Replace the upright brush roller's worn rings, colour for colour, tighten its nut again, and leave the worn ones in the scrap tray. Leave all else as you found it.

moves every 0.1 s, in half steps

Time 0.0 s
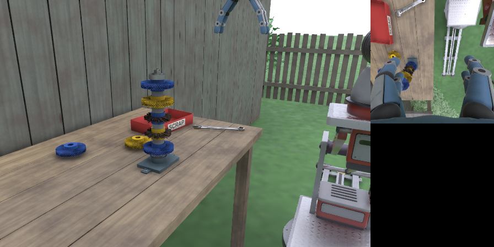C518 R545498486499600501588501452126t518426647i518574647m482574647r482426647e631403461

hold
B503500497
B510500488
B521499475
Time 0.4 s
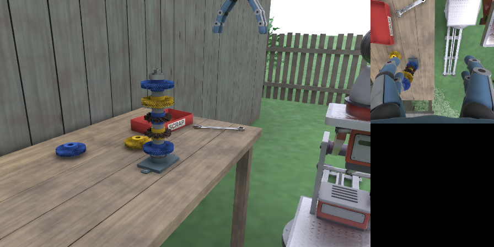C518 R544498487499600501587501450126t518426647i518574647m482574647r482426647e630403460

B533499462
B543501452
B551502443
B558504435
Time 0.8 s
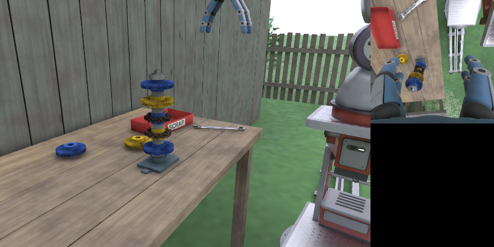C518 R532498491499600501578501438126t518426647i518574647m482574647r482426647e614403453

B563507429
B566511425
B567515424
B565519425
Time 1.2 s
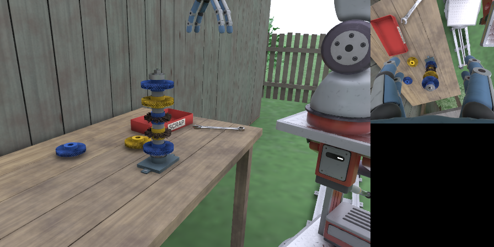C518 R519498496499600501562501422126t518426647i518574647m482574647r482426647e591403441

B560521428
B554522433
B547522441
B539521450
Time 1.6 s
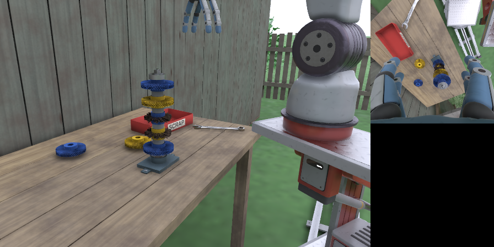C518 R515498500500600501548501412126t518426647i518574647m482574647r482426647e573403433

B530518460
B520513472
B511507484
hold
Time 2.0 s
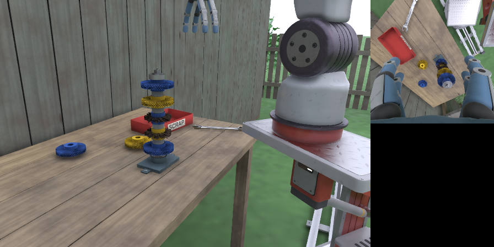C518 R514498502500600501540501408126t518426647i518574647m482574647r482426647e566403429

hold
hold
hold
hold
R508518511500502500500t500503500i500497500m500497500r500503500
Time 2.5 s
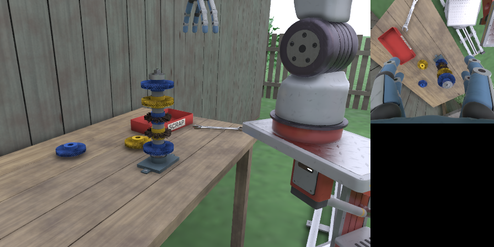C518 R514498502500600501540501408126t518426647i518574647m482574647r482426647e566403429

R519540526500506500500t500506500i500494500m500494500r500506500
R530564543500510500500t500509500i500491500m500491500r500509500
R538580555500514500500t500510500i500490500m500490500r500510500
R543592561500518500500t500509500i500489500m500489500r500510500
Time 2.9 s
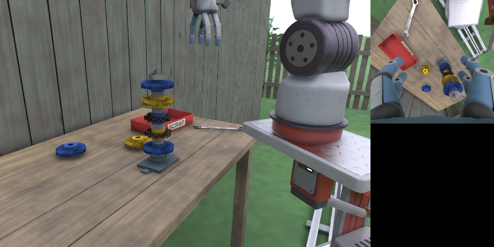C518 R519510510500600501534501406112t518436647i518564647m482564647r482436647e563405437

R544596562500520500500t500507500i500489500m500489500r500511500
R545596564500522500500t500506500i500489500m500489500r500511500
R545596564502524499500t500505500i500489500m500489500r500511500
R545596564502526499500t500506500i500489500m500489500r500511500
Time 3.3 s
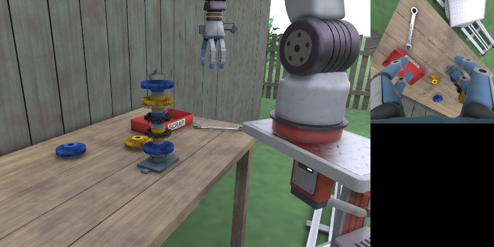C518 R529531524500600500518500402090t518445647i518551647m482551647r482449647e559411455

R545596564502526499500t500507500i500489500m500489500r500511500
R545596564502526499500t500508500i500489500m500489500r500511500
R545596564502524499500t500509500i500489500m500489500r500511500
R545596564500524500500t500509500i500488500m500488500r500512500
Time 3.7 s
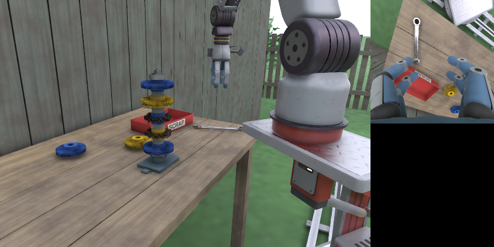C518 R539552537500600500499500400068t518454647i518538647m482538647r482462647e558421474

R544594562500522500500t500509500i500488500m500488500r500512500
R543590559502518499500t500509500i500495500m500495500r500506500
R538582555502514499500t500509500i500495500m500495500r500505500
R529562541502510499500t500510500r500503500
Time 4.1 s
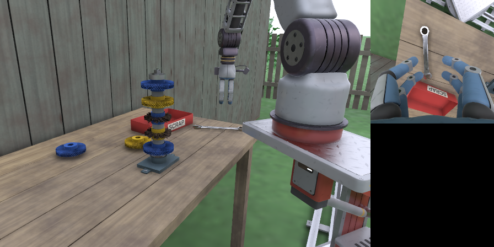C518 R547569549500600500486500401048t518464647i518528647m482528647r482472647e560435492

R519542528500506500500t500502499i500497499m500497499r500503499
R509520513t500510497i500484495m500484495r500516495
Rt500502500i500499500m500499500r500501500
Rt500504501
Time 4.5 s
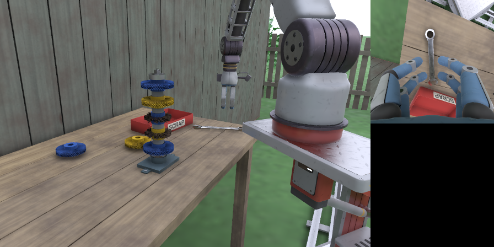C518 R550577554500600499483499402028t518475645i518518645m482518645r482482645e561440496

Ri500507502m500507502r500493502
R500504500
R501526502
R500554504502498499500
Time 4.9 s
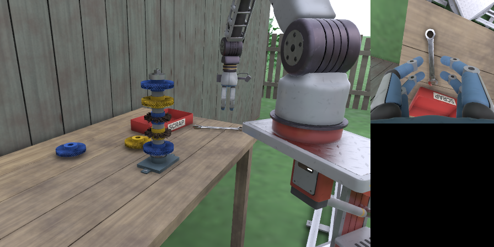C518 R550579554500600500483500401034t518475647i518525647m482525647r482475647e561442497

R500578504
R499590503
R499578503
R500556500
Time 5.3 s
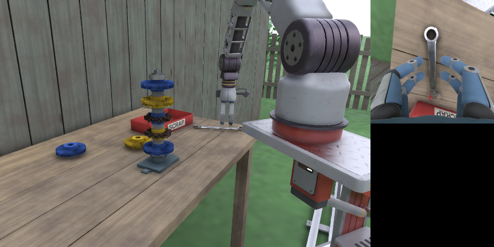C518 R550596555500600500484500401034t518475647i518525647m482525647r482475647e559453505

R500536500
R500524500
R500512500500498500500
hold
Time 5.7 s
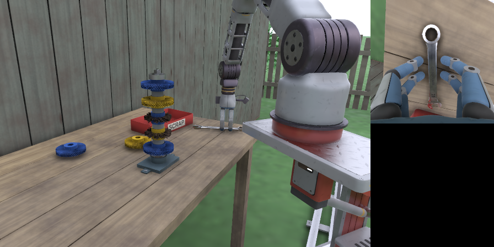C518 R550601555500600500484500401034t518475647i518525647m482525647r482475647e559457508

hold
hold
Rt500504500i500496500m500496500r500504500
Rt500506500i500495500m500495500r500505500
Rt500506500i500495500m500495500r500505500
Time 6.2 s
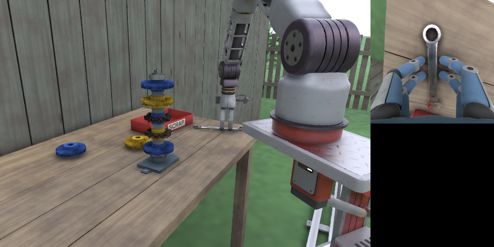C518 R550601555500600500485500401026t518479647i518522647m482522647r482478647e559457508

Rt500506500i500495500m500495500r500505500
Rt500506500i500495500m500495500r500505500
Rt500506500i500495500m500495500r500505500
Rt500506500i500495500m500495500r500505500
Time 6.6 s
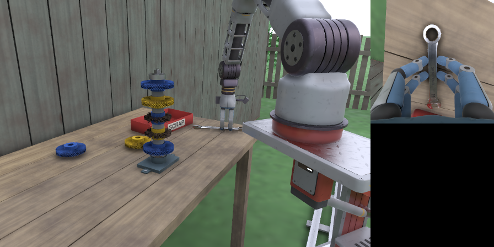C518 R550601555500600500485500401016t518486647i518517647m482517647r482484647e559457508

Rt500501500i500499500m500499500r500505500
Rt500500499r500505500
Rt500510496i500488495m500488495r500510496
Rt500523489i500468484m500469484r500528485
Rt500519491i500473487m500473487r500524487
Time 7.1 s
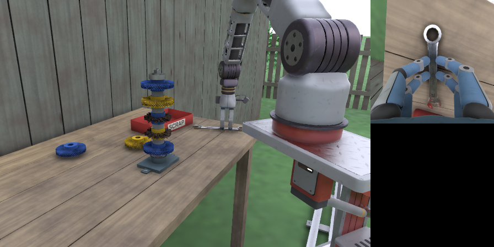C518 R550601555500600500484500401004t518493645i518512645m482512645r482489646e559457507

Rt500511495i500481491m500481491r500518491
R500504500t500512494i500480490m500480490r500519490
R500502500t500513494i500479490m500478490r500520490
Rt500514493i500477489m500477489r500521489
R500500500i500476488m500476488r500523488
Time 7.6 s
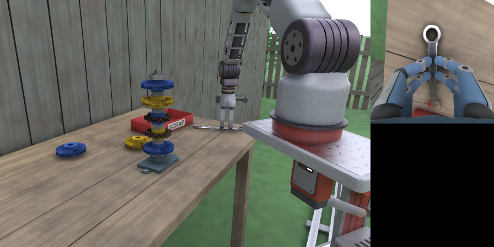C518 R550601555500600500484500401004t518493645i518512646m482512646r482489646e559457507

Rt500515492i500475487m500475487r500524487
R500498500t500516491i500474486m500474486r500525486
Rt500517491i500473485m500473485r500526485
R500492500t500518490i500472484m500472484r500527484
R500486500i500471483m500471483r500528483
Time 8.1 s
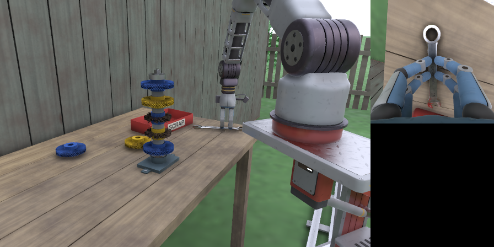C518 R550600555501600500484500401004t518493645i518512646m482512646r482489646e559456507

R500474500t500519489i500470482m500469482r500529482
R500458500t500520488i500469481m500468481r500530481
R496444497t500521487i500468480r500531480
R490438489t500522487i500467479m500466479r500532479
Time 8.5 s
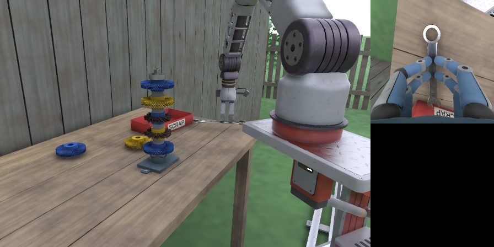C518 R550592555501600500484500401004t518493645i518512646m482512646r482489646e559450504

R485444485501506502500i500466478r500533478
R485456485501518502500t500523486i500465477m500464477r500534477
R483462482500536500500t500524485i500464476m500464476r500535476
R479458477499554498500i500463475m500463475r500536475
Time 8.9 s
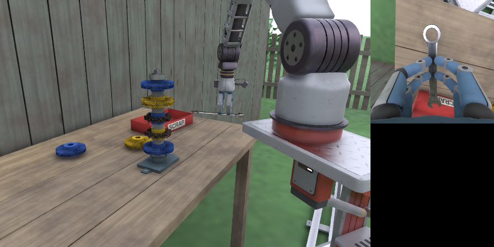C518 R547583552500600501476501403004t518493645i518512646m482512646r482489646e558442497

R473452476500566500500t500525484i500462474m500462474r500537474
R472454477500572500500t500526483i500461473m500461473r500538473
R473458476498574501500t500527483i500460472m500460472r500539472
R473462478498576501500t500527482i500459471m500459471r500540471
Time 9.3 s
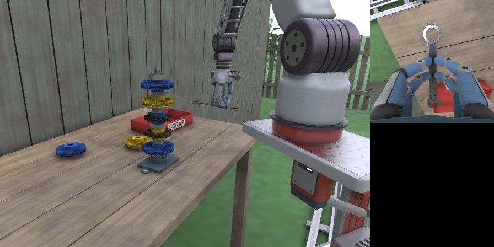C518 R541573546501600500428501431004t518493645i518512646m482512646r482489646e556435490

R475464482500576500500t500528481i500459470m500458470r500540470
R475466482500574500500i500458469m500458469r500541469
R474466485500574500500t500529480i500457468m500457468r500542468
R475468486500576500500t500530479i500456467m500456467r500543467
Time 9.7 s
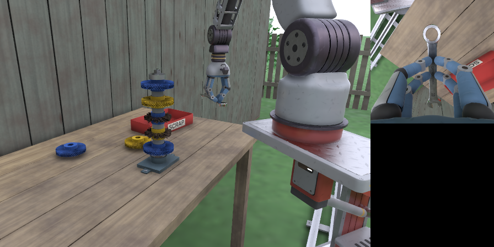C518 R536565542500600500402500479004t518493645i518512646m482512646r482489646e554430484

R475470486500576500500
R476470485500574500500
R477470487500574500500
R476470488500574500500
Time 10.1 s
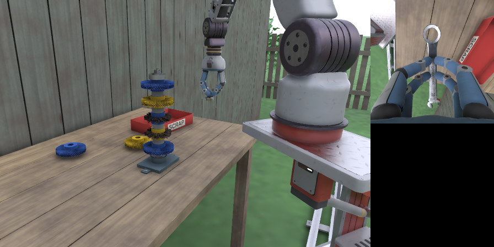C518 R530559539500600500406500534003t518493645i518512646m482512646r482489646e552426479

R476470488500574500500
R476470488500576500500
R476472488500576500500
R477472490500574500500
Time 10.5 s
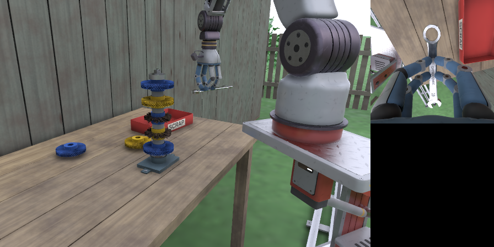C518 R525553536500600500438500578003t518493645i518512646m482512646r482489646e551423475

R477472490499574498500
R474472489501574497500
R474472489502574499500
R476472488500576500500
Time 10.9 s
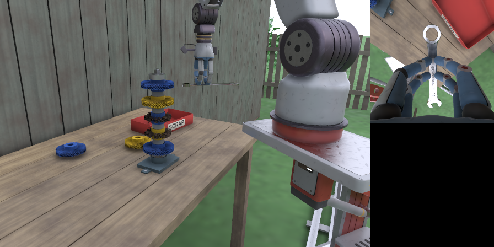C518 R520547534500600500488500599003t518493645i518512646m482512646r482489646e550421471

R474474489500576500500
R473472487499574498500
R473472487499574498500
R472472485499574498500
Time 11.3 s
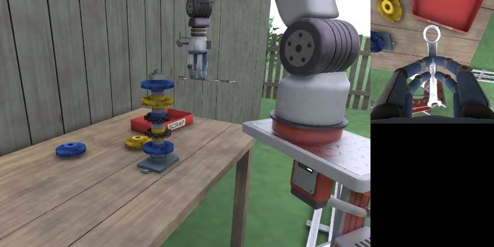C518 R514541531500600500542500591003t518493645i518512646m482512646r482489646e549419467

R472472485502574499500
R469472485502576499500
R468472483499576498500
R466472482499574498500
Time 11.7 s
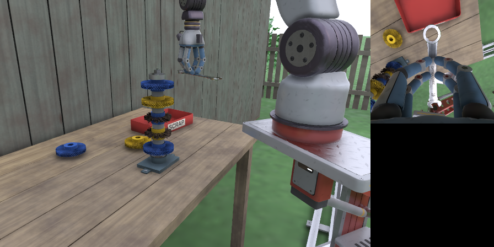C518 R509536528500600500579500561003t518493645i518512646m482512646r482489646e547417463

R465472478500574500500
R462470475500576500500
R460470471500574500500
R457470471499568498500
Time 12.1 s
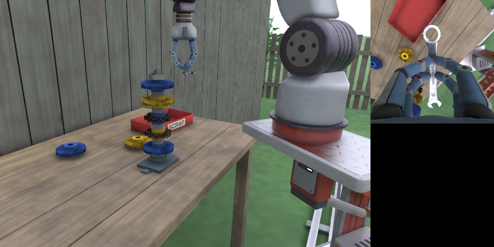C518 R501530524500600500599500510003t518493645i518512646m482512646r482489646e546415458

R462474470499556498500
R469480476500540500500
R475484479500522500500
R475484479
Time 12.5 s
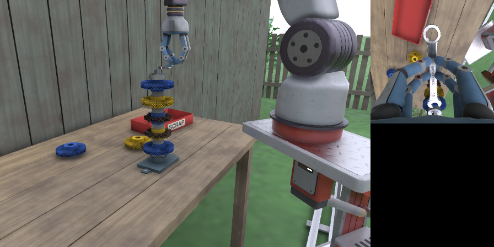C518 R493525517500600501596500473003t518493645i518512646m482512646r482489646e544414454

R477486483
R488492490498500501500
hold
hold
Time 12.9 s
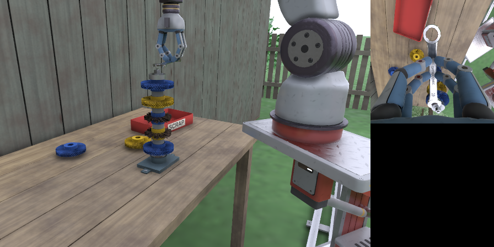C518 R490523515500600500596500472003t518493645i518512646m482512646r482489646e544414453

hold
R499504489
R499508478
R499510473501500502500
R500508475
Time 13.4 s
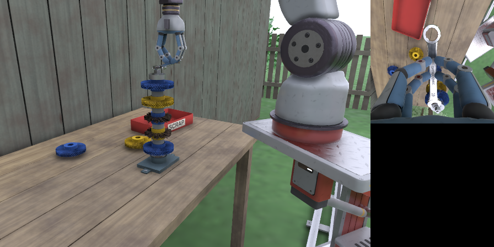C518 R490524512500600500596500472003t518493645i518512646m482512646r482489646e544413451

R499504478
R500500482
R501500488
hold
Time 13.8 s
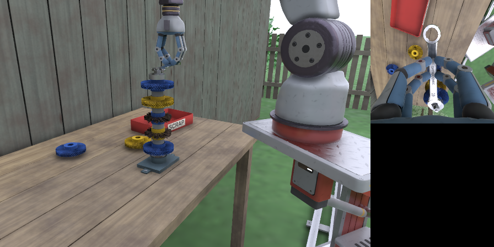C518 R490525507499600500596501472003t518493645i518512646m482512646r482489646e545412449

hold
hold
R497498495
R495496491499500498500
R497496490
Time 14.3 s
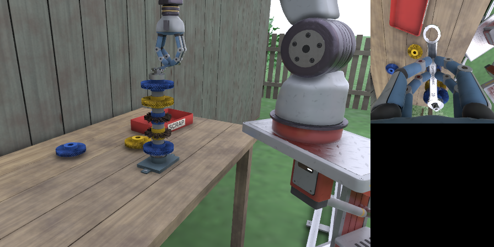C518 R489525506500600500596500472003t518493645i518512646m482512646r482489646e544412449

R499498494
R502500495
R500500496
R500498496
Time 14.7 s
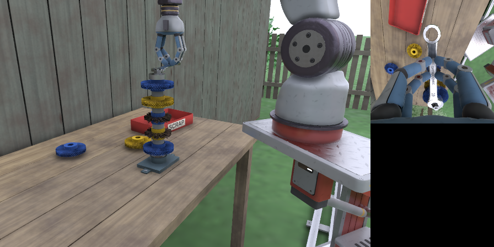C518 R489525505500600500596500472003t518493645i518512646m482512646r482489646e545412448

R498498496
R498498496
R500500496
hold
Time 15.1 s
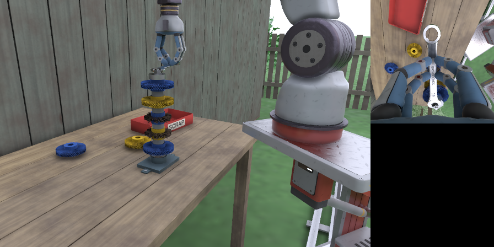C518 R489525504500600500596500472003t518493645i518512646m482512646r482490646e545412447

R500500496498502501500
hold
hold
R500498500500500500500
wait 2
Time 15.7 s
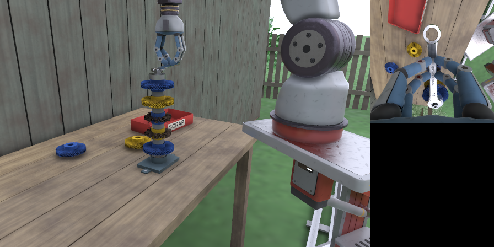C518 R489525504500600500596500472003t518493645i518512646m482512646r482490646e545412447

R499500494
R501500488
R501500486
R498500488
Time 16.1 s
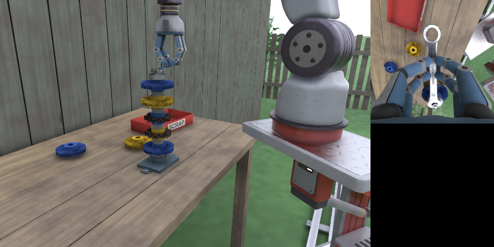C518 R489525502500600500596500472003t518493645i518512646m482512646r482490646e545411446

R488498495500496500500
R479498502500490500500
R473500505498486501500
R471500504498484501500
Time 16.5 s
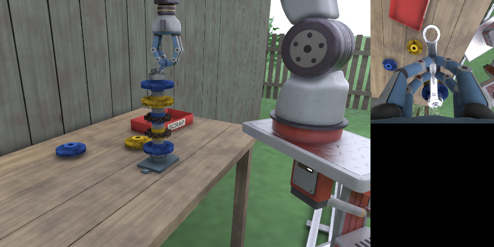C518 R486525501501600500598499479003t518493645i518512646m482513646r482490646e543412447

R467498502501482502500
R464498501501480502500
R463500499499478503500
R462500497499476503500
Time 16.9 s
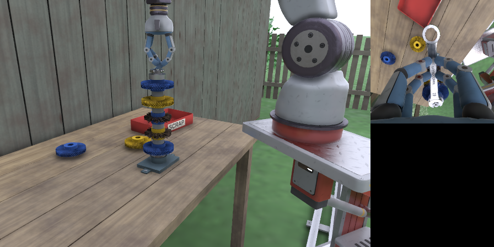C518 R479525502501600500600499496004t518493645i518512646m482513646r482490646e539414448

R463498495499476503500
R465500494500478500500
R461500491498474501500
R457500487499470503500
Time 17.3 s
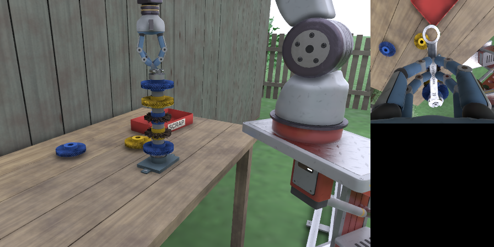C518 R472525501501600500598499517004t518493645i518512646m482513646r482490646e535416449

R452500482499466503500
R451498476499462503500
R451500472499460503500
R455500470498460501500
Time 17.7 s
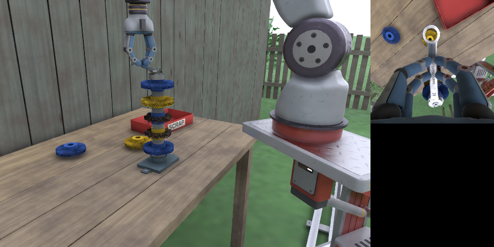C518 R463525497500600500589500546003t518493645i518512646m482513646r482490646e530418448

R455500463498458501500
R455500458498454501500
R459500452498452501500
R463500447498450501500
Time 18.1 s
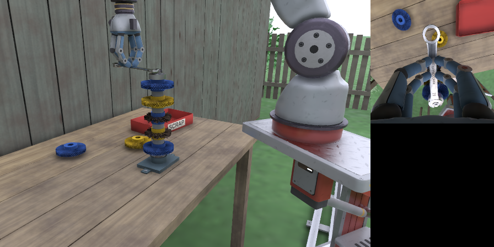C518 R454525490501600500571499570003t518493645i518512646m482513646r482490646e525420446

R468498444498450501500
R474500442498450501500
R480500441498448501500
R485500438498448501500
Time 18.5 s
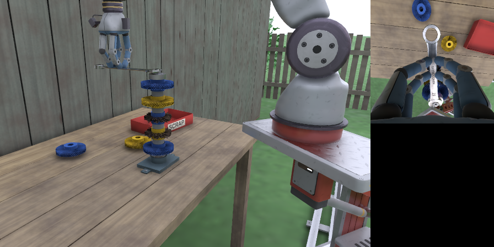C518 R447525477500600500535500594003t518493645i518512646m482513646r482490646e523419441

R491500437498448501500
R497500438500446500500
R502500436500446500500
R507500433497444499500
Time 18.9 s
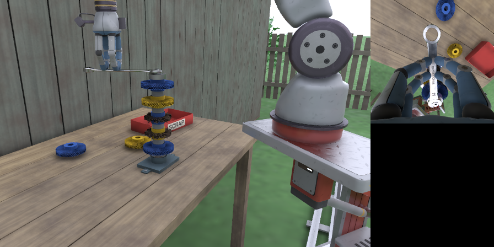C518 R446525464500600501496499600003t518493645i518512646m482513646r482490646e524417435

R516500433497442499500
R523500433498442501500
R530498437498442501500
R536498440500442500500
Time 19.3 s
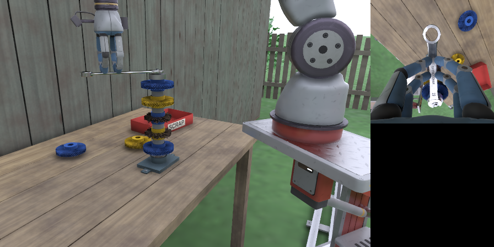C518 R450525450500600500455500589003t518493645i518512646m482513646r482490646e529414429

R543500444500442500500
R549500447498442501500
R553498454497442499500
R558498460499442498500
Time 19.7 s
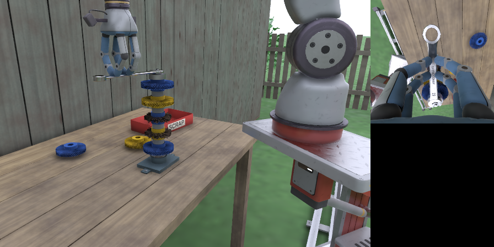C518 R459525440499600500425499566003t518493645i518512646m482513646r482490646e537409423

R564500466499442498500
R566500474498442501500
R568498482497444499500
R568498487499444498500
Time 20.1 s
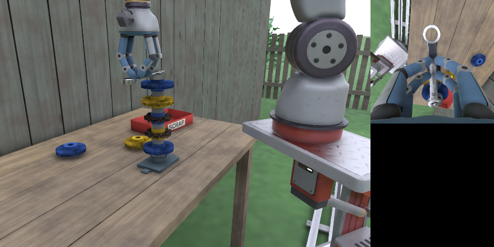C518 R474525433499600500403499523003t518493645i518512646m482513646r482490646e549406420

R562500494499450498500
R554500499499458498500
R540500504499468498500
R529498503500478500500
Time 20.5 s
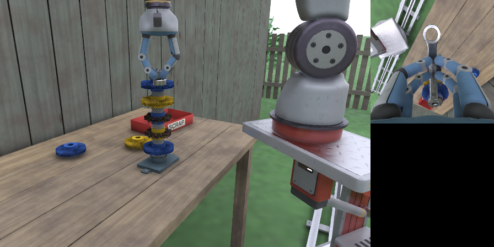C518 R486525432500600500401500490003t518493645i518512646m482513646r482490646e558403419

R514500501500490500500
hold
R500500500
hold
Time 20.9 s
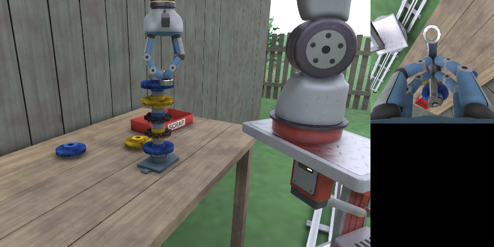C518 R487525432500600500401500485003t518493645i518512646m482513646r482490646e560403419

hold
R502498495
R504498486499504498500
R507498476
R513498468
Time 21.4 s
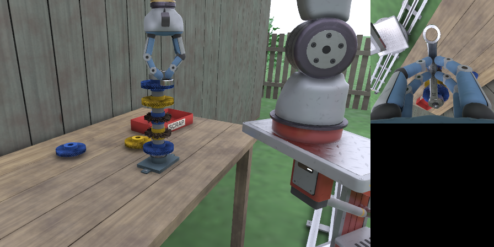C518 R488525430500600500401500486003t518493645i518512646m482513646r482490646e561403418

R520494460
R518488461
R514474484
R508464516
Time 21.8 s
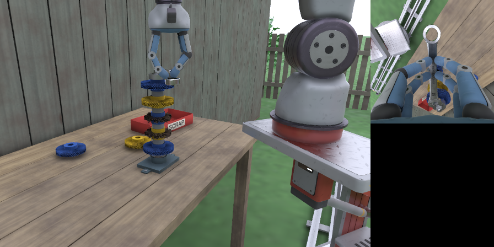C518 R491523423500600500401500486003t518493645i518512646m482513646r482490646e566402417

R505456552501496502500
R503458578500490500500
R507468598500484500500
R513484611500480500500
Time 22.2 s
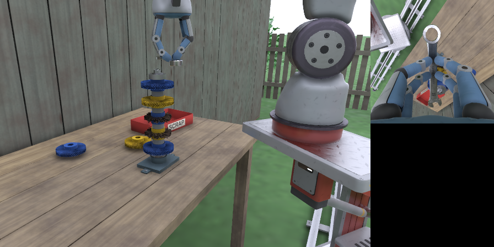C518 R493514438500600499402500480003t518493645i518512646m482513646r482490646e570402417

R522504615500478500500
R529522614502474499500
R537540607503472501500
R543550602503470501500
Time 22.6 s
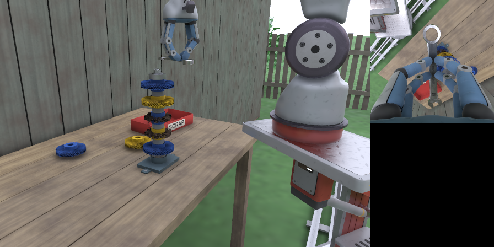C518 R499518462500600499407500463003t518493645i518512646m482513646r482490646e566403422

R546560596503468501500
R548566590502466499500
R549570585502466499500
R550574582503466501500
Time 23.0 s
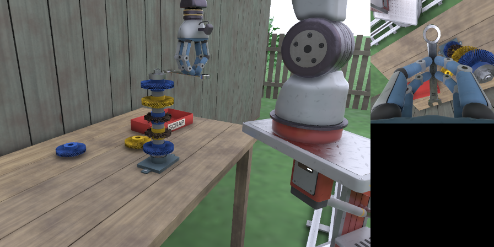C518 R509531481500600499419500442003t518493645i518512646m482513646r482490646e558405433

R552574581503464501500
R553576578502464499500
R553576578500464500500
R553576578501464502500
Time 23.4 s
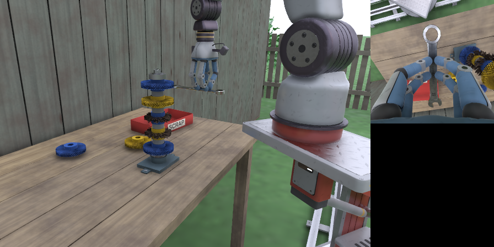C518 R519545496500600499434499425003t518493645i518512646m482513646r482490646e552411450

R553576578503466501500
R553576578502468499500
R552574581502468499500
R552572581503470501500
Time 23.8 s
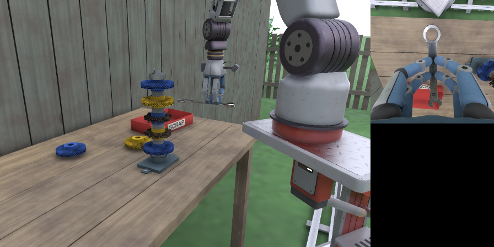C518 R531563515500600499457499410003t518493645i518512646m482513646r482490646e551420470

R548570583503472501500
R548568586502474499500
R547564588500476500500
R545562589501480502500
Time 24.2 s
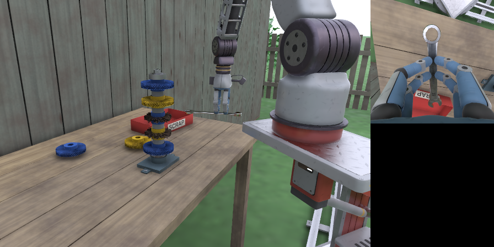C518 R541578534500600499475499403003t518493645i518512646m482513646r482490646e555434489

R541560587503486501500
R536556581502490499500
R528556569
R518554556
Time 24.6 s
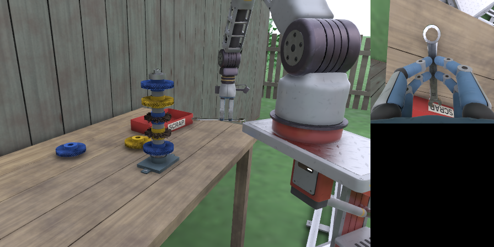C518 R549590551501600499483499401003t518493645i518512646m482513646r482490646e559448502

R510550531
R504542512
R500530500
R500518500
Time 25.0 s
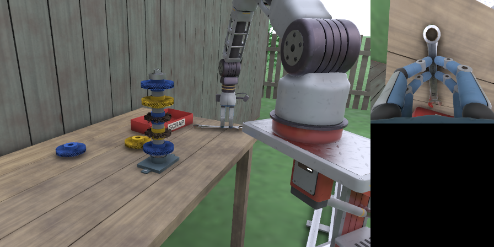C518 R551600555501600499483499401003t518493645i518512646m482513646r482490646e559456507

R499508498501500502500
hold
hold
R500502500502498499500t500529480i500457467m500456466r500541467
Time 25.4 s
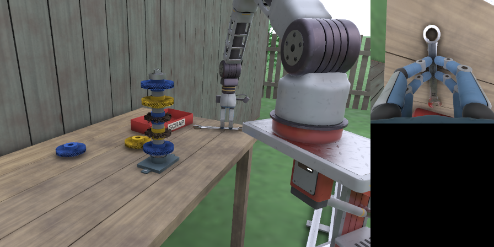C518 R550601555500600500483500401003t518493645i518512646m482513646r482490646e559457507

R500500500t500519488i500467478m500466478r500531479
R499500498500500500500t500499498i500491494m500490494r500507495
Rt500484502i500510500m500510500r500488501
R500490500t500482502i500515501m500514501r500485501
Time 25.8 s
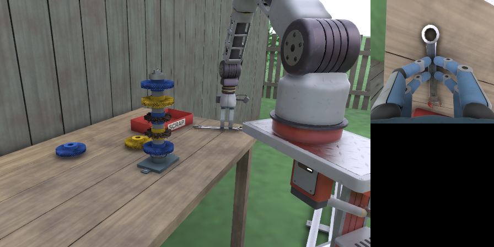C518 R550601555500600500484500401006t518489644i518511644m482512645r482488645e559457507

R500480500t500483503i500517503m500517502r500483502
R500472500t500494501i500508501m500508501r500492501
R500472500m500502500r500498500
R500480500
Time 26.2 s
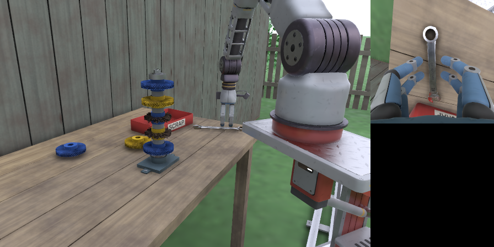C518 R550595555500600500484500401036t518474647i518526647m482526647r482474647e560453505

R500494500
hold
R500500500
hold
Rt500494502i500507502m500506502r500494502
Rt500478504i500522504m500522504r500478504
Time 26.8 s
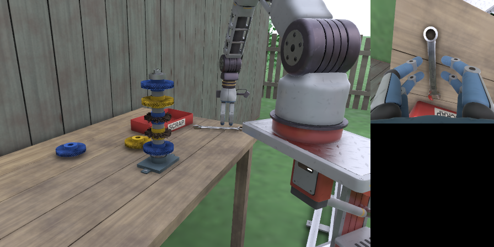C518 R550595555500600500484500401042t518471648i518529648m482529648r482471648e560452505

Rt500465502i500538502m500538502r500462502
Rt500461498i500540498m500541498r500459498
Ri500528496
Rt500486496
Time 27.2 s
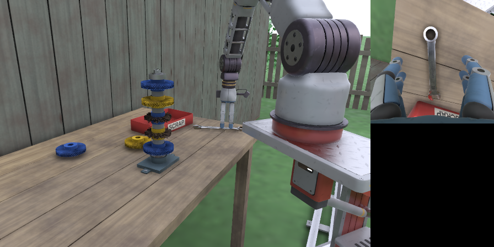C518 R550595555500600500484500401126t518429648i518571648m482571648r482429648e560452505

Rt500495498r500495498
hold
Ri500501500
R499498498500502500500t500506500i500499500m500499500r500501500
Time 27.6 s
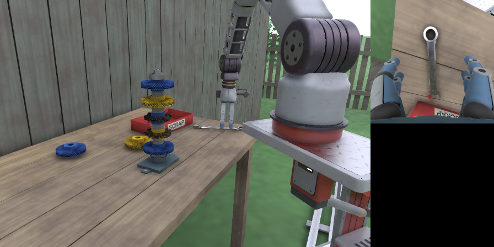C518 R550595555500600500483500401126t518426646i518574647m482573647r482426647e560452505

R489488488500510500500t500510500i500495500m500496500r500505500
R477472474500524500500t500512500i500491500m500492500r500508500
R462454459500542500500t500510500i500490500m500490500r500510500
R451444447500558500500t500507500i500490500m500490499r500510500
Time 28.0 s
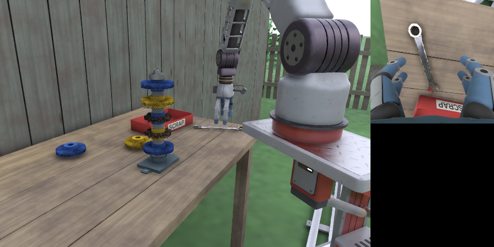C518 R545587548500600500461500408107t518440647i518563647m482563647r482436647e557447500

R445436443499572498500t500505500i500490500m500490499r500511500
R445434443499582498500t500504500i500489500m500490500r500511500
R445436448500586500500t500504500i500489500m500490500r500511500
R448438453500588500500t500505500i500489500m500489500r500511500
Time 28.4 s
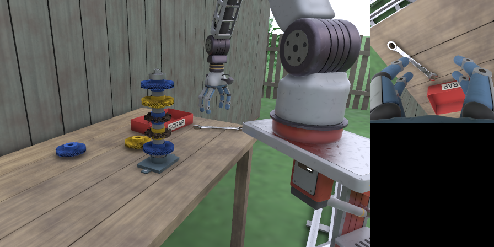C518 R533574536500600501416501445088t518446647i518550647m482551647r482449647e551434488

R451440458498588501500t500507500i500489496m500489497r500511496
R452442460498586501500t500508500i500489491m500489492r500511491
R455446463500586500500t500508499i500489487m500489488r500511488
R456446464499588498500t500508495i500490488m500490487r500510488
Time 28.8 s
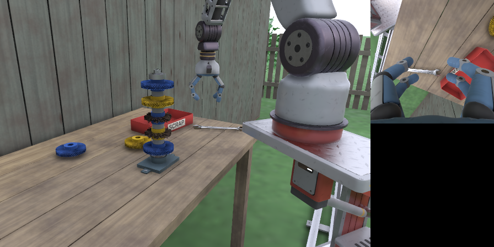C518 R523562528500600501400500506063t518456646i518535636m482536637r482465637e548425476

R457446466497588499500t500508492i500490492m500490491r500510492
R455448467498586501500t500508489i500495496m500491496r500509496
R457450466500586500500t500509488m500497498r500503498
R459450465500586500500t500510492i500496500m500496500r500503500
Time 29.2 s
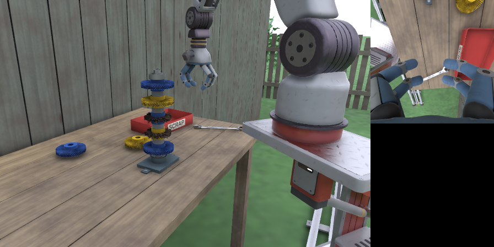C518 R514550521500600500423500564045t518467633i518528631m482527631r482473631e547419466

R459450465500588500500t500509496i500497500m500498500r500502500
R459450465500588500500t500502503i500496499m500496499r500505499
R460452462500586500500t500504500i500486493m500485493r500515493
R461452460500586500500t500496499i500499500m500500499r500499500
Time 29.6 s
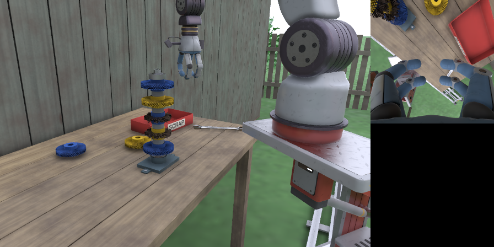C518 R505540513500600501477499597030t518474632i518519627m482518627r482482628e547415457

R461452457499586498500t500500498i500503502m500504502r500496502
R460454455499588498500t500501499i500506503m500506503r500494503
R460456451500588500500i500503501m500503502r500497501
R461456448500586500500
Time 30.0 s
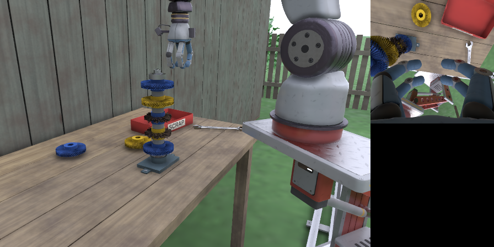C518 R497530502500600500540499592034t518474631i518524630m482524631r482476631e547411448

R463458443500586500500t500501500i500501500
R463460438500588500500m500501500
R461462430500588500500
R462464425500586500500
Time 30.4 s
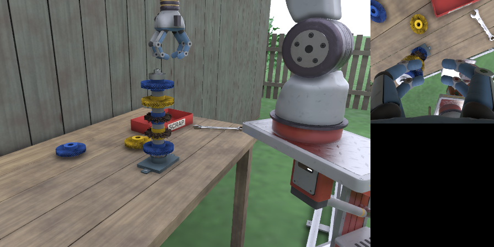C518 R488521489500600501586500550034t518475631i518525630m482525631r482475631e549408439

R462468416500586500500
R463476409500584500500
R465490408500576500500
R471502416498564501500
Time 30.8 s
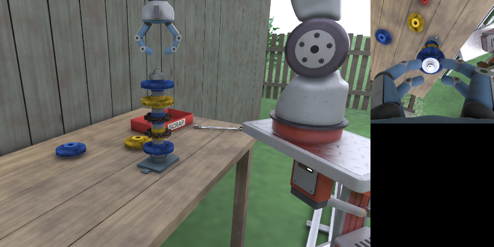C518 R481517469500600501600500495034t518475631i518525630m482525631r482475631e551406430

R483518441498544501500
R492526468500528500500
R497518486499514498500
R498506496
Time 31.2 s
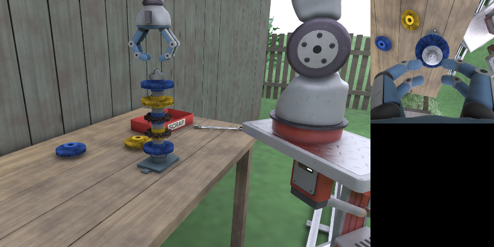C518 R479521463501600500597500477034t518475631i518525630m482525631r482475631e550406428

R498500501498500501500
hold
hold
R502518499t500502500i500498500m500498500r500502500
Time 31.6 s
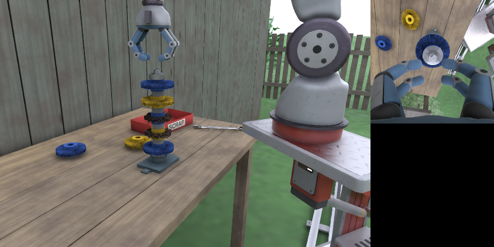C518 R479521463500600500597500477034t518475631i518525630m482525631r482475631e550406429

R504536498t500503499i500497499m500496499r500503499
R503542496t500508496i500489495m500489495r500511495
R501536497t500501500i500499500m500498500r500502500
R500528500t500504498i500492497m500492497r500508497
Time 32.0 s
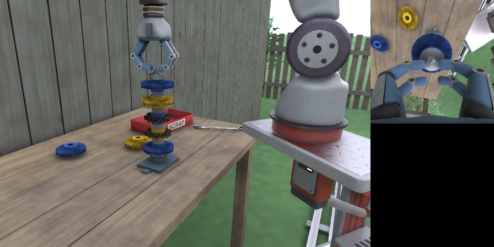C518 R479530462500600500597500477024t518480629i518519628m482519629r482482629e546407430

R500520500t500497502i500504503m500505503r500495503
Rm500504502
R500504500i500506503
hold
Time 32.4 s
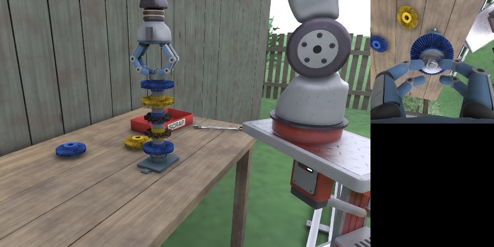C518 R479531462500600500597500477026t518478630i518520629m482522631r482478631e544408431

Ri500505502r500499500
Rt500504500i500501502m500498500r500502500
R502502499500496500500t500507500i500497502m500495500r500505500
R502502499500494500500t500506500m500495500r500505500
R502504499500494500500t500499500i500496501m500495500r500505500
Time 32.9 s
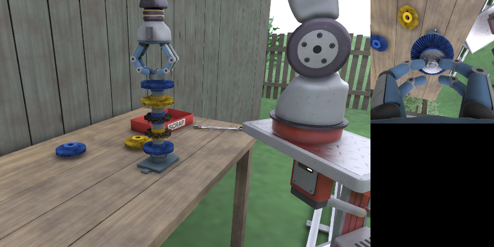C518 R479531463500600500598500479023t518480632i518519630m482518631r482481631e545408431

R504504498500486500500t500502498i500497499m500497498r500503498
R511504499498446501500t500508495i500490495m500490494r500510494
R516502501498404501500t500513493i500484492m500484490r500516490
R518502504498384501500t500514492i500483491m500485491r500515491
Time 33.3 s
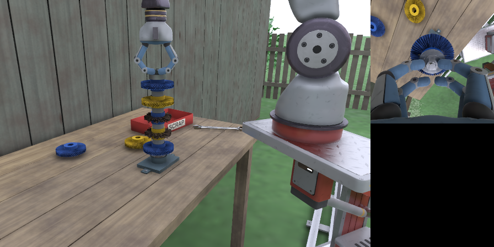C518 R481531462500600500599500516021t518480631i518517629m482509626r482491626e546407431

R518502509500378500500t500516492i500481491m500489495r500511495
R517502511500378500500m500492497r500508497
R515502515499378498500t500514493i500483492m500494498r500506498
R511502517499376498500t500511494i500487494m500497499r500503499
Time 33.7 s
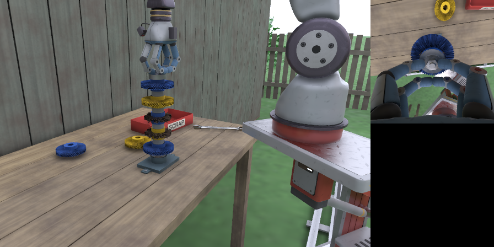C518 R484531464499600500550500587021t518480631i518517630m482506626r482493626e548407431

R506502520499376498500t500509495i500491496m500501500r500500501
R501504520500378500500t501507497i500493498m500503502r500497502
R497504520500378500500t501506497i500495498m500505502r500495502
R494502519500378500500t500505498i500497500m500505503r500495502
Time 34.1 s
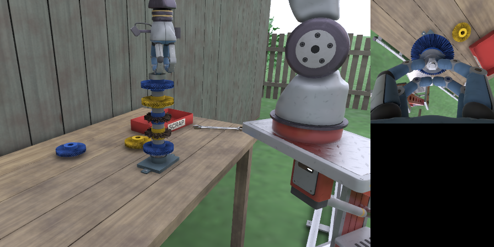C518 R485531468500600500464500593021t519480631i518517630m482509627r482491627e547407432

R489502517500378500500t500504498i500498500m500504502r500495502
R485504515500378500500m500504501
R483504511500376500500i500499500m500503501r500497501
R480502506500376500500i500497500m500501500r500499500
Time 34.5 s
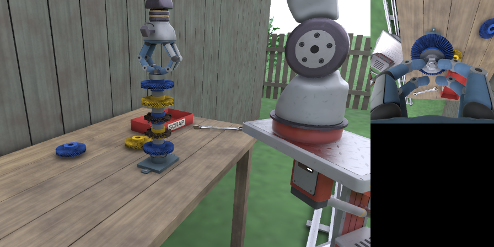C518 R482531471500600500405500531022t519480631i518517629m482514629r482486629e545408434

R480502501500378500500t500507497i500494498m500496498r500503498
R480502497500378500500t500510495i500490496m500492496r500508496
R481502494500376500500t500513494i500486494m500489494r500511494
R484502491498376501500t500512494m500492496r500508496
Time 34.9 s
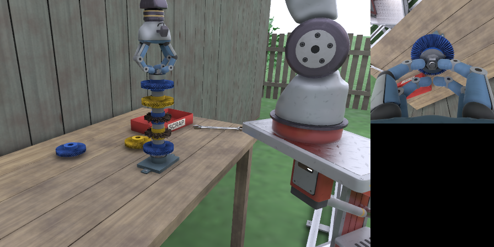C518 R478531471500600500416500445021t519480631i518517629m482507626r482492626e542409435

R486502487498378501500t500510495i500488495m500498499r500502499
R489502483499378503500t499508496i500491497m500501502r500499502
R494502480499378503500t499506497i500493498m500504502r500497502
R499502480499378503500t499505498i500495499m500505503r500495503
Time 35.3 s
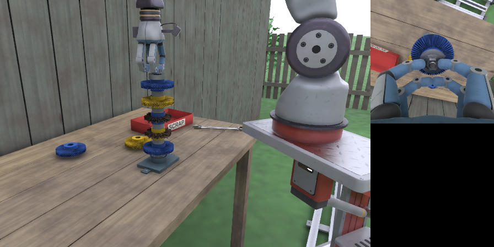C518 R476531467500600500490500401021t518481631i518517630m482508627r482492627e542409434

R502504478500376500500t500504498i500496499m500505502r500495502
R506504481500376500500i500497500m500504502r500495502
R509502484498386501500t500503498i500498500m500503501
R506502490498428501500t500504498m500501500r500499500
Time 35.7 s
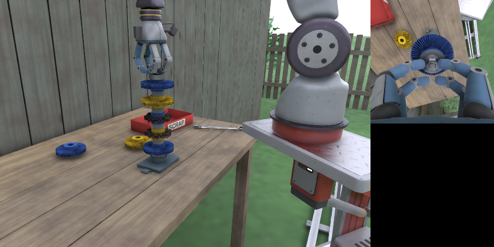C518 R477531464500600501569500428022t518480631i518517630m482513629r482487629e543408432

R503504496498472501500t500506497i500494498m500498499r500503499
Rt500508496i500491496m500494497r500506497
R502502499500498500500t500510495i500488495m500491495r500509495
Ri500487495m500493496r500507496
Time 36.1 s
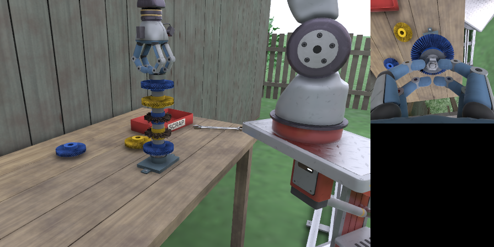C518 R477531464500600500578500437021t518480631i518517629m482508626r482492627e543408432

Rt500510496i500489496m500497499r500503499
Rt500507497i500492497m500500501r500500501
R502502499500504500500t500502499i500497499r500500501
R500504500499514498500t500499500i500500499m500500499r500500499
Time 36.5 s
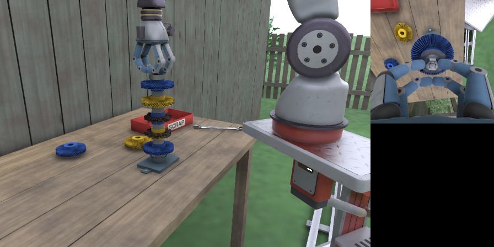C518 R478531463500600501577501436021t518480631i518517630m482507627r482493627e543408431

R496504505499552498500i500501500m500501499r500499499
R492502511500596500500t500499500i500501500
R492502515500618500500t500499500i500501500m500502500r500498500
R494502519500622500500t500497499i500504500m500503500r500497500
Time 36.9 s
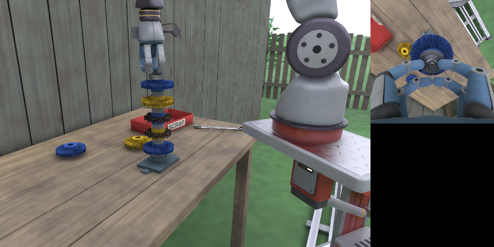C518 R476531466500600500519500402024t518479631i518518629m482508626r482491626e542409433

R499502519500622500500t500496500i500508501m500509502r500491502
R503500519500622500500t500498500i500509502m500511503r500489503
R507500517502622499500t500500501i500508503m500510504r500490504
R510500515502622499500t500502500i500502502m500507503r500493503
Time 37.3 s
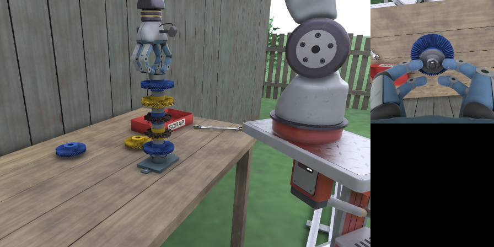C518 R477531469500600500444500417034t518476631i518526630m482518628r482482629e541409434

R515500510502622499500i500498501
R516500509500622500500i500496500
R518500504500622500500
R519500501502622499500
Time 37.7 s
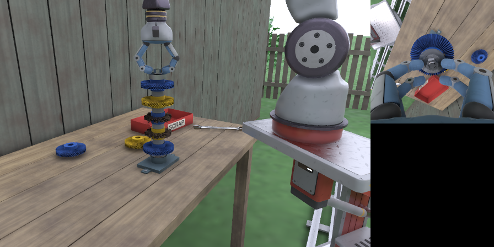C518 R481531471500600500400500503030t518478631i518524631m482522630r482478630e543409435

R519500497502622499500
R517500493500622500500
R514500488500622500500i500499500
R512500485501620497500
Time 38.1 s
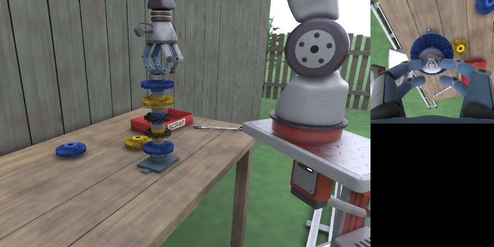C518 R484531469500600500440500580029t518478631i518523631m482522630r482478630e546408433

R509500484501620497500
R504500482500622500500
R500500482500622500500
R497500481502622499500
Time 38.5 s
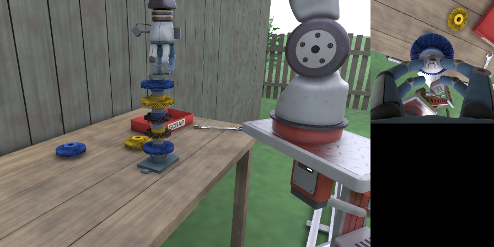C518 R485531466500600500524500597029t518478631i518522631m482522630r482478630e547407432

R493500483502622499500m500501501
R490500485500622500500
R485500490500622500500m500501500
R484500491502622499500
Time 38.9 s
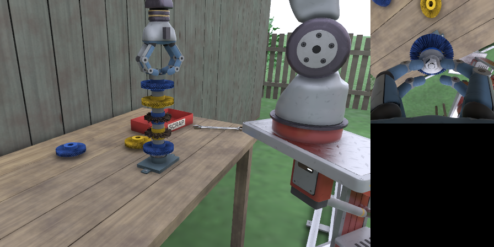C518 R482531463500600500591500542029t518478631i518522631m482522631r482478630e547407431

R481500494502622499500
R483500498500614500500
R489500501500572500500
R496500502500528500500
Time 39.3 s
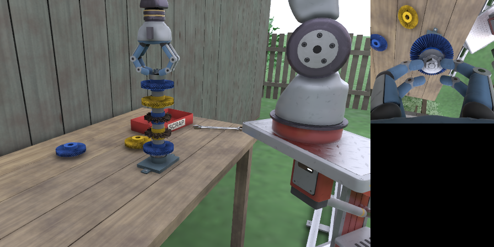C518 R480531462500600500598500480029t518478631i518522631m482523630r482478630e545408431

hold
hold
R500500500500496500500t501502500i500498500m500499500r500501500
R502500499500494500500t501505500i500495500m500495500r500504500
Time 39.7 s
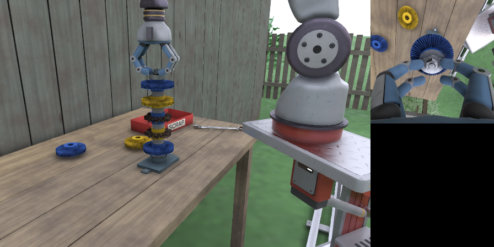C518 R480531463500600500598500479027t518479631i518522631m482522630r482478630e545408431

R502500499500494500500t500505500i500495500
R502500499500486500500t500499500i500499500m500495501r500504501
R508502498500446500500t500501498i500496498m500498499r500502499
R516502501498404501500t500503498i500493497m500496498r500504498
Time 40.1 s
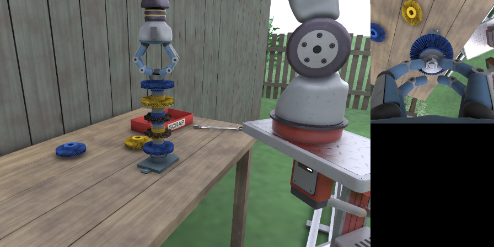C518 R481531462500600500600500506025t519479630i518520631m482517630r482483630e545407431

R518502504498384501500t500504498m500496497
R515500508500380500500r500503499
R515500510500378500500
R512502514498378501500
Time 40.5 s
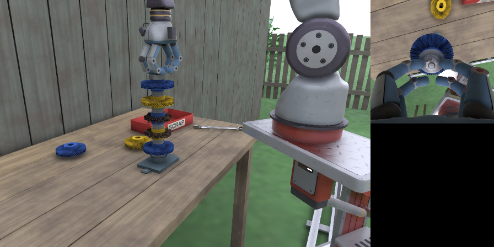C518 R484531464500600500559500581025t519479631i518520631m482514628r482486628e547407431

R508502516498378501500
R505500518500378500500
R500500518500378500500
R498502517500378500500
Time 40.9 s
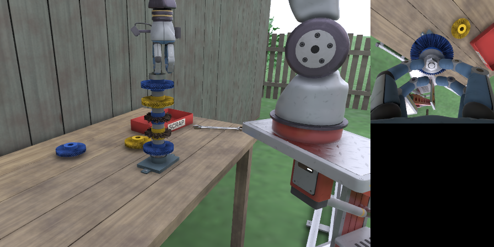C518 R485531468500600500474500597025t519479631i518520631m482514628r482486628e547407432

R493502517498378501500
R490500515500378500500
R486500512500378500500
R484502508500378500500
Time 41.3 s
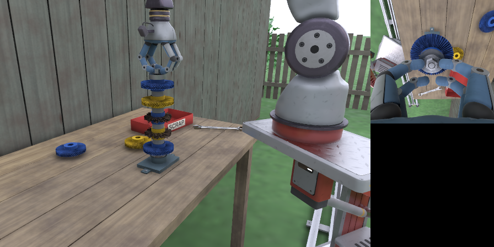C518 R482531471500600500409500540025t519479631i518520630m482514628r482486628e545408434

R482500505500378500500
R482500500500378500500
R483500498500378500500
R485500492498378501500
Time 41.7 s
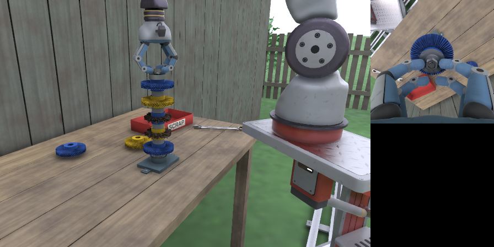C518 R478531471500600500411500454025t519479631i518520631m482514628r482486628e543409434

R485500490498378501500
R489502488500378500500
R492502484500378500500
R495500482500378500500
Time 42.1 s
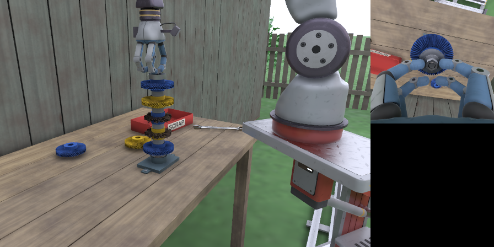C518 R476531468500600500480500402025t519479630i518520631m482514628r482486628e541409434

R500500482498378501500
R504500482499378503500
R508500485499378503500
R511502487500386500500
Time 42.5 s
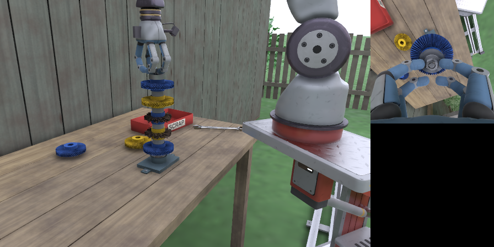C518 R477531464500600500563500423025t519479630i518520631m482514628r482486628e543409432

R508502494500428500500
R504502498
hold
R500502500500500500500
Rt500503499i500495498
R501502502500504500500t500501500i500498500
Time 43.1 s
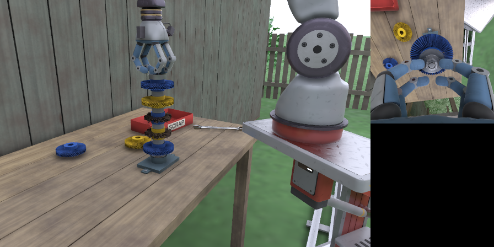C518 R478531463500600500578500438025t519479630i518520631m482514628r482486628e543408431

R499502503500514500500t500499500i500501500
R495502507500554500500m500501500r500499500
R490502512500596500500t500498500i500502500m500502500r500498500
R491500516500618500500
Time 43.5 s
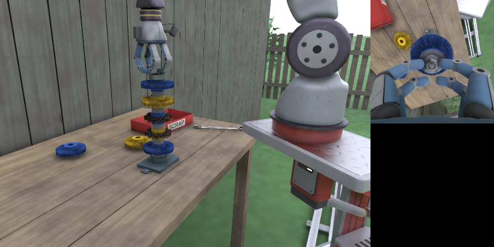C518 R477531465500600500551500414027t519478630i518521631m482514628r482485628e542409432

R494500519500622500500t500497500i500503500m500503500r500497500
R499500519502622499500t500498500i500502500
R503500519502622499500t500499500
R507498517502622499500t500501500i500499500m500504501r500496501
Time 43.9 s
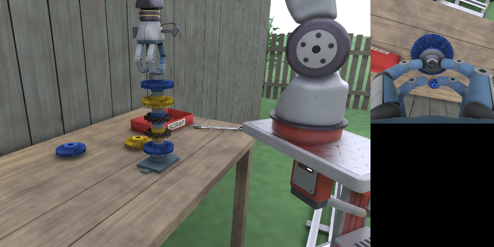C518 R476531468500600500464500407032t519476630i518524631m482517628r482483629e541409434

R512500514500622500500m500505502r500496501
R515500512500622500500r500496502
R516500509502622499500t500501500
R516500505502622499500r500498501
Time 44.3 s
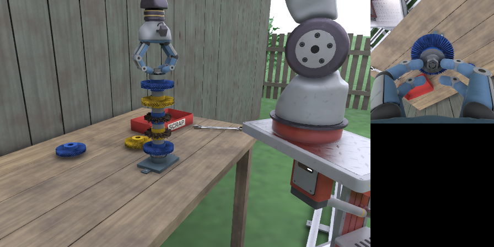C518 R479531471500600500405500470030t519477630i518522631m482521630r482479630e543409435

R518500500502622499500m500501501
R519500497500622500500
R519500492500622500500
R517500489502622499500
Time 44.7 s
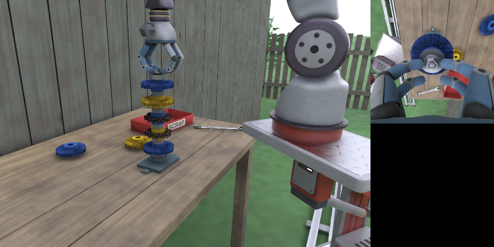C518 R483531471500600500417500556029t519477630i518522631m482522631r482478631e546408434

R512500485501622497500
R507500483499622498500
R504500482500622500500
R501500481502622499500
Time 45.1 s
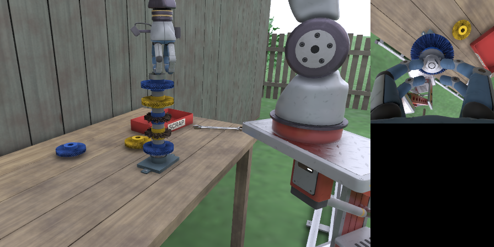C518 R485531467500600500491500600029t519477630i518522631m482522631r482478631e547407432

R497500481502622499500
R492500484502622499500
R488500486500622500500
R487500489500622500500
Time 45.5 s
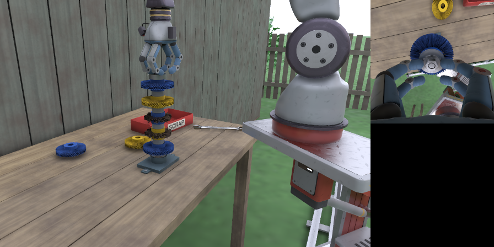C518 R484531464500600500572500569029t519477630i518522631m482522631r482478631e547407431

R484500491502622499500
R481500494502620499500
R481500499500614500500
R489500501500572500500
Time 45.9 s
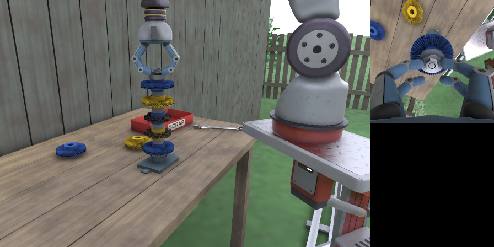C518 R480531462500600500599500489029t519477630i518522631m482522631r482478631e545408431

R498500501500528500500
hold
R500500500
Rt500502500i500498500m500498500r500502500
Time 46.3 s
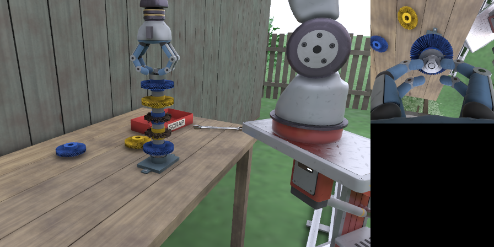C518 R480531462500600500597500477029t519478630i518522631m482522631r482478631e545408431

R500500500500496500500t500505500i500495500m500495500r500505500
R502500499500494500500i500495500
R502500499500494500500t500499500i500495500m500495500r500505500
R503502501500486500500t500502498i500495497m500497498r500503498
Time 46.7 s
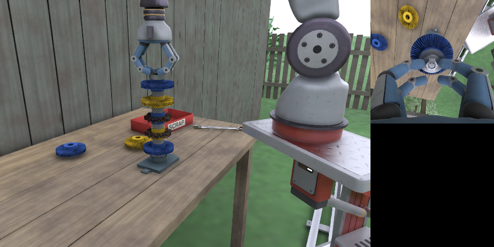C518 R480531462500600500598500480024t519479631i518520631m482518631r482482631e545408431

R509502500500446500500t500503498i500495497m500497498r500503498
R514502501498404501500t500505499i500494498m500496498r500504498
R518500504498384501500r500503499
R517502507500380500500t500505499i500493498m500497499r500503499
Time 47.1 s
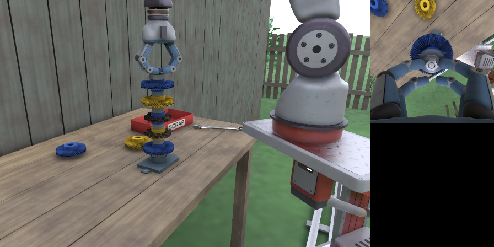C518 R483531463500600500588500548024t519480631i518519631m482513629r482487628e547407430

R515502510500378500500t500505498i500493497
R512502514497378499500
R508502516497378499500
R505502518500378500500t500506497i500491496m500498499r500502499
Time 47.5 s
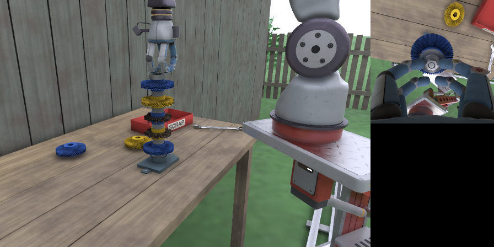C518 R485531466500600500529500596024t519480631i518519631m482512628r482488628e548407431

R503502519500378500500
R498502517498378501500t500507497i500489496m500497499r500503499
R493502517498378501500
R490502515500378500500t500508496i500487494m500497498r500503498
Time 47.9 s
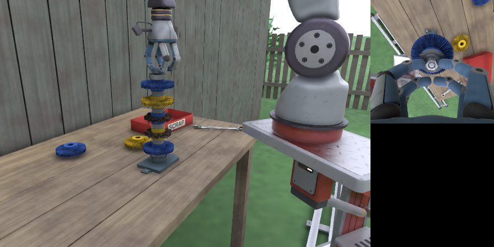C518 R484530470500600500435500576023t519480631i518519631m482509627r482491627e547407433

R486502512500378500500m500497498r500503498
R484502508500378500500t499509495i500486493m500497498
R482502505500378500500i500485493r500502499
R483502502500378500500i500486493m500499500r500501500
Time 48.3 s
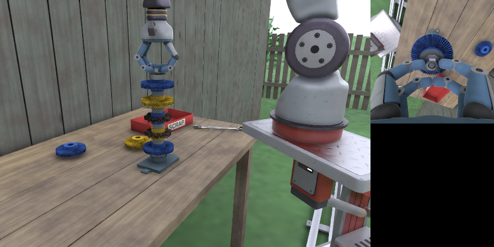C518 R480530471500600500400500497023t518480631i518520631m482507625r482493625e544408434

R483502498498378501500t500507496i500487494m500501501r500499501
R484502495498378501500i500489495m500502501r500498501
R485502490500378500500t501505497i500491496m500504502r500496502
R486502487501378502500t501504498i500492497m500504502r500496502
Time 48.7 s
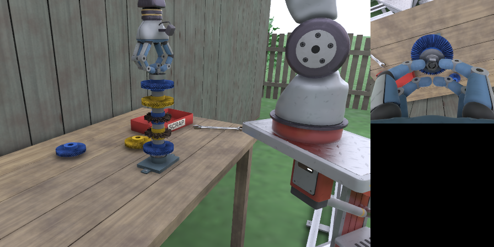C518 R477530469500600500440500420023t518480630i518520631m482510627r482490627e542409434

R492502484499378503500m500504502r500496502
R495502482498378501500i500491496m500501500r500499500
R500502482500378500500t500506497i500489495m500497499r500503499
R504502482500378500500t499508496i500486493m500495497r500505497
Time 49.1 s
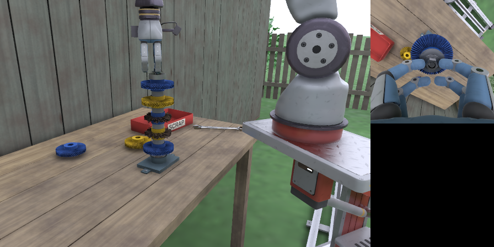C518 R476530466500600500524500403023t519480630i518520631m482510627r482490627e542409433

R508502485498378501500t499510495i500484492m500493496r500507496
R510502485498388501500t500509495m500496497r500504497
R507502492499428503500t500509496i500485493m500498500r500502500
R503502496501472502500t500508496i500486494m500500501r500500501
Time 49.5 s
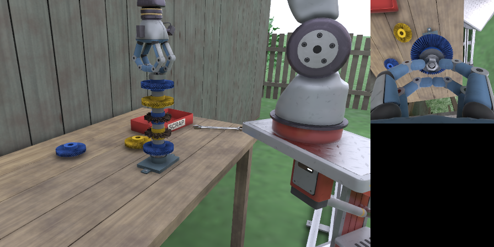C518 R478530463500600500578500437023t518480630i518520631m482507625r482493625e544408431

Ri500487494m500501501r500499501
Rt500506497i500489495m500502501r500498501
Rt500504498i500492497m500502501r500498501
R500502500498504501500t500501499i500497499m500500501r500500501
R498502501500512500500t500499500i500501500m500499499r500501499
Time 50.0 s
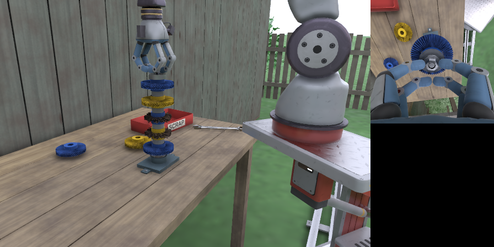C518 R478530463500600501578500438023t518480630i518519631m482508627r482491627e544408431

R494502506500550500500m500499499r500501499
R490502512500592500500t500499500m500501499r500499499
R492502515500612500500t500499500i500502500
R493502517500616500500t500497500i500503500m500504500r500496500
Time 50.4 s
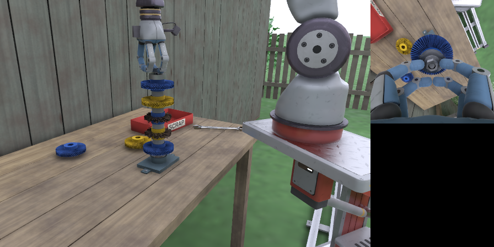C518 R477531465500600500533500406027t518479630i518521631m482508626r482491626e542409432

R496500518500616500500t500495500i500506500m500509502r500491502
R502500517500614500500t500498500i500504500m500511503r500489503
R507500517502614499500t500501500i500501500m500510504r500491504
R508500516502614499500i500498500r500494503
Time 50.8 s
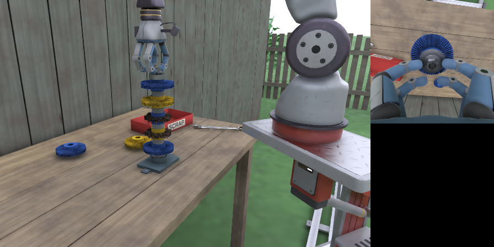C518 R477531469500600500452500412034t518476630i518526631m482519629r482481629e542409434

R511500512500614500500i500497500
R514500509500614500500m500502501r500498501
R517500507499614498500
R518500504501614497500
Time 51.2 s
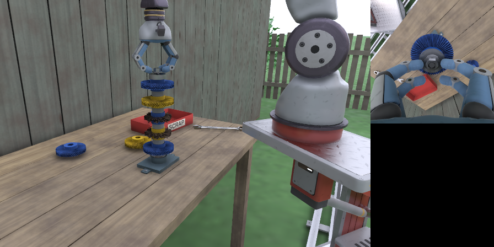C518 R480531471500600500403500477030t518477630i518523631m482522630r482478630e543409435

R518500500502614499500
R515500494502614499500
R516500492500616500500
R514500488500616500500
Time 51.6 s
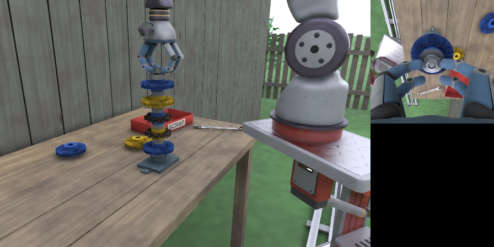C518 R483531470500600500418500558030t518477630i518523631m482522631r482478631e546408434

R511498487502614499500
R508500485502614499500
R505500484500614500500
R502500483500614500500
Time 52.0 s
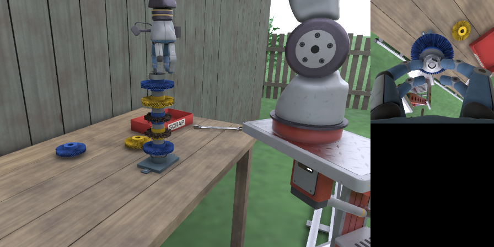C518 R485531467500600500488500599030t518477630i518523631m482522631r482478631e548407432

R498500483500614500500
R493500483502614499500
R490500485501614497500
R489500488499616498500
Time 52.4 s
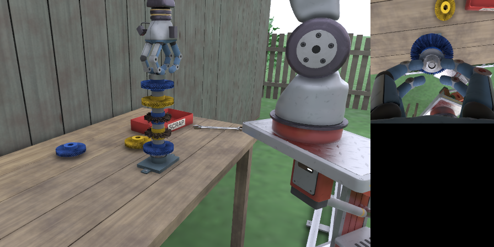C518 R484531464500600500566500575030t518477630i518523631m482522631r482478631e548407430

R486500491500616500500
R485500492502606499500
R489500497500568500500
R496500500500526500500
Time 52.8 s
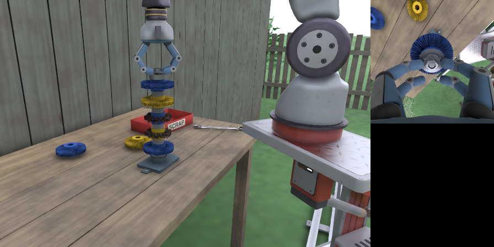C518 R481531462500600500599500517030t518477630i518523631m482522631r482478631e546407430

hold
hold
R502500499500498500500t500502500i500498500m500498500r500502500
R502500499500496500500t500505500i500495500m500495500r500505500
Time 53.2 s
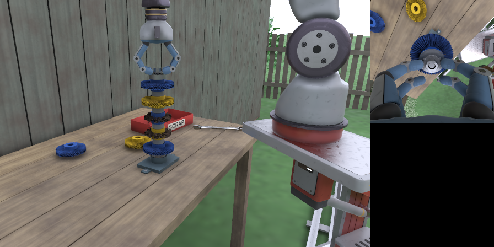C518 R481531462500600500599500513029t518478630i518522631m482522631r482478631e546407430

R500500500500494500500i500495500
R503500501500486500500t500499500i500495500m500495500r500505500
R508500502500446500500t500501499i500496498m500497498r500503498
R514500506498404501500t500503498i500494497m500497498r500503498
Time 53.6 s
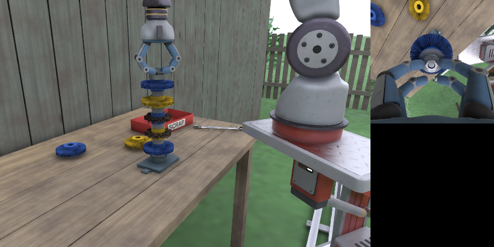C518 R482530462500600500595500530025t518478630i518519631m482516630r482484630e547407430

R515502510498384501500t500505498i500494497m500496498r500504498
R514502513498380501500i500494498
R510500515498378501500
R507502517498378501500
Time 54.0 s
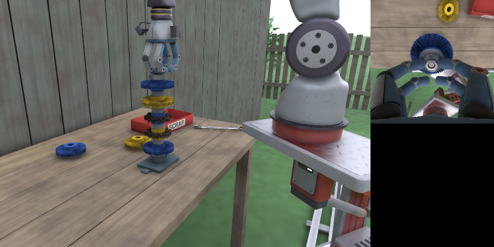C518 R485530465500600500539500592024t518479631i518519630m482513628r482487628e548407431

R503502519500378500500
R499502519500378500500
R495502516498378501500
R492502515498378501500
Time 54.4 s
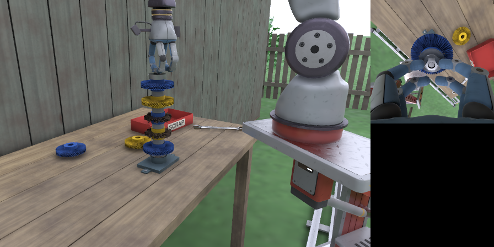C518 R484530469500600500452500588024t518479631i518520630m482513628r482488628e547407432

R489502513500378500500
R485502510500378500500
R483500507500378500500
R483500502500378500500
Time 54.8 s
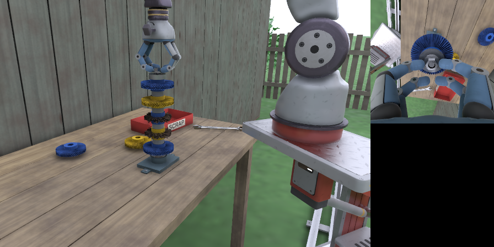C518 R481530471500600500402500518024t518479631i518520630m482513628r482488628e545408434

R483502498500378500500
R484502495500378500500
R484502491498378501500
R486502487498378501500
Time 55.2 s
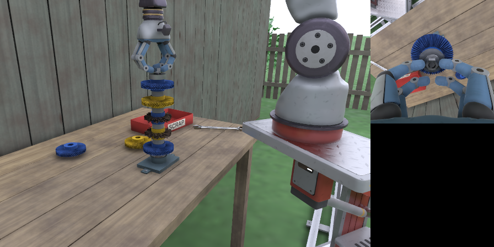C518 R478530470500600500417500444024t518480630i518520630m482513628r482488628e542409434

R490502485500378500500
R493502483500378500500
R498502483500378500500
R501500481499378503500
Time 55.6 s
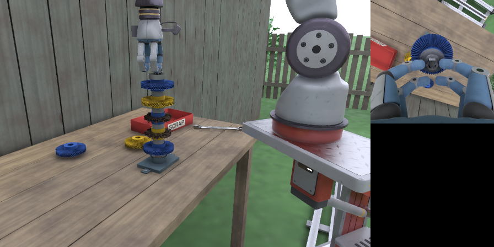C518 R476530467500600500502500400024t518480630i518520630m482513628r482488628e542409433

R506500481499376503500
R509502484500386500500
R507498492500428500500
R504494498500472500500
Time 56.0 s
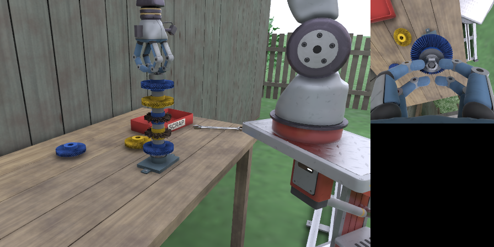C518 R477530464500600500568500426024t518480630i518520631m482513628r482488628e543408431

R500488500
R500484500
R500478500
R500476500
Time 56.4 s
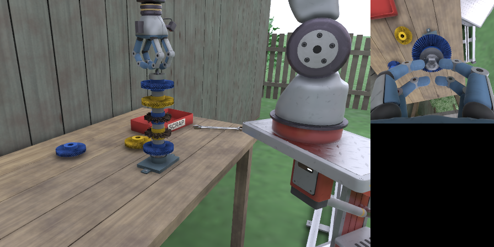C518 R478527464500600500572500430024t518480630i518520631m482513628r482488628e545407431

R500484500
hold
hold
R495484498
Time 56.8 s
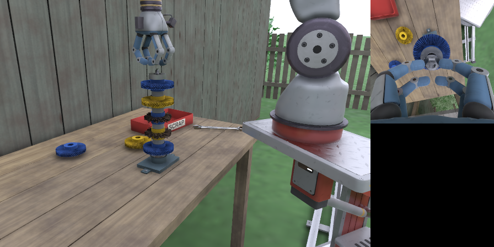C518 R478525464500600500572500430024t518480630i518520631m482513628r482488628e546407430

R486474496
R469486489
R450514483
R431546477
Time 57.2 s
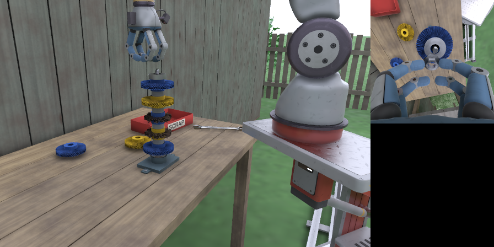C518 R473522462500600500572500430024t518480630i518520631m482513628r482488628e543408430

R422570476
R421588479
R424596481
R429604486
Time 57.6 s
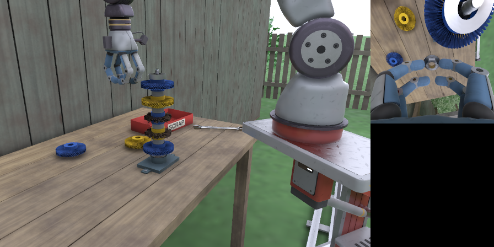C518 R455540457501600500572500430024t518480630i518520631m482513628r482488628e523417433

R435608489
R442612492
R446614492
R448614491
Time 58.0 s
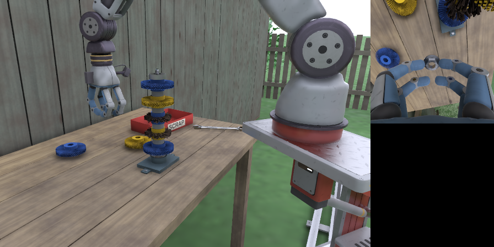C518 R442564455501600500572499430024t518480630i518520631m482513628r482488628e504433437

R449614489
R452614487
R456612485
R466602486
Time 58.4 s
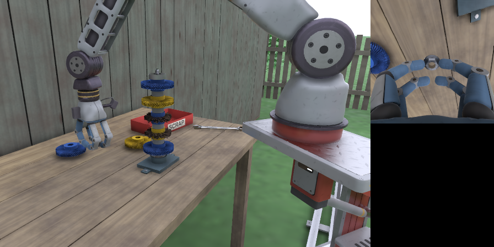C518 R431588452501600500572499430024t518480630i518520631m482513628r482488628e488452438

R478586489
R490564494
R497548499
R500530500
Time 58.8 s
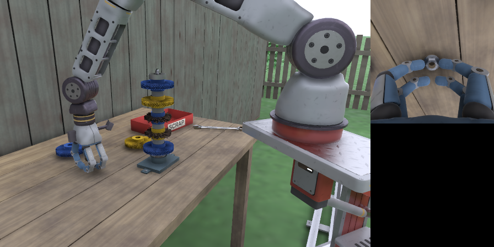C518 R429603450500600500572500430024t518480630i518520631m482513628r482488628e482464438

R500518500
R500508500
hold
hold
Rt500503499i500495498
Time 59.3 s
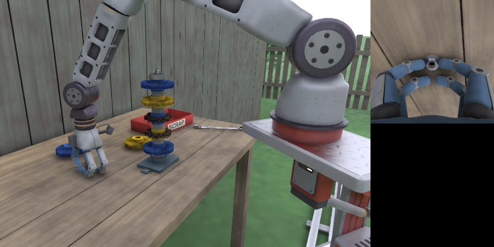C518 R428606450500600500572500430024t518480630i518520631m482513628r482488628e481466438

R500498500t500501500i500498499
Rt500499500i500501500
R500496500m500501500r500499500
R500488500t500499500i500502500m500502500r500498500
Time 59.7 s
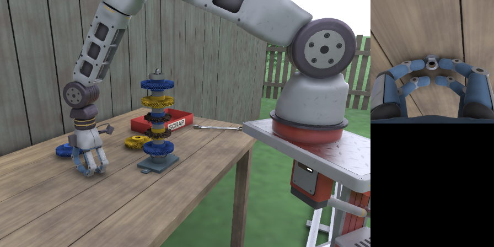C518 R428605450500600500572500430025t518479630i518520631m482513628r482488628e481465438

R500478500t500498500i500503500m500507501r500493501
R500468500t500495500i500506500m500510502r500489502
R500464500t500496500m500510502
R500476500i500502500r500493501
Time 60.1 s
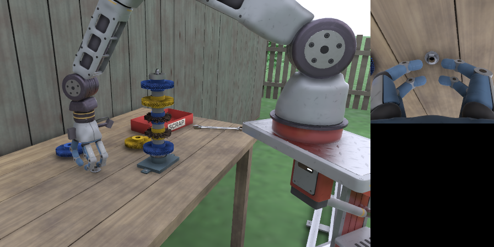C518 R428600450500600500572500430033t518476630i518524631m482520630r482480630e483461437

hold
R500500500t501500500
hold
Rr500500501
Rt500495506i500505505m500506506r500494506
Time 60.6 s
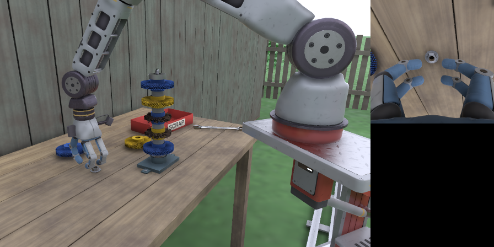C518 R429598450500600500572500430035t519474631i518525631m482525631r482475631e484460437

Rt500484513i500520514m500521515r500479515
Rt500468516i500537516m500538516r500463516
Rt500461510i500541509m500541509r500459509
Rt500471503i500528502
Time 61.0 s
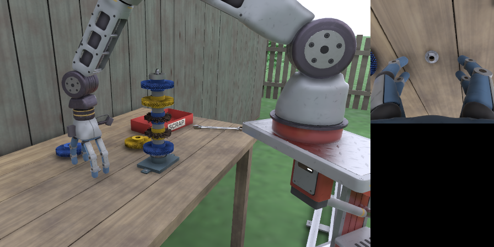C518 R428598450500600500572500430113t519437648i518566648m482566648r482434648e484460437

Rt500483499i500514499m500513499r500487499
hold
Rr500499500
R503496501t499504500i500498500m500498500r500502500
R510478502t499508500i500494500m500494500r500505500
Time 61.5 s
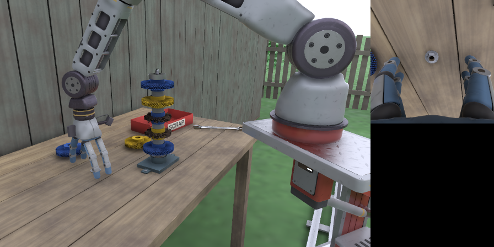C518 R429598450500600500572500430126t519427647i518574647m482573647r482427647e484460437

R521452505t500511500i500491500m500492500r500508500
R532422508t500510500i500490500m500490500r500510500
R540402508t500508500i500490500m500490500r500510500
R546388505t500506500i500490500m500489500r500511500
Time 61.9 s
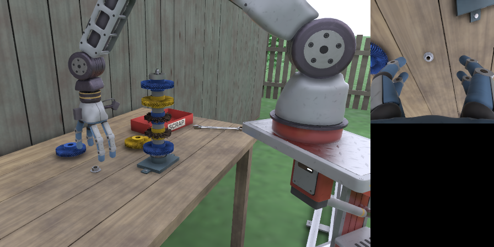C518 R435583452500600500572500430106t518440647i518562647m482561647r482438647e492446437

R545384503t500504500i500490500m500489500r500511500
R546382501t500505500i500489500m500489500r500511500
R547384500t500506500i500489500m500489500r500511500
R550384501t500507500i500489500m500489500r500511500
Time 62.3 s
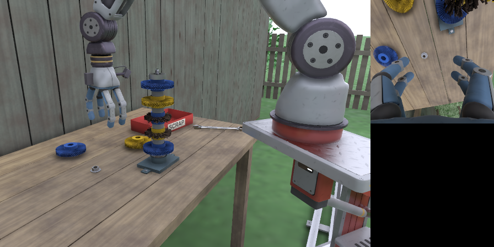C518 R445558452499600500572501430086t518447647i518549647m482548647r482451647e509428434

R552386504t500507500i500496500m500496500r500504500
R559390509499498498500t500508500i500496500m500496500r500504500
R566396517t500508500i500496500m500497500r500503500
R575404526t500499499i500495499m500494499r500506499
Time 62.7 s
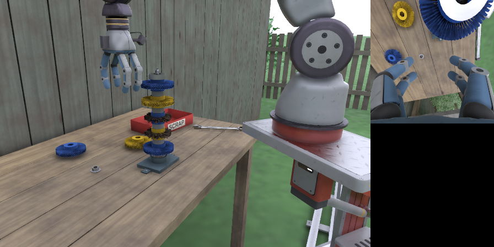C518 R458534454500600500572500431070t518456647i518542647m482542647r482458647e529414431

R580412535t500507499i500482497m500482497r500518497
R583430542t500502500i500499500m500499500r500501500
R580452544t500505500i500497500m500498500r500502500
R563482537t500500501i500508501m500509501r500492501
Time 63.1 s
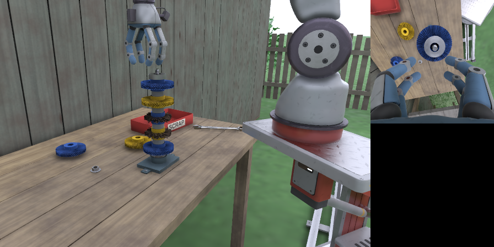C518 R475519462500600500572500431059t518460647i518535646m482535646r482465646e548407429

R542510528t501500500
R522538516t500499500
R507554505m500502500
R501550502r500499500
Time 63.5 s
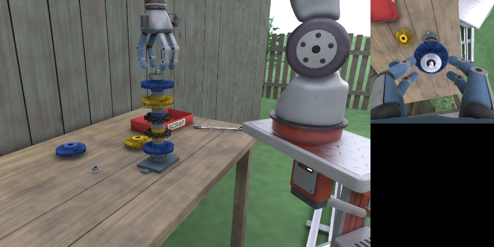C518 R481526466500600500572500431064t519460647i518540646m482540646r482461647e548407431

R500536500
R500518500
hold
hold
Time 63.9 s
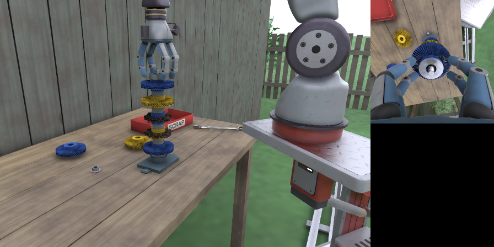C518 R481530466500600500572500431064t518460647i518540646m482540646r482461646e545408432

Rt500502500i500498500m500498500r500502500
Rt500505500i500495500m500495500r500505500
hold
Rt500505500i500495500m500495500r500505500
Rt500505500i500495500m500495500r500505500
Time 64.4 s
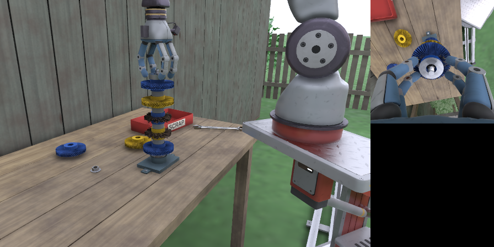C518 R481530466500600500572500431053t518465647i518535647m482535646r482466647e545408432

Rt500505500i500495500m500495500r500505500
Rt500505500i500495500m500495500r500505500
Rt500506500i500495500m500495500r500505500
Rt500506500i500495500m500495500r500505500
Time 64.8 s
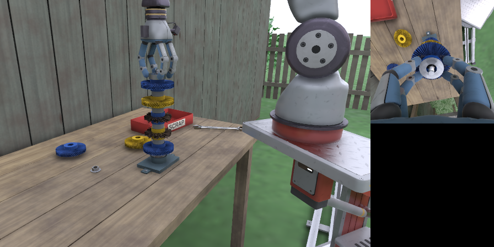C518 R481530466500600500572500431041t518472647i518529647m482529647r482471647e545408432

Rt500501500i500495500m500495500r500505500
Ri500495500m500495500r500505500
Ri500495500m500499500r500505500
Ri500495500r500501500
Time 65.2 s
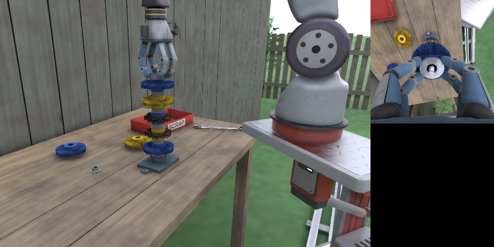C518 R481530466500600500572500431037t518471647i518524647m482526647r482475647e545408432

Rt500504499i500496499m500495499r500504499
Rt500510497i500489496m500487496r500512496
Rt500512497i500486495m500485496r500516495
R500498500
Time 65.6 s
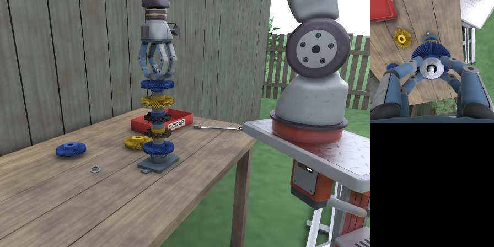C518 R481530466500600500572500431032t519475646i518523646m482523646r482477646e545408432

R500486500
R500472500
R500454500
R498446496
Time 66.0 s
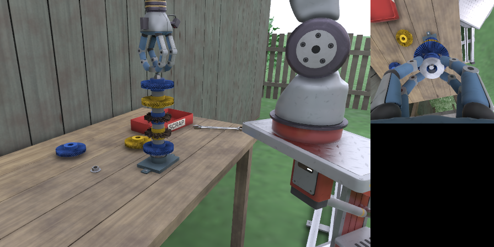C518 R481523466500600500572500431032t519475646i518523646m482523646r482477646e548407431

R487456484i500486495m500487496r500515495
R472480468t499510497i500484494m500485495r500517494
R456514446t499512496i500482493m500483494r500519493
R443542431i500481493m500482494r500520493
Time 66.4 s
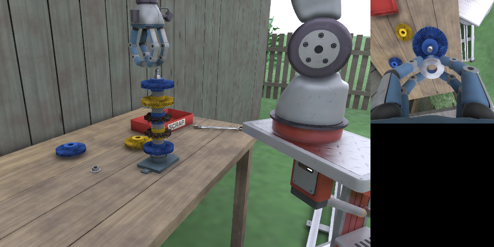C518 R474522458501600500572500431031t519475646i518522646m482523646r482477646e548407428

R439566424
R442580424
R451594429
R458602434
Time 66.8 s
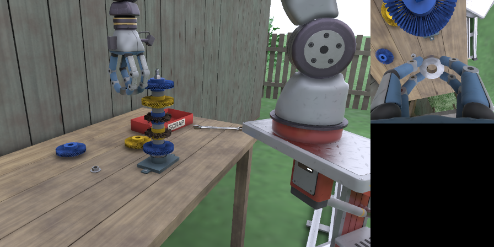C518 R462540442501600500572500431031t519475646i518522646m482522646r482477646e532412427

R466610444500500500500
R473616453
R478620459
R481620465
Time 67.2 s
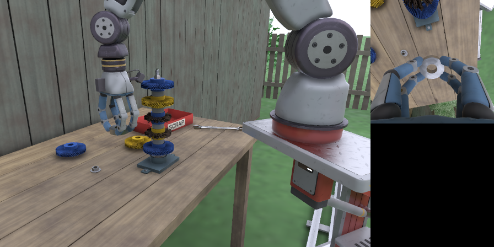C518 R456565432501600500572499431031t519475646i518522646m482522646r482477646e512424425

R479622468
R478620471
R481610476
R486596482500500500500
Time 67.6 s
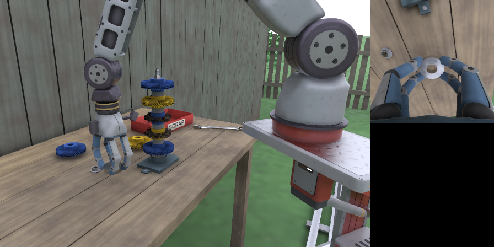C518 R452590426501600500572499431031t519475646i518522646m482522646r482477646e494440423

R491574491
R496552497
R500532500
R500520500
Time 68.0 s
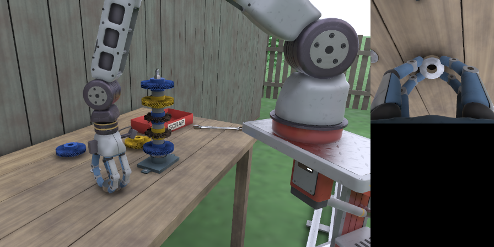C518 R451600425501600500572499431031t519475646i518522646m482522646r482477646e487450423

R500508500
R500502500
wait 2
Rt500506498i500490497m500491497r500510497
Rt500499500i500499500m500499500r500501500
Ri500501500m500501500r500499500
R500498500
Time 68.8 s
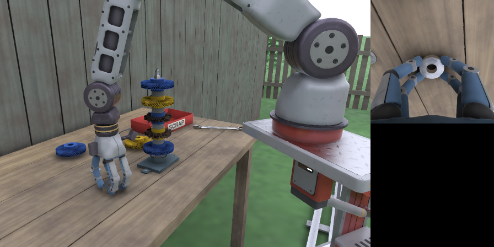C518 R451601425501600500572499431034t519474646i518523646m482523646r482476647e486451423

Rt499500500i500501500m500501500r500500499
R500494500t500499500m500501500r500499500
R500480500t500495500i500505500m500505500r500495500
R501462502t500490500i500511500m500511500r500490500
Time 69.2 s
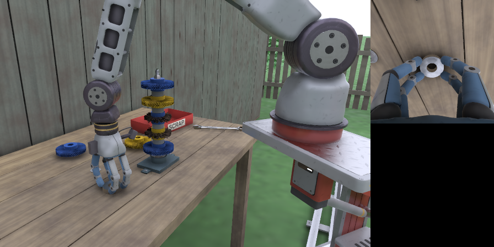C518 R451599425501600500572499431038t519472646i518526646m482526646r482473646e487450423

R507434505t500489500i500513500m500513500r500487500
R514410509t500489500i500513500m500512500r500488500
R521390514t500490500i500512500m500511500r500488500
R525382521t500489500i500512500m500511500r500489500
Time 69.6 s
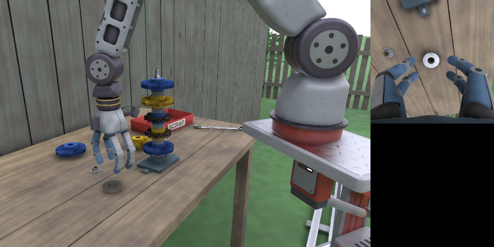C518 R454581427501600500572500431067t519458646i518541647m482540646r482459647e498436423

R528376531500500500500t500489500i500512500m500512500r500488500
R528380540t500489500i500511500m500512500r500488500
R527386551t500489500i500511500m500512500r500488500
R529392559t500489500i500511500m500512500r500489500
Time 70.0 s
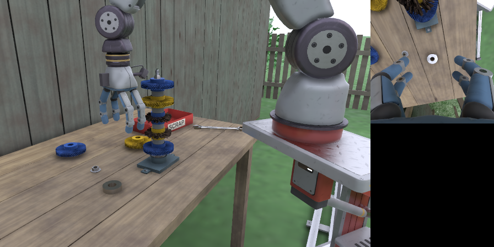C518 R460556436500600500572500431095t519444647i518555647m482555647r482445647e518420426

R534396568500500500500t500492500i500509500m500509500r500491500
R540404576i500506500
R548412581
R554420580m500501500
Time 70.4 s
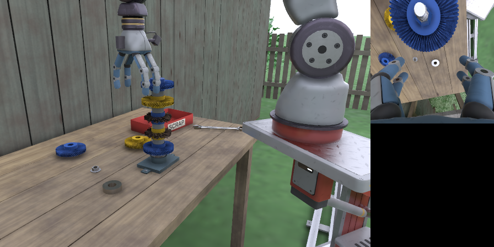C518 R468535451500600500572500431112t519436647i518564647m482563647r482436647e536411429

R557436574
R554456564500500500500
R541488544
R526518527
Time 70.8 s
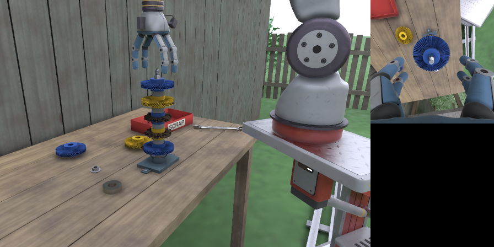C518 R479525465499600500572500431112t519436647i518564647m482564647r482436647e547407430

R511546512
R505556504
R500550500
R499536498
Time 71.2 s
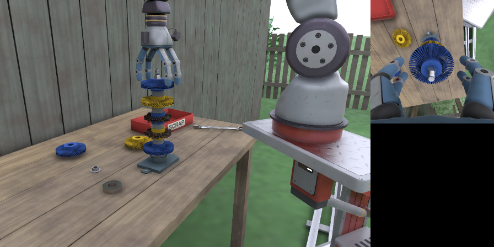C518 R481535466500600500572500431112t519436647i518564647m482564647r482436647e542409434

R499518498
R500506500
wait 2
Rt500503500i500499500m500499500r500501500
Rt500506500i500496500m500495500r500505500
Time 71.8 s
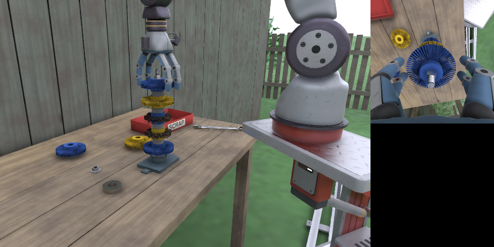C518 R481538466500600500572500431112t519436647i518564647m482564647r482436647e541410434

Rt500509500i500492500m500492500r500508500
Rt500510500i500490500m500490500r500510500
Rt500508500i500489500m500489500r500511500
Rt500504500i500489500m500489500r500511500
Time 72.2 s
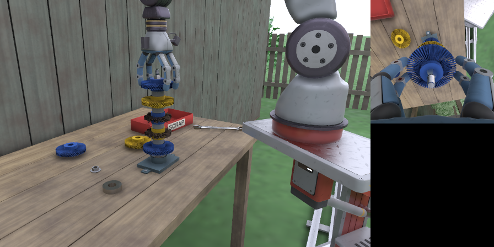C518 R481538466500600500572500431091t519446647i518553647m482553647r482446647e541410434

Rt500493500i500489500m500488500r500499500
Rt500498500i500496500m500495500r500505500
Rt500507501i500490500m500489500r500515500
Rt500514501i500481499m500480499r500525500
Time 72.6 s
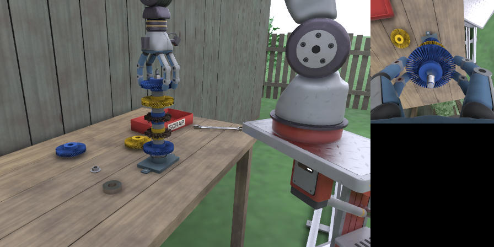C518 R481538466500600500572500431090t519444647i518550647m482549647r482445646e541410434

Rt500513501i500479499m500479499r500525500
Rm500478499
R500498500i500479499
R500488500
R500474500
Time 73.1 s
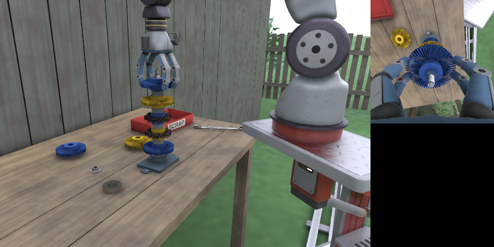C518 R481537466500600500572500431087t519446647i518549647m482549647r482446647e541409434

R500454500
R498442501
R500434500
R497434499
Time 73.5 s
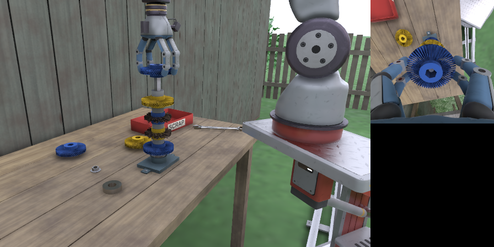C518 R481526466500600500572500431087t519446647i518549647m482549647r482446647e548407431

R492446493
R481464485
R464490471
R444514459
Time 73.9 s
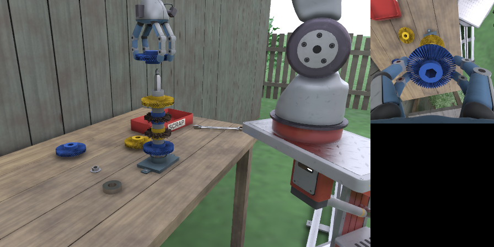C518 R477518463500600500572500431087t519446647i518549647m482549647r482446647e550406428

R433538450
R429550447
R430562449
R432568452
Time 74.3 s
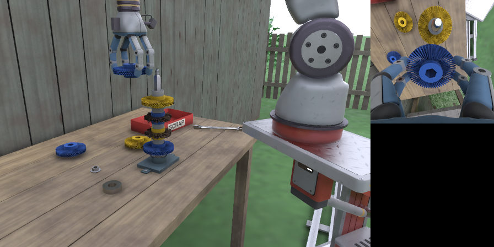C518 R462528452500600500572500431087t519446647i518549647m482549647r482446647e535411429

R436574457
R438578460
R439580462
R440582464
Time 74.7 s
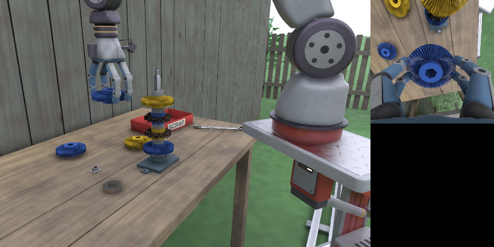C518 R448544443500600500572500431087t519446647i518549647m482549647r482446647e518420428

R441582466
R440582468
R439580467
R438580465
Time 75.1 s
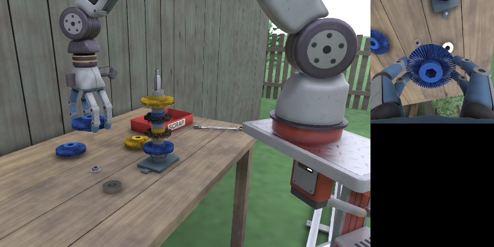C518 R436562436500600500572500431087t519446647i518549647m482549647r482446647e502433427

R439580462
R439578462
R440580464
R443580465
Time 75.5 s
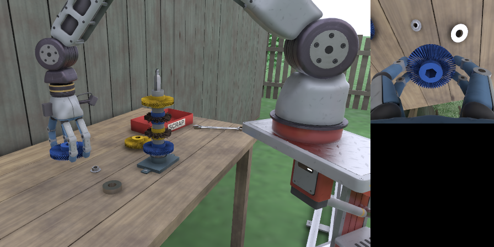C518 R424577429500600500572500431087t519446647i518549647m482549647r482446647e488449423

R458578472
R472572481
R486560491
R496548497
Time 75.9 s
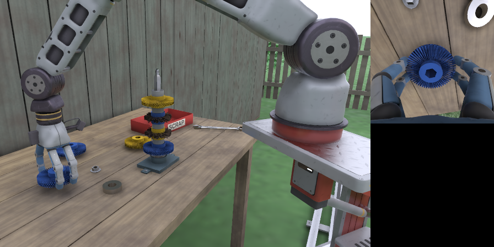C518 R416594423500600500572500431087t519446647i518549647m482549647r482446647e480463420

R500532500
R500522500
hold
R501502502
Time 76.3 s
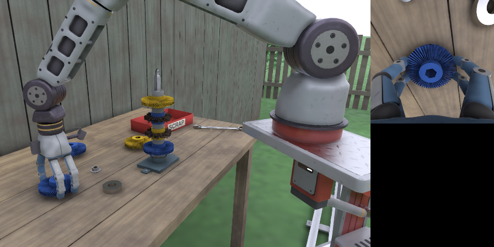C518 R416600423500600500572500431087t519446647i518549647m482549647r482446647e478466421

hold
R500500500
Rt499508500i500484499m500484499r500518500
Rt500503500i500495500m500495500r500506500
R500498500t500499500i500501500m500501500r500499500
hold
Rt500499500i500501500m500501500
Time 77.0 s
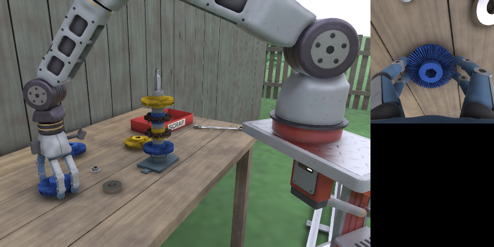C518 R416600423500600500572500431090t519444647i518550647m482550647r482444646e478466421

Rr500499500
R500496500t500497500i500503500m500503500r500497500
R500478500t500495500i500509500m500509500r500493500
R500460500t500493500i500512500m500512500r500491500
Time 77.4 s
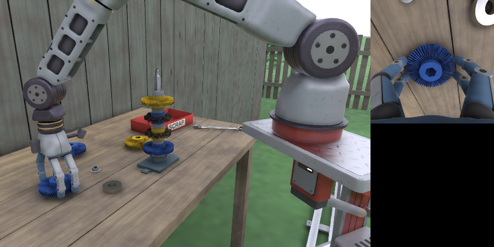C518 R416599423500600500572500431095t519442647i518552647m482552647r482442646e479465421

R500452500500502500500i500510500m500510500
R503454501500508500500r500497500
R513450507498522501500r500501500
R523442513497538504500
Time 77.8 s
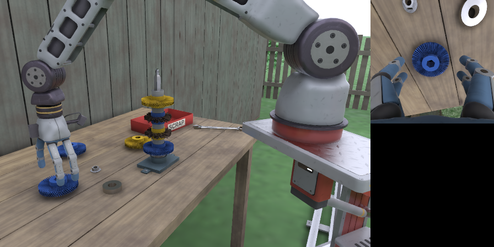C518 R417587424499600499567500425112t519436647i518564647m482563647r482435647e483457421

R537436519497556506500r500501500
R548436522496570509500
R553440524496578509500
R555446523498580510500
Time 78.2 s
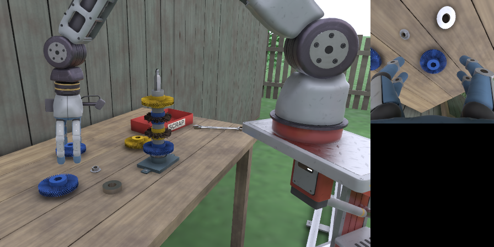C518 R426574428492600498524500403112t519436647i518564647m482563647r482436647e494441424

R554452521500582509500
R553454519501582511500
R551458519503580510500
R550460517505578509500
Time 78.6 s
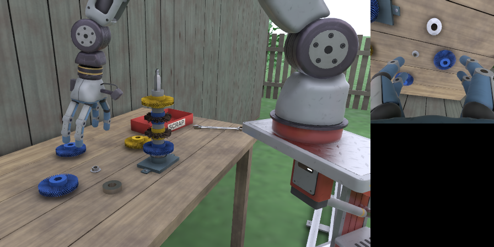C518 R437564433484599506466500406112t519436647i518564647m482563647r482436647e506429423

R547464516506576508500
R545464517508576507500
R543464518508578507500
R543462522510582506500
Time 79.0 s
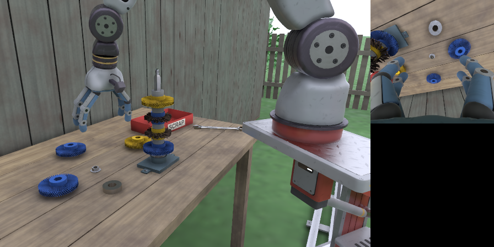C518 R447556437485597519421500439112t519436647i518564647m482563647r482436647e515421421

R545462526512582505500
R545460528513582502500
R545460533512582501500
R542460537512584501500
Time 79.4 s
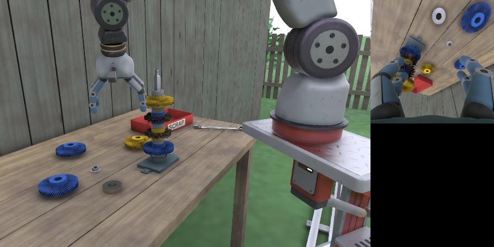C518 R457548443498595531400500494112t519436647i518564647m482563647r482436647e520418420

R546462544512582498500
R549462551512582496500
R551472554511574494500
R549484553509562495500
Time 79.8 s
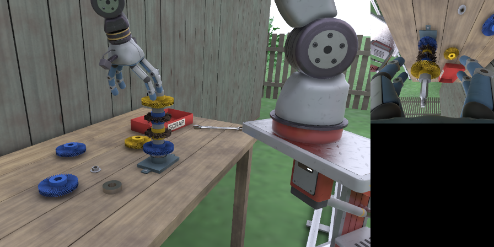C518 R468540454520592534414500551112t519436647i518564647m482563647r482436647e523417423

R539504543506544494500
R525522530504526498500
R517538520502512499500
R517546518
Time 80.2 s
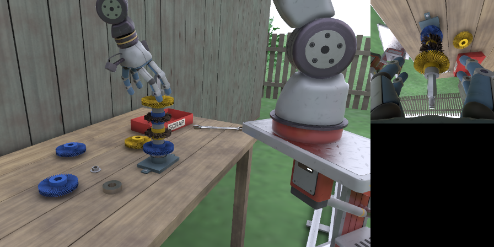C518 R474544461529591530428500569112t519436647i518564647m482563647r482436647e520419428

R512544514
R510534511
R507518505
hold
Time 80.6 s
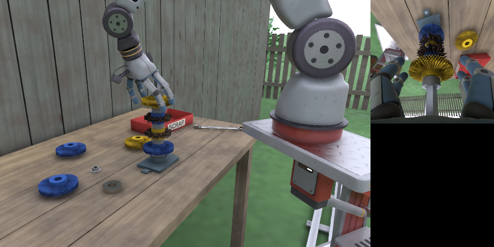C518 R477551464529591530428500569112t519436647i518564647m482563647r482436647e517421430

hold
R500500500
Rm500497500r500503500
Rm500488502r500512502
Rm500488502r500512502
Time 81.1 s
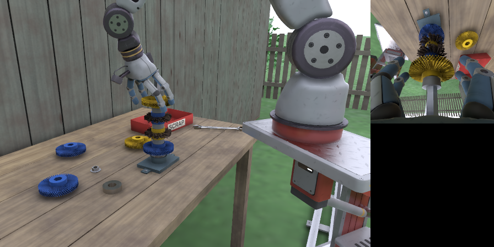C518 R477551463529591531428500569112t519436647i518564647m482557648r482442647e517421430

Rm500488502r500512502
Rm500488501r500512501
Rm500488501r500512501
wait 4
R500490500
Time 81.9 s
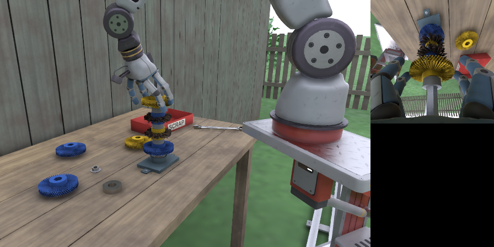C518 R477551463529591531428500569112t519436647i518564647m482554649r482444648e517421430

R500476500
R500458500
R498444501
R500428500
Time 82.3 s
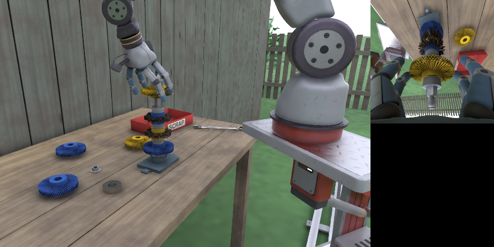C518 R477541464529591531428500569112t519436647i518564647m482554649r482444648e522418429

R500418500
R500418500
R500424500
R499432503499502498500
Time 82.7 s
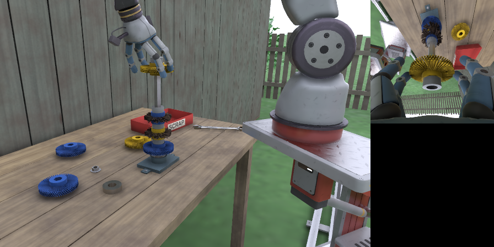C518 R477524464529591530428500569112t519436647i518564647m482554649r482444648e532412427

R503442505
R512462519502506499500
R522480533502510499500
R534506552500516500500
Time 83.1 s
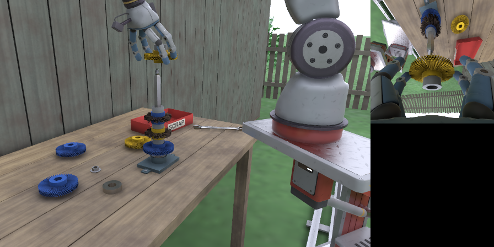C518 R480517469531591529432500573112t519436647i518564647m482554649r482444648e537410427

R544528565500522500500
R548550570500526500500
R545564564500530500500
R542572557502534499500
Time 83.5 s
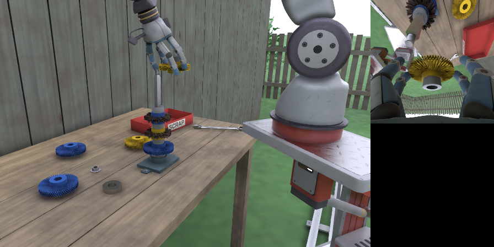C518 R490529483536591522448500586112t519436647i518564647m482554649r482444648e535412435

R538580550502534499500
R534588543500536500500
R531590538500538500500
R529592534502538499500
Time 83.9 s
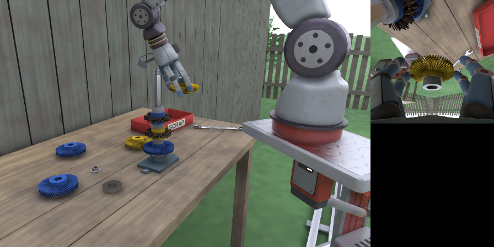C518 R497545491540591512470501595112t519436647i518564647m482554649r482444648e526420448

R528592532503536501500
R528594532501536502500
R531592533500536500500
R532592535500534500500
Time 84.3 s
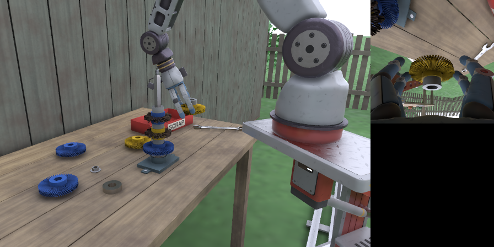C518 R504568498543590500500500600112t519436647i518564647m482554649r482444648e519431462

R531590538501530502500
R531588538501528502500
R530586536502524499500
R521580527502518499500
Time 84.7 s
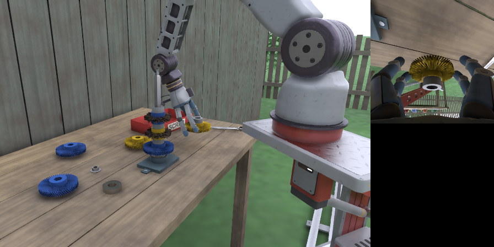C518 R511587506542590492520500598112t519436647i518564647m482554649r482444648e516445477

R513570516500512500500
R506554506
R501542502
R500530500
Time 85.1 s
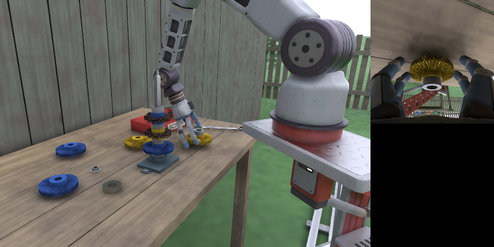C518 R511598507541591490524500597112t519436647i518564647m482554649r482444648e513455484

R500520500
R500510500
R498502501501500502500
hold
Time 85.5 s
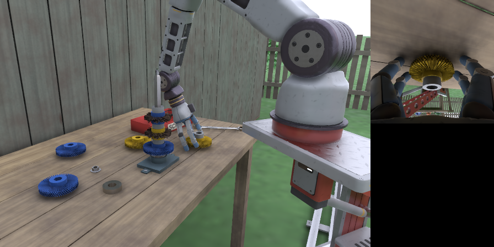C518 R511600507541591490524500597112t519436647i518564647m482554649r482444648e513457484

hold
Rm500492501r500509501
R500498500m500497500r500503500
Rm500501500r500499500
Rt500499500i500501500
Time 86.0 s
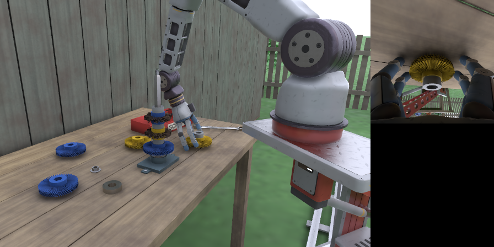C518 R511600507541591490524500597112t519436647i518564647m482555648r482442648e513457484

Rt500498500i500502500r500499500
R500496500t500498500i500502500m500501500r500499500
R500478500i500501500
R499456498i500499500
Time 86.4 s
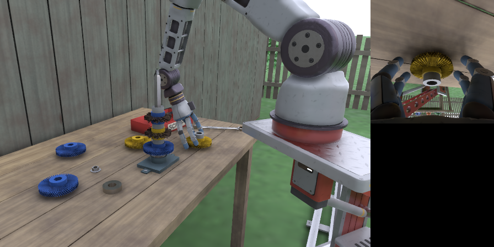C518 R511596507540591490524500597116t519434647i518566647m482556648r482441648e513455484

R492434498i500498500m500504500r500497500
R480420497499498498500t500501500i500498500m500506499r500496500
R453412498499494498500t500502500r500496499
R427410495500492500500m500504499r500497499
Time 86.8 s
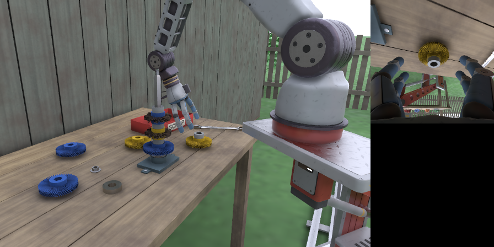C518 R504579507541591492521500598113t519435647i518564647m482561648r482438647e516445477

R409416491500490500500m500503499
R400422490500488500500
R395430481499488498500
R396434471499488498500
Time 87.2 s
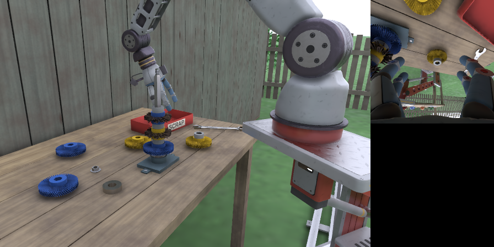C518 R483563503542591495512499599112t519436647i518564647m482564647r482437647e512440466

R403440454500488500500
R414444437498488501500
R437454411498488501500
R462466394500490500500
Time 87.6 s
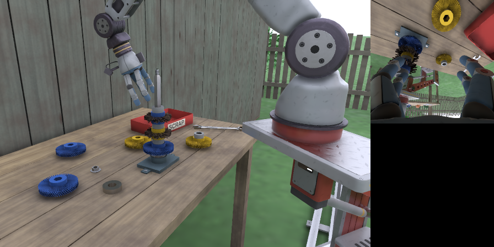C518 R467552488542591499503500600112t519436647i518564647m482564647r482437647e507438455

R492482387500492500500
R515500395499492498500
R527520422500494500500
R529536453
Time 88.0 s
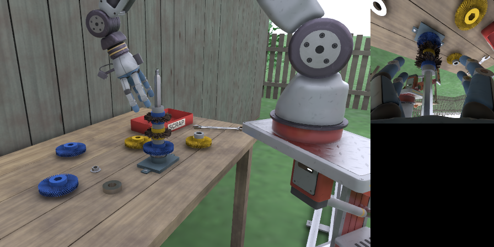C518 R469552469542591502498499600112t519436647i518564647m482564647r482436647e507432443

R528548481
R524552494497500499500
R521544500
R516532501
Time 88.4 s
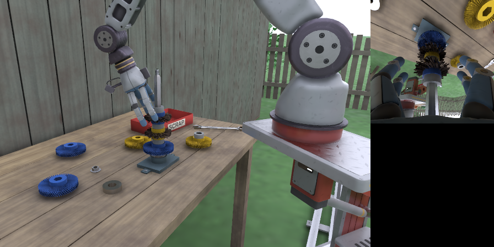C518 R475563467543590501498500600112t519436647i518564647m482564647r482436647e505434444

R507516501
hold
R500500500
hold
Rm500495500r500505500
Rm500488502r500512502
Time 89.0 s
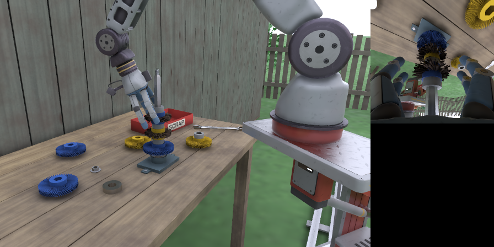C518 R476564467542591501498500600112t519436647i518564647m482563647r482437647e505435444

Rm500488502r500512502
Rm500488502r500512502
Rm500488501r500512501
Rm500488501r500512501
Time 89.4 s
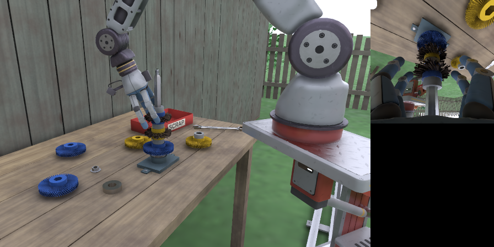C518 R476564467542591501498500600112t519436647i518564647m482549649r482449649e505435444

Rm500488500r500512500
Rm500488500
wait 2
R500488500
R500474500
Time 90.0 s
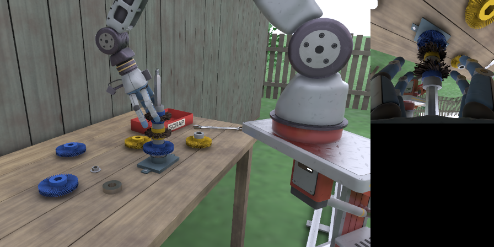C518 R476563467542591501498500600112t519436647i518564647m482549649r482450649e505434444

R500456500
R500442500
R500428500
R498418501
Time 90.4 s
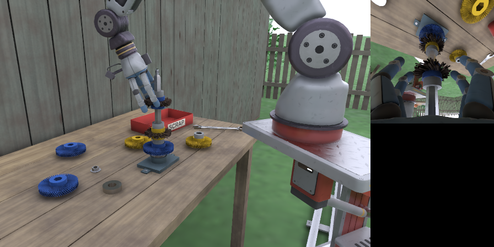C518 R476550467542591501498500600112t519436647i518564647m482549649r482450649e511428442

R498414501
R500414500
R500414500
R500416500
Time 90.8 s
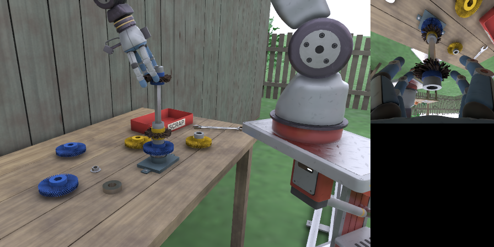C518 R476533467542591501498500600112t519436647i518564647m482549649r482450649e520421438

R500424500
R499432503500498500500
R498450513500496500500
R500468525499494498500
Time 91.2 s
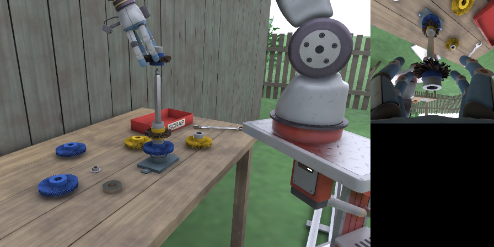C518 R475518469542591502496500600112t519436647i518564647m482549649r482450649e526417436

R498494547499492498500
R497514567500488500500
R493536581500482500500
R494548587502478499500
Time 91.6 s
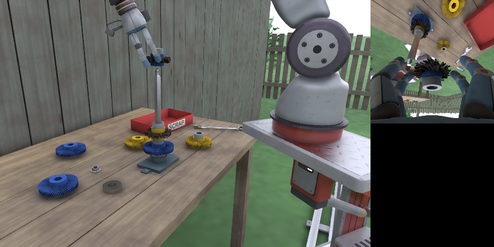C518 R474522483542591506485501599112t519436647i518564647m482549649r482450649e523420442

R491558586502474499500
R492560583500472500500
R491564582501470502500
R492566579501470502500
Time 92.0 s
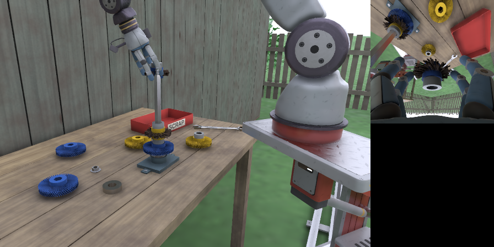C518 R473536502540591514465500594112t519436647i518564647m482549649r482450649e516427451

R493568576501468502500
R492572574500468500500
R491572573500468500500
R489572574501470502500
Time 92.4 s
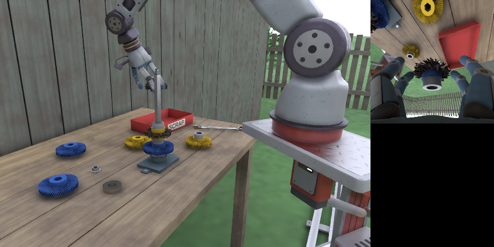C518 R470551518536591522445501583112t519436647i518564647m482549649r482450649e511436460

R491570573501470502500
R491572573501470502500
R490572575503472501500
R490570575503476501500
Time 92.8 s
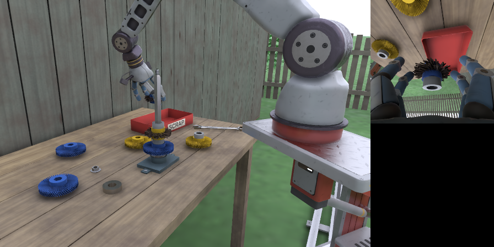C518 R468566534530591530429501570112t519436647i518564647m482549649r482450649e507447469

R493566572500480500500
R493558565500484500500
R495544550501488502500
R495530534501492502500
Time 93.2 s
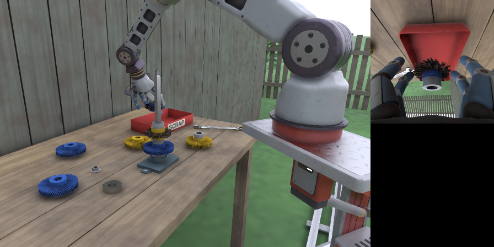C518 R467577546527591532422501563112t519436647i518564647m482549649r482450649e505459478

R499514519
hold
hold
hold
R499524498500498500500
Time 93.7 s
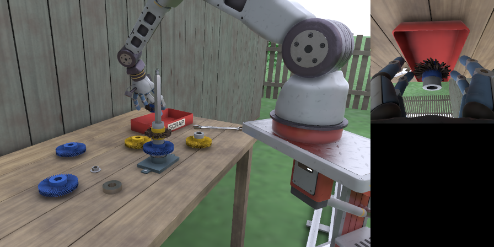C518 R467579548526591533421500562112t519436647i518564647m482549649r482450649e504461479

R498548496499498498500
R499568498
R500570500
R500560500
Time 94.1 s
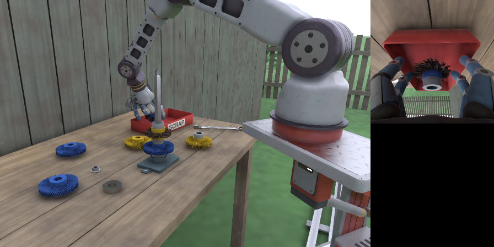C518 R466591548527591533421501561112t519436647i518564647m482549649r482450649e501470482

R501542497
R500528500
R500520500500498500500
R500510500
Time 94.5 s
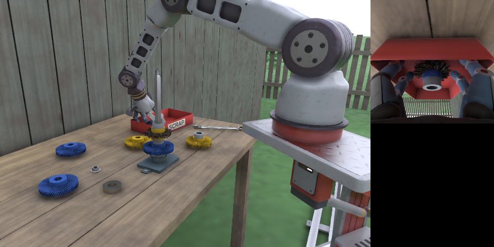C518 R467599548526591533420501561112t519436647i518564647m482549649r482450649e500475483

hold
hold
Rm500508499r500491499
Rm500511498r500488498
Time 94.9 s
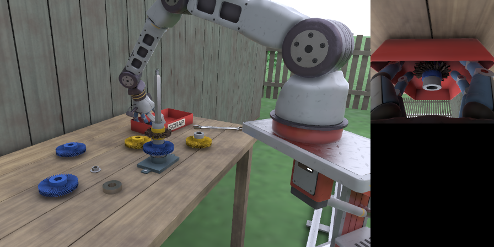C518 R466599548526591533420501560112t519436647i518564647m482551649r482447649e500475483

Rm500512498r500488498
Rm500507499r500493499
Rm500502501r500498501
Rr500501501
Rm500500501r500502501
Rm500502501
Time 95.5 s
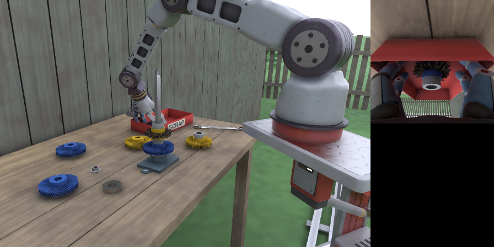C518 R466599548526591533420501560112t519436647i518564647m482560649r482438648e500475483

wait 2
Rr500501500
hold
R500500500t499503500i500499500m500506498r500497499
R500486500t499506500i500495500m500502498r500500499
R501470502498500501500t500509500i500492500m500498498r500504499
R506470506489500508500t500510500i500490500m500493499r500508499
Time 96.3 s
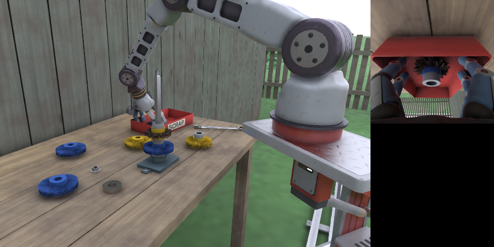C518 R466596548526591533420501560102t518441647i518559647m482564648r482440647e501473482

R511482512477500517500t500508500i500489500m500491499r500509499
R511486517467502524500t500506500i500489500m500490500r500510500
R509488518463502529500t500504500i500488500m500490500r500510500
R509488518465500528500t500504500i500488500m500489500r500511500
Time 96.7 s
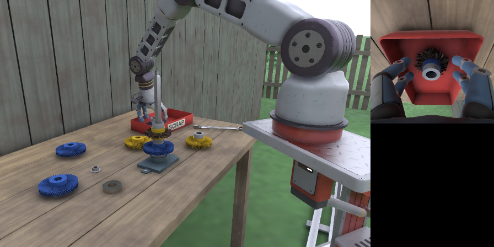C518 R468592550511599513421501561080t518450647i518546647m482552647r482452647e509469489

R509488513472500524500t500505500i500488500m500489500r500511500
R505492509485500515500t500507500i500490500m500489500r500511500
R502498504494500506500t500508500i500495500m500489500r500505500
Rt500508500i500496500m500490500r500505500
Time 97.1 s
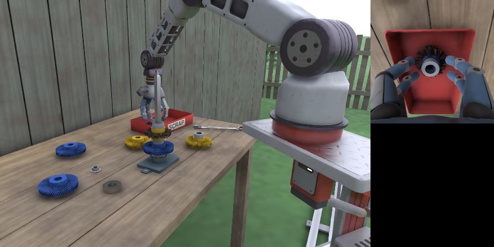C518 R469591552500600500420500561060t518458647i518534647m482539647r482463647e515469494

R500500500t500508500m500495500r500505500
Rt500505500m500496500r500504500
Rt500505500
Rt500504499i500493499m500492499r500506499
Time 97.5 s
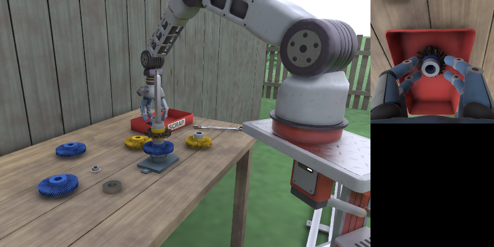C518 R469591552500600500420500561051t518466647i518532647m482533647r482467647e515469494

Rt500502500i500497500m500497500r500503500
Rt500504500i500495500m500495500r500505500
Rt500505500i500495500m500495500r500505500
Rt500505500m500494500r500505500
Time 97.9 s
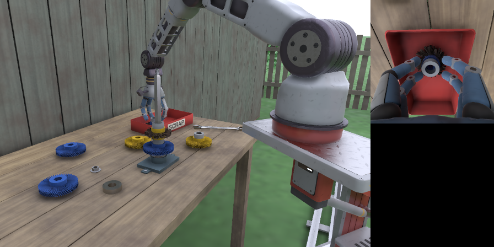C518 R469591552500600500420500561040t518471647i518527647m482527647r482473647e515469494

Rt500505500i500495500m500494500r500505500
Rt500505500i500495500m500494500r500505500
Rt500505500i500495500m500494500r500505500
Rt500505500i500495500m500494500r500505500
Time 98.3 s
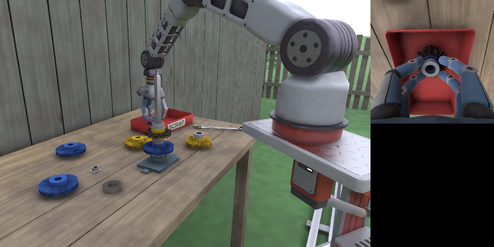C518 R469591552500600500420500561028t518477647i518521646m482520647r482478647e515469494

Rt500505500i500495500m500494500r500505500
Rt500505500i500495500m500494500r500505500
Rt500505500i500495500m500494500r500505500
Rt500505500i500495500m500494500r500505500
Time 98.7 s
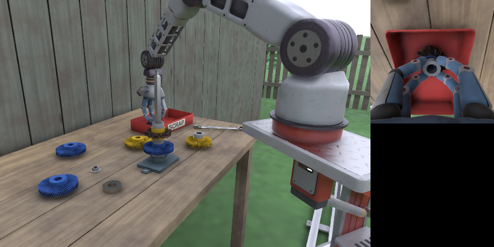C518 R469591552500600500420500561017t518483647i518516647m482514648r482483647e515469494

Rt500503499i500496499m500495498r500504499
Rt500506497i500491496m500490495r500509496
Rt500509496i500486494m500486493r500514494
Ri500487494
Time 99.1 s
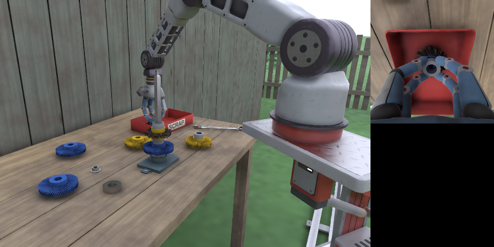C518 R469591552500600500420500561014t519484646i518514646m482512646r482485646e515469494

Ri500489495m500488495
R500496500
R500484500i500490496
R499470498
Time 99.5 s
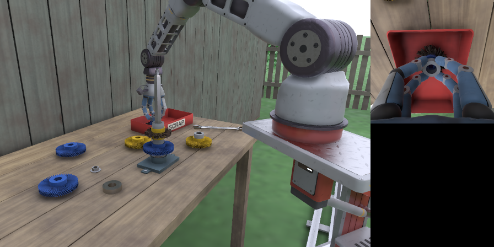C518 R469589552500600500420500561013t519484646i518513646m482512646r482485646e515469493

R496454497
R489446488
R468450469
R444464446
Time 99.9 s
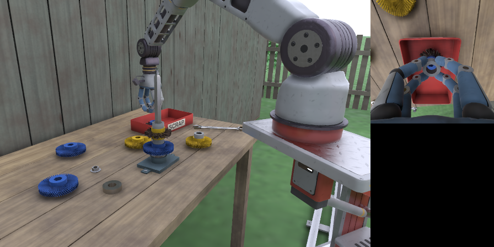C518 R464578547500600500421500561013t519484646i518513646m482512646r482485646e515462490

R422478426
R412488415500498500500
R408494411
R408494411
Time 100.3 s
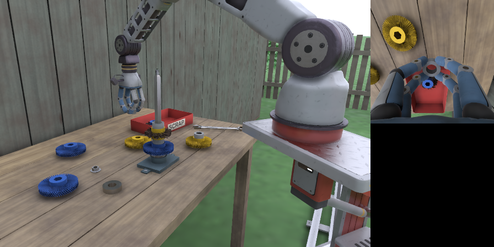C518 R446576529500600500420500560013t519484646i518513646m482512646r482485646e506460479

R407492409
R408488411
R409486410
R409486410500498500500
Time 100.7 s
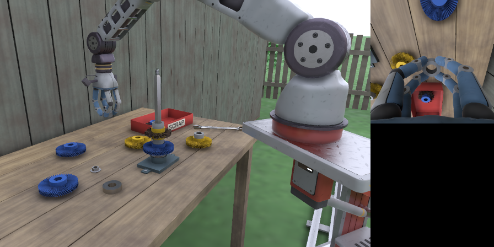C518 R426573510500600500420500560013t519484646i518513646m482512646r482485646e496462468

R408486411
R408488413
R413490417
R425494427
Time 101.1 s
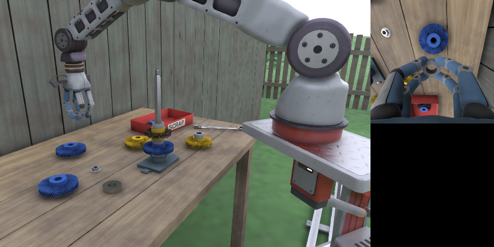C518 R407571491500600500419500559013t519484646i518513646m482512646r482485646e487468457

R444496446
R464498467m501489496
R485500485
hold
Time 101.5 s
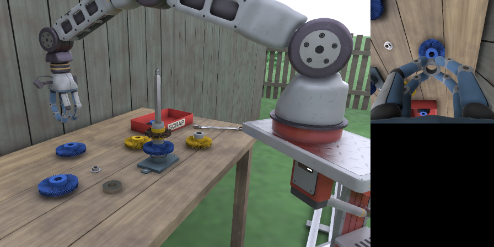C518 R401570485500600500420500559013t519484646i518513646m482512646r482485646e482473453

hold
hold
R501526502i501490496m501489495r501513494
R499552503499500498500
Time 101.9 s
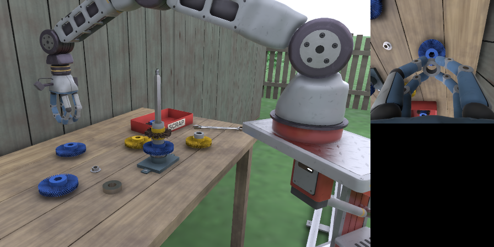C518 R401574485500600500419500559013t519484646i518514646m482512646r482485646e482474453

R499576503498500496500
R501578502
R500566500
R500544500
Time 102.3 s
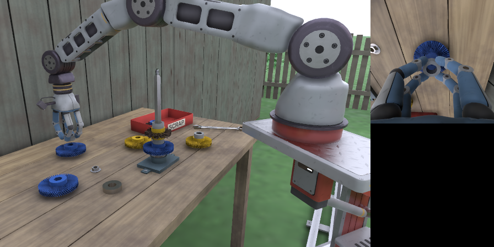C518 R401589485502600499420502559013t519484646i518514646m482512646r482485646e479485454

R500528500
R500520500
Ri501490496m501489496r501513495
R500504500
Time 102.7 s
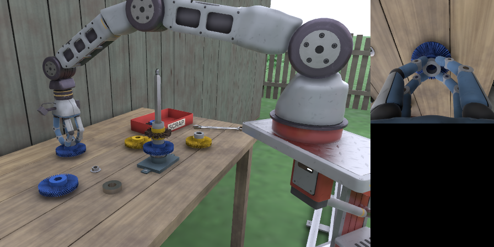C518 R401592485502600499420502559013t519485646i518514646m482512646r482485646e479488455

Ri501490496m501489496r501512495
Rt499508497i501489496m501489496r501512495
Rt499506498i501492498m501491497r501509497
Rt500502499i500497499m500497499r500503499
R500498500t500499500i500500499m500501500r500499500
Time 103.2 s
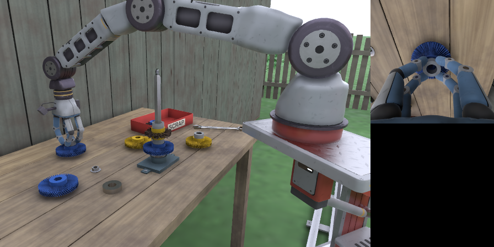C518 R401592485501600499419502559015t519484646i518515646m482513646r482485646e479488455

Ri500501500
Rt500499500m500501500
Rt500499500i500501500r500499500
R500496500t500497500i500503500m500503500r500497500
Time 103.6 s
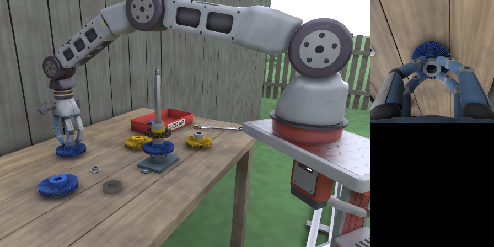C518 R401592485502600499420502559018t519482646i518516646m482515647r482483646e479488455

R500482500t500493500i500508500m500510500r500492500
R504466498t499488500i500512500m500515499r500488500
R519452492504500498500t499488500i500513500m500514500r500488500
R539444484504500495500t500489500i500512500m500512500r500488500
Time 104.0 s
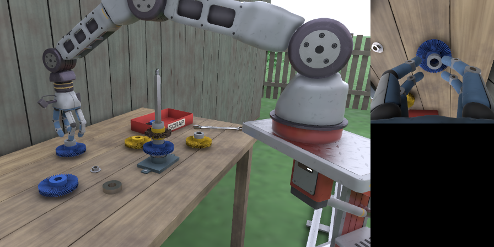C518 R404584484502600501420501559043t518470646i518529646m482529646r482471646e480481454

R565446473508500494500t500490500i500511500m500511500r500489500
R586458466511500492500t500490500i500511500m500511500r500489500
R597466460513500491500t500489500i500512500m500512500r500488500
R599472461514500488500t500489500i500512500m500512500r500488500
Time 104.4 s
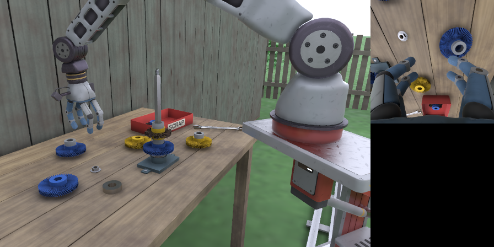C518 R422575477508599509420501559069t518457647i518542646m482542646r482458646e487459448

R599472461516502487500t500489500i500512500m500512500r500488500
R599472461516502487500t500489500i500512500m500512500r500488500
R598470459516500487500t500491500i500510500m500510500r500491500
R598468459516500487500t500495500m500506500
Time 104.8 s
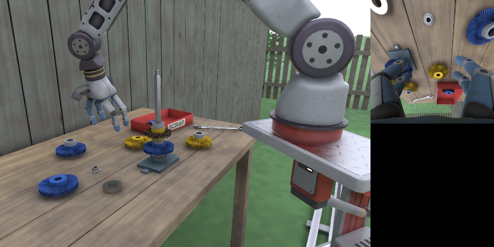C518 R444569469516597520420500560096t518444647i518555647m482555647r482445647e496442439

R597468460516502487500
R597470460517502489500
R598480462515500490500
R596492467511500490500
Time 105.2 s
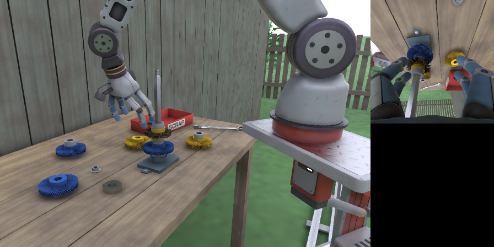C518 R465564461522593531420499560098t518443647i518557647m482557647r482444647e505431431

R577514479507500492500
R556532495506502494500
R534548509
R521554518
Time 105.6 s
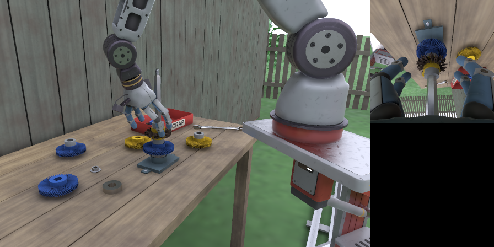C518 R476571461525591534421500561098t518443647i518557646m482557647r482444647e505431430

R514546518
R509532513
R503516505
R501506502
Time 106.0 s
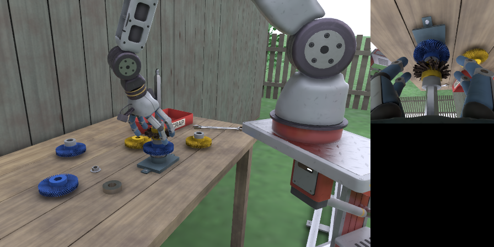C518 R477577463526591533421500561098t518443647i518557646m482557647r482444647e501435433

hold
hold
Rm500492500r500508500
Rm500488501r500512501
Rr500510501
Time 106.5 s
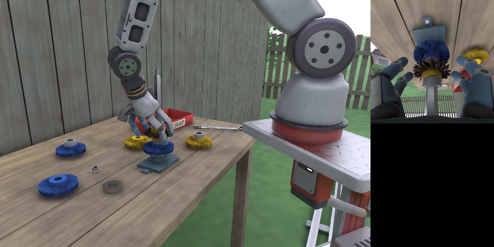C518 R477577463526591533421500561098t518443647i518557646m482551647r482449647e501435433

Rm500492501r500508501
Rm500492501r500509501
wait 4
R500490500m500493501
R500476500
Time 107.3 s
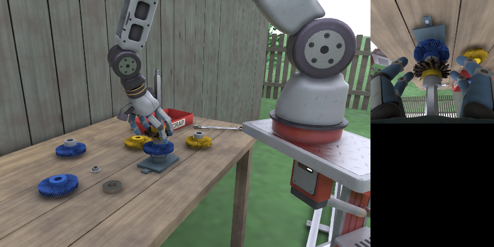C518 R477576463526591534421500561098t518443647i518557646m482548648r482449648e501434433

R500456500
R498442501
R500426500
R500418500
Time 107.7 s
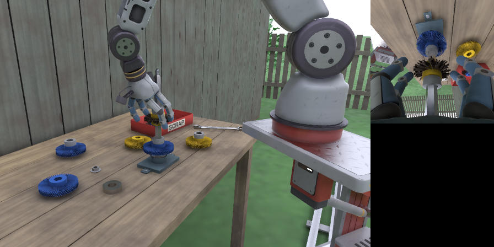C518 R477562463525591534421500561098t518443647i518557646m482548649r482449648e509427431

R500412500
R498412501
R500412500
R500414500
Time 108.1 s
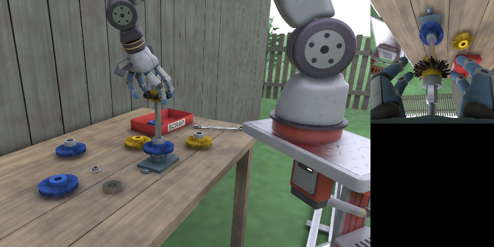C518 R477544463525591534421499561098t518443647i518557646m482548649r482449648e522418428

R499414498
R497414499
R498418501
R498426501
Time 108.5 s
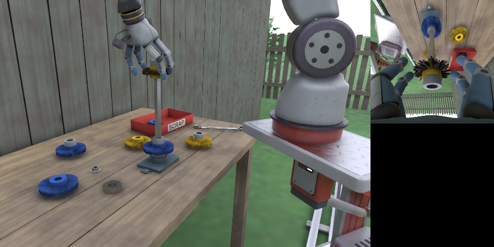C518 R477528463525591534421499561098t518443647i518557646m482548649r482449648e533412426

R500440504
R500454513
R500476534
R500498556
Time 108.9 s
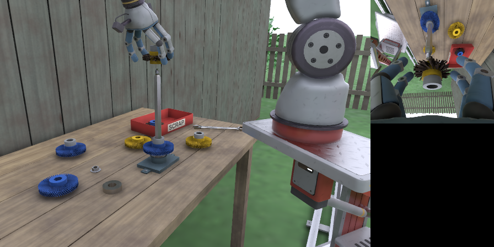C518 R477518468525591534421500561098t518443647i518557646m482548649r482449648e538409426

R500522577
R502536589
R504546593
R503550591
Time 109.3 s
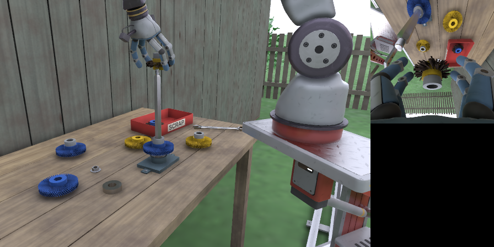C518 R478526487526591533421500561098t518443647i518557646m482548649r482449648e532413434

R502554589
R504556588
R505556590
R504556588
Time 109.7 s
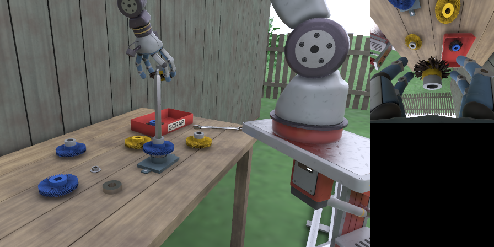C518 R478538506526591533421500561098t518443647i518557646m482548649r482449648e525420446

R506556588
R506558588
R506558588
R507556587
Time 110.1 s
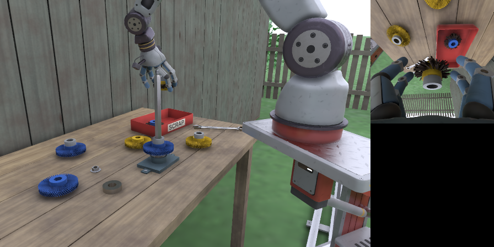C518 R479550525526591534421500561098t518443647i518557646m482548649r482449648e519429459

R507556587
R508556588
R507556589
R507556587
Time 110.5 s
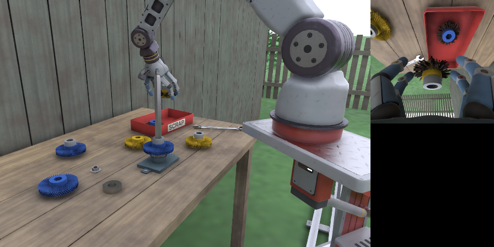C518 R481562544526591534421500561098t518443647i518557646m482548649r482449648e516441472

R507556587
R507556587
R506554583
R504548577
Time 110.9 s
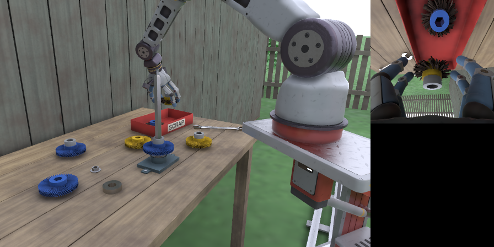C518 R482574562526591534421500561098t518443647i518557646m482548649r482449648e514456485

R504536559
R503526539
R501512520500498500500
hold
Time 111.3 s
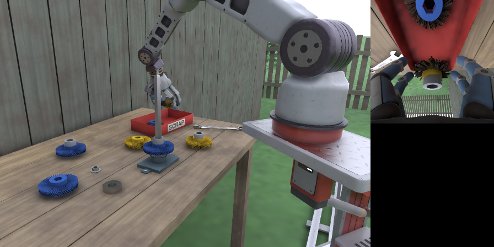C518 R483579570526591534420500561098t518443647i518557646m482548649r482449648e514464491

R500498500
R500500500
R500504500
R500522500499502503500
R503542501497502504500
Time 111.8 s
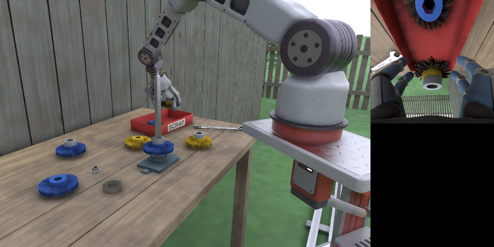C518 R483579570526591534420500560098t518443647i518557646m482548649r482449648e514465491

R504562503497502504500
R501568502
R500560500
R500542500
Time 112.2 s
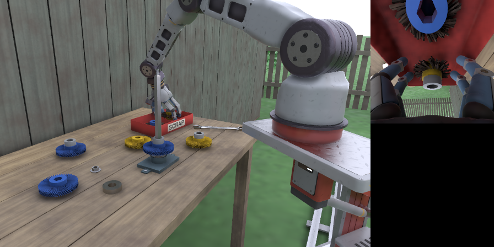C518 R483594570524592532421499562098t518443647i518557646m482548649r482449648e513474494

R500528500
R500520500
R500510500
hold
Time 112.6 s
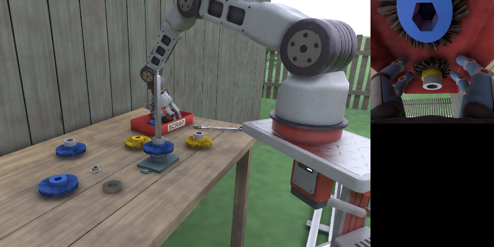C518 R483598570524592532421499561098t518443647i518557646m482548649r482449648e512478495

hold
Rm500509499r500494500
Rm500512498r500492499
Rm500512498r500491499
Rm500507499r500497499
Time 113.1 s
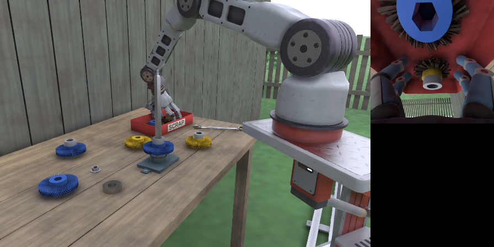C518 R483598570524592532421499561098t518443647i518557646m482558647r482443647e512477495

Rm500501500r500502500
Rm500497500r500504500
Rm500496500
hold
Rm500499500
Rm500501500
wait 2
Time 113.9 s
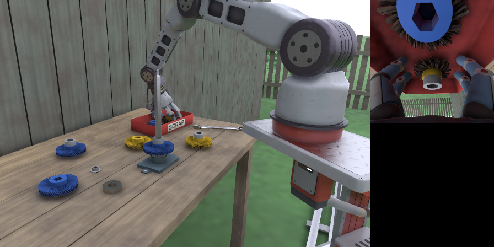C518 R483598570524592532421499561098t518443647i518557646m482557647r482445647e512477495

R500484500t500504500i500496500m500498499r500502499
R501470502496500502500t500507500i500493500m500494499r500506500
R506470506489500508500t500510500i500490500m500491500r500509500
R509482513479500516500t500510500i500489500m500490500r500511500
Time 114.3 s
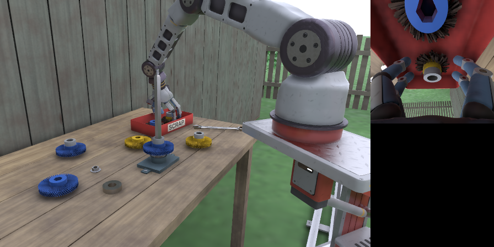C518 R484593571521594527421500562082t518451647i518549646m482550647r482452647e514474495

R510488515469500523500i500488500m500489500r500511500
R508490516464500526500t500505500i500488500m500488500r500511500
R508490516467500524500t500504500i500488500m500488500r500511500
R507492514473500521500t500506500i500495500m500490500r500505500
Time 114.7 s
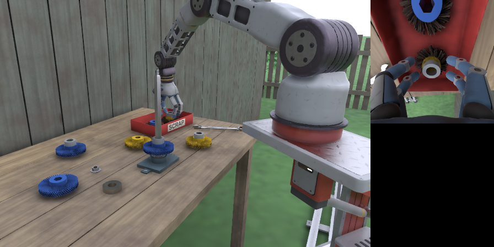C518 R485591573504600504421501562061t518458647i518535646m482537647r482465647e523476502

R504494507484500513500t500507500i500495500m500495500r500504500
R502498504494500506500t500505500m500497500r500502500
Rt500505500
Rt500502500i500497500m500497500r500503500
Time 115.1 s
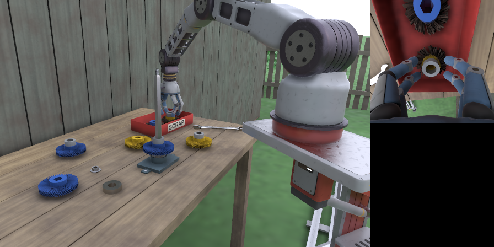C518 R486591574500600499421500562051t518465647i518532647m482533647r482467647e525478505

Rt500509498i500487497m500487497r500513497
Rt500502500i500500501m500499500r500501500
Rt500504499i500496499m500495499r500505499
Rt500500501i500501501m500501501r500500501
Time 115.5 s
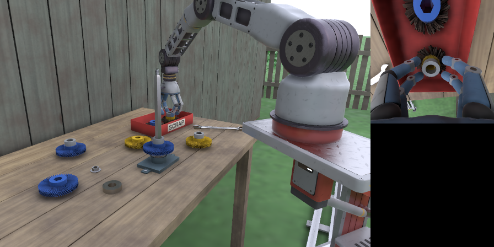C518 R486591574500600499421500562041t518470646i518527646m482527646r482473646e525478505

Rt500504501i500496501m500496501r500504501
Ri500496501r500503501
Rt500505500i500495500m500496500r500504500
Rt500506500i500494500m500495500r500505500
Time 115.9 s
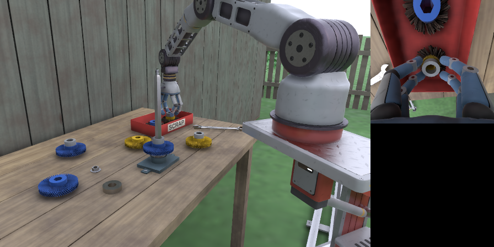C518 R486591574500600499421500562032t518475647i518523647m482523647r482477647e525478505

Rt500506500i500494500m500495500r500505500
Rt500505500i500495500m500495500r500505500
Rt500506500i500494500m500495500r500505500
Rt500506500i500494500m500495500r500505500
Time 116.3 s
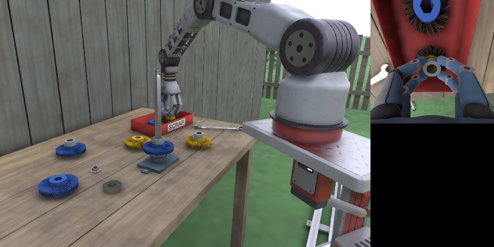C518 R486591574500600499421500562019t518482647i518517647m482517647r482483647e525478505

Rt500505500i500498500m500495500r500505500
Rt500501500i500500499m500495500r500500499
Rt500503499i500495498m500497499r500504499
Rt500506497i500489496m500493497r500509497
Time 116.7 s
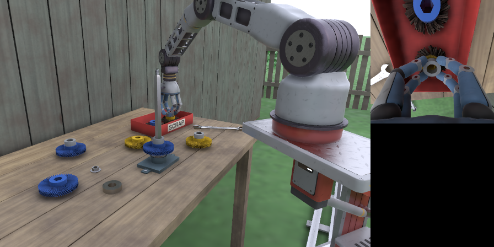C518 R486591574500600499421500562016t519484647i518516647m482515647r482483647e525478505

Rt500508497i500487496m500491496r500512496
hold
R500494500
R500484500
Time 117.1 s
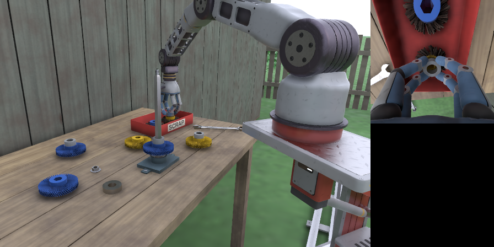C518 R486590574500600499421500562013t519485646i518515647m482514646r482485647e525478504

R499468498
R498452496
R494446485
R485452463
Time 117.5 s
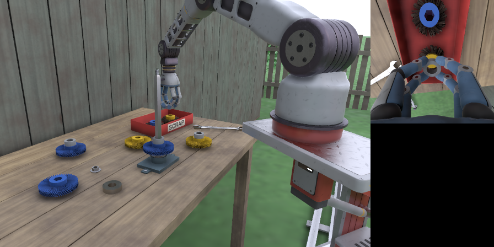C518 R485580572500600500421500562013t519485646i518515647m482514646r482485647e526471502

R473466435500498500500
R463478409
R456486392
R454490387
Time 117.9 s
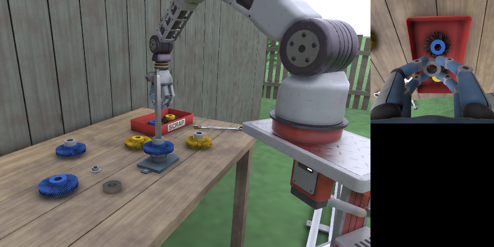C518 R477576552500600500421500561013t519485646i518515647m482514646r482485647e522458492

R454488387499498498500
R454486387
R454482387498498501500
R454482388498498501500
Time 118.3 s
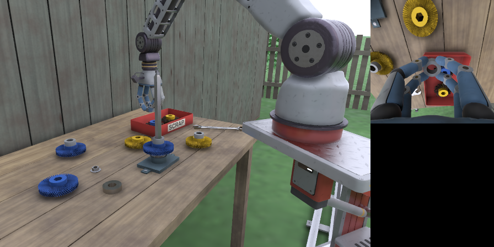C518 R468573530500600500420500560013t519485646i518515647m482514646r482485647e516447479

R456482392
R458488395
R466492414
R474496439
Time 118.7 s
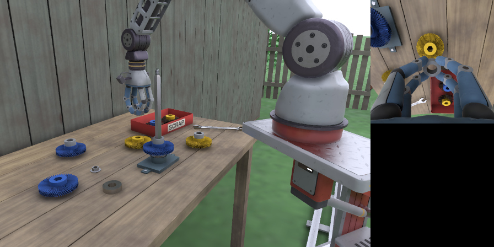C518 R459570507500600500420500559013t519485646i518515647m482514646r482485647e511441467

R486498465
R494498485
hold
R500500500
hold
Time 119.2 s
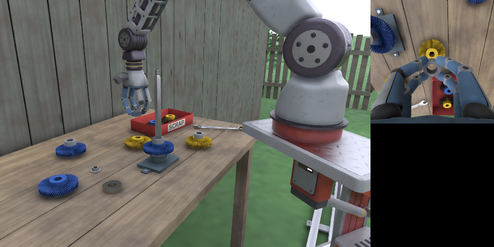C518 R458570504500600499420500560013t519485646i518515647m482514646r482485647e510440465

R500514500
R501536502
R501562502
R501578502499498498500
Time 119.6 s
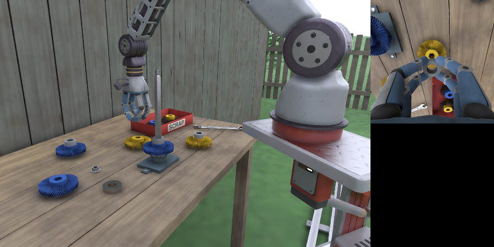C518 R458577504500600499420501560013t519485646i518515647m482514646r482485647e508444467

R500574500
R500556500
R500538500
R500526500
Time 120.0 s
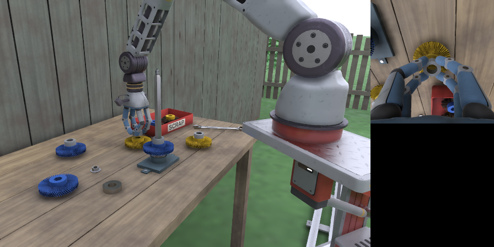C518 R458590504501600499419502559013t519485646i518515647m482514646r482485647e503453470

R500516500
hold
hold
hold
Rt499505498i501492497m501493497r501508497
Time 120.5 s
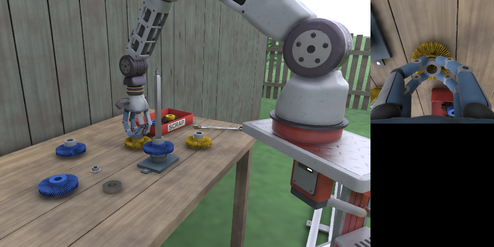C518 R458592504501600499419501559013t519485646i518514647m482514646r482485647e503454471

R500498500t500502499i500497499m500498499r500503499
Rt500499500i500501500m500501500r500499500
hold
Rt500499500i500501500m500501500r500499500
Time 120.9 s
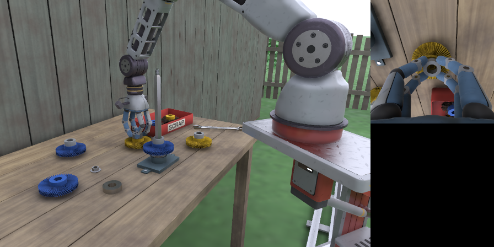C518 R458592504501600499419501559016t519484647i518516647m482515646r482483647e503454471

R500498500t500499500m500501500r500499500
R500486500t500497500i500503500m500503500r500497500
R500476500t500493500i500508500m500508500r500493500
R499474498504500498500t500490500i500511500m500511500r500490500
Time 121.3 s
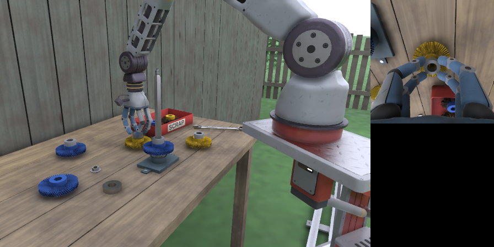C518 R458588504501600499419501559026t519479647i518521647m482520646r482479647e504452470

R498482496506500494500t500489500i500511500m500512500r500489500
R494486489518500486500t500489500i500511500m500511500r500489500
R491492487528500481500t500490500i500511500m500511500r500489500
R487494484535500477500t500489500i500511500m500511500r500489500
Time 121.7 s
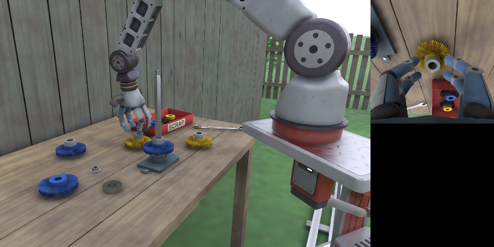C518 R457586503509599511419501559050t519467647i518532647m482532647r482467647e501450464

R489494488537500476500t500489500i500512500m500512500r500488500
R489494488532500479500t499489500i500512500m500512500r500488500
R491494491525500482500t499489500i500512500m500512500r500488500
R494498494515500490500t500489500i500512500m500512500r500488500
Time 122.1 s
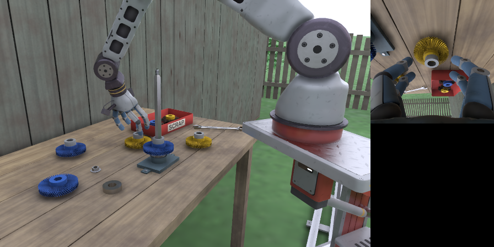C518 R455584501525591533419500559081t518451647i518548647m482548647r482452647e494454455

Rt500489500i500512500m500512500r500488500
Rt500489500i500511500m500512500r500488500
Rt500490500i500510499m500510500r500490499
hold
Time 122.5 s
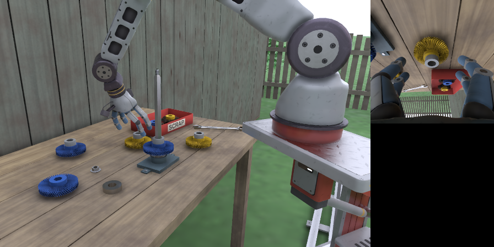C518 R455585500525590534419500559108t518438647i518561647m482562647r482438647e493454454

hold
hold
hold
R500522500
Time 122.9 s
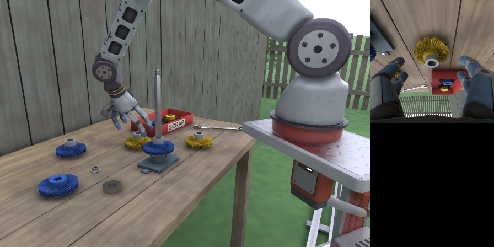C518 R455585500525591534419500559112t518436647i518563646m482563647r482436646e493454454

R499546498
R499562498
R500558500498500501500
R500548500
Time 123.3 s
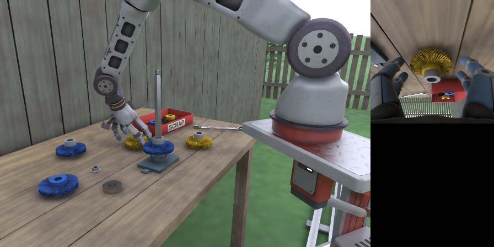C518 R455597500525591534419500559112t518436647i518563646m482563647r482436646e489462456

R500534500
R500518500
hold
hold
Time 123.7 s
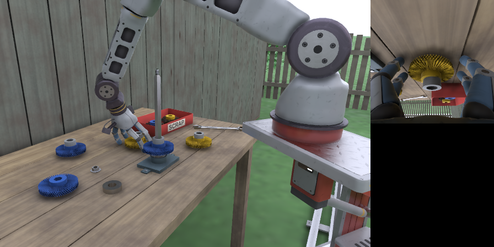C518 R455600500524591534419500559112t518436647i518564646m482563647r482436646e488465457

Rm500495500r500507500
Rm500488502r500512502
Rm500488502r500512502
Rm500488501r500512501
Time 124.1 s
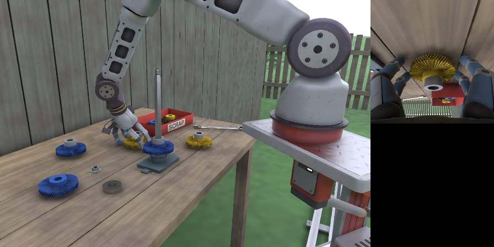C518 R455600500524591534419500559112t518436647i518564646m482556648r482444647e488465457

Rm500488501r500512501
Rm500488501
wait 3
R500486500
R500468500
R502446499
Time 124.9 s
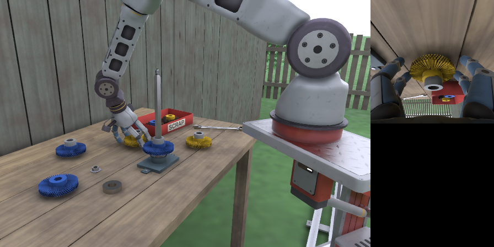C518 R455597500525591534419500559112t518436647i518564646m482555648r482445647e489463456

R505430497
R514412493
R523402488
R531396486
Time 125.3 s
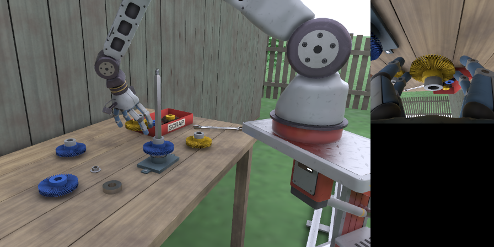C518 R458579499524591534419500559112t518436647i518564646m482555648r482445647e496449453

R534398487
R536398490
R534398491
R536396490
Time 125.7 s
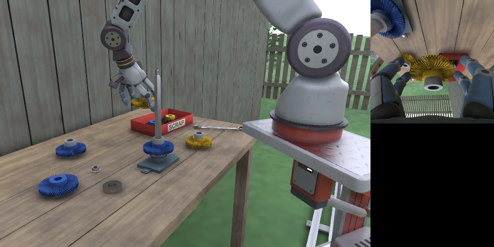C518 R464560497524591534419500559112t518436647i518564646m482555648r482445647e509432448

R535396488
R532398483
R529400478
R528402467499498498500
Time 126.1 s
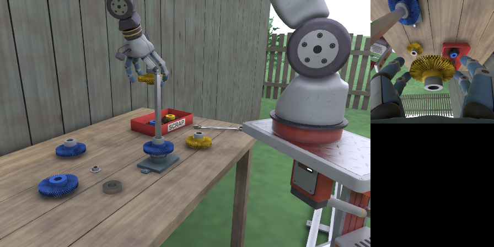C518 R472536493524591534419500559112t518436647i518564646m482555648r482445647e523419441

R526408455
R521424437
R515444422
R509466409
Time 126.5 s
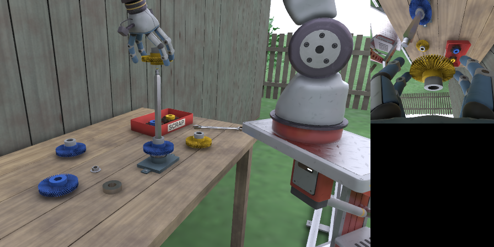C518 R477519480524591534419500558112t518436647i518564646m482555648r482445647e536411431

R504486410
R500498428500500500500
R501502450
R500502475
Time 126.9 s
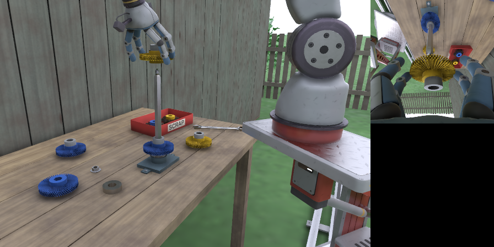C518 R477518464524591534419500558112t518436647i518564646m482555648r482445647e539409425

R500500491
R500500500
hold
hold
hold
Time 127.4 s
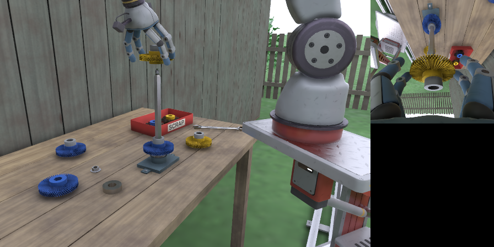C518 R477518463524591534419500558112t518436647i518564646m482555648r482445647e539409424

R502518499498502501500
R502538499
R502542499498502501500
R502534499
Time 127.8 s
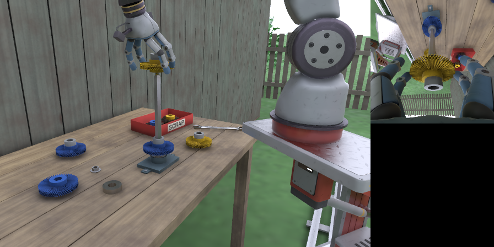C518 R478524463524591533419500559112t518436647i518564646m482555648r482445647e536410425

R500528500
R500526500
R500514500
hold
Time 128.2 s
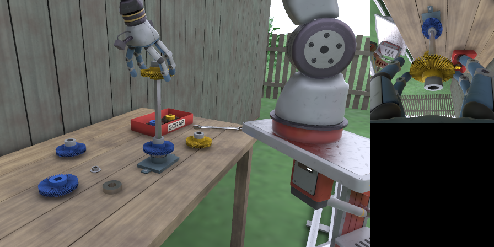C518 R478529463524592532419500559112t518436647i518564646m482555648r482445647e533411426

R500500500
hold
R500504500
R500522500
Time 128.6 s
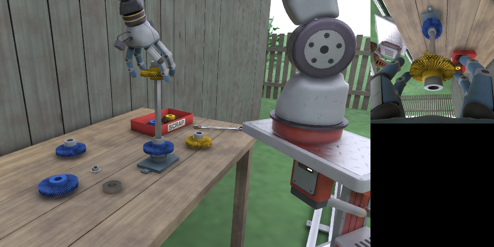C518 R478530463524592532419500559112t518436647i518564646m482555648r482445647e533411426

R500544500
R500566500
R501580502
R501590502
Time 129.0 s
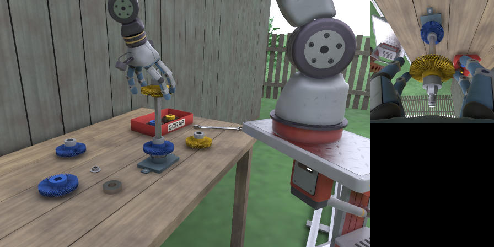C518 R478545463524592532419500559112t518436647i518564646m482555648r482444647e525416428

R500590500
R500590500
R500590500500500500500
R501584502
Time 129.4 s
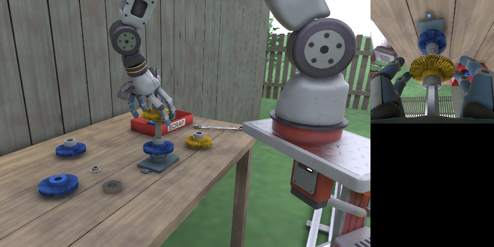C518 R478564463525591532420501559112t518436647i518564646m482555648r482444647e512425431

R501576502
R501556502
R500538500
R500524500
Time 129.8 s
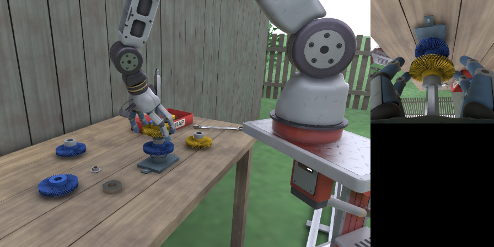C518 R478575463524591532419501559112t518436647i518564646m482555648r482444647e503433433

R500520500
R501510502
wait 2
Rm500494501r500506501
Rm500500501r500500501
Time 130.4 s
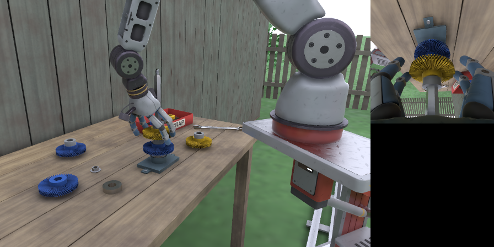C518 R478577463524592532419500559112t518436647i518564646m482555648r482444647e502434434

Rt500499500i500501500m500501500r500499500
R500500500
Rt500498500i500502500m500501500r500499500
R499496498t500498500i500502500m500501500r500499500
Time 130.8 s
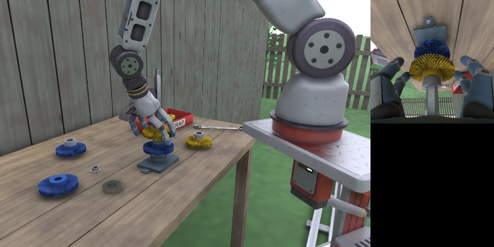C518 R478577463524592532419501559116t518434647i518565646m482557648r482442648e502434434

R491488487i500501500m500501500r500499500
R479476473t500501500i500499500m500504500r500496500
R467466463i500498500m500505499
R460462462500498500500t500502500m500505499r500496499
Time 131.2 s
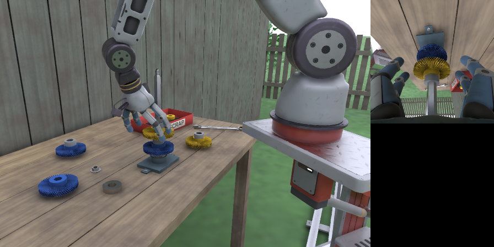C518 R473571457524592532419500559114t518435647i518565646m482560648r482439648e503432430

R445472477500494500500m500504499r500497499
R428486500500492500500t500501500
R408500524500488500500m500502499
R396508539502484499500
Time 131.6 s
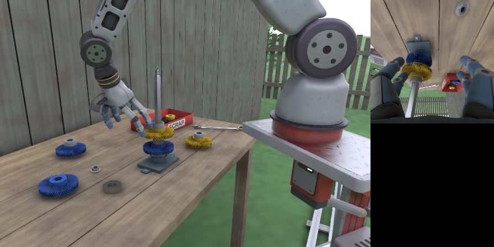C518 R456569459522591534415501553113t518436647i518564646m482563647r482437647e500435428

R391512546502480499500
R388512546500478500500
R387510544501478502500
R386510542501478502500
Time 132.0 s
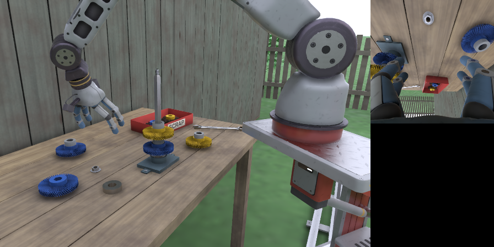C518 R432571468517591538408501539113t518436647i518564646m482564647r482436647e490448432

R388508541503480501500
R388508541503482501500
R394508540501484502500
R407508538501486502500
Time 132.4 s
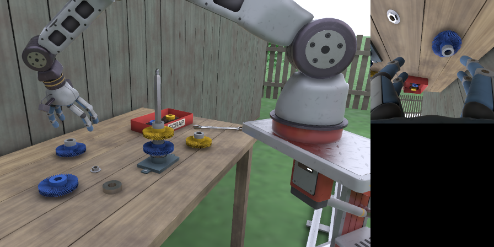C518 R409573477512591540404501528113t518436647i518564646m482564647r482436647e481464435

R430508530501490502500
R452506521501494502500
R476502510
hold
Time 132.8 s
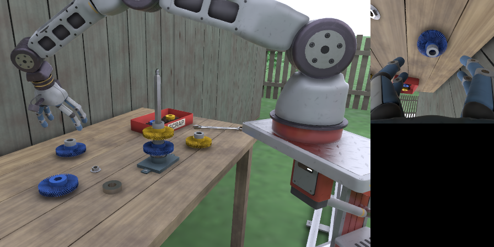C518 R400574480511591541403500524113t518436647i518564646m482564647r482436647e477476437

hold
R500500500
R500504500
R498524501
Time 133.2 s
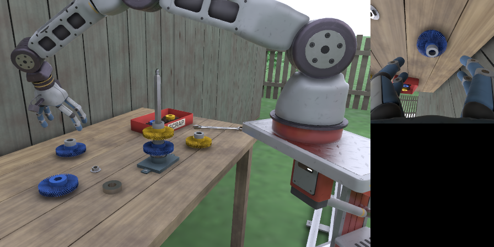C518 R400574480510591541403500524113t518436647i518564646m482564647r482436647e477476437

R498548501
R498572501500498500500
R498584501
R500584500
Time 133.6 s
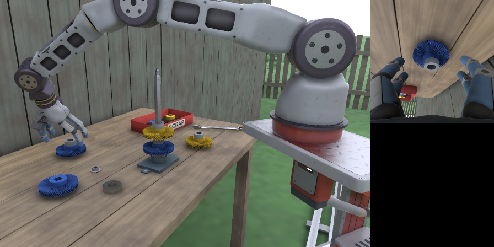C518 R400590481510591541403500523113t518436647i518564646m482564647r482436647e474485438

R500572500
R500552500
R500534500
R500514500
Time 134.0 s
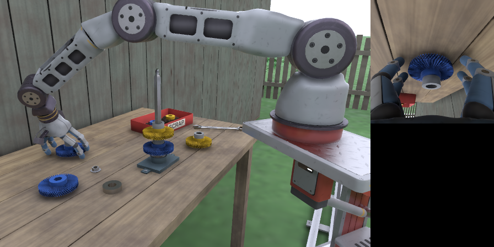C518 R400599481510591541403500523113t518436647i518564646m482564647r482436647e473494438

R500506500
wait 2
Rm500494501r500505501
Rm500488502r500512502
Rm500488502r500512502
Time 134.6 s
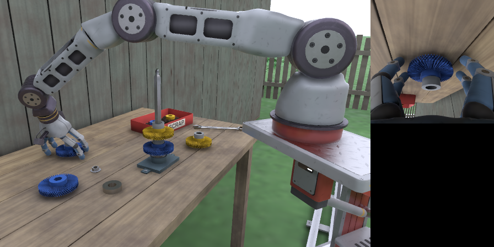C518 R399600481509591541403499523112t518436647i518564646m482559647r482440648e473494438

Rm500488502r500512502
Rm500488501r500512501
Rm500488501r500512501
hold
Ri500500501
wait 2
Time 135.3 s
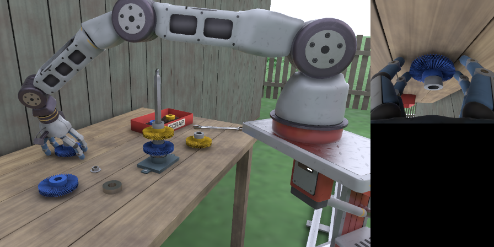C518 R399600481509591541403499523112t518436647i518564647m482555648r482445648e473494438

R500488500
R500472500
R502452499
R508438498
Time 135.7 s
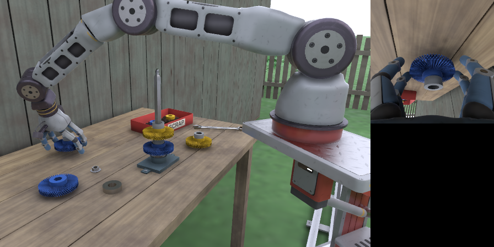C518 R400595481510591541403500523112t518436647i518564647m482555648r482445648e473490438

R526426493500498500500
R546422489500496500500
R561418483500494500500
R566420479499494498500
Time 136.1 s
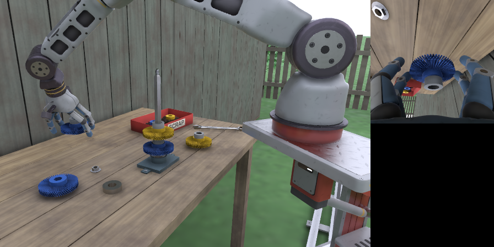C518 R410576478508591541402499520112t518436647i518564647m482555648r482445648e479468436

R567420478499492498500
R567422478500492500500
R565420477500492500500
R562420476501492497500
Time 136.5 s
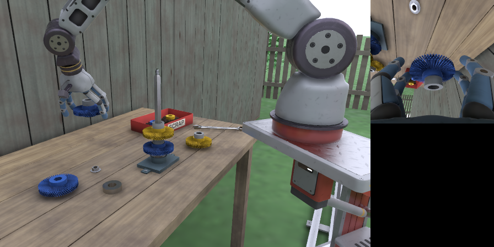C518 R424560473505591542401499513112t518436647i518564647m482555648r482445648e492446433

R560416477499492498500
R560416477499492498500
R560416477499492498500
R560418477500492500500
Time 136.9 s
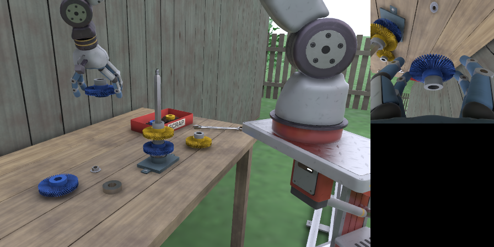C518 R437542468502591542400499507112t518436647i518564647m482555648r482445648e507429429

R561418479500492500500
R564420480501490497500
R569426481501492497500
R577432484500492500500
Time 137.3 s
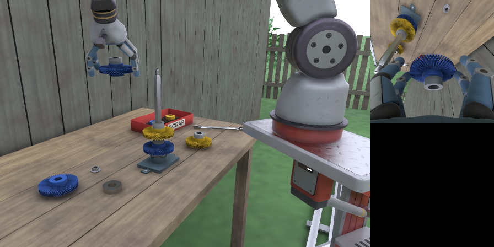C518 R451525464500590543400499500112t518436647i518564647m482555648r482445648e525415425

R587446488500492500500
R593458492499494498500
R593476496499496498500
R589488498499496498500
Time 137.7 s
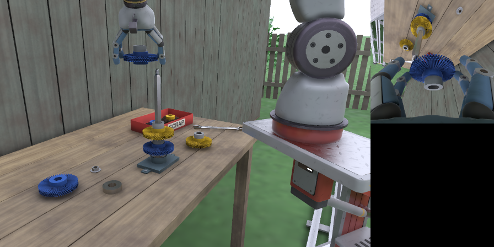C518 R471518462497591542400499495112t518436647i518564647m482555648r482445648e546407422

R570498499
R547500500500498500500
R525502500
hold
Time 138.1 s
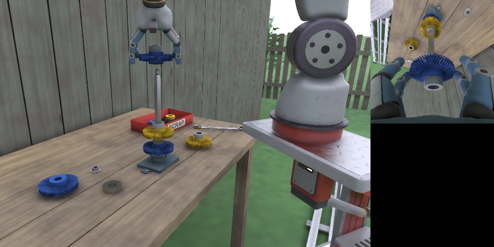C518 R480518462497591542400499494112t518436647i518564647m482555648r482445648e555404420

hold
hold
R501518502498502496500
R504536503495502496500
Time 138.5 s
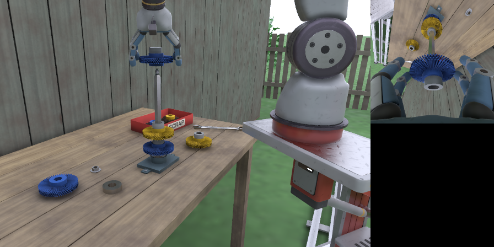C518 R480521463498591541400501495112t518436647i518564647m482555648r482445648e554404421

R503540501
R502532499
R500530500
R500524500
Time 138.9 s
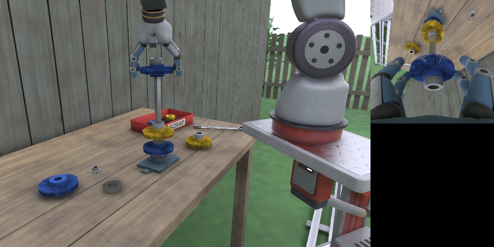C518 R480528463499592540400501495112t518436647i518564647m482555648r482445648e549406422

R500514500
hold
R500500500
hold
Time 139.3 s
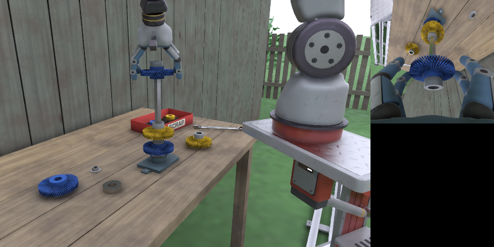C518 R480529463499592540400501495112t518436647i518564647m482555648r482445648e547406422

R500502500
R500520500
R500540500
R500562500
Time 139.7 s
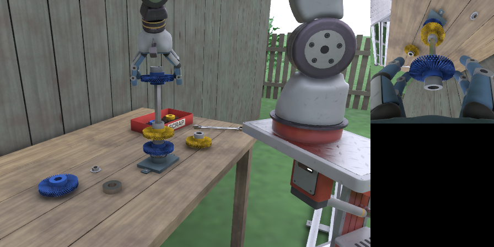C518 R480535462499592540400501495112t518436647i518564647m482555648r482444648e544407423

R501578502
R499584503
R499584503
R499578503
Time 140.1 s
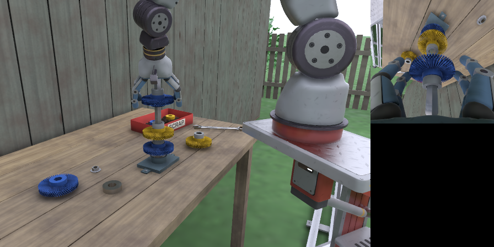C518 R480552462499592540400501495112t518436647i518564647m482555648r482444648e530413426

R499570503
R501550502
R501534502
R499524503
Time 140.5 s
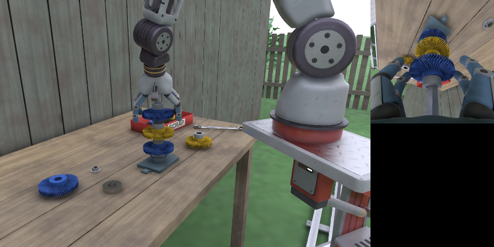C518 R480562462499592540400501495112t518436647i518564647m482555648r482444648e520418428

R499520503
R499510503
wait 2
Rm500492501r500509501
R499498503m500497500r500503500
Rm500501500r500499500
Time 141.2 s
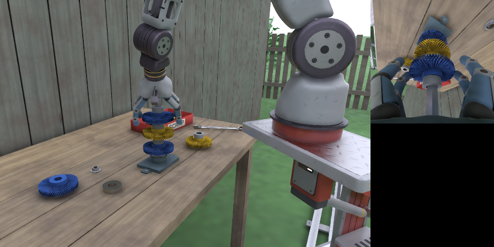C518 R480564462499592540400501495112t518436647i518564647m482555648r482444648e518420429

Rt500499500i500501500
Rt500498500i500502500m500501500r500499500
R501498497
R501486481i500499500
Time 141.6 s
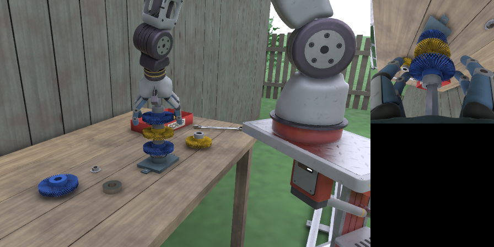C518 R480564463499592540400501495116t518434647i518566647m482556648r482442648e518420429

R501474463
R502464456i500498500
R501456463500502500500t500501500m500504500r500497500
R499440489500504500500m500506499r500495499
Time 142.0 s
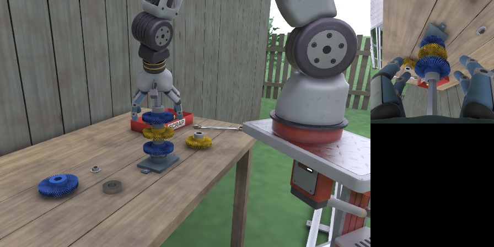C518 R481556455499592540400501495114t518434647i518564647m482557648r482442648e525415423

R498426522500506500500t500502500m500506499r500495499
R503414557500508500500
R507414582500510500500r500498499
R519430596500512500500
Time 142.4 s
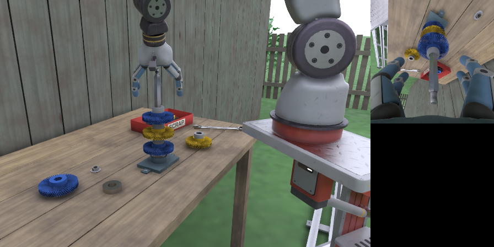C518 R481539465501592540400501501112t518436647i518564647m482563647r482437647e539409425

R531456601502512499500m500501499
R546494596503512501500r500499500
R558528585503512501500
R567562571503512501500
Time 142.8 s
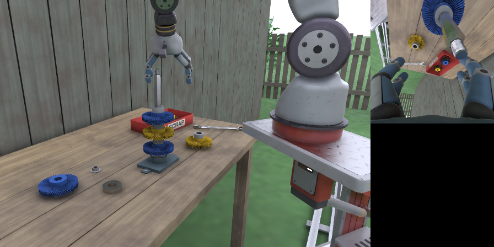C518 R490536485504591540400500509112t518436647i518564647m482563646r482436647e544408432

R569586558504514500500
R568600548504514498500
R564604541502512499500
R559602534503510501500
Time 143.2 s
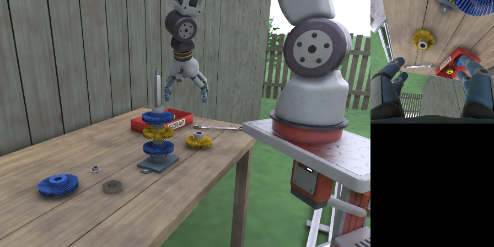C518 R505556496508591541402500519112t518436647i518564647m482564646r482436647e534415446

R553596528503508501500
R540576520
R525550514500504500500
R511524508
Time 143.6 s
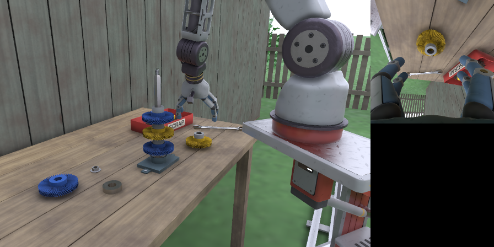C518 R514573501510591541403500524112t518436647i518564647m482564646r482436647e526425459

hold
R500500500
hold
R500504500
R500524500
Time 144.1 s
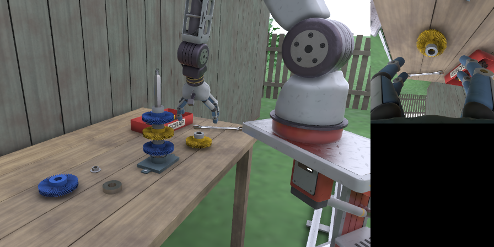C518 R514574501510591541403500524112t518436647i518564647m482564646r482436647e526426460

R497548499
R497572499503498501500
R497586499
R499584498
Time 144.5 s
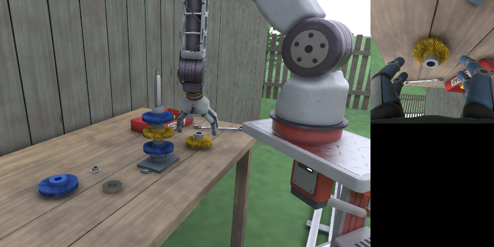C518 R514588501510590542403500523112t518436647i518564647m482564646r482436647e516438468

R500570500
R500550500
R500532500
R500516500
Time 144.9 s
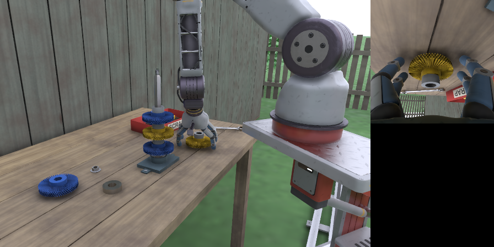C518 R514599501510590542403500523112t518436647i518564647m482564646r482436647e509449474

hold
R500502500
hold
Rm500493501r500505501
Rm500488502r500512502
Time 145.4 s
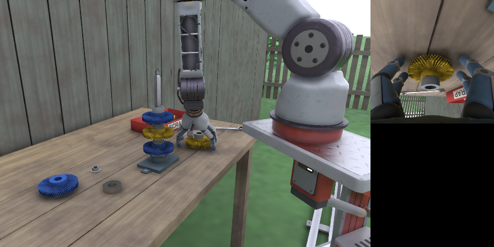C518 R514600501509590542403499523112t518436647i518564647m482560647r482438647e509449474

Rm500488502r500512502
Rm500488501r500512501
Rm500488501r500512501
hold
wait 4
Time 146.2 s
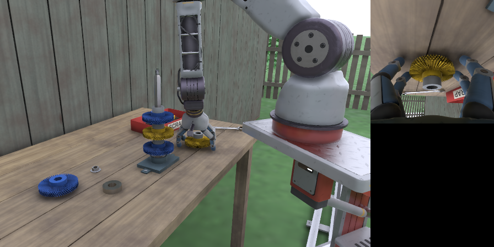C518 R514600501509590542403499523112t518436647i518564647m482555648r482444648e509449474

R500486500
R500470500
R499448498
R497432490
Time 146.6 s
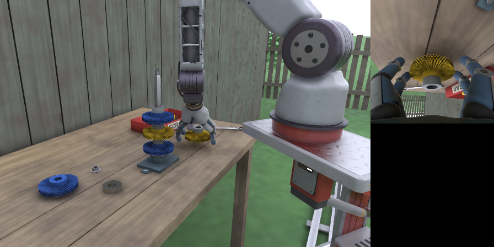C518 R514592501510590542403500523112t518436647i518564647m482555648r482444648e512443471

R490416476
R479410461
R474406455
R471404459
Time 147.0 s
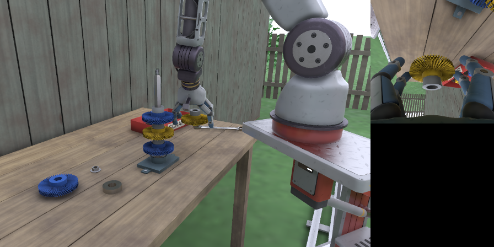C518 R510575494509590542403499523112t518436647i518564647m482555648r482444648e521427456

R472402465
R472402472
R469400476499502498500
R469400476
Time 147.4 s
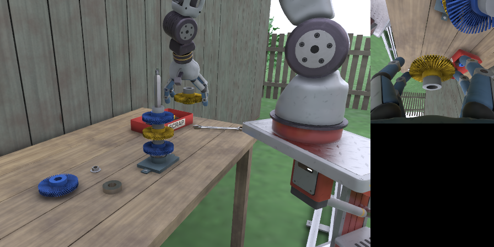C518 R503551487510590542403499523112t518436647i518564647m482555648r482444648e535413440

R467400477497500499500
R465400478
R462402475
R456408469
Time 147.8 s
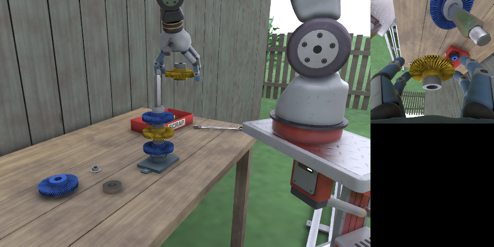C518 R495530482510590542403500523112t518436647i518564647m482555648r482444648e548406429

R449420459
R445432448
R442456438
R445478434
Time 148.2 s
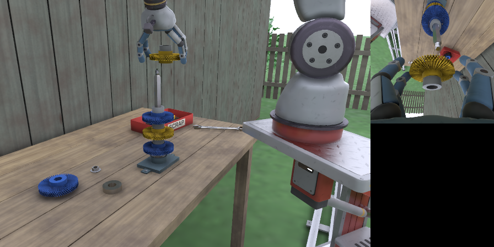C518 R485518472510590542403500523112t518436647i518564647m482555648r482444648e551405423

R457496444
R471500459
R484502479
hold
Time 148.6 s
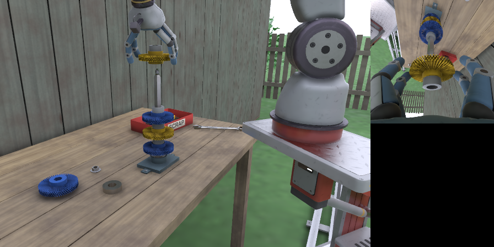C518 R478518462510590542403500523112t518436647i518564647m482555648r482444648e547406421

hold
hold
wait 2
R504520500498502501500
R506538499
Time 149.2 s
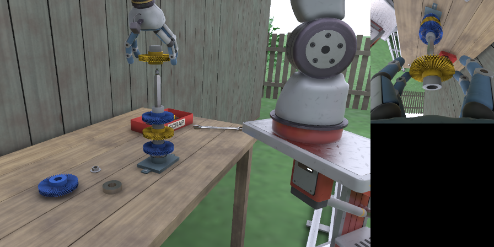C518 R478519462510591541403500524112t518436647i518564647m482555648r482444648e547406422

R504540500
R503534501
R500530500
R500526500
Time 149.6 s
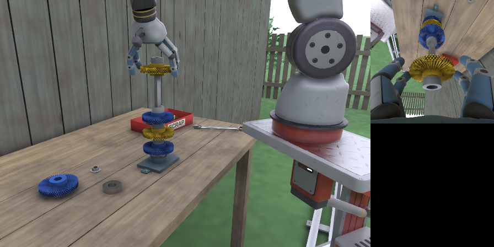C518 R479527462510591541403500524112t518436647i518564647m482555648r482444648e542408423

R500516500
hold
hold
R500516500
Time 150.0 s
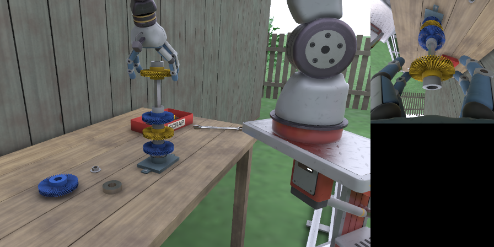C518 R479529462510591541403500524112t518436647i518564647m482555648r482444648e541408423

R500536500
R500556500
R500566500
R500566500
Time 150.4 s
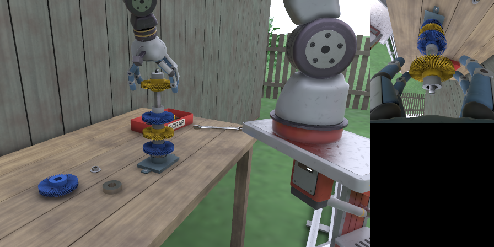C518 R479540462510591541403500524112t518436647i518564647m482554648r482444648e533411425

R500554500
R500538500
R500526500
R501518502
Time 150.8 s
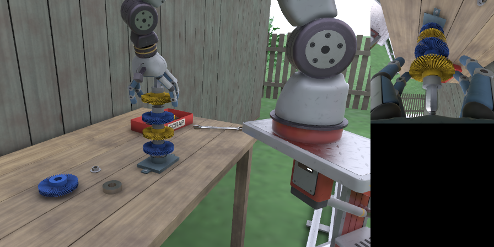C518 R479548462510591541403500524112t518436647i518564647m482554648r482444648e526415426

R499516503
R500510500
R500504500
hold
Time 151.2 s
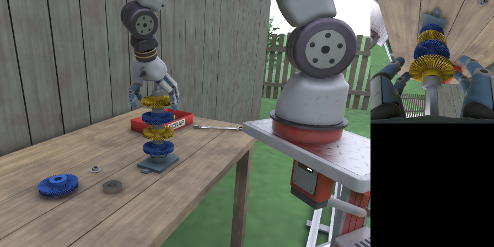C518 R479551462510591541403499524112t518436647i518564647m482554648r482443648e525416426

hold
Rm500495501r500506501
R501500502m500500501r500500501
Rt500499500i500501500m500501500r500499500
R500500500
Rt500498500i500502500m500501500r500499500
R499498498t500498500
R496488484
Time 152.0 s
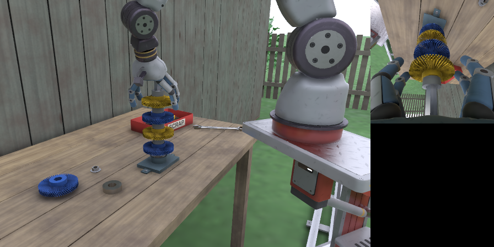C518 R479551462510591540403500524116t518434647i518566647m482556648r482441648e525416426

R492478468t500501500i500499500m500504500r500498500
R485468454498500501500i500498500m500506499r500497499
R479466448t500502500r500497499
R463482447494500501500m500504499r500497499
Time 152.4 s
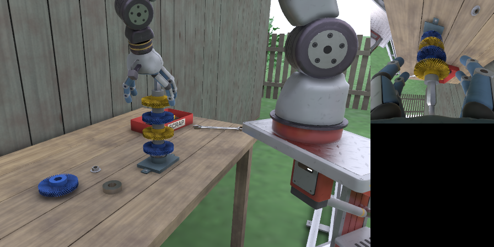C518 R476545453509591540403499524113t518435647i518564647m482561648r482439648e528413422

R445504452490500503500
R424528459486500503500r500498499
R410544462484500504500
R402554464480500504500
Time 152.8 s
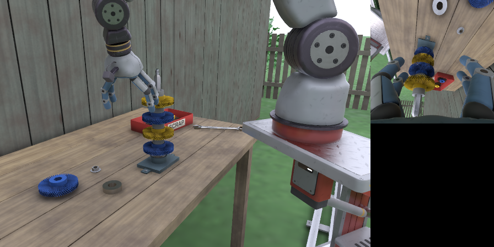C518 R461549444508595532403500524112t518436647i518564647m482563647r482437647e518419420

R401552462478500505500
R401552462477500508500
R401550458477498508500
R401548458477498508500
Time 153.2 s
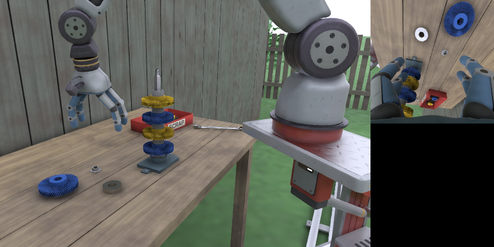C518 R440560435504599516403500524112t518436647i518564647m482563647r482436646e503431421

R402546457479500507500
R409546460480500506500
R417544467485498506500
R438534476490500503500
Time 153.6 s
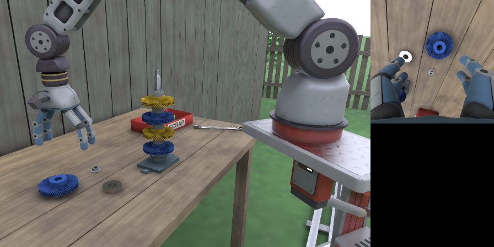C518 R420570426501600503403500524112t518436647i518564647m482563647r482436646e490445421

R459522486495500503500
R478512493
hold
hold
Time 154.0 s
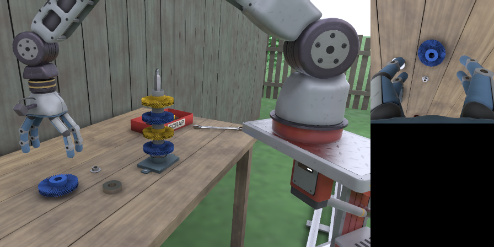C518 R415573424500600500403500524112t518436647i518564647m482563647r482436646e487450420

hold
hold
R501524502
R501550502
R499576503
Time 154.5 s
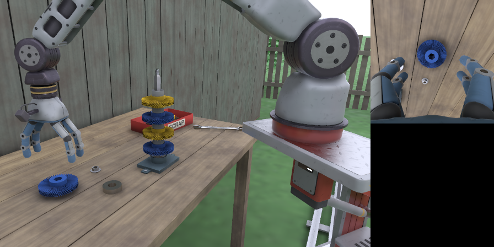C518 R415579424500600500403500524112t518436647i518564647m482563647r482436646e485453420

R499586503498500501500
R499584503
R500568500
R500548500500500500500
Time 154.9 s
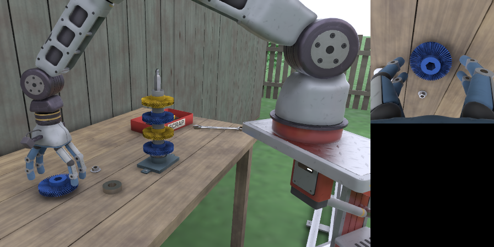C518 R415595425500600500403500524113t518436647i518564647m482563647r482436646e479464421

R500532500
R500516500
hold
hold
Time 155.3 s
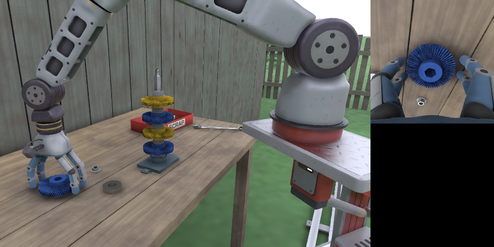C518 R415600424500600500403500524112t518436647i518564647m482563647r482436646e478467421

hold
Rt500504499i500498499m500498499r500504500
Rt500508499i500494499m500495499r500507500
Rt500510500i500491500m500492500r500510500
Rt500510500i500490500m500490500r500511500
Ri500489500m500489500r500511500
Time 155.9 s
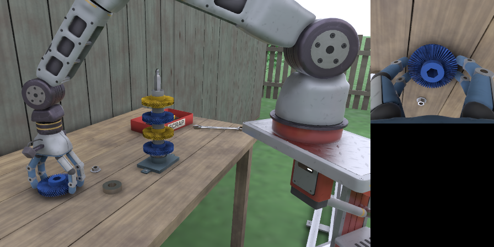C518 R415600424500600500403500524092t518447646i518554646m482554647r482447646e478467421

Rt500505500i500489500m500488500r500512500
Rt500497501i500495501m500496501r500505501
Rt500503502i500488501m500488501r500514501
Rt500510501i500480500m500480500r500522499
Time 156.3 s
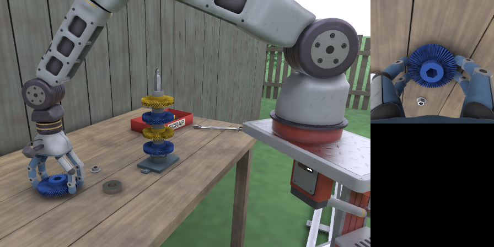C518 R415600424500600500403500524090t518446648i518552647m482552647r482447647e478467421

Rt500513501i500479500m500480500r500525499
R500492500
R500480500t500511500
R500462500m500480499
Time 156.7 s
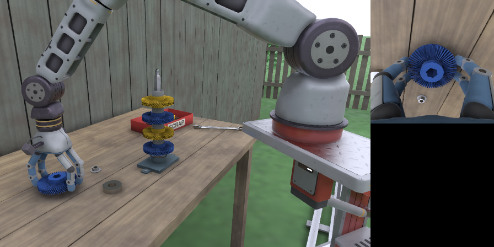C518 R415598424500600500403500524088t519447648i518551647m482551647r482448647e478466421

R503448501
R514436509
R529428521
R543422529
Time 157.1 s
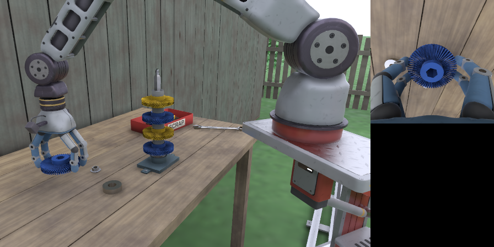C518 R419583427500600500403500524088t519447647i518551647m482551647r482448647e484455422

R552422534
R557424535
R557424535
R556422534
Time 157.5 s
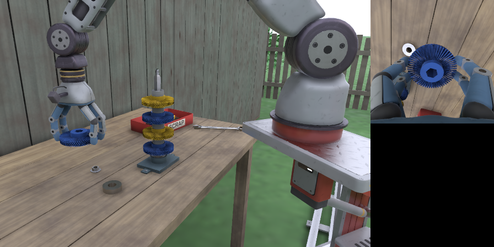C518 R431566435499600500403500524088t519447647i518551647m482551647r482448647e496439426

R554420530
R553418528
R551416527499498498500
R551416527
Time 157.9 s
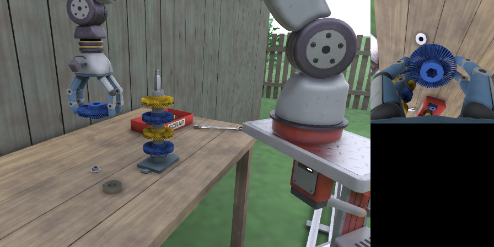C518 R442549441500600499403500523088t519447647i518551647m482551647r482448647e510426428

R551416527
R553418527502500499500
R553418528
R555422532
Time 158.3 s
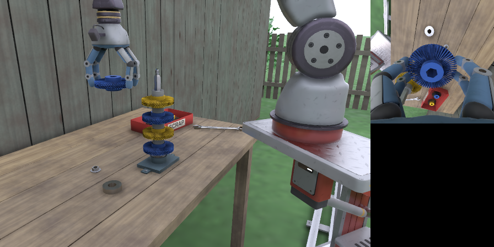C518 R453531447500600500403500523088t519447647i518551647m482551647r482448647e526415428

R559428539
R564438543500498500500
R570450551
R572466555
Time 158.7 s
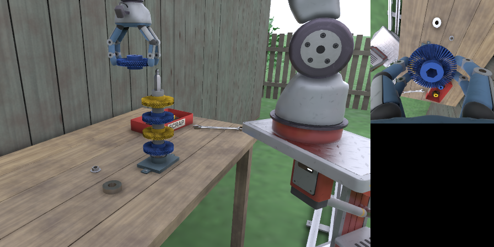C518 R468519457499600500402499522088t519447647i518551647m482551647r482448647e542408428

R568482557
R558494549
R543498538
R524500524
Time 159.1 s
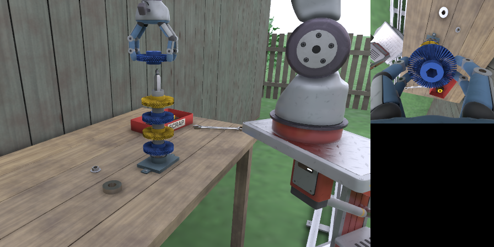C518 R479518467500600500402500522088t519447647i518551647m482551647r482448647e550406429

R510500511
hold
hold
hold
R501518497496500497500
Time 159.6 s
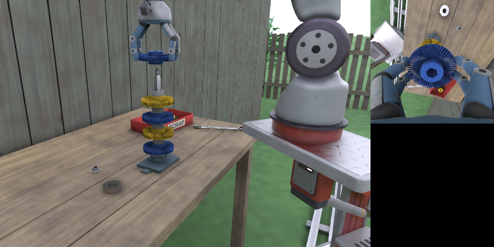C518 R479518467500600500402500522088t519447647i518551647m482551647r482448647e551406429

R503536496495500496500
R504542498
R502534499
R500528500
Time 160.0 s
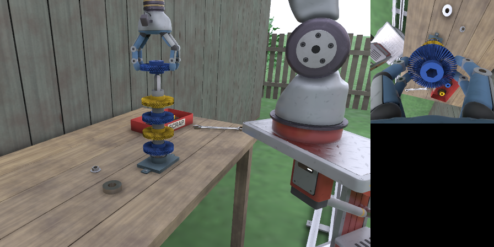C518 R480525467502600498402502522088t519447647i518551647m482551647r482448647e546407432

R500524500
R500516500
hold
hold
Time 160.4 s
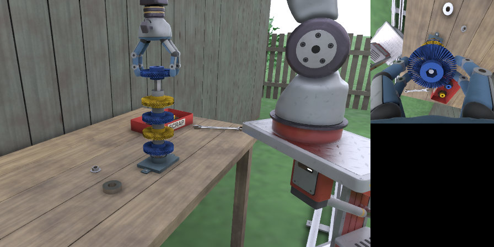C518 R480529467502600498402502522088t519447647i518551647m482551647r482448647e544408433

hold
R499516498
R497532499
R497536499
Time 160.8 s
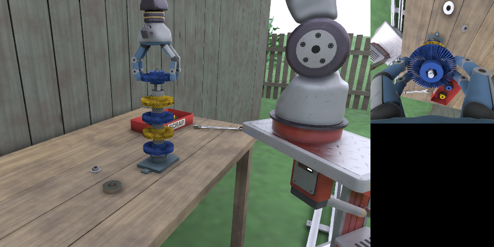C518 R480533467502600498402503522088t519447647i518551647m482551647r482447647e542409434

R499528498
R499522498i501481499m501481500r501525499
R497518499
R497512499
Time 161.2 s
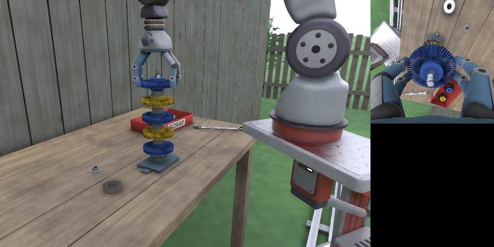C518 R480538467502600498402502522088t519447647i518551647m482551647r482447647e540410435

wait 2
Rt499508500i501486500m501486500r501519500
Rt500503500i500495500m500495500r500506500
Rt500499500i500501500m500501500r500499500
hold
Ri500501500m500501500
R500496500t500499500i500501500m500501500r500500501
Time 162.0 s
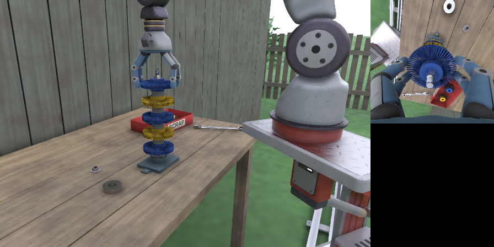C518 R480538467502600498402502522092t519444647i518552647m482553647r482445646e539410435

R500476500t500498500i500503500m500503500r500498500
R499454498t500494500i500507500m500508500r500494500
R498442496t500492500i500510500m500510500r500491500
R498444488i500509500m500508500r500493500
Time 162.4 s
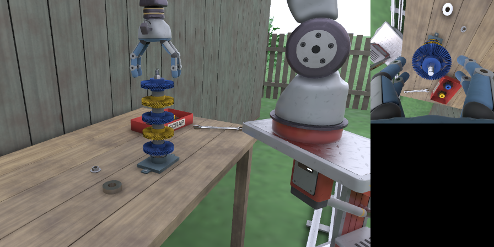C518 R480528466502600498402502522107t519437647i518560647m482561647r482437647e544408433

R494468467r500497500
R486500444
R476538425
R468566415501500502500
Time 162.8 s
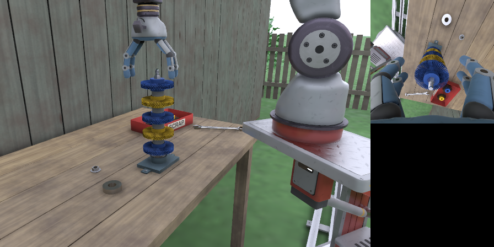C518 R476531453502600498402502522112t519435647i518564647m482563647r482436647e544408429

R460588420
R452598430501502502500
R444604441
R441604448
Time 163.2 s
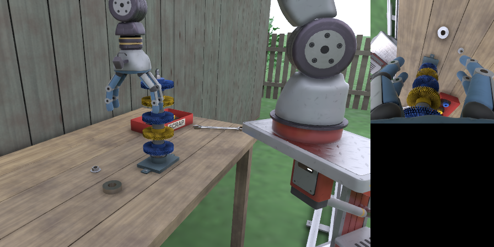C518 R465552439501600499403501523112t519435647i518564647m482563647r482436647e526415427

R439604453501502502500
R439604453
R446602454
R457598457
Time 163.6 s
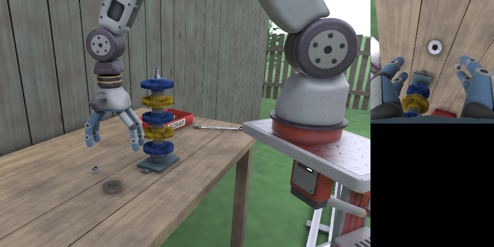C518 R454571430501600500403501523112t519435647i518564647m482563647r482436647e505429424

R473578471
R487554484501500502500
R495526496
hold
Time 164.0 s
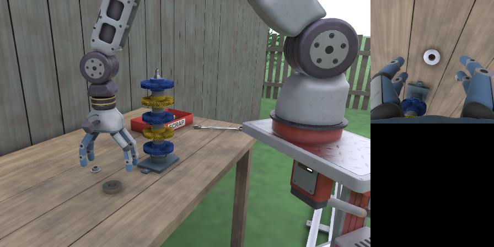C518 R450584425501600500403501523112t519435647i518564647m482563647r482436647e496438422

hold
hold
R500526500
R499554503
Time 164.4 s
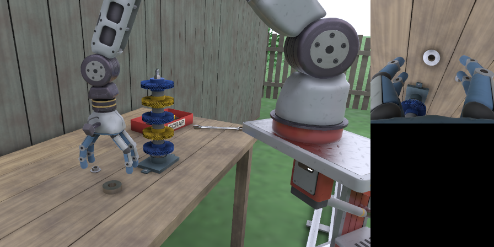C518 R450587426500600500403500523112t519435647i518564647m482563647r482436647e495440422

R499572503498502501500
R501568502
R500554500
R500534500
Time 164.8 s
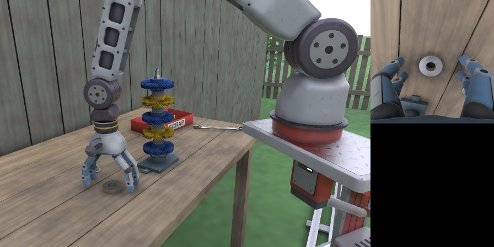C518 R450600426500600499403500524112t519435647i518564647m482563647r482436647e487450423

R500516500
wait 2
Rt500503500i500499500m500499500r500501500
Rt500506500i500496500m500496500r500505500
hold
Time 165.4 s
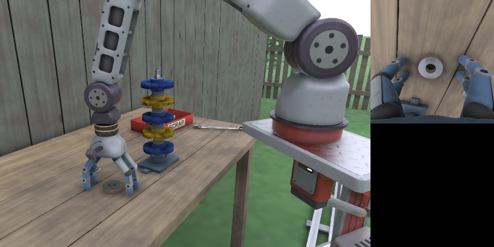C518 R450601426500600499403500524106t519440647i518562647m482561647r482439647e486451423

Ri500496500m500496500r500505500
Ri500496500m500496500r500505500
Rt500501500i500496500m500496500r500505500
Rt500502500i500496500m500496500r500505500
Rt500503500i500496500m500496500r500505500
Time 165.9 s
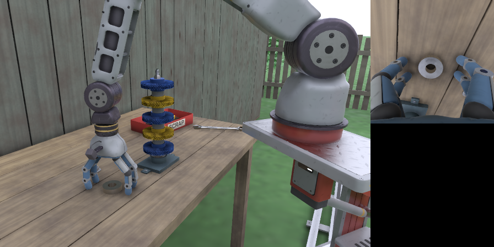C518 R450601426500600499403500524098t519442647i518557647m482556647r482445647e486451423

Rt500503500i500496500m500496500r500505500
Rt500503500i500496500m500496500r500505500
Rt500503500i500496500m500496500r500505500
Rt500503500i500496500m500495500r500505500
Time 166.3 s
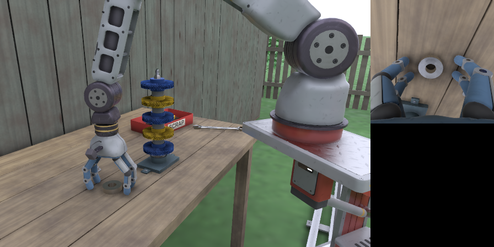C518 R450601426500600499403500524090t519446647i518552647m482552647r482451647e486451423

Rt500504500i500496500m500495500r500505500
Rt500504500i500496500m500495500r500505500
Rt500504500i500496500m500495500r500505500
Rt500504500i500495500m500495500r500505500
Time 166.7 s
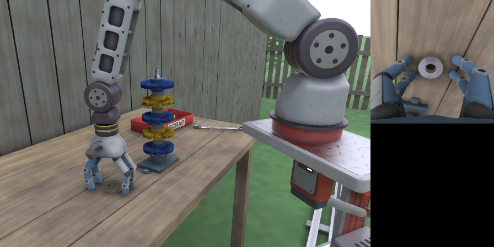C518 R450601426500600499403500524081t519451647i518547647m482546647r482457647e486451423

Rt500504500i500495500m500495500r500505500
Rt500504500i500495500m500495500r500505500
Rt500503500i500495500m500495500r500505500
Rt500504500i500495500m500495500r500505500
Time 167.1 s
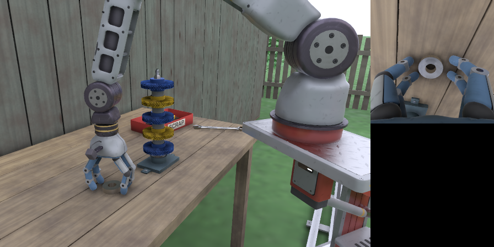C518 R450601426500600499403500524071t519455647i518542647m482540647r482462647e486451423

Rt500504500i500495500m500495500r500505500
Rt500504500i500495500m500495500r500505500
Rt500505500i500495500m500495500r500505500
Rt500505500i500495500m500495500r500505500
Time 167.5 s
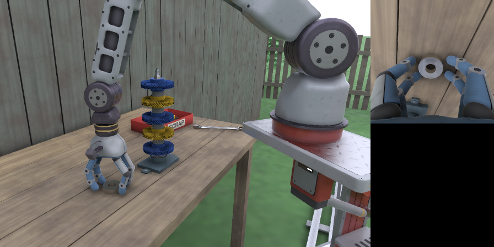C518 R450601426500600499403500524061t519460647i518537647m482535647r482467647e486451423

Rt500505500i500495500m500495500r500505500
Rt500505500i500495500m500495500r500505500
Rt500506500i500495500m500495500r500499500
Rt500506500i500494500m500495500r500499500
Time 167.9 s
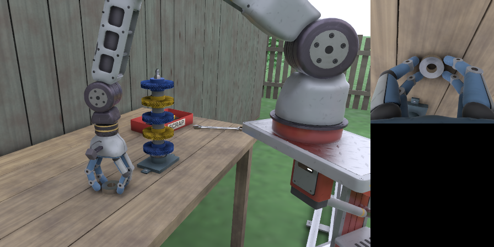C518 R450601426500600499403500524049t519466647i518531647m482530647r482472647e486451423

Rt500506500i500494500m500495500r500498500
Rt500506500i500494500m500495500
Rt500506500i500494500m500495500
Rt500501500i500500499m500495500
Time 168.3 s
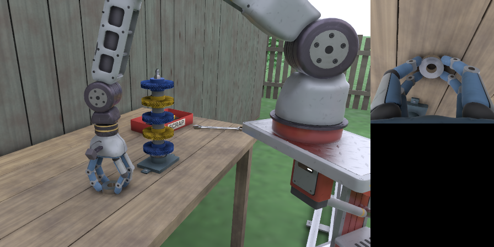C518 R450601426500600499403500524037t519473647i518526647m482524647r482470647e486451423

Rm500494500
Rt500507498i500491498m500493498r500508499
Rt500514496i500483496m500487495r500515496
Rt500512497i500487497m500490496r500512497
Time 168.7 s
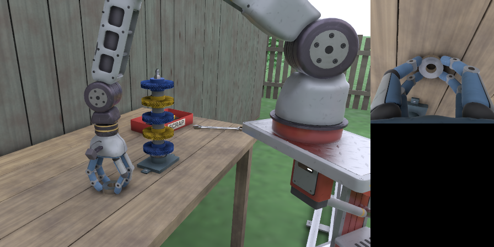C518 R450601426500600499403500524035t519474647i518524647m482520647r482473647e486451423

R500498500t500512497i500486496m500489496r500511497
R500488500t499512496i500485495m500488495r500511497
R500476500
R501454502m500488496
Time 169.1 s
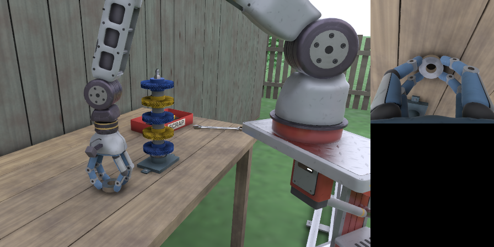C518 R450600426500600499403500524034t519474647i518524646m482520646r482474646e488449423

R506436506
R517414520t499514496i500483495m500487496r500513497
R529402534t499515495i500481494m500484494r500515496
R536390542t499517494i500478492m500482493r500517495
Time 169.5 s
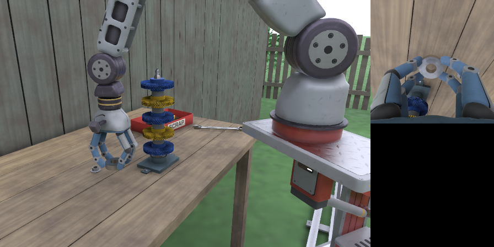C518 R454582430499600499403500524034t519474647i518524646m482520646r482474646e498436425

R536386542t499516495r500516495
R533382537
R528382532
R526380532
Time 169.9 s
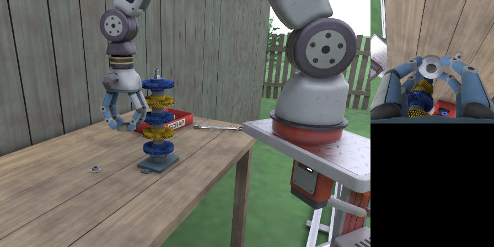C518 R461557438499600499403499524033t519475647i518524646m482520646r482475646e518420427

R521380532
R523380535
R525384539
R533396550
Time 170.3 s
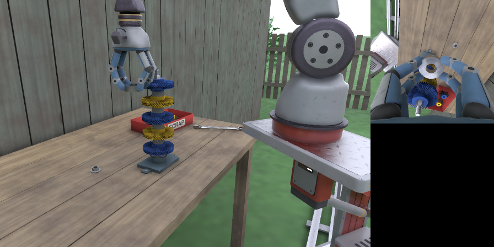C518 R466535445499600500403499524033t519475647i518524646m482520646r482475646e537410426

R540414563
R546446573
R547476577
R541496564
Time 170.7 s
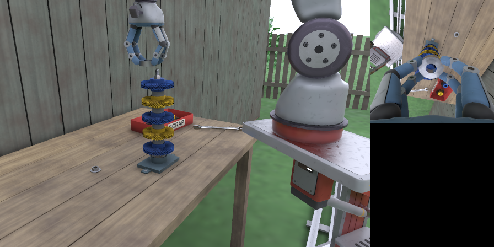C518 R476520461500600499403500524033t519475647i518524646m482520646r482475646e549406428

R531502545
R515504524
hold
hold
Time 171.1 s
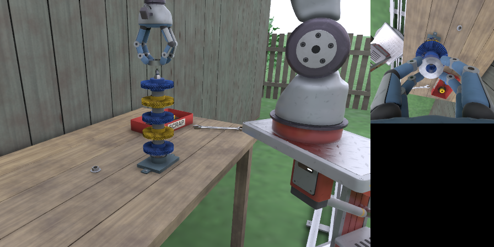C518 R480520467500600500403500524033t519475647i518524646m482520646r482475646e550406430

hold
R500514500
R500530500
R498534501
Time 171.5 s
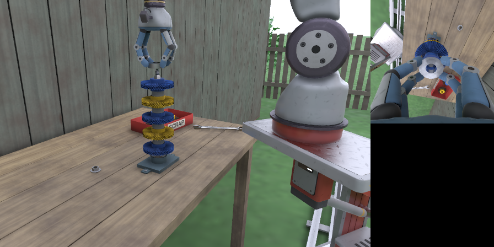C518 R480523467500600500403500524033t519475647i518524646m482520646r482475646e548407431

R500528500
R500522500
R500518500
R500516500
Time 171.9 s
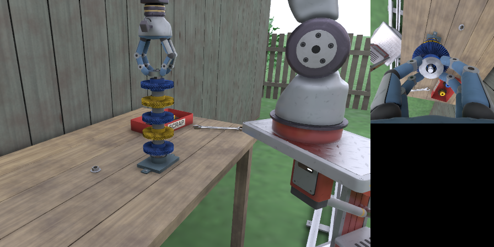C518 R480529467500600500403500524033t519475647i518524646m482520646r482475646e545408432

R500514500
R500510500i501478492m501483494r501515496
hold
hold
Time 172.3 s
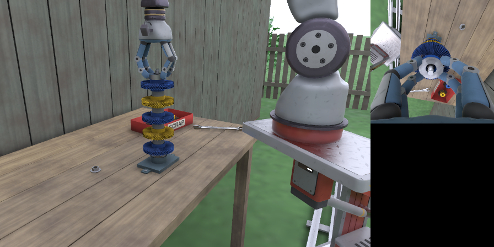C518 R480530467500600500403500524033t519474647i518524646m482520646r482474646e544408433

R499502498t499513497i501481494m501487496r501513497
Rt499497503i501497502m501503503r501498503
Rt499476505i500520505m500528506r500475505
Rt500463502i500541503m500540504r500462502
Rt500461498i500547498m500543499r500460498
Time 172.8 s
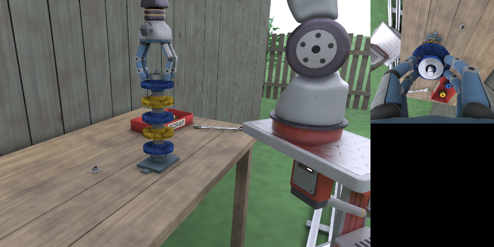C518 R480531467500600500403500524073t518453652i518541652m482542652r482454651e544408433

Rt500475495m500531495
Rt500487496m500518495r500486496
Rt500494498r500494498
Ri500502499
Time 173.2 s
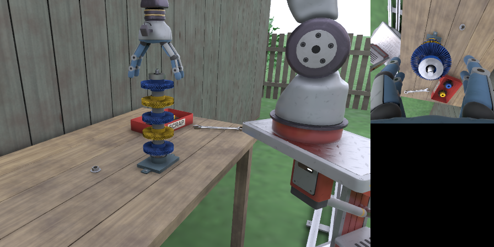C518 R480531467500600500403500524126t518427647i518573647m482572647r482427647e544408433

Rt500498500
hold
R500486500t500506500i500497500m500497500r500504500
R500464500t500509500i500493500m500493500r500507500
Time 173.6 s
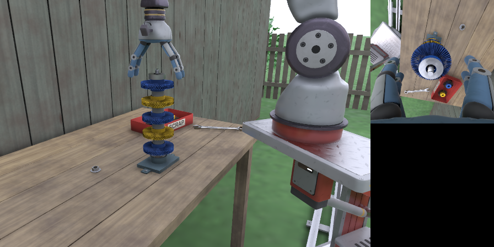C518 R480530467500600500403500524126t518426647i518573647m482573647r482427647e545408432

R500444500t500511500i500490500m500490500r500510500
R497436499t500510500i500490500m500490500r500510500
R489442492t500508500i500490500m500490500r500510500
R474464477t500506500i500490500m500490500r500511500
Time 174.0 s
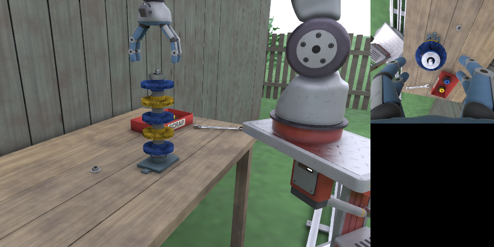C518 R479517466500600500403500524105t518440647i518561647m482560647r482440647e551406429

R454492461t500505500i500489500m500489500r500511500
R433520447t500505500i500489500m500489500r500511500
R420544443t500506499i500489499m500489498r500511497
R416562445t500507499i500489494m500489493r500511492
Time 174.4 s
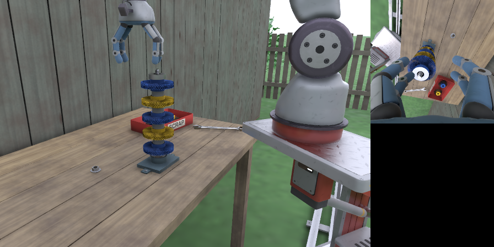C518 R466520456500600500403500524085t518447647i518547647m482547647r482453646e541408428

R422578455t500508500i500489490m500489489r500511489
R428592470t500509498i500490487m500489487r500510487
R434600487t500509494i500490489m500490490r500510491
R443606503t500509490i500490493m500490494r500510495
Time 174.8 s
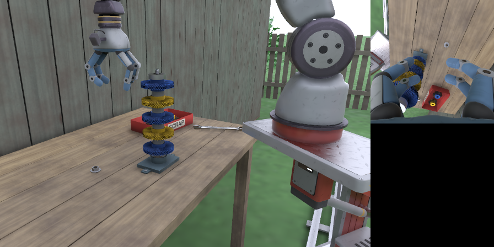C518 R452536449501600500403501524062t518456646i518534635m482533634r482467634e522418430

R450610517t500509488i500497497m500497498r500504498
R454612524501498502500t500509490i500498499m500497499r500503499
R459612526t500509494i500497500m500498500r500502500
R461612525t500508497
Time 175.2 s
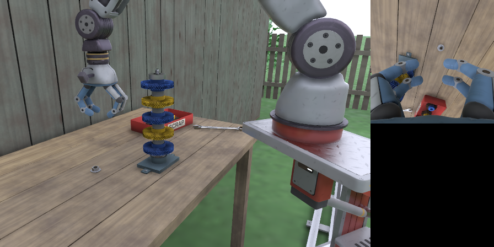C518 R440563453500600500403500524042t518470631i518528631m482527631r482473630e504433436

R463610524t500497504i500496499m500496499r500504499
R467604520t500494502i500499500m500499500r500501500
R477588512t500498499
R488564507t500503496
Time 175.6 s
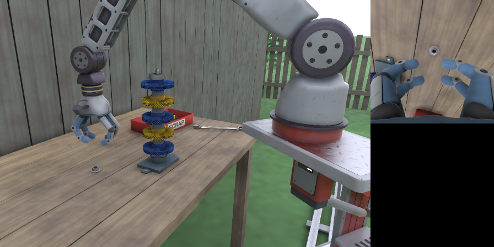C518 R433584457500600500403500524041t518468633i518525630m482525630r482476630e491449441

R495536503t500504498
R498516501
Rt500504500
hold
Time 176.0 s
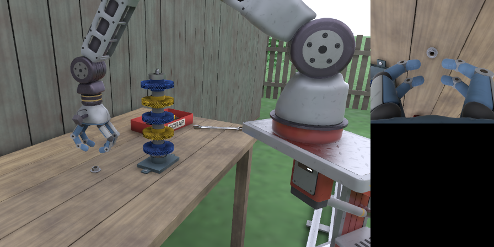C518 R432589458500600500403500524037t518473631i518525631m482525630r482475631e489453441

hold
R500518500t500502500i500498500m500499500r500501500
R500538500t500502499i500496499m500496499r500504499
R500554500t500501500i500499500m500499500r500501500
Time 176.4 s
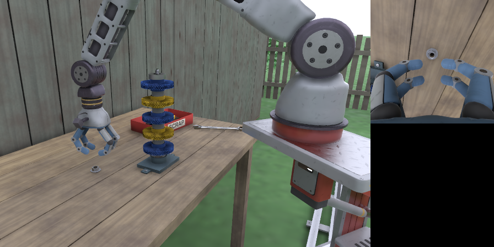C518 R432593458500600500403500523032t518476630i518524630m482524630r482476630e487455442

R500554500t500501500i500497499m500497499r500503499
R500548500i500501500m500501500r500499500
R501534502
R500524500m500501501
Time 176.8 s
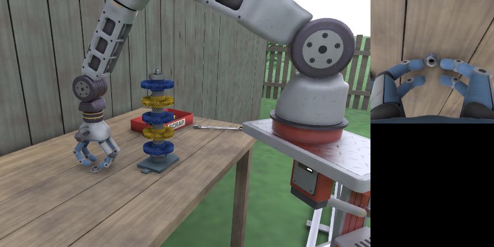C518 R432603458500600500403500523030t518477630i518523630m482523630r482477630e484463443

R500518500
R500510500
hold
hold
Rt500502501i500499501m500498500r500501501
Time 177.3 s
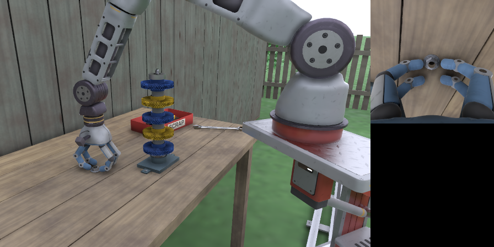C518 R433606458500600500403500523031t518477630i518523630m482523631r482477630e483464443

Rt500505501i500496501m500495500r500504501
Rt500505500i500495500m500495500r500505500
Ri500495500m500495500r500505500
Rt500498499i500499499m500499499r500501499
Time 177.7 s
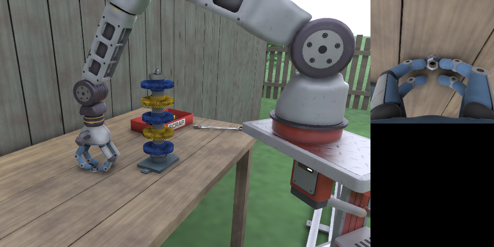C518 R433606458500600500403500523024t518481631i518521631m482519631r482480631e483464443

Rt500503497i500491496m500493496r500507496
Rt500509494i500484491m500486492r500514492
Rt500514492i500479488m500481489r500519489
R500498500m500487493r500513493
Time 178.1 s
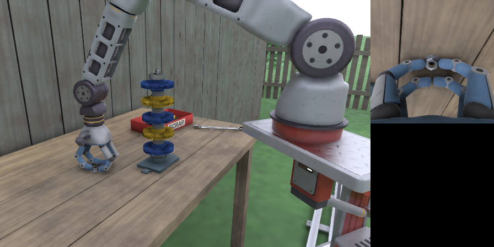C518 R433606458500600500403500523024t518480630i518519630m482507624r482493624e483464443

R500490500t500516492i500477488m500491497r500509497
R500480500t500512496i500483492r500508498
R500466500500498500500t500509497i500486494m500494499r500506499
R500454500499492498500t500506497i500490495m500498499r500502499
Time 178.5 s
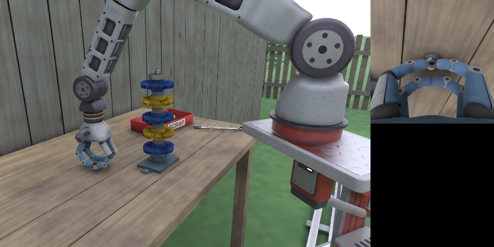C518 R433602458500600500403500523014t518485630i518515630m482506626r482493626e484461443

R509442500499476498500t500504498i500492497m500501501r500499501
R519432501500460500500t500503498i500494497m500503501r500497501
R533416498500438500500t500502499i500496498m500504502r500496502
R541406496500418500500t500501499i500497499m500504502r500496502
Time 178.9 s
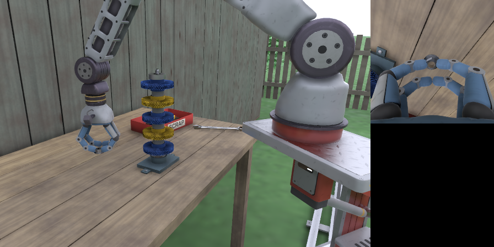C518 R436587458500600500400500494015t518484630i518515630m482508627r482491627e491449441

R543402495498406501500i500498499m500504502r500496502
R541404496497400499500i500499499m500503501
R537408496499398498500t500501500m500503501r500497501
R533410494500398500500
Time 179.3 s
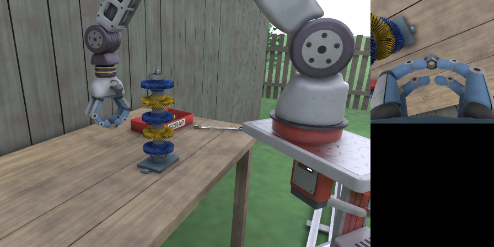C518 R445567457500600500429500430016t518483630i518516630m482512629r482487629e504433438

R532412492500396500500i500499500
R533412494499396498500t500501500m500501501
R534412496499398498500r500499501
R539410497499398498500
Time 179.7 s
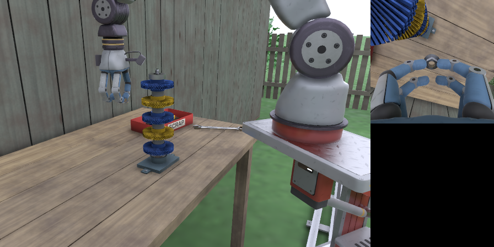C518 R452548456500600500496500400017t518483631i518516630m482514630r482486630e518421434

R550412501500398500500t500500499m500501500
R562416506498402501500
R569428511497416499500i500499500
R568446514499434498500t500501500
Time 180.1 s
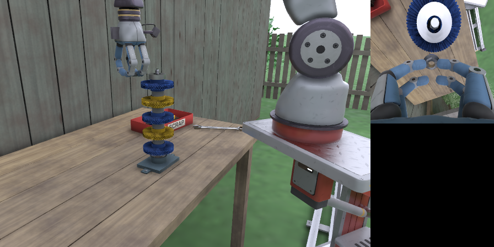C518 R465530457499600500561500421017t518483630i518516631m482515630r482485630e536411431

R556466511502454499500t500503499i500497498m500498499r500502499
R541480510500472500500i500496498m500497499
R521492505499486498500t500503499i500495498m500497499r500503499
R508496502
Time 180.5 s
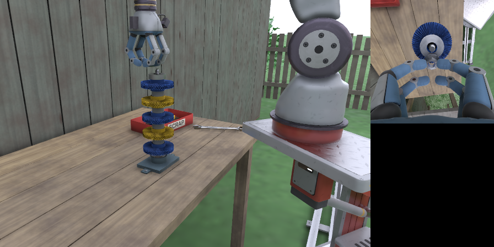C518 R474525459500600500578500438016t518484630i518515630m482512629r482487630e545407429

R500500500t500502499i500497499r500501500
Ri500498499m500501500r500499500
hold
Rt500501500m500501501
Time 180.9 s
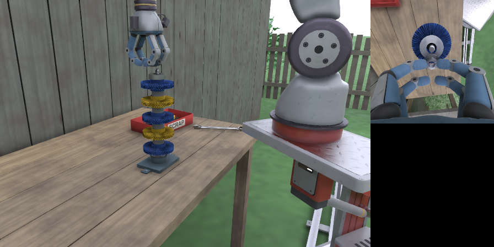C518 R474525459500600500578500438016t518484630i518516630m482512629r482487629e545407429

R503502505i500498500m500501501r500499501
R512504514
R517508518
R517510518i500498499r500499500
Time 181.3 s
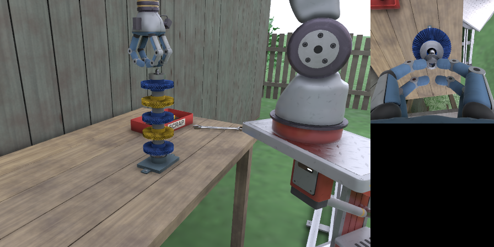C518 R476526461500600500578500438016t518483631i518516631m482513630r482487630e545407430

R511512512
R506512506
R501512502m500501500
R498512501i500499499
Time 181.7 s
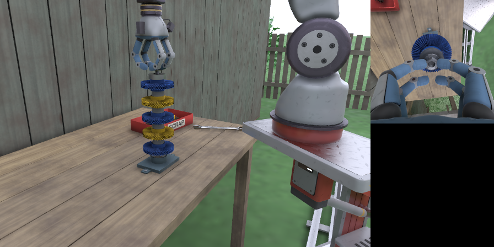C518 R478528463500600500578500438016t518483631i518516631m482513630r482486630e545408431

R500510500
R500506500
R496502502501528502500
R490502507500574500500
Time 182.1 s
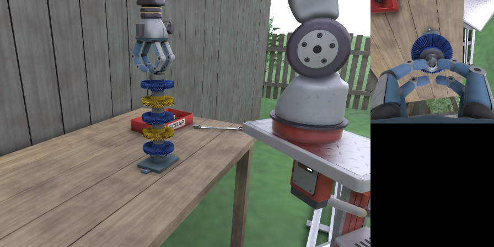C518 R477529463500600500573500432016t518484630i518516630m482514630r482486630e544408431

R490502515502608499500
R493502517502620499500
R497500520500624500500
R501502520500624500500
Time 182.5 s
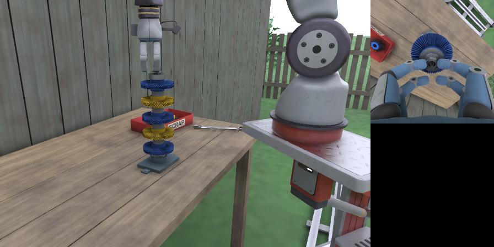C518 R476529467500600500499500400017t518484631i518517631m482514630r482486630e542409433

R505502518502622499500
R508502516502622499500
R512502514500622500500
R515500510500622500500
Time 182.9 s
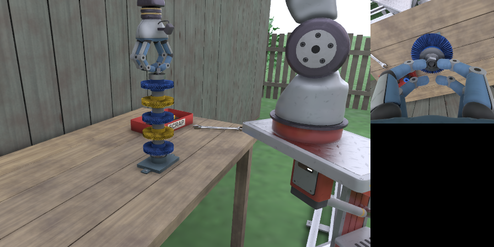C518 R477530470500600500421500438017t518483631i518516630m482514630r482486630e542409434

R517500507502624499500
R517502502502624499500
R517502498502622499500
R517502493500622500500
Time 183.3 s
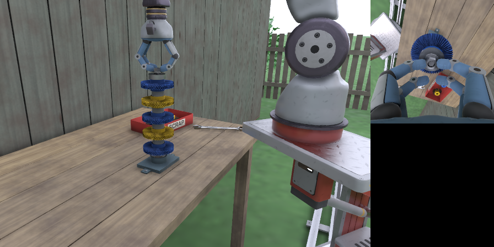C518 R481530471501600500403501523017t518483631i518516630m482514630r482486630e545408434

R515500490503624501500i500497499m500499499r500501499
R513500486502624499500
R509500484502622499500
R507502483502622499500t500503499m500499500r500501500
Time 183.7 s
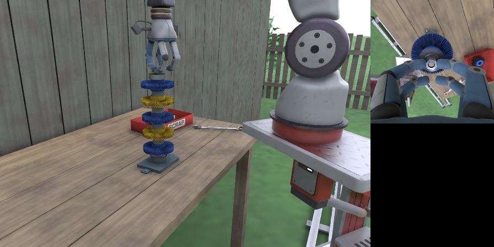C518 R484530469500600500458500591017t518483631i518515630m482513629r482486629e547407432

R501502481502622499500i500497499
R497500481500622500500m500499500
R495500482502622499500
R491502482502624499500t500502499
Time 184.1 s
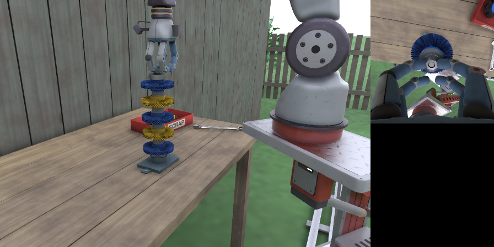C518 R484530465500600500544500590017t518483631i518516630m482512629r482487629e548407431

R485502485502624499500i500498499m500501500r500499500
R483502489500622500500t500501500
R483500493500622500500m500501501r500499501
R482500496500622500500
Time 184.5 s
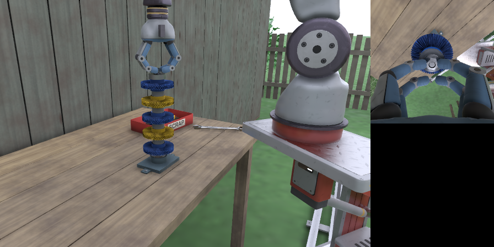C518 R481530462500600500598500521017t518483631i518516630m482513630r482486630e547407430

R484502499500596500500
R491502500500548500500
R498500501499514498500
R500500500
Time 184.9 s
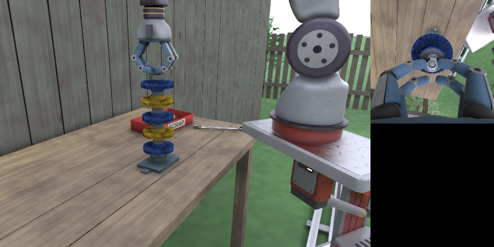C518 R479530462499600500597501478017t518484631i518517631m482514630r482486630e545407431

R500502500500500500500
hold
hold
R500500500500496500500i500499500
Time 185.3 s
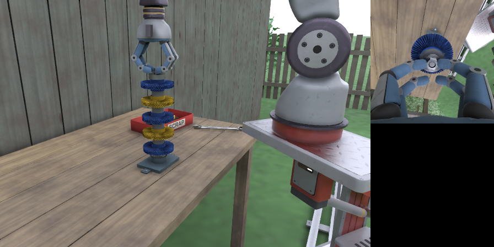C518 R479530462500600500597500477017t518484631i518517631m482514630r482486630e545407430

R502502499500486500500t500500501i500499500
R508504498500448500500t500499500i500501500m500501500r500499500
R514504501500406500500
R518506504498382501500t500498500i500502500m500502500r500498500
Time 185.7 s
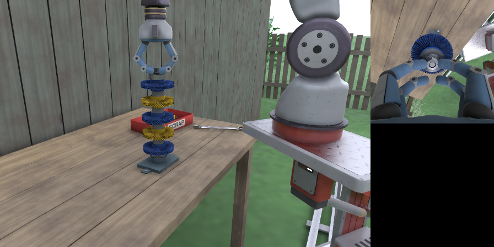C518 R481530462500600501599500514018t518483630i518517630m482514630r482485630e546407430

R518504509498376501500t500497500m500502500r500498500
R515504512498376501500t500493501i500506501m500506500r500494500
R512504514499376498500t500492501i500508501m500507500r500493500
R508504516499378498500t500493501i500508501
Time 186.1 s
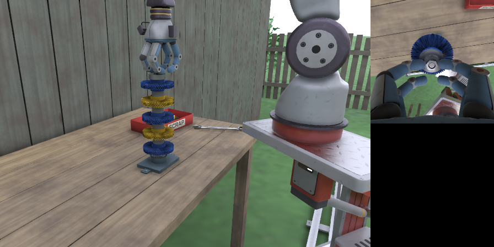C518 R484530465500600500551500586027t518478630i518521630m482519630r482480630e548407431

R505504518498378501500t500497501i500506501
R501500520498378501500t500501500i500500501
R496500518500378500500t500503500i500497500m500501500
R493500517500378500500
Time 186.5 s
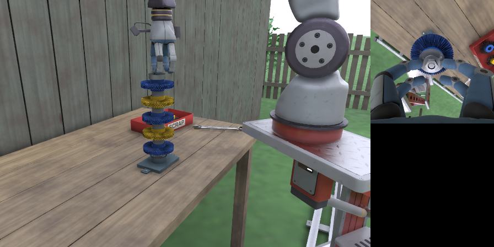C518 R484531468500600500465500594033t518476631i518525631m482522631r482477631e547407432

R490500515498378501500
R486500512498378501500
R484500508498378501500
R482500505500378500500
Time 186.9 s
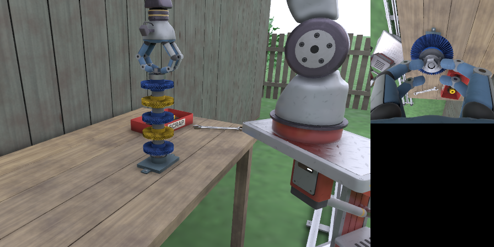C518 R482531471500600500409500542029t518477631i518523631m482523631r482477631e545408434

R480500501501378502500
R480500497499378503500
R483500493498378501500
R485500490500378500500
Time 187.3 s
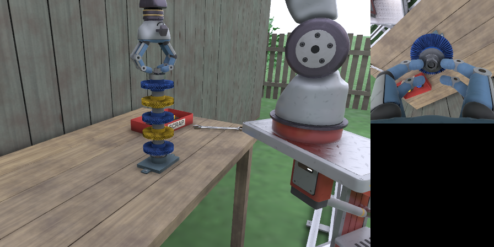C518 R478531471500600500416500445029t518477631i518523631m482523631r482477631e542409435

R488500486500378500500
R492500484498378501500
R495500482498378501500
R500500482500378500500
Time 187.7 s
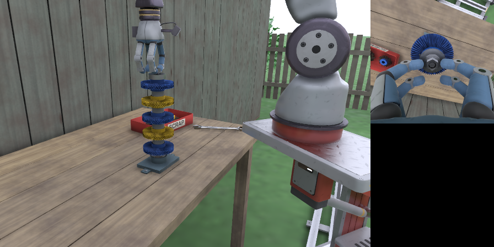C518 R476531467500600500490500400029t518478631i518523631m482523631r482477631e542409433

R502500483500386500500
R503500489498428501500
hold
R500500500500496500500
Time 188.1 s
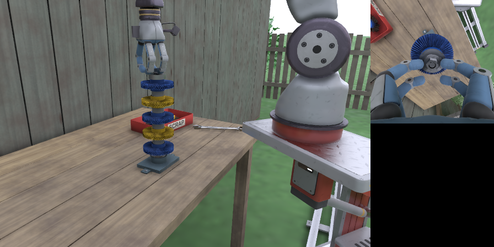C518 R476531465500600500543500410029t518478631i518523631m482523631r482477631e542409432

hold
Rt500501500i500498500m500498500r500502500
R500500500500502500500t500504500i500495500m500495500r500505500
R500500500500506500500t500504500
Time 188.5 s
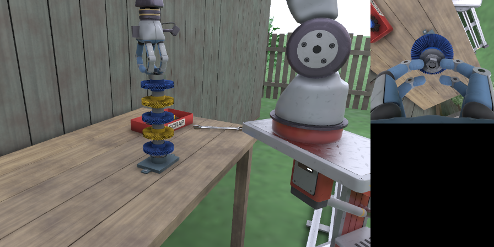C518 R476531465500600500543500410026t518479631i518521631m482521631r482479631e542409432

R500500500500506500500t500504500i500498500m500495500r500505500
R499502503500514500500t500501498i500496498m500497498r500503498
R498502508500552500500t500502498i500494497m500496498r500504498
R497502515500596500500t500503498i500493497m500496498r500504498
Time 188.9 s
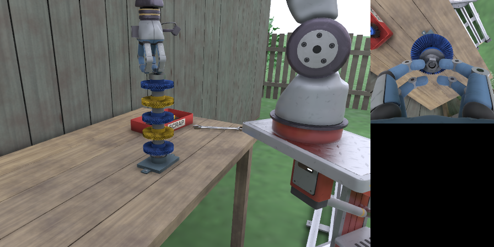C518 R476530466500600500526500404024t518480630i518520630m482516629r482484629e542409433

R499502519502618499500t500504499i500493498
R503502519502620499500i500492498m500497499r500503499
R507502517502620499500t500505498i500491497m500497499r500503499
R510502515500622500500m500497499r500503499
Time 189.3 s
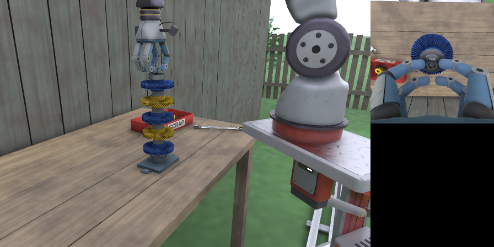C518 R477530469500600500443501418024t518480631i518519630m482512628r482488628e542409434

R514502513500622500500t500506497i500490496m500497499r500503499
R516502509502622499500
R518502504502622499500t500508496i500488494m500497498r500503498
R519502501502622499500
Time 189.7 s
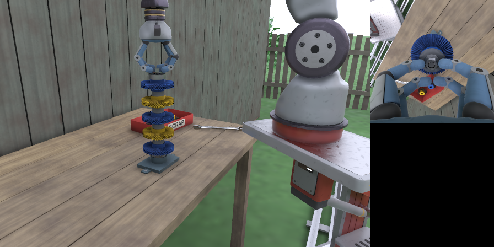C518 R480530471500600500400500493024t518480631i518519630m482509627r482491627e544409434

R519502497502622499500t500509496i500487494m500497498r500503498
R516502492502620499500i500486494m500497499r500503499
R514502488500620500500t500510495i500485493m500497499r500503499
R512502485500622500500t500509496i500487494m500499500r500501500
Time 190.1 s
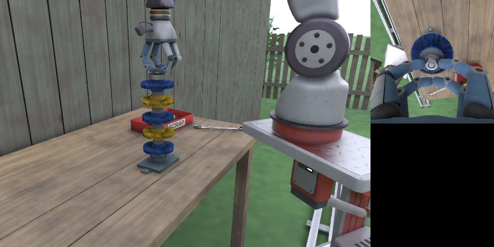C518 R483530470500600500424500565023t518480631i518519631m482507626r482493626e546408433

R509502482502622499500t500507496i500489495m500502501r500498501
R504502482501622497500t500505497i500492496m500504502r500496502
R499502480501622497500t500504498i500494497m500506502r500494502
R494504480502622499500t500503498i500495498m500505502r500495502
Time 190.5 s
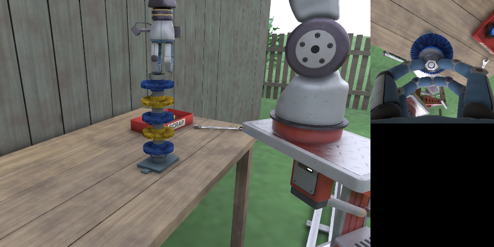C518 R485531467500600499503501600023t518480631i518519630m482509627r482491627e548407431

R491502482502620499500t500505498i500494498m500502501r500498501
R487502484502620499500t500506497i500490496m500498499r500502499
R485502488500622500500t500510496i500485493m500492496r500508496
R482502491500622500500t500511495i500483492m500491495r500509495
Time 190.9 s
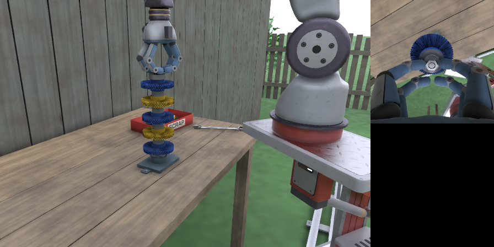C518 R483531463500600500586500552024t518480630i518519630m482510627r482490627e547407430

R481502494500622500500t500513494i500481491m500491496r500509496
R481502499501612497500t500512495i500482492m500496499r500504499
R488502499499572498500t501510496i500484493m500498500r500502500
R496504500500528500500t501508497i500486494m500500501r500500501
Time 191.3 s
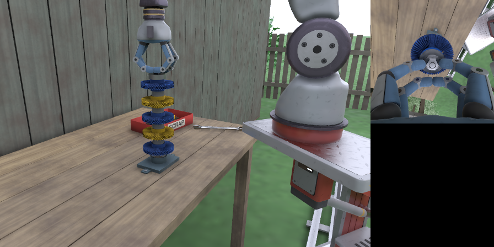C518 R479530462500600500598500480023t518481631i518520631m482506626r482493626e545408431

Rt500506497i500489495m500502501r500498501
R500504500t500505498i500490496m500504502r500496502
Rt500504499i500493498
R500504500500496500500t500501499i500498499m500499500r500501500
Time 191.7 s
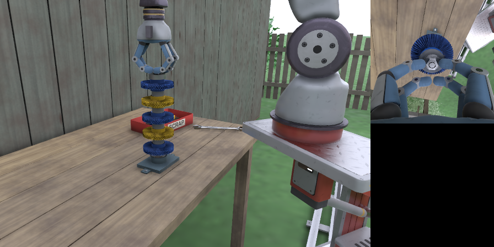C518 R479530462500600501597500477023t518481631i518520631m482509627r482491627e545408431

R502504499500486500500t500499500i500500501
R509504500498444501500i500501500m500498499r500502499
R514502501497402499500t500498500m500500499r500500499
R518502504498380501500i500501500m500501499r500499499
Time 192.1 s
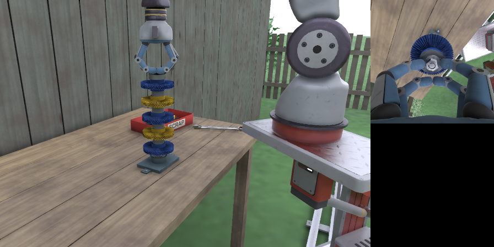C518 R481531462500600500600500503025t518480631i518521631m482508627r482492627e546407431

R517502507498376501500t500497500i500503500m500504500r500497500
R516500509498378501500t500494501i500507500m500510502r500490502
R511500512500378500500t500496500i500504500m500512503r500488503
R508500516500378500500t500500499i500501500m500510503r500490503
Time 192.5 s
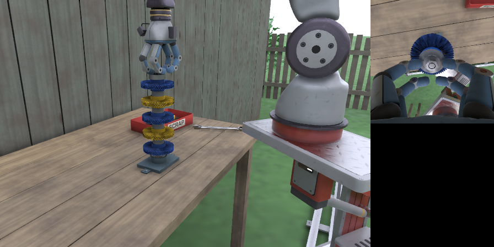C518 R484531464500600500551500586036t518474631i518526632m482516628r482484628e548407431

R505502518498378501500t500503499i500498499m500506502r500494502
R501500520498378501500i500497499r500497501
R496498518500378500500i500497499m500502501r500498501
R493500517500378500500
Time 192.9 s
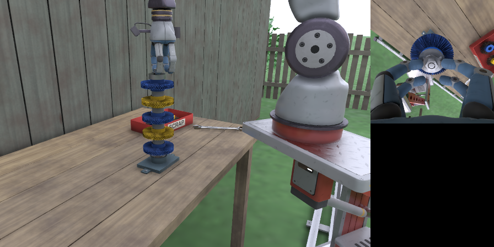C518 R484531468500600500465500594031t518477630i518524631m482522630r482479630e547407432

R490500515498378501500
R486500512498378501500
R482500509498378501500
R482500505498378501500
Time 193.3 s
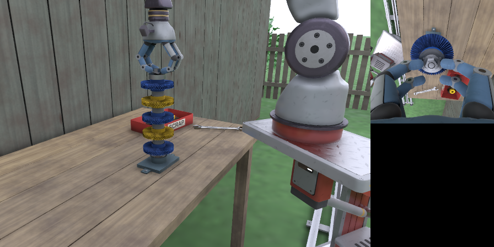C518 R482531471500600500405500531030t518477630i518523630m482522631r482478631e544408434

R482500500501378502500
R480500497501378502500
R483502493498378501500
R485502490498378501500
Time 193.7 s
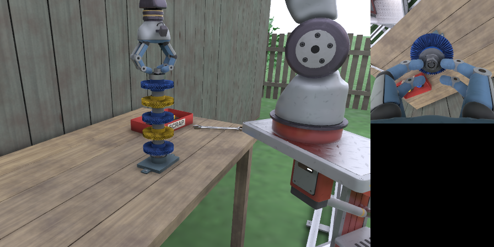C518 R478531471500600500416500445030t518477630i518523630m482522631r482478631e542409435

R488500486500378500500
R491498482500378500500
R495500482498378501500
R500500482498378501500
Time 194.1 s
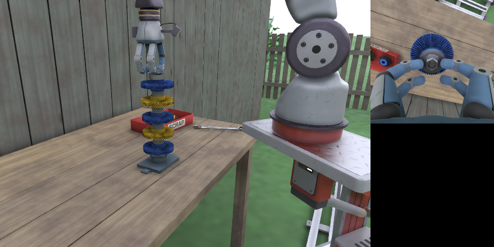C518 R476531467500600500490500400030t518477630i518523630m482522631r482478631e541409433

R502500483498386501500
R503500489500428500500
R501500497500474500500
hold
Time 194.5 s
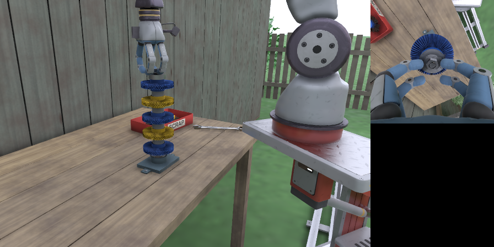C518 R476531465500600500543500410030t518477630i518523630m482522631r482478631e542409432

R500500500
Rt500502500i500498500m500498500r500502500
R500500500500502500500t500505500i500495500m500495500r500505500
R500500500500504500500m500495500r500505500
R500500500500506500500t500504500i500498500m500495500r500505500
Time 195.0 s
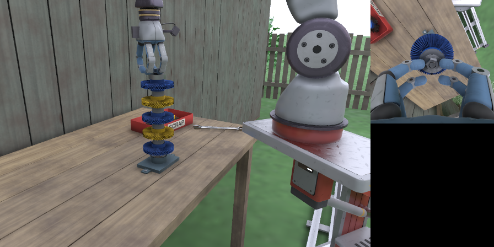C518 R476531465500600500542500409025t518480631i518521631m482519631r482482631e542409432

R499502503500514500500t500502498i500494497m500496497r500504497
R498502508500552500500
R499502514500596500500m500498498r500502498
R500500518502618499500i500495498
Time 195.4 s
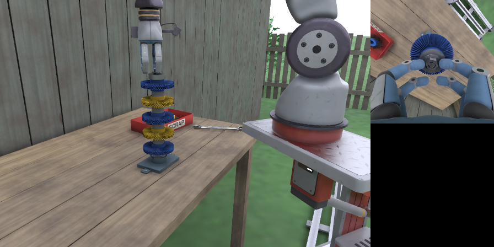C518 R476531466500600500517500401025t518480630i518520630m482515628r482485628e541409433

R503500519502622499500
R507500517502620499500
R510500515502620499500
R515500512502622499500
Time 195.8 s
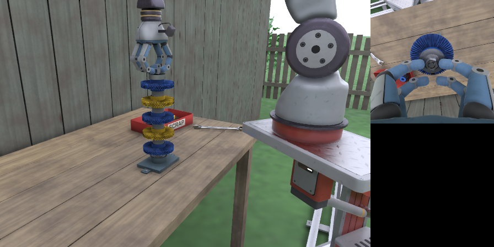C518 R477531470501600500426501432025t518479630i518520630m482514628r482486628e542409435

R516500509500622500500
R518500504500622500500
R519500501502622499500
R519500497502622499500
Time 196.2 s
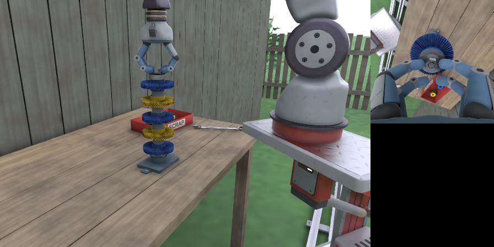C518 R480531471500600500400500504025t518479630i518520630m482514628r482486628e544409434

R516500492502620499500
R514500488500620500500
R512500485500622500500
R509500482499622498500
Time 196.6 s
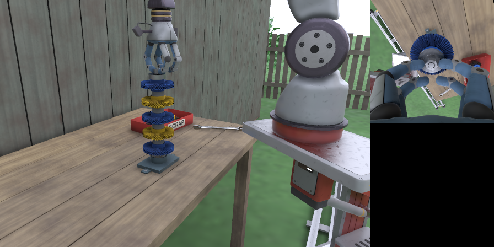C518 R484531470500600500440500580025t518479630i518519630m482514628r482486628e547407433

R503500480501622497500
R499500480502622499500
R494500480502622499500
R491500482500622500500
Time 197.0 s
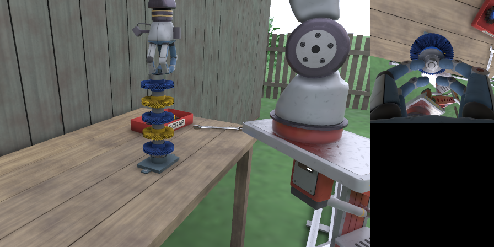C518 R485531465500600500536500593025t518479630i518520630m482514628r482486628e548407431

R487500484500620500500
R485500488500620500500
R482500491502622499500
R480500497502622499500
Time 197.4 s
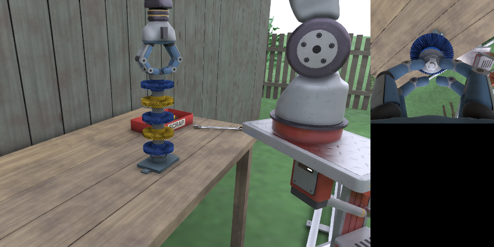C518 R482531462500600500595500531025t518479630i518520630m482514628r482486628e546407430

R479500500500614500500
R488500502500572500500
hold
R498500501500504500500
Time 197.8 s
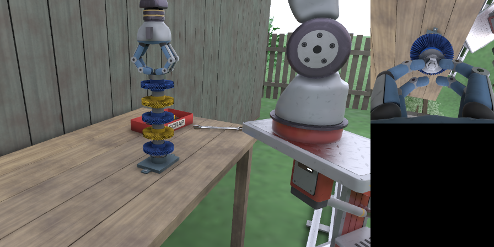C518 R479531462500600500598500478025t518480630i518520630m482514628r482486628e545408431

hold
hold
R501500502500496500500i500496499
R503500501500486500500t500501500i500499500
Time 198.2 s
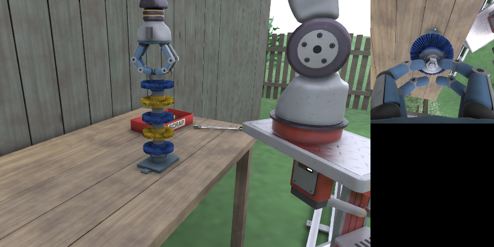C518 R479531462500600500598500478025t518480630i518520630m482514628r482486628e544408431

R507500501500446500500t500499500i500501500
R514500501500404500500m500501500r500499500
R518500504498382501500t500498500i500501500m500502500r500498500
R518500509498378501500t500498500i500502500
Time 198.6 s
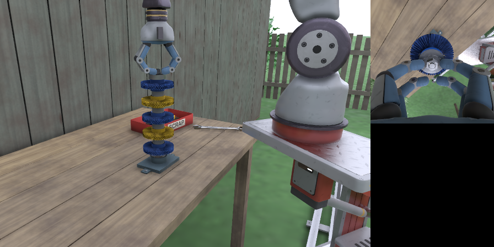C518 R482531463500600500593500536027t518479630i518522630m482515628r482485628e546407431

R515500512498378501500t500497500i500503500m500503500r500497500
R512500514498378501500t500499500i500502500m500505501r500495501
R508500516498378501500i500500501r500495501
R505500518500378500500i500499500m500504502r500496502
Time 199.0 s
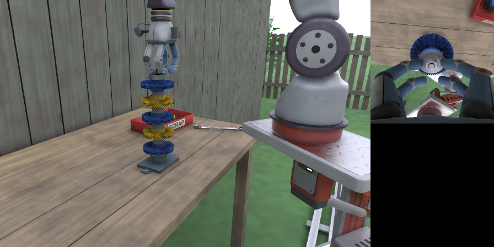C518 R485531466500600499531500595031t518477630i518524631m482520629r482481629e547407431

R500500518501378502500r500497502
R496500518498378501500m500502501
R493500517498378501500
R490502515498378501500
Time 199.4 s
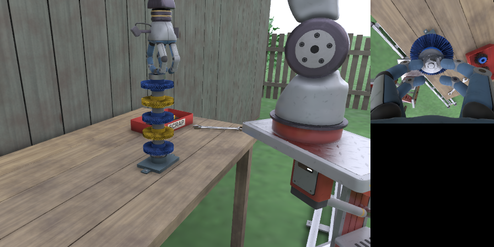C518 R484531469500600500445500583030t518477630i518523631m482522630r482478631e546408433

R486500512500378500500
R482500509500378500500
R482500505498378501500
R482500500498378501500
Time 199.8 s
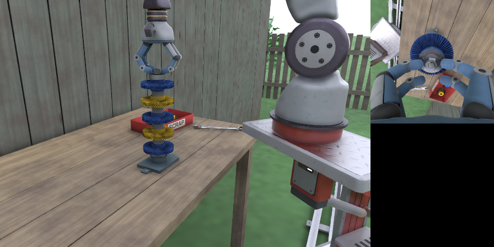C518 R481531471501600500402500520030t518477630i518523631m482522630r482478631e544409435

R482500496499378503500
R483500493501378502500
R485500490500378500500
R488500486500378500500
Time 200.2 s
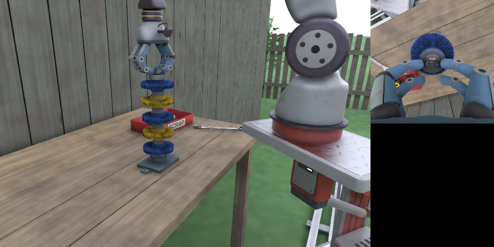C518 R477531470500600500431501428030t518477630i518523631m482522630r482478631e542409434

R491500482498378501500
R495500482498378501500
R500500482498378501500
R502500483500388500500
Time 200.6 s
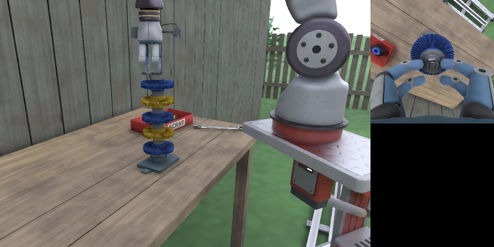C518 R476531466500600500513500401030t518477630i518523631m482522630r482478631e541409433

R503500489500428500500
hold
R500500500
R500500500500500500500
R500500500
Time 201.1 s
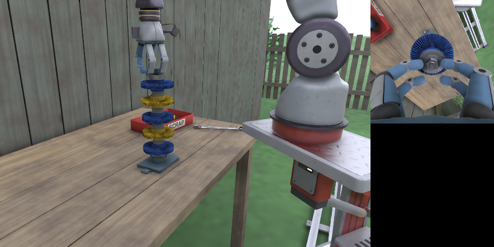C518 R476531465500600500544500410030t518477630i518523631m482522630r482478631e542409432

Rt500502500i500498500m500499500r500502500
R498500501500502500500t500506500i500495500m500496500r500505500
R498500501500506500500
R500500500500506500500t500501500i500501500m500496500r500505500
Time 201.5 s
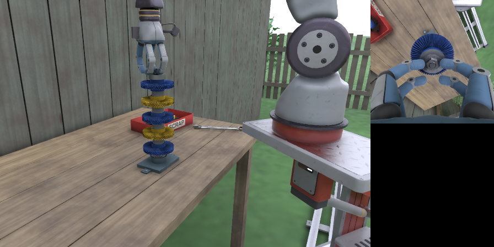C518 R476531465500600500542500409026t518480631i518522631m482520630r482482631e542409432

R499502503500514500500t500499499i500498499m500499500r500501499
R498502508500554500500t500503498i500494497m500496498r500504498
R497502515500596500500
R500502518500616500500t500504499i500493498m500496498r500504498
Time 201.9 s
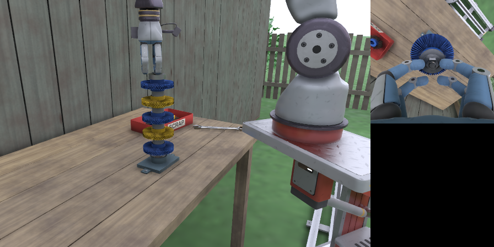C518 R476531467500600500506500400025t518480630i518521630m482516629r482485629e541409433

R505500518502620499500t500504499i500492498m500496499r500504499
R508500516502622499500t500504499i500492498
R512502514502622499500t500505498i500491497m500497499r500503499
R514502513500622500500t500506497i500491496m500497499r500503499
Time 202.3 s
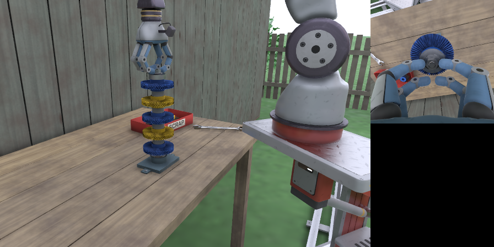C518 R477531470500600500426500433024t518480631i518520631m482512628r482489628e542409435

R516502509500622500500t500507497i500490496m500497499r500503499
R518502504502622499500t500507496i500489495m500497499r500503498
R518502500502620499500
R516502496502620499500t500508495i500487494m500497498r500503498
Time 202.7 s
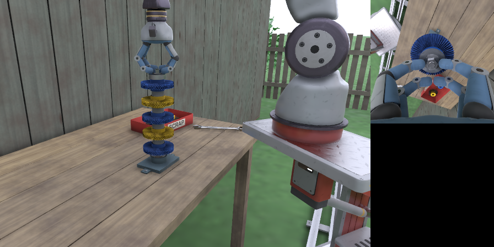C518 R481531471500600500401500515023t518480631i518520630m482509627r482492626e544409434

R516502492502622499500t500509496
R514502488502622499500t500510495i500486493m500497498r500503499
R512502485500622500500t500509496i500488495m500499500r500501500
R507502483500622500500t500508496i500490495m500501501r500499501
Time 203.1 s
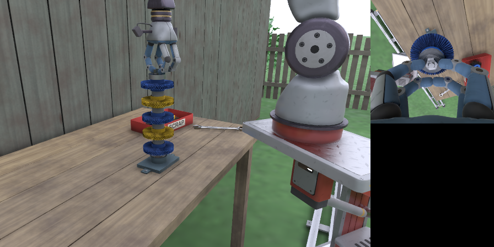C518 R484531469500600500449500586023t518480631i518519630m482508626r482494625e547407433

R504502482502622499500t500507497i500491496m500503502r500497502
R500502482501622497500t500505497i500493497m500504502r500496502
R495502482502622499500t500504498i500494498m500504502r500496502
R491502482502620499500i500495498m500504501r500496501
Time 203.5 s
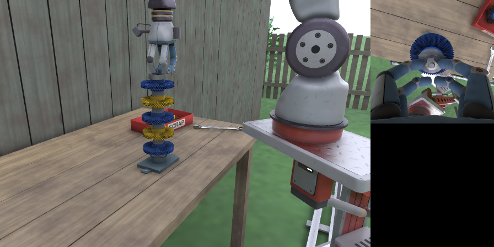C518 R485531465500600500536500593023t518480630i518519630m482511628r482490628e548407431

R487502484500620500500t500506498i500494498m500501500r500499500
R485502488500622500500t500507497i500491496m500497499r500503499
R482502491500622500500t500509496i500487494m500493497r500506497
R480502497499622498500t500510495i500486493m500493496r500507496
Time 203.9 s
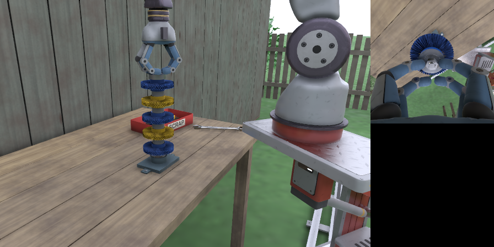C518 R482531462499600500595501531023t518480630i518520631m482510627r482491627e546407430

R482502500499614498500t500509496i500487494m500496498r500504498
R488502502502572499500t500508496i500488495m500501500r500500501
Rt500507497i500490496m500502502r500498502
R498502501500504500500t500506497i500491496m500503502r500497502
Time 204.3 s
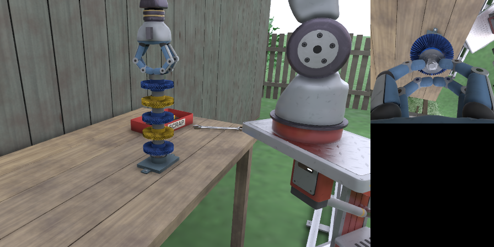C518 R479531462500600501597500478023t518481631i518520631m482508626r482493626e545408431

Rt500504498i500493497m500504502r500496502
Rt500503499i500495498m500503501r500497501
R501502502500496500500t500501500i500498500m500499500r500501500
R503502501500486500500t500499500i500500501m500498499r500502499
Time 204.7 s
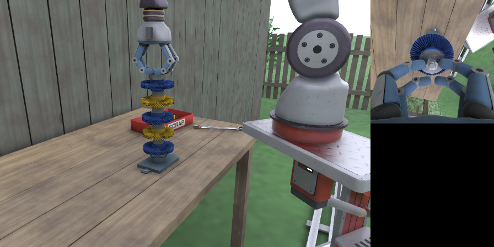C518 R479531462500600501597500478023t518481631i518520631m482511628r482490628e545408431

R507502501498448501500i500501500
R513502500498408501500t500499500m500500499r500500499
R517502502498386501500t500498500i500502500m500501500r500499500
R517502507500382500500t500497500i500503500m500504500r500496500
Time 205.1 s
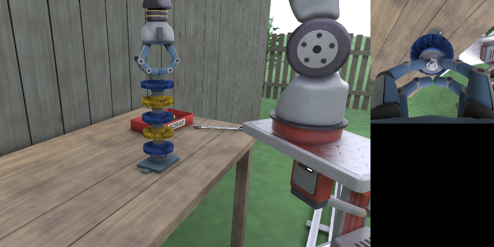C518 R482531463500600500594500534027t518479631i518521631m482510627r482492627e546407431

R515500510500382500500t500494500i500506500m500509502r500491502
R511500512498382501500t500495500i500507500m500510502r500489502
R508502516498382501500t501498500i500505500m500508503r500490503
R507502517500384500500t500502500i500502500m500505502
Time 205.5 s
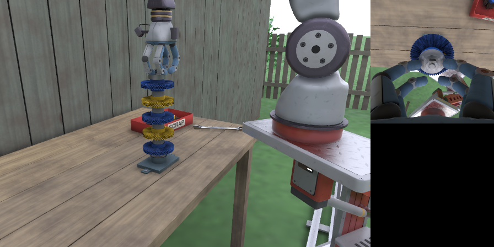C518 R484532465500600500536500593037t518474630i518527630m482519629r482481629e547407431

R502500517500384500500t500495500i500497500
R498500517498382501500t500498501i500496501m500502501r500498501
R494500519498382501500t500502500i500496500
R491500516500382500500t500507499i500498499m500498499r500502499
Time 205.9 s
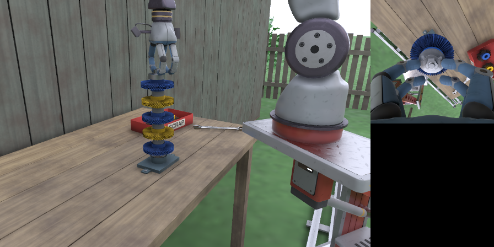C518 R484531469500600500453500588035t518473631i518524631m482522631r482478631e546408433

R487500514500382500500t500510497i500492496m500490496r500510496
R485500510500382500500t500502500i500499500m500501500r500499500
R483500507500384500500
R481500503498384501500i500502502
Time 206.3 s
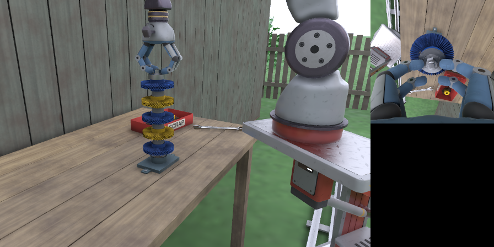C518 R482531471500600500405500532027t518478630i518521629m482518629r482482629e544409434

R483502498498382501500
R484500495498382501500
R485500492500384500500
R485500490501384502500
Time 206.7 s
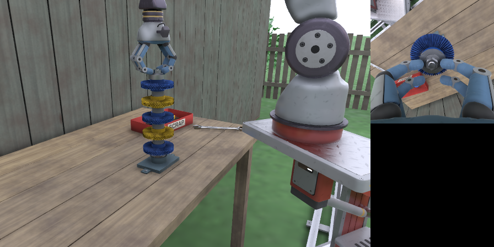C518 R478532471501600500420501440029t518477631i518522630m482523630r482477630e542409435

R488500486499382503500
R492500484498382501500
R495500482500384500500
R500500482500392500500
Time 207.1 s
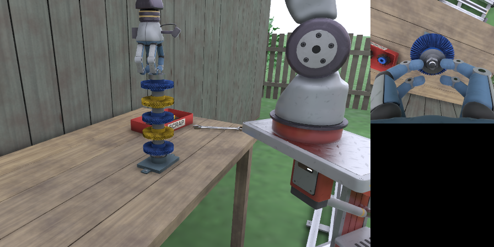C518 R476532468500600500483500401029t518478631i518522631m482523630r482477630e541409434

R501500488500430500500
R501500497
R500500500500496500500
hold
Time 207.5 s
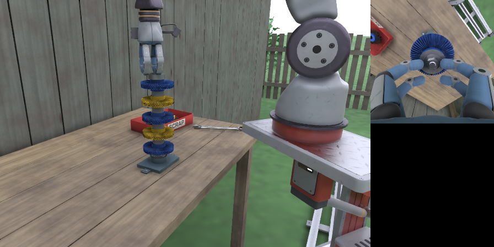C518 R476532466500600501524501403029t518478631i518522631m482523630r482477630e541409433

Rt500504500i500498500m500499500r500502500
R501500502500502500500t500507500i500495500m500495500r500505500
R501500502500504500500
R500502500500506500500t500499500i500500499m500495500r500505500
R501502502500514500500t500500499i500497499m500499500r500501500
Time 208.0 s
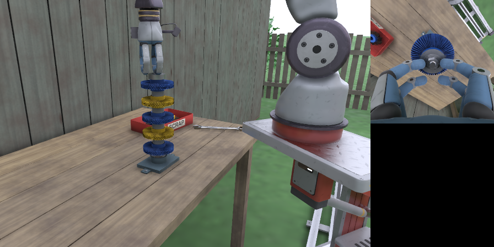C518 R476531466500600501522501402026t518480632i518522631m482518630r482482630e541409433

R501502506500552500500t500503497i500493497m500496498r500504498
R501502515500592500500i500494498
R502502517500612500500t500505498i500493498m500496498r500504498
R507500517500616500500t500505498i500492497m500496498r500504498
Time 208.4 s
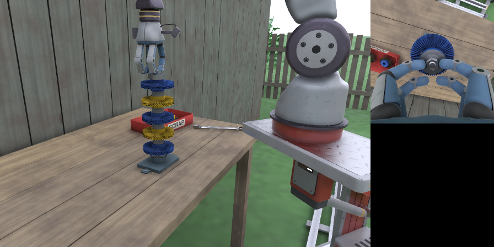C518 R476532468500600500466500406024t518481630i518520630m482515629r482486629e541409434

R510500515502618499500t500506498i500492497r500504498
R513502511502618499500t500507498i500491497m500496499r500504499
R514502509500616500500t500507497i500490496r500503499
R516502505500616500500t500508497i500489496m500497499r500503499
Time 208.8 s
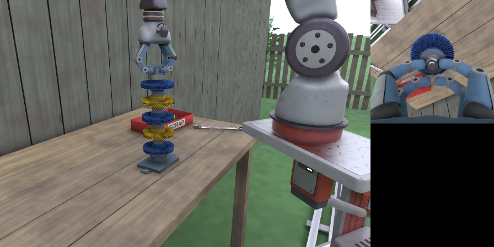C518 R479531471500600500407500464023t518481631i518520631m482511627r482490627e542409435

R517502502502616499500
R517502498502618499500t500508496i500488495m500498499r500502499
R515502494502618499500
R513502491502616499500
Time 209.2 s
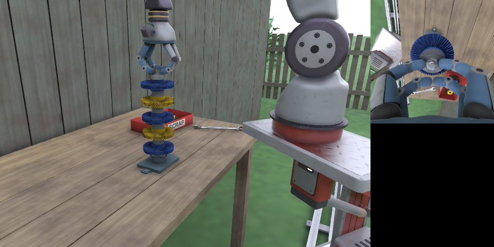C518 R483531471500600500412500547023t518481631i518520631m482508626r482492626e545408434

R512502489500616500500t501507497i500490496m500501501r500499501
R510502485500618500500i500491496m500502501r500498501
R505502484502618499500t500506497i500493497m500503502r500497502
R502504483502616499500t500504498i500496498m500505502r500495502
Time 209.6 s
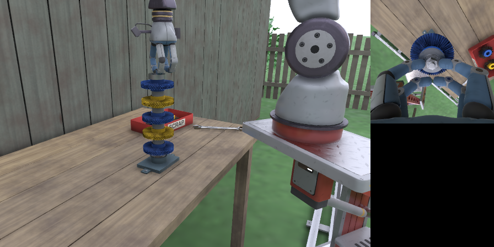C518 R485531468500600500467500595023t519480631i518519631m482509627r482491627e547407432

R498504483502616499500t500503498m500505502r500495502
R493502483501618497500t500505498i500495498m500502501r500498501
R489502483499618498500t500507497i500492497m500497499r500503499
R486502487500618500500t500509496i500490495m500494497r500506497
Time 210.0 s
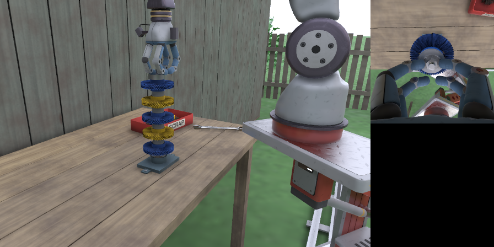C518 R484532464500600500559500581024t518480631i518520631m482513629r482488628e547407431

R485502490502616499500i500489495
R483502493502616499500
R482502496502618499500r500501500
R482502500500610500500
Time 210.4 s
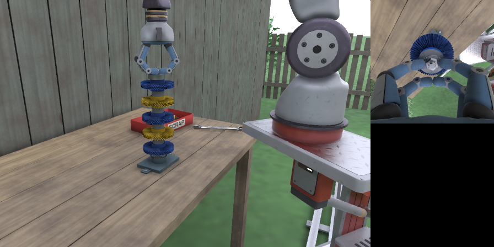C518 R481532462500600501600500509024t518480631i518520631m482508626r482493626e545407431

R489502501500570500500t500506498i500492497m500503502r500497502
R496502502500528500500t500503499i500495498m500506503r500494503
Ri500495498m500507503r500494503
Rr500495502
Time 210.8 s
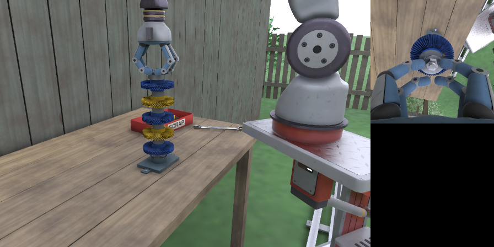C518 R479531463500600501597501477024t518480631i518520631m482513629r482488629e545408431

Ri500496498m500501500r500499500
Rt500501499i500498499m500498499r500501499
R499502498t500499500i500501500r500502499
hold
R500498500t500499500i500502500m500501500r500499500
R500490500t500498500
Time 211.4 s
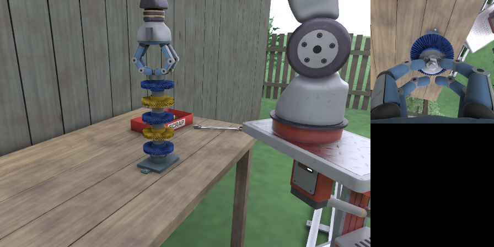C518 R479531463500600500597500477026t518479631i518521631m482513628r482488628e544408431

R500482500t500497500i500503500m500506501r500494501
R500474500t500495500i500506500m500510502r500490502
R500470500m500510502r500490502
R500480500t500498500i500503500
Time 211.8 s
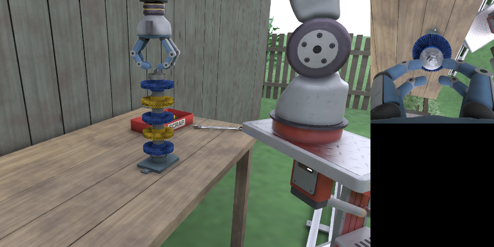C518 R479526463500600500597501477036t518475631i518526631m482521630r482479630e547407430

Ri500500499
Ri500498500m500502500r500498500
R500500500t500501500i500498500
hold
Rt500495506i500505506m500506506r500494506
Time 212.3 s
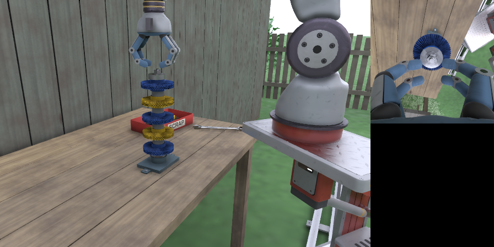C518 R479526462500600500597500477035t518475631i518525631m482525631r482475631e548407429

Rt500483513i500520515m500521515r500479515
Rt500465516i500537516m500538516r500462516
Rt500459509i500541509m500541509r500459509
hold
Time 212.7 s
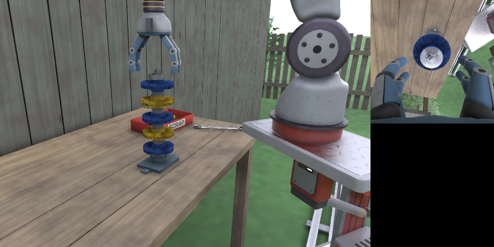C518 R479526462500600500597500477116t518435648i518567648m482567648r482434648e548407429

Rt500485499m500513499r500487499
Ri500504499
hold
R501498502500498500500t500503500i500499500m500498500r500502500
R508492516500488500500t500507500i500495500m500494500r500505500
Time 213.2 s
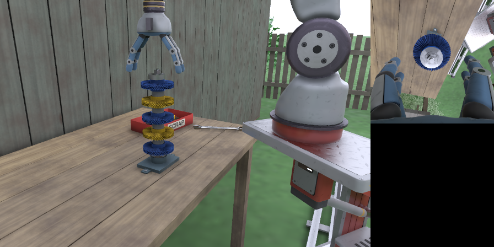C518 R480525463500600500598500479126t518428647i518573647m482573647r482428647e548407429

R519484535500476500500t500509500i500492500m500491500r500508500
R533478557498456501500t500510500i500490500m500490500r500510500
R542476571498438501500t500509500i500490500m500490500r500510500
R547482579500426500500i500490499m500490499r500510499
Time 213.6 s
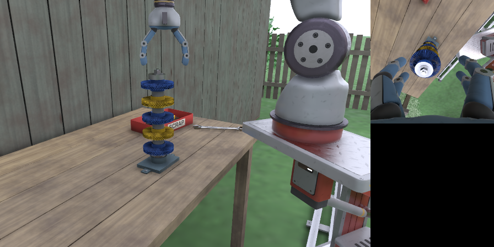C518 R487521476499600499599501515104t518441647i518561647m482560647r482440647e552406431

R549492580502418499500t500505499i500490499m500489499r500510499
R549504576500414500500t500505500i500490500m500489500r500510500
R548514570500414500500t500506499i500490500m500489500r500511500
R544524562500414500500t500507500i500489500m500489500r500511500
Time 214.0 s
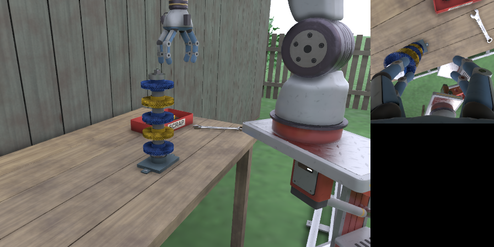C518 R497522491500600499572501570085t518447647i518548647m482547646r482453647e553406437

R543528556501414502500t500508500i500488500m500488500r500512500
R541532553501412502500t500508500i500488500m500488500r500512500
R541534551503412501500t500508500i500488500m500488500r500512500
R539538547502414499500t500508500i500488500m500488500r500512500
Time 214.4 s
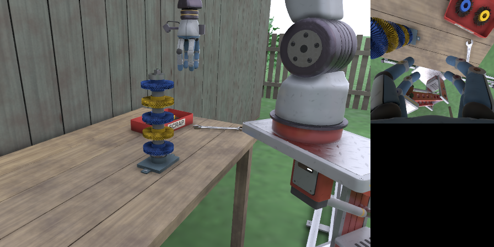C518 R506529503500600500516500599061t518457647i518534647m482533646r482467647e553408444

R538538546500414500500t500509500i500489500m500495500r500510500
R537538544500414500500t500510500i500495500m500495500r500505500
R536540542500414500500t500510500i500496500m500496500r500504500
R535542540500414500500t500510500r500502500
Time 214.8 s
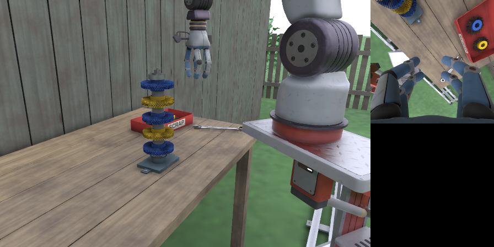C518 R514538512500600500455500589041t518469647i518526647m482526646r482474647e552411452

R535542540501414502500t500503499i500493499m500494499r500507499
R534542539501412502500t500501500i500499500m500499500r500501500
R536544538500412500500t500502500r500499500
R535544540500414500500t500505499i500496499m500496499r500504499
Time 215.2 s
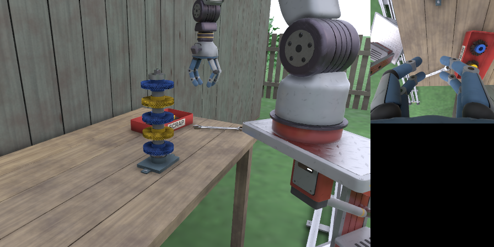C518 R521546519500600500414500551035t518472647i518524646m482524646r482477646e551416462

R535544540501414502500t500501500i500501500m500501500r500498500
R535546540501414502500t500501500i500499500m500499500r500501500
R538546541500414500500i500503501m500503501r500497501
R539548543502414499500
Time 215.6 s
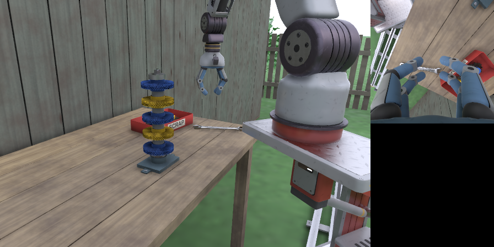C518 R529557529500600499401500483033t518475646i518524647m482524646r482476647e552421472

R538548546503414501500i500502500
R540550546501414502500r500499500
R542552550500412500500
R547556554500412500500
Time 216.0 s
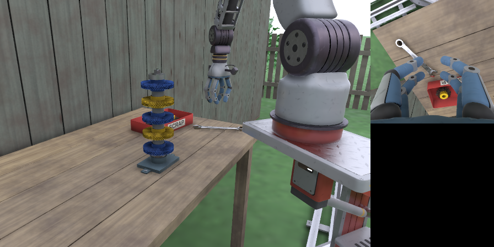C518 R538568540500600500431500428034t518475646i518525646m482525647r482475647e554429484

R549558558500416500500
R550554560501426502500
R545550555503436501500
R536538542503454501500
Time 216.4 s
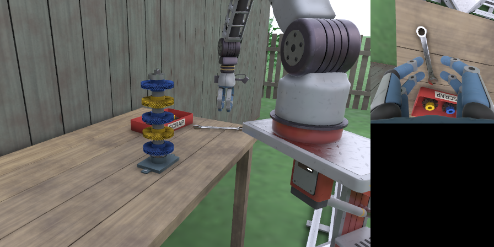C518 R548579552500600500475500403034t518475646i518525646m482525647r482475647e559440496

R522526529502470499500
R513512516
R503504505500496500500
hold
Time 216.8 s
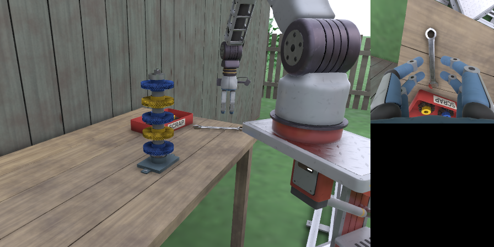C518 R550582555500600500485500401034t518475646i518525646m482525647r482475647e561444499

R500500500
R500504500
R500522500
R500544500
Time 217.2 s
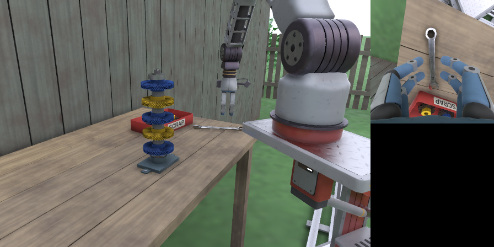C518 R550583555500600500484500401034t518475646i518525646m482525647r482475647e561445500

R501566502500498500500
R499572503
R500562500
R500542500
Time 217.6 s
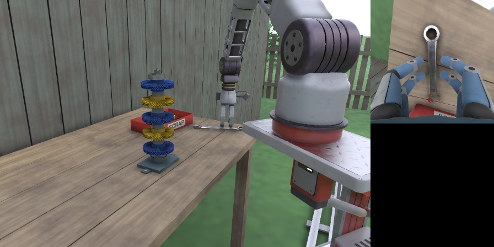C518 R550598555500600500485500401034t518475646i518525646m482525647r482475647e559454506

R500528500
R500520500
R500510500
hold
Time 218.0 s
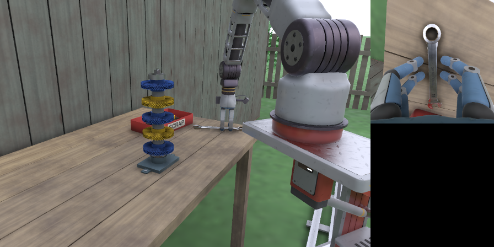C518 R550602555500600500485500401034t518475646i518525646m482525647r482475647e559458508

hold
Rt500503500i500497500m500496500r500503500
Rt500504500i500495500m500495500r500505500
Rt500504500m500495500
Rt500504500i500495500m500495500r500505500
Rt500504500i500495500m500495500r500505500
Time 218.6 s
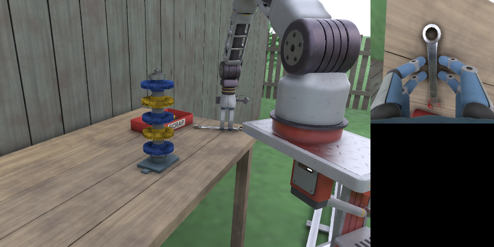C518 R550602555500600500485500401024t518480646i518520646m482519647r482480647e559458508

Rt500504500i500495500m500495500r500505500
Rt500504500i500495500m500495500r500505500
Rt500504500i500495500m500500499r500505500
R500502500t500502501i500499500m500501500r500500499
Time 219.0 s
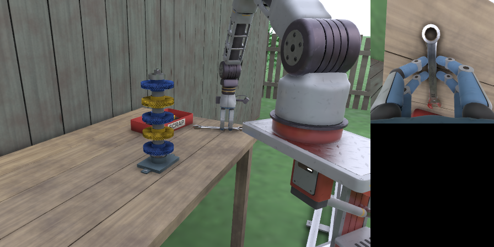C518 R550601555500600500485500401016t518484647i518516647m482517647r482484647e559458508

Rt500512495i500481492m500480491r500519491
Rt500524486i500464478m500462478r500536478
Rt500533478i500453465m500452465r500545467
Rt500524485i500461472m500460472r500540472
R500504500t500525485i500460471m500459471r500541471
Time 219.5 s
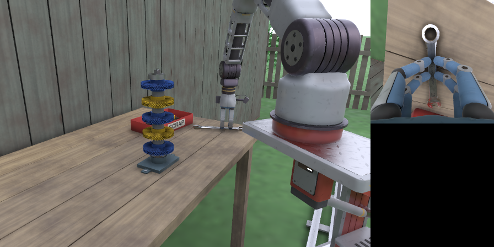C518 R550601555500600500485500401004t518491644i518511645m482511645r482488645e559457508

R500502500t500525484i500459470m500458470r500542470
Rt500526483i500459469m500457468r500543468
R500500500
hold
R500498500
hold
R500494500
R500488500
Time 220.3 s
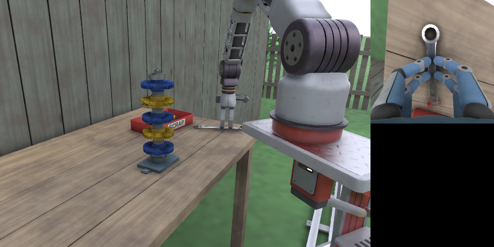C518 R550600555500600500485500401004t518491644i518511645m482511645r482488645e559457507

R500476500
R500460500
R496442493
R493426479500498500500
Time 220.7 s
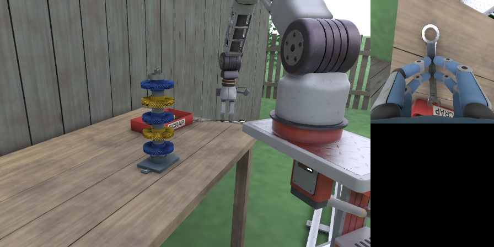C518 R550593555500600500485500401004t518491644i518511645m482511645r482488645e560451504

R486420457500496500500
R481416438500492500500
R475418423500488500500
R472420417500484500500
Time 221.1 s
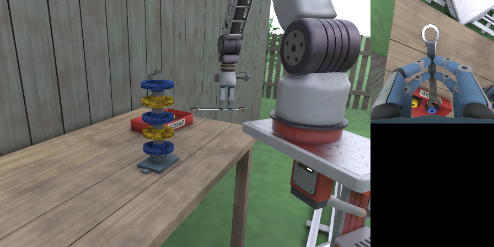C518 R546575542500600501491501400004t518491644i518511645m482511645r482488645e558434490

R468424415498482501500
R468424415498482501500
R469422417498480501500
R469420417498478501500
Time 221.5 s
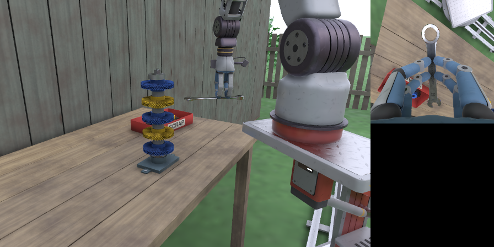C518 R540559524500600501505501400004t518491644i518511645m482511645r482488645e557420471

R469418419498478501500
R471418420498480501500
R473418419498480501500
R473418419498482501500
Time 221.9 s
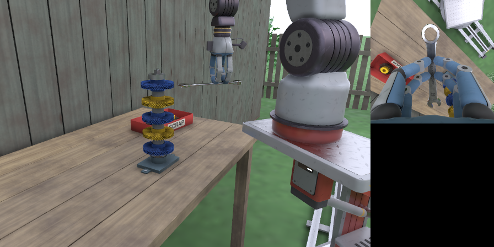C518 R533539504500600501522501402004t518491644i518511645m482511645r482488645e560409449

R470422418498484501500
R466426418498486501500
R461442426498490501500
R457462441
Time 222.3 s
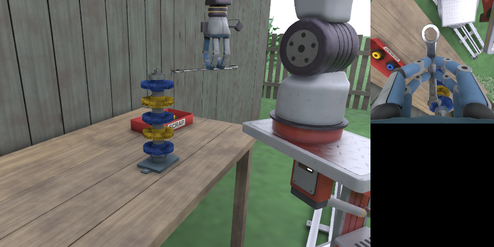C518 R526526488500600501531501405004t518491644i518511645m482511645r482488645e567403429

R461480460
R467492472
R476498485
R488500495500500500500
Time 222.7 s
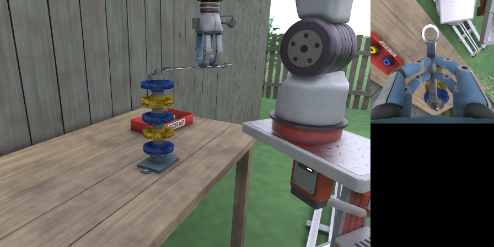C518 R520524483500600500530500405004t518491644i518511645m482511645r482488645e567403426

hold
hold
R500498500498500501500
hold
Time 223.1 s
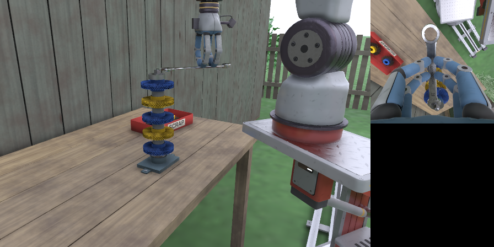C518 R520524483500600500531500405004t518491644i518511645m482511645r482488645e567403426

hold
R495502498
R489504497
R486504496501498502500
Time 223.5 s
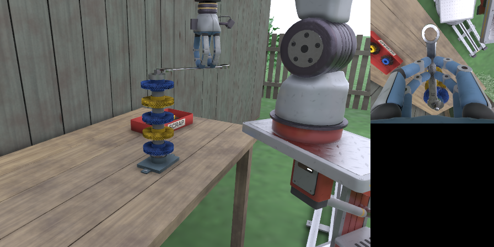C518 R518525482500600500531500405004t518491644i518511645m482511645r482488645e566403427

R488502495
R490502494
R494500497
R496500497
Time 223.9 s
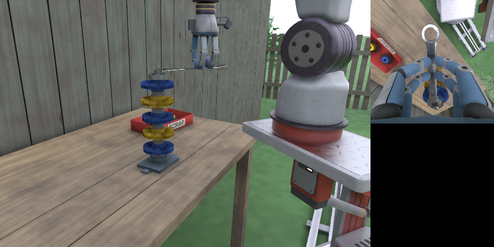C518 R517525481500600500532500405004t518491644i518511645m482511645r482488645e566403427

R494498497
R492498498
R496498500
R497500499
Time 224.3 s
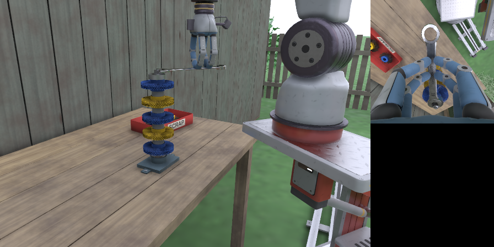C518 R515525481500600500532500405004t518491644i518511645m482511645r482488645e566403427

R496500497
R496500497
R496498497
R497498499
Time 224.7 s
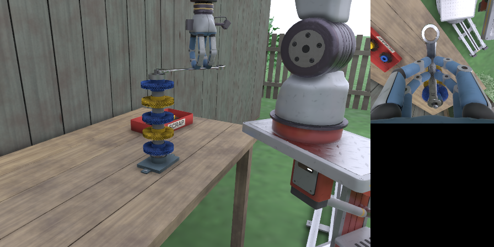C518 R515525480500600500532500405004t518491644i518511645m482511645r482488645e565403427

hold
hold
R496500497
R492500493
R489500492
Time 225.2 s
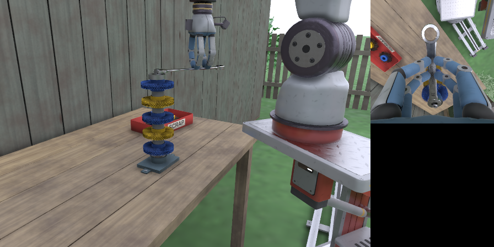C518 R514525480500600500532500405004t518491644i518511645m482511645r482488645e565403427

R493498490500502500500
R500498482500512500500
R506500472500522500500
R508500460498532501500
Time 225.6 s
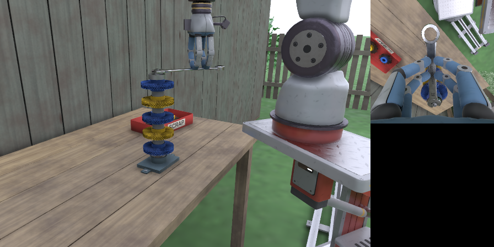C518 R513525476500600501524501403004t518491644i518510645m482511645r482488645e566403425

R510500450498540501500
R506500443500546500500
R500500441500546500500
R496500441499546498500
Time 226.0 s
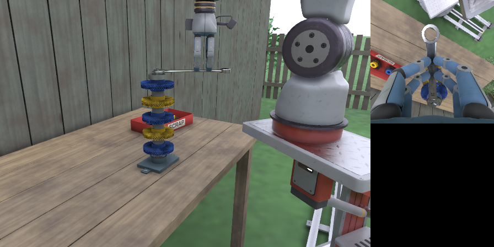C518 R515525465499600501493501400004t518491644i518510645m482511645r482488645e572402419

R490500442497544499500
R485500442498544501500
R482500444500544500500
R476500447499544498500
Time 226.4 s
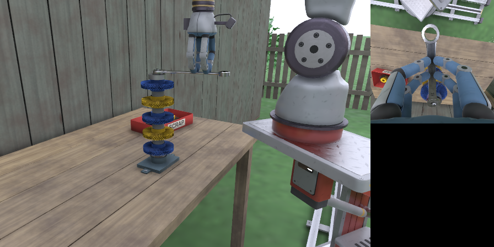C518 R512525454499600501460501408004t518490644i518510645m482510645r482487646e575402416

R470500448497544499500
R467500450498544501500
R464500453498542501500
R462500459498540501500
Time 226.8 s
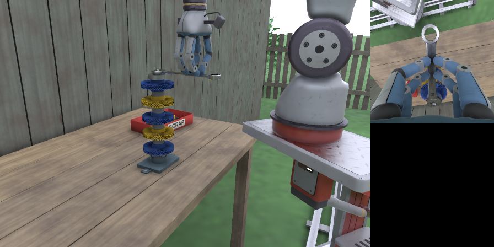C518 R506525444500600501432501426004t518490644i518510645m482510645r482487646e573402417

R463500465498536501500
R464500471498530501500
R466500475498528501500
R465500478498528501500
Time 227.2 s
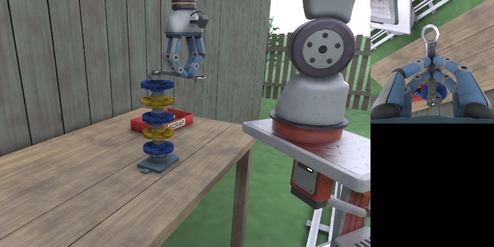C518 R499525438500600501416501446004t518490644i518510645m482510645r482487646e569402418

R465500480498526501500
R464500483498526501500
R462500484498526501500
R466500486496524502500
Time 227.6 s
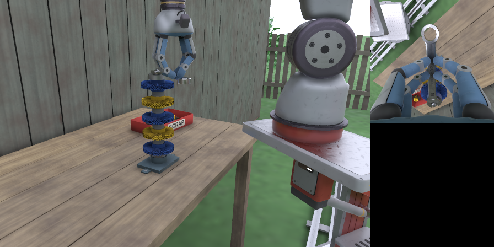C518 R493525435501600501406501465004t518490644i518510645m482510645r482487646e563403418

R470500491497518504500
R481500494499510503500
hold
hold
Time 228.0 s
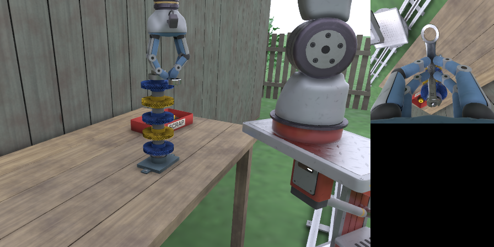C518 R490525434500600501403501474004t518490644i518510645m482510645r482487646e561403419

hold
R497498499
R503498501
R507500501498496501500
R512500496
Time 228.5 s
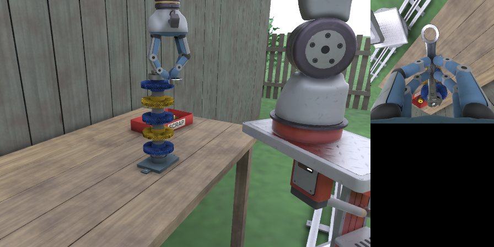C518 R490525434500600501404500474004t518490644i518510645m482510645r482487646e562403419

R515500485
R520500474
R524496465
R527492461
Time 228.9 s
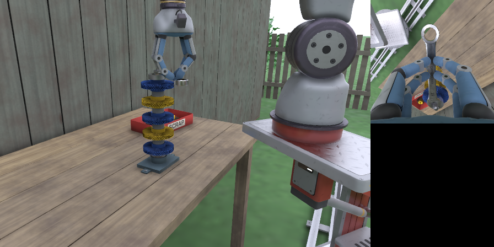C518 R494525429500600500404500472004t518490644i518510645m482510646r482487646e566402417

R518482475
R504472495
R489462526500498500500
R481456553500496500500
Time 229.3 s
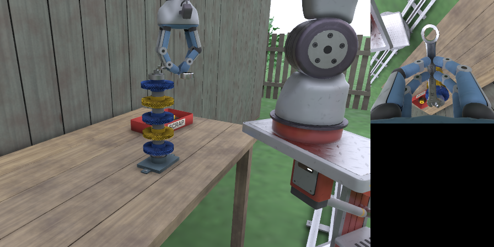C518 R496520428500600500404500472004t518490644i518510645m482510646r482487646e572402416

R479458584500492500500
R483466604500486500500
R496484617500480500500
R513504618501478502500
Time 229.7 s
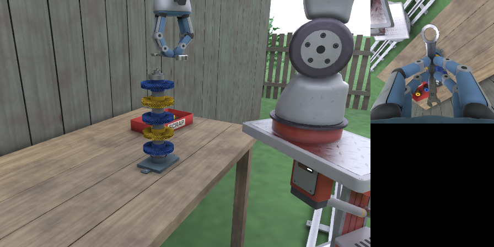C518 R492513448500600499407499463004t518490644i518510645m482510646r482487646e568402419

R529524614503476501500
R539538608502474499500
R551550600502472499500
R556558593503470501500
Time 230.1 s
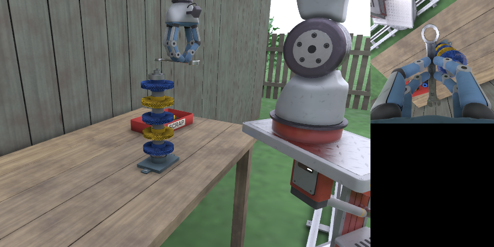C518 R500520471500600499416499446004t518490644i518510645m482510646r482487646e562403426

R559564586503470501500
R562570583502470499500
R564572579502468499500
R564572577503468501500
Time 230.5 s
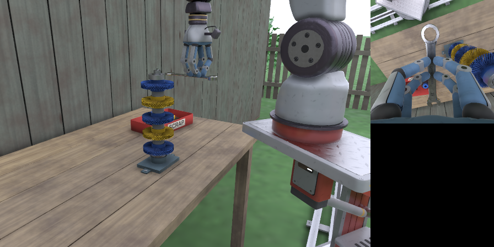C518 R513535489500600499430499429004t518490644i518510645m482510646r482487646e557406438

R563574575503468501500
R562576574502468499500
R562576574502468499500
R561576576503470501500
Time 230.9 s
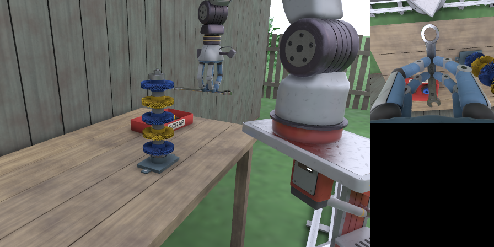C518 R526550505500600499448499415004t518490644i518510645m482510646r482487646e554412456

R559576577503472501500
R556576579502472499500
R553574583502472499500
R551574584503474501500
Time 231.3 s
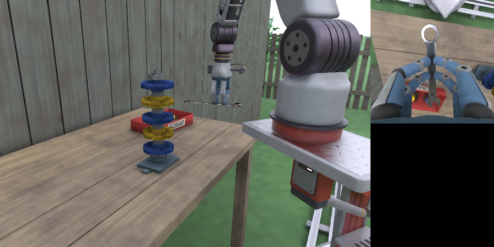C518 R538566523500600499467499406004t518490644i518510645m482510646r482487646e555423476

R548574586503478501500
R541574589502480499500
R534572590500484500500
R528570587501490502500
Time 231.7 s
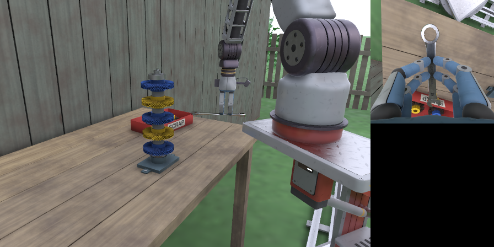C518 R547582541500600499481499402004t518490644i518510645m482510646r482487646e558439494

R521568577503494501500
R512566561
R504558534
R499546512
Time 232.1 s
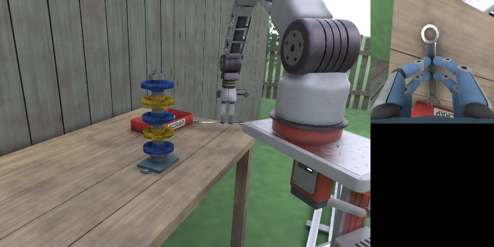C518 R550596554500600500484499401004t518490644i518510645m482510646r482487646e560453505

R498530501
R500518500
R500508500
hold
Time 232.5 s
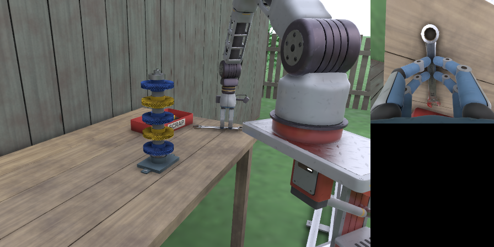C518 R550601555499600500483500401004t518490644i518510645m482510646r482487646e559457507

hold
Rt500522486i500465475m500464473r500539473
R500500500499500498500t500498498i500492494m500491493r500512493
Rt500468504i500529503m500528502r500474502
R499496498t500460504i500543502m500543502r500460501
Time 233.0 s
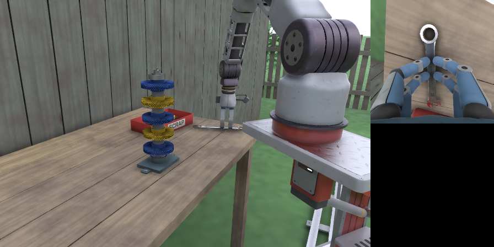C518 R550601555500600500483500401012t518483645i518511644m482512644r482486645e559457507

R499486498t500462502i500545502m500546502r500457501
R500474500t500482499i500525499m500525499r500476499
R501452497i500509499m500508499r500492499
R502430490i500501500
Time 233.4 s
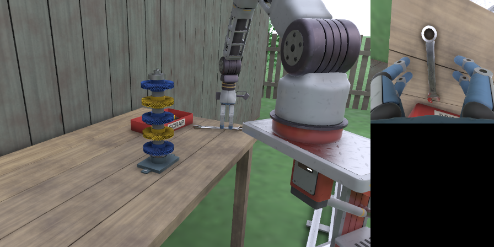C518 R550595554500600500483500401090t518447647i518553647m482554647r482446647e559452505

R505416475
R507414462
R508412455
R508414455
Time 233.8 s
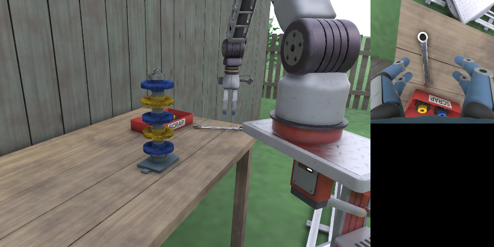C518 R552577547500600500483500401090t518447647i518553647m482553647r482446647e562437493

R509414457
R509414457
R507412458
R507418458
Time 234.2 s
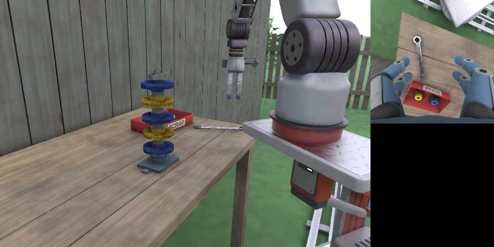C518 R553558538500600500483500401090t518447647i518553647m482553647r482446647e564423478

R506434465
R505454475
R502478487
R501494497
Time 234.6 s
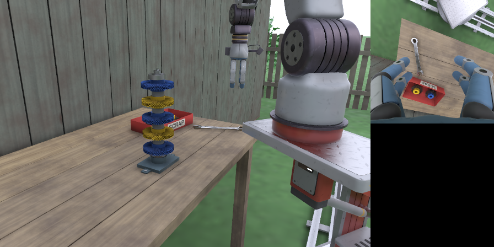C518 R554547532500600500483500401090t518447647i518553647m482553647r482446647e566416468

hold
hold
hold
hold
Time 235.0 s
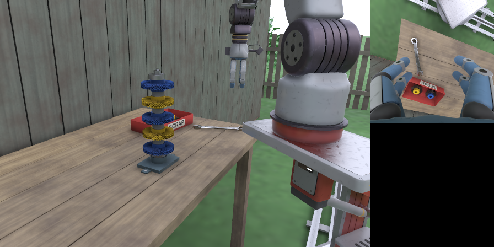C518 R554548532500600500483500401090t518447647i518553647m482553647r482446647e566416469

hold
hold
hold
hold
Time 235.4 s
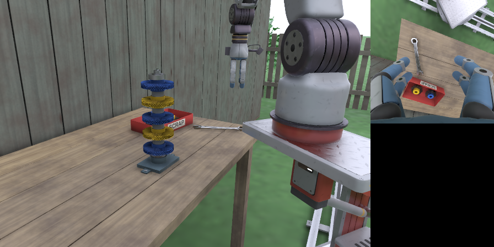C518 R554548532500600500483500401090t518447647i518553647m482553647r482446647e566416469

done
